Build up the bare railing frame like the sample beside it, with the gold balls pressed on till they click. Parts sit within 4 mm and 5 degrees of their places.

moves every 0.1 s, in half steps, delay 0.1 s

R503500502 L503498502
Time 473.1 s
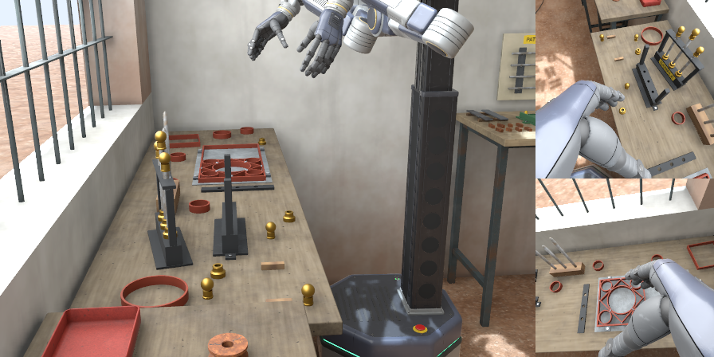C518 R497544734503575434406523523096t515488623i521606624m504606625r487607622l472604602e570533714 L520542637443578525493466594096t515512623i521394624m504394625r487393622l472396602e605526610

R495504513504506501500 L490490503501500508500
R483512532509516502500 L470478502501502518500
R468518554515526504500 L449462503503504532500
R458522574522534507500 L434444504504504544500
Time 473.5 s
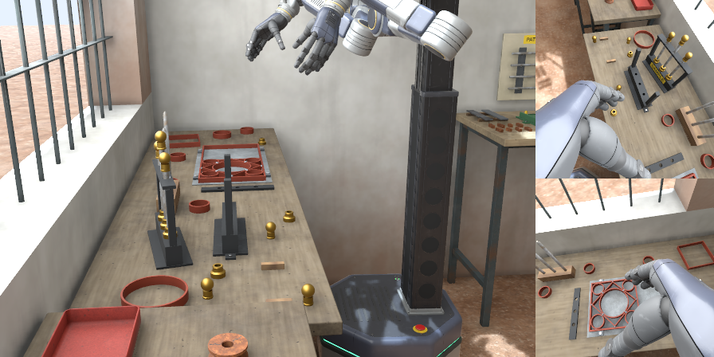C518 R494546738497578437408521532096t515488623i521606624m504606625r487607622l472604602e569535715 L516539637436572526498464593096t515512623i521394624m504394625r487393622l472396602e604527610

R455522587525538510500 L429432503505506549500e466550501
R457518591525538510500 L435424502502506552500e455568505
R463510593526538513500 L443420498504504554500e445582512
R467506594529536515500e491544521 L450416496504502554500
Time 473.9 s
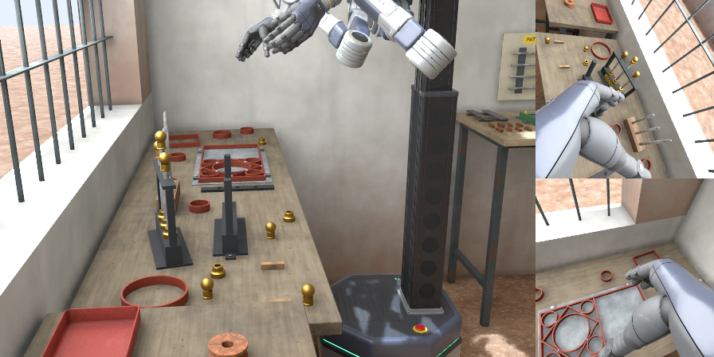C518 R484551755479586454418509556096t515488623i521606624m504606625r487607622l472604602e564544718 L501525638417547531513464592096t515512623i521394624m504394625r487393622l472396602e596538610

R472500595529536518500e491544524 L458412495502502555500
R476494596529534518500e489548527 L468406493501502557500
R478486597531532519500e487550530 L477404487503502558500
R480480596534530522500e491550534 L487402485500500561500
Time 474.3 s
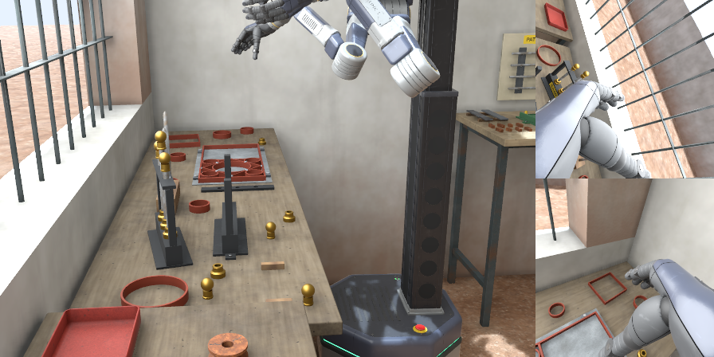C518 R475551779457589486438482577096t515488623i521606624m504606625r487607622l472604602e562554724 L490501636406504533531472591096t515512623i521394624m504394625r487393622l472396602e588549613

R484474594536528526500e496552538 L499406479497498562500
R488466593537528527500 L514414475496496563500
R492458588542524528500 L532434472491492564500
R493450583548520530500 L545462469485488562500
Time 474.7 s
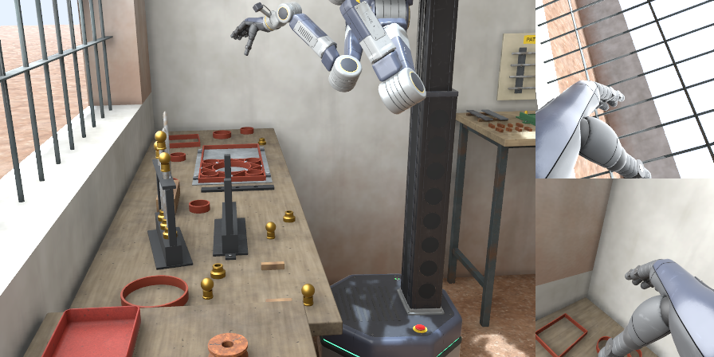C518 R471544801442578521462451578096t515488623i521606624m504606625r487607622l472604602e560565732 L490480630413462533538491592096t515512623i521394624m504394625r487393622l472396602e582561620

R493444573549514531500 L529506472488484539500
R494442559552508531500 L494550478496482505500
R490456545544500532500 L465574480505482481500e495534539
R483474538528490532500 L454584481508482471500e493518525
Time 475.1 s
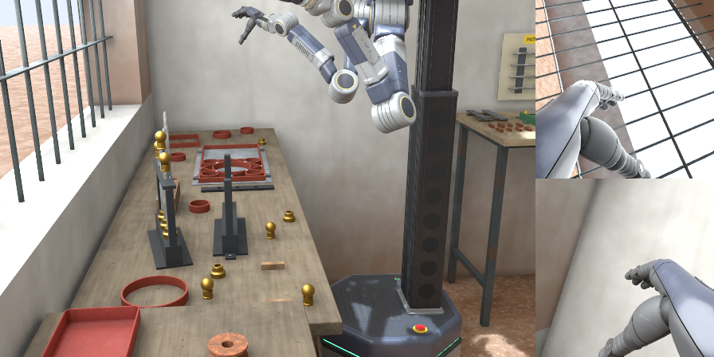C518 R469531817430549551483418555096t515488623i521606624m504606625r487607622l472604602e560578745 L492484623418449525527503596096t515512623i521394624m504394625r487393622l472396602e580578635

R479498540503482535500 L451586485507482468500e488516521
R477520548478476538500 L453588489506484467500e486514522
R482546555461472533500 L455590495506486467500e487512520
R489568553454470523500 L460590502504486465500e488510519
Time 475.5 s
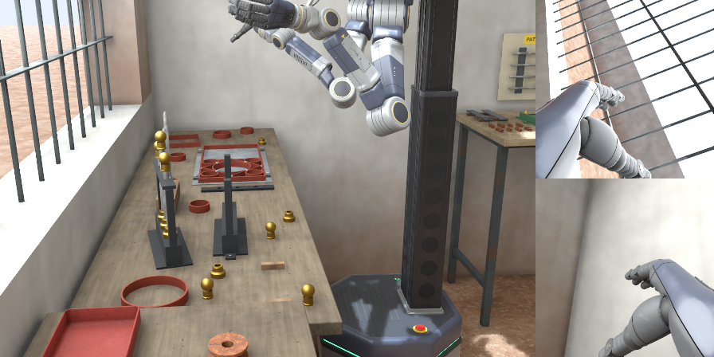C518 R463532825413530538497418558096t515488623i521606624m504606625r487607622l472604602e561584756 L481505619405470512514493599096t515512623i521394624m504394625r487393622l472396602e578582641

R495586542454474510500 L464590507502488466500e488510516
R504598531456480501500 L466592511502490466500e489508514
R511602521459484494500 L469594514503490464500e489506511
R518600516461488488500 L471594518501492463500e487504510
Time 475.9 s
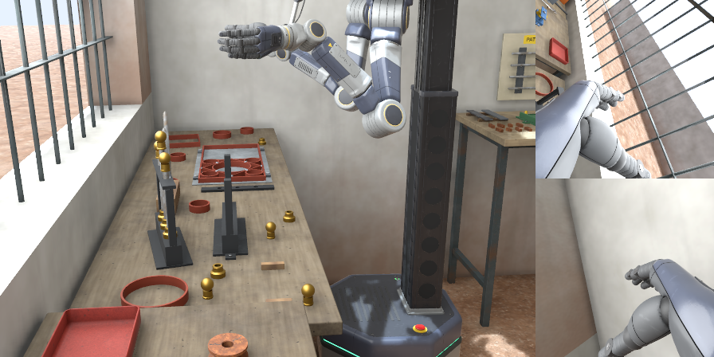C518 R462552833406533511489442580096t515488623i521606624m504606625r487607622l472604602e569592771 L472527621400496503503489599096t515512623i521394624m504394625r487393622l472396602e576584645

R525600514464494484500 L473594525501494463500e487504510
R530598513465500483500 L477594530501494463500e485502509
R539596512467504484500 L480594532500496462500e485500506
R545594510470508484500 L482592536500498462500e482500504
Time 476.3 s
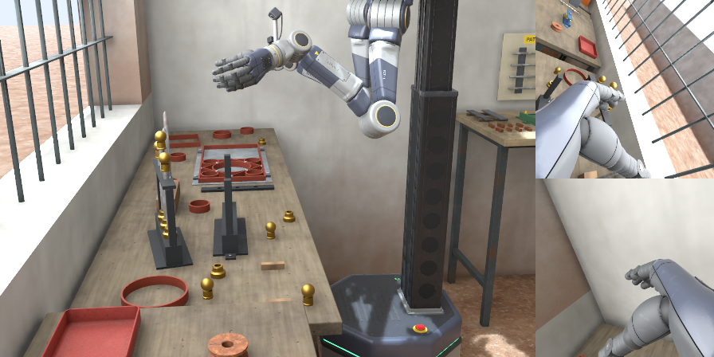C518 R467574835410544498482468593096t515488623i521606624m504606625r487607622l472604602e581594780 L466549626403524498495489599096t515512623i521394624m504394625r487393622l472396602e573585648

R550590504474510485500 L485590542500500462500e479498501
R553588494475512486500 L484590546500502462500e477496500
R551580487477510487500 L487580546500504467500e476496501
R545568482480508490500 L491568541502504471500e479496501
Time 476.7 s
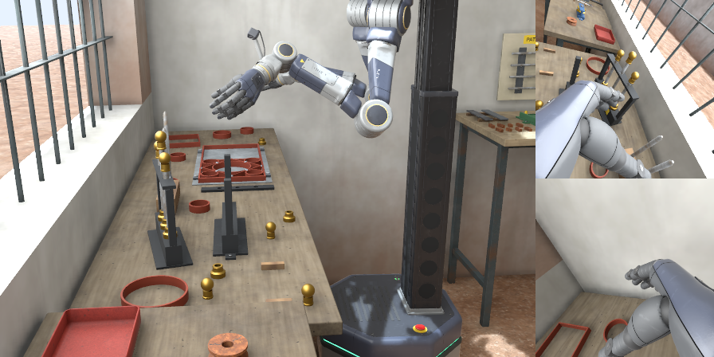C518 R478595835415553495487488598096t515488623i521606624m504606625r487607622l472604602e598592796 L463571635414551498492491599096t515512623i521394624m504394625r487393622l472396602e569585649

R533550480483504492500 L494552533501504476500e480494500
R522534484489502494500 L497536523501504483500
R515520491494502495500 L499520512
L501506506500500497500
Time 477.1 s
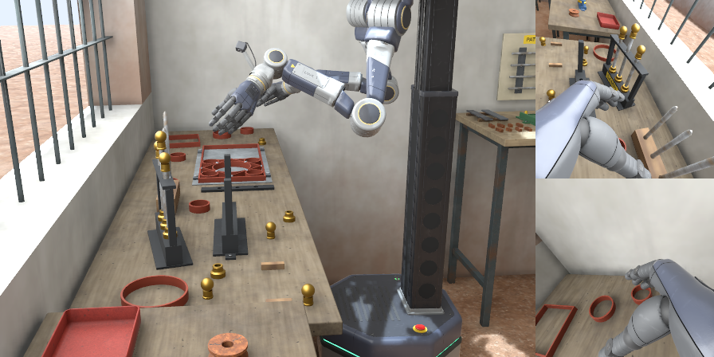C518 R485605832418557492490499599096t515488623i521606624m504606625r487607622l472604602e606589801 L461582642423563501494491599096t515512623i521394624m504394625r487393622l472396602e566584649

hold
hold
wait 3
R503496500 L503496500
hold
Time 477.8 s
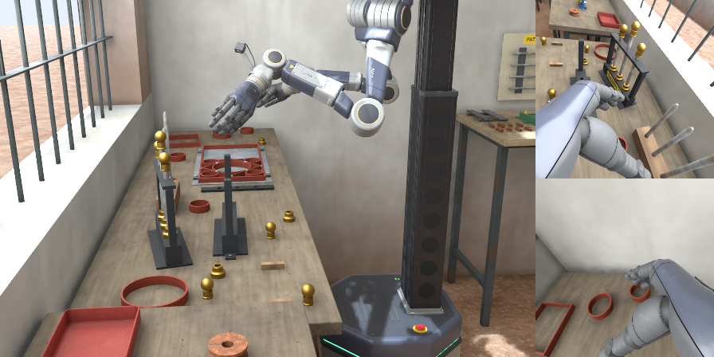C518 R485605831419558492490500600096t515488623i521606624m504606625r487607622l472604602e607589802 L461582642423564500493492599096t515512623i521394624m504394625r487393622l472396602e565584649

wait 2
Lm500502500
Li498500500m500519499r500511501l500502501
Li496500500m500544485r500542494l502524507
Li495500500m502556462r502564467l506554496
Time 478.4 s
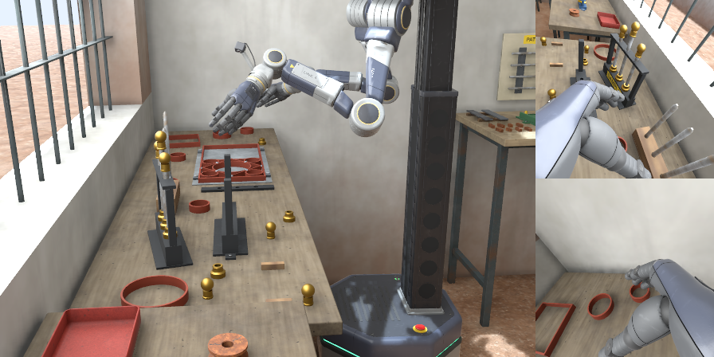C518 R485605831419558492490500600096t515488623i521606624m504606625r487607622l472604602e607589802 L461582642423564500494492599096t515512623i521394624m504395625r487393622l472396602e565584649

Lm502542456r503552448l507562468
Li498500500m502519468r502524453l504539454
hold
Lm500501493l500499483
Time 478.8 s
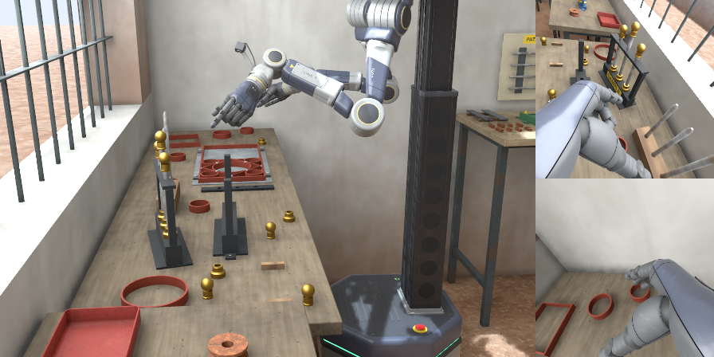C518 R485605831419558492490500600096t515488623i521606624m504606625r487607622l472604602e607589802 L461582642423564500493492599071t515512623i516396624m506456582r490460575l478462577e565584649

Lm500500495r500500498
Rm500498500 Lr500500498
Ri498500500m500481499r500489501l500498501 Ll501500499
Ri496500500m500456485r500458494l502476507 Ll501500499
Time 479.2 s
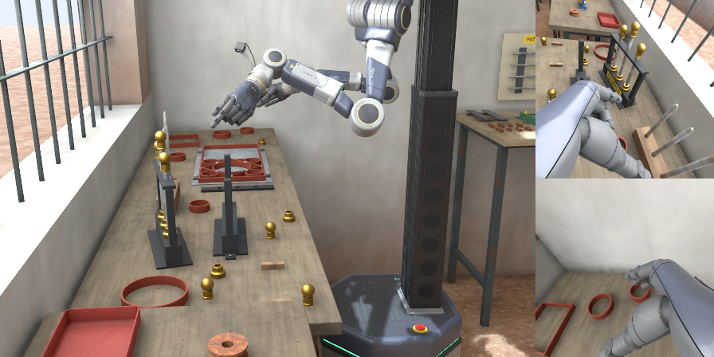C518 R485605831419558492490500600096t515488623i521606624m504606625r487607622l472604602e607589802 L461582642423564500493492599072t515512623i516395624m506456575r490460567l478461561e565584649

Ri495500500m502444462r502436467l506446496
Rm502458456r503448447l507438468
Ri498500500m502481468r502477454l504461454
Rr501497475l502488462
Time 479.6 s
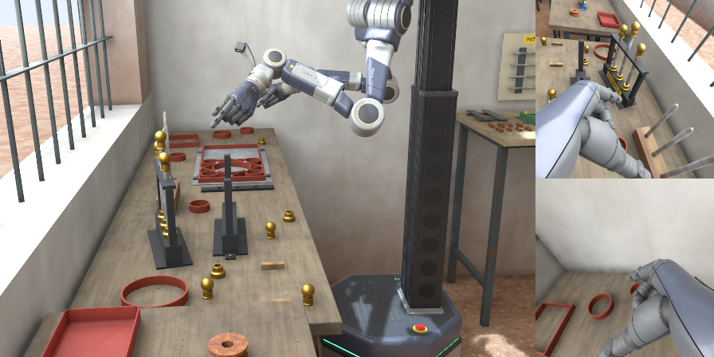C518 R485605831419558492490500600073t515488623i516605624m505548592r489543592l477551599e607589802 L461582642423564500493492599072t515512623i516395624m506456574r490460566l479461560e565584649

Rm500498493r500500493
Rm500500495r500500498 Lt500499500i500501500
Rr500500498l500500498 L489508501499500502500t500491501i500509501
L466524501496500505500t500489501i500511501
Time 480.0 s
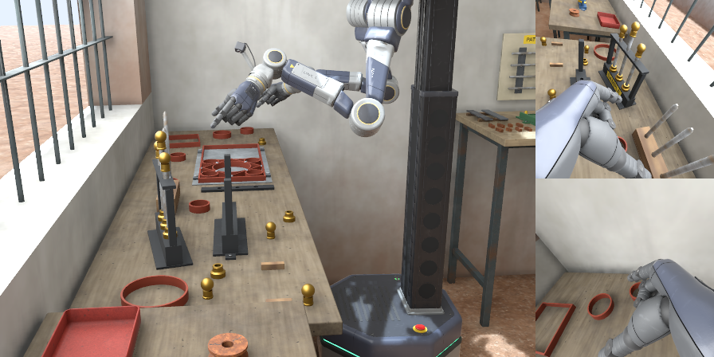C518 R485605831419558492490500600072t515488623i516605624m506543576r490540567l479539561e607589802 L461582642423564500494492599071t515512623i516395624m506456574r490460566l479461560e565584649

Rr500500499 L444540504494500508500t500485501i500516501
L429550506490498510500t500487500i500514500e463488499
L434548507490498510500t500487500i500513500e460484499
L448538505494500508500t500496500i500501500e466486501
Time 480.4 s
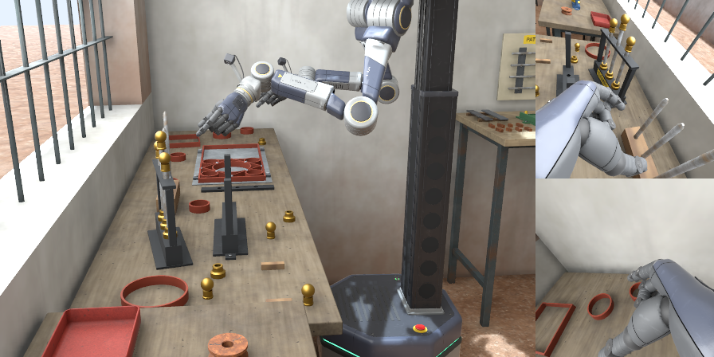C518 R485605831419558492490500600072t515488623i516606624m506544574r490540566l478539560e607589802 L450590643420560497493496600047t515497624i516412625m506456574r490460566l479461560e560583649

L469522504496500505500t501480498i501519498m500500498r500500499l500500499
Lt500496500i500504500m501500500r501500500l500501500
L500498500t499497500i499503500m500500501l500501500
Lt499504501m500500501r500500501l500500501
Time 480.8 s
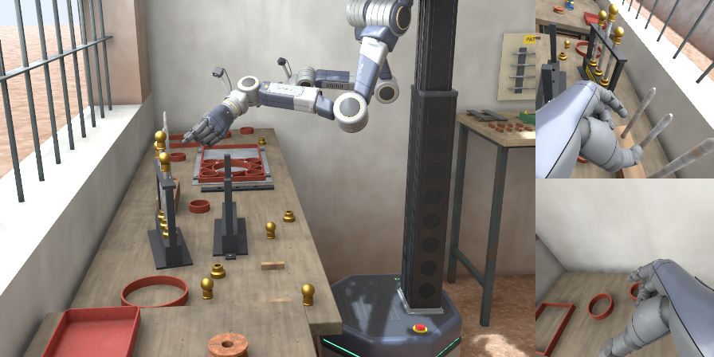C518 R485605831419558492490500600072t515488623i516606624m506544574r490540566l478539560e607589802 L442595643418557494493499600024t516481624i516427625m506456573r490460565l479461559e555581650

Li499500500l500499500
L488502499t500492500i500510500
L465506496499500502500t500497500i500503500
L452510496t501480496i502518496m500500498r500500498l501500499
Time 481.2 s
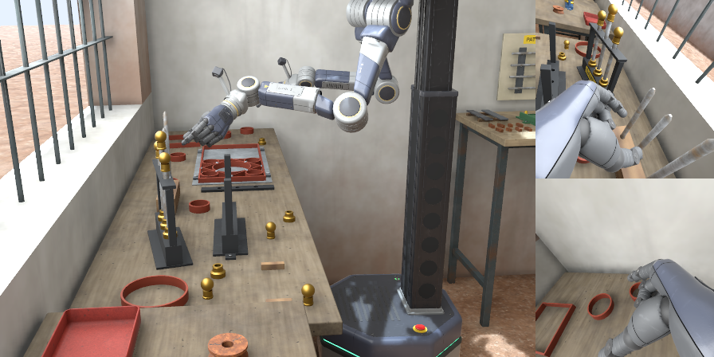C518 R485605831419558492490500600072t515488623i516606624m506544574r490540566l478539560e607589802 L440596643418557495493499600028t515484625i515425625m506456574r490460566l478461560e554580650

L452510496t500497500i500503500m500500501r500500499l501500500
L461508498t500497500i500503500m500500501r500500501
L470506499t500501502i499498502m500500501r500500501
L481502498t502479493i503521493m500500498r500500499l500500499
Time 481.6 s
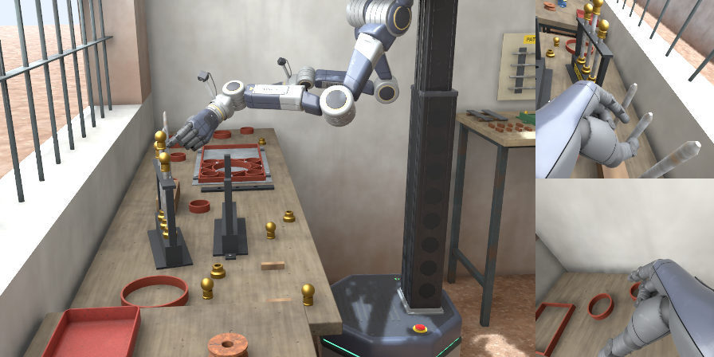C518 R485605831419558492490500600072t515488623i516606624m506544574r490540566l478539560e607589802 L430598642418556494493500600014t515474624i516433625m506457574r490460566l479461559e545576651

Lt500498500i499501500m500499500r500500499l500501500
Li499496501m500500501r499500500
Lt499509503i498490503m500500501r500500501l500500501
Lt500504501i499496501
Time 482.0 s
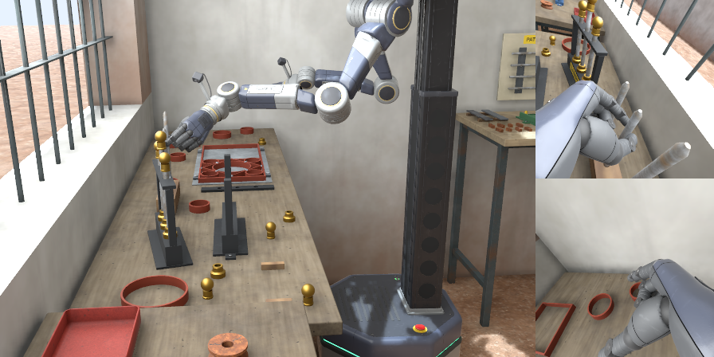C518 R485605831419558492490500600072t515488623i516606624m506544574r490540566l478539560e607589802 L427598642418556494493500600007t515469623i515437624m506456574r490460565l479461559e542574652

Li500499500
hold
Lt500498500i500501500
Lt500494500i500504500
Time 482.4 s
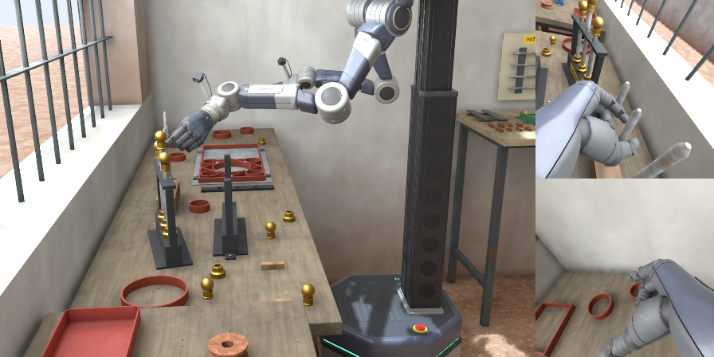C518 R485605831419558492490500600072t515488623i516606624m506544574r490540566l478539560e607589802 L427599642418556494493500600013t515473624i515434625m506456574r490460566l479461560e542574651

L505498497
Lt500495500i500505500
Lt500495500i500505500
Lt500496500i501505500
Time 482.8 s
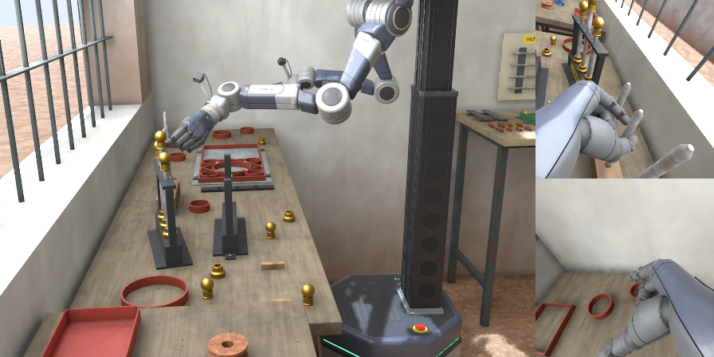C518 R485605831419558492490500600072t515488623i516606624m506544574r490540566l478539560e607589802 L428599641418556494493500600005t515467624i515438625m506457574r490460566l479461560e543574651

Lt500495500i501505500
Lt500499499i500502499
Lt501494498i501506498m500500499r500500499l500500499
Lt501489496i502511496m500500497r500500497l501500497
Lt501487496i502512496
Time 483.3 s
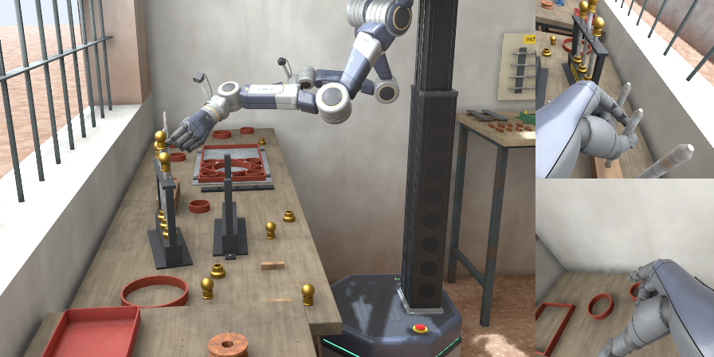C518 R485605831419558492490500600072t515488623i516606624m506544574r490540566l478539560e607589802 L428599641418556494493500600001t515465624i516441625m506456574r490460566l479461560e543574651

Lt501487496i502512496m500500497r500500497
L503498500m500500497r500500497l501500497
Lm500500497l501501499
Ll501501498
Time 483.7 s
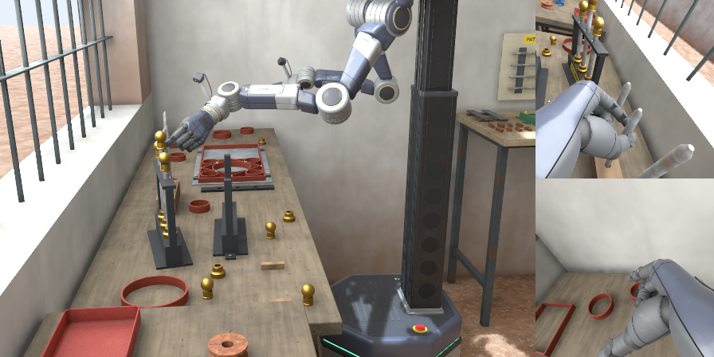C518 R485605831419558492490500600072t515488623i516606624m506544574r490540566l478539560e607589802 L428599641418556494493500600000t515464624i516442625m506456570r490460562l479461557e543574651

hold
hold
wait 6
L503470500e492490491
L503442500e490484487
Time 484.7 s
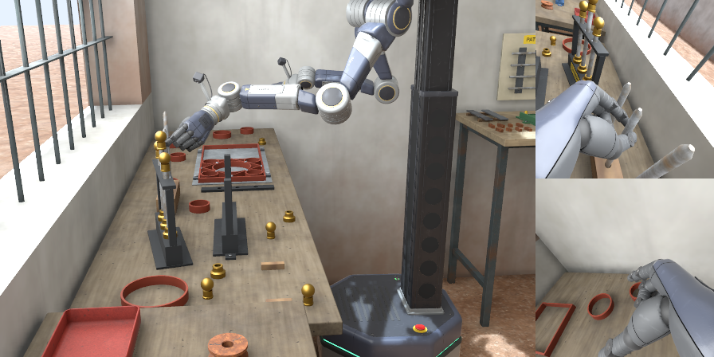C518 R485605831419558492490500600072t515488623i516606624m506544574r490540566l478539560e607589802 L428599641418556494493500600000t515463624i516442625m506456569r490460561l480462555e543574651

L507432498e490486487
R503500500 L514440495498498499500
L527458488
L543474481
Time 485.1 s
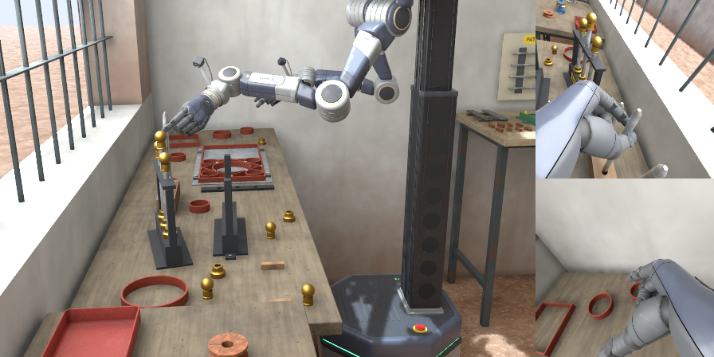C518 R485605831419558492490500600072t515488623i516606624m506544574r490540566l478539560e607589802 L429586641418557493492500600000t515463624i516442625m506456569r490460561l480462555e542572648

L563482471
L580482463e569530483
L592482458e581532487
L599484455e587536499
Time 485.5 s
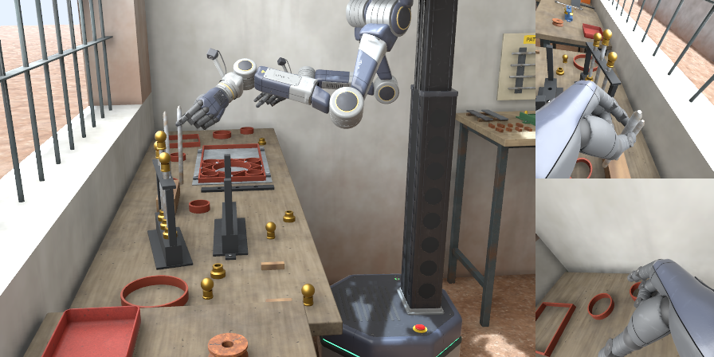C518 R485605831419558492490500600072t515488623i516606624m506544574r490540566l478539560e607589802 L442582635418557493492500600000t514463624i516442625m506456569r490460561l480462555e553577645

L600484454e590536512
L600484454e587534522
L599484455e582532534
L600484454e577528548
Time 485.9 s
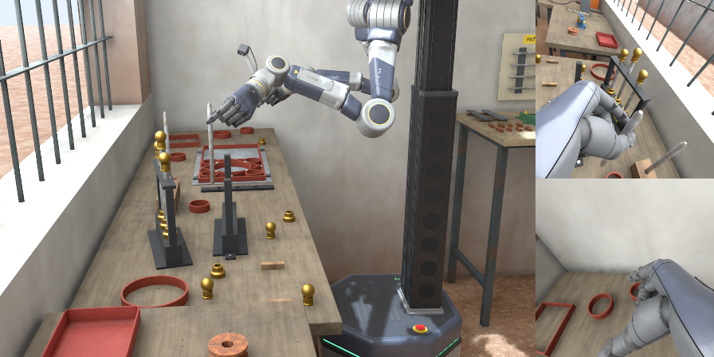C518 R485605831419558492490500600072t515488623i516606624m506544574r490540566l478539560e607589802 L461579625418557493492500600000t514463624i516442625m506456568r490460561l480462555e573585647

L600484454e568526559
L597488451e550526575
L584496449e524522583
L562506447e507514566
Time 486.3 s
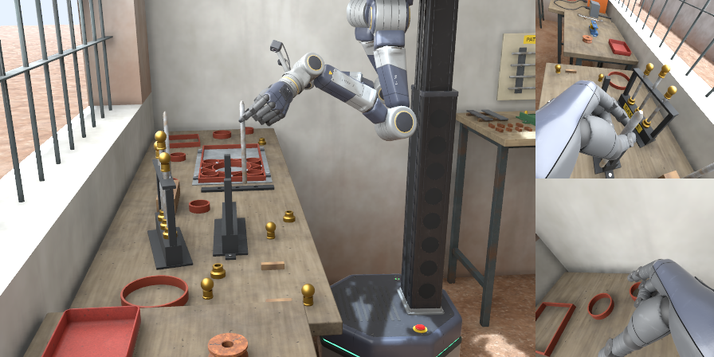C518 R485605831419558492490500600072t515488623i516606624m506544574r490540566l478539560e607589802 L485576614418557493492500600000t514463624i516442625m506456568r490460561l480462555e588591661

L524516447e494504521
L487522449e489496476
L455524457
L435524467
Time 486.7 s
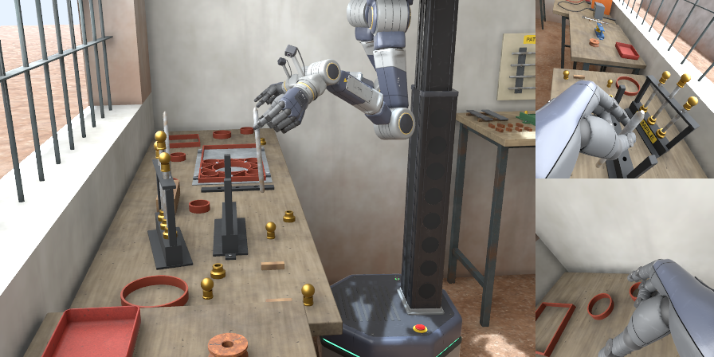C518 R485605831419558492490500600072t515488623i516606624m506544574r490540566l478539560e606589801 L490579602418557494492500600000t514463624i516442625m506456568r490460561l480462555e587593666

L435518479
L445512490
L462506496
L480500500
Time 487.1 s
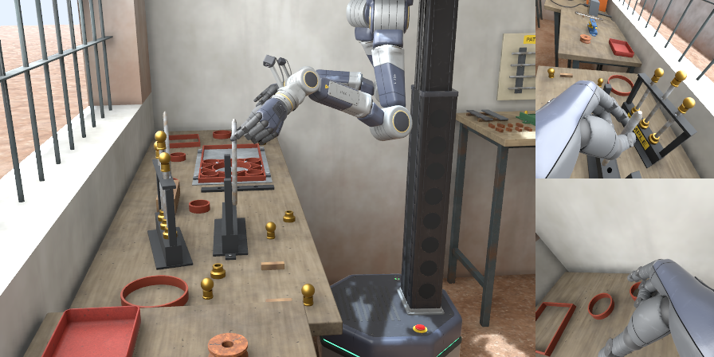C518 R485605831419558492490500600072t515488623i516606624m506544574r490540566l478539560e606589802 L476584597418557494492500600000t514463624i516442625m506456568r490460561l480462555e582589655

hold
L502498501
hold
hold
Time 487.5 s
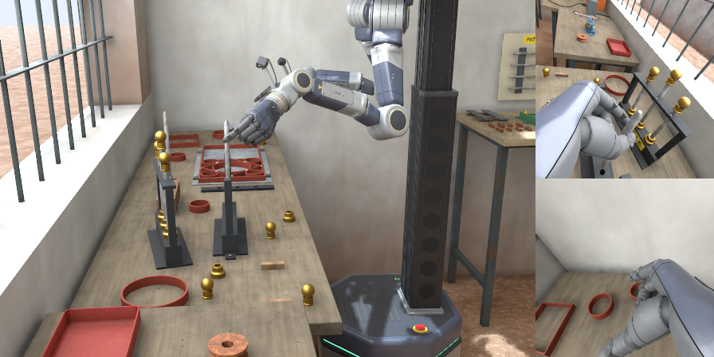C518 R485605831419558492490500600072t515488623i516606624m506544574r490540566l478539560e607589802 L474584596418557493492500600000t514463624i516442625m506456568r490460561l480462555e580588653

hold
hold
L503498502
hold
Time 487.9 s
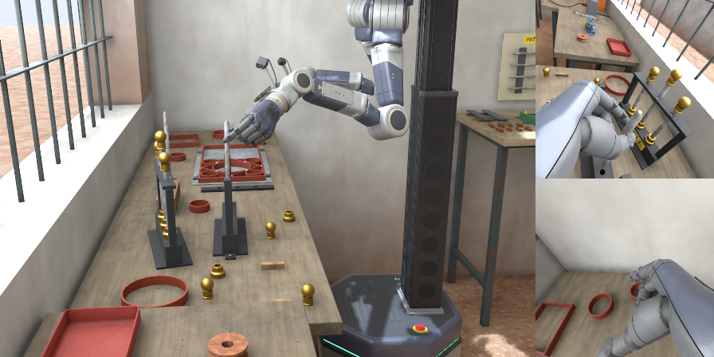C518 R485605831419558492490500600072t515488623i516606624m506544574r490540566l478539560e607589802 L474584596418557493492500600000t514463624i516442625m506456568r490460561l480462555e580588653

hold
hold
L502500504
L499502507
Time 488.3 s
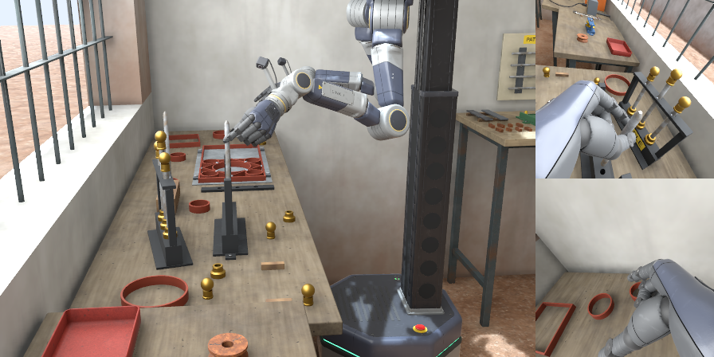C518 R485605831419558492490500600072t515488623i516606624m506544574r490540566l478539560e607589802 L474584597418557493492500600000t514463624i516442625m506456568r490460561l480462555e580589653

L500502510
L499502512
L497502510
L499502507
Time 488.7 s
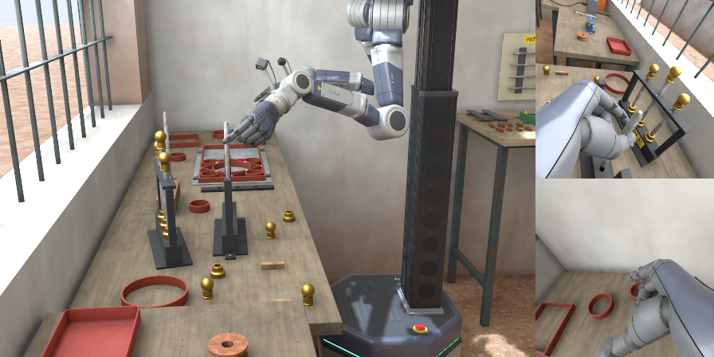C518 R485605831419558492490500600072t515488623i516606624m506544574r490540566l478539560e607589802 L473585598418557493492500600000t514463624i516442625m506456568r490460561l480462555e580589654

hold
hold
hold
hold
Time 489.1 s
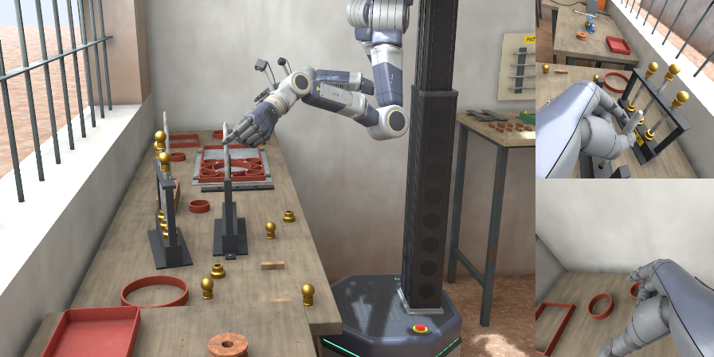C518 R485605831419558492490500600072t515488623i516606624m506544574r490540566l478539560e607589802 L473586599418557493492500600000t514463624i516442625m506456568r490460561l480462555e580589655

hold
hold
hold
hold
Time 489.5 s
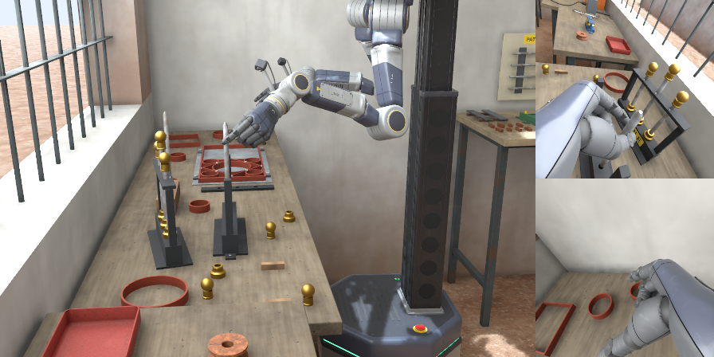C518 R485605831419558492490500600072t515488623i516606624m506544574r490540566l478539560e607589802 L473586599418557493492500600000t514463624i516442625m506456568r490460561l480462555e580589655

hold
hold
L503500502
L503502502
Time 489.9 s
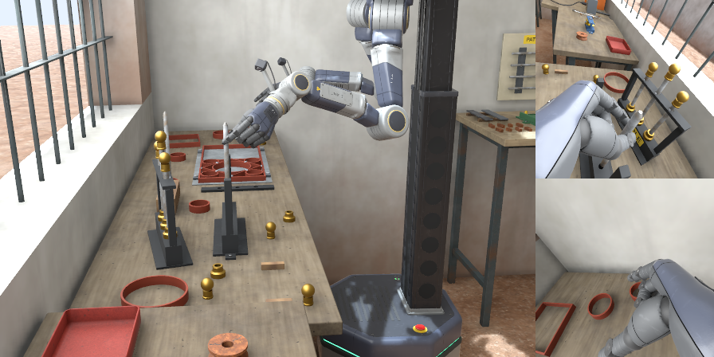C518 R485605831419558492490500600072t515488623i516606624m506544574r490540566l478539560e607589802 L473586599418557493492500600000t514463624i516442625m506456568r490460561l480462555e580589655

L505504504
L506506502
L503506502
L502506501
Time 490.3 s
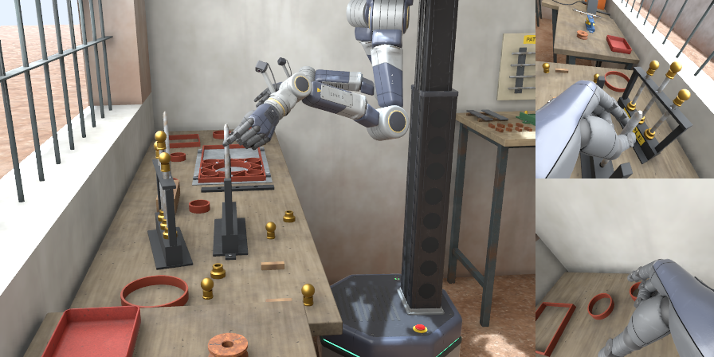C518 R485605831419558492490500600072t515488623i516606624m506544574r490540566l478539560e607589802 L473587599418557493492500600000t514463624i516442625m506456568r490460561l480462555e581590656

L502504501
hold
hold
hold
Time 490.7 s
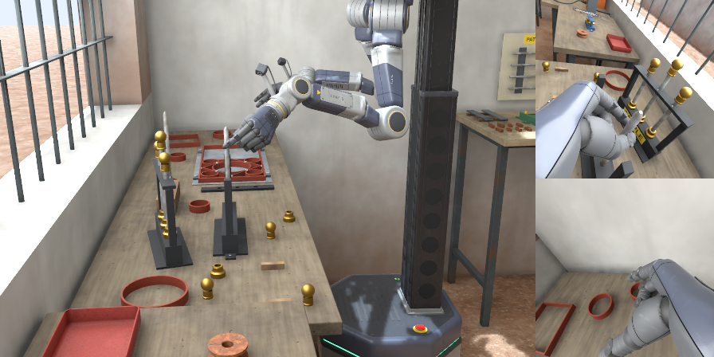C518 R485605831419558492490500600072t515488623i516606624m506544574r490540566l478539560e607589802 L473589600418557493492500600000t514463624i516442625m506456568r490460561l480462555e581590657

L502516494e507500498
L504536488
L503544490
L502540497
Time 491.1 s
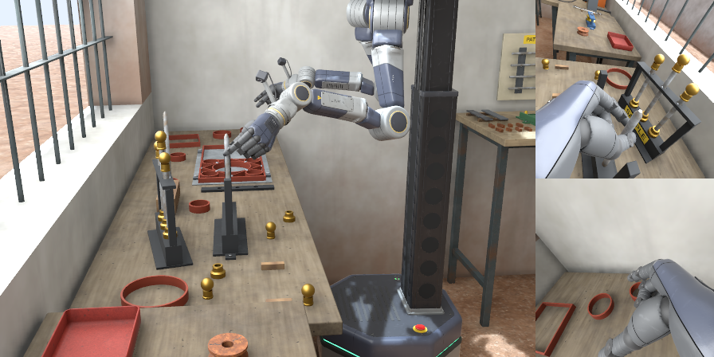C518 R485605831419558492490500600072t515488623i516606624m506544574r490540566l478539560e607589802 L473594598418557493492500600000t514463624i516442625m506456568r490460561l480462555e582590657

L503524500
hold
hold
L502500501t501491497i501509497l500500499
Lt500497499i500503499l499500500
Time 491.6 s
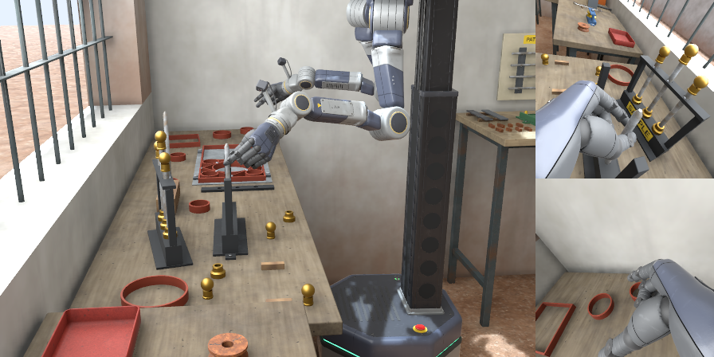C518 R485605831419558492490500600072t515488623i516606624m506544574r490540566l478539560e607589802 L473598597418557493492500600000t514463624i516442625m506456568r490460561l480462555e582591659

Lt500501500i500499500l500500501
L504500501t500502500i500498500l501500500
L524496501t500503500i500497500l501500500
L543490503t500504500i500496500
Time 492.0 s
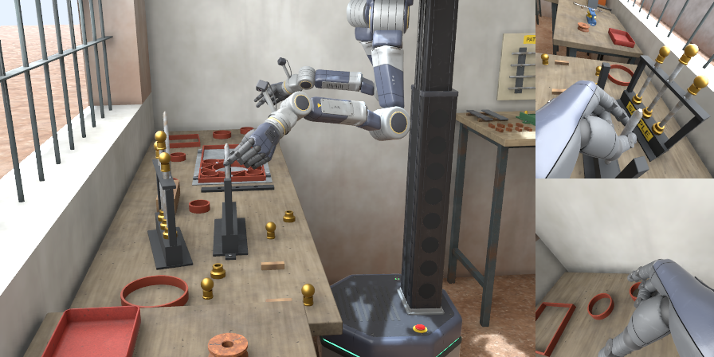C518 R485605831419558492490500600072t515488623i516606624m506544574r490540566l478539560e607589802 L473599597418557493492500600002t514465624i516440626m506456568r490460561l479462555e582591659

L549488505t500506500i499495500m500500502r500500502l500500502
L543490506
L526494503t501503500m500500502
Lm500500502r500500502l500500502
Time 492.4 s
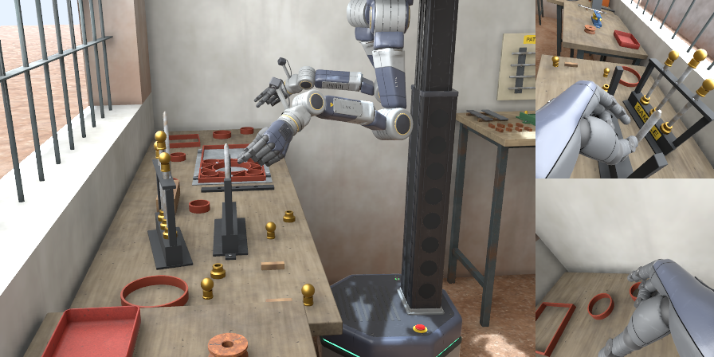C518 R485605831419558492490500600072t515488623i516606624m506544574r490540566l478539560e607589802 L482597598418557493492500600009t514470624i516436626m506456569r490460562l479462556e586593668

Lm500500502r500500502
Lm500500502r500500502
Lm500500502r500500502l500499501
L503496505t500504500i500496500m500500502
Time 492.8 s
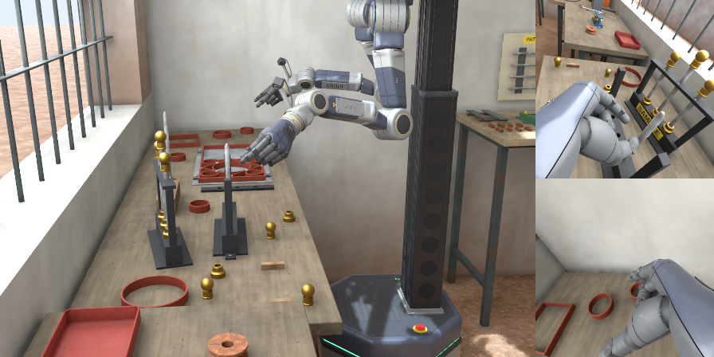C518 R485605831419558492490500600072t515488623i516606624m506544574r490540566l478539560e606589801 L483597598418557493492500600011t515471624i515434626m507456572r490460565l479462558e586593669

L500488526t500513500i500488500l500499501
L495478549i500488500
L486472570
L476472583e499500504
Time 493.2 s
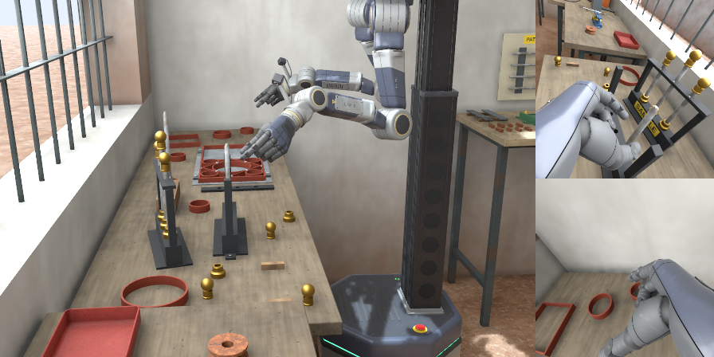C518 R485605831419558492490500600072t515488623i516606624m506544574r490540566l478539560e606589802 L483595602418557493492500600022t515479624i515427626m507456574r490460566l479461559e586594671

L465478584e494498485
L453486580
L442498577
L437506570
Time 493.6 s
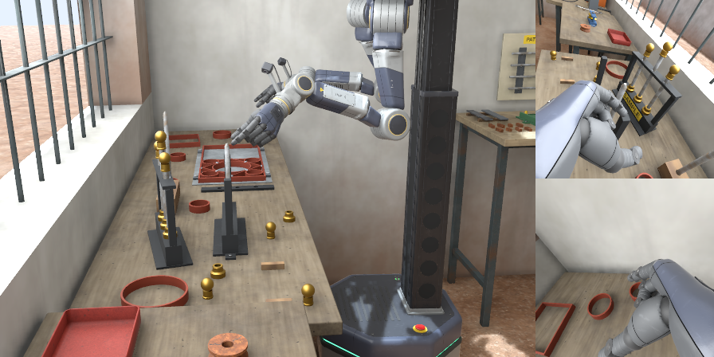C518 R485605831419558492490500600072t515488623i516606624m506544574r490540566l478539560e606589802 L475590622418557493492500600030t515484624i515422626m507456574r490460566l479461559e584593669

L434510568
L434510568
L434510568502502501500
L434510568e425472472
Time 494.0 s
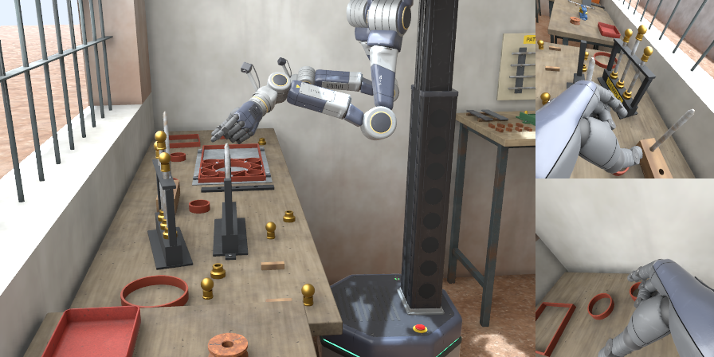C518 R485605831419558492490500600072t515488623i516606624m506544574r490540566l478539560e606589802 L460592637418557493492501600030t515484624i515422626m507456574r490460566l479461559e573590660

L435510566
L438510563
L448508553
L462504539
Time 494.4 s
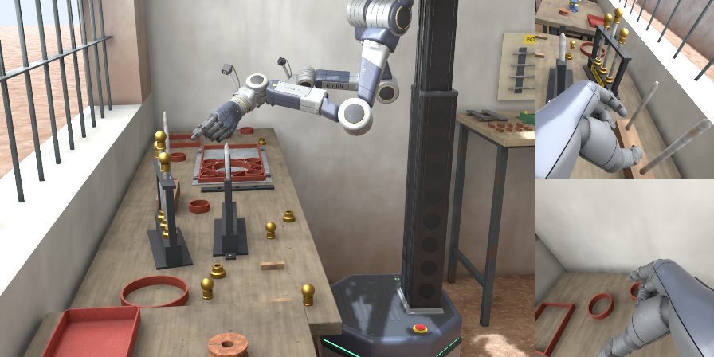C518 R485605831419558492490500600072t515488623i516606624m506544574r490540566l478539560e607589802 L445595652418557494492500600030t515484624i515422626m507456574r490460566l479461559e556584656

L482502519
L498500506
hold
hold
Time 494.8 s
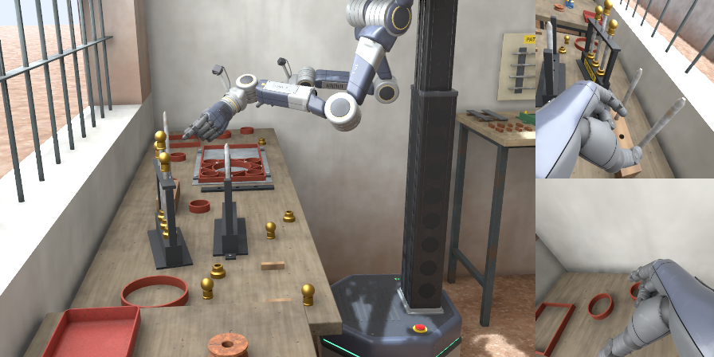C518 R485605831419558492490500600072t515488623i516606624m506544574r490540566l478539560e607589802 L440595657418557494492500600030t515484624i515422626m507456574r490460566l479461559e550582658

hold
hold
L501500498
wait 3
L480502497t500491500i500509500
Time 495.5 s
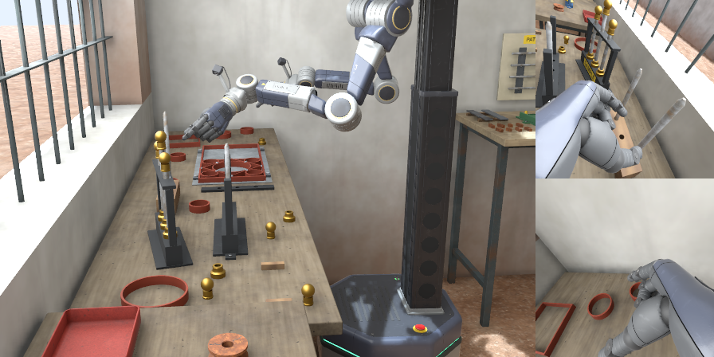C518 R485605831419558492490500600072t515488623i516606624m506544574r490540566l478539560e607589802 L440596657418557494493500600030t515484624i515422626m507456574r490460566l479461559e550582658

L458506495t500497500i500502500
L453508499t500492499i500507499m500500499r500499499l500500499
L458508498t500496500i500506500m499500500r499500500l500500501e460474502
L467506497t500497500i500505500e466476501
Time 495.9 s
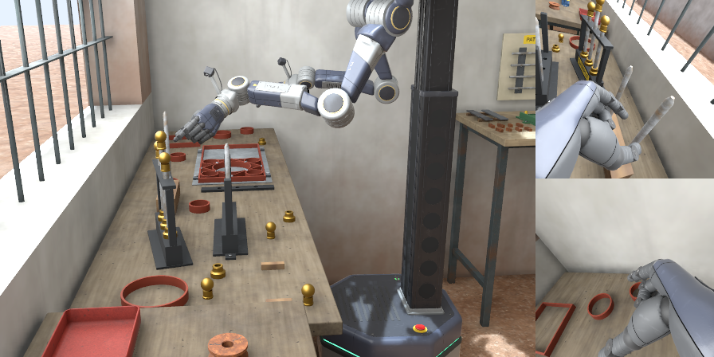C518 R485605831419558492490500600072t515488623i516606624m506544574r490540566l478539560e607589802 L432597656418557494492500600023t515479624i515426625m507456574r490460566l479461559e544578658

L475504496t500498500i500504500m500500501r500500501l500500501
L487500500t500497501
Lt500497500
Li500504499r500500499l501500499
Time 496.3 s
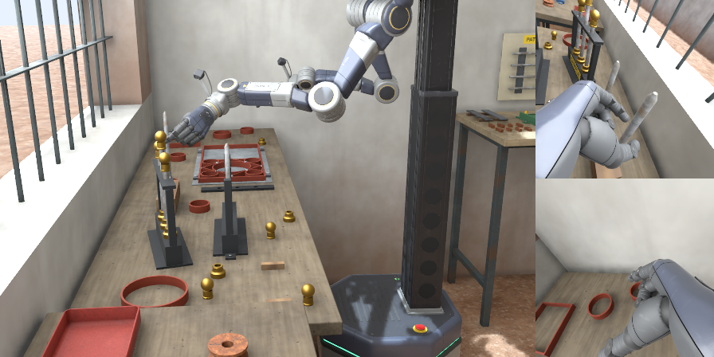C518 R485605831419558492490500600072t515488623i516606624m506544574r490540566l478539560e607589802 L426598656418557494493500600016t515475624i516432625m506457574r490460566l478461560e539575659

Li500501500r500500499l501500500
Lt500496499i500503499m500500499l500500499
L503500500t500496500i500502500m499500500l500500501
L500502500l500500501
Lt500498501m500500501r500500501l500500501
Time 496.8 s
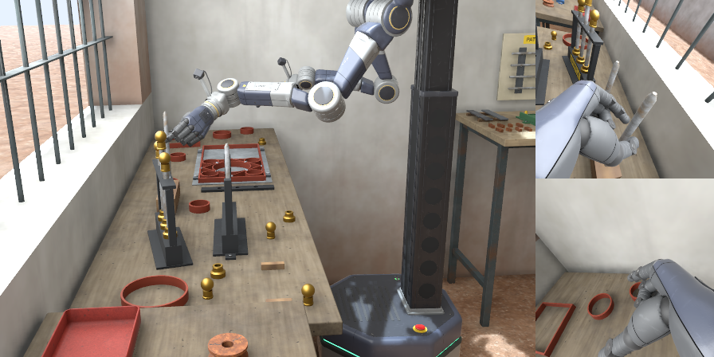C518 R485605831419558492490500600072t515488623i516606624m506544574r490540566l478539560e607589802 L426598656418557494493500600010t515471624i516435625m506457574r490460566l479461559e539575659

Lt500497501i500502501
Lt500496500i500503500l500500499
Lt500495500i500504501
L503498500t499494500i500505500
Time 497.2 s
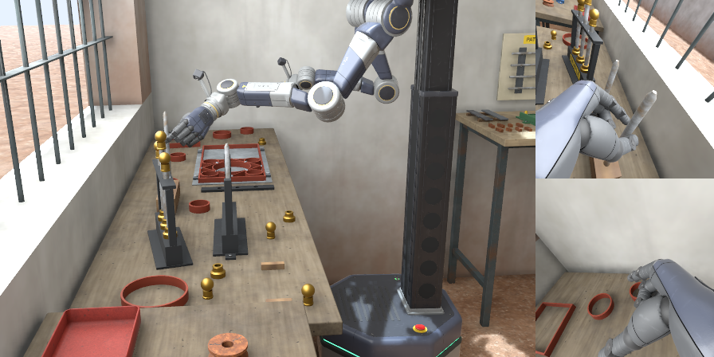C518 R485605831419558492490500600072t515488623i516606624m506544574r490540566l478539560e607589802 L426599656418557494493500600005t516467625i516437626m506457575r490460566l478461560e539575659

Li500505500
Li501507500
Lt501495498i501506498m500500499r500500499
Lt501490496i502510496m500500497r500500497l501500498
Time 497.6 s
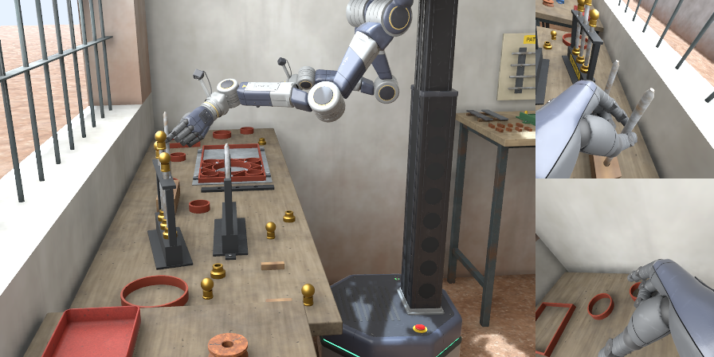C518 R485605831419558492490500600072t515488623i516606624m506544574r490540566l478539560e607589802 L426598656418557494493500600000t515464625i516441626m506457575r490460566l478461559e539575659

Lt502485494i502513494
Lm500500497r500500497l501500497
Lt501489496m500500497r500500497
Lt500493498i501506498r500500498
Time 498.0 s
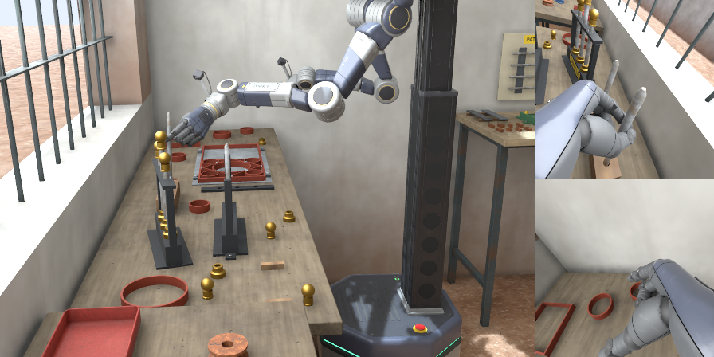C518 R485605831419558492490500600072t515488623i516606624m506544574r490540566l478539560e607589802 L426599656418557494493500600000t516459623i517446624m506457572r490460564l479461557e538575659

Lt500498500i500502500m500500501r500500501l500500501
Lt500502500i500499500
Lt500503500i500498500
Lt500504500i500496500
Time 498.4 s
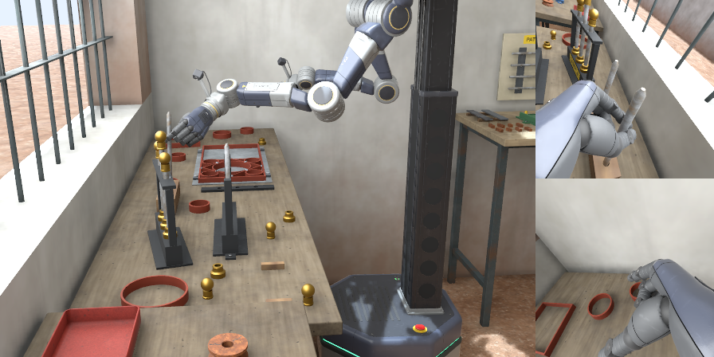C518 R485605831419558492490500600072t515488623i516606624m506544574r490540566l478539560e607589802 L426599656418557494493500600000t516460624i516445625m506457571r490460563l479461557e538575659

Lt500504500i500495500
Lt499509500i499491500m500500501r500500501l500500501
Lt499508501i499493501m500500502r500500502l500500502
Lt499507501i499495501
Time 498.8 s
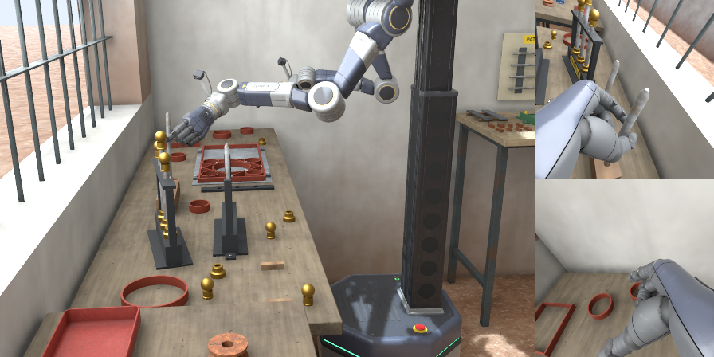C518 R485605831419558492490500600072t515488623i516606624m506544574r490540566l478539560e607589802 L426599656418557494493500600005t516467624i516438624m506456572r490460564l479461558e539575659

Li499498501
Lm500500501
Li500499500
L503498500
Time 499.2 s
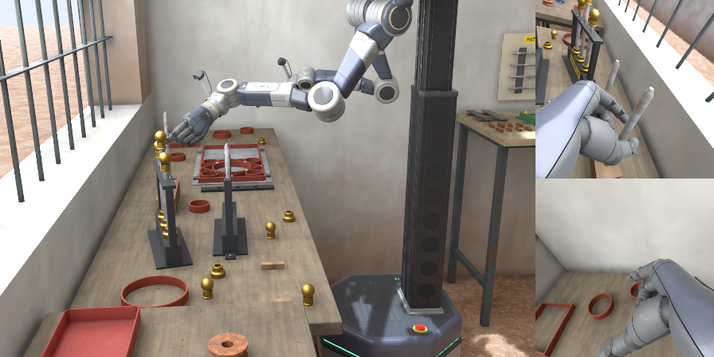C518 R485605831419558492490500600072t515488623i516606624m506544574r490540566l478539560e607589802 L426599656418557494493500600012t515472624i515434626m506456574r490460566l479461559e539575659

L508498499
L511498499
L514498498
L514496498
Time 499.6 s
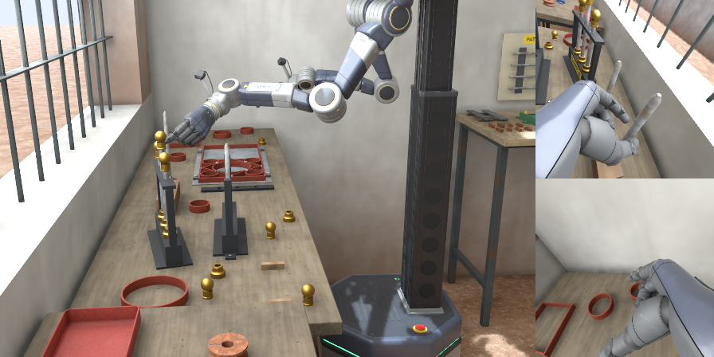C518 R485605831419558492490500600072t515488623i516606624m506544574r490540566l478539560e607589802 L427598656418557494493500600012t515472625i516434625m506456574r490460566l479461559e540575659

hold
hold
hold
hold
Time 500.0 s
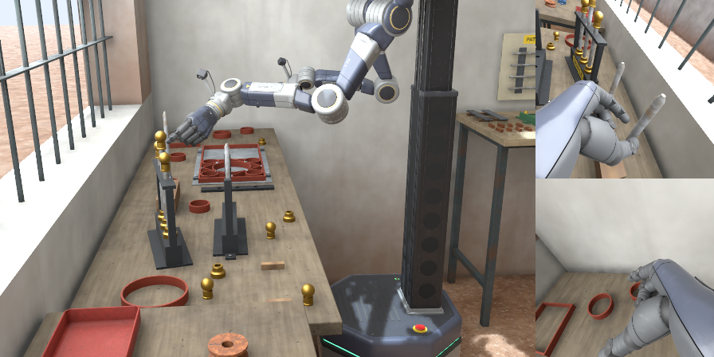C518 R485605831419558492490500600072t515488623i516606624m506544574r490540566l478539560e607589802 L429598656418557494493500600012t515472625i516434625m506456574r490460566l479461559e541576658

L503498500
hold
hold
hold
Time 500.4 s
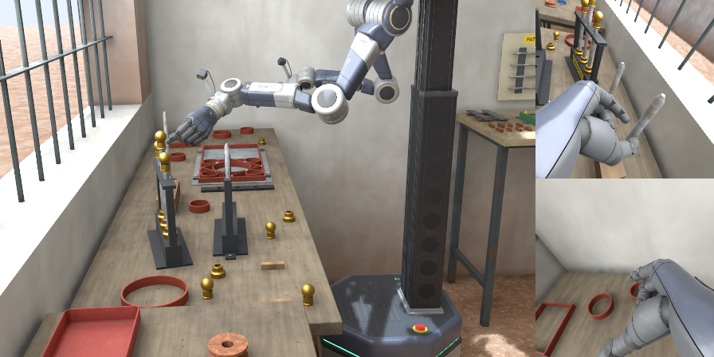C518 R485605831419558492490500600072t515488623i516606624m506544574r490540566l478539560e607589802 L429598656418557494493500600012t515472625i516434625m506456574r490460566l479461559e541576658

L498500503t500494500i500505500
L494500508
L495500506i500505500
Lt500495500i500506500
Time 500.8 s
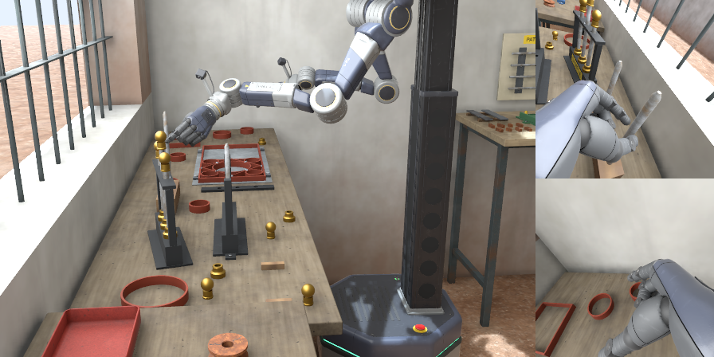C518 R485605831419558492490500600072t515488623i516606624m506544574r490540566l478539560e607589802 L428598657418557494493500600007t515468625i516437626m506456574r490460566l479461559e540576659

Lt500495500i500505500
Lt500495500i501506500
Lt500498500i500502500
Lt500496498i501506498m500500499
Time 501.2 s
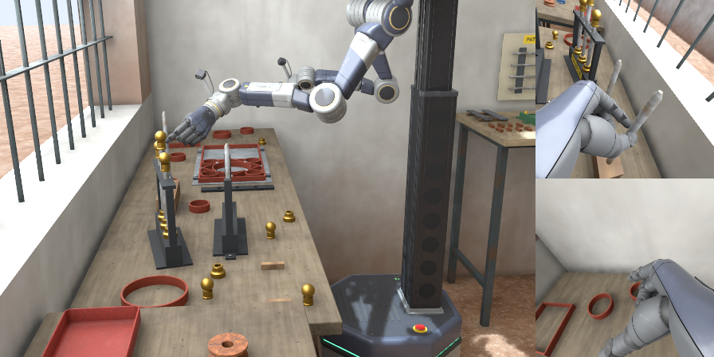C518 R485605831419558492490500600072t515488623i516606624m506544574r490540566l478539560e607589802 L428598657418557494493500600000t515463625i516443626m506456574r490460566l479461559e540575659

Lt500493498i501508498m500500497r500500497l500500498
Lt500492498i501508498
Lt501496499i501504499m500500497l501500497
Lt501496499m500500497r500500497
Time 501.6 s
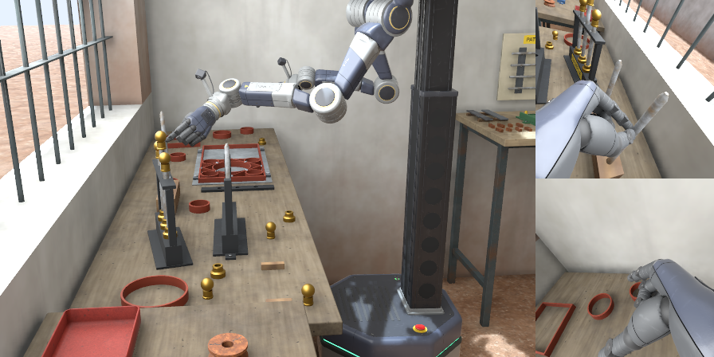C518 R485605831419558492490500600072t515488623i516606624m506544574r490540566l478539560e607589802 L428598657418557494493500600000t515459624i517448625m507456571r491460563l479461557e540576659

Li501504499m500500497
Lt501500500i500500499m500500499r500500499
Lt500508500i499492500m500500503r500500502l500500502
Lt500513500i498487500m500500505r499499504l500500503
Lt500512501i498488501m500501504
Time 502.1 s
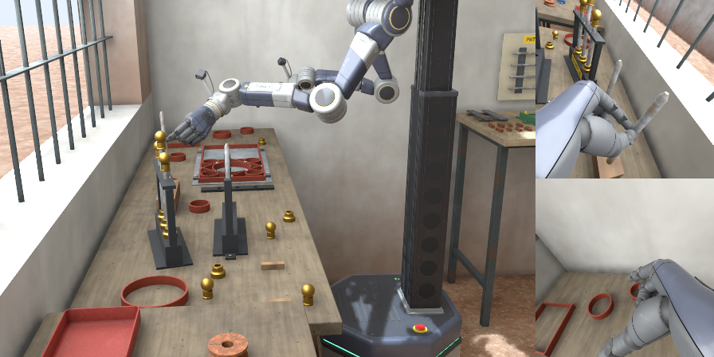C518 R485605831419558492490500600072t515488623i516606624m506544574r490540566l478539560e607589802 L428599657418557494493500600000t515463624i516444625m507456571r491460562l479461557e540576659

Lm500500502r500500502l500500502
Lr500500502
Lt500501500
Li500499500
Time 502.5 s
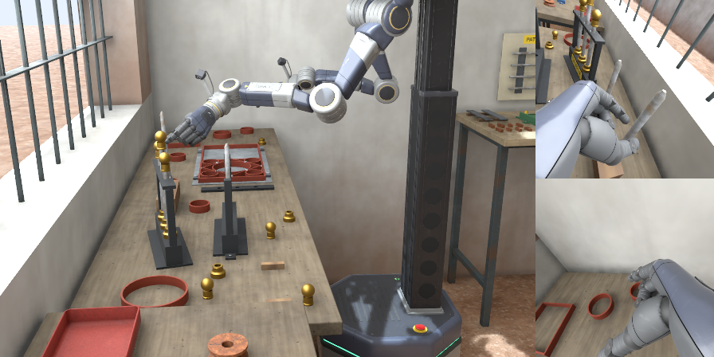C518 R485605831419558492490500600072t515488623i516606624m506544574r490540566l478539560e607589802 L428599657418557494493500600012t515473625i515435626m507456574r490460566l479461559e540576659

hold
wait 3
L498498496
L495498493
hold
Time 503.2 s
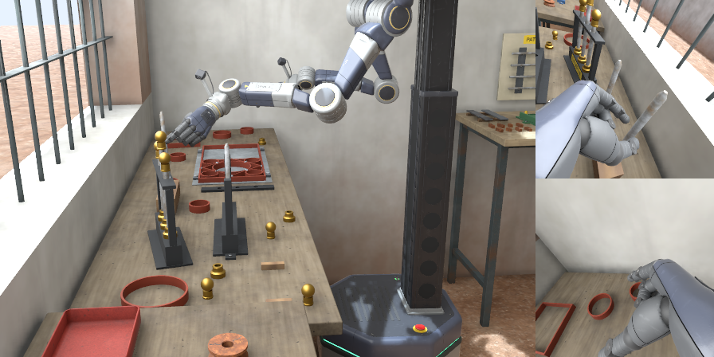C518 R485605831419558492490500600072t515488623i516606624m506544574r490540566l478539560e607589802 L427599656418557494493500600012t515472624i515434626m507456574r490460566l479461559e539575659

L500498500
hold
hold
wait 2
L496498499
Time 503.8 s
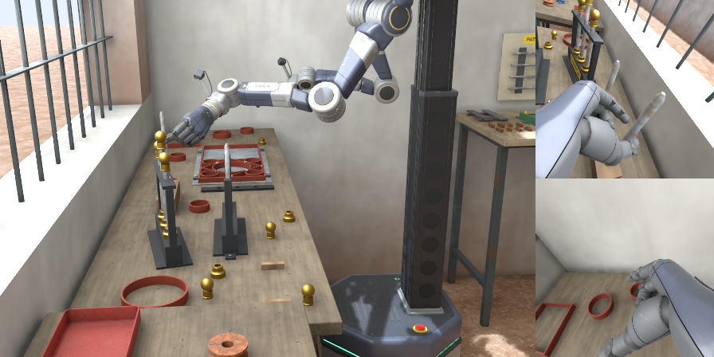C518 R485605831419558492490500600072t515488623i516606624m506544574r490540566l478539560e607589802 L427598656418557494493500600012t515472624i515434626m507456574r490460566l479461559e539575659

L490498500500498503500
hold
L500498500500500500500
L503498500
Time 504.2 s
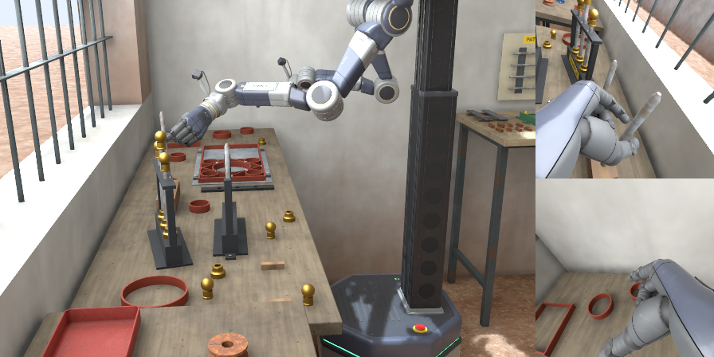C518 R485605831419558492490500600072t515488623i516606624m506544574r490540566l478539560e607589802 L425598656417556493492500600012t515472624i515434626m507456574r490460566l479461559e537574660

hold
Lt500495500i500505500
L503500500
Lt500495500i501506500
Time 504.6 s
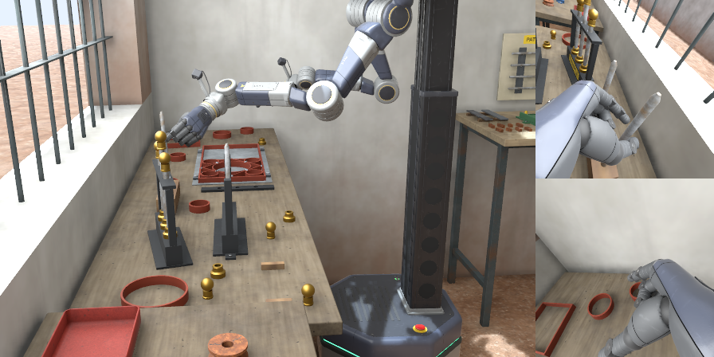C518 R485605831419558492490500600072t515488623i516606624m506544574r490540566l478539560e607589802 L425598656417556493492500600009t515470625i515436626m507456574r490460566l479461559e538574660

Lt500495500i501506500
Lt500495500i501506500
Lt500495500i501506500
Lt500497499i500504499
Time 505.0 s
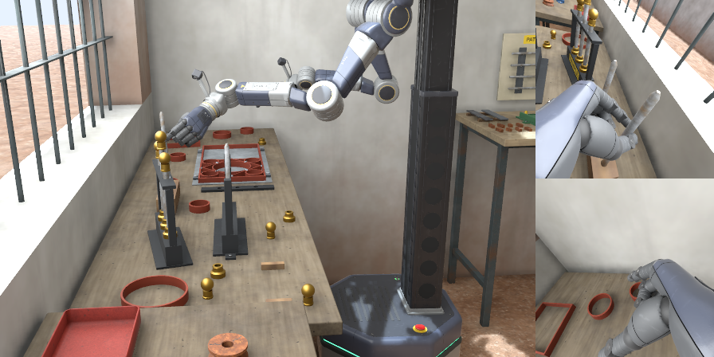C518 R485605831419558492490500600072t515488623i516606624m506544574r490540566l478539560e607589802 L425598656417556493492500600002t515466625i516442626m507456574r490460566l479461559e538574660

Lt500493497i501508497m500500499r500500498l500500499
L500500500t501488495i502513494m500500497r500500497l500500497
Lt501486495l501500497
Lm500500497r500500497
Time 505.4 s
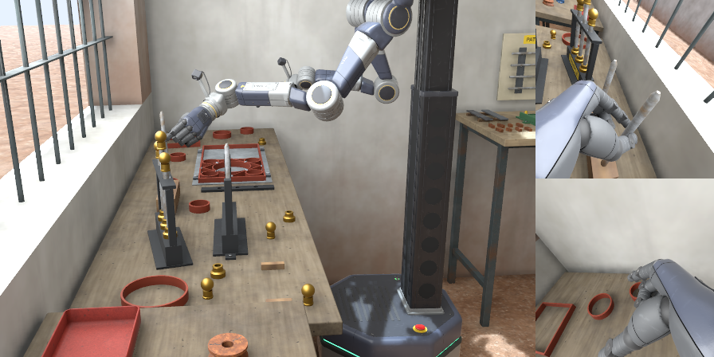C518 R485605831419558492490500600072t515488623i516606624m506544574r490540566l478539560e607589802 L425599656417556493492500600000t515465624i516444625m507456572r490460564l479461558e538574660

L503498500i502512496m500500497r500500497l501499497
Lm500500497
Lm500500497r500500497
Lm500500497r500500497l500500498
hold
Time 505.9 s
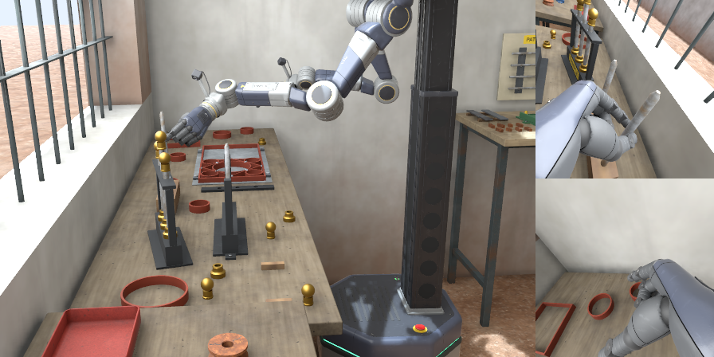C518 R485605831419558492490500600072t515488623i516606624m506544574r490540566l478539560e607589802 L425599656417556493492500600000t515465624i516443625m507456568r490460561l479460554e538574660

Lm500500497r500499497l500500498
hold
hold
Lm500500498l501501501
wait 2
Ll501501501
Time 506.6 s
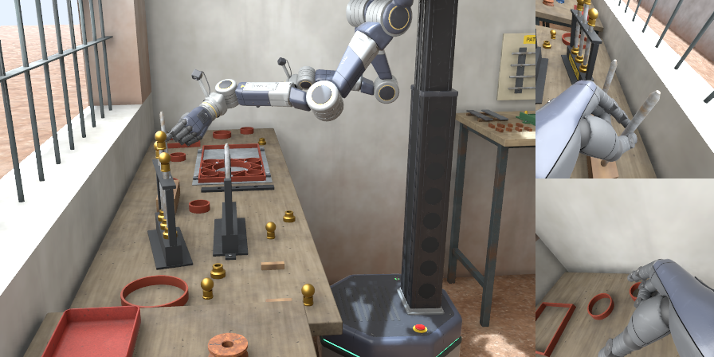C518 R485605831419558492490500600072t515488623i516606624m506544574r490540566l478539560e607589802 L425599656417556493492500600000t515465624i516443625m507456563r490459557l479461553e538574660

hold
Ll501501501
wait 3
L503470500
L503444500
L504432495
L509438489e494488482
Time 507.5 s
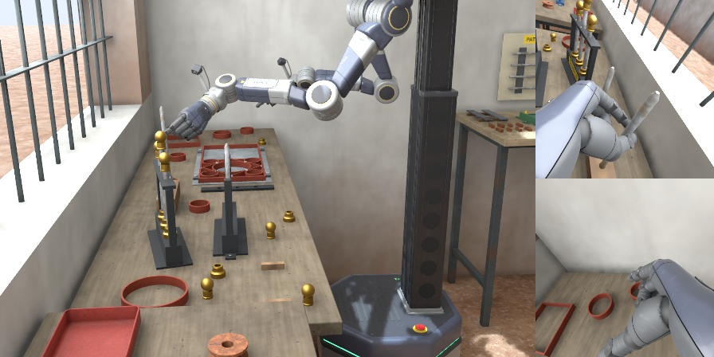C518 R485605831419558492490500600072t515488623i516606624m506544574r490540566l478539560e607589802 L425593656417556494492500600000t514465624i516443626m507456563r490459557l480462553e537573659

L516454477
L524474463
L534482443500502500500
L545482426
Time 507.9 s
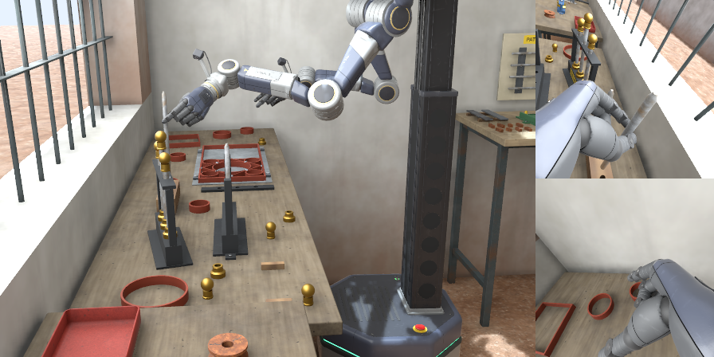C518 R485605831419558492490500600072t515488623i516606624m506544574r490540566l478539560e607589802 L428583651418556493492500600000t514465624i516443626m507456563r490459557l480462553e539573655

L551482415500500500500e553516465
L553482410e554514466
L554482408e555514472
L557482408e554514476
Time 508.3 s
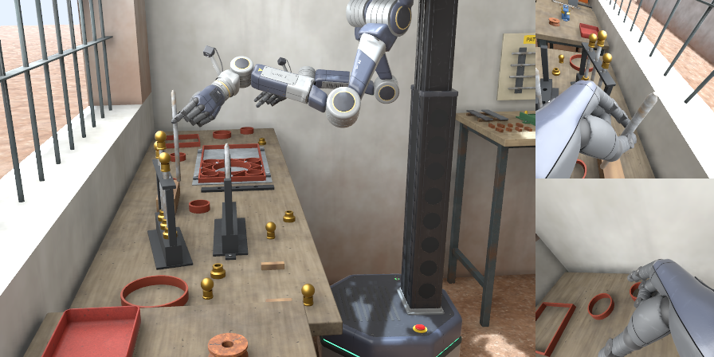C518 R485605831419558492490500600072t515488623i516606624m506544574r490540566l478539560e607589802 L436580636418556494493500600000t514465624i516443626m507456563r490459557l480462553e550577648

L557482408e550510478
L554482408e546506480
L556484409e544504483
L558486410e544502483
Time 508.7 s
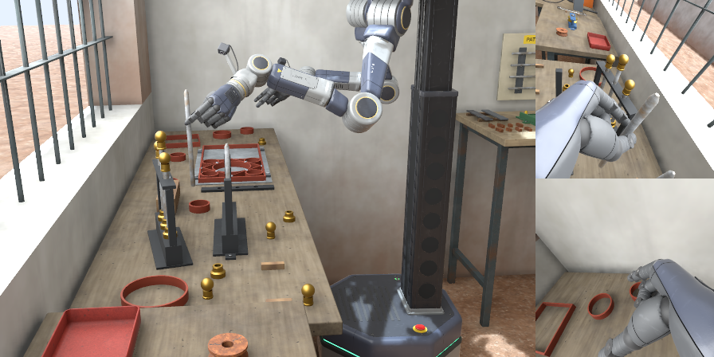C518 R485605831419558492490500600072t515488623i516606624m506544574r490540566l478539560e607589802 L450577612418557494493500600000t514465624i516443626m507456563r490459557l480462553e562580643

L561492413e544504486
L564500418e546506493
L570508430e549510503
L573514446e549514513
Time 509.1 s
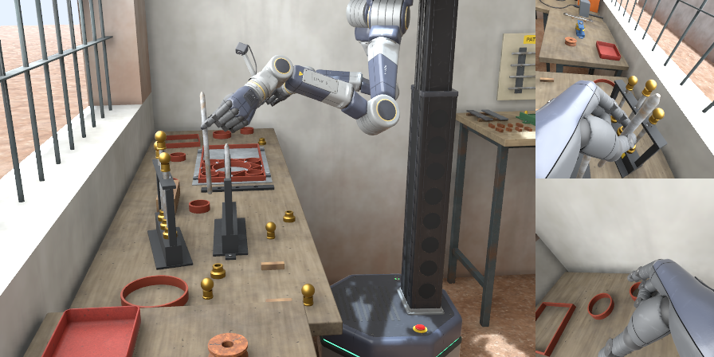C518 R485605831419558492490500600072t515488623i516606624m506544574r490540566l478539560e607589802 L463576593418556494493500600000t514465624i516443626m507456563r490459557l480462553e572581640

L564522464e542516521
L546528480e531516525
L521526493e515510517
L498520499
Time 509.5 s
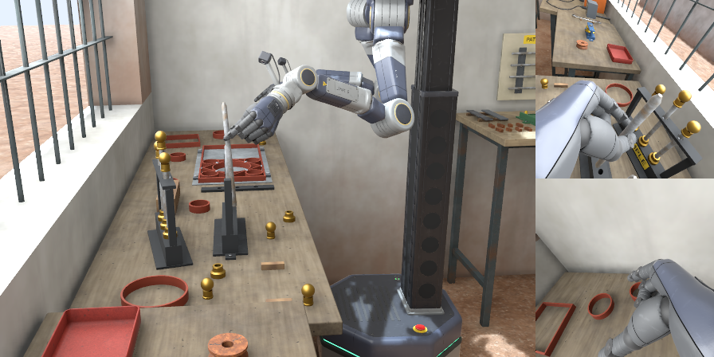C518 R485605831419558492490500600072t515488623i516606624m506544574r490540566l478539560e607589802 L475580584418556494493500600000t514465624i516443626m507456563r490459557l480462553e582584644

L489512501
L487502500
L494498501
hold
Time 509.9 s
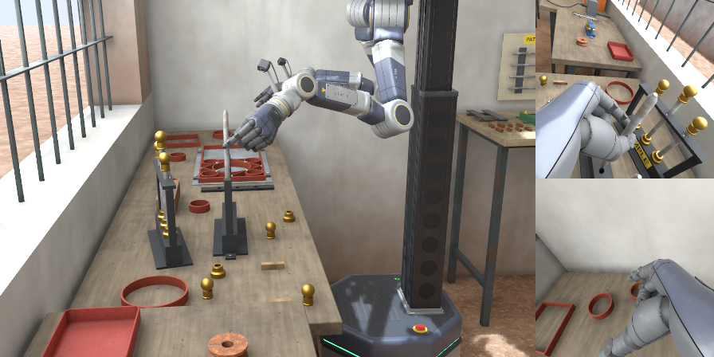C518 R485605831419558492490500600072t515488623i516606624m506544574r490540566l478539560e607589802 L474584583418556494493500600000t514465624i516443626m507456563r490459557l480462553e581584644

hold
hold
hold
hold
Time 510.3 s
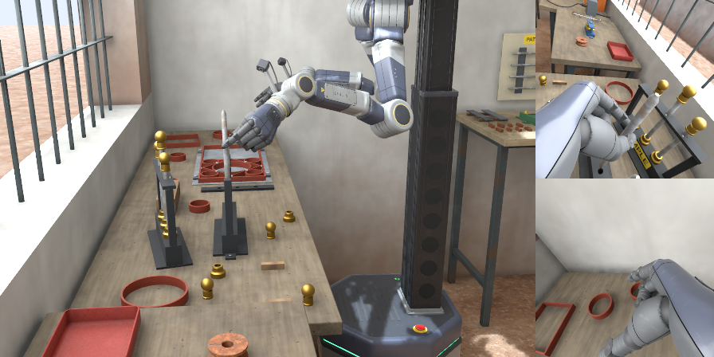C518 R485605831419558492490500600072t515488623i516606624m506544574r490540566l478539560e607589802 L474584583418556494493500600000t514465624i516443626m507456563r490459557l480462553e581584644

hold
L503496502
hold
L503496502
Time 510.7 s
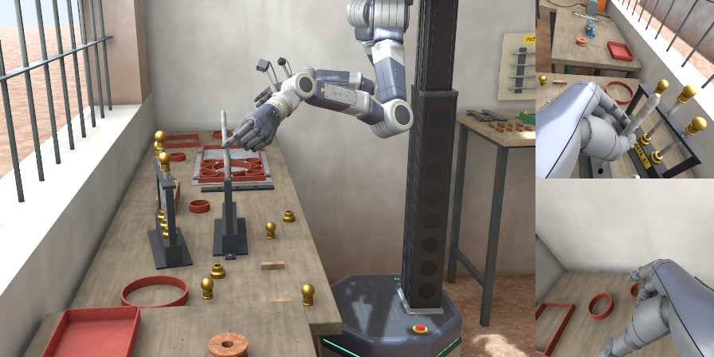C518 R485605831419558492490500600072t515488623i516606624m506544574r490540566l478539560e607589802 L474584583418556494493500600000t514465624i516443626m507456563r490459557l480462553e581584644

hold
hold
L502498504
L501500506
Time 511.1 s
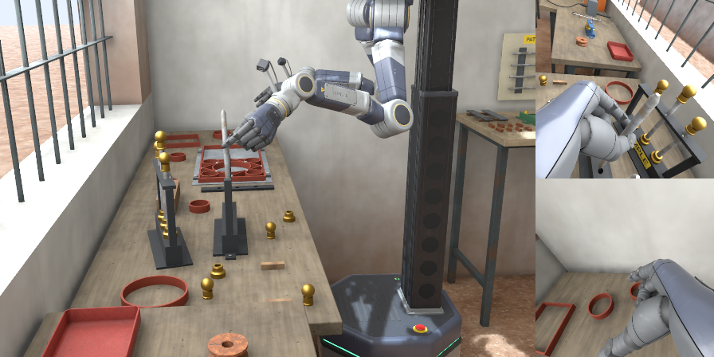C518 R485605831419558492490500600072t515488623i516606624m506544574r490540566l478539560e607589802 L474584583418556494493500600000t514465624i516443626m507456563r490459557l480462553e581584644

L501502508
L501502508
L501502508
hold
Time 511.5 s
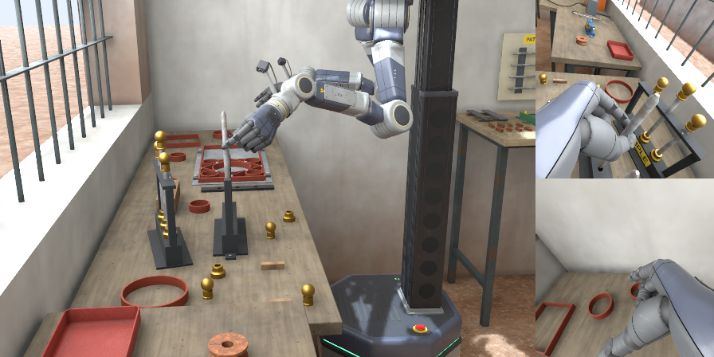C518 R485605831419558492490500600072t515488623i516606624m506544574r490540566l478539560e607589802 L474585584418556494493500600000t514465624i516443626m507456563r490459557l480462553e581585645

L502500504
L503498502
hold
hold
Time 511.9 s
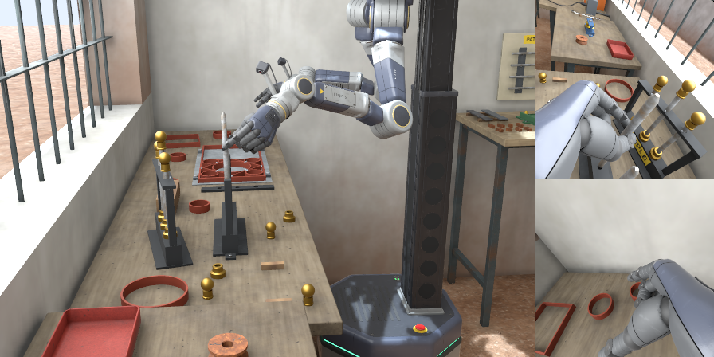C518 R485605831419558492490500600072t515488623i516606624m506544574r490540566l478539560e607589802 L473586585418556494493500600000t514465624i516443626m507456563r490459557l480462553e581585646

hold
L502500501
L502502501
L502502501
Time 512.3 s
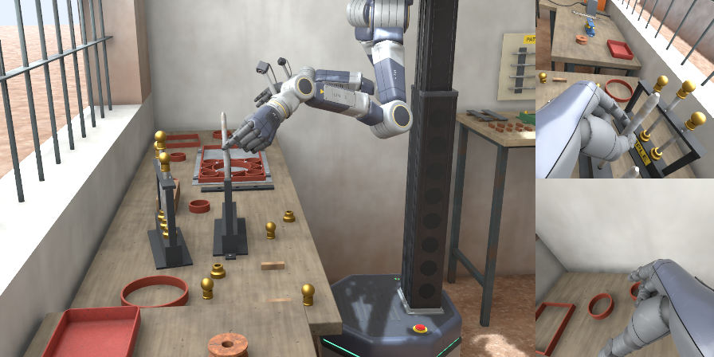C518 R485605831419558492490500600072t515488623i516606624m506544574r490540566l478539560e607589802 L473586585418556494493500600000t514465624i516443626m507456563r490459557l480462553e581585646

L503504500
L503506500
L503506502
L503504502
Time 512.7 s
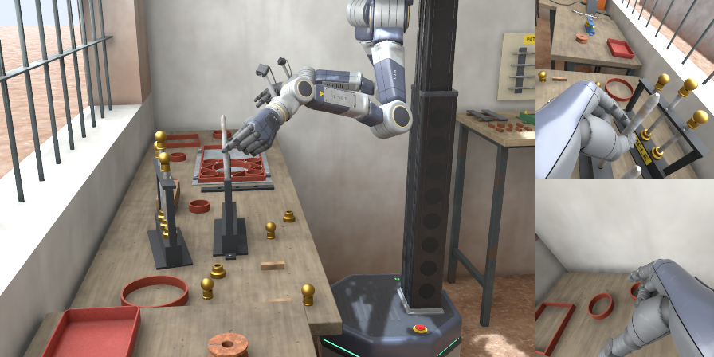C518 R485605831419558492490500600072t515488623i516606624m506544574r490540566l478539560e607589802 L473587585418556494493500600000t514465624i516443626m507456563r490459557l480462553e581585647

hold
hold
hold
L505516497
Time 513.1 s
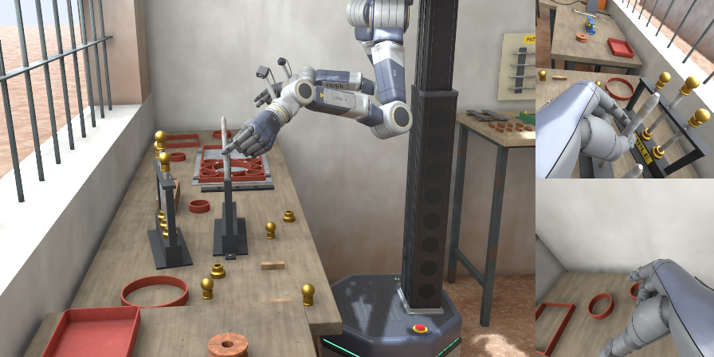C518 R485605831419558492490500600072t515488623i516606624m506544574r490540566l478539560e607589802 L473588585418556494493500600000t514465624i516443626m507456563r490459557l480462553e581586647

L508536493
L508544493
L507540498e505506509
L504522501
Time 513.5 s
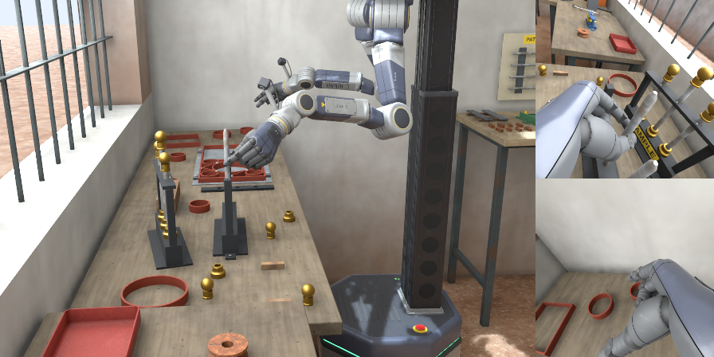C518 R485605831419558492490500600072t515488623i516606624m506544574r490540566l478539560e607589802 L474596584418556494493500600000t514465624i516443626m507456563r490459557l480462553e582587650

hold
L502498501
hold
hold
Le491504511
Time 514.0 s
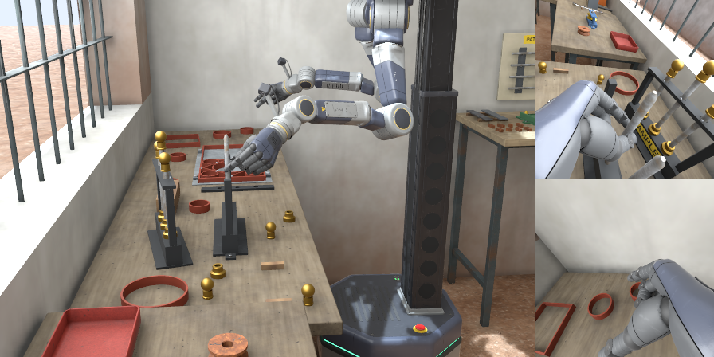C518 R485605831419558492490500600072t515488623i516606624m506544574r490540566l478539560e607589802 L474598583418556494493500600000t514465624i516443626m507456563r490459557l480462553e582587650

Le483510522
Le481510528
Le480508525
Le480508525
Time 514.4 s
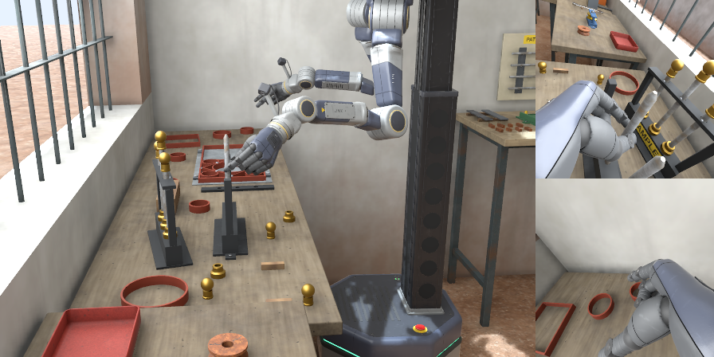C518 R485605831419558492490500600072t515488623i516606624m506544574r490540566l478539560e607589802 L474598583418556494493499600000t514465624i516443626m507456563r490459557l480462553e579589654

Le481508524
Le483506522
hold
hold
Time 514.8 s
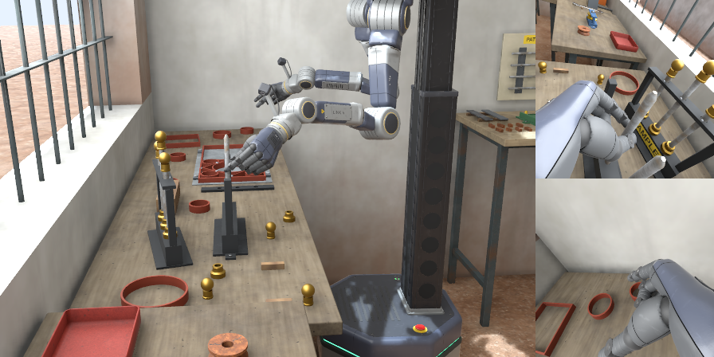C518 R485605831419558492490500600072t515488623i516606624m506544574r490540566l478539560e607589802 L475598583418556494493500600000t514465624i516443626m507456563r490459557l480462553e575590659

R506502499t500501500i500499500 Lt502488496i502512496l500500501
R518518486501500498500t500509501i500491501 Lt501494498i501506498
R534536473501500496500t500511501i500489501 L504498501t500501500i500499500l501500500
R548552464501502493500t500515501i500484501 Lt500502500i500498500l501500500
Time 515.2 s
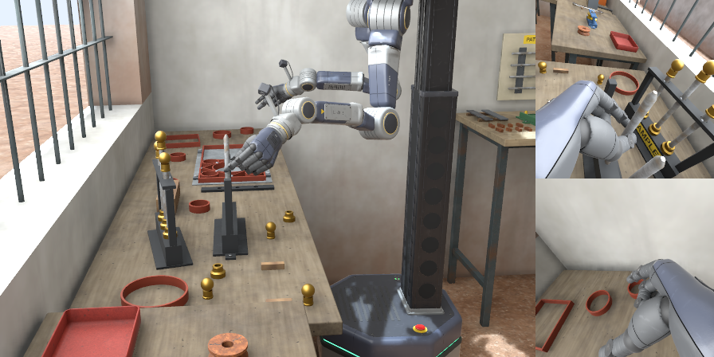C518 R486607830419558492490500599068t515490624i516602624m506544574r490540566l478539560e608588802 L474598583418556494493500600000t514465624i516443626m507456563r490459557l479462554e575591660

R556562458499502492500t500505501i500496501 L507498501t500503500i500497500
R557566453500500490500t500519501i500481501m500500498r500500499l501500498 L528494504t500504500i499497500
R554564454500500490500t500504500i500496500m501500500r500500501l501500500 L553494506t500508500i499491500m500500502r500501502l500500501
R545552462501500493500t500501499i500499499r500500501 L570506514500504497500t500516500i499483499m500500504l500500503
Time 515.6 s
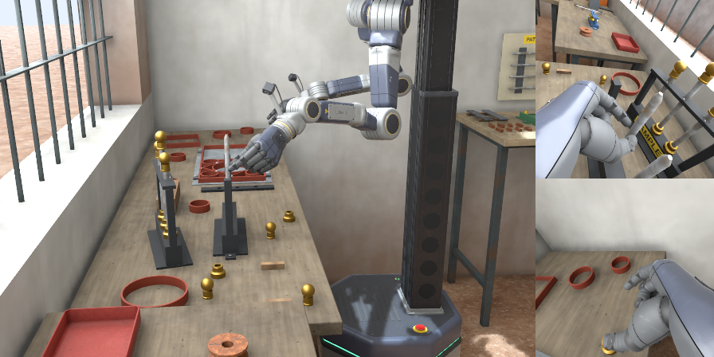C518 R499622819423564493491500600040t515508625i515584626m506544573r490540566l479539559e617583805 L479598584418556494493500600006t514469624i515439626m507456563r490459557l480462554e576591661

R535538474499500494500t500505499i500496499m500500501r500500501e511490511 L577522522500510497500t501522500i500477499r500501506
R518520486500500497500t500499500i500502500 L576538529498514496500i500481500m499501507r500500504l500499504
L575550534499516494500m499501507
Rt500496500 L572556534499518494500t500504500m500500506r500500502l500499503
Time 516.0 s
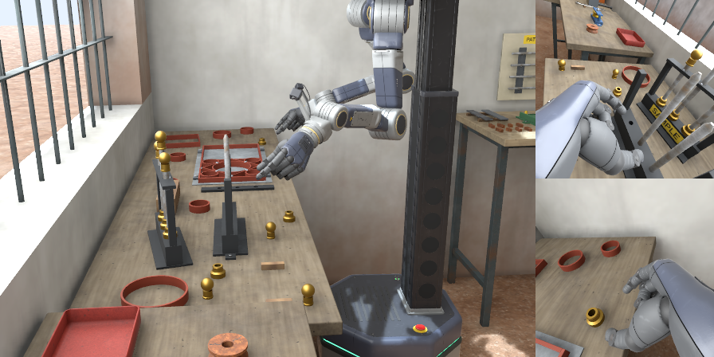C518 R505629814425566494491500600038t515510625i515583626m506544574r490540567l479539560e620581807 L495604589419559500500500600039t515490624i515415625m506457569r491460562l479462558e584594673

R502500501 L572556534499520494500
L572556534499520494500r499500502
L572554534498518493500m500500501r499500502
L572554534498518493500
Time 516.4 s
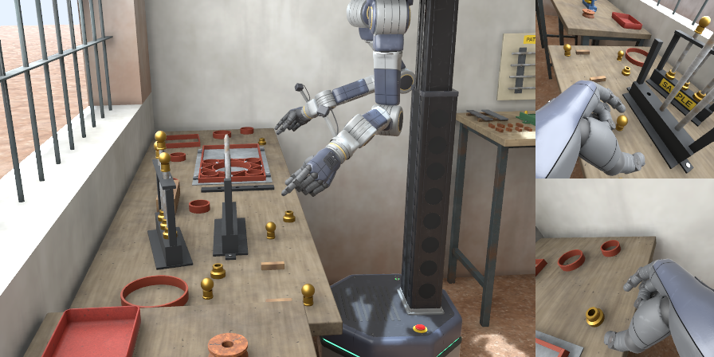C518 R505629814425566494491500600043t515507625i516586626m506544574r490540567l479539560e620581807 L509615596422561510512500599043t515493624i515414626m507456574r490460564l479461560e586594687

L568554533499518494500
L557544527499514494500r500500501
L542532521500512497500
L523518510
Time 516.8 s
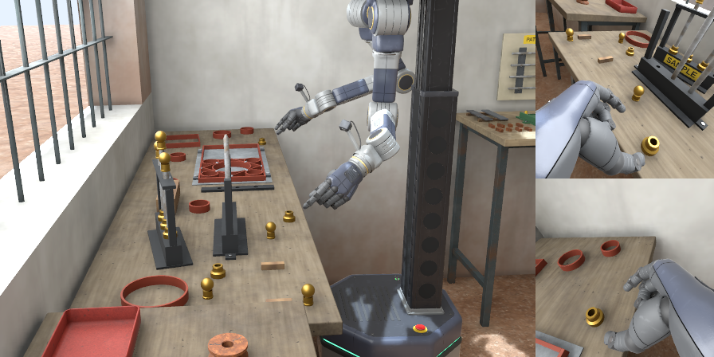C518 R505629814425566494491500600043t515507625i516586626m506544574r490540567l479539560e620581807 L525627604426565519525501597043t515493624i515414626m506457574r490460566l479461560e584593695

hold
hold
hold
hold
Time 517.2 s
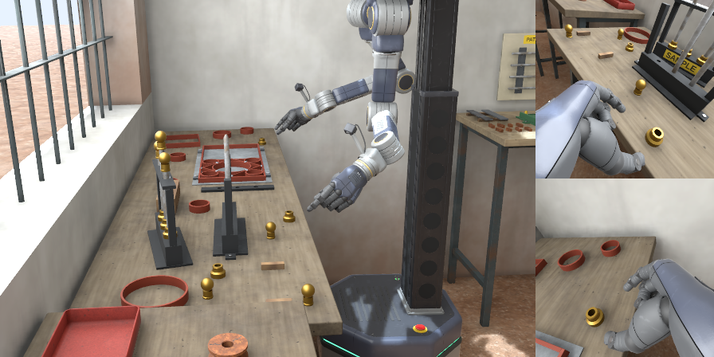C518 R505629814425566494491500600043t515507625i516586626m506544574r490540567l479539560e620581807 L526629605427565520527500596043t515493624i515414626m506457574r490460566l479461560e584593695

hold
R500500500 L501500498
R500502500
hold
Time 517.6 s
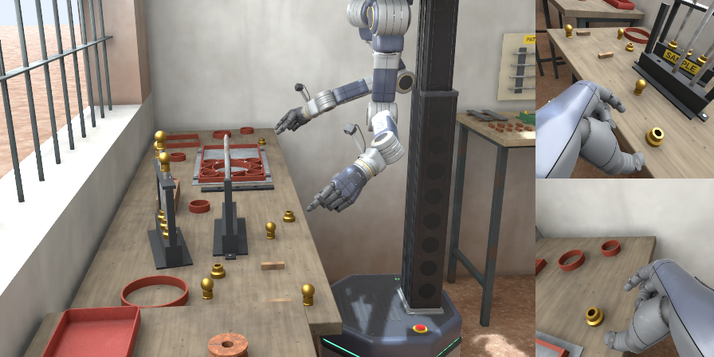C518 R505629814425566494491500600043t515507625i516586626m506544574r490540567l479539560e620581807 L526629604427565520527500596043t515493624i515414626m506457574r490460566l479461560e584593695

hold
hold
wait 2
R484508498t500508500i500493500 L483508505500500497500t500492500i500507500
R465518496498500499500t500512500i500489500 L464520510t500488500i500511500
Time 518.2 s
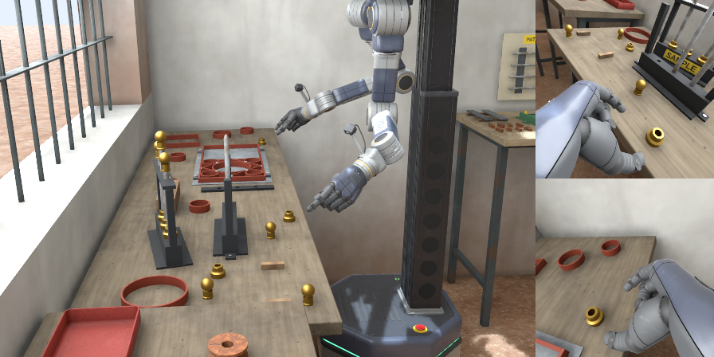C518 R505629814425566494491500600043t515507625i516586626m506544574r490540567l479539560e620581807 L526629604427565520527500596043t515493624i515414626m506457574r490460566l479461560e584593695

R458522495 L457524512t500488500i500511500
R460524496t500499500i500499500 L459524514t501500500i500501500
R462522496t501516497i501483496m500500499r500500498l500500498 L463522512t501496499i501506499m500500499r500500499l500500499
R468518495t500501500i500496500m500500501r500500499l500500499 L467520510t500498500i500504500m499500500r500499500
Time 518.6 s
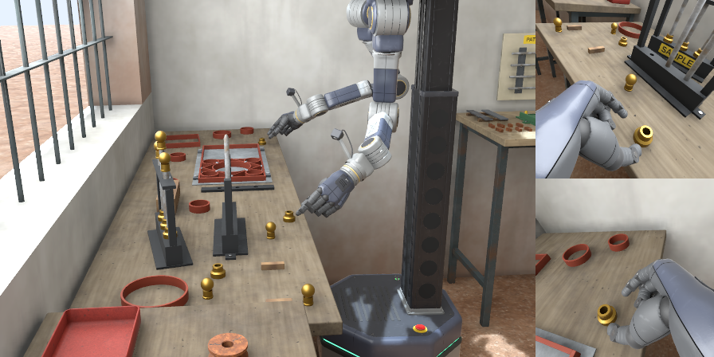C518 R497634813426567493491501600028t515517625i516576626m506544574r490540567l479539560e612586803 L518634607428566520527500596026t515482624i515424626m506457574r490460566l479461560e585593695

R476514499501502498500t500503500m500500501 L474514507500500500500
R483510499t499497501i499505501m500500501r500500501l500500501 L481510505t499500500i499500500r500500501
R490504500500500500500 L492506504t500495500i500506499m500500499r500500499
L498502503t500499500i500501500m501500500r500501500l500500501
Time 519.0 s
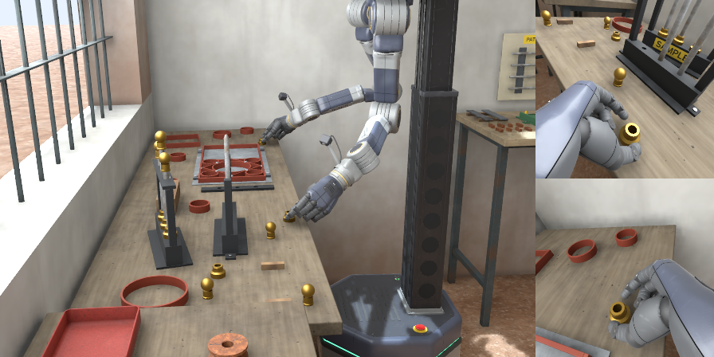C518 R491637813426567494492500600021t515521624i516571626m506544575r490540565l479539559e606590799 L512637608428566520527500596023t515480624i515427626m506457574r490459566l478461559e586594694

Lt500496500i500505500l501500500
R503500500 Lt500501500i500498500r500500501
Rt500506500i500497500 L503498500t500497500i500504500
R503500500t500507500i500496500 Lt500496500i500505500
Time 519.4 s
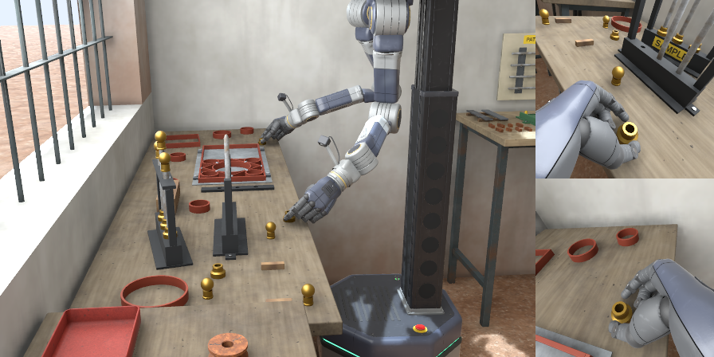C518 R490638813426567494492500600021t515521625i515572625m506544575r490540566l479539560e606590799 L511638609428566520527500596019t515477624i515430625m507457574r490460566l479461559e586594694

L506498499i500504500
Rt500506500i500496500 Lt500496500i500505500
Rt500500499i500496500 Lt500496500i500505500
Rt500499500i500496500 L502498501
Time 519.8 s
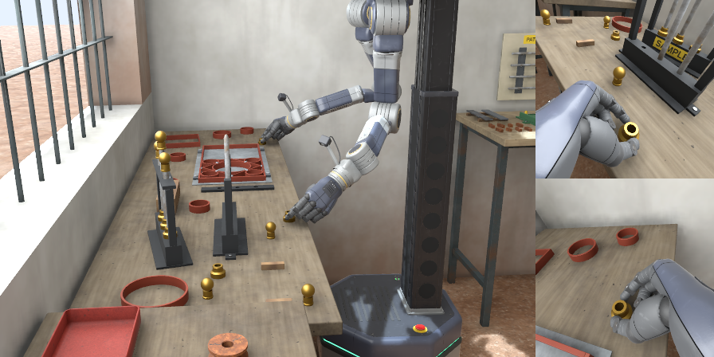C518 R490638812426567494492500600012t515529625i515567625m506544575r490540566l479539560e606590799 L511638609428566520527500596012t515473624i515435626m507457574r490460566l479461559e586594694

Ri500496500 Lt500496500i501505500
Ri500496500 Lt500495499i501506498r500500499
Ri500496500 Lt501489497i502512496m500500497r500500497l500500498
Rt500501500i500499500 Lt501483495i502517494
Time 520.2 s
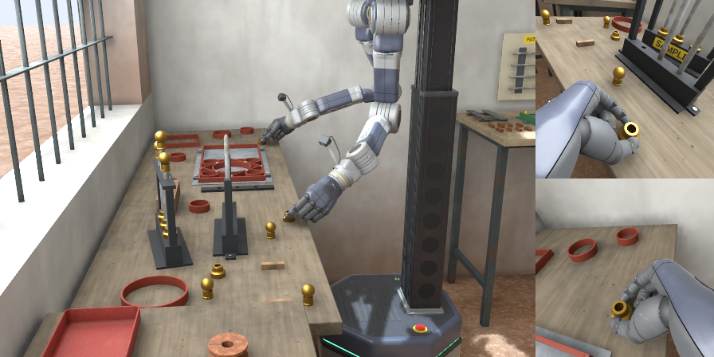C518 R490638813426567494492500600011t515527625i516563625m506544575r490540566l479539560e606590799 L511638609428566520527500596009t515471624i516438626m507457574r490460566l479461559e586594694

Rt500507499i500496499m500500499r500500499l500500499 Li502516494m500500497r500500497l501500497
Rt501510498i501493498m500500497r500500497l501500497 Lt502483495i503517494m500500497r500500497
Lm500500497r500500497l501499498
Ri501492498m500500497r500500497 Lm500500497r500500497l500500498
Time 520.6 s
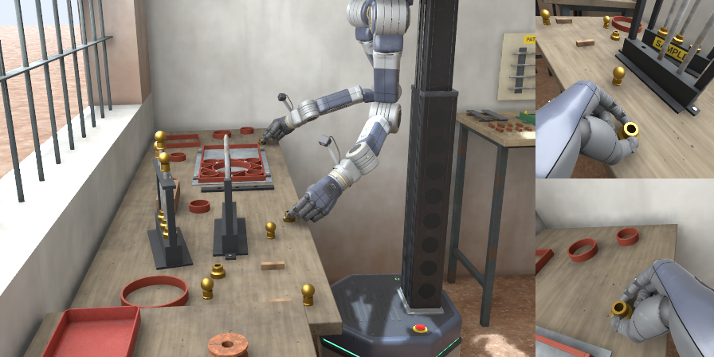C518 R490638812426567494492500600009t515529625i515562625m506544574r490540565l479539559e606590799 L511638609428566520527500596008t515470624i515439625m507457571r490460563l479461556e586594694

Rm500500497r500500497l501500497 Lm500500497r500500497l500500498
Rt500508498m500500497
Rm500500497r500500497 Lm500500497r500499497l500499498
Rm500500497r500500497l500500498
R503496500 L500494500m500500497l500499498
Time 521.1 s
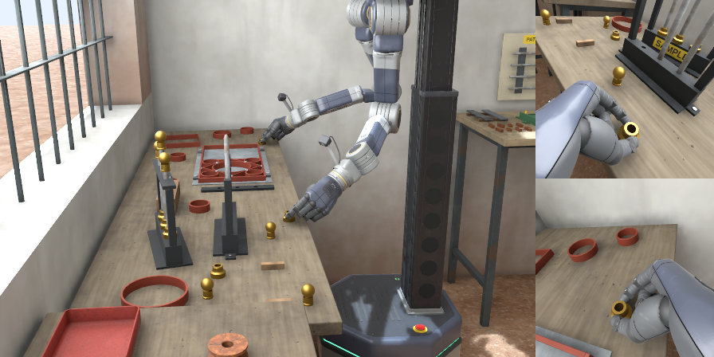C518 R490638812426567494492500600008t515529624i515562625m506544569r490540561l479539555e606590799 L511638609428566520527500596008t515470624i516439625m507456566r490460559l479460553e586594694

R501474498m500500497r500501498l500501498 L498472499
R501448498 L496444499500498503500m500499498r500499499l500499499
R500426497 L484424495500494503500
R496414492500502503500t501509498i501491497m500501498r499501499l500501499e498500506 L472414491500490500500
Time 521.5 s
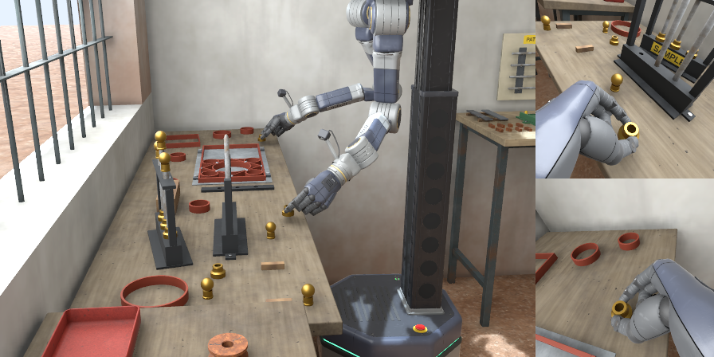C518 R490632812426567494492500600008t514530624i515562625m506544566r491540558l479540552e607589799 L511632608427566520526500596008t515470624i516439625m507456563r490459557l478459552e586593694

R490410484t502510497i502489496m500501498 L464410487500488500500r499499499
R484412475500502500500t502512497i502488496 L463410486502488501500
R474418462500504500500t502514496i502487496m500500499r500501499l500501499 L458410485502486501500
R467428448500506500500t502516495i502486495 L457412484500484500500
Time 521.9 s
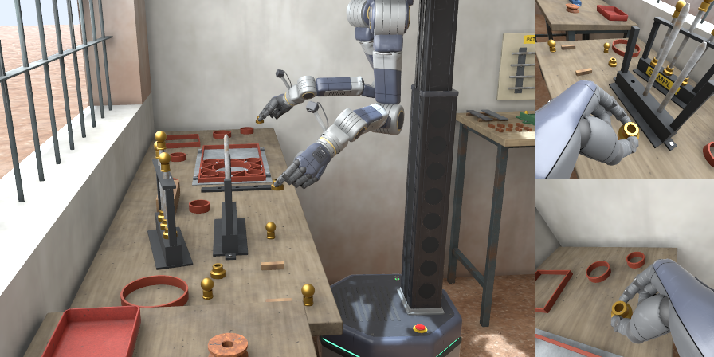C518 R488616810426567495493500600009t515529624i516561625m507545564r490541557l479541552e604590798 L504615606426566515519500598008t515470624i516439625m507455563r490458556l478459551e587594690

R462440442500506500500t502518494i503484494m500500499r500501499 L452414483499484502500
R458448439500506500500r500501499 L448416482500482503500
R465460447500506500500t502517495 L445420482502480501500
R477472461 L446426481500480500500
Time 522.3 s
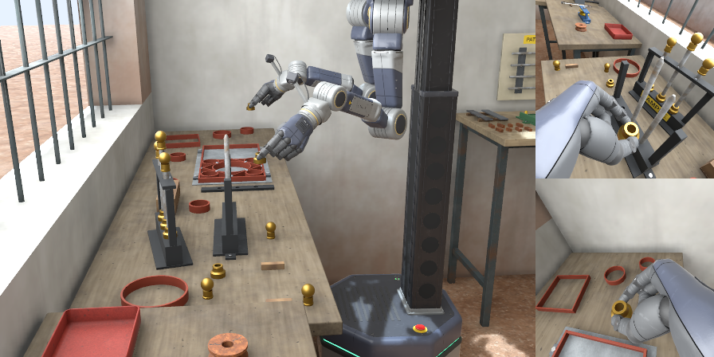C518 R479599797426567498498500600008t515530624i516561625m507545563r490542556l478542551e588594789 L492594602425565505506500600008t515470624i516439625m507455563r490458556l478459551e584594675

R489486481 L454440484500484500500
R498494496 L466454491500488503500
L484474498
L497490500500498500500t503483495r500499500
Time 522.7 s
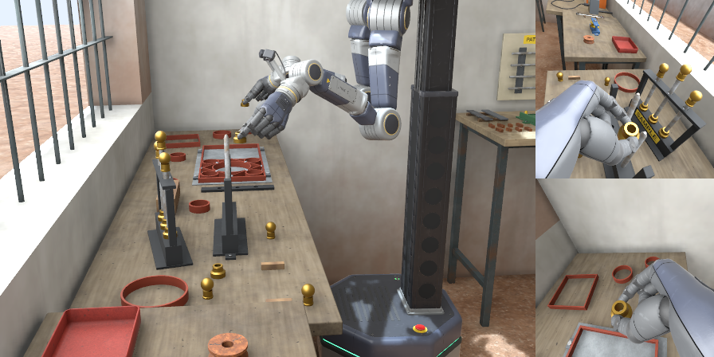C518 R475596791426567499499500600008t515530624i516561625m507545563r490543556l478542551e582595785 L482582598425566496495500600008t515470624i516439625m507455563r490458556l478459551e576591660

hold
hold
hold
hold
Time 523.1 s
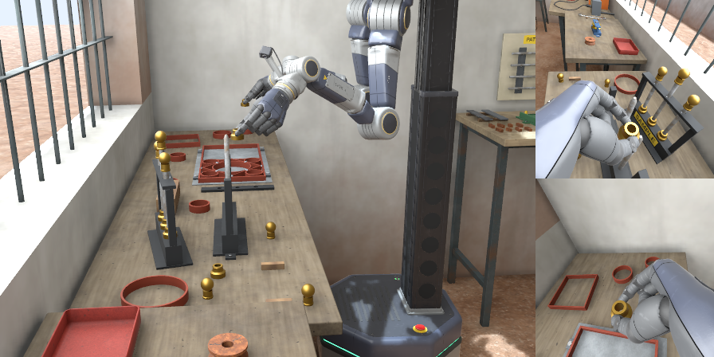C518 R476596791426567499499500600008t515530624i516561625m507545563r490543556l478542551e582595785 L481580597425565495493500600008t516470624i516439625m507455563r490457556l478459551e575590659

hold
L505496504
hold
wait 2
L482502501
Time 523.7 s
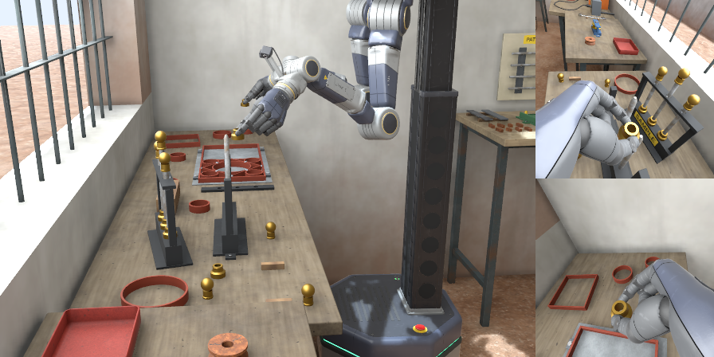C518 R476596791426567499499500600008t515530624i516561625m507545563r490543556l478542551e582595786 L481580597425565495493500600008t516470624i516439625m507455563r490457556l478459551e575591660

L464506497
L467512497
L482520501
R503498502 L493528502
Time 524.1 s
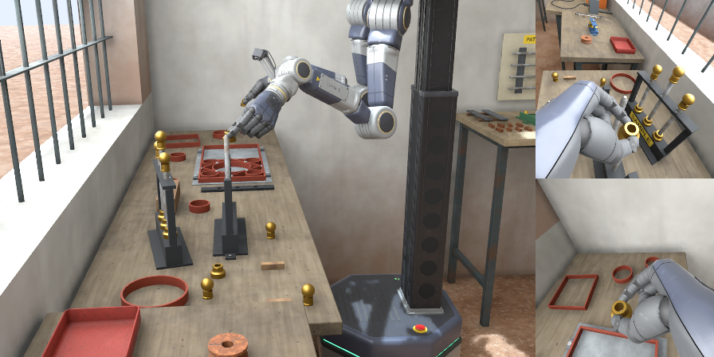C518 R475596791426567499499500600008t515530624i516561625m507545563r490543556l478542551e582595786 L475582597425566495493500600008t516470624i516439625m507455563r490457556l478459551e572589657

L500536503
L503558502
L503582502
L503598502e522510527
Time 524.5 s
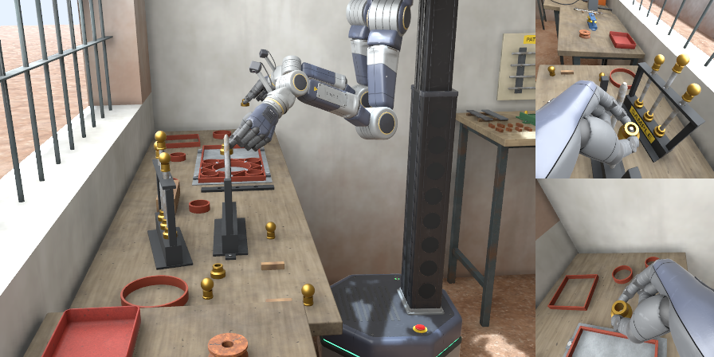C518 R476596791426567499499500600008t515530624i516561625m507545563r490543556l478542551e582595786 L474591597425565495493500600008t516470624i516439625m507455563r490457556l478459551e574591661

Rt503517495 L503604502
L504602501
L503592502
L503568502
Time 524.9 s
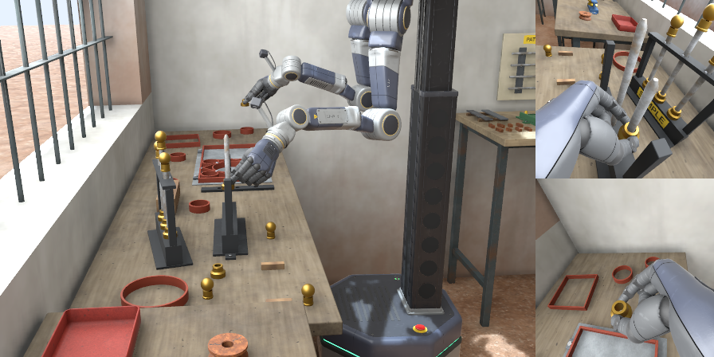C518 R476596791426567499499500600008t515530624i516561625m507545563r490543556l478542551e582595786 L474614597425565495493500600008t516470624i516439625m507455563r490457556l478459551e578593666

L502542501
L502520501
hold
hold
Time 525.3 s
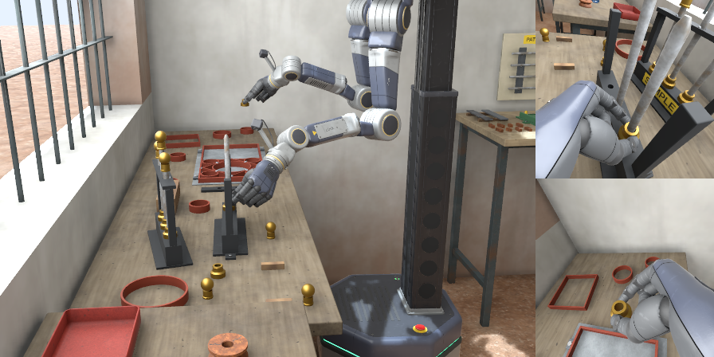C518 R476596791426567499499500600008t516530624i516561625m507545563r490543556l478542551e582595786 L474625597424565495493500600008t516470624i516439625m507455563r490457556l478459551e578593668

hold
hold
L503500500t502487496i501512496
Lt500495499i500504499
Lt500501500i500499500
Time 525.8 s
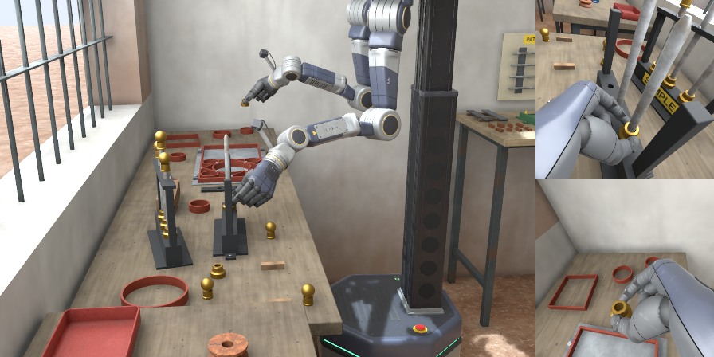C518 R476596791426567499499500600008t516530624i516561625m507545563r490543556l478542551e582595786 L474625597424565495493500600008t516471624i516439625m507455563r490457556l478459551e578593668

L506500502t500502500i501498500
L523492503t500503500i500497500
L543482503t500504500i500496500
L550476504t499504500i499493500m500501505r500501502l500501501
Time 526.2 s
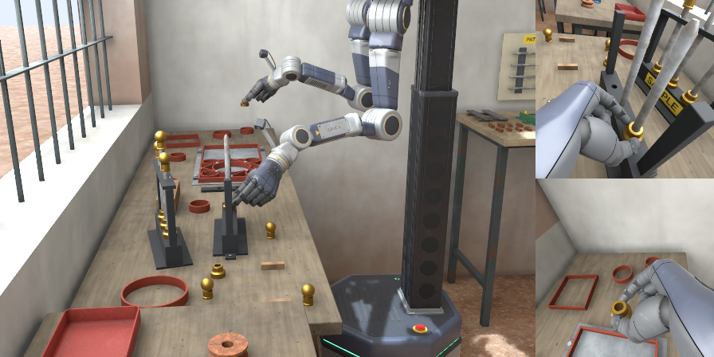C518 R475596791426567499499500600008t516530624i516561625m507545563r490543556l478542551e582595786 L477624597425566495493500600013t516473624i516436625m507455563r490457556l478459551e579593669

L545480505m500502507r500502506l501502505
L526488503t499501500m499501509r500501504l500501504
L510496500m499500506r500501503l500501503
Lm500500502r500500502l500500502
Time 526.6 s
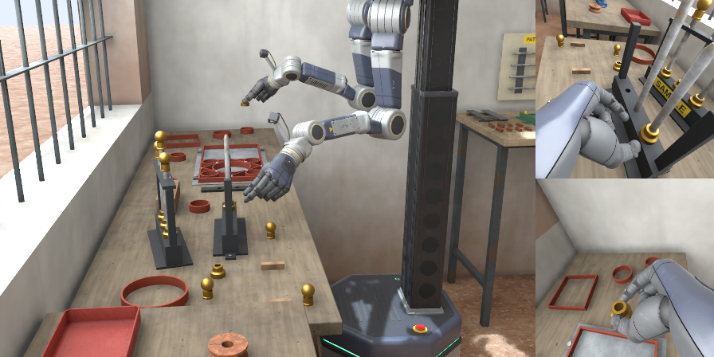C518 R476596792426567499499500600008t516530624i516561625m507545563r490543556l478542551e582595786 L485621598425565495493500600018t515477624i515430625m506457571r490459561l478460555e583594676

Lm500500502
L503494500t500504500i500496500r500500502l501500502
L508470493t500513500i500488500r500500502
L518442484t500520500i500480500m500499501r500500502l500500502
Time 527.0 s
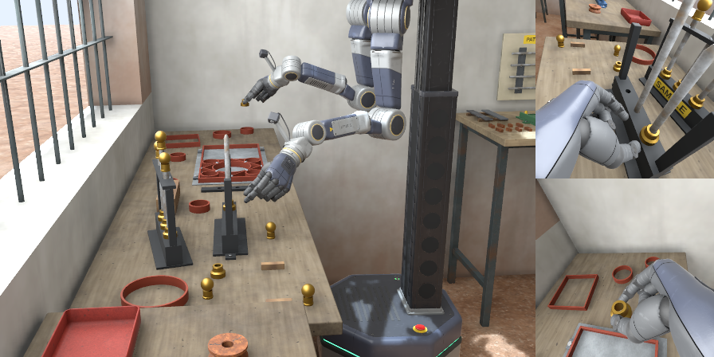C518 R476596791426567499499500600008t516530624i516561625m507545563r490543556l478542551e582595786 L485620597425566495493500600021t515478624i515427625m506457573r490459563l478461557e583594676

L524420476t500525500i500475500m500499501r500500502l500500502
L526408470t500525498i500476498
L527402468t500517498r500501501e495494461
L529402469
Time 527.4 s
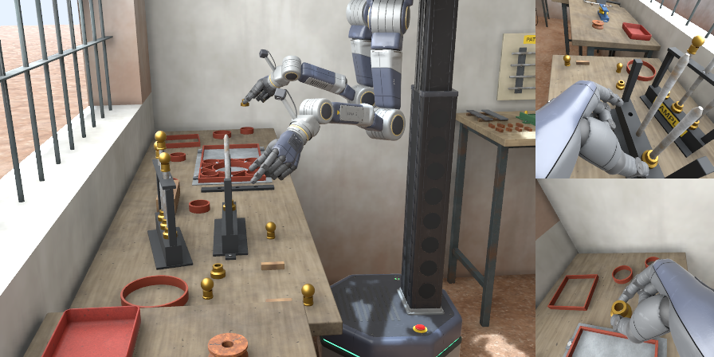C518 R476596791426567499499500600008t516530624i516561625m507545563r490543556l478542551e582595786 L490602591424565495493500600065t515507624i515398625m506456574r490459565l478461559e582594673

L529404469
L527406473
L523420477
L519440482
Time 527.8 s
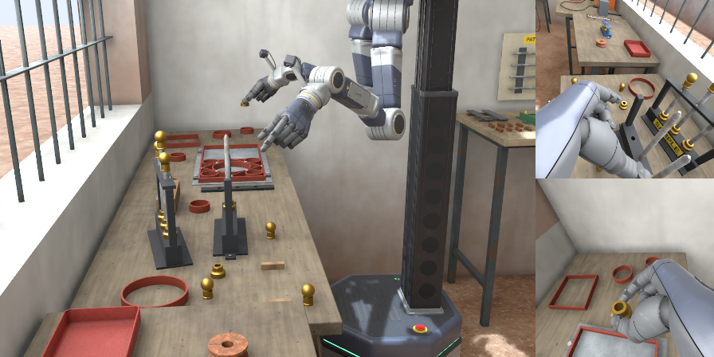C518 R476596791426567499499500600008t516530624i516561625m507545563r490543556l478542551e582594786 L495582585425565495493500600072t515512623i515394624m506456574r490460566l478461559e580592662

L510466490
hold
hold
hold
hold
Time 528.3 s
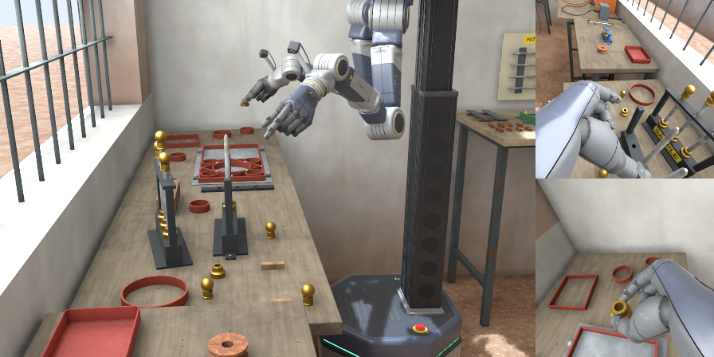C518 R476596791426567499499500600008t516530624i516561625m507545563r490543556l478542551e582594786 L497576583425565495493500600072t515512623i515394624m506456574r490460566l478461559e579590657

hold
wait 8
B500503500
B499508500
B499514501
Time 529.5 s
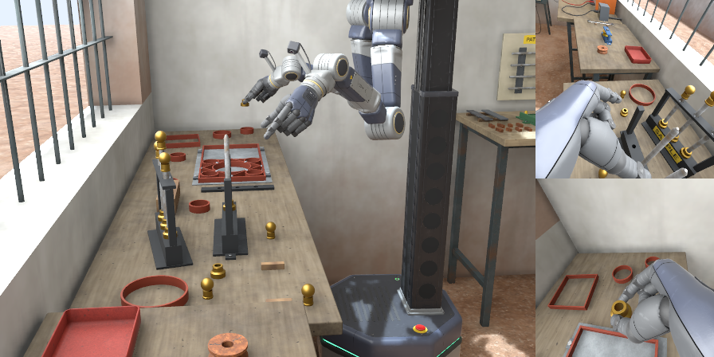C518 R476596791426567499499500600008t516530624i516561625m507545563r490543556l478542551e582594785 L497576583425565495493500600072t515512623i515394624m506456574r490460566l478461559e579590657

R502498497 B498519501
R502498497502502501500 B498524501
B498529502
B497535502
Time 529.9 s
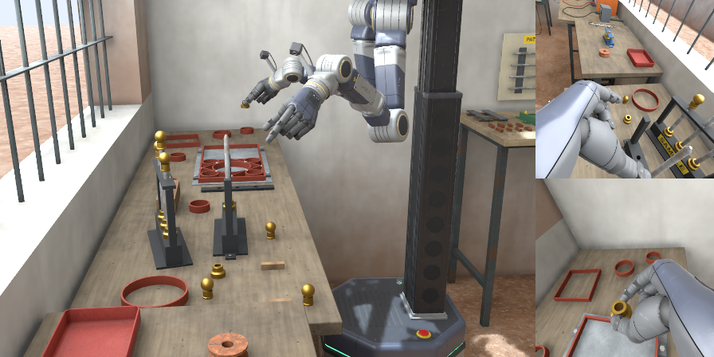C518 R476596782425567500500500600008t516530624i516561625m507545563r490543556l478542551e583594777 L498576573425565494493500600072t515512623i515394624m506456574r490460566l478461559e580590649

B497539502
B497543502
B496548502
B495552502
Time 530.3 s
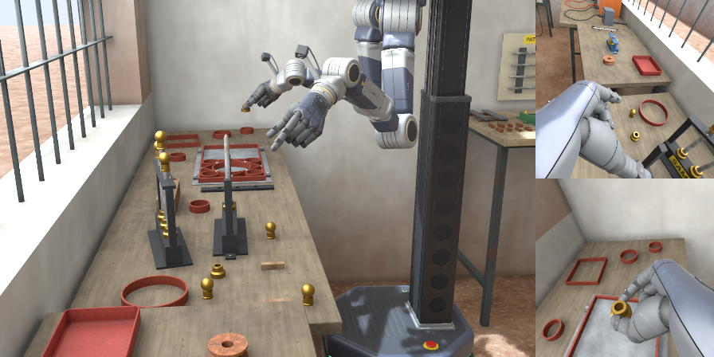C518 R478596763425567499499500600008t516530624i516561625m507545563r490543556l478542551e584594760 L501576554425565494492500600072t515512623i515394624m506456574r490460566l478461559e582590632

B495555503
B495557503
B495560503
B495563503
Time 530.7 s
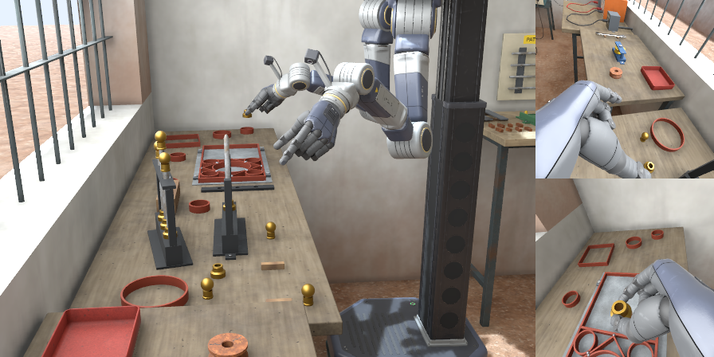C518 R480596737425567499498500600008t516530624i516561625m507545563r490543556l478542551e587594736 L505576529425565493491500600072t515512623i515394624m506456574r490460566l478461559e586590607

B495565504
B495566504
B495567503
B495567503
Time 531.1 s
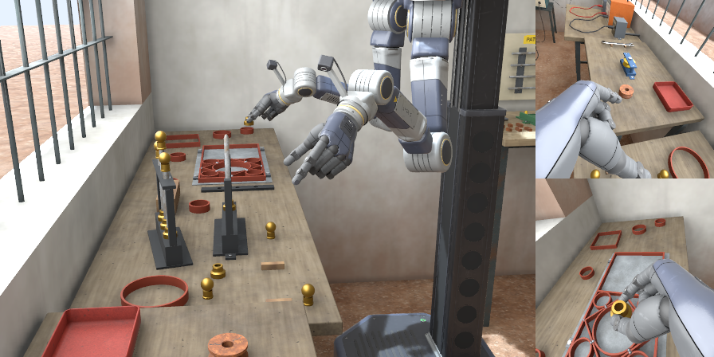C518 R483596706425567498497500600008t516530624i516561625m507545563r490543556l478542551e589594707 L510576498425565493490500599072t515512623i515394624m506456574r490460566l478461559e590590579

B494567503
B494566504
B494566503
B495564503
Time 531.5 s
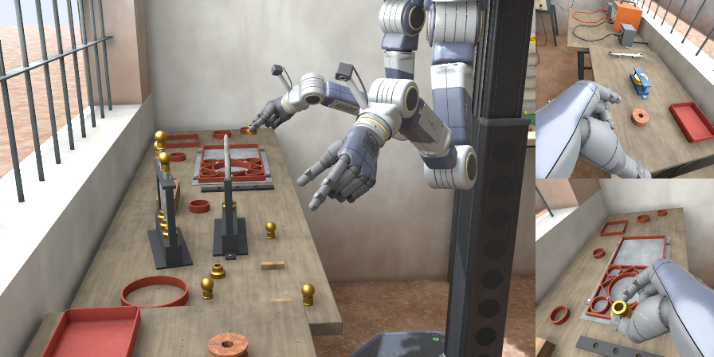C518 R486596675425567497496500600008t516530624i516561625m507545563r490543556l478542551e592594677 L516576468425565492489500599072t515512623i515394624m506456574r490460566l478461559e594590549

B495562503
B495560503
B495558503
B496554503
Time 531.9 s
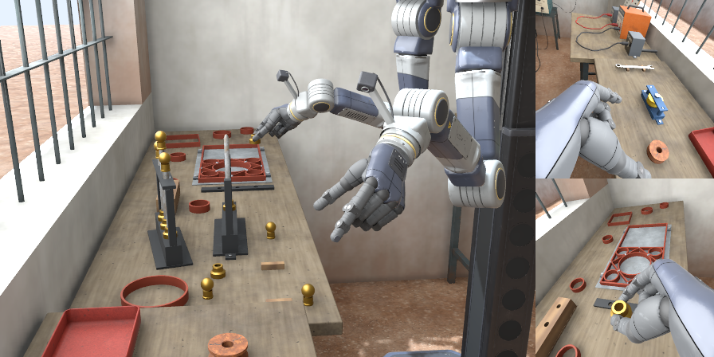C518 R489596647426567497495500600008t516530624i516561625m507545563r490543556l478542551e596594649 L520576440425565491488500599072t515512623i515394624m506456574r490460566l478461559e599590521

B496551503
B496547502
B496543502
B497538502
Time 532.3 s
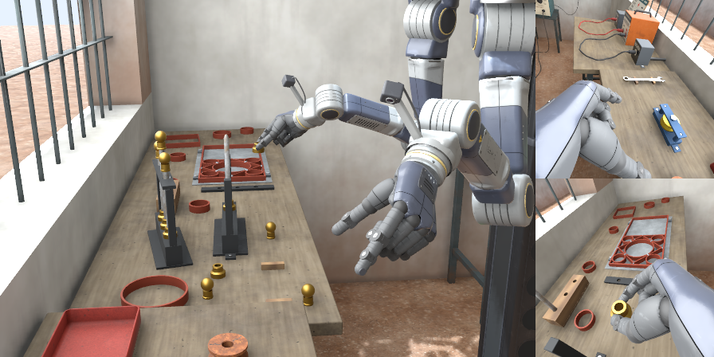C518 R492596624426567496494500600008t516530624i516561625m507545563r490543556l478542551e599594627 L525576417425565491487500599072t515512623i515394624m506456574r490460566l478461559e603590498

B498533502
B498528501
B498524501
B498519501
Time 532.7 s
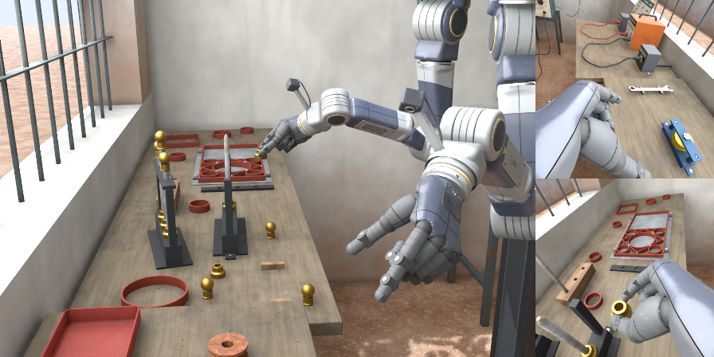C518 R494596610426567496494500600008t516530624i516561625m507545563r490543556l478542551e601594612 L528576403425565490487500599072t515512623i515394624m506456574r490460566l478461559e605590483

B499513501
B499507501
hold
hold
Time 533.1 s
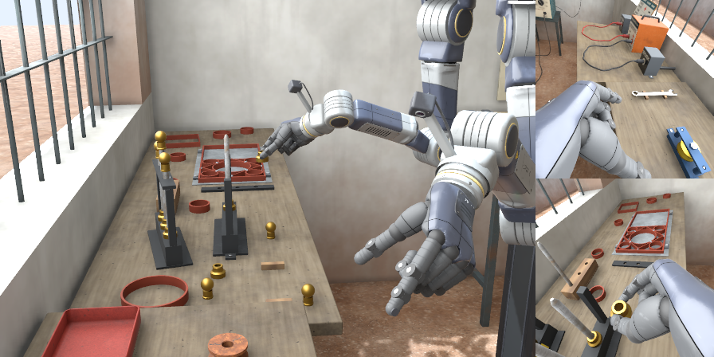C518 R495596604426567495494499600008t516530624i516561625m507545563r490543556l478542551e602594605 L529576397425565490487500599072t515512623i515394624m506456574r490460566l478461559e606590477

hold
hold
hold
hold
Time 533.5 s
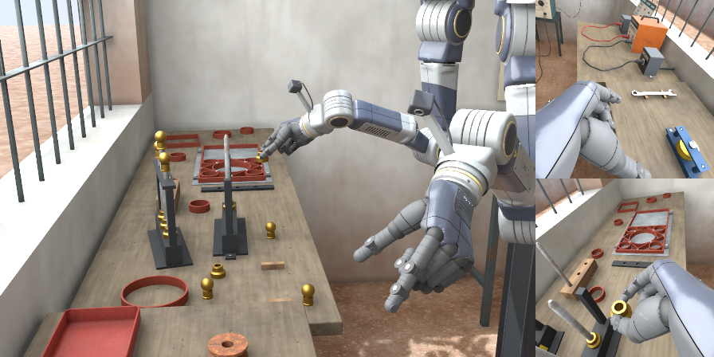C518 R495596605426567495494500600008t516530624i516561625m507545563r490543556l478542551e602594605 L529576398425565490487500599072t515512623i515394624m506456574r490460566l478461559e607590477

hold
hold
hold
R502506501e498508499 L503506502e500508500
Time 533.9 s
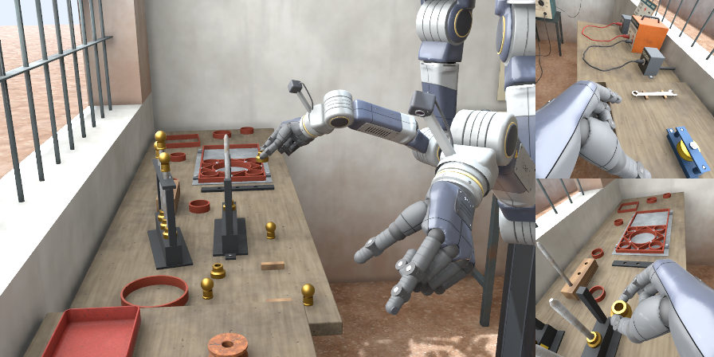C518 R495596604426567495493500600008t516530624i516561625m507545563r490543556l478542551e602594605 L529576398425565490487500599072t515512623i515394624m506456574r490460566l478461559e607590477

R502522501e498524499 L502522501e500524500
R502538501e500538500 L502536501e500538500
R503544502e500542500 L502542501e500542500
R503540502e500542500 L502538501e500542500
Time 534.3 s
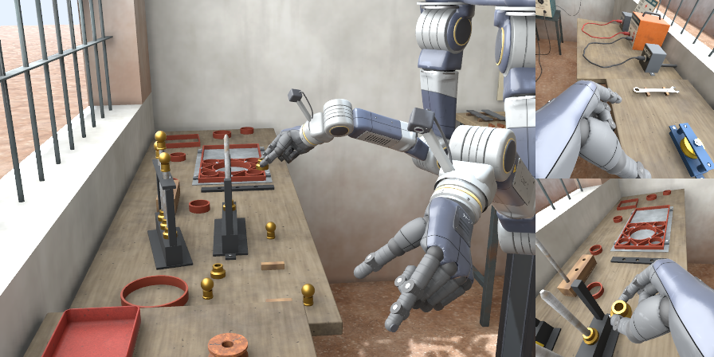C518 R495602604426567495493500600008t516530624i516561625m507545563r490543556l478542551e602599605 L529583398425565490487500599072t515512623i515394624m506456574r490460566l478461559e607595477

R502528501e497534498 L503528502e500534497
hold
hold
hold
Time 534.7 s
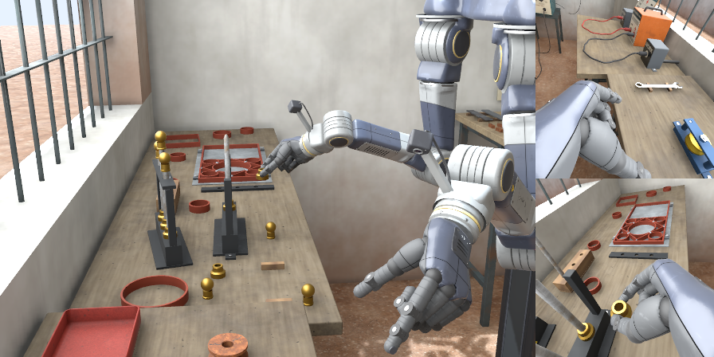C518 R495607604426567495494500600008t516530624i516561625m507545563r490543556l478542551e601606605 L529588397425565490487500599072t515512623i515394624m506456574r490460566l478461559e607602477

hold
L500500503
R502496501 L501496498
R500474500 L504482482
R498446496 L506466464
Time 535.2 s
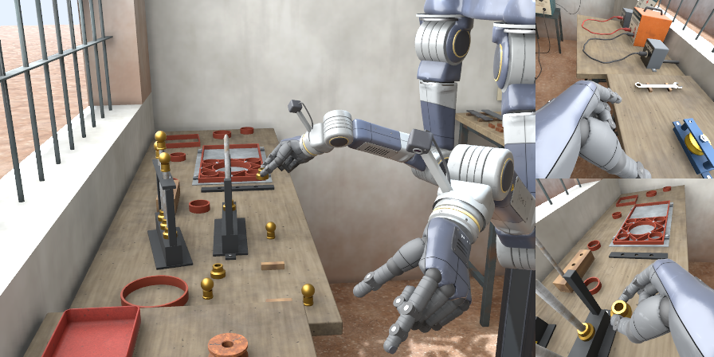C518 R495607604426567495494500600008t516530624i516561625m507545563r490543556l478542551e601606605 L529587397425565490487500599072t515512623i515394624m506456574r490460566l478461559e607601477

R494424488500502500500 L506450447
R488414480 L506442434
R479412471500504500500 L507438429
R473418463500506500500 L507438432
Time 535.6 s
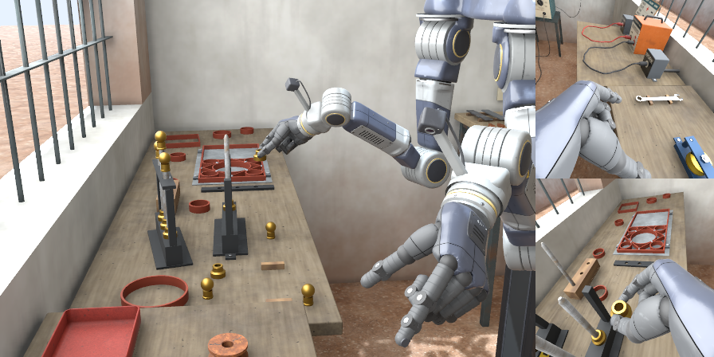C518 R493592602426567496494500600008t516530624i516561625m507545563r490543556l478542551e592605598 L530578386425565490487500599072t515512623i515394624m506456574r490460566l478461559e604595464

R467428454500506500500 L509438433e493448434
R464436449499506502500 L508440435
R469450455499506502500 L508450448
R477466464 L506462464
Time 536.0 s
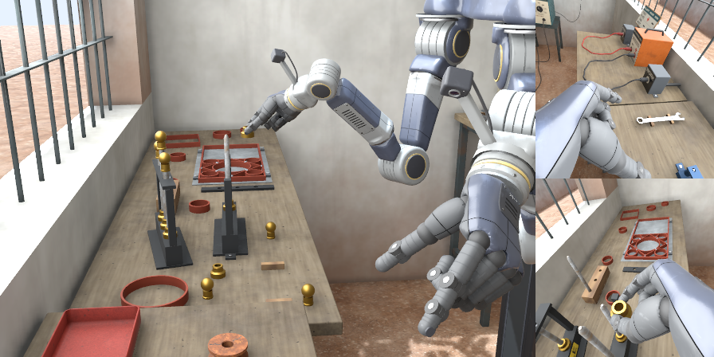C518 R487577593426567499498500600008t516530624i516561625m507545563r490543556l478542551e576598584 L531567372425566490487500599072t515512623i515394624m506456574r490460566l478461559e602584449

R488484483500502500500 L504478482
hold
hold
hold
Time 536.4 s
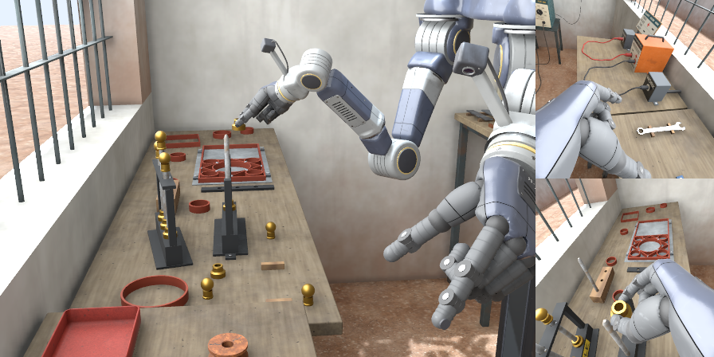C518 R482571586426567501501500600008t516530624i516561625m507545563r490543556l478542551e571594580 L532560365425566490487500599072t515512623i515394624m506456574r490460566l478461559e601579445

R483502492
R465504486
R466510488
R476518491
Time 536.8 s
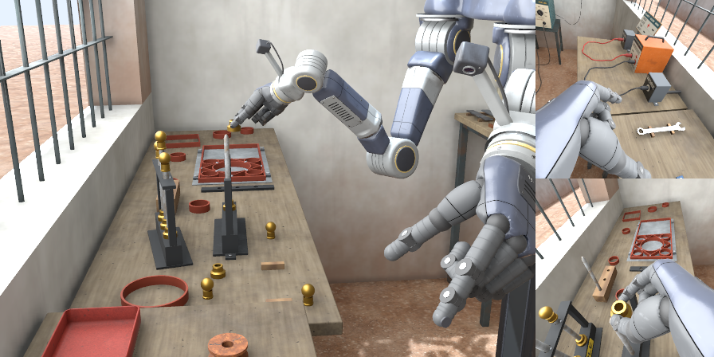C518 R478572585426567501501500600008t516530624i516561625m507545563r490543556l478542551e569592579 L532560365425565490487500599072t515512623i515394624m506456574r490460566l478461559e601579445

R490524497
R500532503
R505550504
R503570502
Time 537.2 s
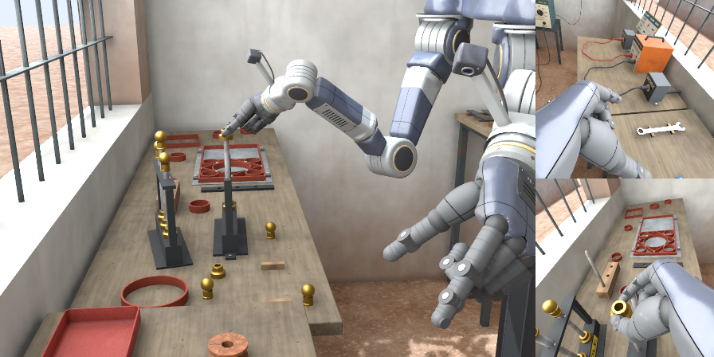C518 R474576583426567501501500600008t516530624i516561625m507545563r490543556l478542551e569593579 L532560365425565490487500599072t515512623i515394624m506456574r490460566l478461559e601579445

R500590503
R502602501
R503606502t502514496i501486495
R503606502t502516495i501485494
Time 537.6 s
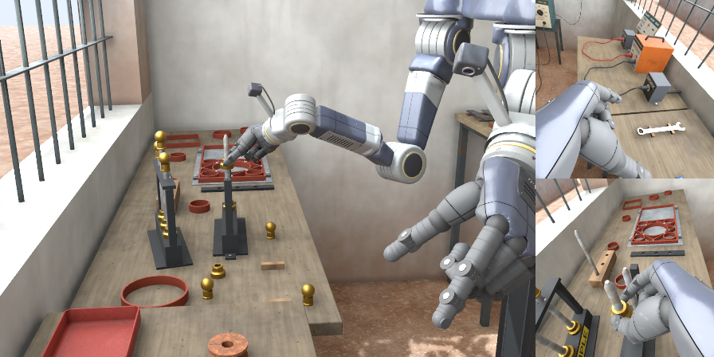C518 R474597583426567501501500600008t516530624i516561625m507545563r490543556l478542551e576598585 L532560365425565490487500599072t515512623i515394624m506456574r490460566l478461559e601579445

R503600502t502517495i502484494
R503590502
R502568501
R502544501
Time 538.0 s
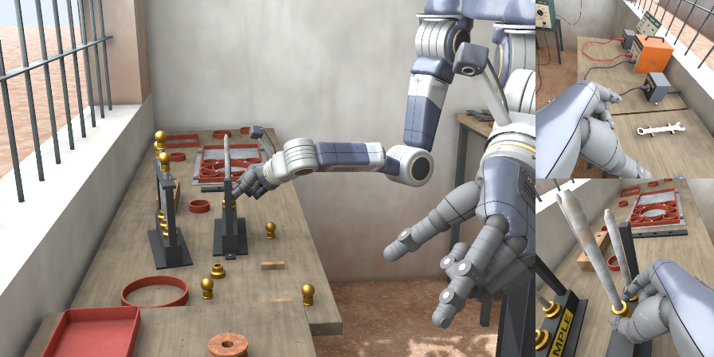C518 R475619583426567501501500600008t516530624i515561625m507545563r490543556l478542551e581601589 L532560365425565490487500599072t515512623i515394624m506456574r490460566l478461559e601579445

R502520501
Rt501514496i502486496
Rt501509498i501492498
Rt500507498i501493498
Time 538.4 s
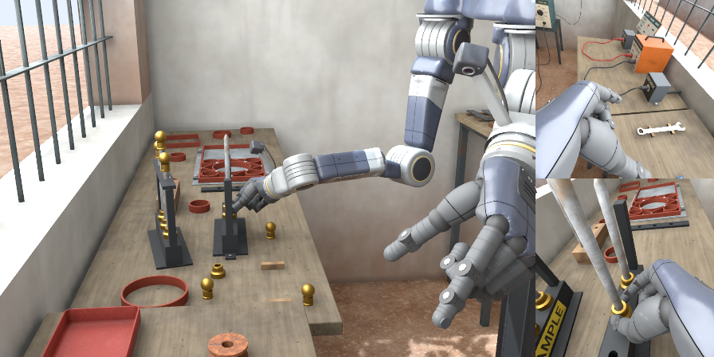C518 R475625583425567501501500600008t516530624i515561625m507545563r490543556l478542551e582601590 L532560365425565490487500599072t515512623i515394624m506456574r490460566l478461559e601579445

Rt500507498i501494498
Rt500503499i500498499
R500502503t500500499i500501500
Rt500498500i500502500
R506500502t500497500i500503500
R529490502t500496500i500504500
R552476508t499488500i499514500m500499505r500500503l500498504
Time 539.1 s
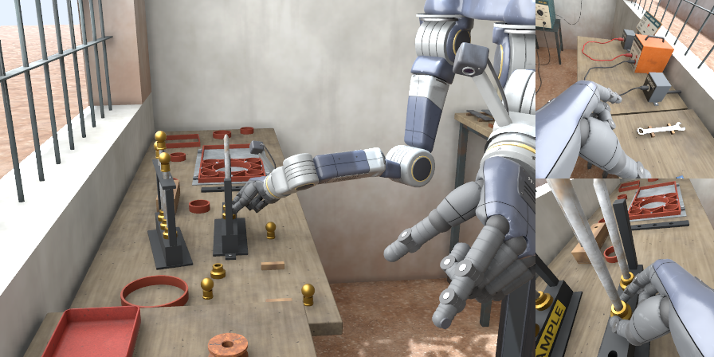C518 R475625583426567501501500600013t516527624i516563625m507545562r490543556l478542551e582601590 L532560365425565490487500599072t515512623i515394624m506456574r490460566l478461559e601579445

R557464534500496503500i499514500m500499506r500499504l500499503
R549456561499492504500m500500506r500498507l501498506
R536454584498488506500i500504500m500500506r500499504l500499503
R524454595499488507500m500500505r500501504l500500503
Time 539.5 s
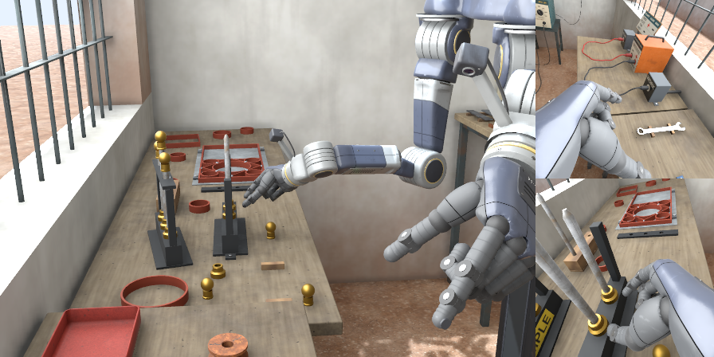C518 R486618590425566498498500600030t515516624i515578625m507544568r490541560l478540554e592605598 L532560365425565490487500599072t515512623i515394624m506456574r490460566l478461559e601579445

R519454599499488507500m500499504r500500502l500500502
R518454598499486507500r500500502
R513454597499486507500m500500501
R502454595499488507500t500501500r500499501l501500501
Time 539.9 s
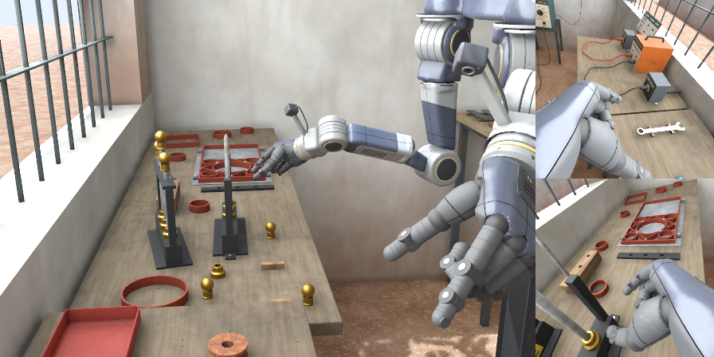C518 R490608611422562490487501599031t515515624i515578625m507543573r490541564l478540558e604606607 L532560365425565490487500599072t515512623i515394624m506456574r490460566l478461559e601579445

R473458586499488507500r500499501
R443464570499490507500r500499501
R415476543499494504500l500500501
R400488521500496503500
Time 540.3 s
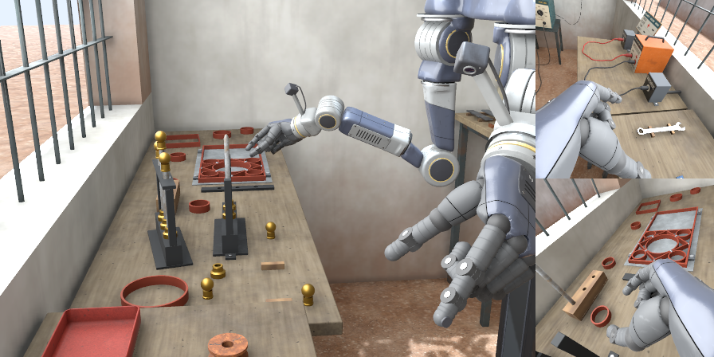C518 R484599629420558482478500598031t515515624i515578625m507544574r490540565l479539559e601606604 L532560365425565490487500599072t515512623i515394624m506456574r490460566l478461559e601579445

R396494510
R397494505e398470468
R395494504499498502500
R398494501
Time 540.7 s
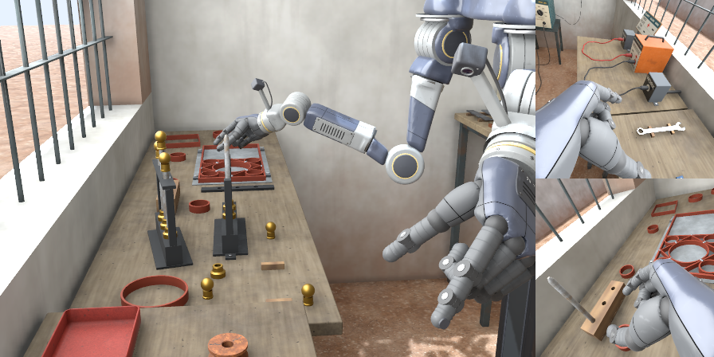C518 R464597632420557481476500597031t515515624i515578625m507544574r490540566l479539560e578602597 L531560365425565490487500599072t515512623i515394624m506456574r490460566l478461559e601579445

R415496502
R437496499
R466498498
hold
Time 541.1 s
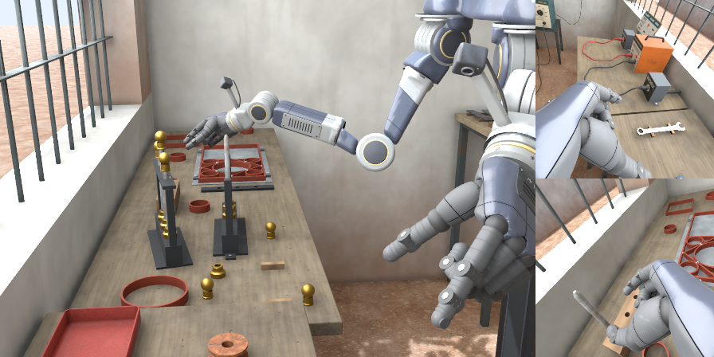C518 R443596633420556479475500597031t515515624i515578625m507544574r490540566l479539560e562594596 L531560365425565490487500599072t515512623i515394624m506456574r490460566l478461559e601579445

hold
R503500500500498500500
hold
R502500501500500500500
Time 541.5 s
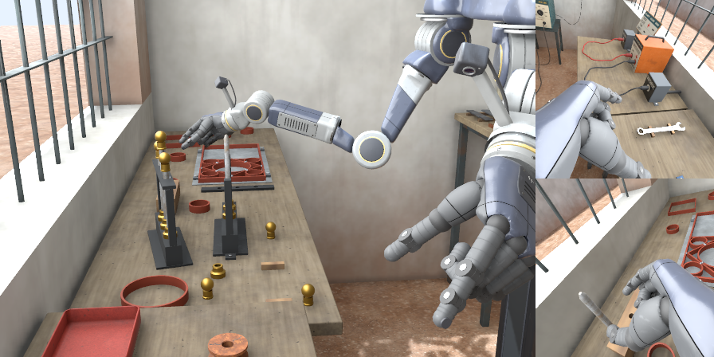C518 R441595632420556479475500597031t515515624i515578625m507544574r490540566l479539560e561593596 L532560365425565490487500599072t515512623i515394624m506456574r490460566l478461559e601579445

R502500501
R499500502t499504500i500496500
R480504497t499512500i500488500
R462508493t500505500i500494500
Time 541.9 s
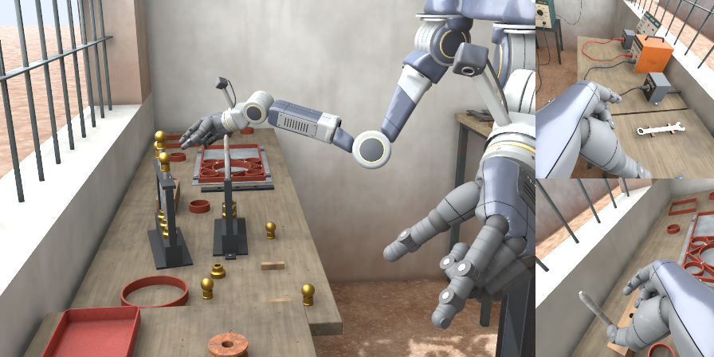C518 R441595632420556479475500597030t515516624i515578625m507544574r490540566l479539560e560593596 L532560365425565490487500599072t515512623i515394624m506456574r490460566l478461559e601579445

R455508490t501505499i501495499l500500499
R457508489t500501500i500497500l500499500
R465506493500502500500t500503500
R475504496
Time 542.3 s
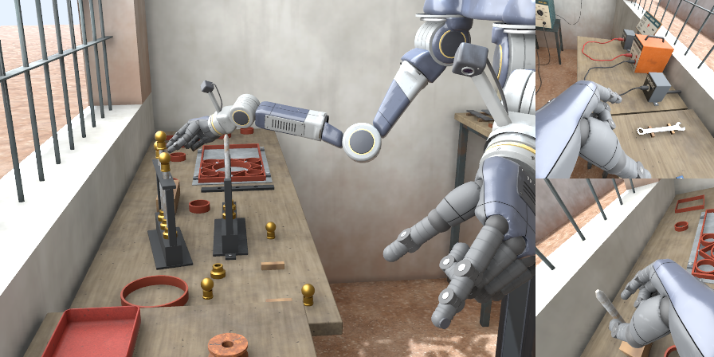C518 R431598630420556479475500597018t515524624i515569625m507544574r490540566l478539559e554588595 L532560365425565490487500599072t515512623i515394624m506456574r490460566l478461559e601579445

R488502499t500500501i500499500
Rt500506499i501493499m500500499r500500499l501501499
Rt500502500i500498500m500500501r500500501l500501500
Rt500506499i500495499m499500500r500501500
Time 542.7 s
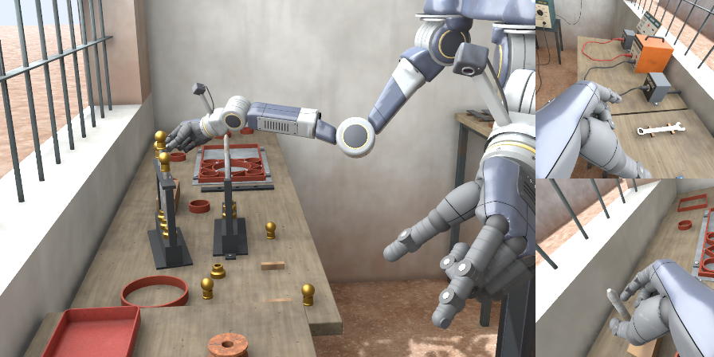C518 R428598629420556480476500597015t515526625i515567625m507544574r490540566l479539559e551585595 L532560365425565490487500599072t515512623i515394624m506456574r490460566l478461559e601579445

Rt500502501i500499501m500500501r500500501
R505500504t500503500i500497500
Rt500503500i500497500
Rt500505500i500495500
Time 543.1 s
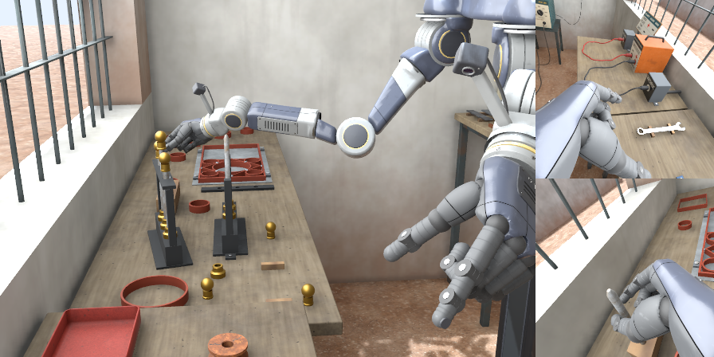C518 R428598629420556480476500597008t515530624i515563625m507544574r490540566l478539560e551585595 L532560365425565490487500599072t515512623i515394624m506456574r490460566l478461559e601579445

R503498502
Rt500504500i501496500
Ri501495500
Rt500504499i501495499r500500499
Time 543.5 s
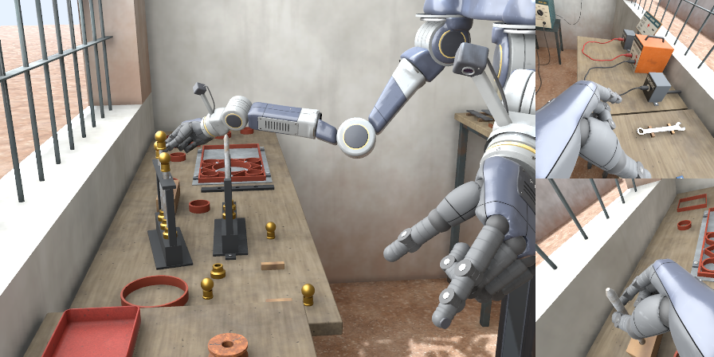C518 R428598629420556480476500597002t515534625i516559626m507544574r490540566l478539560e551585595 L532560365425565490487500599072t515512623i515394624m506456574r490460566l478461559e601579445

Rt501509497i501491497m500500497r500500497l501500498
Rt501514495i502488495
Rm500500497r500500497l501500497
Rt501514496i502487496m500500497r500500497
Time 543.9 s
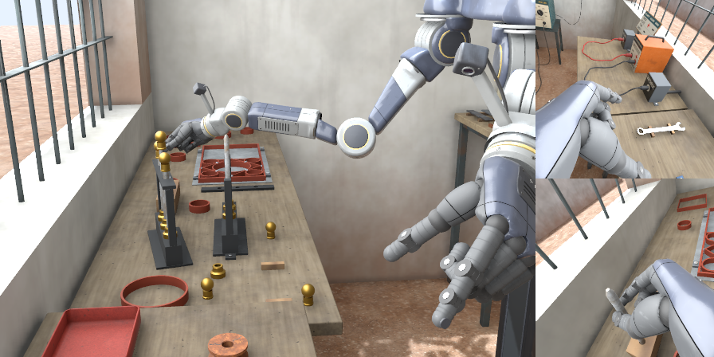C518 R428598629420556480476500597000t515535624i516557625m507544572r490540564l479539558e551585595 L532560365425565490487500599072t515512623i515394624m506456574r490460566l478461559e601579445

Rt501513496i502487495m500500497r500500497l501500498
Rm500500497r500500497l500500498
hold
Rt502513496m500500497r500500498l501499499
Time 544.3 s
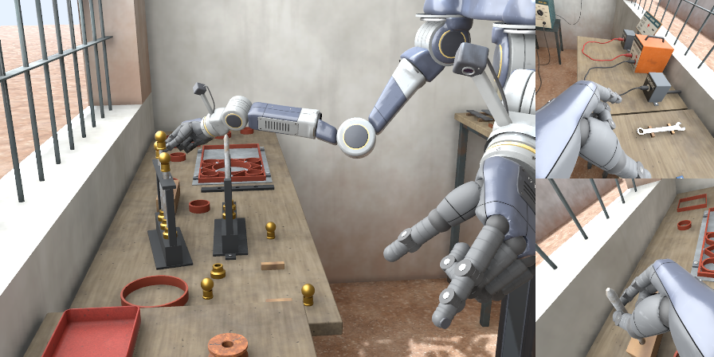C518 R428598629420556480476500597000t515536624i516557625m507544569r491540561l479540556e551585595 L532560365425565490487500599072t515512623i515394624m506456574r490460566l478461559e601579445

hold
hold
Rl501499500
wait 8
R503498502
hold
hold
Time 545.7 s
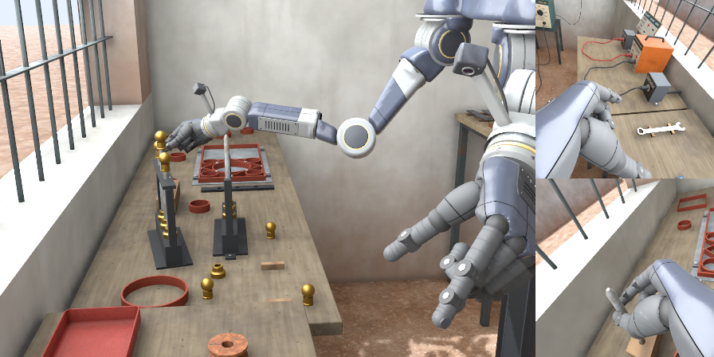C518 R428598629420556480476500597000t515536624i516557625m507544566r491540559l480538554e551585595 L532560365425565490487500599072t515512623i515394624m506456574r490460566l478461559e601579445

R503472502
R503446502
R504432498
R508434496
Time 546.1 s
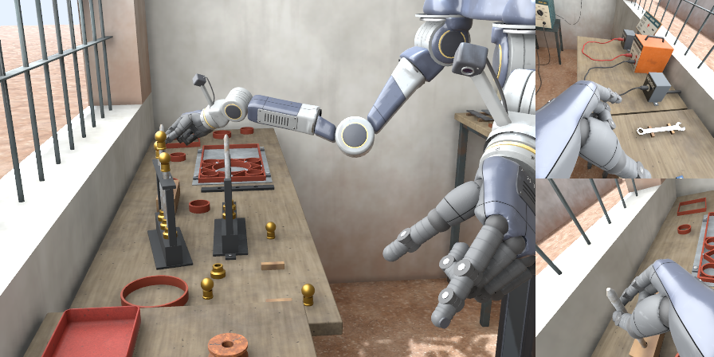C518 R428591629420556480476500597000t515536624i516557625m507544566r491540559l480538554e550584595 L532560365425565490487500599072t515512623i515394624m506456574r490460566l478461559e601579445

R515448487
R524466473
R535474456502502501500
R547474443500504503500
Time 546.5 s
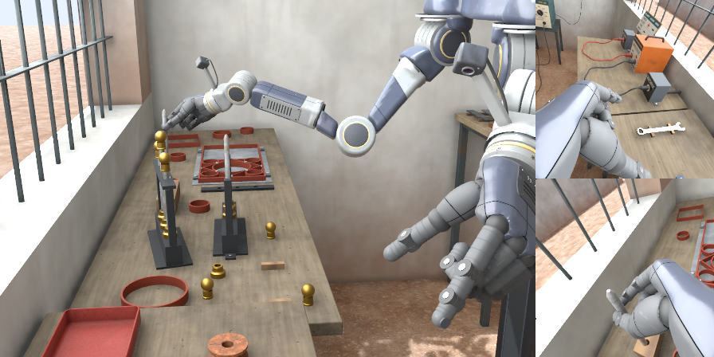C518 R432581625420556480476500597000t515536624i516557625m507544566r491540559l480538554e550584592 L532560365425565490487500599072t515512623i515394624m506456574r490460566l478461559e601579445

R556472432499504502500
R561472426500504500500
R562474421500506500500
R562474421500506500500
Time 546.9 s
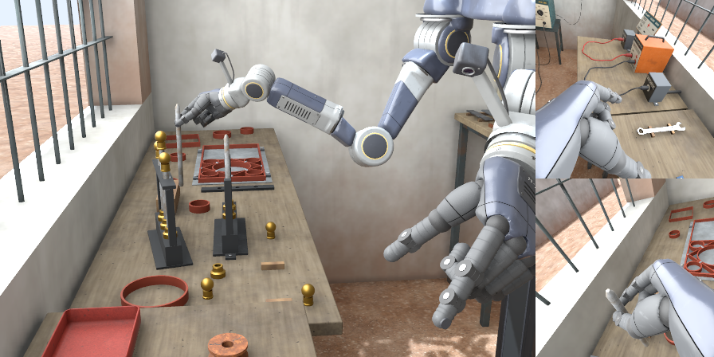C518 R444576609419556483479500598000t515536624i516557625m507544566r491540559l480538554e558588585 L532560365425565490487500599072t515512623i515394624m506456574r490460566l478461559e601579445

R560474423500504500500
R560474423500504500500
R562474421498506499500
R562474421498506499500
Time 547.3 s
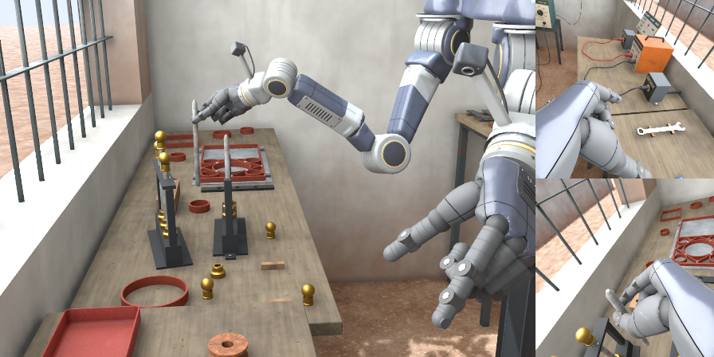C518 R456571593418555486482499598000t515536624i516557625m507544566r491540559l480538554e565591579 L532560365425565490487500599072t515512623i515394624m506456574r490460566l478461559e601579445

R562478421500504500500
R564486425500504500500
R565500434500506500500
R563514443500506500500
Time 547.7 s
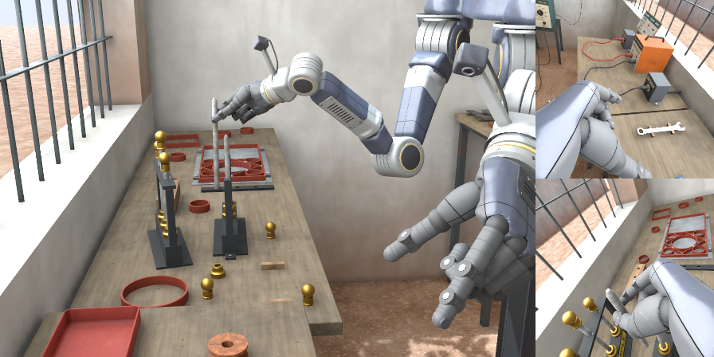C518 R469567576418556489486500599000t515536624i516557625m507544566r491540559l480538554e571591574 L532560365425565490487500599072t515512623i515394624m506456574r490460566l478461559e601579445

R554532464501506498500
R544544486500506500500
R521552506500504500500
R500554516
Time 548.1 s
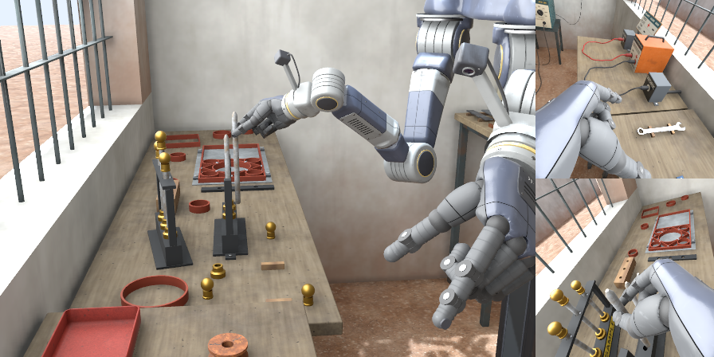C518 R481575568417555493491500600000t515536624i516557625m507544566r491540559l480538554e579595574 L532560365425565490487500599072t515512623i515394624m506456574r490460566l478461559e601579445

R484544518
R476530511
R478514506
R486502502
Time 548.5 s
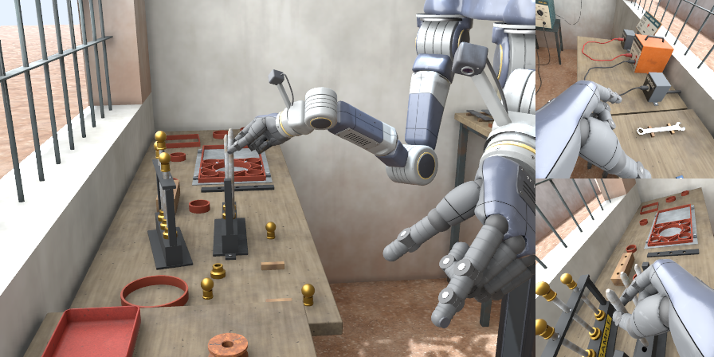C518 R477584570417556493492500600000t515536624i516557625m507544566r491540559l480538554e581597578 L532560365425565490487500599072t515512623i515394624m506456574r490460566l478461559e601579445

R494498501
hold
hold
R503500502
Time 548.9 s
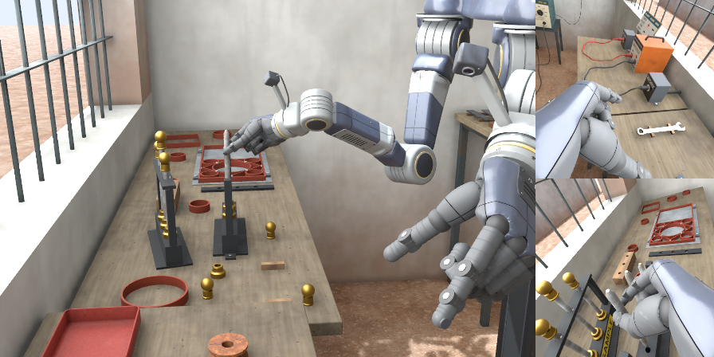C518 R476584570417556493492500600000t515536624i516557625m507544566r491540559l480538554e579596578 L532560365425565490487500599072t515512623i515394624m506456574r490460566l478461559e601579445

R504502501
R505504497
R505506497
R504506498
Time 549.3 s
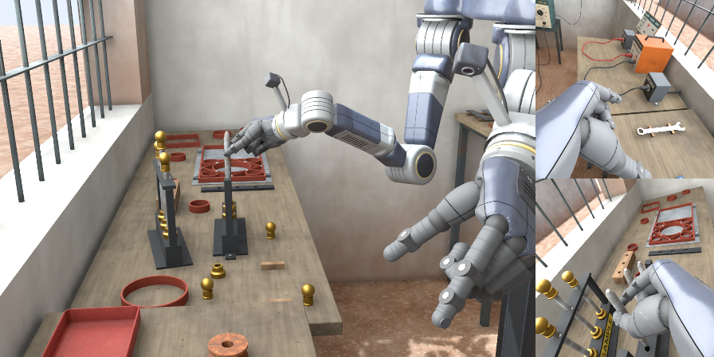C518 R476585569417556493492500600000t515536624i516557625m507544566r491540559l480538554e580597578 L532560365425565490487500599072t515512623i515394624m506456574r490460566l478461559e601579445

R504504498
hold
hold
hold
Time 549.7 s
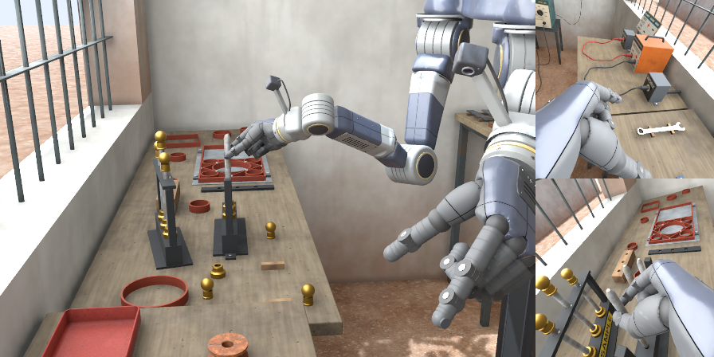C518 R476586569417556493492500600000t515536624i516557625m507544566r491540559l480538554e580597578 L532560365425565490487500599072t515512623i515394624m506456574r490460566l478461559e601579445

R503500502
R503502502
R502504501
R500504503
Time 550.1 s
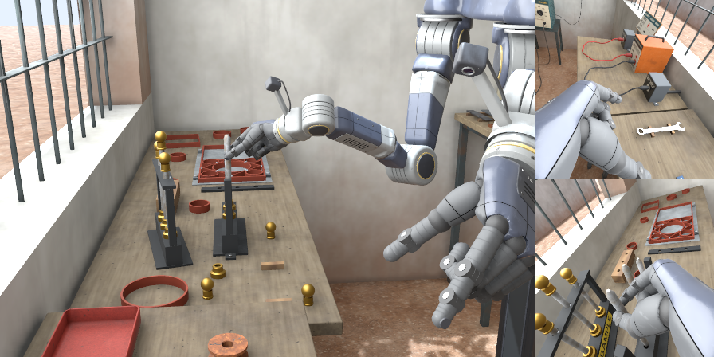C518 R476586569417556493492500600000t515536624i516557625m507544566r491540559l480538554e580597579 L532560365425565490487500599072t515512623i515394624m506456574r490460566l478461559e601579445

R502506504
R503508502
hold
hold
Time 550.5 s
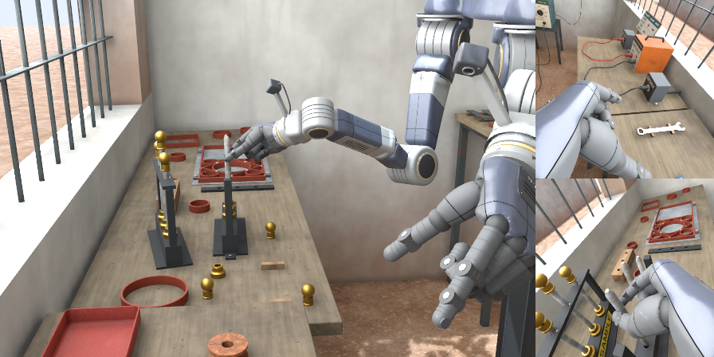C518 R476588569417555493492500600000t515536624i516557625m507544566r491540559l480538554e581597579 L532560365425565490487500599072t515512623i515394624m506456574r490460566l478461559e601579445

hold
R500494503
R502486504
R502486504
hold
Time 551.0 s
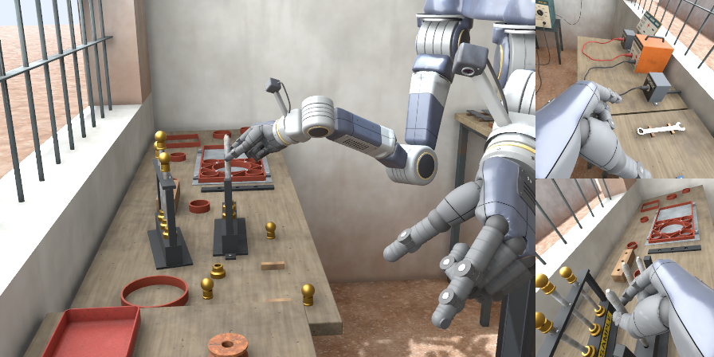C518 R476587569417556493492500600000t515536624i516557625m507544566r491540559l480538554e580597579 L532560365425565490487500599072t515512623i515394624m506456574r490460566l478461559e601579445

hold
hold
hold
hold
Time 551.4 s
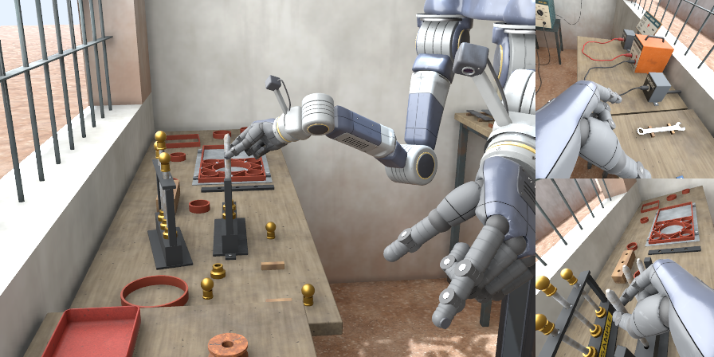C518 R476586569417556493492500600000t515536624i516557625m507544566r491540559l480538554e580597578 L532560365425565490487500599072t515512623i515394624m506456574r490460566l478461559e601579445

hold
R502496501
hold
R501498498
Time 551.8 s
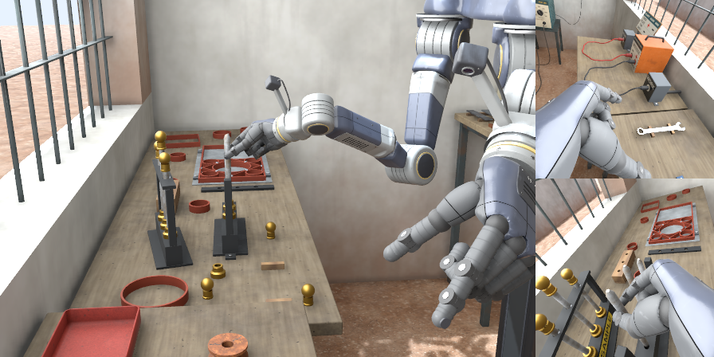C518 R476586569417556493492500600000t515536624i516557625m507544566r491540559l480538554e580597578 L532560365425565490487500599072t515512623i515394624m506456574r490460566l478461559e601579445

hold
R501498498
hold
hold
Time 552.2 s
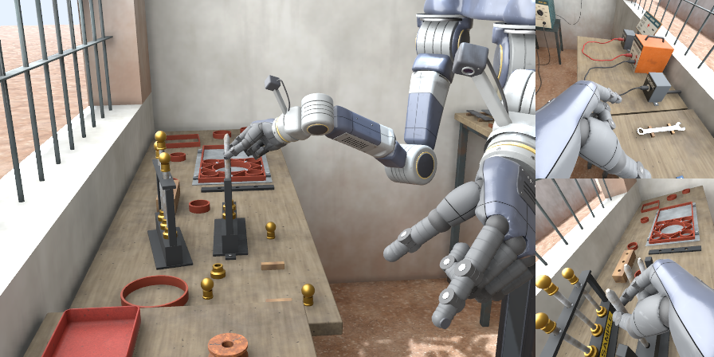C518 R476586568417556493492500600000t515536624i516557625m507544566r491540559l480538554e580597578 L532560365425565490487500599072t515512623i515394624m506456574r490460566l478461559e601579445

hold
hold
R503500502
R505504504
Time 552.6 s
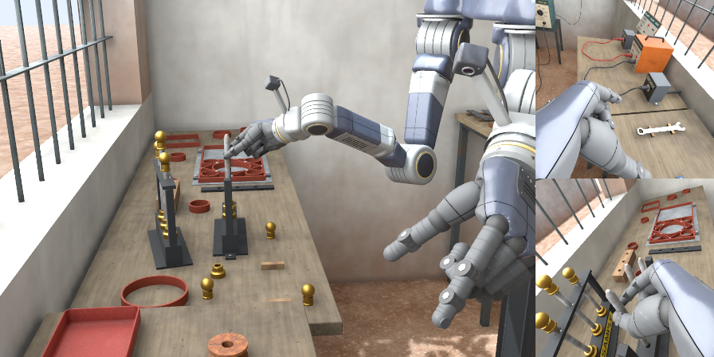C518 R476586568417556493492500600000t515536624i516557625m507544566r491540559l480538554e580597578 L532560365425565490487500599072t515512623i515394624m506456574r490460566l478461559e601579445

R503506505
R502504504
R502506504
R503508502
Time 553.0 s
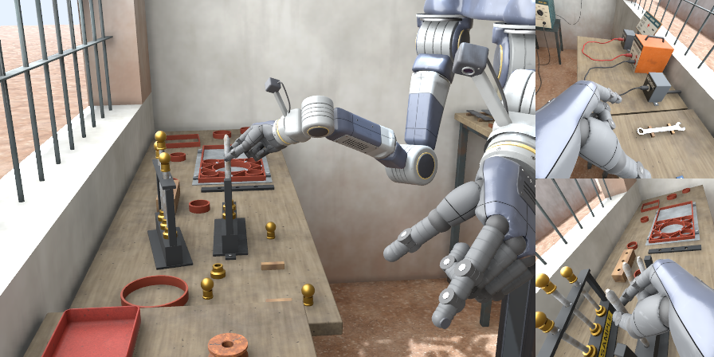C518 R476587568417556493492500600000t515536624i516557625m507544566r491540559l480538554e580597579 L532560365425565490487500599072t515512623i515394624m506456574r490460566l478461559e601579445

hold
hold
hold
R499520507
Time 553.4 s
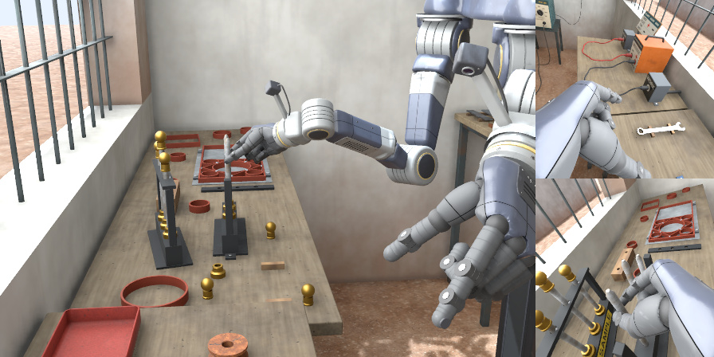C518 R476588568417556493492500600000t515536624i516557625m507544566r491540559l480538554e581597579 L532560365425565490487500599072t515512623i515394624m506456574r490460566l478461559e601579445

R497540510
R497546510
R499540507
R502526504
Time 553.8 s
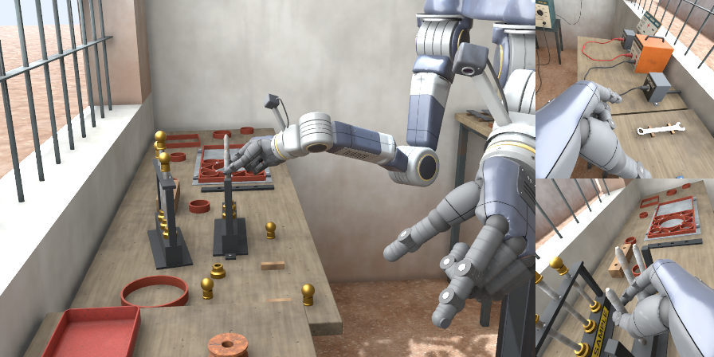C518 R475595570417556493492500600000t515536624i516557625m507544566r491540559l480538554e582599581 L532560365425565490487500599072t515512623i515394624m506456574r490460566l478461559e601579445

hold
hold
R502502501t501510497i501490497l499500500
Rt500503499i500497499l499500500
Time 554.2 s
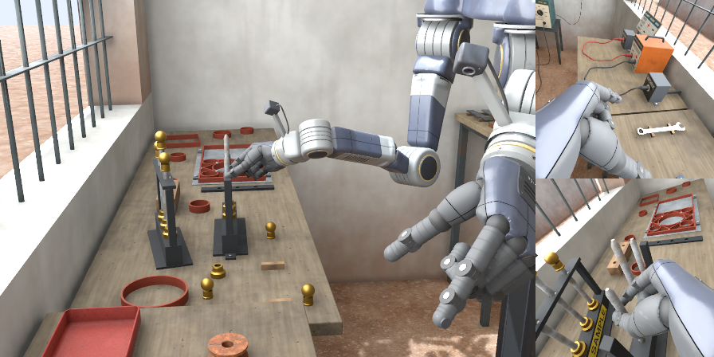C518 R475599570417556493492500600000t516535624i516557625m507544566r491540559l480538554e583599583 L532560365425565490487500599072t515512623i515394624m506456574r490460566l478461559e601579445

Rt500499500i500501500l501500500
R505500504t500498500i500502500l501500500
R523496506t500497500i500503500
R543490506t500496500i500504500
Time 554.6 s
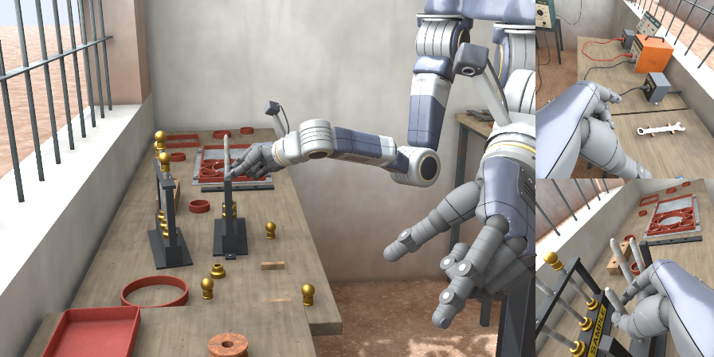C518 R476599570417556493492500600003t516534625i516559625m507544566r491540559l480538554e583599583 L532560365425565490487500599072t515512623i515394624m506456574r490460566l478461559e601579445

R550488504t500495500i500505500m500499503r500500502l500500502
R545490505i499505500m500498504r500499503
R526494505i499503500m500498504r499501504l500501504
Rm500499503r499501504
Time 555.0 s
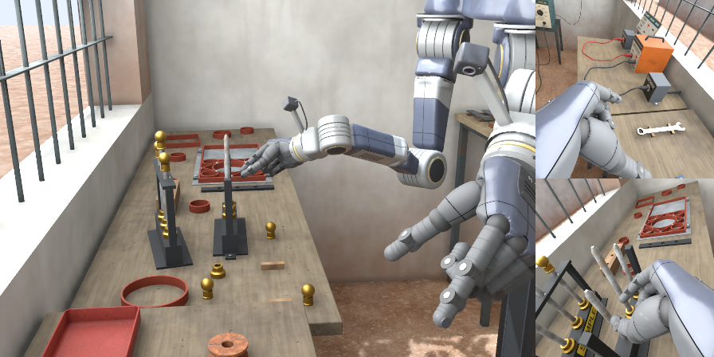C518 R486597571417556493491500600010t515529625i516564625m507542569r491539561l479538556e588602587 L532560365425565490487500599072t515512623i515394624m506456574r490460566l478461559e601579445

Rr500501504l500501503
Rm499500502r500500502
Rr500500502
R506502499t500496500i500504500m500501502
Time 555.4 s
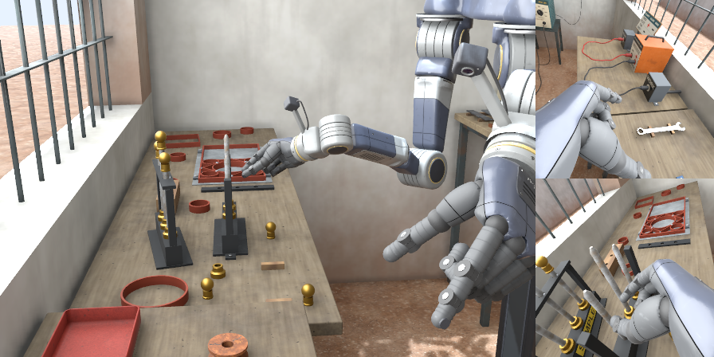C518 R486597571417556493492500600010t515528624i515565625m506542572r490540565l479539559e589602587 L532560365425565490487500599072t515512623i515394624m506456574r490460566l478461559e601579445

R518518484498496499500t500488500i500512500
R529538467500488497500t500480500i500520500m500501501
R535554452501482498500m500501501
R536564442501480498500
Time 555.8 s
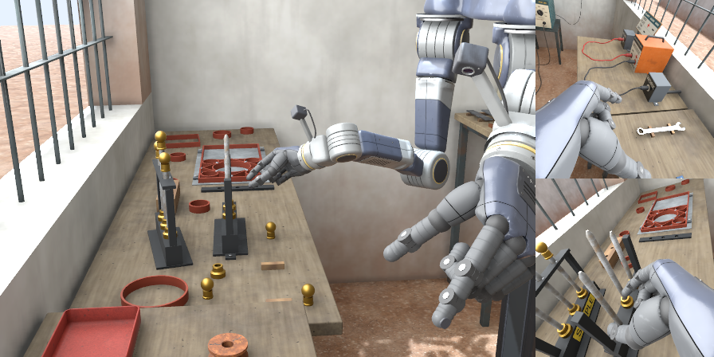C518 R490603565419557488486500599032t515514625i515580626m506543573r490540566l479539560e591603589 L532560365425565490487500599072t515512623i515394624m506456574r490460566l478461559e601579445

R521570435500478497500m500501501
R502572433501478496500
R481570434501478496500e493494477
R468562437500480497500
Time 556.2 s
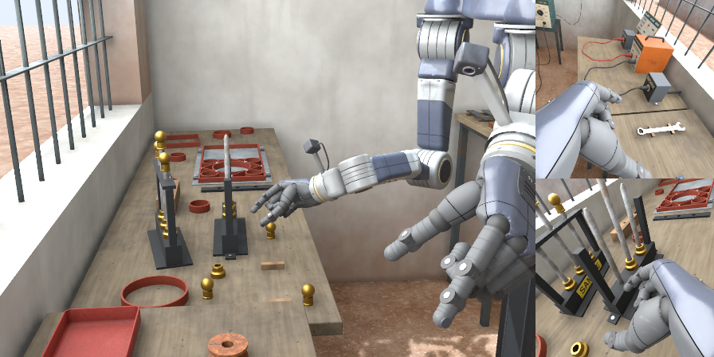C518 R493619550423559476470499595042t515508624i515586625m506544574r490540566l479539560e594604592 L532560365425565490487500599072t515512623i515394624m506456574r490460566l478461559e601579445

R468550447500484497500
R473536463500488497500
R486518482498492499500
hold
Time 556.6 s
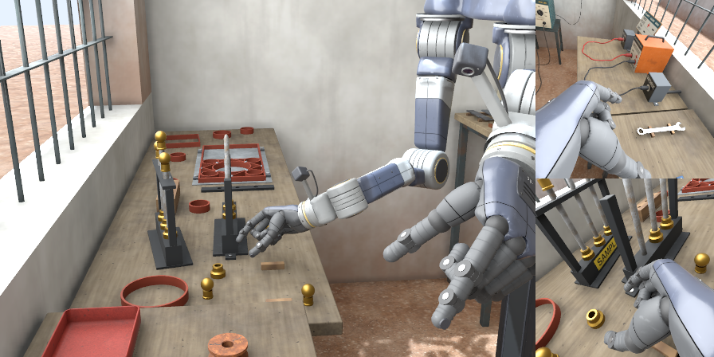C518 R486629539427560468460500592042t515507624i515586625m506544574r490540566l479539560e590602585 L532560365425565490487500599072t515512623i515394624m506456574r490460566l478461559e601579445

hold
hold
R484508495t500504500i500496500
R465518486t500512500i500488500
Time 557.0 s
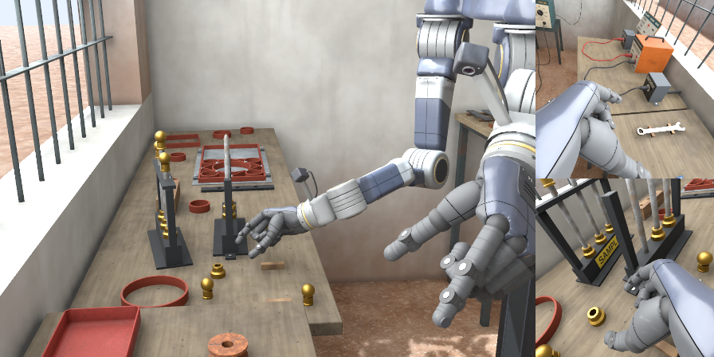C518 R486629539427560467459500591042t515508624i515586625m506544574r490540566l479539560e590602585 L532560365425565490487500599072t515512623i515394624m506456574r490460566l478461559e601579445

R461520482
R462520483500498500500t500510500i500494500
R467520487t500503499i500496499m500500499r500500499
R470518489t500499500i500497500m499500500r500500499
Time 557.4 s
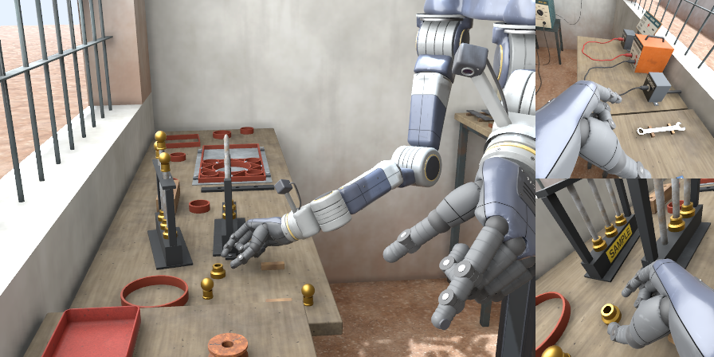C518 R477634535427560467459500591025t515520625i515575626m506544574r490540566l479539560e583598579 L532560365425565490487500599072t515512623i515394624m506456574r490460566l478461559e601579445

R476514491t500499500i500497500r500500499
R483510492t500505499i500494499m500500499r500500499l500500499
R492504497t500501500i500499500m501500500r500500501l501500500
R499500502t500506499i500494499m500500499r500500499l500500499
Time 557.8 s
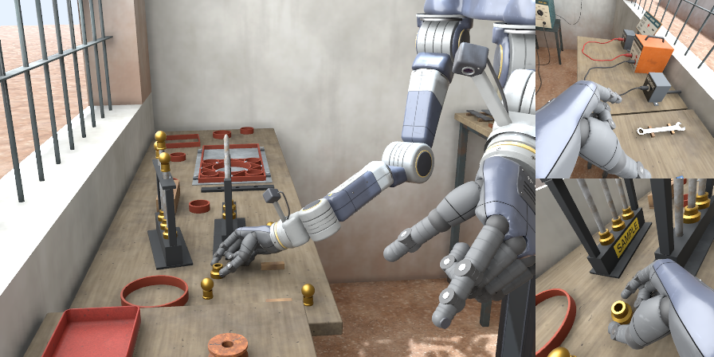C518 R472638532427560467458500591021t515521624i515570625m506543573r490540565l479539559e578595575 L532560365425565490487500599072t515512623i515394624m506456574r490460566l478461559e601579445

Rt500500501i500502501m500500501r500500501l500500501
hold
Rt500502501i500498501
Rt500505500i500495500
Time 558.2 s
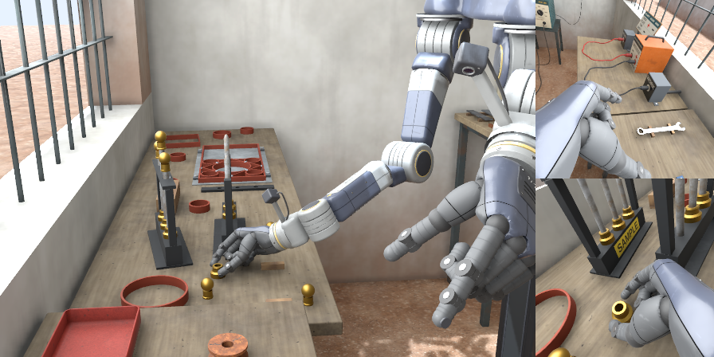C518 R471638532427560467458500591020t515522625i515571626m506543574r490540566l479539560e577594575 L532560365425565490487500599072t515512623i515394624m506456574r490460566l478461559e601579445

R503500500t500506500i500494500
Rt500506500i500493500
Rt500505500i500494500
Rt499505500i500493500
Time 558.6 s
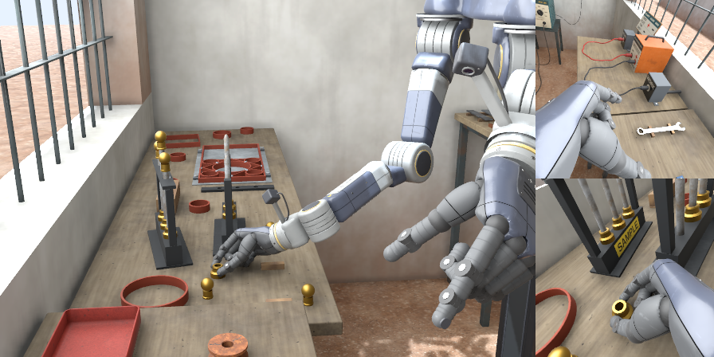C518 R472638532427560467458500591010t516528625i515564626m506543574r490540566l479539560e577594575 L532560365425565490487500599072t515512623i515394624m506456574r490460566l478461559e601579445

Rt500504499i501494498l500500499
Rt501510497i502488496m500500497r500500497l500500498
Rt501512496i502487495l501500497
Rt500508498i500493498m500500497r500500497
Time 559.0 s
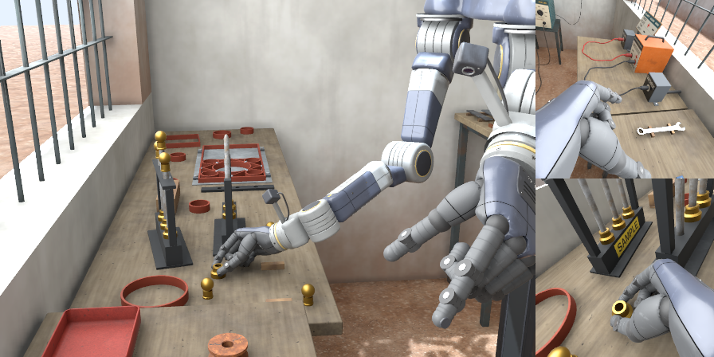C518 R472638532427560467458500591009t515529625i516562626m506544574r490540566l478539559e577594575 L532560365425565490487500599072t515512623i515394624m506456574r490460566l478461559e601579445

Rt500508498m500500497r500500497l501501497
Ri501494498m500500497r500500497
Rm500500497r500500497l500500498
R503494502m500500497r500500497l500500498
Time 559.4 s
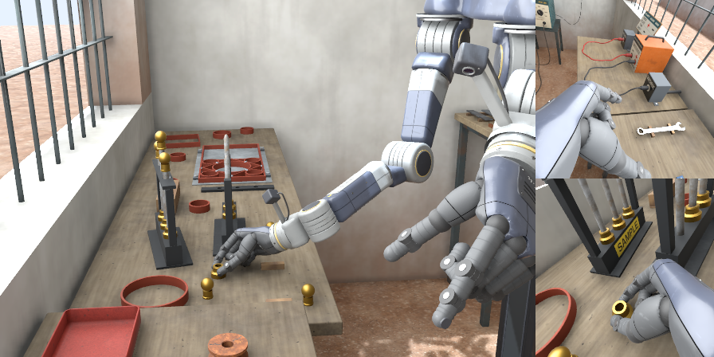C518 R472638532427560467458500591008t515529625i515562625m506544569r490540561l479540555e577594575 L532560365425565490487500599072t515512623i515394624m506456574r490460566l478461559e601579445

R508472506499502502500
R518450509m500500497r500501498l500501498
R542442521500504500500
R563444537500508500500t501509497i501491497m500500497r500501498l500501498
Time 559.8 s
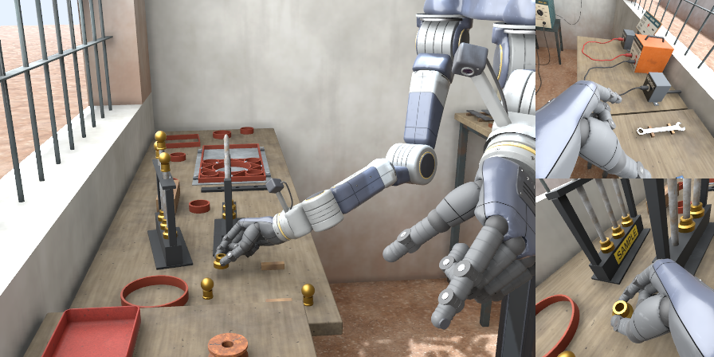C518 R474631533427560467460500591008t515529625i516562625m507544566r490540558l479540553e580596577 L532560365425565490487500599072t515512623i515394624m506456574r490460566l478461559e601579445

R561438548499512502500t501511497i501490497m500501498
R549432554499514502500t502513496i502488496m500501498r499501499
R537426557500516500500t502514496i502487496r499501499l500501499
R528422558502516501500t502516495i503485495
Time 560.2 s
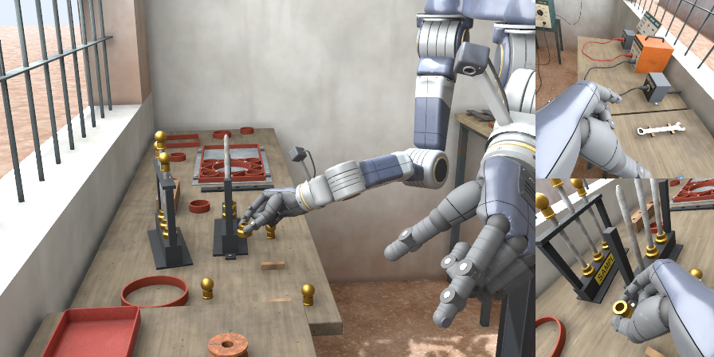C518 R487617544424560474468501595008t515530624i515562625m507545563r490541557l478541552e589601584 L532560365425565490487500599072t515512623i515394624m506456574r490460566l478461559e601579445

R520420559502516501500t502517495i503484495r500502499
R517420559500516500500
R510418561500516500500t502516495
R502418560500516500500e487492477
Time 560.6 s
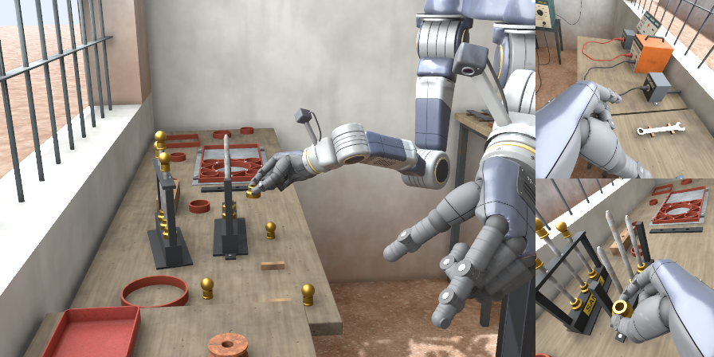C518 R491600557422560483479500598008t515531624i516562626m507545563r490543556l478542551e590602586 L532560365425565490487500599072t515512623i515394624m506456574r490460566l478461559e601579445

R486422557500516500500e479484466
R472428549502516501500
R465442538500512503500
R466462527499508502500
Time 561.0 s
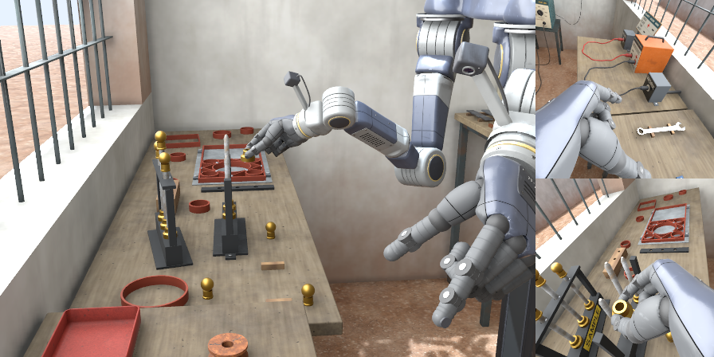C518 R486583568420560492490500600008t515531624i517562626m507545563r490543556l478542551e586599580 L532560365425565490487500599072t515512623i515394624m506456574r490460566l478461559e601579445

R480480515
hold
hold
hold
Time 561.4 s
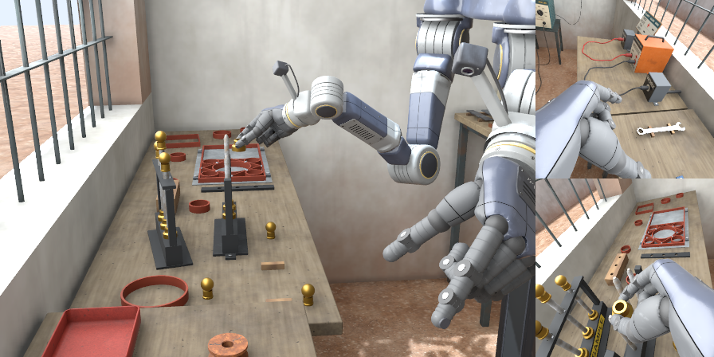C518 R482580571420560494493500600008t515531624i517562626m507545563r490543556l478542551e581596576 L532560365425565490487500599072t515512623i515394624m506456574r490460566l478461559e601579445

R481502498
R464508494
R467514497
R481520498
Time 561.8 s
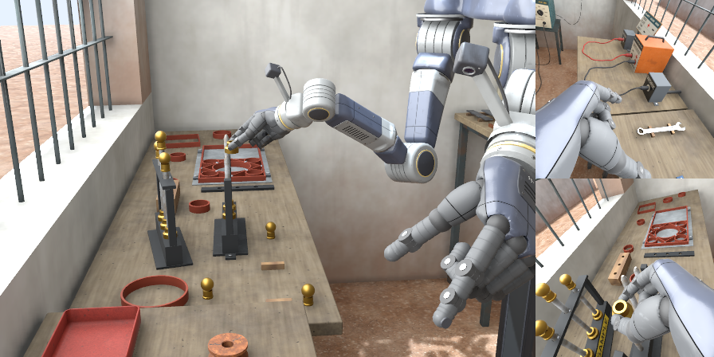C518 R477581570420560494493500600008t515531624i517562626m507545563r490543556l478542551e579595575 L532560365425565490487500599072t515512623i515394624m506456574r490460566l478461559e601579445

R493528499
R500538503
R502560504
R502582501
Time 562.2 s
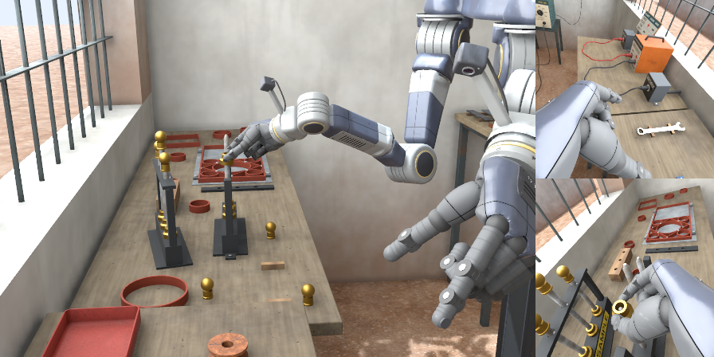C518 R475589570420559494493500600008t515531624i517562626m507545563r490543556l478542551e579596577 L532560365425565490487500599072t515512623i515394624m506456574r490460566l478461559e601579445

R502598501
R503604502
R503602502t503516495
R503594502
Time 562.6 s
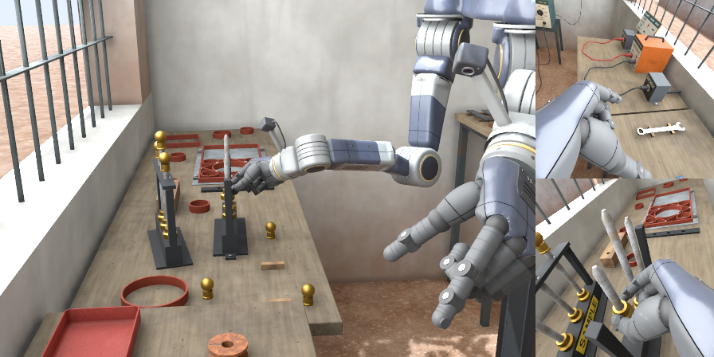C518 R475611570420559494493500600008t515531624i517562626m507545563r490543556l478542551e584599582 L532560365425565490487500599072t515512623i515394624m506456574r490460566l478461559e601579445

R502570501
R502544501
R503522502
Rt502511497i500489496
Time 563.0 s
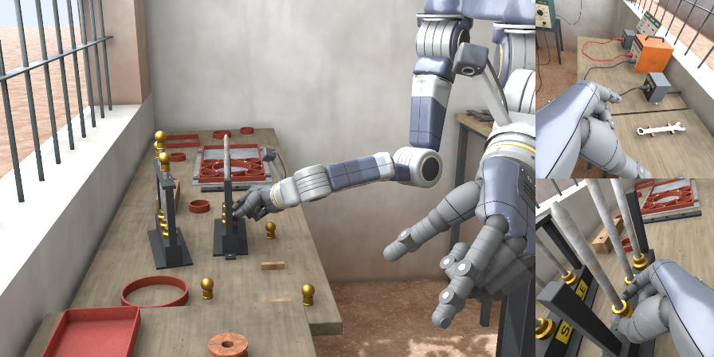C518 R475625570420559494493500600008t516531624i517562626m507545563r490543556l478542551e585601585 L532560365425565490487500599072t515512623i515394624m506456574r490460566l478461559e601579445

Rt502506499i500493498
hold
Rt501505499i501495499
Rt500503499i500498499
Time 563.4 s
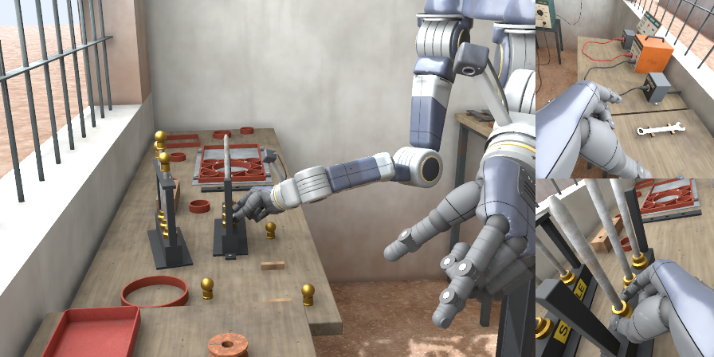C518 R475625570420559494492500600009t517529625i516562625m507545563r490543556l478542551e585601585 L532560365425565490487500599072t515512623i515394624m506456574r490460566l478461559e601579445

R502502501t500500499i500501500
Rt500499500i500502500
R503498502t500497500i500504500
R522490504t500496500i500504500
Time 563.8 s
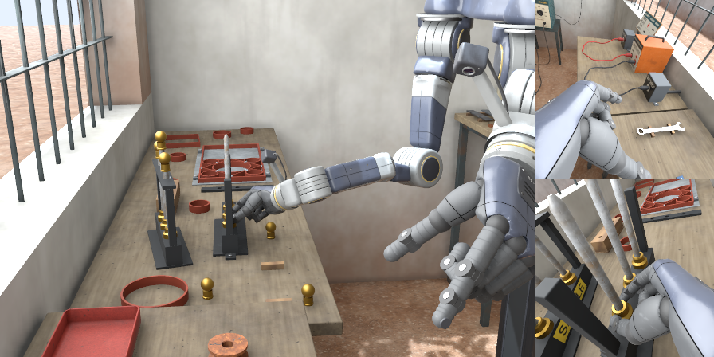C518 R475625570420559494493500600011t517528624i516564625m507545563r490543556l478542551e585601585 L532560365425565490487500599072t515512623i515394624m506456574r490460566l478461559e601579445

R543482506t499495500i499507500m500499505r500498503l501498502
R549478505501500498500t498497500i499505500m500498507r500499503l501497504
R542482505m500498508r500498507l500499504
R525490504t499500500m500500506r500499504l500499503
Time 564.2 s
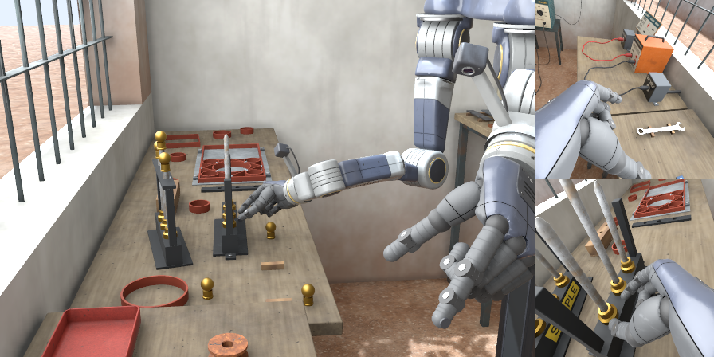C518 R484622570420560494493500600018t516523624i515570625m507543568r490542559l479540554e590603589 L532560365425565490487500599072t515512623i515394624m506456574r490460566l478461559e601579445

Ri500499500m500500502r500500502
Ri500499500m500500502r500500502l500500502
Rm500500502
Rl501500502
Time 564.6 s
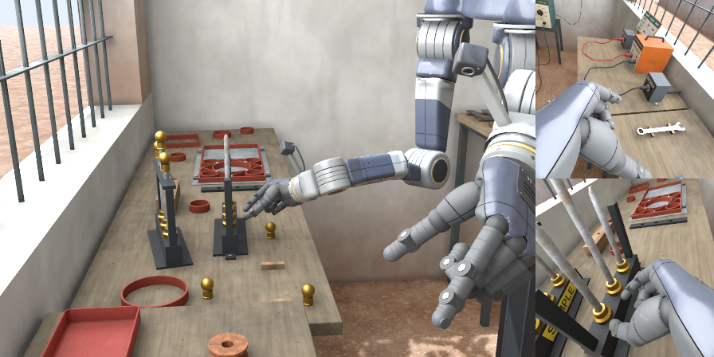C518 R486621571421560494493500600018t515523624i515570625m507543572r490541563l478539556e591603590 L532560365425565490487500599072t515512623i515394624m506456574r490460566l478461559e601579445

Rr500500502l501500502
R508498493501494498500t500492500i500508500 L499492512498506499500
R518496481503486492500t500483500i500517500l500500502 L491484528494514498500
R529496469507480488500t500476500i500524500r500499501 L484476543491524495500
R535496462507474485500t500473499i500526499 L478470554491530493500
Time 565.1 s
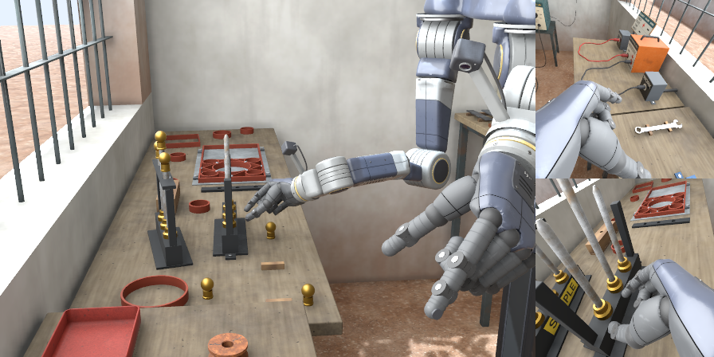C518 R487621568422562491488499599029t515517625i515578626m507543574r490541565l479540559e592604591 L530559368425566492492502600072t515512623i515394624m506456574r490460566l478461559e601579445

R537496456508470483500t500479498i500520498 L474466559489534494500
R539496454511468483500 L472466562489534494500e503488490
R539494454509468482500 L473466560489534494500
R539494454509470482500 L474466559489534494500
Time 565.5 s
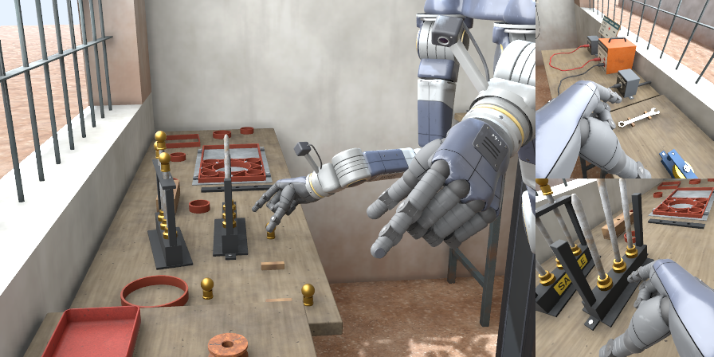C518 R496621558434572480466495594070t515489623i515605624m507543574r490540566l478539560e595604594 L525552380428570505516510598072t515512623i515394624m506456574r490460566l478461559e601578444

R537494453509470482500 L477470556489532494500
R537496453509470482500 L483476545491526495500
R536496454508470483500 L489482530495516496500
R537496453510468485500
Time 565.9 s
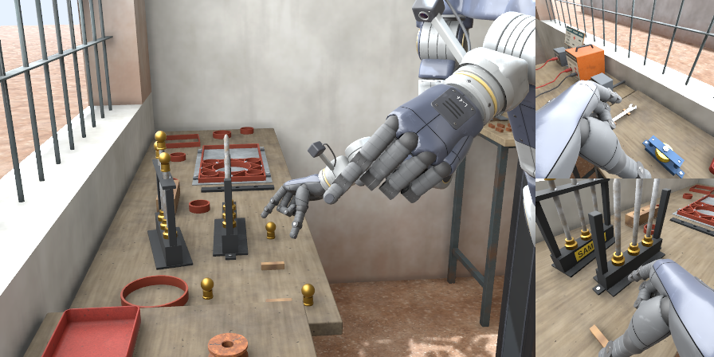C518 R504620547450582472445495583072t515488623i515606624m507543574r490540566l478539560e596604594 L520546392434573515539516591072t515512623i515394624m506456574r490460566l478461559e600574442

R537494453511468483500 L502496504500502500500
R537494453509470482500
R533496458508474483500 L502498501
R527496465507478488500e500496480
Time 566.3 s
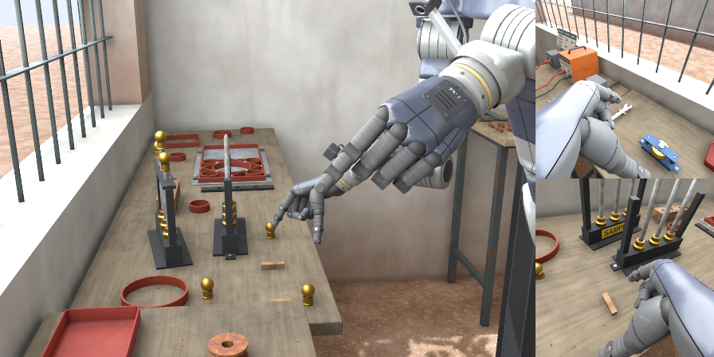C518 R513620536469590469426497567072t515488623i515606624m507543574r490540566l478539560e595604592 L519546393435574517542516589072t515512623i515394624m506456574r490460566l478461559e600574441

R519496479503486492500
R509498495501494496500
R502500501
hold
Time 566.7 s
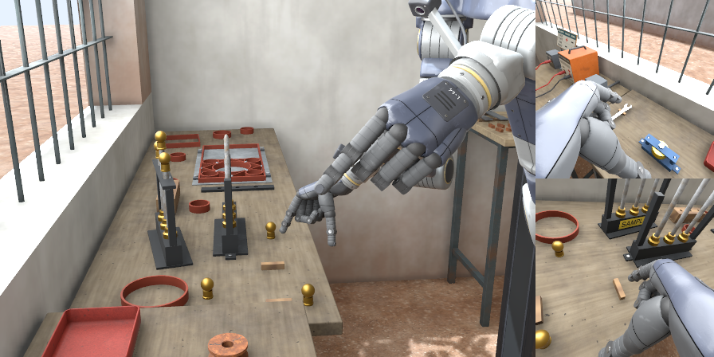C518 R517620531478593469419500558072t515488623i515606624m507543574r490540566l478539560e595603589 L519546393435574517542516590072t515512623i515394624m506456574r490460566l478461559e600574441

hold
hold
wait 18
B501499498
B503496490
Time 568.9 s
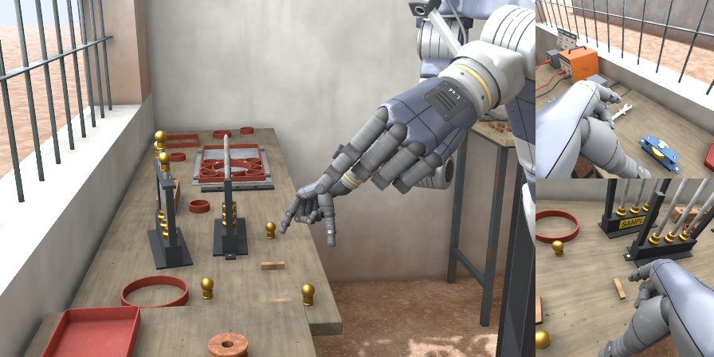C518 R517620531478593469419501558072t515488623i515606624m507543574r490540566l478539560e595603589 L519546393435574517542516590072t515512623i515394624m506456574r490460566l478461559e600574441

B506493480
B510489469
B513485459
B515481450
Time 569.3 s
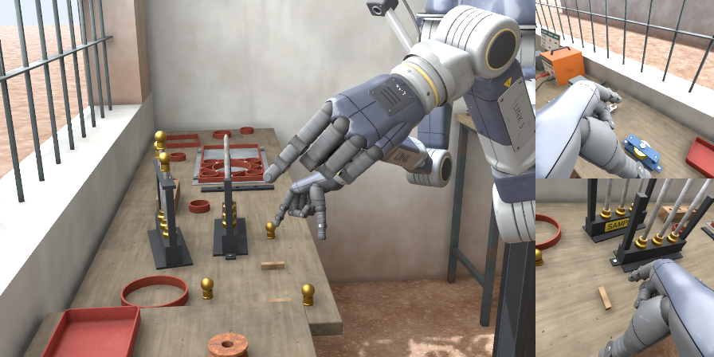C518 R512620542476593471423500564072t515488623i515606624m507543574r490540566l478539560e594603593 L504546405436574522548516586072t515512623i515394624m506456574r490460566l478461559e590574446

B517478443
B519475436
B521473430
B522472426
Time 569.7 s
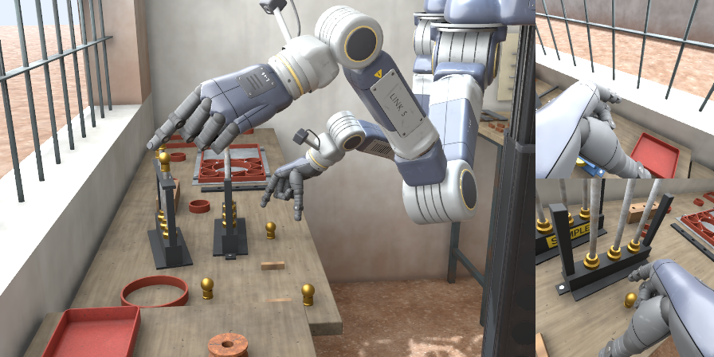C518 R503620573471593476436500577072t515488623i515606624m507543574r490540566l478539560e593603607 L470546440441574533563516576072t515512623i515394624m506456574r490460566l478461559e564574462

B522471423
B522470422
B523470422
B523471424
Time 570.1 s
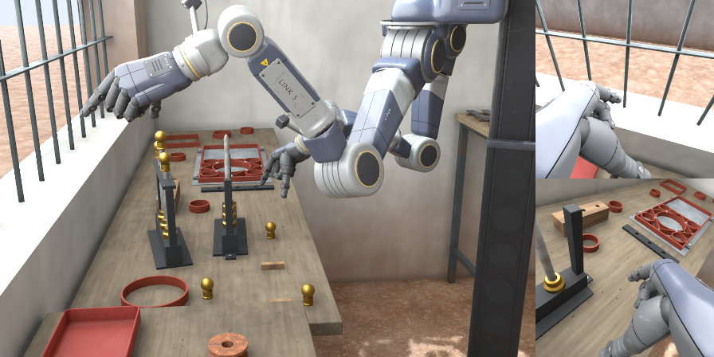C518 R500620609467593482454501589072t515488623i515606624m507543574r490540566l478539560e596603626 L440546485450574544577516561072t515512623i515394624m506456574r490460566l478461559e534574492

B521473428
R503498500 B520474432
B518477438
B516480445
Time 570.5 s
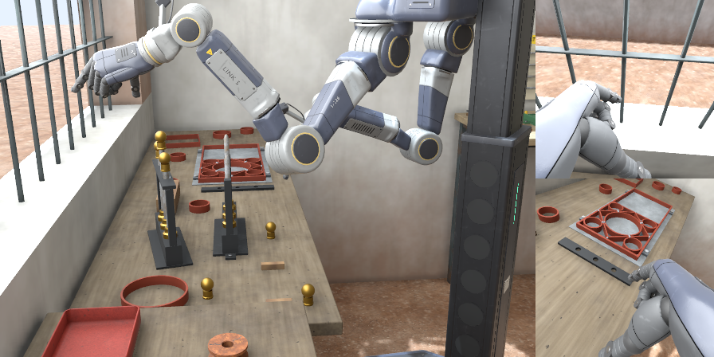C518 R505620648464593490475501597072t515488623i515606624m507543574r490540566l478539560e602603643 L419546541461574554589516542072t515512623i515394624m506456574r490460566l478461559e512574526

B514483454
B512486463
B509490472
B505494482
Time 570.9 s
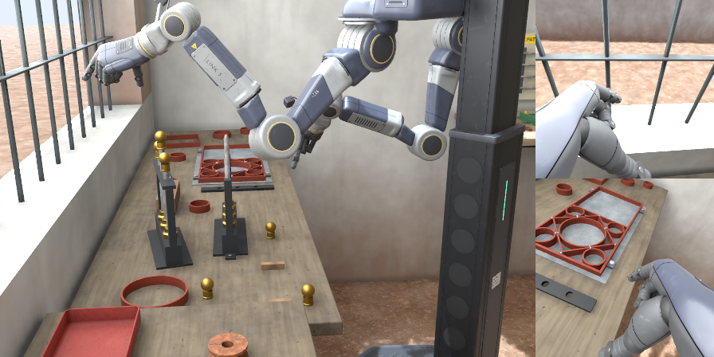C518 R513620672463593495489501599072t515488623i515606624m507543574r490540566l478539560e608603653 L412546579469574559594516529072t515512623i515394624m506456574r490460566l478461559e502574550

hold
hold
L504498495
hold
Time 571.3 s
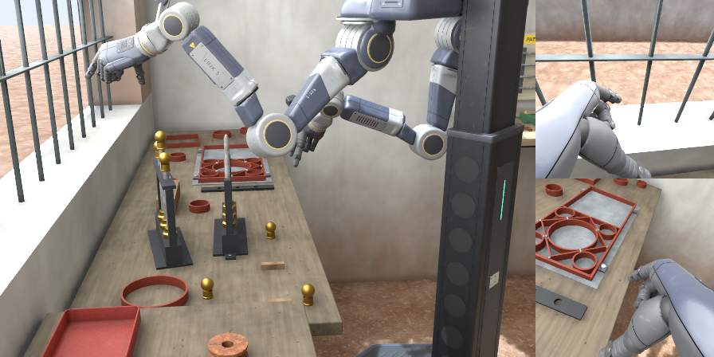C518 R515619676463593497492500600072t515488623i515606624m507543574r490540566l478539560e610603655 L412546586471574561595516526072t515512623i515394624m506456574r490460566l478461559e500574556

hold
hold
hold
hold
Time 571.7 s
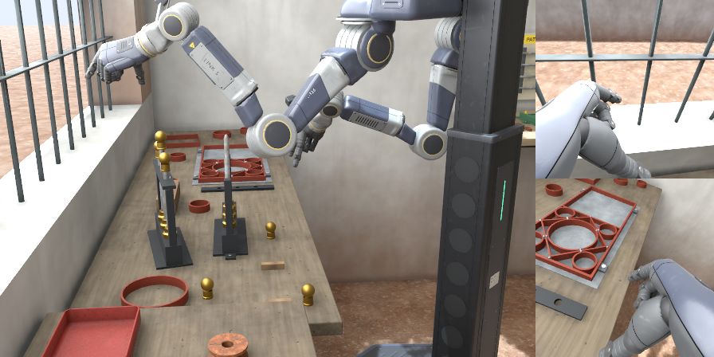C518 R515620677463593497492501600072t515488623i515606624m507543574r490540566l478539560e610603655 L411546587471574560595516526072t515512623i515394624m506456574r490460566l478461559e500574556

hold
L503498500
hold
hold
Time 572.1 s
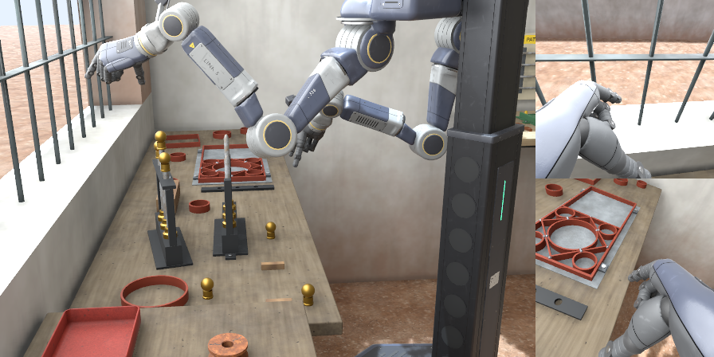C518 R515620676463593497492500600072t515488623i515606624m507543574r490540566l478539560e610603655 L411546586471574561595516526072t515512623i515394624m506456574r490460566l478461559e500574556

hold
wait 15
R482514501t500513502i500488502 L518508519496510502500t500487502i500507502
R459530501t500517500i500483500 L535520540492522504500t500484500i500511501
R443542501500502500500t500516497i500484497 L545530556489530504500t500485498i500511501
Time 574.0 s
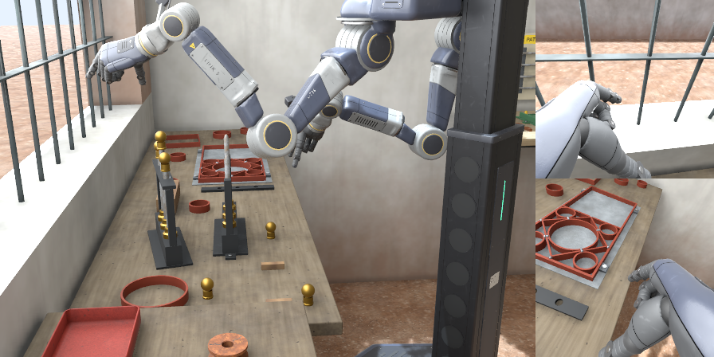C518 R513621676463593497492500600068t515490623i515603624m507543574r490540566l478539560e608603654 L413546588472575560596517523069t515510623i515396624m506456574r490460566l478461559e501574556

R434546499t500512491i500488489 L552534564488534503500t500490492i500512495
R443540498t501512484i501488484 L555534566488536503500t501488485i500512488
R460528499502500501500t501510486i501490487 L555534566488536506500t501490486i501514483e517522508
R482514501t500506495i500499499 L555534566488536506500t501491490i501511487e517520508
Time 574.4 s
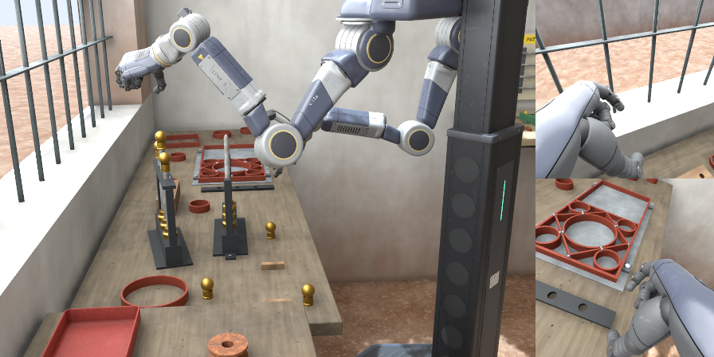C518 R500630676463593497493501600036t516511616i515581615m507543574r490540566l478539560e599599653 L423554601485580559598521497040t516491617i515414621m506456574r490460566l478461559e504580559

Rt499504499i500498500m500501499r500500499l501500499 L555534566486536505500t500494495i500503493
Rt500503498i500498498m500501500r500500501l501500500 L554534568488536503500i500503498
R503498500t500501497i501498496 L554534568488536503500t500496499i500501499
Rt501501498i501499498r500500501 L554534568486536505500t500499500i500502500
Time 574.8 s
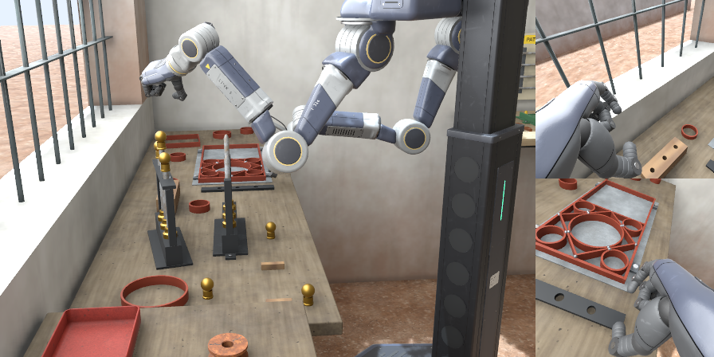C518 R497632677463593498493500600027t516518609i516576610m507544573r490540566l479539559e597599653 L435563616497585553592522469026t516481606i516423607m506456574r490460566l478461559e508585562

Ri500499499 L553536565488536506500t500498500i500503500m500500499
L555536566489536504500t500501500i500500501m500501500e503508512
L555534569488536503500i500500501m500501500e499504512
L554534568486536505500i500499500m500500501e496502518
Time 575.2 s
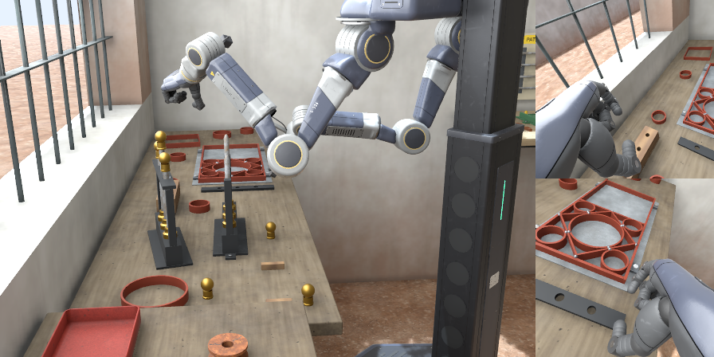C518 R497632677463593498493500600025t516519607i516575608m507544574r490540567l479539560e597599653 L446570628506589545581522446023t516479606i516426607m506456574r490460566l478461559e509588565

L554534568488536506500t500501500e497502520
L555536569489534504500e494502521
L555536569488534503500
L555536566486536505500
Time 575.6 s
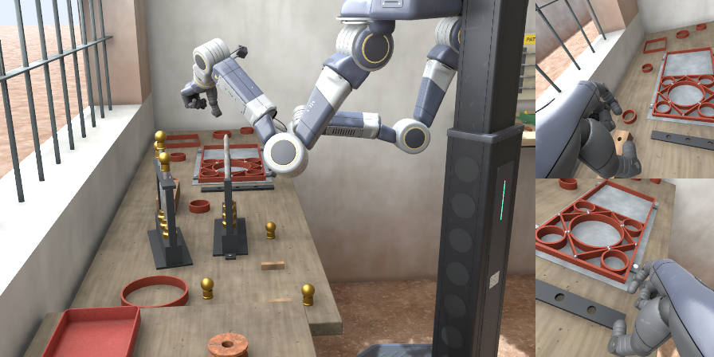C518 R497632677463593498493500600025t517519607i516575607m507544574r490540567l479539560e597598653 L459579645515594532560517422025t516481606i516425608m506457575r490460566l478461559e508588569

L552538566488536506500
L539550566489534504500
L525566563489534504500
L502580552489530504500
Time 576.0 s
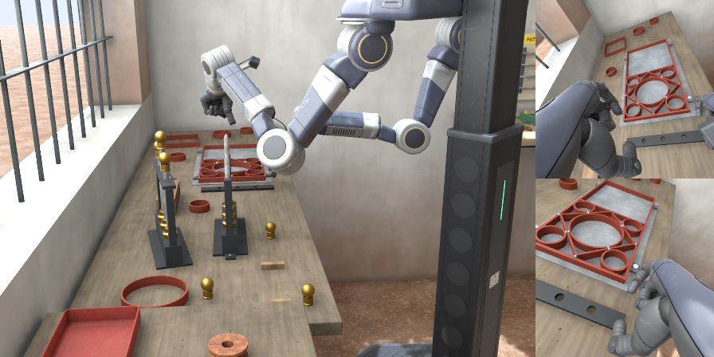C518 R497632677463593498493500600025t517519607i516575607m507544574r490540567l479539560e597599653 L470589659518597518536510407025t516481606i516425607m506456575r490460566l478461559e505587576

L478590541492522504500
L463594532495516503500e486490522
L454594523495514503500
L450592519496512502500
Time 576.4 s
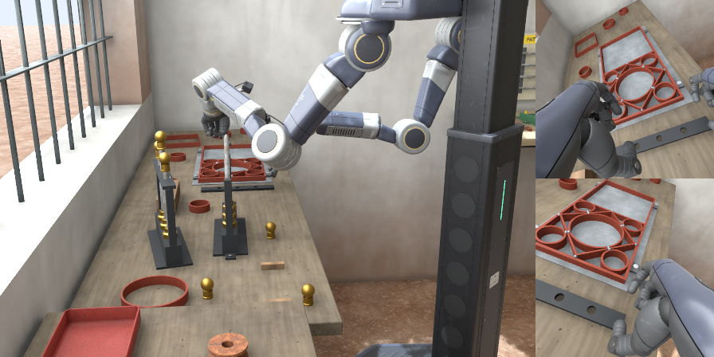C518 R497632677463593498493500600025t517519607i516575607m507544574r490540567l479539560e597599653 L466609669519598507518504402025t516481606i516425607m506456575r490460566l478461559e503586582

L451588520498512503500
L459574516498510503500
L470556512498506503500
L485528506
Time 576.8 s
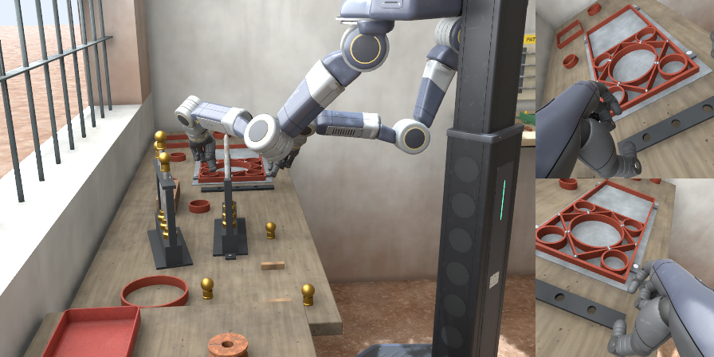C518 R497632677463593498493500600025t517519607i516575607m507544574r490540567l479539560e597599653 L455629673518598502508500400025t516481606i516425607m506456575r490460566l478461559e498582590

hold
hold
L503498500
L503498500500502500500
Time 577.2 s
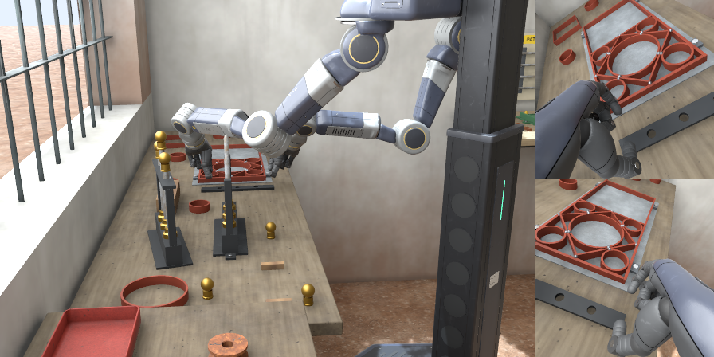C518 R497632676463593498493500600025t517519607i516575607m507544574r490540567l479539560e597599653 L453632674517598501507500400025t516481606i516425607m506456575r490460566l478461559e498581592

L503498500
hold
R503502500 L501502498
R499520494 L499520492500498500500
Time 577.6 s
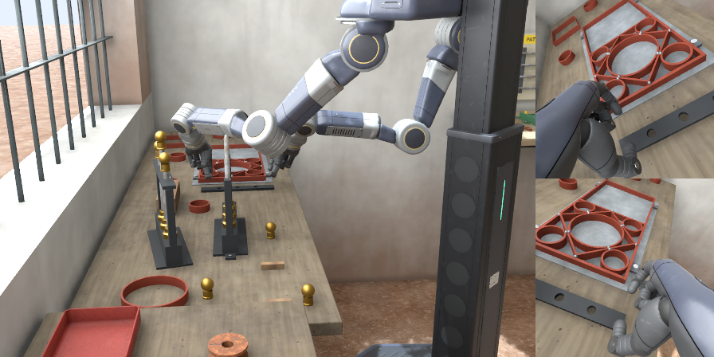C518 R497632677463593498493500600025t517519607i516575607m507544574r490540567l479539560e597599653 L453632674518598501506500400025t516481606i516425607m506456575r490460566l478461559e498581593

R497540490500498500500 L497538488499496502500
R497546490 L499546489
R501542496 L499540494
R503530500 L501530498
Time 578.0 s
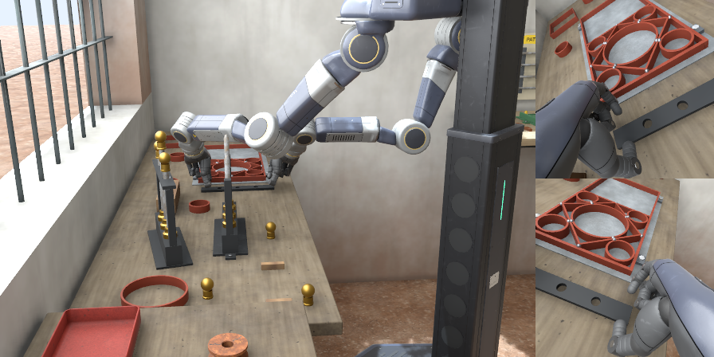C518 R496640675463593497492500600025t517519607i516575607m507544574r490540567l479539560e597599653 L452640672517599501508500400025t516481606i516425607m506456575r490460566l478461559e499582593

R503520500 L503520500
R503510500 L503510500
hold
hold
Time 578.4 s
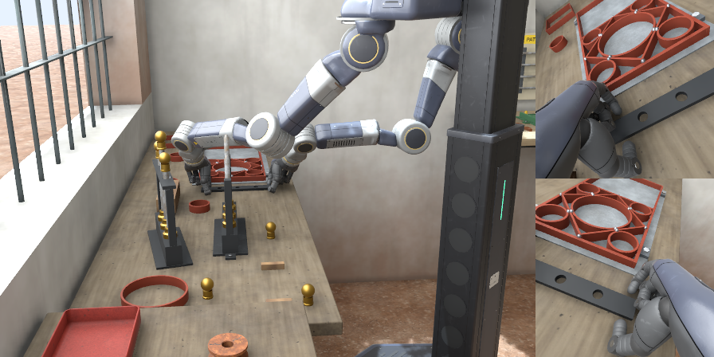C518 R496644675462593497492500600025t517520606i516574607m507544574r490540567l479539560e597599653 L452644671517599501508500400025t516481606i516425607m506456575r490460566l478461559e499583595

Rt500503501i501496501 Lt500497500i500504500
Rt500504501 Lt500496500
Rt500504500i501496500 Li500505500
Ri500495500 Li500504501
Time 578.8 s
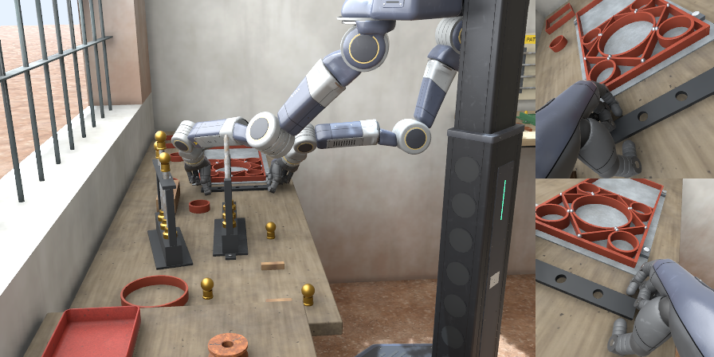C518 R496644675462593497492500600022t517521606i517571608m507544574r490540567l479539560e597599653 L452644671517599501508500400022t517479606i517429607m506456575r490460566l478461559e499583595

Ri500495500 Li500504501
Rt500503500 Lt500498501i500504501
Rt500504501i500501501 Lt501496500i501505500
Li501505500
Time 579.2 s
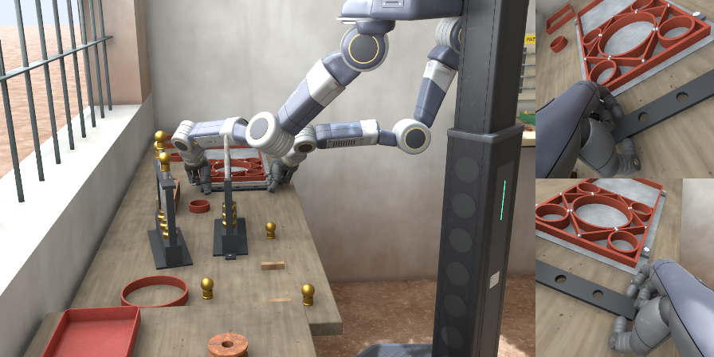C518 R496644675462593497492500600017t518523606i517567607m507544574r490540567l479539560e597599653 L452644672517599501508500400018t517477606i517433608m506456575r490460566l478461559e499583595

Rt500504501 Lt500496500i500502500
Rt500504500 Lt500501500
Lt500497500i500504499m500500498r500500499l501500499
Rt499500500i500499500 Lt500494498i501507497m500500497r500500497l501500497
Rt499502499i500496499m500500499r500500499l500500499 L504504498t501491498i502509496m500500497
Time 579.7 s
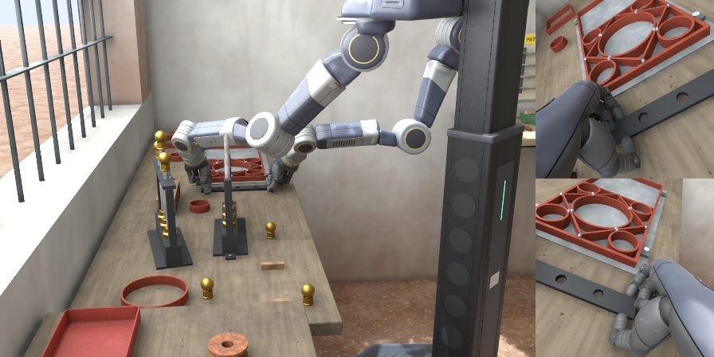C518 R496644675462593497492500600014t518527606i517568607m507544574r490540567l479539560e597599653 L452644671517599501508500400014t517475606i518435607m506456574r490460565l479461559e499583595

Rt500506498i501493497m500500497r500500497l500500497 Lm500500497r500500497
Rt500509498i501491497 Lt501491497i502510496m500500497r500500497l501500498
Rm500500497r500500497 Lm500500497l501500498
Rt500509497m500500497r500500497l501500498 Lt500492497m500500497r500500497l500500498
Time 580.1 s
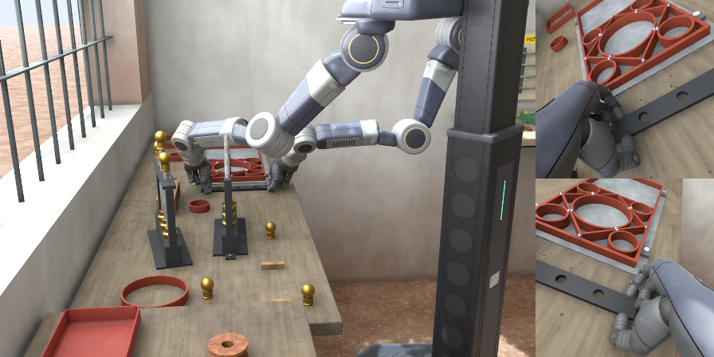C518 R496644675462593497492500600013t518527606i517566607m507544571r490540564l479539557e597599653 L452644671517599501508500400013t518473606i518435608m506456570r490460561l479461556e499583595

Rt500510497i501491497m500500497r500500497l501500498 Lm500500497r500499497l500500498
Rm500500497r500500497l501500498
R504504501m500500497r500500497l500500498 L506504499m500500497r500499498l500499498
R503496502 L506494499
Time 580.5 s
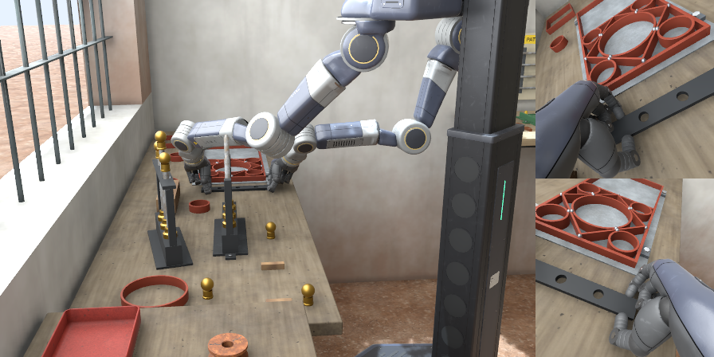C518 R496644675462593497492500600013t518527606i517566607m507544567r491540561l479540555e597599653 L452644671517599501508500400013t518473606i518435608m506456566r490460558l479460553e499583595

R503484502m500500497r500501497l500500498 L506482499
R503464505 L504462501500498500500t500494497i501510496m500499498r500499499l500499499e493494487
R505446509500496500500 L506446505502496501500t500493496i501511495
R511434529500490500500i502491496m500501498r499501499l500501499 L513432515502490501500t500494497i501510496l500499499
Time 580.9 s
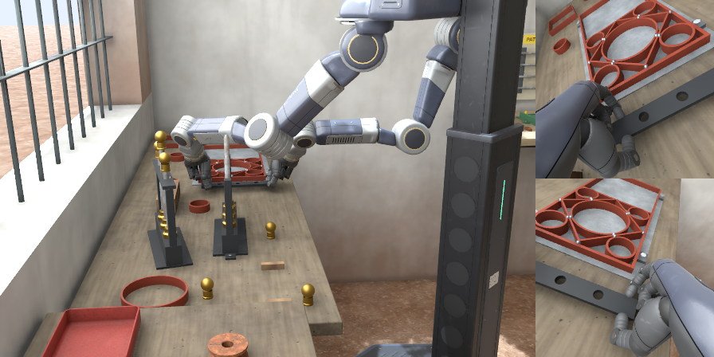C518 R496639676463593497492500600013t518528606i517566608m507544564r491540558l479540553e597599653 L452639672517599501509500400013t517473607i518435608m506456564r490459557l478459552e499583593

R515430550500486500500 L517428526500484500500t500493497i502511495r499499499
R515426565499482502500 L521426534500482500500t500492497
R516426574500478500500r500501499l500501499 L523426539500480500500t501492496r499499499
R518426575502478501500 L525424540500478500500
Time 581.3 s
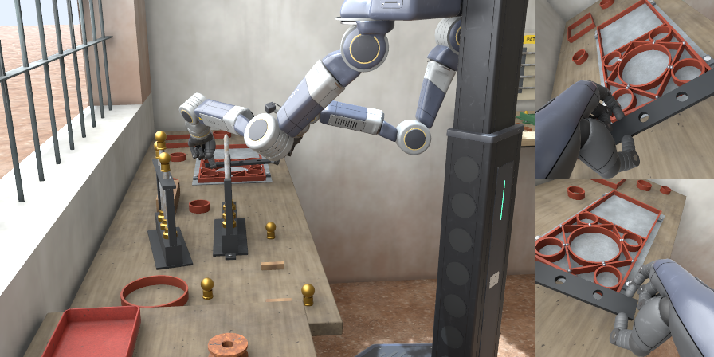C518 R499624687463593492480501598013t518528606i518566608m507545563r490541557l479541552e599600656 L455624678516599504521500402013t517473607i517435608m506455563r490458556l478458551e499583591

R516424574502478501500 L526424541500478500500e486484512
R514424572500478500500r500502499 L528424539500478500500e483480515
R514426572500478500500 L528424539500478500500e484478520
R514426572500478500500 L528424539500478500500
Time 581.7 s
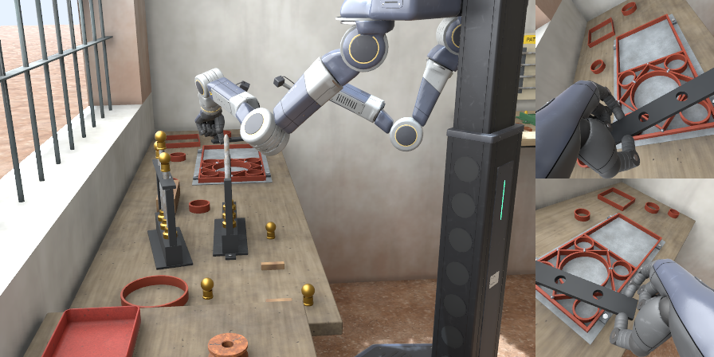C518 R502608703465593486464500593013t518528606i518566608m507545563r490543556l478541551e596599661 L460608687515599506537500407013t517473607i517435608m506455563r489458556l478458551e497580593

R514424572500476500500 L529426541500478500500
R513424571502478501500 L529424541501478498500
R513426571502478501500 L531424542501478498500
R511426570500478500500 L532424540500478500500
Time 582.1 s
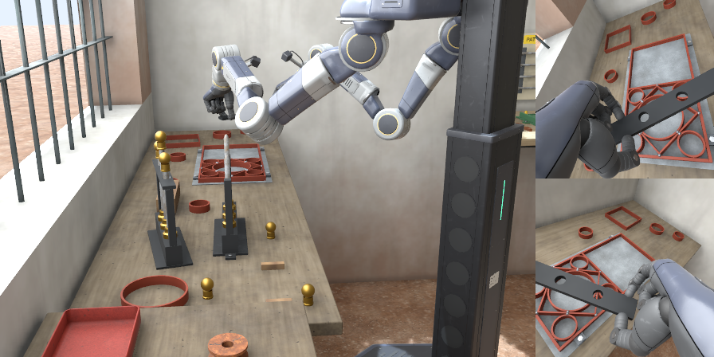C518 R504592719468593481449500586013t518528606i518566608m507545563r490543556l478541551e587593669 L466592696515598509552500414013t517473607i517435608m506455563r489458556l478458551e493575599

R511426570500478500500 L532426540500478500500
R510428569500478500500 L532426540500478500500e488452551
R511430564500480500500 L530430539500480500500e489448550
R508440552502484501500 L525440533500482500500
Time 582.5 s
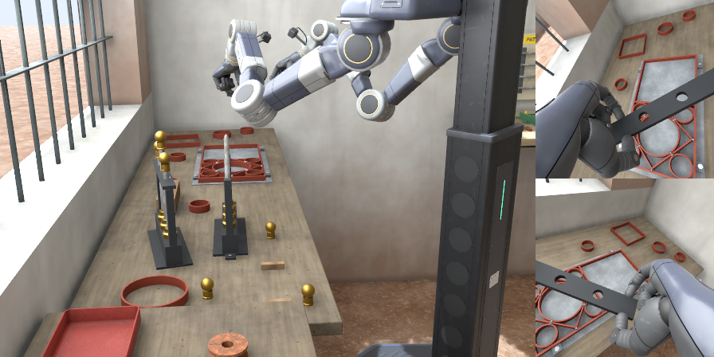C518 R506576735472593475435501576013t518528606i518566608m507545563r490543556l478541551e577582682 L472576705513599511565500424013t517473607i517435608m506455563r489458556l478458551e490566610

R506456538502488501500 L520454523500486500500
R505474519500492500500 L511474511
hold
hold
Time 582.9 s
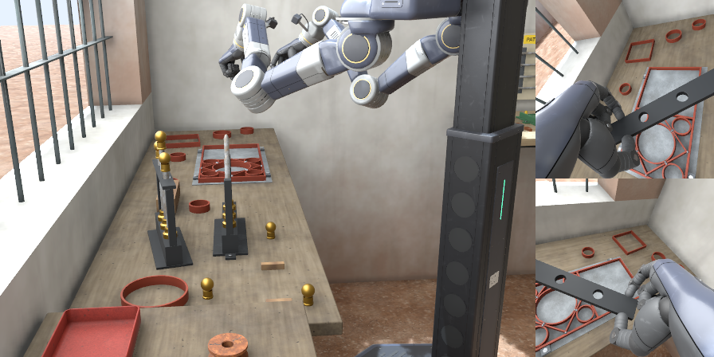C518 R507568742474593473429500571013t518528606i518566608m507545563r490543556l478541551e573573691 L476568710512599512571500429013t517473607i517435608m506455563r489458556l478458551e490559617

hold
L502498497
hold
hold
R501500498
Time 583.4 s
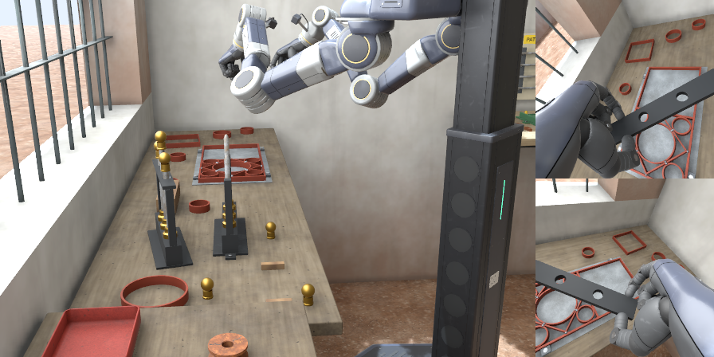C518 R507568742474593473429500571013t518528606i518566608m507545563r490543556l478541551e573573691 L476568710512599512571500429013t517473607i517435608m506455563r489458556l478458551e490559617

hold
hold
hold
B499500502
B497500510
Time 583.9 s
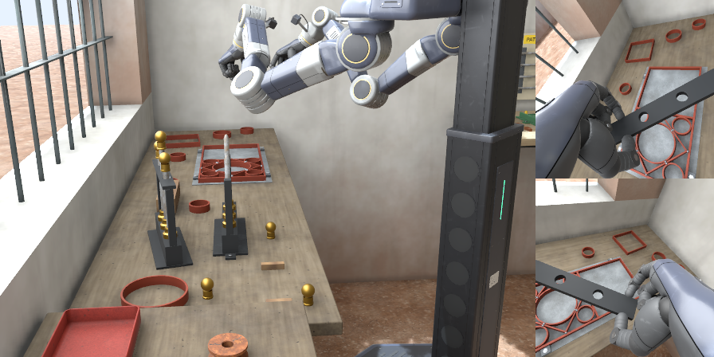C518 R507569742474593473429500571013t518528606i518566608m507545563r490543556l478541551e573573691 L476568710512599512571500429013t517473607i517435608m506455563r489458556l478458551e490559617

R502496497 B493500521
B489500532
Rt502509497 B486500541
B483500550
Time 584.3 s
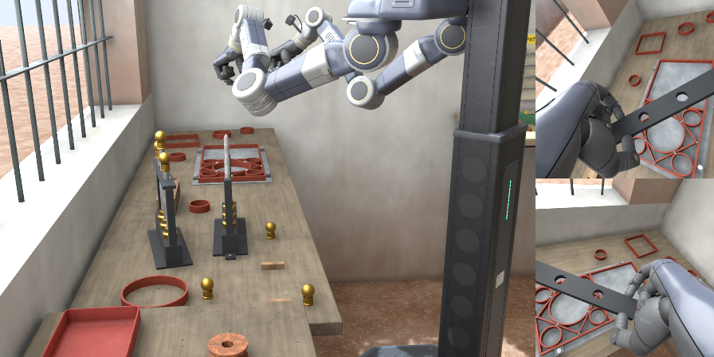C518 R500569732476593471424500565013t518528606i518566608m507545563r490543556l478541551e571573687 L471569698511599513576500435013t517473607i517435608m506455563r489458556l478458551e492559608

B480500558
B478500565
B476500570
B475499575
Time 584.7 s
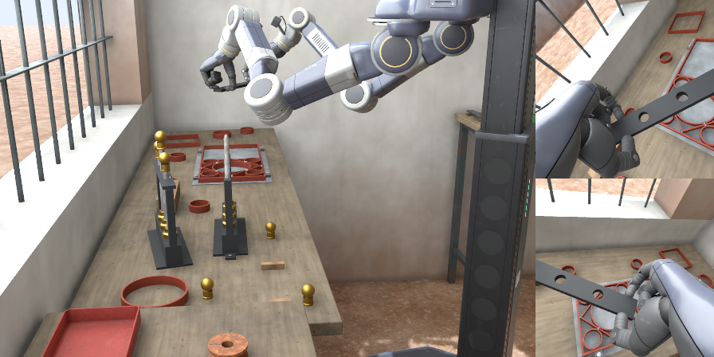C518 R486568704482593467413500550013t518528607i518566608m507545563r490543556l478541551e564573674 L464568665509599515587500450013t517473607i517435608m506455563r489458556l478458551e500559583

B474499577
Lt499492496r500499500 B474499578
B474499577
B475499575
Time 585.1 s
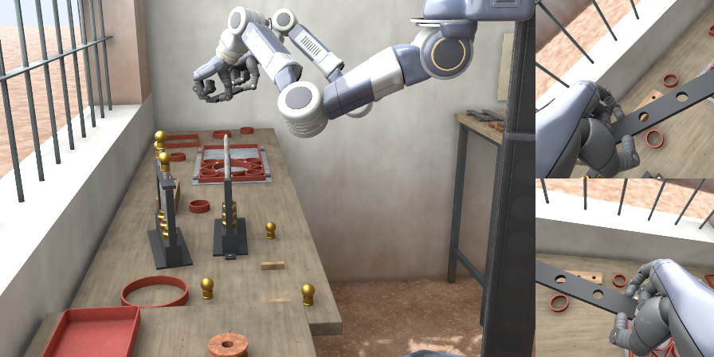C518 R476568666490593464404500528013t518528607i518566608m507545563r490543556l478541551e559573656 L464568622505598517596500472013t517473607i517435608m506455563r490457556l478458551e518559552

B476500572
B477500567
B479500560
B482500552
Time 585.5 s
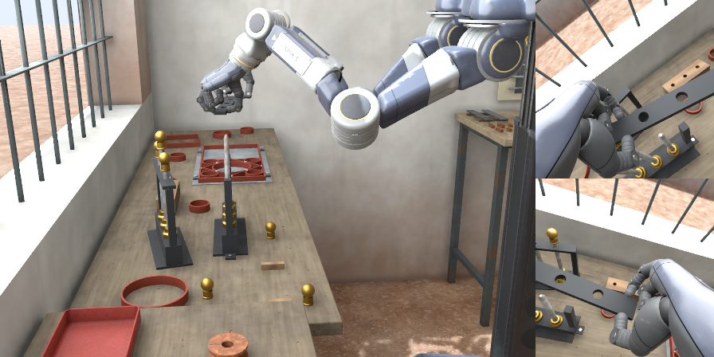C518 R475568629498593463400500507013t518528607i518566608m507545563r490543556l478541551e558573637 L472568585501598517600500493013t517473607i517435608m506455563r490457556l478458551e541559527

B486500543
B489500534
B492500524
B496500513
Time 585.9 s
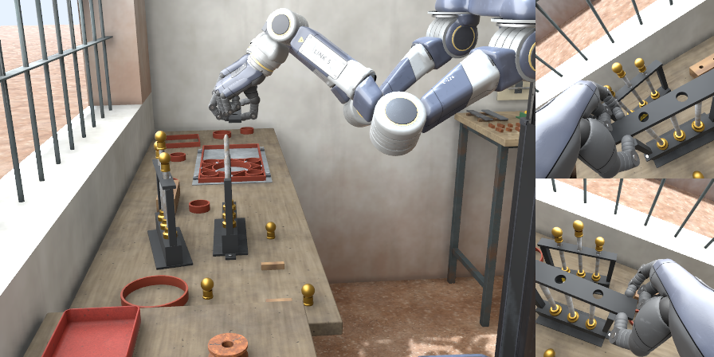C518 R478568609502593463400500495013t518528607i518566608m507545563r490543556l478541551e559573626 L480568565499598517600500506013t517473607i517435608m506455563r490457556l478458551e558559514

hold
hold
R503518502 L503516502 B500500500
R506536502 L506534502
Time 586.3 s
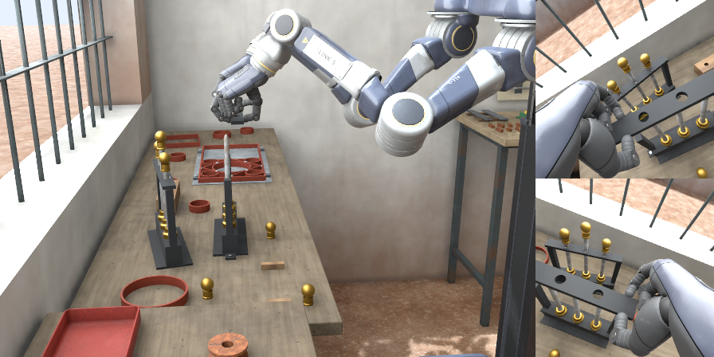C518 R478569607503593463400500493013t518528607i518566608m507545563r490543556l478541551e560573624 L481569563499598517600500507013t517473607i517435608m506455563r490457556l478458551e561559513

R509538502500500497500 L509540502501500498500
R506532502 L506532502
R503520502 L503518502
L503504502498500499500
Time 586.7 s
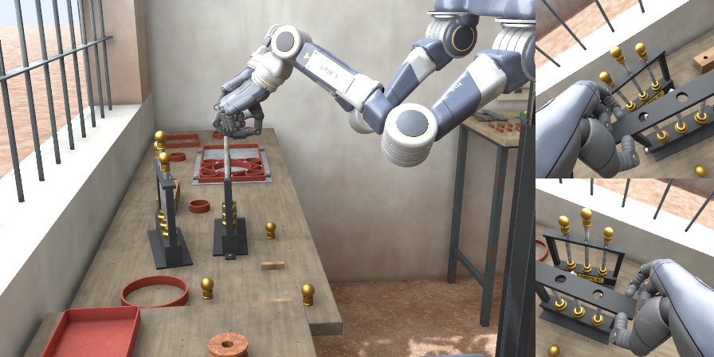C518 R479576607504593463400502493013t518528607i518566608m507545563r490543556l478541551e563577625 L482576563500598518600499507013t517473607i517435608m506455563r490457556l478458551e563564512

hold
L503496500
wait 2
R503496500
L504496498
hold
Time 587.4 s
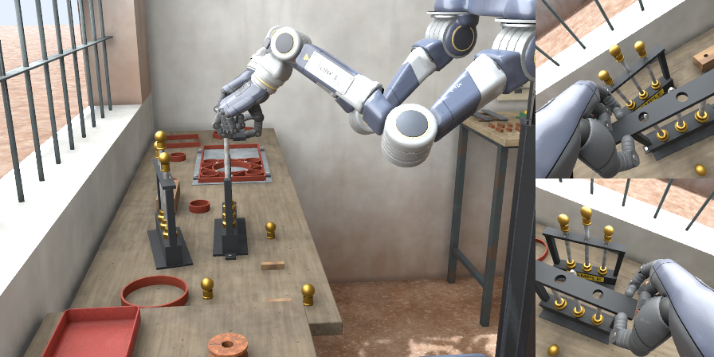C518 R479577607504593463400502493013t518528607i518566608m507545563r490543556l478541551e563578625 L482577563500598517600499507013t517473607i517435608m506455563r490457556l478458551e563564513

hold
hold
R484500500 L483500499
R467502500 L467504497
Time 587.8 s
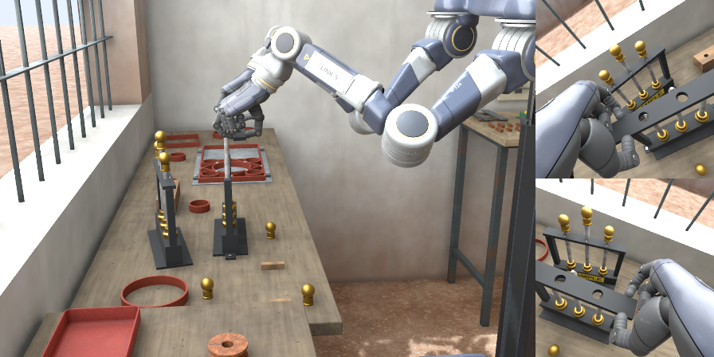C518 R478577607504593463400502493013t518528607i518566608m507545563r490543556l478541551e563578625 L482577562500598517600499507013t517473607i517435608m506455563r490457556l478458551e563564512

R467508500502502501500 L467510497502502501500
R478514498 L478516498
R493516499 L491516498
R502516501 L501516498
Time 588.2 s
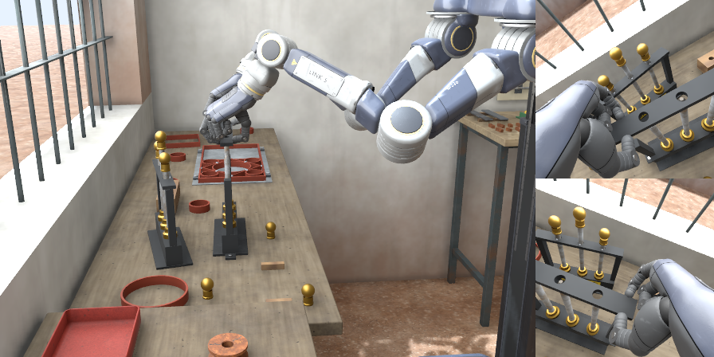C518 R471580607504593463400502494013t518528607i518566608m507545563r490543556l478541551e561575625 L475581562500598518600499506013t517473607i517435608m506455563r490457556l478458551e562563515

R503520502 L504520501
R503524502 L504524501500498500500
R502526504500498500500 L503524502e506508499
R500522503 L503524502e504506498
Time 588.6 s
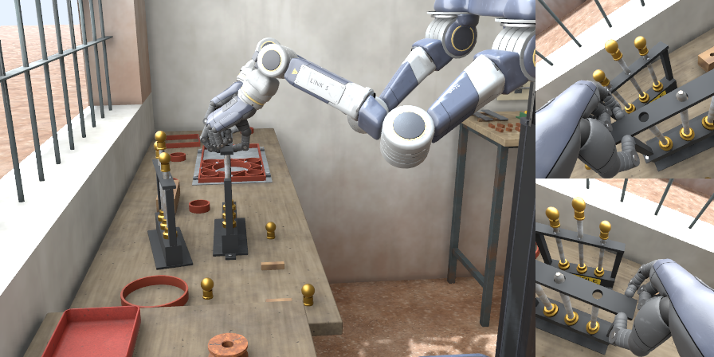C518 R472585607504593463400501494013t518528607i518566608m507545563r490543556l478541551e562577626 L475585562500598518600499507013t517473607i517435608m506455563r490457556l478458551e563565515

R502520501 L504520501
R504520501 L504518501
R504520501 L503520500
R503520500 L503524500
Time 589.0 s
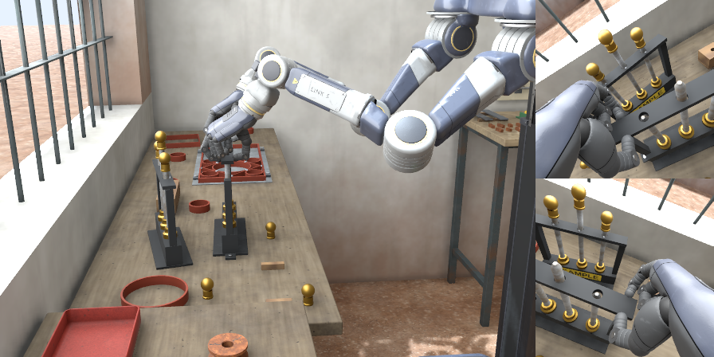C518 R472591607504593463400502493013t519528607i518566608m507545563r490543556l478541551e564579626 L475591562500598518600499507013t517473607i517435608m506455563r490457556l478458551e564567515

R503524500500502500500 L501524498
R503526500 L500524500
R502522501 L503522500
R502518501 L503518500
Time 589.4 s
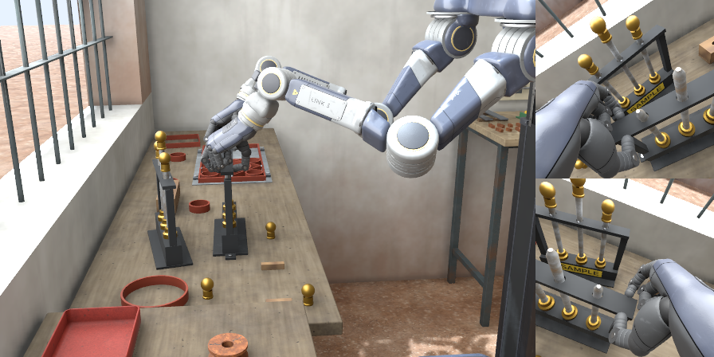C518 R471597607504593463400502493013t519528607i518566608m507545563r490543556l478541551e566582627 L475597562500598518600498507013t517473607i517435608m506455563r490457556l478458551e566570515

R504510501 L503508500
hold
hold
hold
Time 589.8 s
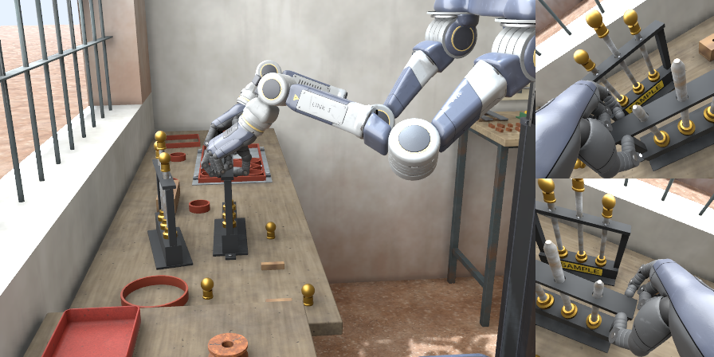C518 R472599607504593463400502493013t519528607i518566608m507545563r490543556l478541551e567583627 L475599562500598518600499507013t517473607i517435608m506455563r490457556l478458551e566571515

R502500501t501507497i500493497 L502500501t500494497i502508496
R502502501t500502499i500498499 Lt500498499i501503499
Rt500499500i500501500 Lt500501500i500499500
Rt500498500i501502500 Lt499502500i499498500
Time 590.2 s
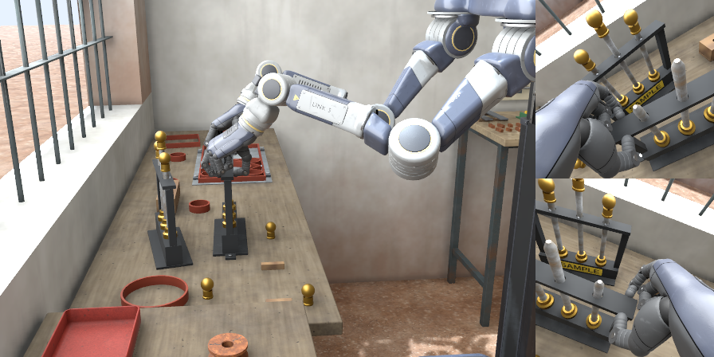C518 R472599607504593463400501493013t519527607i517566608m507545563r490543556l478541551e567583627 L475599562500598518600499507013t517473607i518434608m506455563r490457556l478458551e566571515

Rt500496500i500504500 Lt499504500i499497500
R502496501t500495500i500504500 L503498500t499505501i499496500
R501480511t498489502i498511501m500499505r500498504l500500503 L504480488t499512502i499488500m500501505r500502503l501502502
R501464521t497486510i498518513m500498507l500499503 L510462475t498514510i498481512m500502507r500501503l500501503
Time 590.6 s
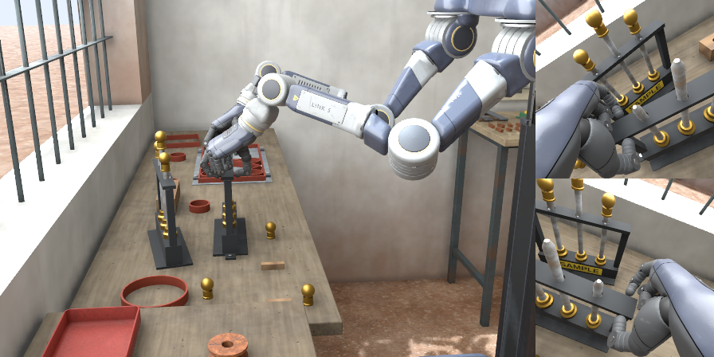C518 R471599607504593463400502493020t519523607i518571608m507545563r490543556l478541551e567583627 L475599562500598518600499507020t516478607i517430609m506455563r490457556l478458551e566571515

R502460527t498482516i498520517m500499508r500498507l501498506 L524454466502494504500t499518516i498476517m500502508r500502506l501502506
R501464524t498474514i499521514m500500506r500500504l500499504 L541458464505486507500t500523514i499476513m500500506r500500504
R502478514t500479507i500514504m499500505r500500503l500500503 L547470463510480510500t503522506i501483503m500499504l500500503e539526467
R502492504t499486501i500511499r500500502l500500502 L541478464511476511500t500514500r500500502l500500502
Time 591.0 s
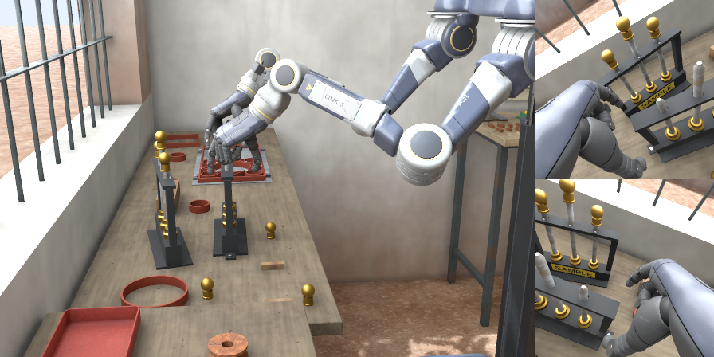C518 R471591612504593463400501494059t516497624i515598626m507544572r490541562l478540557e564580628 L481590554495598521599502515059t515503625i514400625m506457572r490459562l479461557e570572510

Rt499495499 L514482463511472511500r500500502
Rt499498499r500500502 L486482463513472510500i500497499m500500501r500500502
Rl501500501 L472486471511478509500r500500502l501500501
Rr500500502 L472490478507484508500
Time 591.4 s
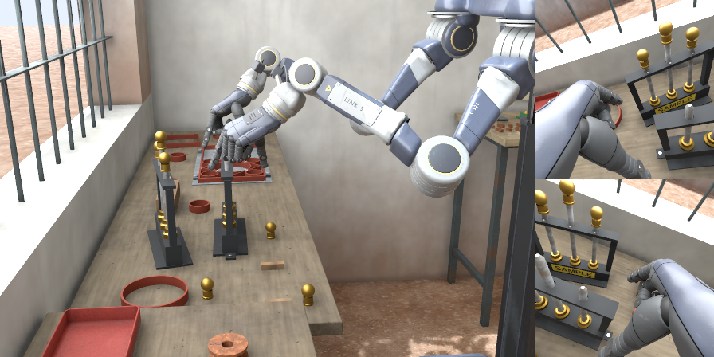C518 R471591612504593463400502493070t515489623i515604624m506543574r490541564l478540558e563580629 L481586546482594527593508535070t515512623i515397625m506456574r490459564l478461558e576577507

Rr500499501 L484494488503492505500r500501501
Rl500499501 Lr500501501
hold
hold
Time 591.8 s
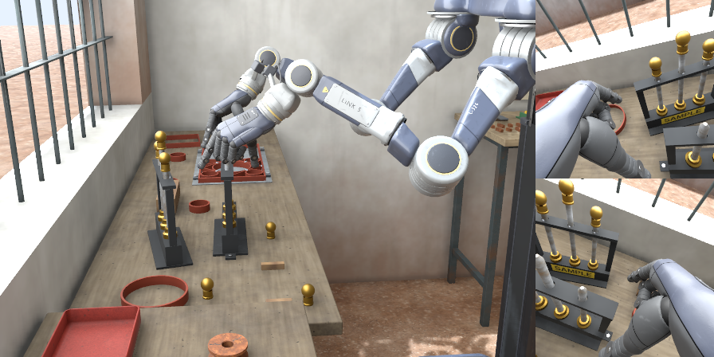C518 R471591612504593463400502493071t515488623i515605624m506543574r490540566l479539559e563580629 L478585544477593529591510540071t515512623i515395624m506456574r490460566l479461559e576577507

hold
hold
L502498504
L502498504
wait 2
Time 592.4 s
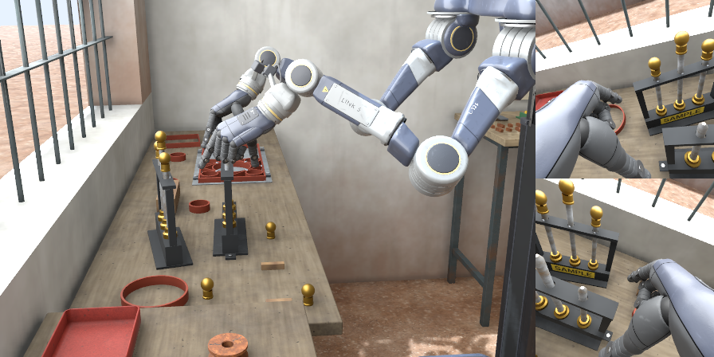C518 R471591612504593463400502493071t515488623i515605624m506543574r490540566l479539560e563580629 L478585544477593529591510540071t515512623i515395624m506456574r490460566l479461559e576577507

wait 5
Li501499500m500500505
Li504499500m499494525
Li507499500m498470545
Li507500500m501446543
Lm503449526
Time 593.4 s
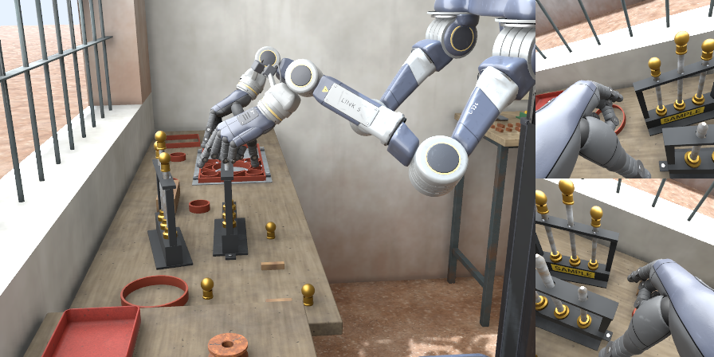C518 R471591612504593463400502493071t515488623i515605624m506543574r490540566l479539560e563580629 L478585544477593529591510540075t515512623i521392623m505453599r490460566l479461559e576577507

Lm500465506
Lm500483500
hold
hold
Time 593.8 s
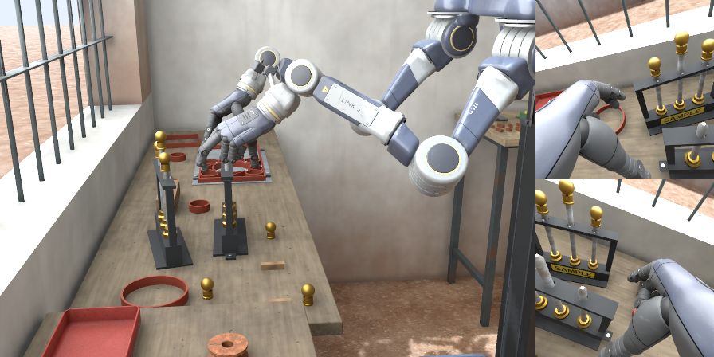C518 R471591612504593463400502493071t515488623i515605624m506543574r490540566l479539560e563580629 L478585544477593529591510540096t515512623i524394624m507398625r490460566l479461559e576577507

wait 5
Ri501501499m500500504
Ri504501500m499505523
Ri507501500m499525542
Ri507503499m501549544
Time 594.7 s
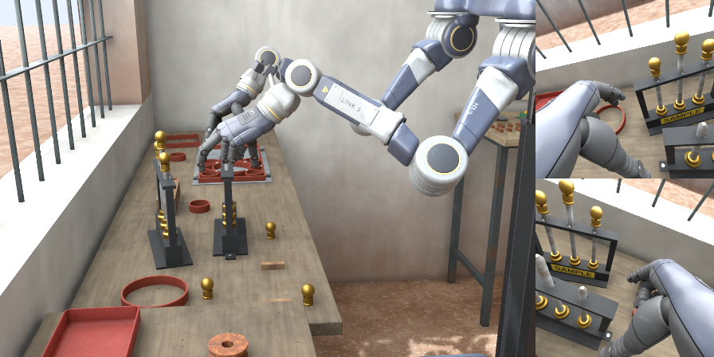C518 R471591612504593463400502493070t515488623i516603625m505543581r490540566l479539560e563580629 L478585544477593529591510540096t515512623i524394624m506394625r490460566l479461559e576577507

Rm502550529
Ri502503499m501538509
Rm500521501
hold
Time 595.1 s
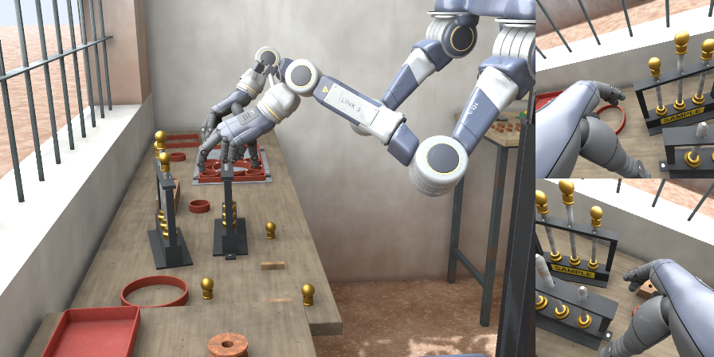C518 R471591612504593463400502493096t515488623i523602625m506595626r490540566l479539560e563580629 L478585544477593529591510540096t515512623i524394624m506394625r490460566l479461559e576577507

Rm500505500
hold
hold
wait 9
R517490495495508503500t500514502i500492501m500492500 L506512489505490504500t500492501i500513501m500509500
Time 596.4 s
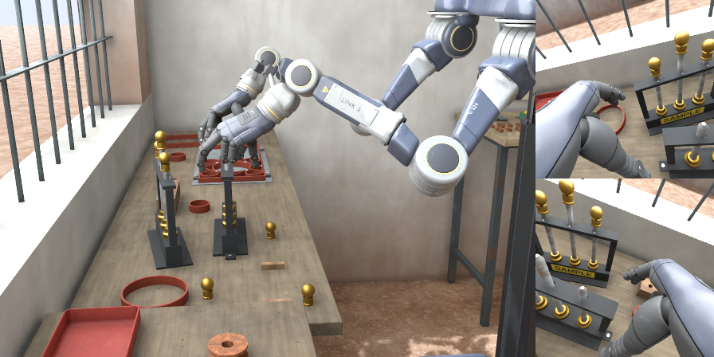C518 R471591612504593463400502493096t515488623i523604625m506606625r490540566l479539560e563580629 L478585544477593529591510540096t515512623i524394624m506394625r490460566l479461559e576577507

R531480489489518504500t500518502i500489501m500488500 L509528476508480509500t500489501i500517501m500513500
R544474483485524506500i500491500m500488500 L512536466510474513500t500486501i500515501m500513500
R549468480484528508500t500505500m500488500 L514542460515470514500t500488500m500511500
R552470480482528506500t500503500i501495499m500495500 L514546460515470514500t500496500i500503500m500502500
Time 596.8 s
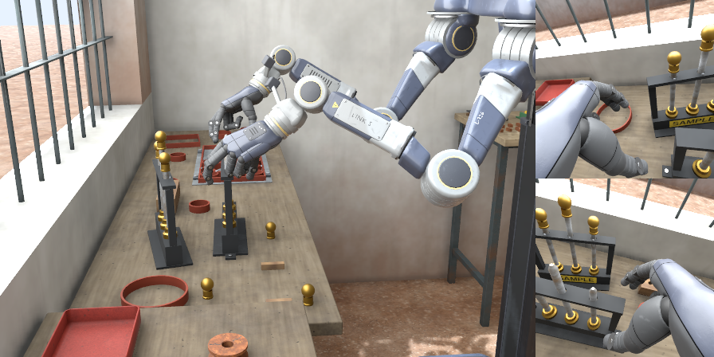C518 R476587610496590457400498505075t515504625i523592627m506595625r490540566l479539560e569585626 L478590540469590530585512551078t515501624i524410625m506406625r490460566l479461559e582584508

R552476480482528506500i501498500m500495500 L512546459513468515500t500491500i500506500m500505500r500500498l500500499e550540517
R550490478482528506500i500497500 L511546460513468515500t500496500i500501500m500501500r501500500l500500501
R550508478481530508500i500501500m500499500 L512546461515468514500t500490500i500503500m500505500r500500499l500500499
R550534478481530508500t500507500i499498500m500497500r500500499l500501499 L512546461515468514500t500502500i500497500m500501500r500500501l500500501
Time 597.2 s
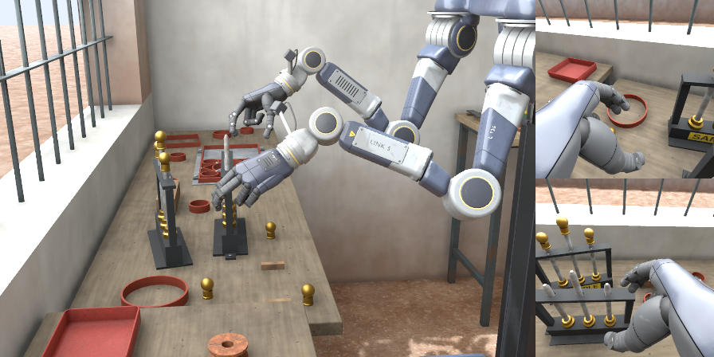C518 R488582604478582447405495530067t515506625i524589626m506588625r490540566l479539560e582592623 L480602529450581530566514574063t515491624i524415625m506412625r490460565l479461559e593593513

R550558478482528506500t500501500i500501500m500499500r499500500l500501500 L512546461513468515500
R548576481482526506500t500506500i500497500m500496500r500500499l500500499 L512546461513468515500
R544588483482524506500t500496500i500499500m500501500r500500501l501500500 L511546463515470514500
R541594484485524506500 L511548463515470514500
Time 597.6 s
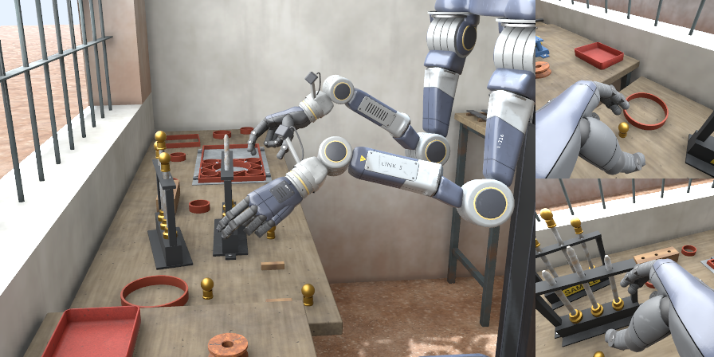C518 R498596599462573443414495551061t515511625i524588626m506585625r490540565l478539559e602602629 L482612520434571524545511589065t515493624i524413625m506413625r490460566l478461560e602599520

R539594482486524505500l500500501 L511548463515468514500
R540594481485522506500 L511546463515468514500
R539590482485522506500 L508542463512468514500
R532576485486518505500 L508536471511474511500
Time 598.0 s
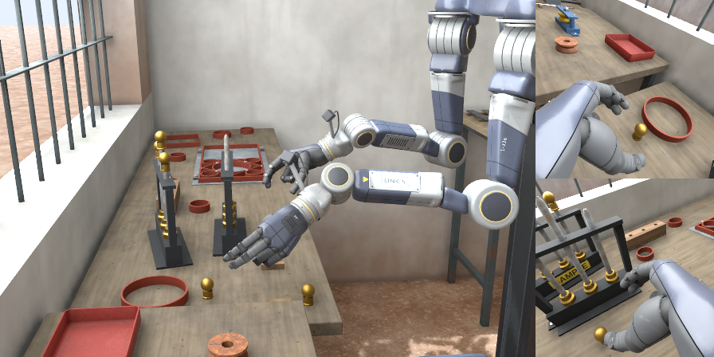C518 R506617595449565443424497565066t515506625i523588626m506587625r490540566l478539560e618606642 L484622511423562515522504597066t515493624i524413625m506413625r490460566l478461560e607602525

R524554489489514504500 L507526478508480509500
R514528495 L505514487503488505500
R506508499 L502504497502496501500
L502498501
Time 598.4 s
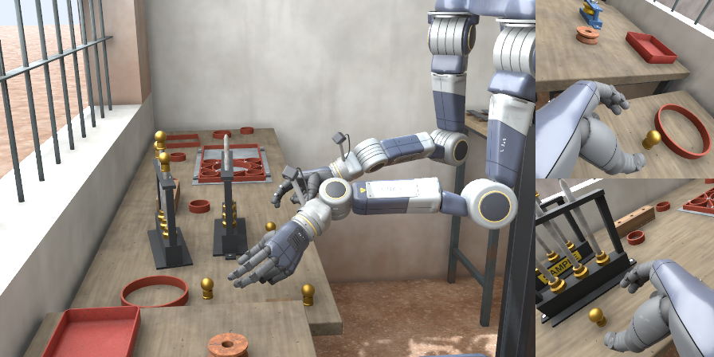C518 R510626593443560444430499571066t515506625i523588626m506587625r490540566l478539560e622606648 L484627507418557508510500600066t515493624i524413625m506413625r490460566l478461560e607602527

hold
hold
hold
R500498503500502500500
R499500502
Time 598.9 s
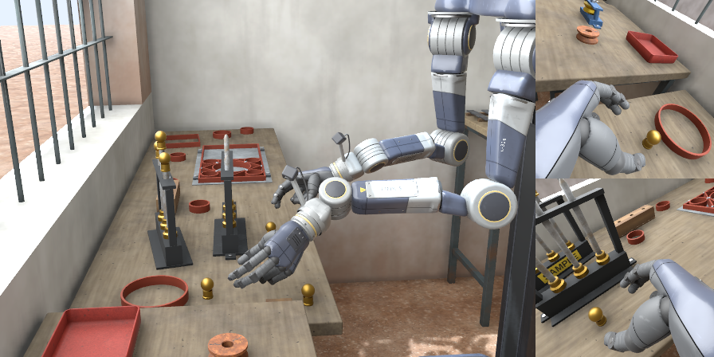C518 R510627593443560444430500571066t515506625i523588626m506587625r490540566l478539560e622606648 L484627507418557508509500600066t515493624i524413625m506413625r490460566l478461560e607602527

hold
hold
hold
R491508488t500507500i500494500m500492500 L482506504t500492500i500509500m500508500
R479518476t500510500i500490500m500488500 L465516506t500488500i500512500m500512500e461486482
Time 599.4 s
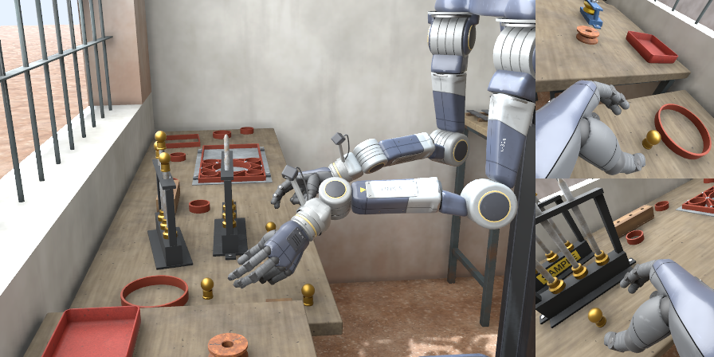C518 R509627593443560444430500572066t515506625i523588626m506587625r490540566l478539560e621606647 L484627507418557508509500600066t515493624i524413625m506413625r490460566l478461560e607602526

R471522469t500510500i500490500m500488500 L459522506i500512500m500512500e455482483
R472522471t500508500i500495500m500495500 L459524506502500501500t500497500i500501500m500501500
R475520473498500499500t500503500i500495500m500497500 L464520507t500492499i500503500m500503500r500500498l501500498
R479518478t500503500m500499500 L468516505t500501500i500501500m500501500r500500501l501500500
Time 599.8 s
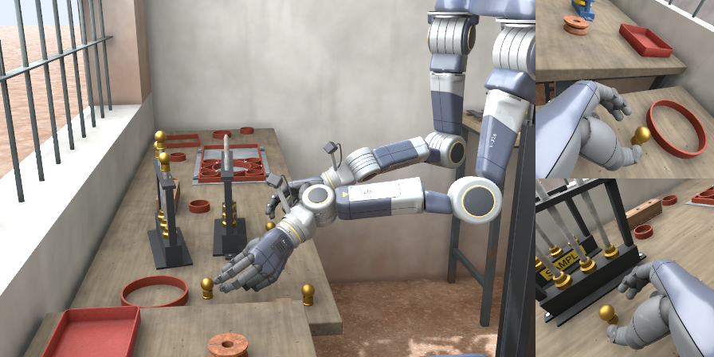C518 R503631587443560444430500571045t515517625i523578626m506575625r490540566l478539560e617606640 L475632508418557508510500600043t515483625i524424625m506424625r490460566l478461560e598599524

R482514484t500502499i500496499m500497499l501500499 L473512505t500495499i500505499m500505499r500500499l500500499
R487510487i500499500m500499500l501500500 L482510504t500501500i500501500m500500501r500500501l500500501
R493504492m500501500 L492504501m500500501
Ri500501500m500501500 Lm500499500
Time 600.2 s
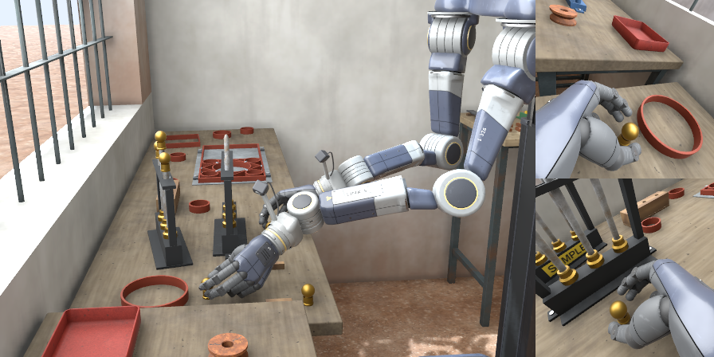C518 R499635582443560444430501571038t515520624i523573625m506573625r490540566l479539560e613605635 L469635509418556508509500600038t515479624i524427625m506426625r490460565l479461559e590595524

hold
L503498502
hold
hold
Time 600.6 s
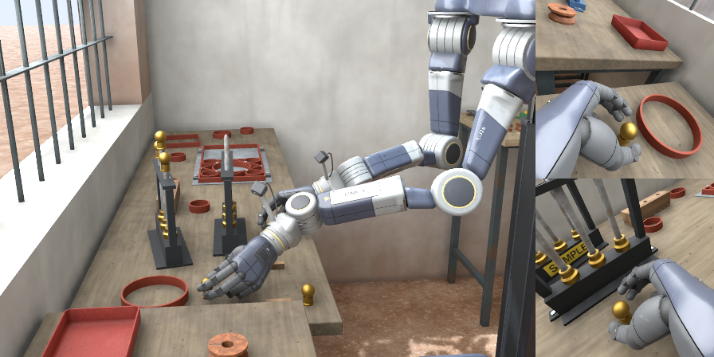C518 R499635582443560444430500571039t515520624i523574625m506574625r490540566l479539560e613605634 L469635509418556508509499600040t515480624i524426625m506426625r490460566l479461560e590595524

L502500501
L502500501
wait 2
R503500502t500504500i500495500m500496500 Lt500495500i500505500m500504500
hold
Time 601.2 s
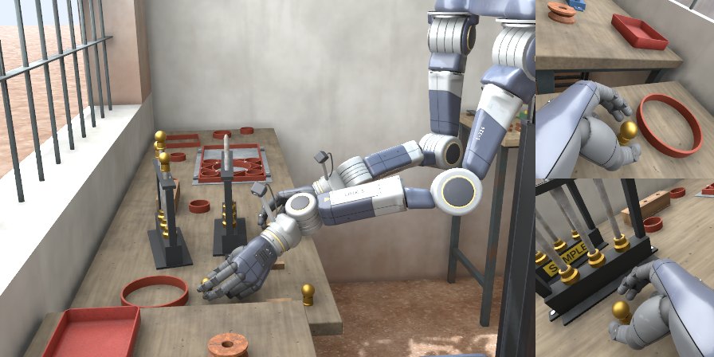C518 R499635582443560444430501571039t515520624i523574625m506574625r490540566l479539560e613605634 L469636509418556508510499600040t515480624i524426625m506426625r490460566l479461560e590595524

R502500501i500495500m500496500 Li500505500m500504500
Rt500503500i500495500m500496500 Lt500497500i500505500m500504500
Ri500495500m500496500 Lt500497500i500505500m500504500
Rt500503500i500495500m500496500 Lt500497500i500505500m500504500
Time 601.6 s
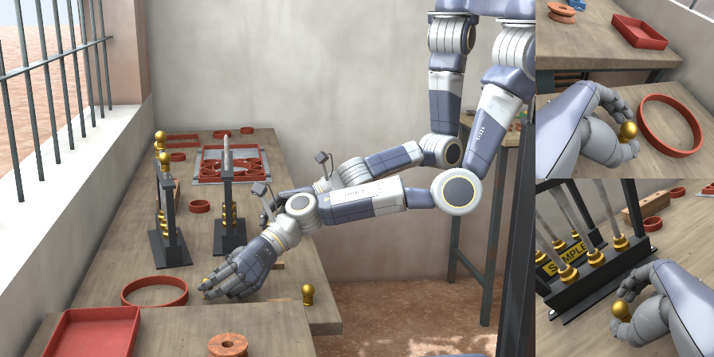C518 R499635582443560444430500571030t515524624i523568625m506569625r490540566l479539560e613605634 L469636509418556508510499600030t515475624i524432625m506430625r490460566l479461560e590595524

Rt500503500i500495500m500496500 Lt500497500i500505500m500504500
Ri500495500m500496500 Lt500496500i500505500m500504500
Rt500503500i500495500m500496500 Li500505500m500504500
Rt500498500i500500499m500495500 Lt500501500i500500499m500504500
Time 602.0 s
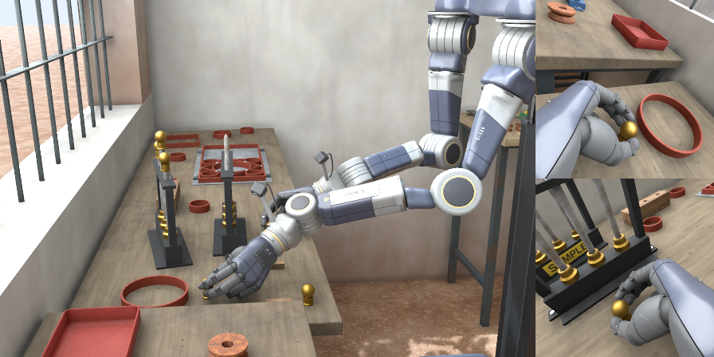C518 R499635582443560444430500571022t515526624i524563626m506564625r490540566l479539560e613605634 L469636509418556508510499600021t515473624i524437626m506435625r490460566l479461560e590595524

Rm500496500 Li500500499m500504500
Rm500495500 Lt500496499i499504499m500501500
Rt500505500i500497500m500499500 Lt501488498i499507499m500502499r500500498l500500498
Rt501510498i499494499m500498498r500500497l500500498 L503496502t501487498i499507499r500500497
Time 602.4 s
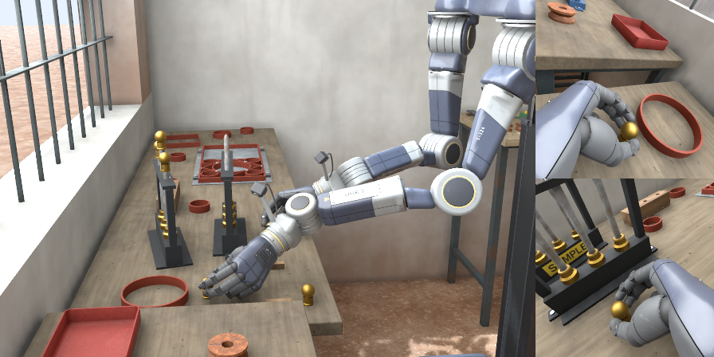C518 R499635582443560444430501571022t515524624i524563625m506560625r490540566l479539560e613605634 L469636509418556508509499600021t515474624i524438625m506438625r490460566l479461560e590595524

Rl500500497 Lt501486497i499508498m500504498l501500497
Rt500509498i499495499m500496498r500500497 Lr500500497
Rt500510498i499494498m500495498r500500497l501500497 Lt501486496i498510497m500506497r500500497l501499498
Rt501512497i499493498r500500497 Ll500500498
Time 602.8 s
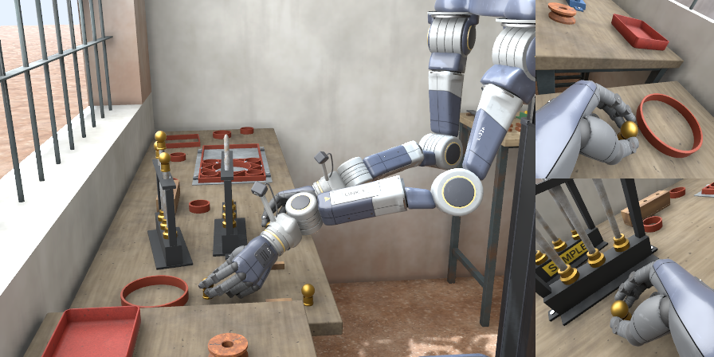C518 R499635582443560444430501571019t515527624i523561625m506560625r490540563l479539557e613605634 L469635509418557508509499600018t515471625i524438626m506438625r490460563l479461557e590595524

Rr500500497l501501498 Lt502485496i498510497r500500497l500500498
Rr500500497l500500498 Lm499506498l500500498
Rl500500498 Lr500499497l500499498
R503488502r500501497l500500498 L503484502t503484495i498511497l500499498
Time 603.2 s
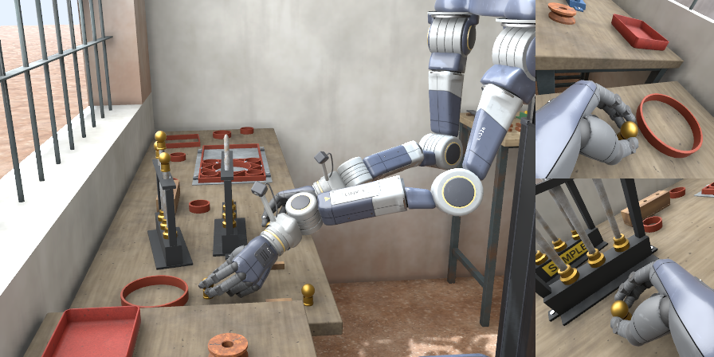C518 R499635582443560444430501571018t515527624i523561625m506560625r490540560l479540555e613605634 L469635509418556508509499600018t514471625i524439626m506438625r490460560l479460554e590595524

R502466507502498501500 L505458507l500499498
R500450526 L512436517497502500500t503483495r499499498l500499498
R499448553i499493498r499501499l500501499 L524424537t503482495i498512496
R496452573t501513497i499492498m499495498 L533420549m500506498r500499499
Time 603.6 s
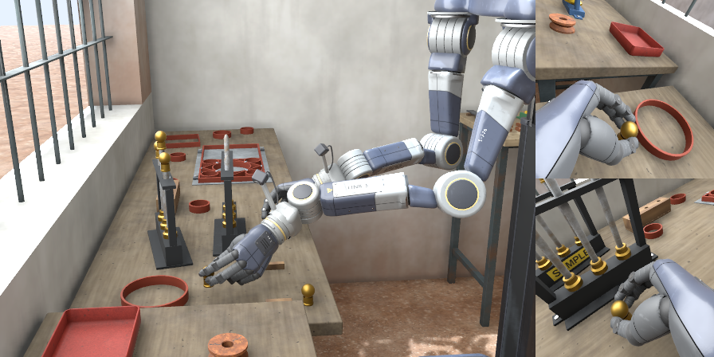C518 R499629584444561444429500571018t515527624i523561625m506560625r491541558l479540553e613605636 L470628511418557508510500599017t515471624i524439626m506439625r490459557l478459552e592596524

R496460583t502515496i499491497m499494497r499501499l500501499 L535418553500502500500r500498499e516508505
R496466583t502517496m499493497r500501499l500501499 L535420556e510504503
R496470583 L535422556500502500500
R498476574i498491497m500494498r500502499 L534420554500504500500
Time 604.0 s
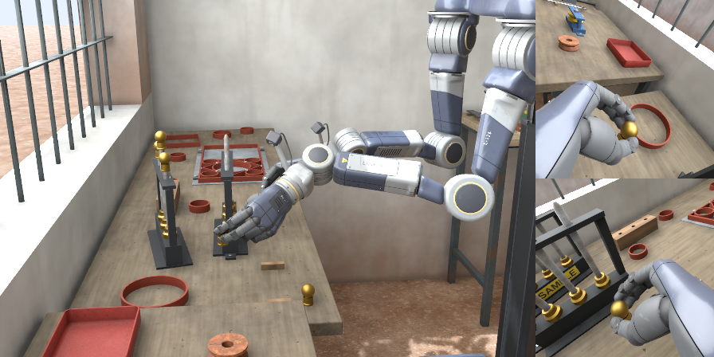C518 R498622599444561444429500571018t515527624i524560625m506559624r490542557l478541552e617606641 L476612520418557509511500599017t515471624i524439626m506439625r490457556l478458551e596599525

R500482558 L532420556
R500488536 L530424562500502500500
R500494516 L524430570499504502500
L514438577
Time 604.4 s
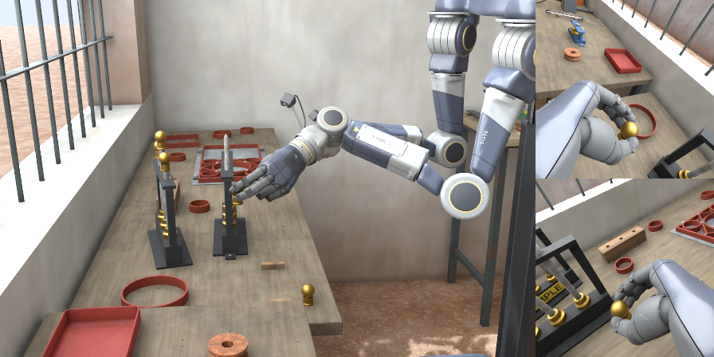C518 R497617614444560444429500571018t515527624i524561625m506559625r490543556l478542551e619606643 L484593534419557511513500599017t515471624i524439626m506439625r490457556l478458551e595598528

L505448585500504500500e446474516
L497456592e443470521
L490466594502504501500e443468531
L487474584502504501500i498513495
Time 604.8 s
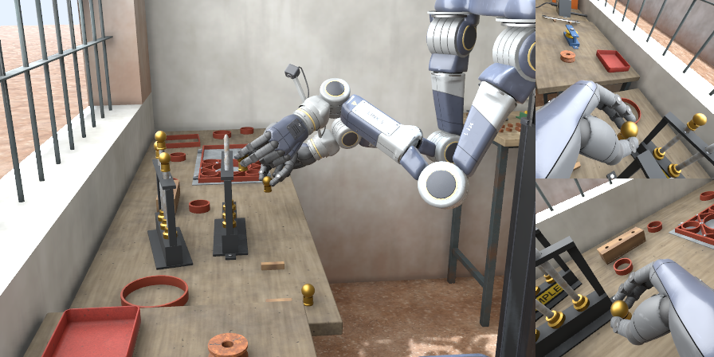C518 R497617615443560444429500571018t515527624i524561625m506559625r490543556l478542551e619606643 L485582552419557513516501599017t515471624i524439626m506439625r490457556l478458551e584593532

L489480565500504500500
L494488541
R503498500 L499494517500502500500
hold
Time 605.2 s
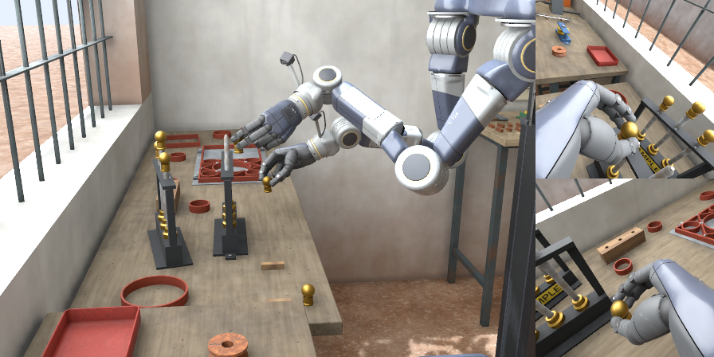C518 R497617615443560444429500571018t515527624i524561625m506559625r490543556l478542551e619606643 L483578567419557515518501598017t515471625i525440626m506439625r490457556l478458551e576588538

hold
hold
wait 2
L502498497
hold
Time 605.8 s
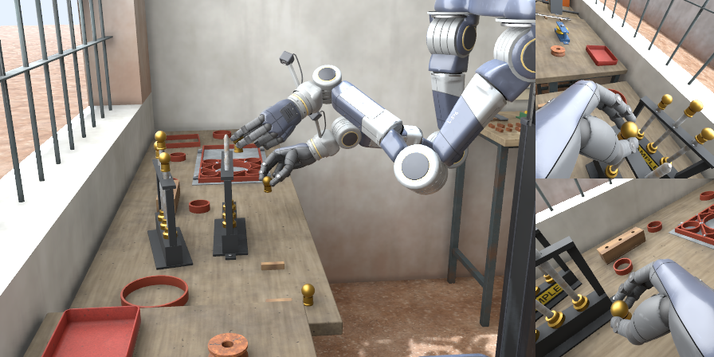C518 R497617615443560444429500571018t515527624i524561625m506559625r490543556l478542551e619606643 L483578568419557515519500598017t515471625i525440626m506439625r490457556l478458551e576588538

Lt504482495m500505498
hold
hold
L485502506
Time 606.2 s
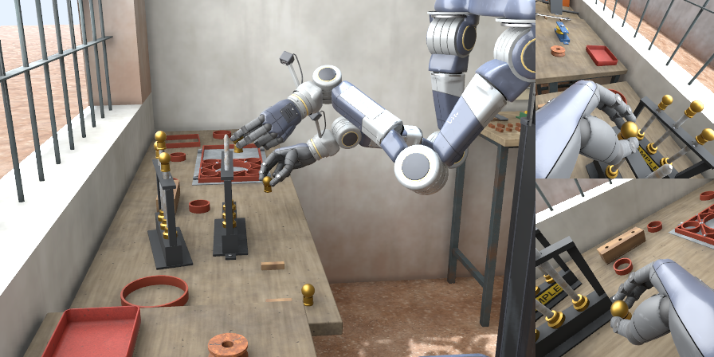C518 R497617615443560444429500571018t515527624i524561625m506559625r490543556l478542551e619606643 L483578567419557515519500598017t515471625i525440626m506439625r490457556l478458551e576588538

L470506509
L470510509
L477512507
L489514504
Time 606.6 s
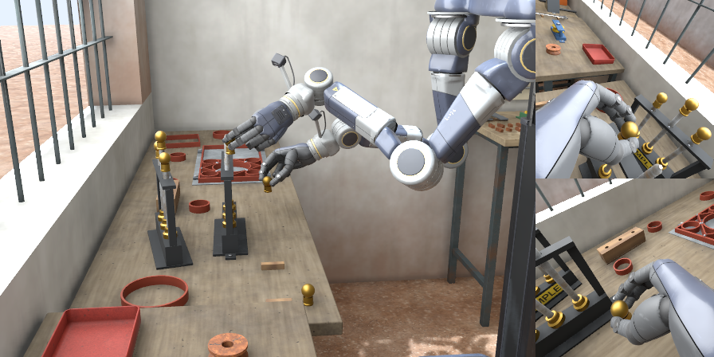C518 R497617615443560444429500571018t515527624i524561625m506559625r490543556l478542551e619606643 L477579569419557515519500598017t515471625i525440626m506439625r490457556l478458551e574586540

L500516500
Ri498489496m500495498 L504518498
L504516498t504481494i497513495
L503510500
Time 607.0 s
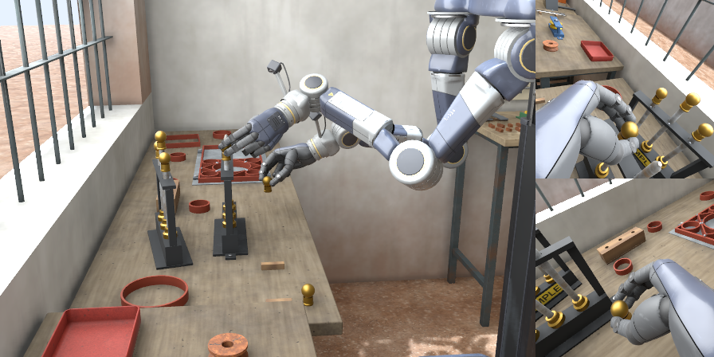C518 R497617615443560444429500571018t515527624i524561625m506559625r490543556l478542551e619606643 L476583569419557515519500598017t515471625i525440626m506439625r490457556l478458551e574587540

hold
hold
Lt502486496i497511496m500503499
L501504498t500495499i499504499m500501500
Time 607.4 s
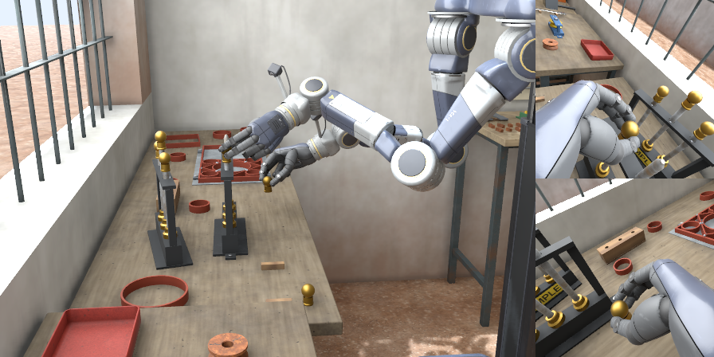C518 R497617615443560444429500571018t515527624i523561625m506559625r490543556l478542551e619606643 L476584569419556515519500598017t517471625i525439626m506440625r490457556l478458551e575587540

Lt500501500i500499500m500499500
Lt500502500i500498500m500498500
Lt500503500i500497500m500496500
Lt500504500i500496500m500495500
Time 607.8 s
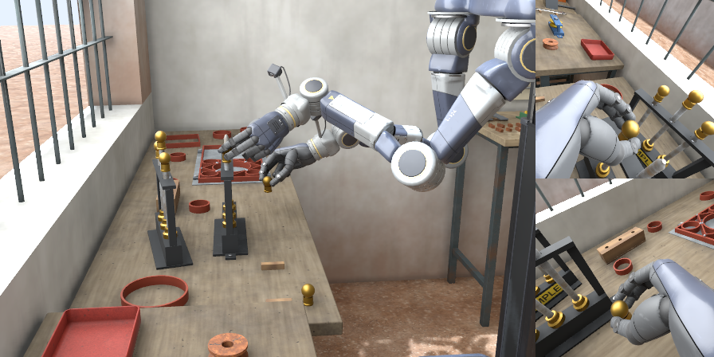C518 R497617615443560444429500571018t515527624i523561625m506559625r490543556l478542551e619606643 L476585569419557515519500598021t517474625i525437626m506438625r490457556l478458551e575587540

Lt499511499i500487499m500488500r500502504l500500503
L507496501t499517499i499480499m500481500r500501504l500501503
L529492495t499517499i499480499m500480500r500502507l501502506
R501494498500502500500 L552492485t499511500r500500504l500501503
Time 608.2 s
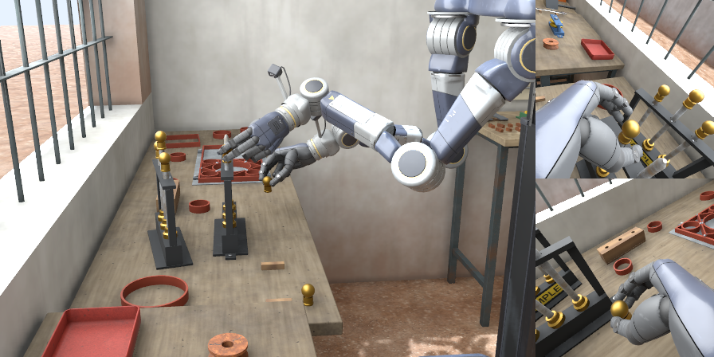C518 R497617615443560444429500571018t515527624i523561625m506559625r490543556l478542551e619606643 L477585569419557515519500598050t516486624i524421625m506423625r490458559l478459554e575587540

R495470491500508500500 L566506468500496500500r500500504l500500503e543530475
R486440482500516500500 L568520452500494497500i500499500r500500502l500500502
R479418476500522500500e451492439 L561534438500494497500r500500502
R472406471500526500500 L554544431500492497500
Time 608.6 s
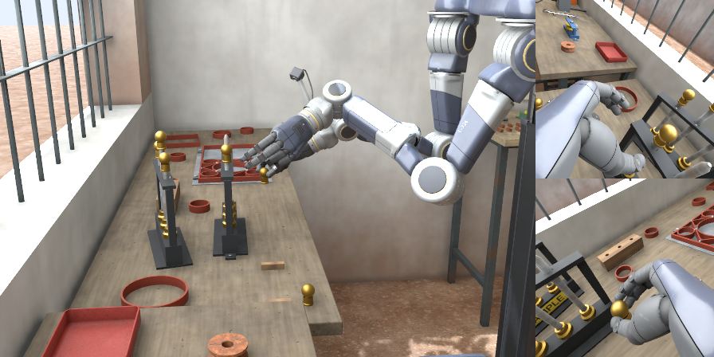C518 R494608613439560449436500577018t515527624i523561625m506559625r490543556l478542551e616605640 L490587561419558513516500599066t515494624i524413625m506413625r490459564l478460558e585594535

R469406465500530500500 L553548430501490498500r500501501l501500501
R464408464500534500500 L554548431501492498500r500501501
R464418462500536500500 L554546431498492499500
R464430462500536500500 L554546431498490499500r500500501l500501501
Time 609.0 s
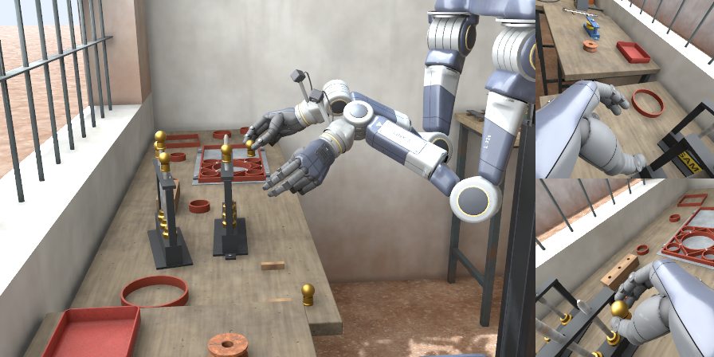C518 R486588606429561465456500590018t515527624i523561625m506559625r490543556l478542551e602600621 L502598545420559509510499599066t515494624i524413625m506413625r490460565l479460559e603602532

R469446468500530500500 L553548432500490497500
R478462480502522501500 L553548432500492497500
R489480491502512501500t503517495m500496499 L553546432500492497500
L553546432500490497500
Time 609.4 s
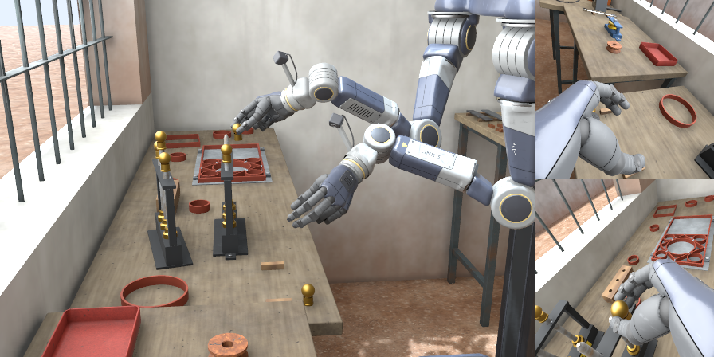C518 R480578600423561480475500597018t515527624i523561625m506559625r490543556l478542551e590589607 L513609529420561503504500600066t515494624i524413625m506413625r490460566l479461560e624606537

L553546432498490499500
L553546432498490499500
L553546432500492497500
L552546434500492497500
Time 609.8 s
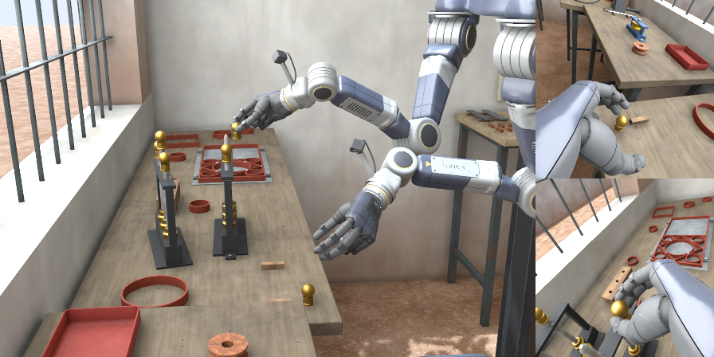C518 R480578600423561481475500597018t515528624i523561625m506560625r490543556l478542551e589588606 L525619514421562497497500600066t515494624i524413625m506413625r490460566l479461560e640604546

L545538446500492497500
L532526462
L518512481500496500500
hold
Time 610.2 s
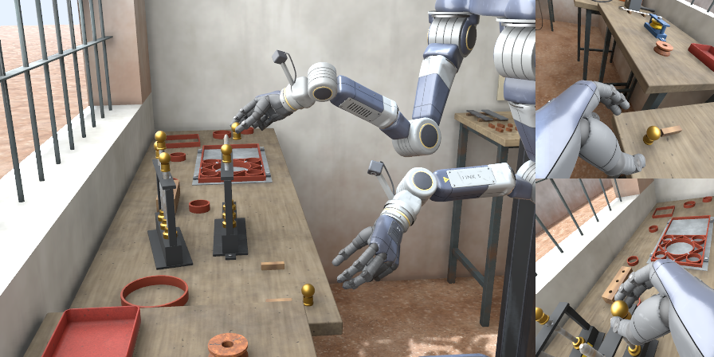C518 R480578600423561481475500597018t515528624i523561625m506560625r490543556l478542551e589588606 L532627504423563495493500600066t515494624i524413625m506413625r490460566l479461560e646601553

L502500501
hold
L502498501
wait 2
L500498503
R504498501
hold
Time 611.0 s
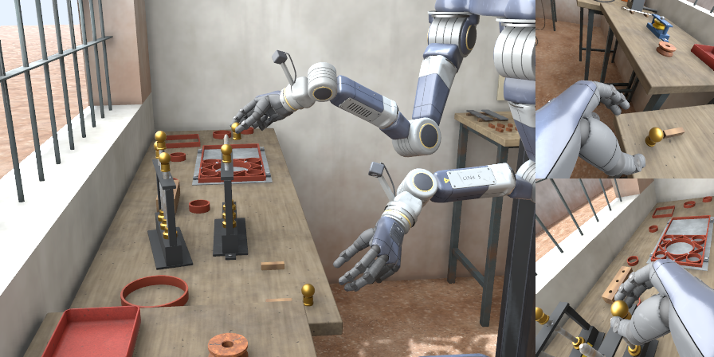C518 R480578600423561481475500597018t515528624i523561625m506560625r490543556l478542551e589588606 L533627503423563494492500600066t515494624i524413625m506413625r490460566l479461560e646601553

hold
hold
R484500498 L484506500t500491500i500509500m500508500
R471504492 L466516498t500487500i500513500m500512500
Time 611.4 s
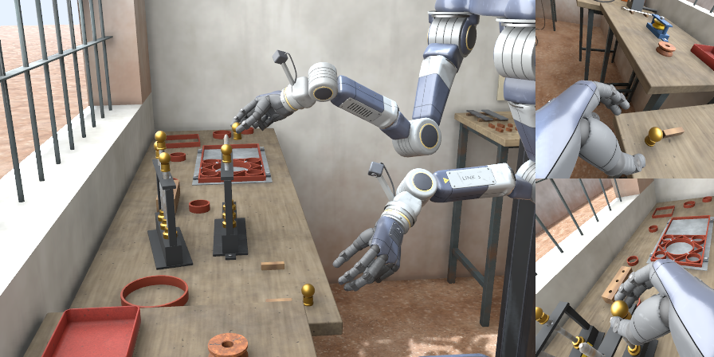C518 R480578600423561481475500597018t515528624i523561625m506560625r490543556l478542551e589588606 L533627503423563494492500600066t515494624i524413625m506413625r490460566l479461560e646601553

R471508492 L457520497500502500500t500488500m500511500
R478514493 L458522498t500496500i500502500m500501500
R490514497 L463520499i500502500m500502500
R500514500 L470516499t500499500
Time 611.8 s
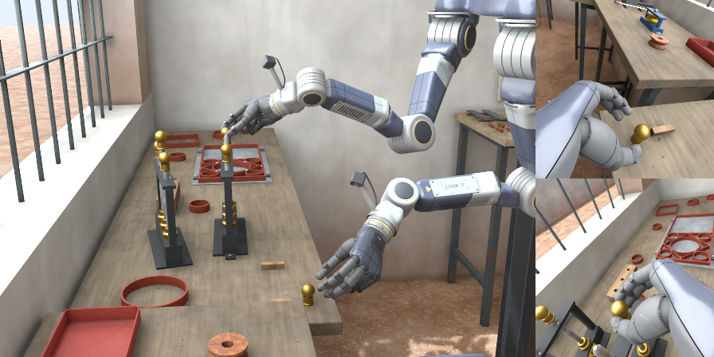C518 R473581598423561481475500597018t515528624i523561625m506560625r490543556l478542551e586586606 L523632502423563494493500600044t515483624i524424625m506423625r490460566l479461560e639604548

R505516504 L476512499t501492499i499505500m500506499r500500498l500499498
R503516502 L480508500t500498500i500501500m501500500r500501500l501500500
R502510501 L490504500t500492499i500504500m500503500r500500499l500500499
Lt499502501i500499501m500499501r500500501l500500501
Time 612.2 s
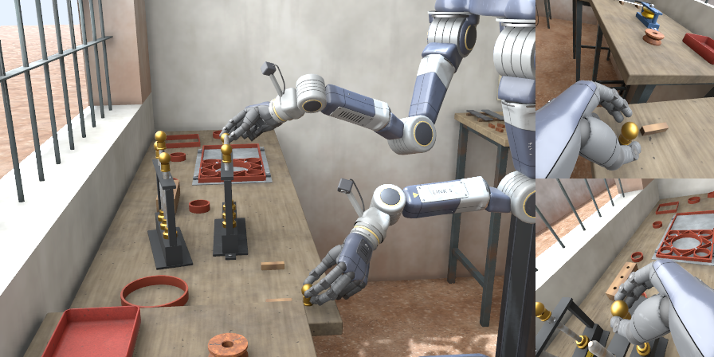C518 R473584598423560481475500597018t515528624i523561625m506560625r490543556l478542551e586587607 L518635502423563494492500600037t515479624i523427625m506426625r490460565l479461559e633605544

Li500499500
L502498501499500502500
Lt500502500
Li500499500
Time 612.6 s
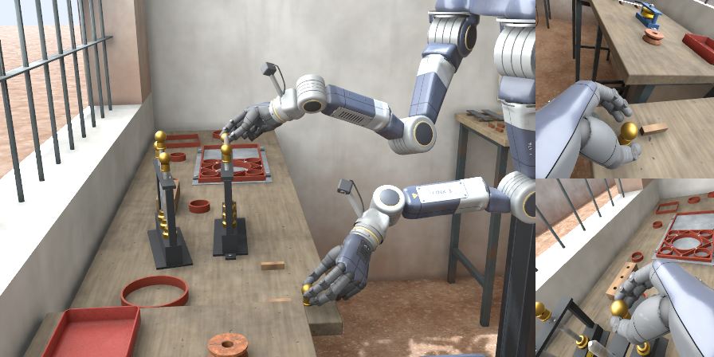C518 R473584598423560481475500597018t516528624i524561625m506560625r490543556l478542551e586587607 L518635502422563494492500600038t515480625i524427625m506426625r490460566l478461559e633605543

Lt500494500i500504500m500504500
L500500503m500505500
Li500505500m500505500
Lt500494500i500505500m500505500
Rt501516495i498488496 Lt500494500i500504500m500505500
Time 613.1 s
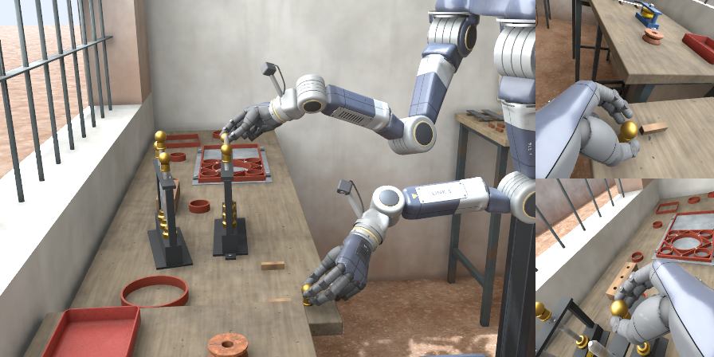C518 R473584598423560481475500597018t516528624i524561625m506560625r490543556l478542551e586587607 L517635502422563494492500600029t515475625i524430625m506431625r490460566l478461560e633605543

Li500505500m500505500
Lt500500499i500505500m500505500
Li500499500m500503500
Lt501491498i500502499m500502499r500500499
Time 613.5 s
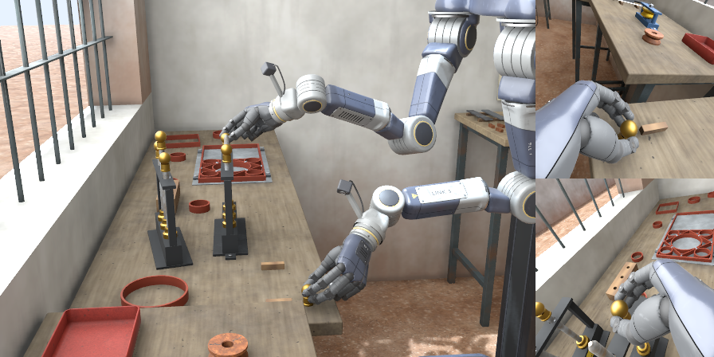C518 R473584598423560481475500597018t515528624i524561625m506560625r490543556l478542551e586587607 L517635502422563494492500600021t515471625i524435626m506436626r490460566l478461560e633605543

Lt502483496i499504499m500504498r500500497l501500497
Lt502481495i499507498m500505497
Rt500512497i499491497m500497499 Lt501487496i499506498r500500497
R503504502t500504499i500497499m500499500 Lt501488497i499507498r500500497l501500498
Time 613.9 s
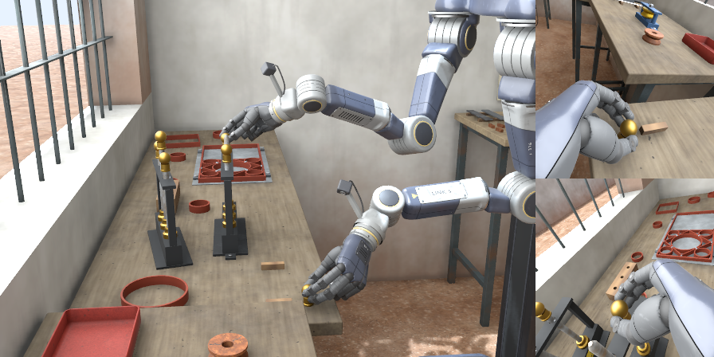C518 R473584598423560481475500597018t515528624i524561625m506560625r490543556l478542551e586587607 L517635502422563494492500600019t515469624i524434626m506436626r490460564l479461558e633605543

Rt500499500i500501500m500501500 Ll501500498
Rt500498500i499502500m500502500 Lr500500497l500500498
R502504501t500497500i499503500m500504500 Lt501487496i499507498m500506498r500500497l500500498
Rt500496500i500504500m500505500 Lt501486496l500500498
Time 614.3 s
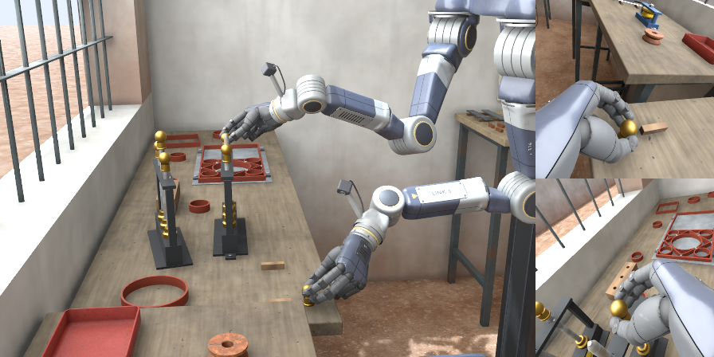C518 R473584598423561481475500597021t516526624i524563626m506561626r490543556l478542551e586587607 L517635502422563494492500600018t515469624i524435625m506436625r490460561l479461555e633605543

Rt500489500i500513500m500515500r500498504l500498504 Lm500507498r500499497l500499498
Rt500493500m500513500r500499503l500499503 L503498502l500499498
R505498504i500508500r500498507l501498506 Lt502485495m499507497
R524494509r500499504 Li499508498r499499499l500499499
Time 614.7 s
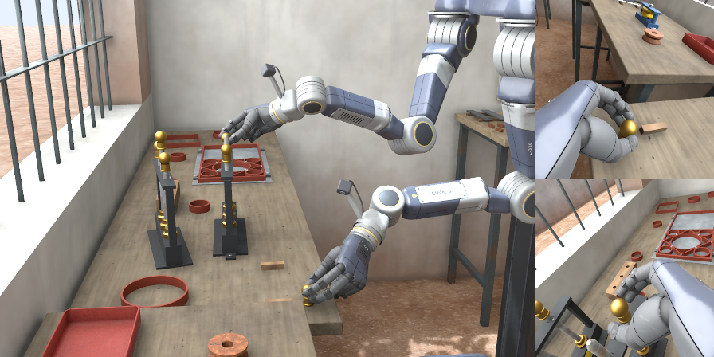C518 R473585598423561481475500597041t515517624i524574626m506573626r490542559l478540554e586587607 L517635502422563494492500600018t515469624i524435625m507436625r491459557l479460552e633605543

R544490512r500500504l500500503
R550490514r500500502l500500502
R543492513r500500502l500500502 Lt502484495m500507497r500498499l500499499
R524496509
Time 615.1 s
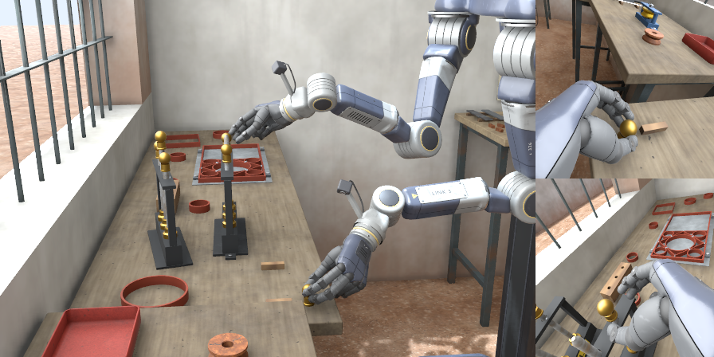C518 R481583600423561480475500597044t515517624i524576626m506576626r490541563l478540558e591591609 L517635502422563494492500600018t515469624i524435625m506436625r490459556l478459551e633605543

Rr500500502
R502500501r500499501 Lt502483495i498509498m500508497
Rr500499501
R504498508t500496500i500504500m500504500 L502494501
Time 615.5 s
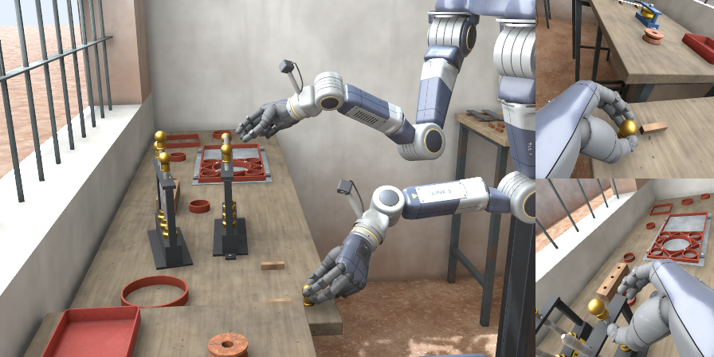C518 R483583600423561480475500597044t515517624i524576626m506576626r490541565l478539559e593592610 L517635502422563494492500600018t515469624i524435625m506436625r490457556l478458551e633605543

R510502533500496500500t500488500i500513500m500512500 L501472506
R515508562499490502500t500480501i500521500m500520500 L499446514
R519514589497488500500t500475499i500524499m500525500 L493432538
R524514605499486502500i500517498m500519499 L489428560500502500500
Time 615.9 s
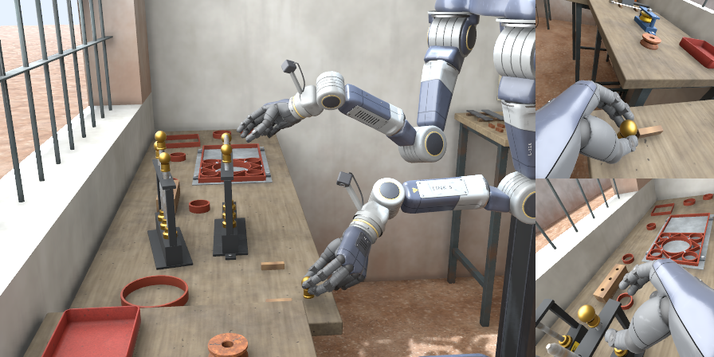C518 R485584607424561478472500596067t515506625i524588626m506588626r490540566l478539559e596595614 L517630503422563494492500600018t515469624i523435626m506437625r490457556l478458551e633605543

R524514608498484503500i500509498 L487428571
R524514608498484503500t500497499 L486430573500502500500
R526514607500486503500 L482432572500504500500
R524514603500486503500 L479434572
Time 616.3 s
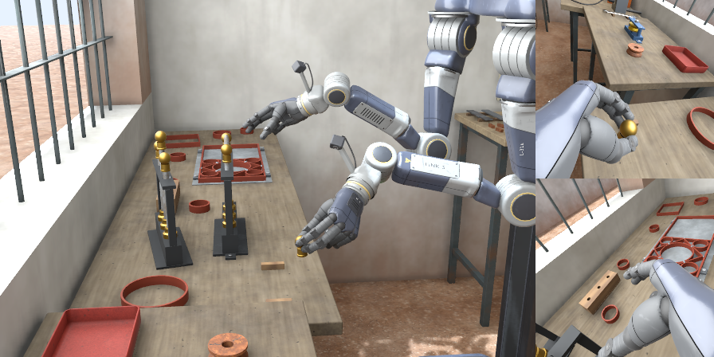C518 R490587630426559468461501592096t515488623i524605624m506606625r490540566l478539559e603602628 L514614517422563495494500600018t515469624i523435626m506437625r490457556l478458551e627606539

R520512584499488502500 L475436574502506501500
R516508564499492502500 L469440575502508501500e414486473
R510504533499496502500 L465444574500508500500
R504500511 L462446572500508500500
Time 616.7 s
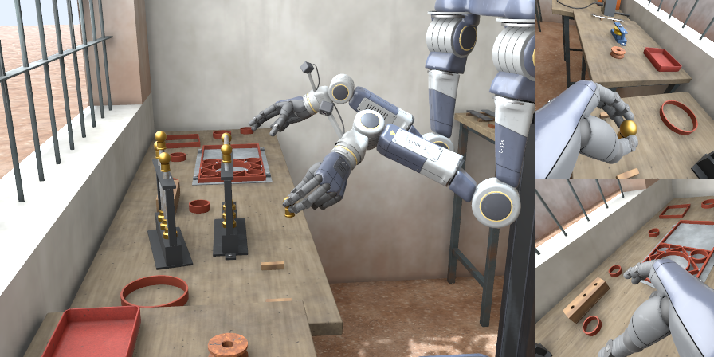C518 R494590648428558461453500588096t515488623i524606624m506606625r490540566l478539559e609605636 L508600534422562499498500600018t515469624i523435626m506437625r490457556l478458551e611604533

L461448576500510500500
L459448575500510500500
L459448575500510500500
L459448575500510500500
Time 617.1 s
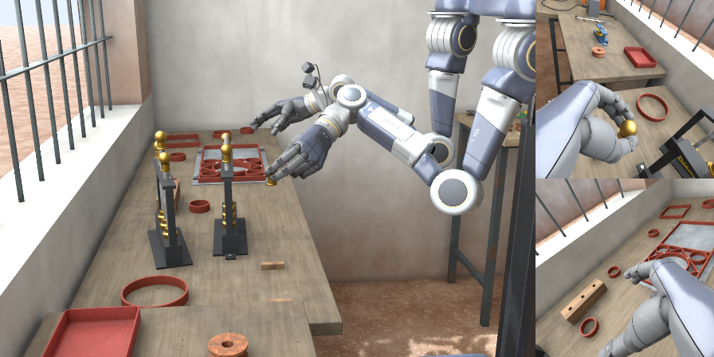C518 R494590650428558461452500588096t515488623i524606624m506606625r490540566l478539559e610605636 L499589551422563503504500600018t515469624i523435626m506437625r490457556l478458551e591598534

L459450575500510500500
L458450574500510500500
L459448572502510501500
L462450572502510501500e448448538
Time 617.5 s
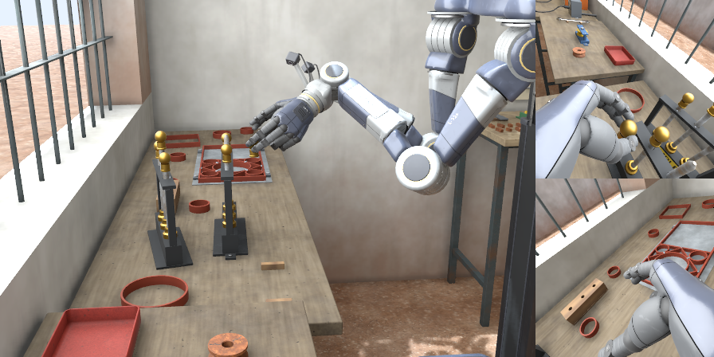C518 R494590650428558461453500588096t515488623i524606624m506606625r490540566l478539559e610605636 L489578568423563509511500599018t515469624i523435626m506437625r490457556l478458551e576588542

L469458559500508500500
L478468541500506500500
L491482521
L499494504502502501500
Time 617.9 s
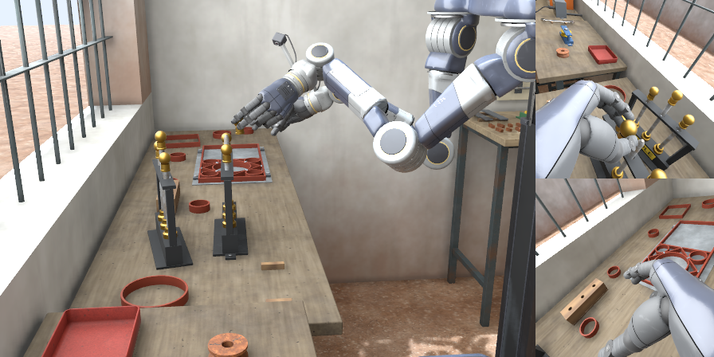C518 R494590650428558461453501588096t515488623i524606624m506606625r490540566l478539559e610605636 L482569581424563513517500599018t515469624i523435626m506437625r490457556l478458551e567578549

Li499509497m500507498
hold
hold
hold
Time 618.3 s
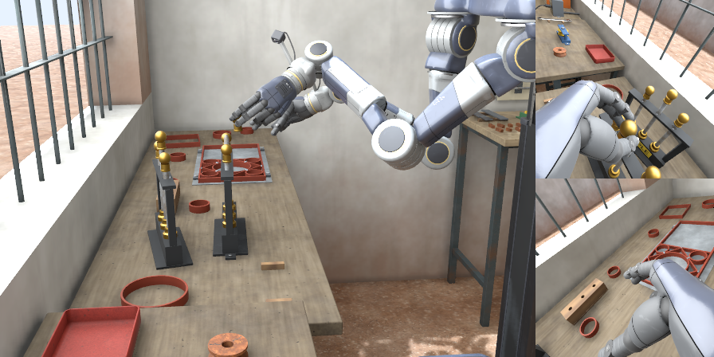C518 R494590650428558461453500588096t515488623i524606624m506606625r490540566l478539559e610605636 L481569582423563514518499598018t515469624i524435625m506436625r490457556l478458551e567578550

R501500498
R501500496 L504500498
hold
L502498497
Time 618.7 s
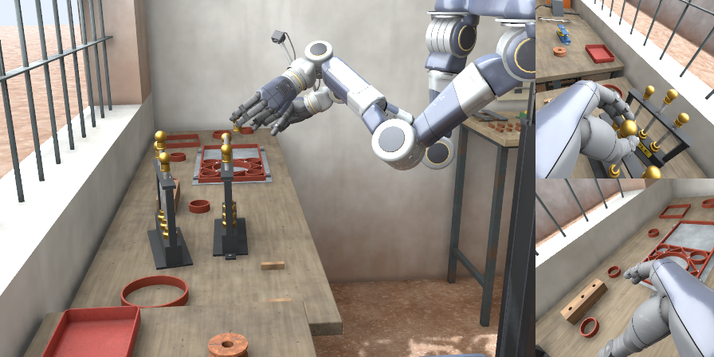C518 R494591650428557461453501588096t515488623i524606624m506606625r490540566l478539559e610605636 L482569582423563514518499598018t515469624i524435625m506436625r490457556l478458551e567578550

R503498500
hold
hold
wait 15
L486502505
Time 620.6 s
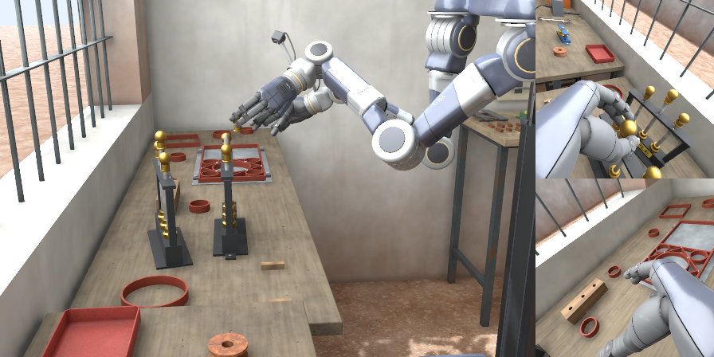C518 R494590649428558461453501588096t515488623i524606624m506606625r490540566l478539559e610605636 L481569582423563514518499598018t515469624i524435625m506436625r490457556l478458551e567578549

L471506508
L468508508
L475510506
L489514501
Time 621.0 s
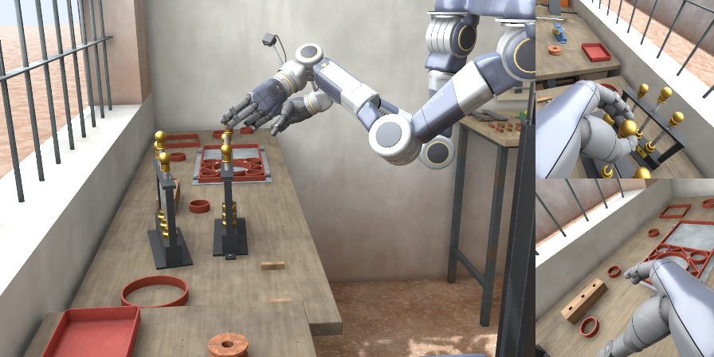C518 R494591649428558461453501588096t515488623i524606624m506606625r490540566l478539559e610605636 L476571583423563514518500598018t515469624i524435625m506436625r490457556l478458551e565576551

L500516500
L504518498
L504518498
hold
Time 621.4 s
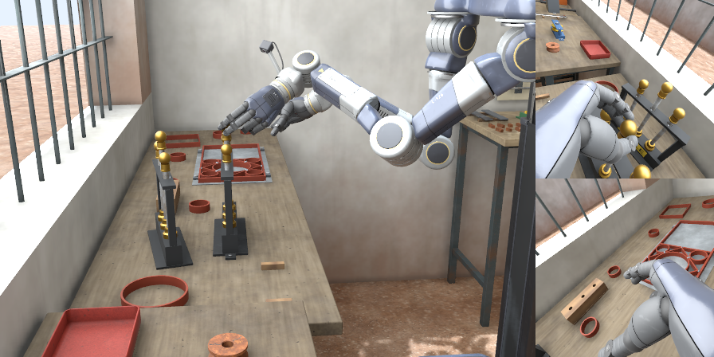C518 R494590649428558461453501588096t515488623i524606624m506606625r490540566l478539559e610605636 L475575583423563514518500598018t515469624i524435625m506436625r490457556l478458551e566576552

Lt501484495
hold
L501504498
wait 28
Lt500491497i499506498m500504498
L501506498t500498500i500501500m500501500
Lt500501500i500499500m500499500
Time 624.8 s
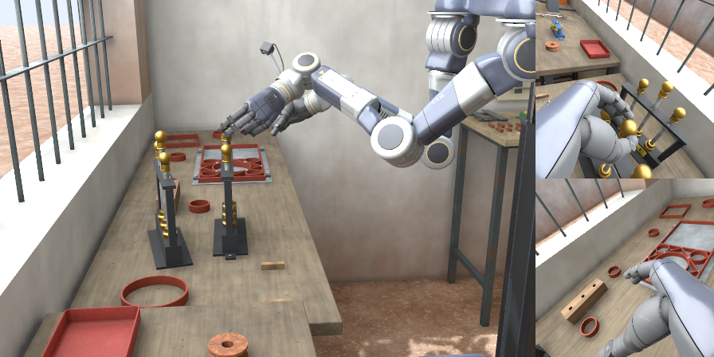C518 R494590649428557461453501588096t515488623i524606624m506606625r490540566l478539559e610605636 L475575584423562514518500598018t515469624i524435625m506437625r490457556l478458551e566577551

Lt500502500i500497500m500497500
Lt500503500i500496500m500496500
Lt500507500i500494500m500493500r500501501l500501501
Lt500511500i500490500m500490500r500501502
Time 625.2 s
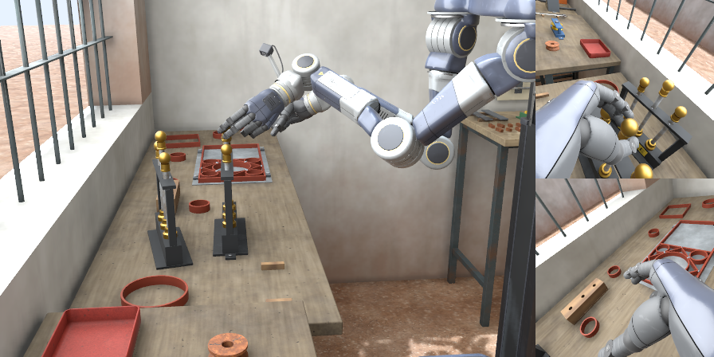C518 R494591649428558461453501588096t515488623i524606624m506606625r490540566l478539559e610605636 L474576583423563514518499598023t515472625i524432625m506434625r490457556l478458551e566577551

L507496498i500494500r500502506l501502505
L525494494r500501504l501501504
L543492491m500498500r500503504l501501506
L549492490r500501505l500501504
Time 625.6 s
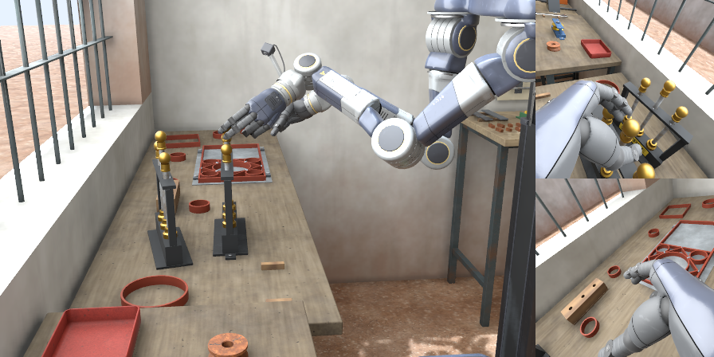C518 R494590649428558461453501588096t515488623i524606624m506606625r490540566l478539559e610605636 L476576583423563514518499598042t515482625i524424625m506425625r490459560l478460555e567578551

L543492491498500499500l500501504e510512485
L525496494l500500502
Lr500500502
L503500500r500500501
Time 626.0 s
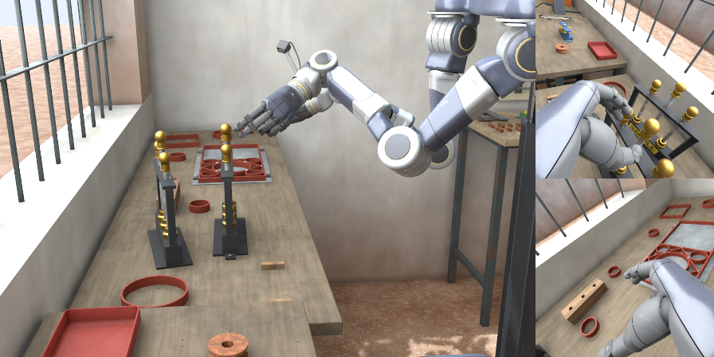C518 R494590649428557461453500588096t515488623i524606624m506606625r490540566l478539559e610605636 L485574581424563514518500598044t515483625i524424625m506424625r490460565l478461559e570581548

hold
hold
hold
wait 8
L500486497497510498500t500497500i500502500m500503500
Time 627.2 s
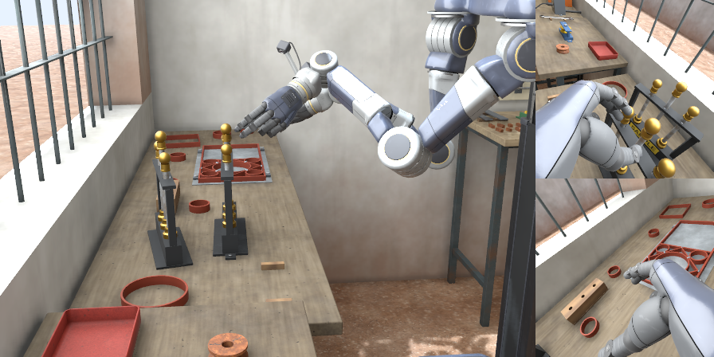C518 R494590649428558461453501588096t515488623i524606624m506606625r490540566l478539559e610605636 L485575581424563514518500598044t515483625i524424625m506424625r490460566l478461559e570582548

L498474493491518495500t500489500i500511500m500511500
L497470490487526495500t500488500i500512500m500512500
L495470491485530493500t500488500i500512500m500512500
L495472491483530492500t500489500i500508500m500511500
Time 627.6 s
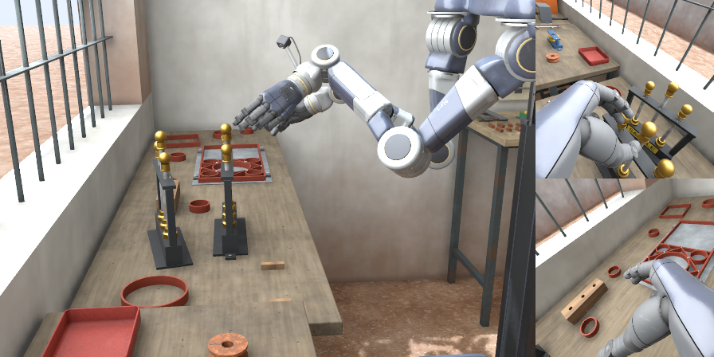C518 R494590649428558461453501588096t515488623i524606624m506606625r490540566l478539559e610605636 L484571581428567519530505595027t515474625i524433626m506433625r490460566l478461559e569581545

L495476491483530492500t500496499i499503499m500502499
L493482489483532492500t500498500i499503500m500503500
L493488489485532490500t500498499m500502499
L495492491485530490500t501491497i500505499m500506498r500499498l501500498
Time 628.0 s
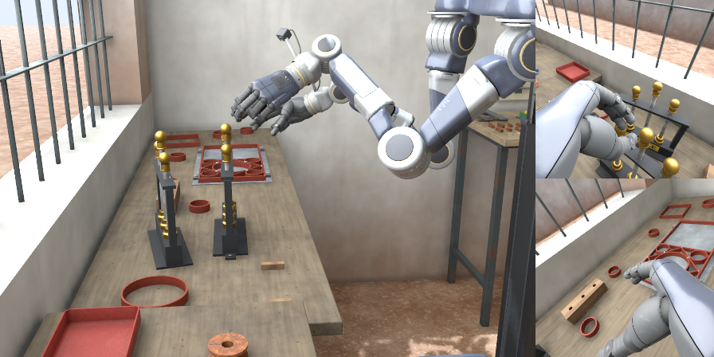C518 R494590649428558461453501588096t515488623i524606624m506606625r490540566l478539559e610605636 L483566579438574526552514584011t515466624i523440625m506440625r490460566l478461559e568580539

L495496491483530492500t500499500i500501500m500501500r500499500l501500500
L495498491483532492500t500495499i500503499m500502500r500500499l500500499e496492469
L495496491483532492500t499503502i500500501m500499502r500500501l500500501e493490469
L493496492485530493500t500499500i500502500m500501500e493488474
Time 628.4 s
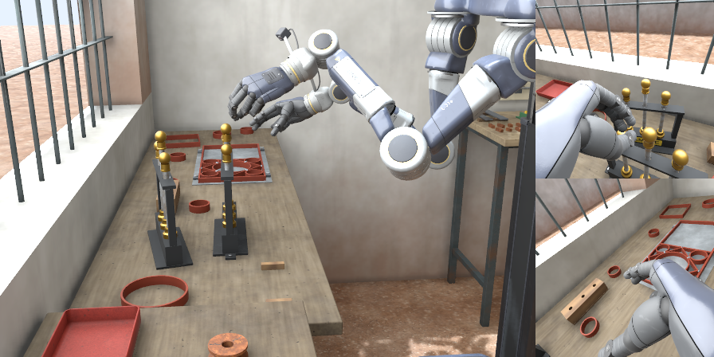C518 R494590649428558461453501588096t515488623i524606624m506606625r490540566l478539559e610605636 L481566577448581529569519570004t516462623i523443625m506444624r490459565l479461559e567578533

L493498492483530492500t501492497i499505498m499505498r500500498l500500499
L493496492483532492500t500501500i501500500m500499500r500500501l500500501
L495496493483532492500i501498501m500498501r500500501
L495498491483530492500
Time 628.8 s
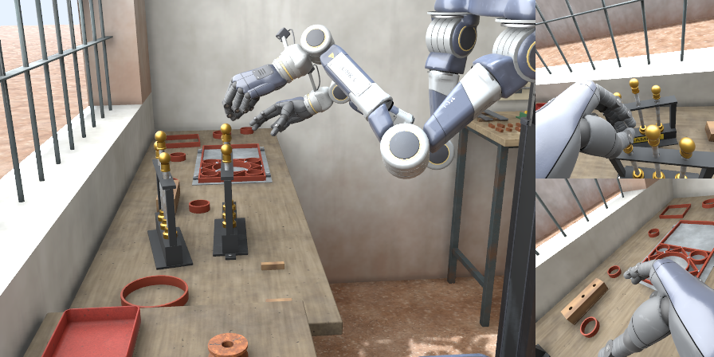C518 R494590649428558461453501588096t515488623i524606624m506606625r490540566l478539559e609605636 L480565576462588529586522546000t516458622i523446624m506446624r490460565l479461559e565575528

L493496492485530493500
L493496492485530490500
L495496493485532490500
L495498493483532492500
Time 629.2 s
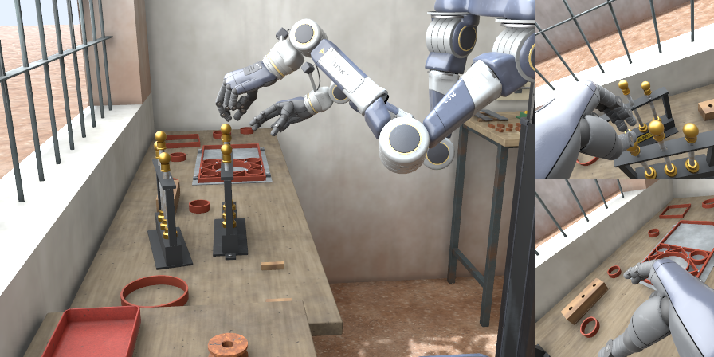C518 R494590649428558461453500588096t515488623i524606624m506606625r490540566l478539559e610605636 L478565574475593525596520522005t515463624i524443626m506443625r490460566l479461560e563571525

L494498495483530492500
L494500495483530492500
L495504493483532492500
L495510493483532492500
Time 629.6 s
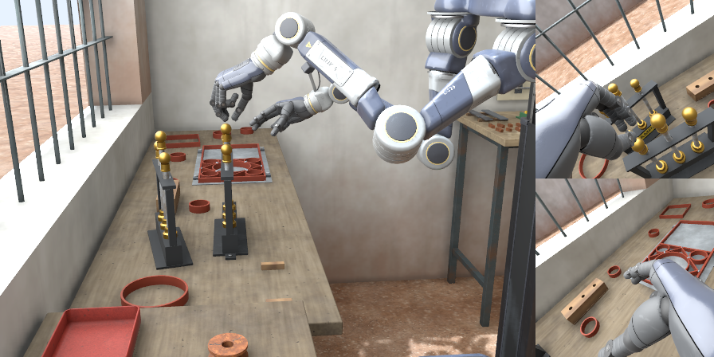C518 R494590649428558461453500588096t515488623i524606624m506606625r490540566l478539559e610605636 L477565572487598518599514496005t515463624i524443626m506443625r490460566l479461560e560565523

L495514496485530493500
L495522496485530493500
L495528496483530492500e491478498
L497526495485526493500
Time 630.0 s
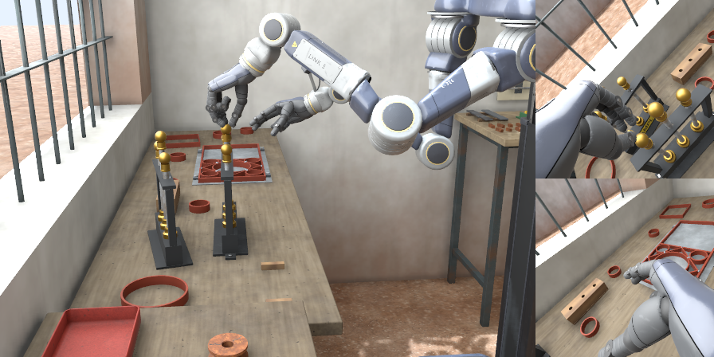C518 R494590649428558461453500588096t515488623i524606624m506606625r490540566l478539559e610605636 L476569571496600508596506471005t515463624i524443626m506443625r490460566l479461560e558561522

L498518496491518495500
L501510498497510498500
hold
hold
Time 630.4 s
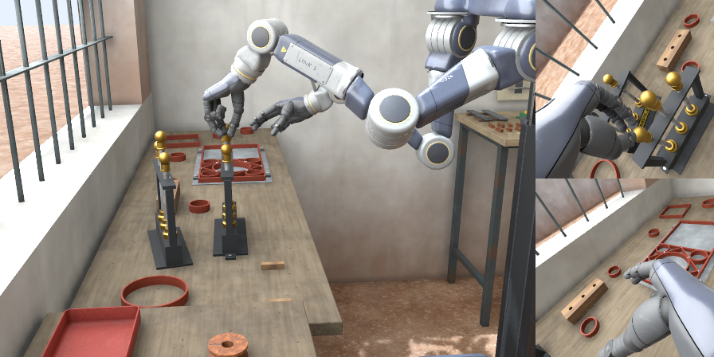C518 R494590649428558461453500588096t515488623i524606624m506606625r490540566l478539559e610605636 L475574570501600500590500457005t515463624i524443626m506443625r490460566l479461560e557558522

hold
hold
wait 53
L503516500499500502500
L503530500
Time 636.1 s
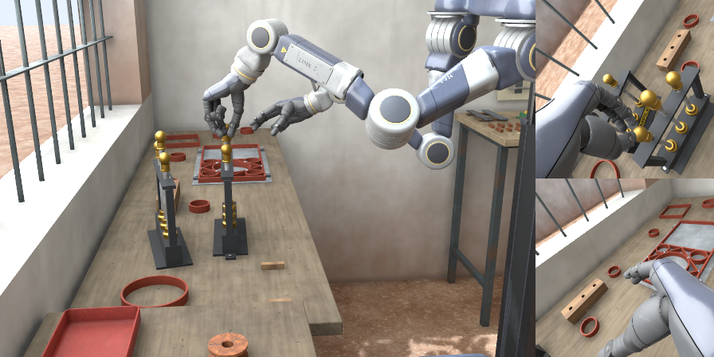C518 R494590649428558461453500588096t515488623i524606624m506606625r490540566l478539559e610605636 L475574570500600501590500457005t515463624i524443626m506443625r490460566l479461560e557558522

L501530498
L501520498
L503518500
L503522500
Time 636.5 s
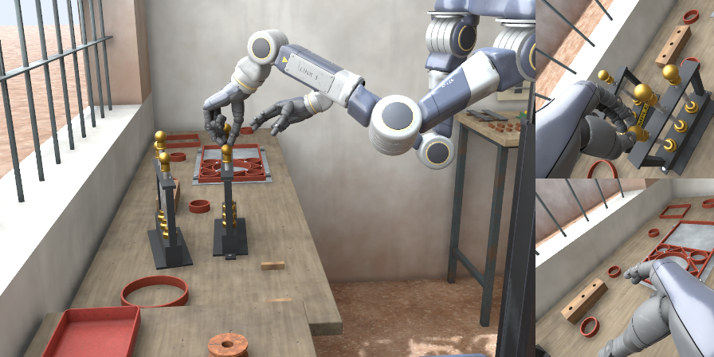C518 R494590649428558461453500588096t515488623i524606624m506606625r490540566l478539559e610605636 L475579570499600500590501457004t515463624i524443626m506445624r490460566l479461560e558562522

L503528500
L503536500m500496503
L504542498m501495504
L504548498t500499501m501494505
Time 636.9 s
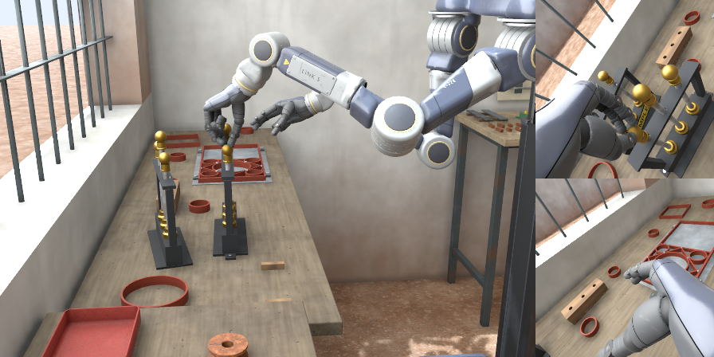C518 R495590649428557461453500588096t515488623i524606624m506606625r490540566l478539559e610605636 L474579570497600500590503457004t515464624i524443626m506446622r490460566l479461560e559562522

Lt501496499i499503499m500496503r500500499l500500499
L504548495t501489497i498506498m500500501r500500497l500500498
Lt502485495i498508497m500503500l501500497
Lr500500497
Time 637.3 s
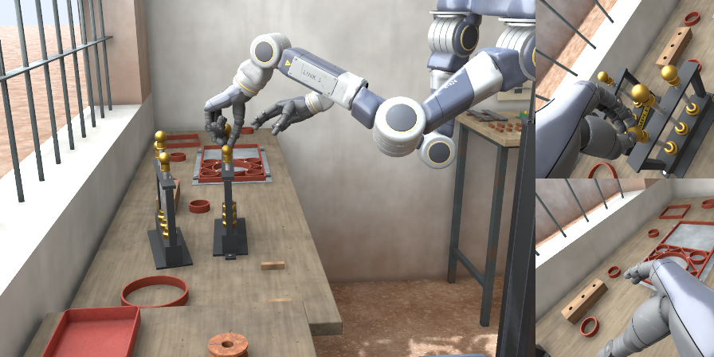C518 R495590649428557461453500588096t515488623i524606624m506606625r490540566l478539559e609605636 L475580570497600501590503457003t515463624i523445625m506445622r490460565l478461559e559563522

Lt501492497i500503499m500501501r500500497l501499497
Lt501495499i500501500m500500502
hold
Lr500499499l500500499
hold
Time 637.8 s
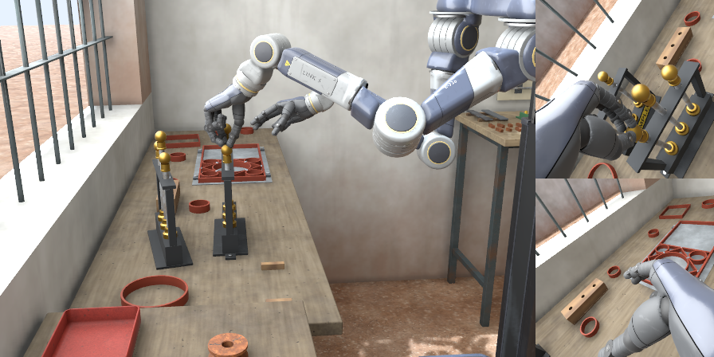C518 R495590649428557461453500588096t515488623i524606624m506606625r490540566l478539559e609605636 L474580570497600501590503457002t515463624i523446625m506445622r490460561l479460555e559563522

hold
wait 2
L504520495
L504490495
L501458498t501494498i500502499
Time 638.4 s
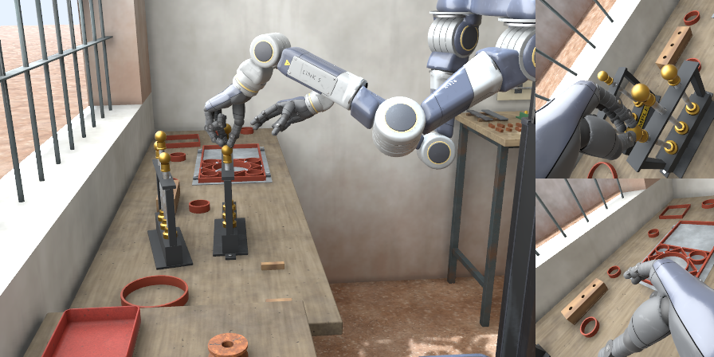C518 R495590649428557461453500588096t515488623i524606624m506606625r490540566l478539559e609605636 L475580570498600500590502457002t515462624i523446625m506445622r491459561l479460555e559562523

L503428505t500494498m500502500
L505430532t499505501i500496500m500499501r499500502l500501502
L503454561i500496501
L497478584m500498501e480464548
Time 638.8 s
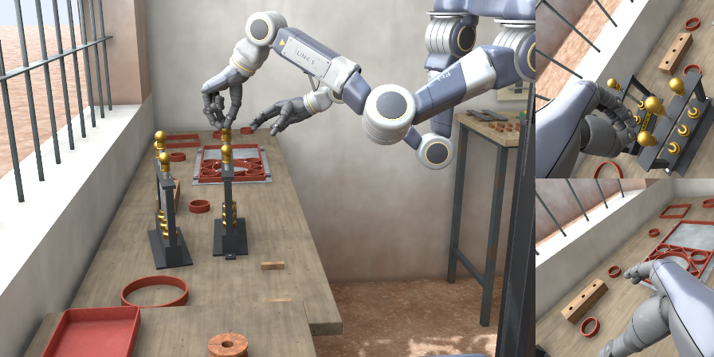C518 R494590649428558461453500588096t515488623i524606624m506606625r490540566l478539559e610605636 L474569572500600500590500457000t515458622i523447624m506445624r490459561l479460555e555555525

L493496596t500502501r500500502l500500502
L494512589r500500502
L498524574r500500502l500500502
L501540541r500500502
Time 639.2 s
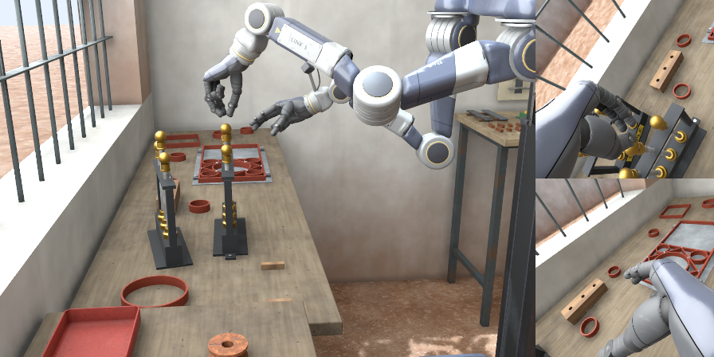C518 R494591649428558461453501588096t515488623i524606624m506606625r490540566l478539559e610605636 L473567592500600500590500457005t515463624i523443625m506444625r490459564l478461558e552549537

L503552512
L501548498r500501501l501500501
L501536496
L502526497
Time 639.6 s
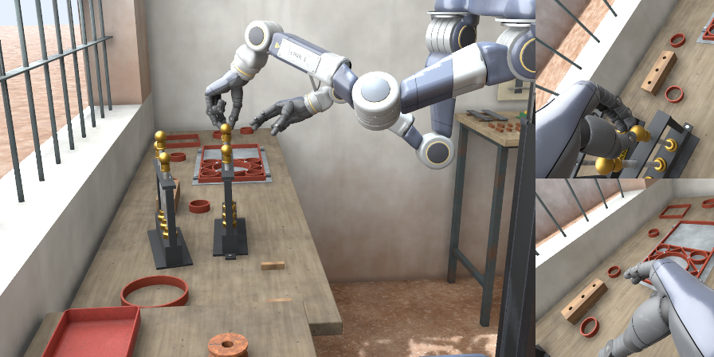C518 R494590649428558461453501588096t515488623i524606624m506606625r490540566l478539559e610605636 L473577597500600500590500457005t515463624i523443625m506444625r490459565l478461559e553554540

L503520500
L506524499
L504532498
L502540497
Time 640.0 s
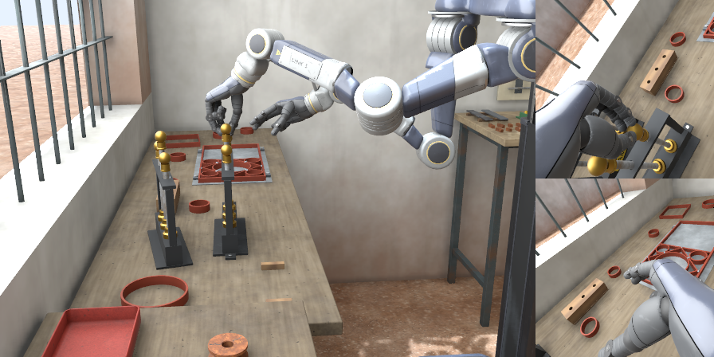C518 R495590649428557461453500588096t515488623i524606624m506606625r490540566l478539559e610605636 L473579597498600500590502457005t515463624i523443625m506443625r490460566l479461560e554556540

L502546497
L502548497m500501501
Lt501497499i500503499m500501500
Lt501494498i499504499m500503499r500500498l500500498
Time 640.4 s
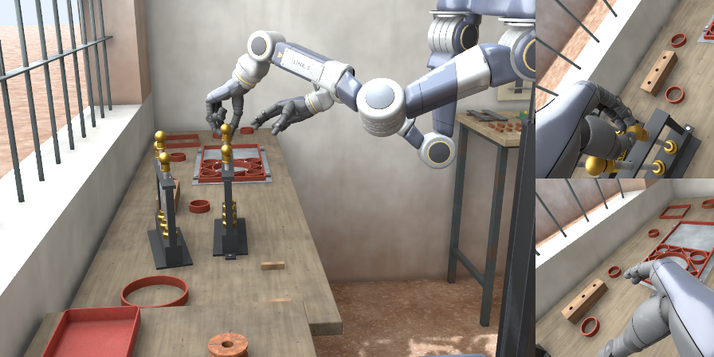C518 R495590649428557461452500588096t515488623i524606624m506606625r490540566l478539559e609605636 L473580597497600501590503457006t514463624i524443625m506442625r490460566l479461560e554557540

Lr500500497
Ll500500497
Lr500499498
hold
hold
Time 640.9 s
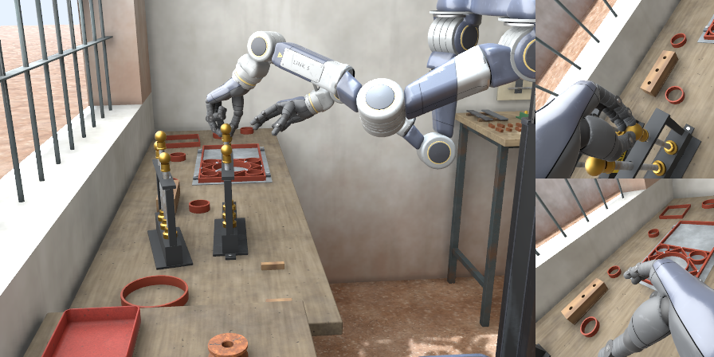C518 R495590649428557461453500588096t515488623i524606624m506606625r490540566l478539559e609605636 L472580597497600501590503457005t514463623i523443625m506442625r490459562l479461556e554557540

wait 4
L502518497
L502490497
L501456498e489468501
L505428497r500500499l500499499e486456499
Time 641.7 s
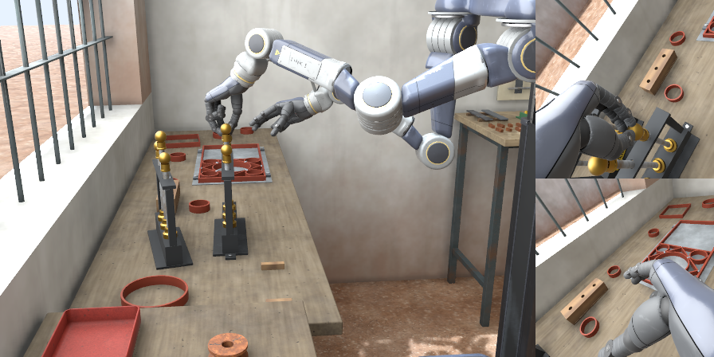C518 R494591649428558461453501588096t515488623i524606624m506606625r490540566l478539559e609605636 L472579597500600500590500457000t515459622i523445625m506444624r490459562l479461556e553555540

L510426475t501498500r500500498
L511446453t500505502i501497500m500498501r500500502l500500502
L509480436r500500502l500500502
L506510434i501497501
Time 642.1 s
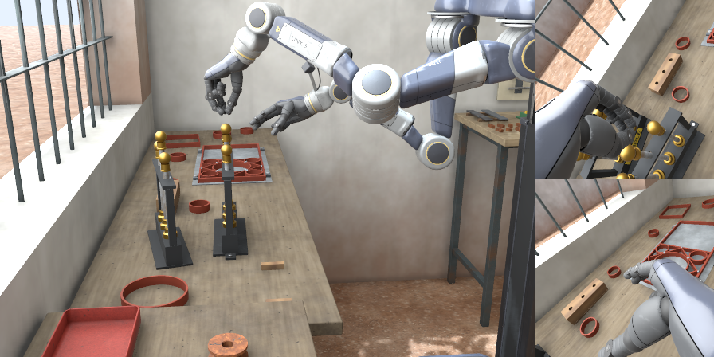C518 R495590649428557461453500588096t515488623i524606624m506606625r490540566l478539559e610605636 L473565591499600500590501457000t515460623i523445625m506444624r490459562l478460557e552549537

L502526458r500500502l500500502
L503528487r500500502
L504524501
L503520502r500501501l501501501
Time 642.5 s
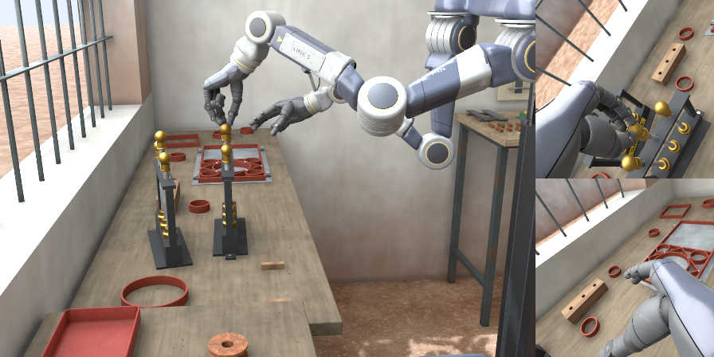C518 R494590649428558461453500588096t515488623i524606624m506606625r490540566l478539559e609605636 L474570583500600500590500457005t515463624i524443626m506443625r490459565l478460559e554554531

L503524500
L503532500
L501540498m501500501
L501546498i500502499m500499501
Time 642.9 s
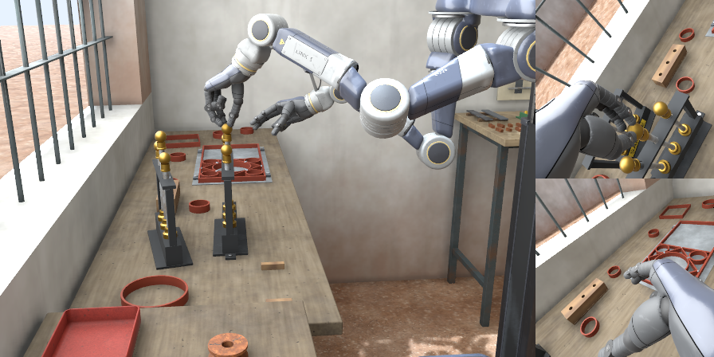C518 R495590649428557461452500588096t515488623i524606624m506606625r490540566l478539559e610605636 L474571584498600501590502457006t515463624i524442626m506443624r490460566l479461560e554555531

L501548498t500493498i499505498m500502499r500499499l500500499
L503546500r500499498l500500498
Lm500502500r500500497l501500497
Lt501494499r500500497
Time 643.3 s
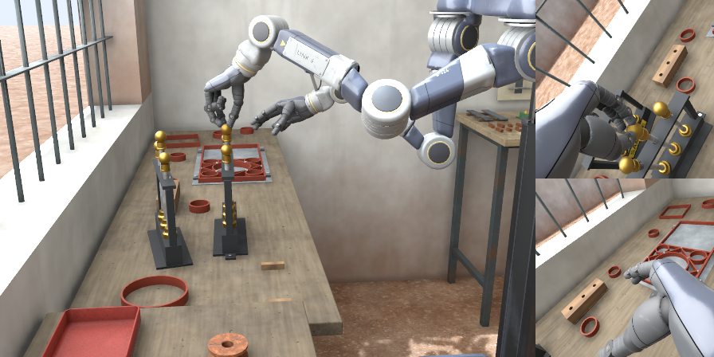C518 R495590649428557461453500588096t515488623i524606624m506606625r490540566l478539559e609605636 L474571584497600501590503457006t515463623i524442625m506442624r490459564l479461558e554556531

hold
Ll500499499
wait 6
L502520497
L502496497
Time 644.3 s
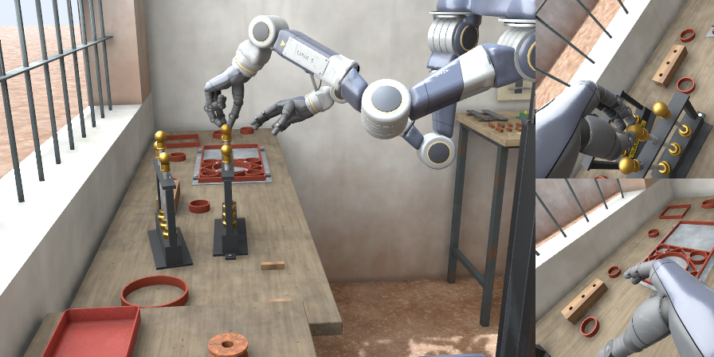C518 R495590649428557461453500588096t515488623i524606624m506606625r490540566l478539559e609605636 L474571584497600501590503457006t515463624i524442625m506442624r490459562l479460556e554556531

L501474498
L503456500i499504499r500499499l500500499
L507464501t499505501i500497501m500500501r500500504l500501503
Ll500501504
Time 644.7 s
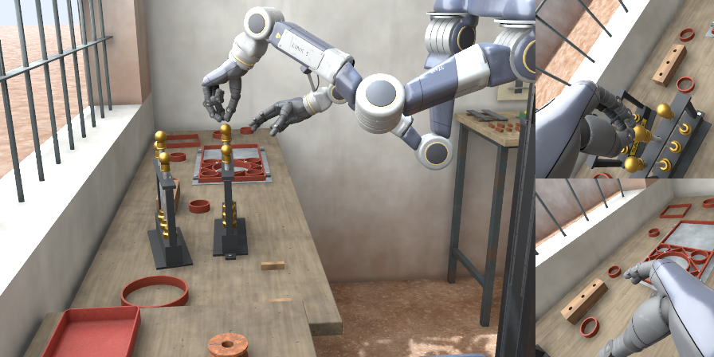C518 R494591649428558461453501588096t515488623i524606624m506606625r490540566l478539559e609605636 L473567583500600500590500457000t516458623i523447624m506444624r490459562l479460556e553552532

L504496501r500501503
L500500500t500502501r500500501
hold
hold
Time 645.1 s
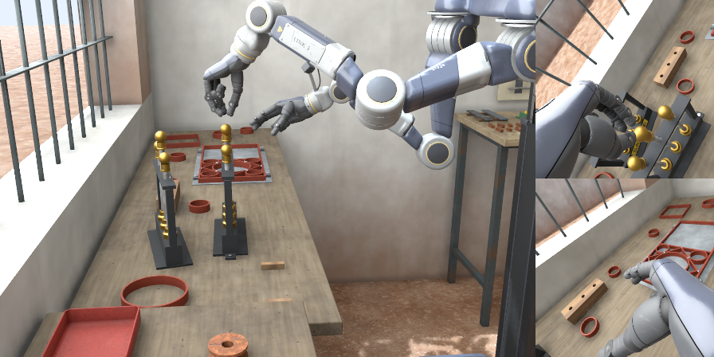C518 R494590649428558461453501588096t515488623i524606624m506606625r490540566l478539559e610605636 L474565583500600500590500457005t515463624i523443625m506443625r490460565l479461560e553551532

hold
hold
hold
hold
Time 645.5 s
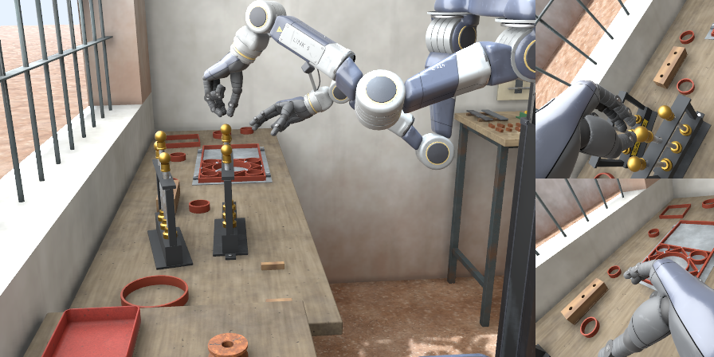C518 R494590649428558461453501588096t515488623i524606624m506606625r490540566l478539559e610605636 L474565583500600500590500457005t515464625i523443625m506443625r490460566l479461560e553551532

hold
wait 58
L506476492503494502500t500506500i500493500m500493500e497488490
L511456483508488503500t500515500i500485500m500485500
L518466471512480504500t500522500i500478500m500477500
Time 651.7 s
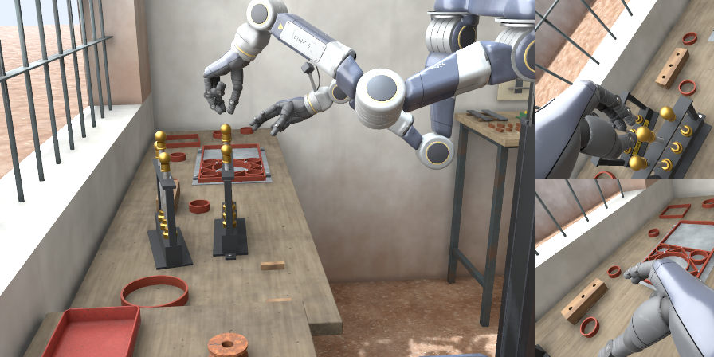C518 R494590649428558461453501588096t515488623i524606624m506606625r490540566l478539559e610605636 L474562582499600502592502460011t515466625i523440625m506440625r490460566l479461560e553550531

L527488463518474506500t500526500i500474500m500474500
L529500457519470508500t500527500i500473500m500473500
L529500457519468508500t500528499i500474500m500473500
L529500459519468508500i500482499
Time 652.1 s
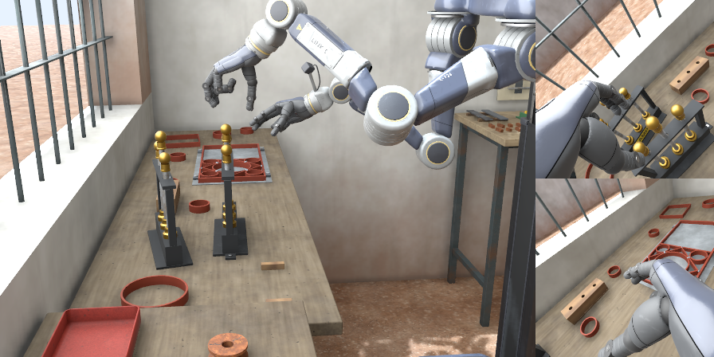C518 R494590649428558461452500588096t515488623i524606624m506606625r490540566l478539559e610605636 L479559575492599514597511480074t515497625i523408626m506408626r490460566l479461560e556557523

L531500461518470509500
L529500459518470509500
L529500459519470508500t500501500
L529500459519470508500
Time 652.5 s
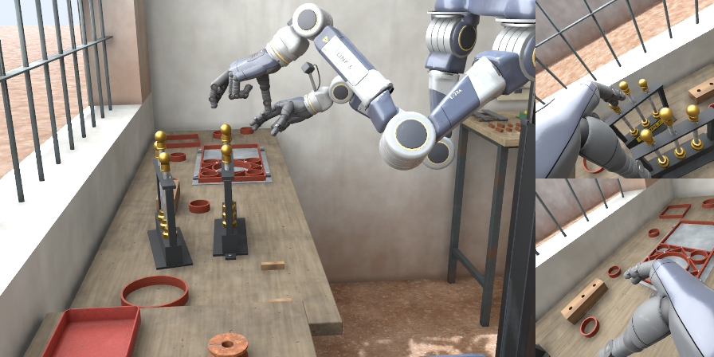C518 R494590649428558461452501588096t515488623i524606624m506606625r490540566l478539559e610605636 L485559566480595525598519506096t515512623i523394624m506394626r490460566l479461560e563568518

L530500462519468508500
L530500462519468508500e531534489
L530500462517470508500
L530502462517470508500
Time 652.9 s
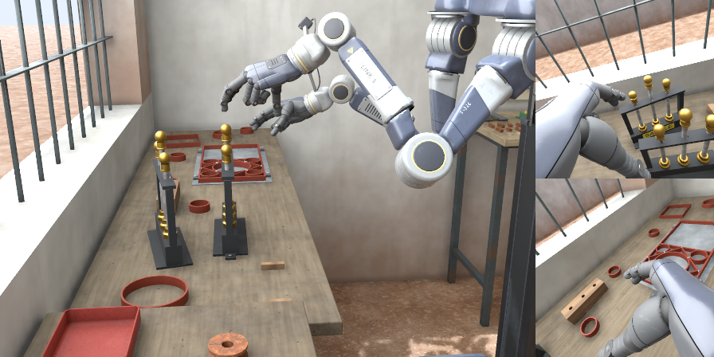C518 R494591649428558461452501588096t515488623i524606624m506606625r490540566l478539559e610605636 L490559557467589533592522532096t515512623i523394624m506394626r490460566l479461560e571577515

L530502462519470508500
L525500469515476507500
L519500476511482506500
L510500487506490502500
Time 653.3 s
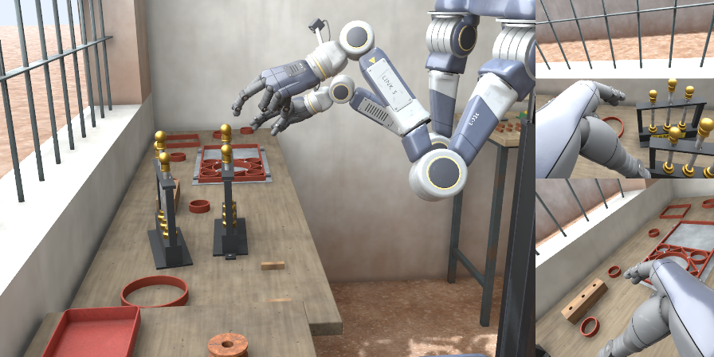C518 R494590649428558461453500588096t515488623i524606624m506606625r490540566l478539559e610605636 L495559550455582536582522553096t515512623i523394624m506394626r490460566l479461560e578584516

L504500498
hold
hold
hold
hold
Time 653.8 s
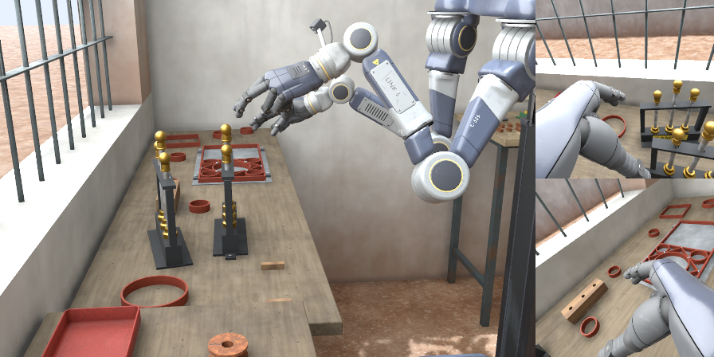C518 R494590649428558461453500588096t515488623i524606624m506606625r490540566l478539559e610605636 L496559549454581536581521555096t515512623i523394624m506394626r490460566l479461560e579586516

hold
L503498502
hold
L502498501
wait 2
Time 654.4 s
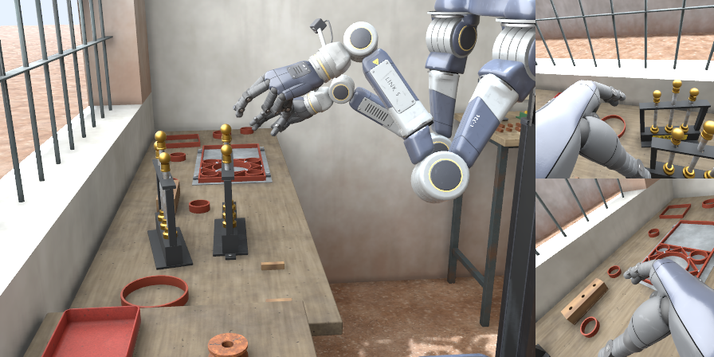C518 R494590649428558461453500588096t515488623i524606624m506606625r490540566l478539559e610605636 L496559549454581536581521555096t515512623i523394624m506394626r490460566l479461560e579585516

hold
hold
hold
hold
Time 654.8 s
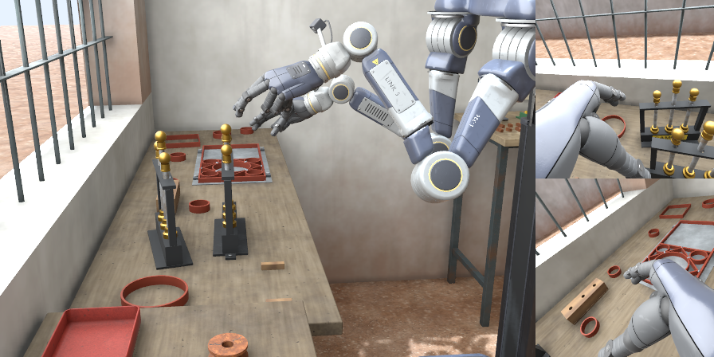C518 R494590649428558461453500588096t515488623i524606624m506606625r490540566l478539559e610605636 L496559549454581536581521555096t515512623i523394624m506394626r490460566l479461560e579585516

hold
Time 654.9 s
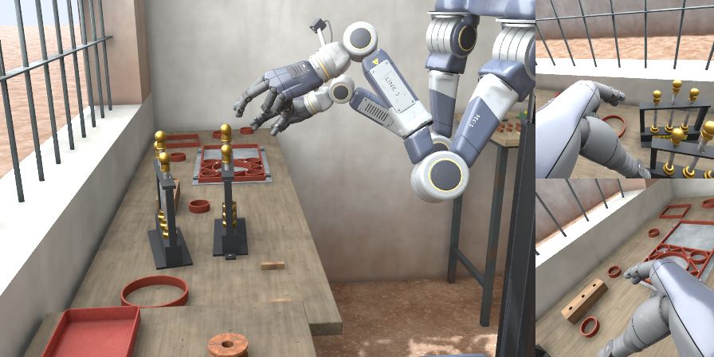C518 R494590649428558461453500588096t515488623i524606624m506606625r490540566l478539559e610605636 L496559549454581536581521555096t515512623i523394624m506394626r490460566l479461560e579585516

hold
hold
hold
hold
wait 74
done
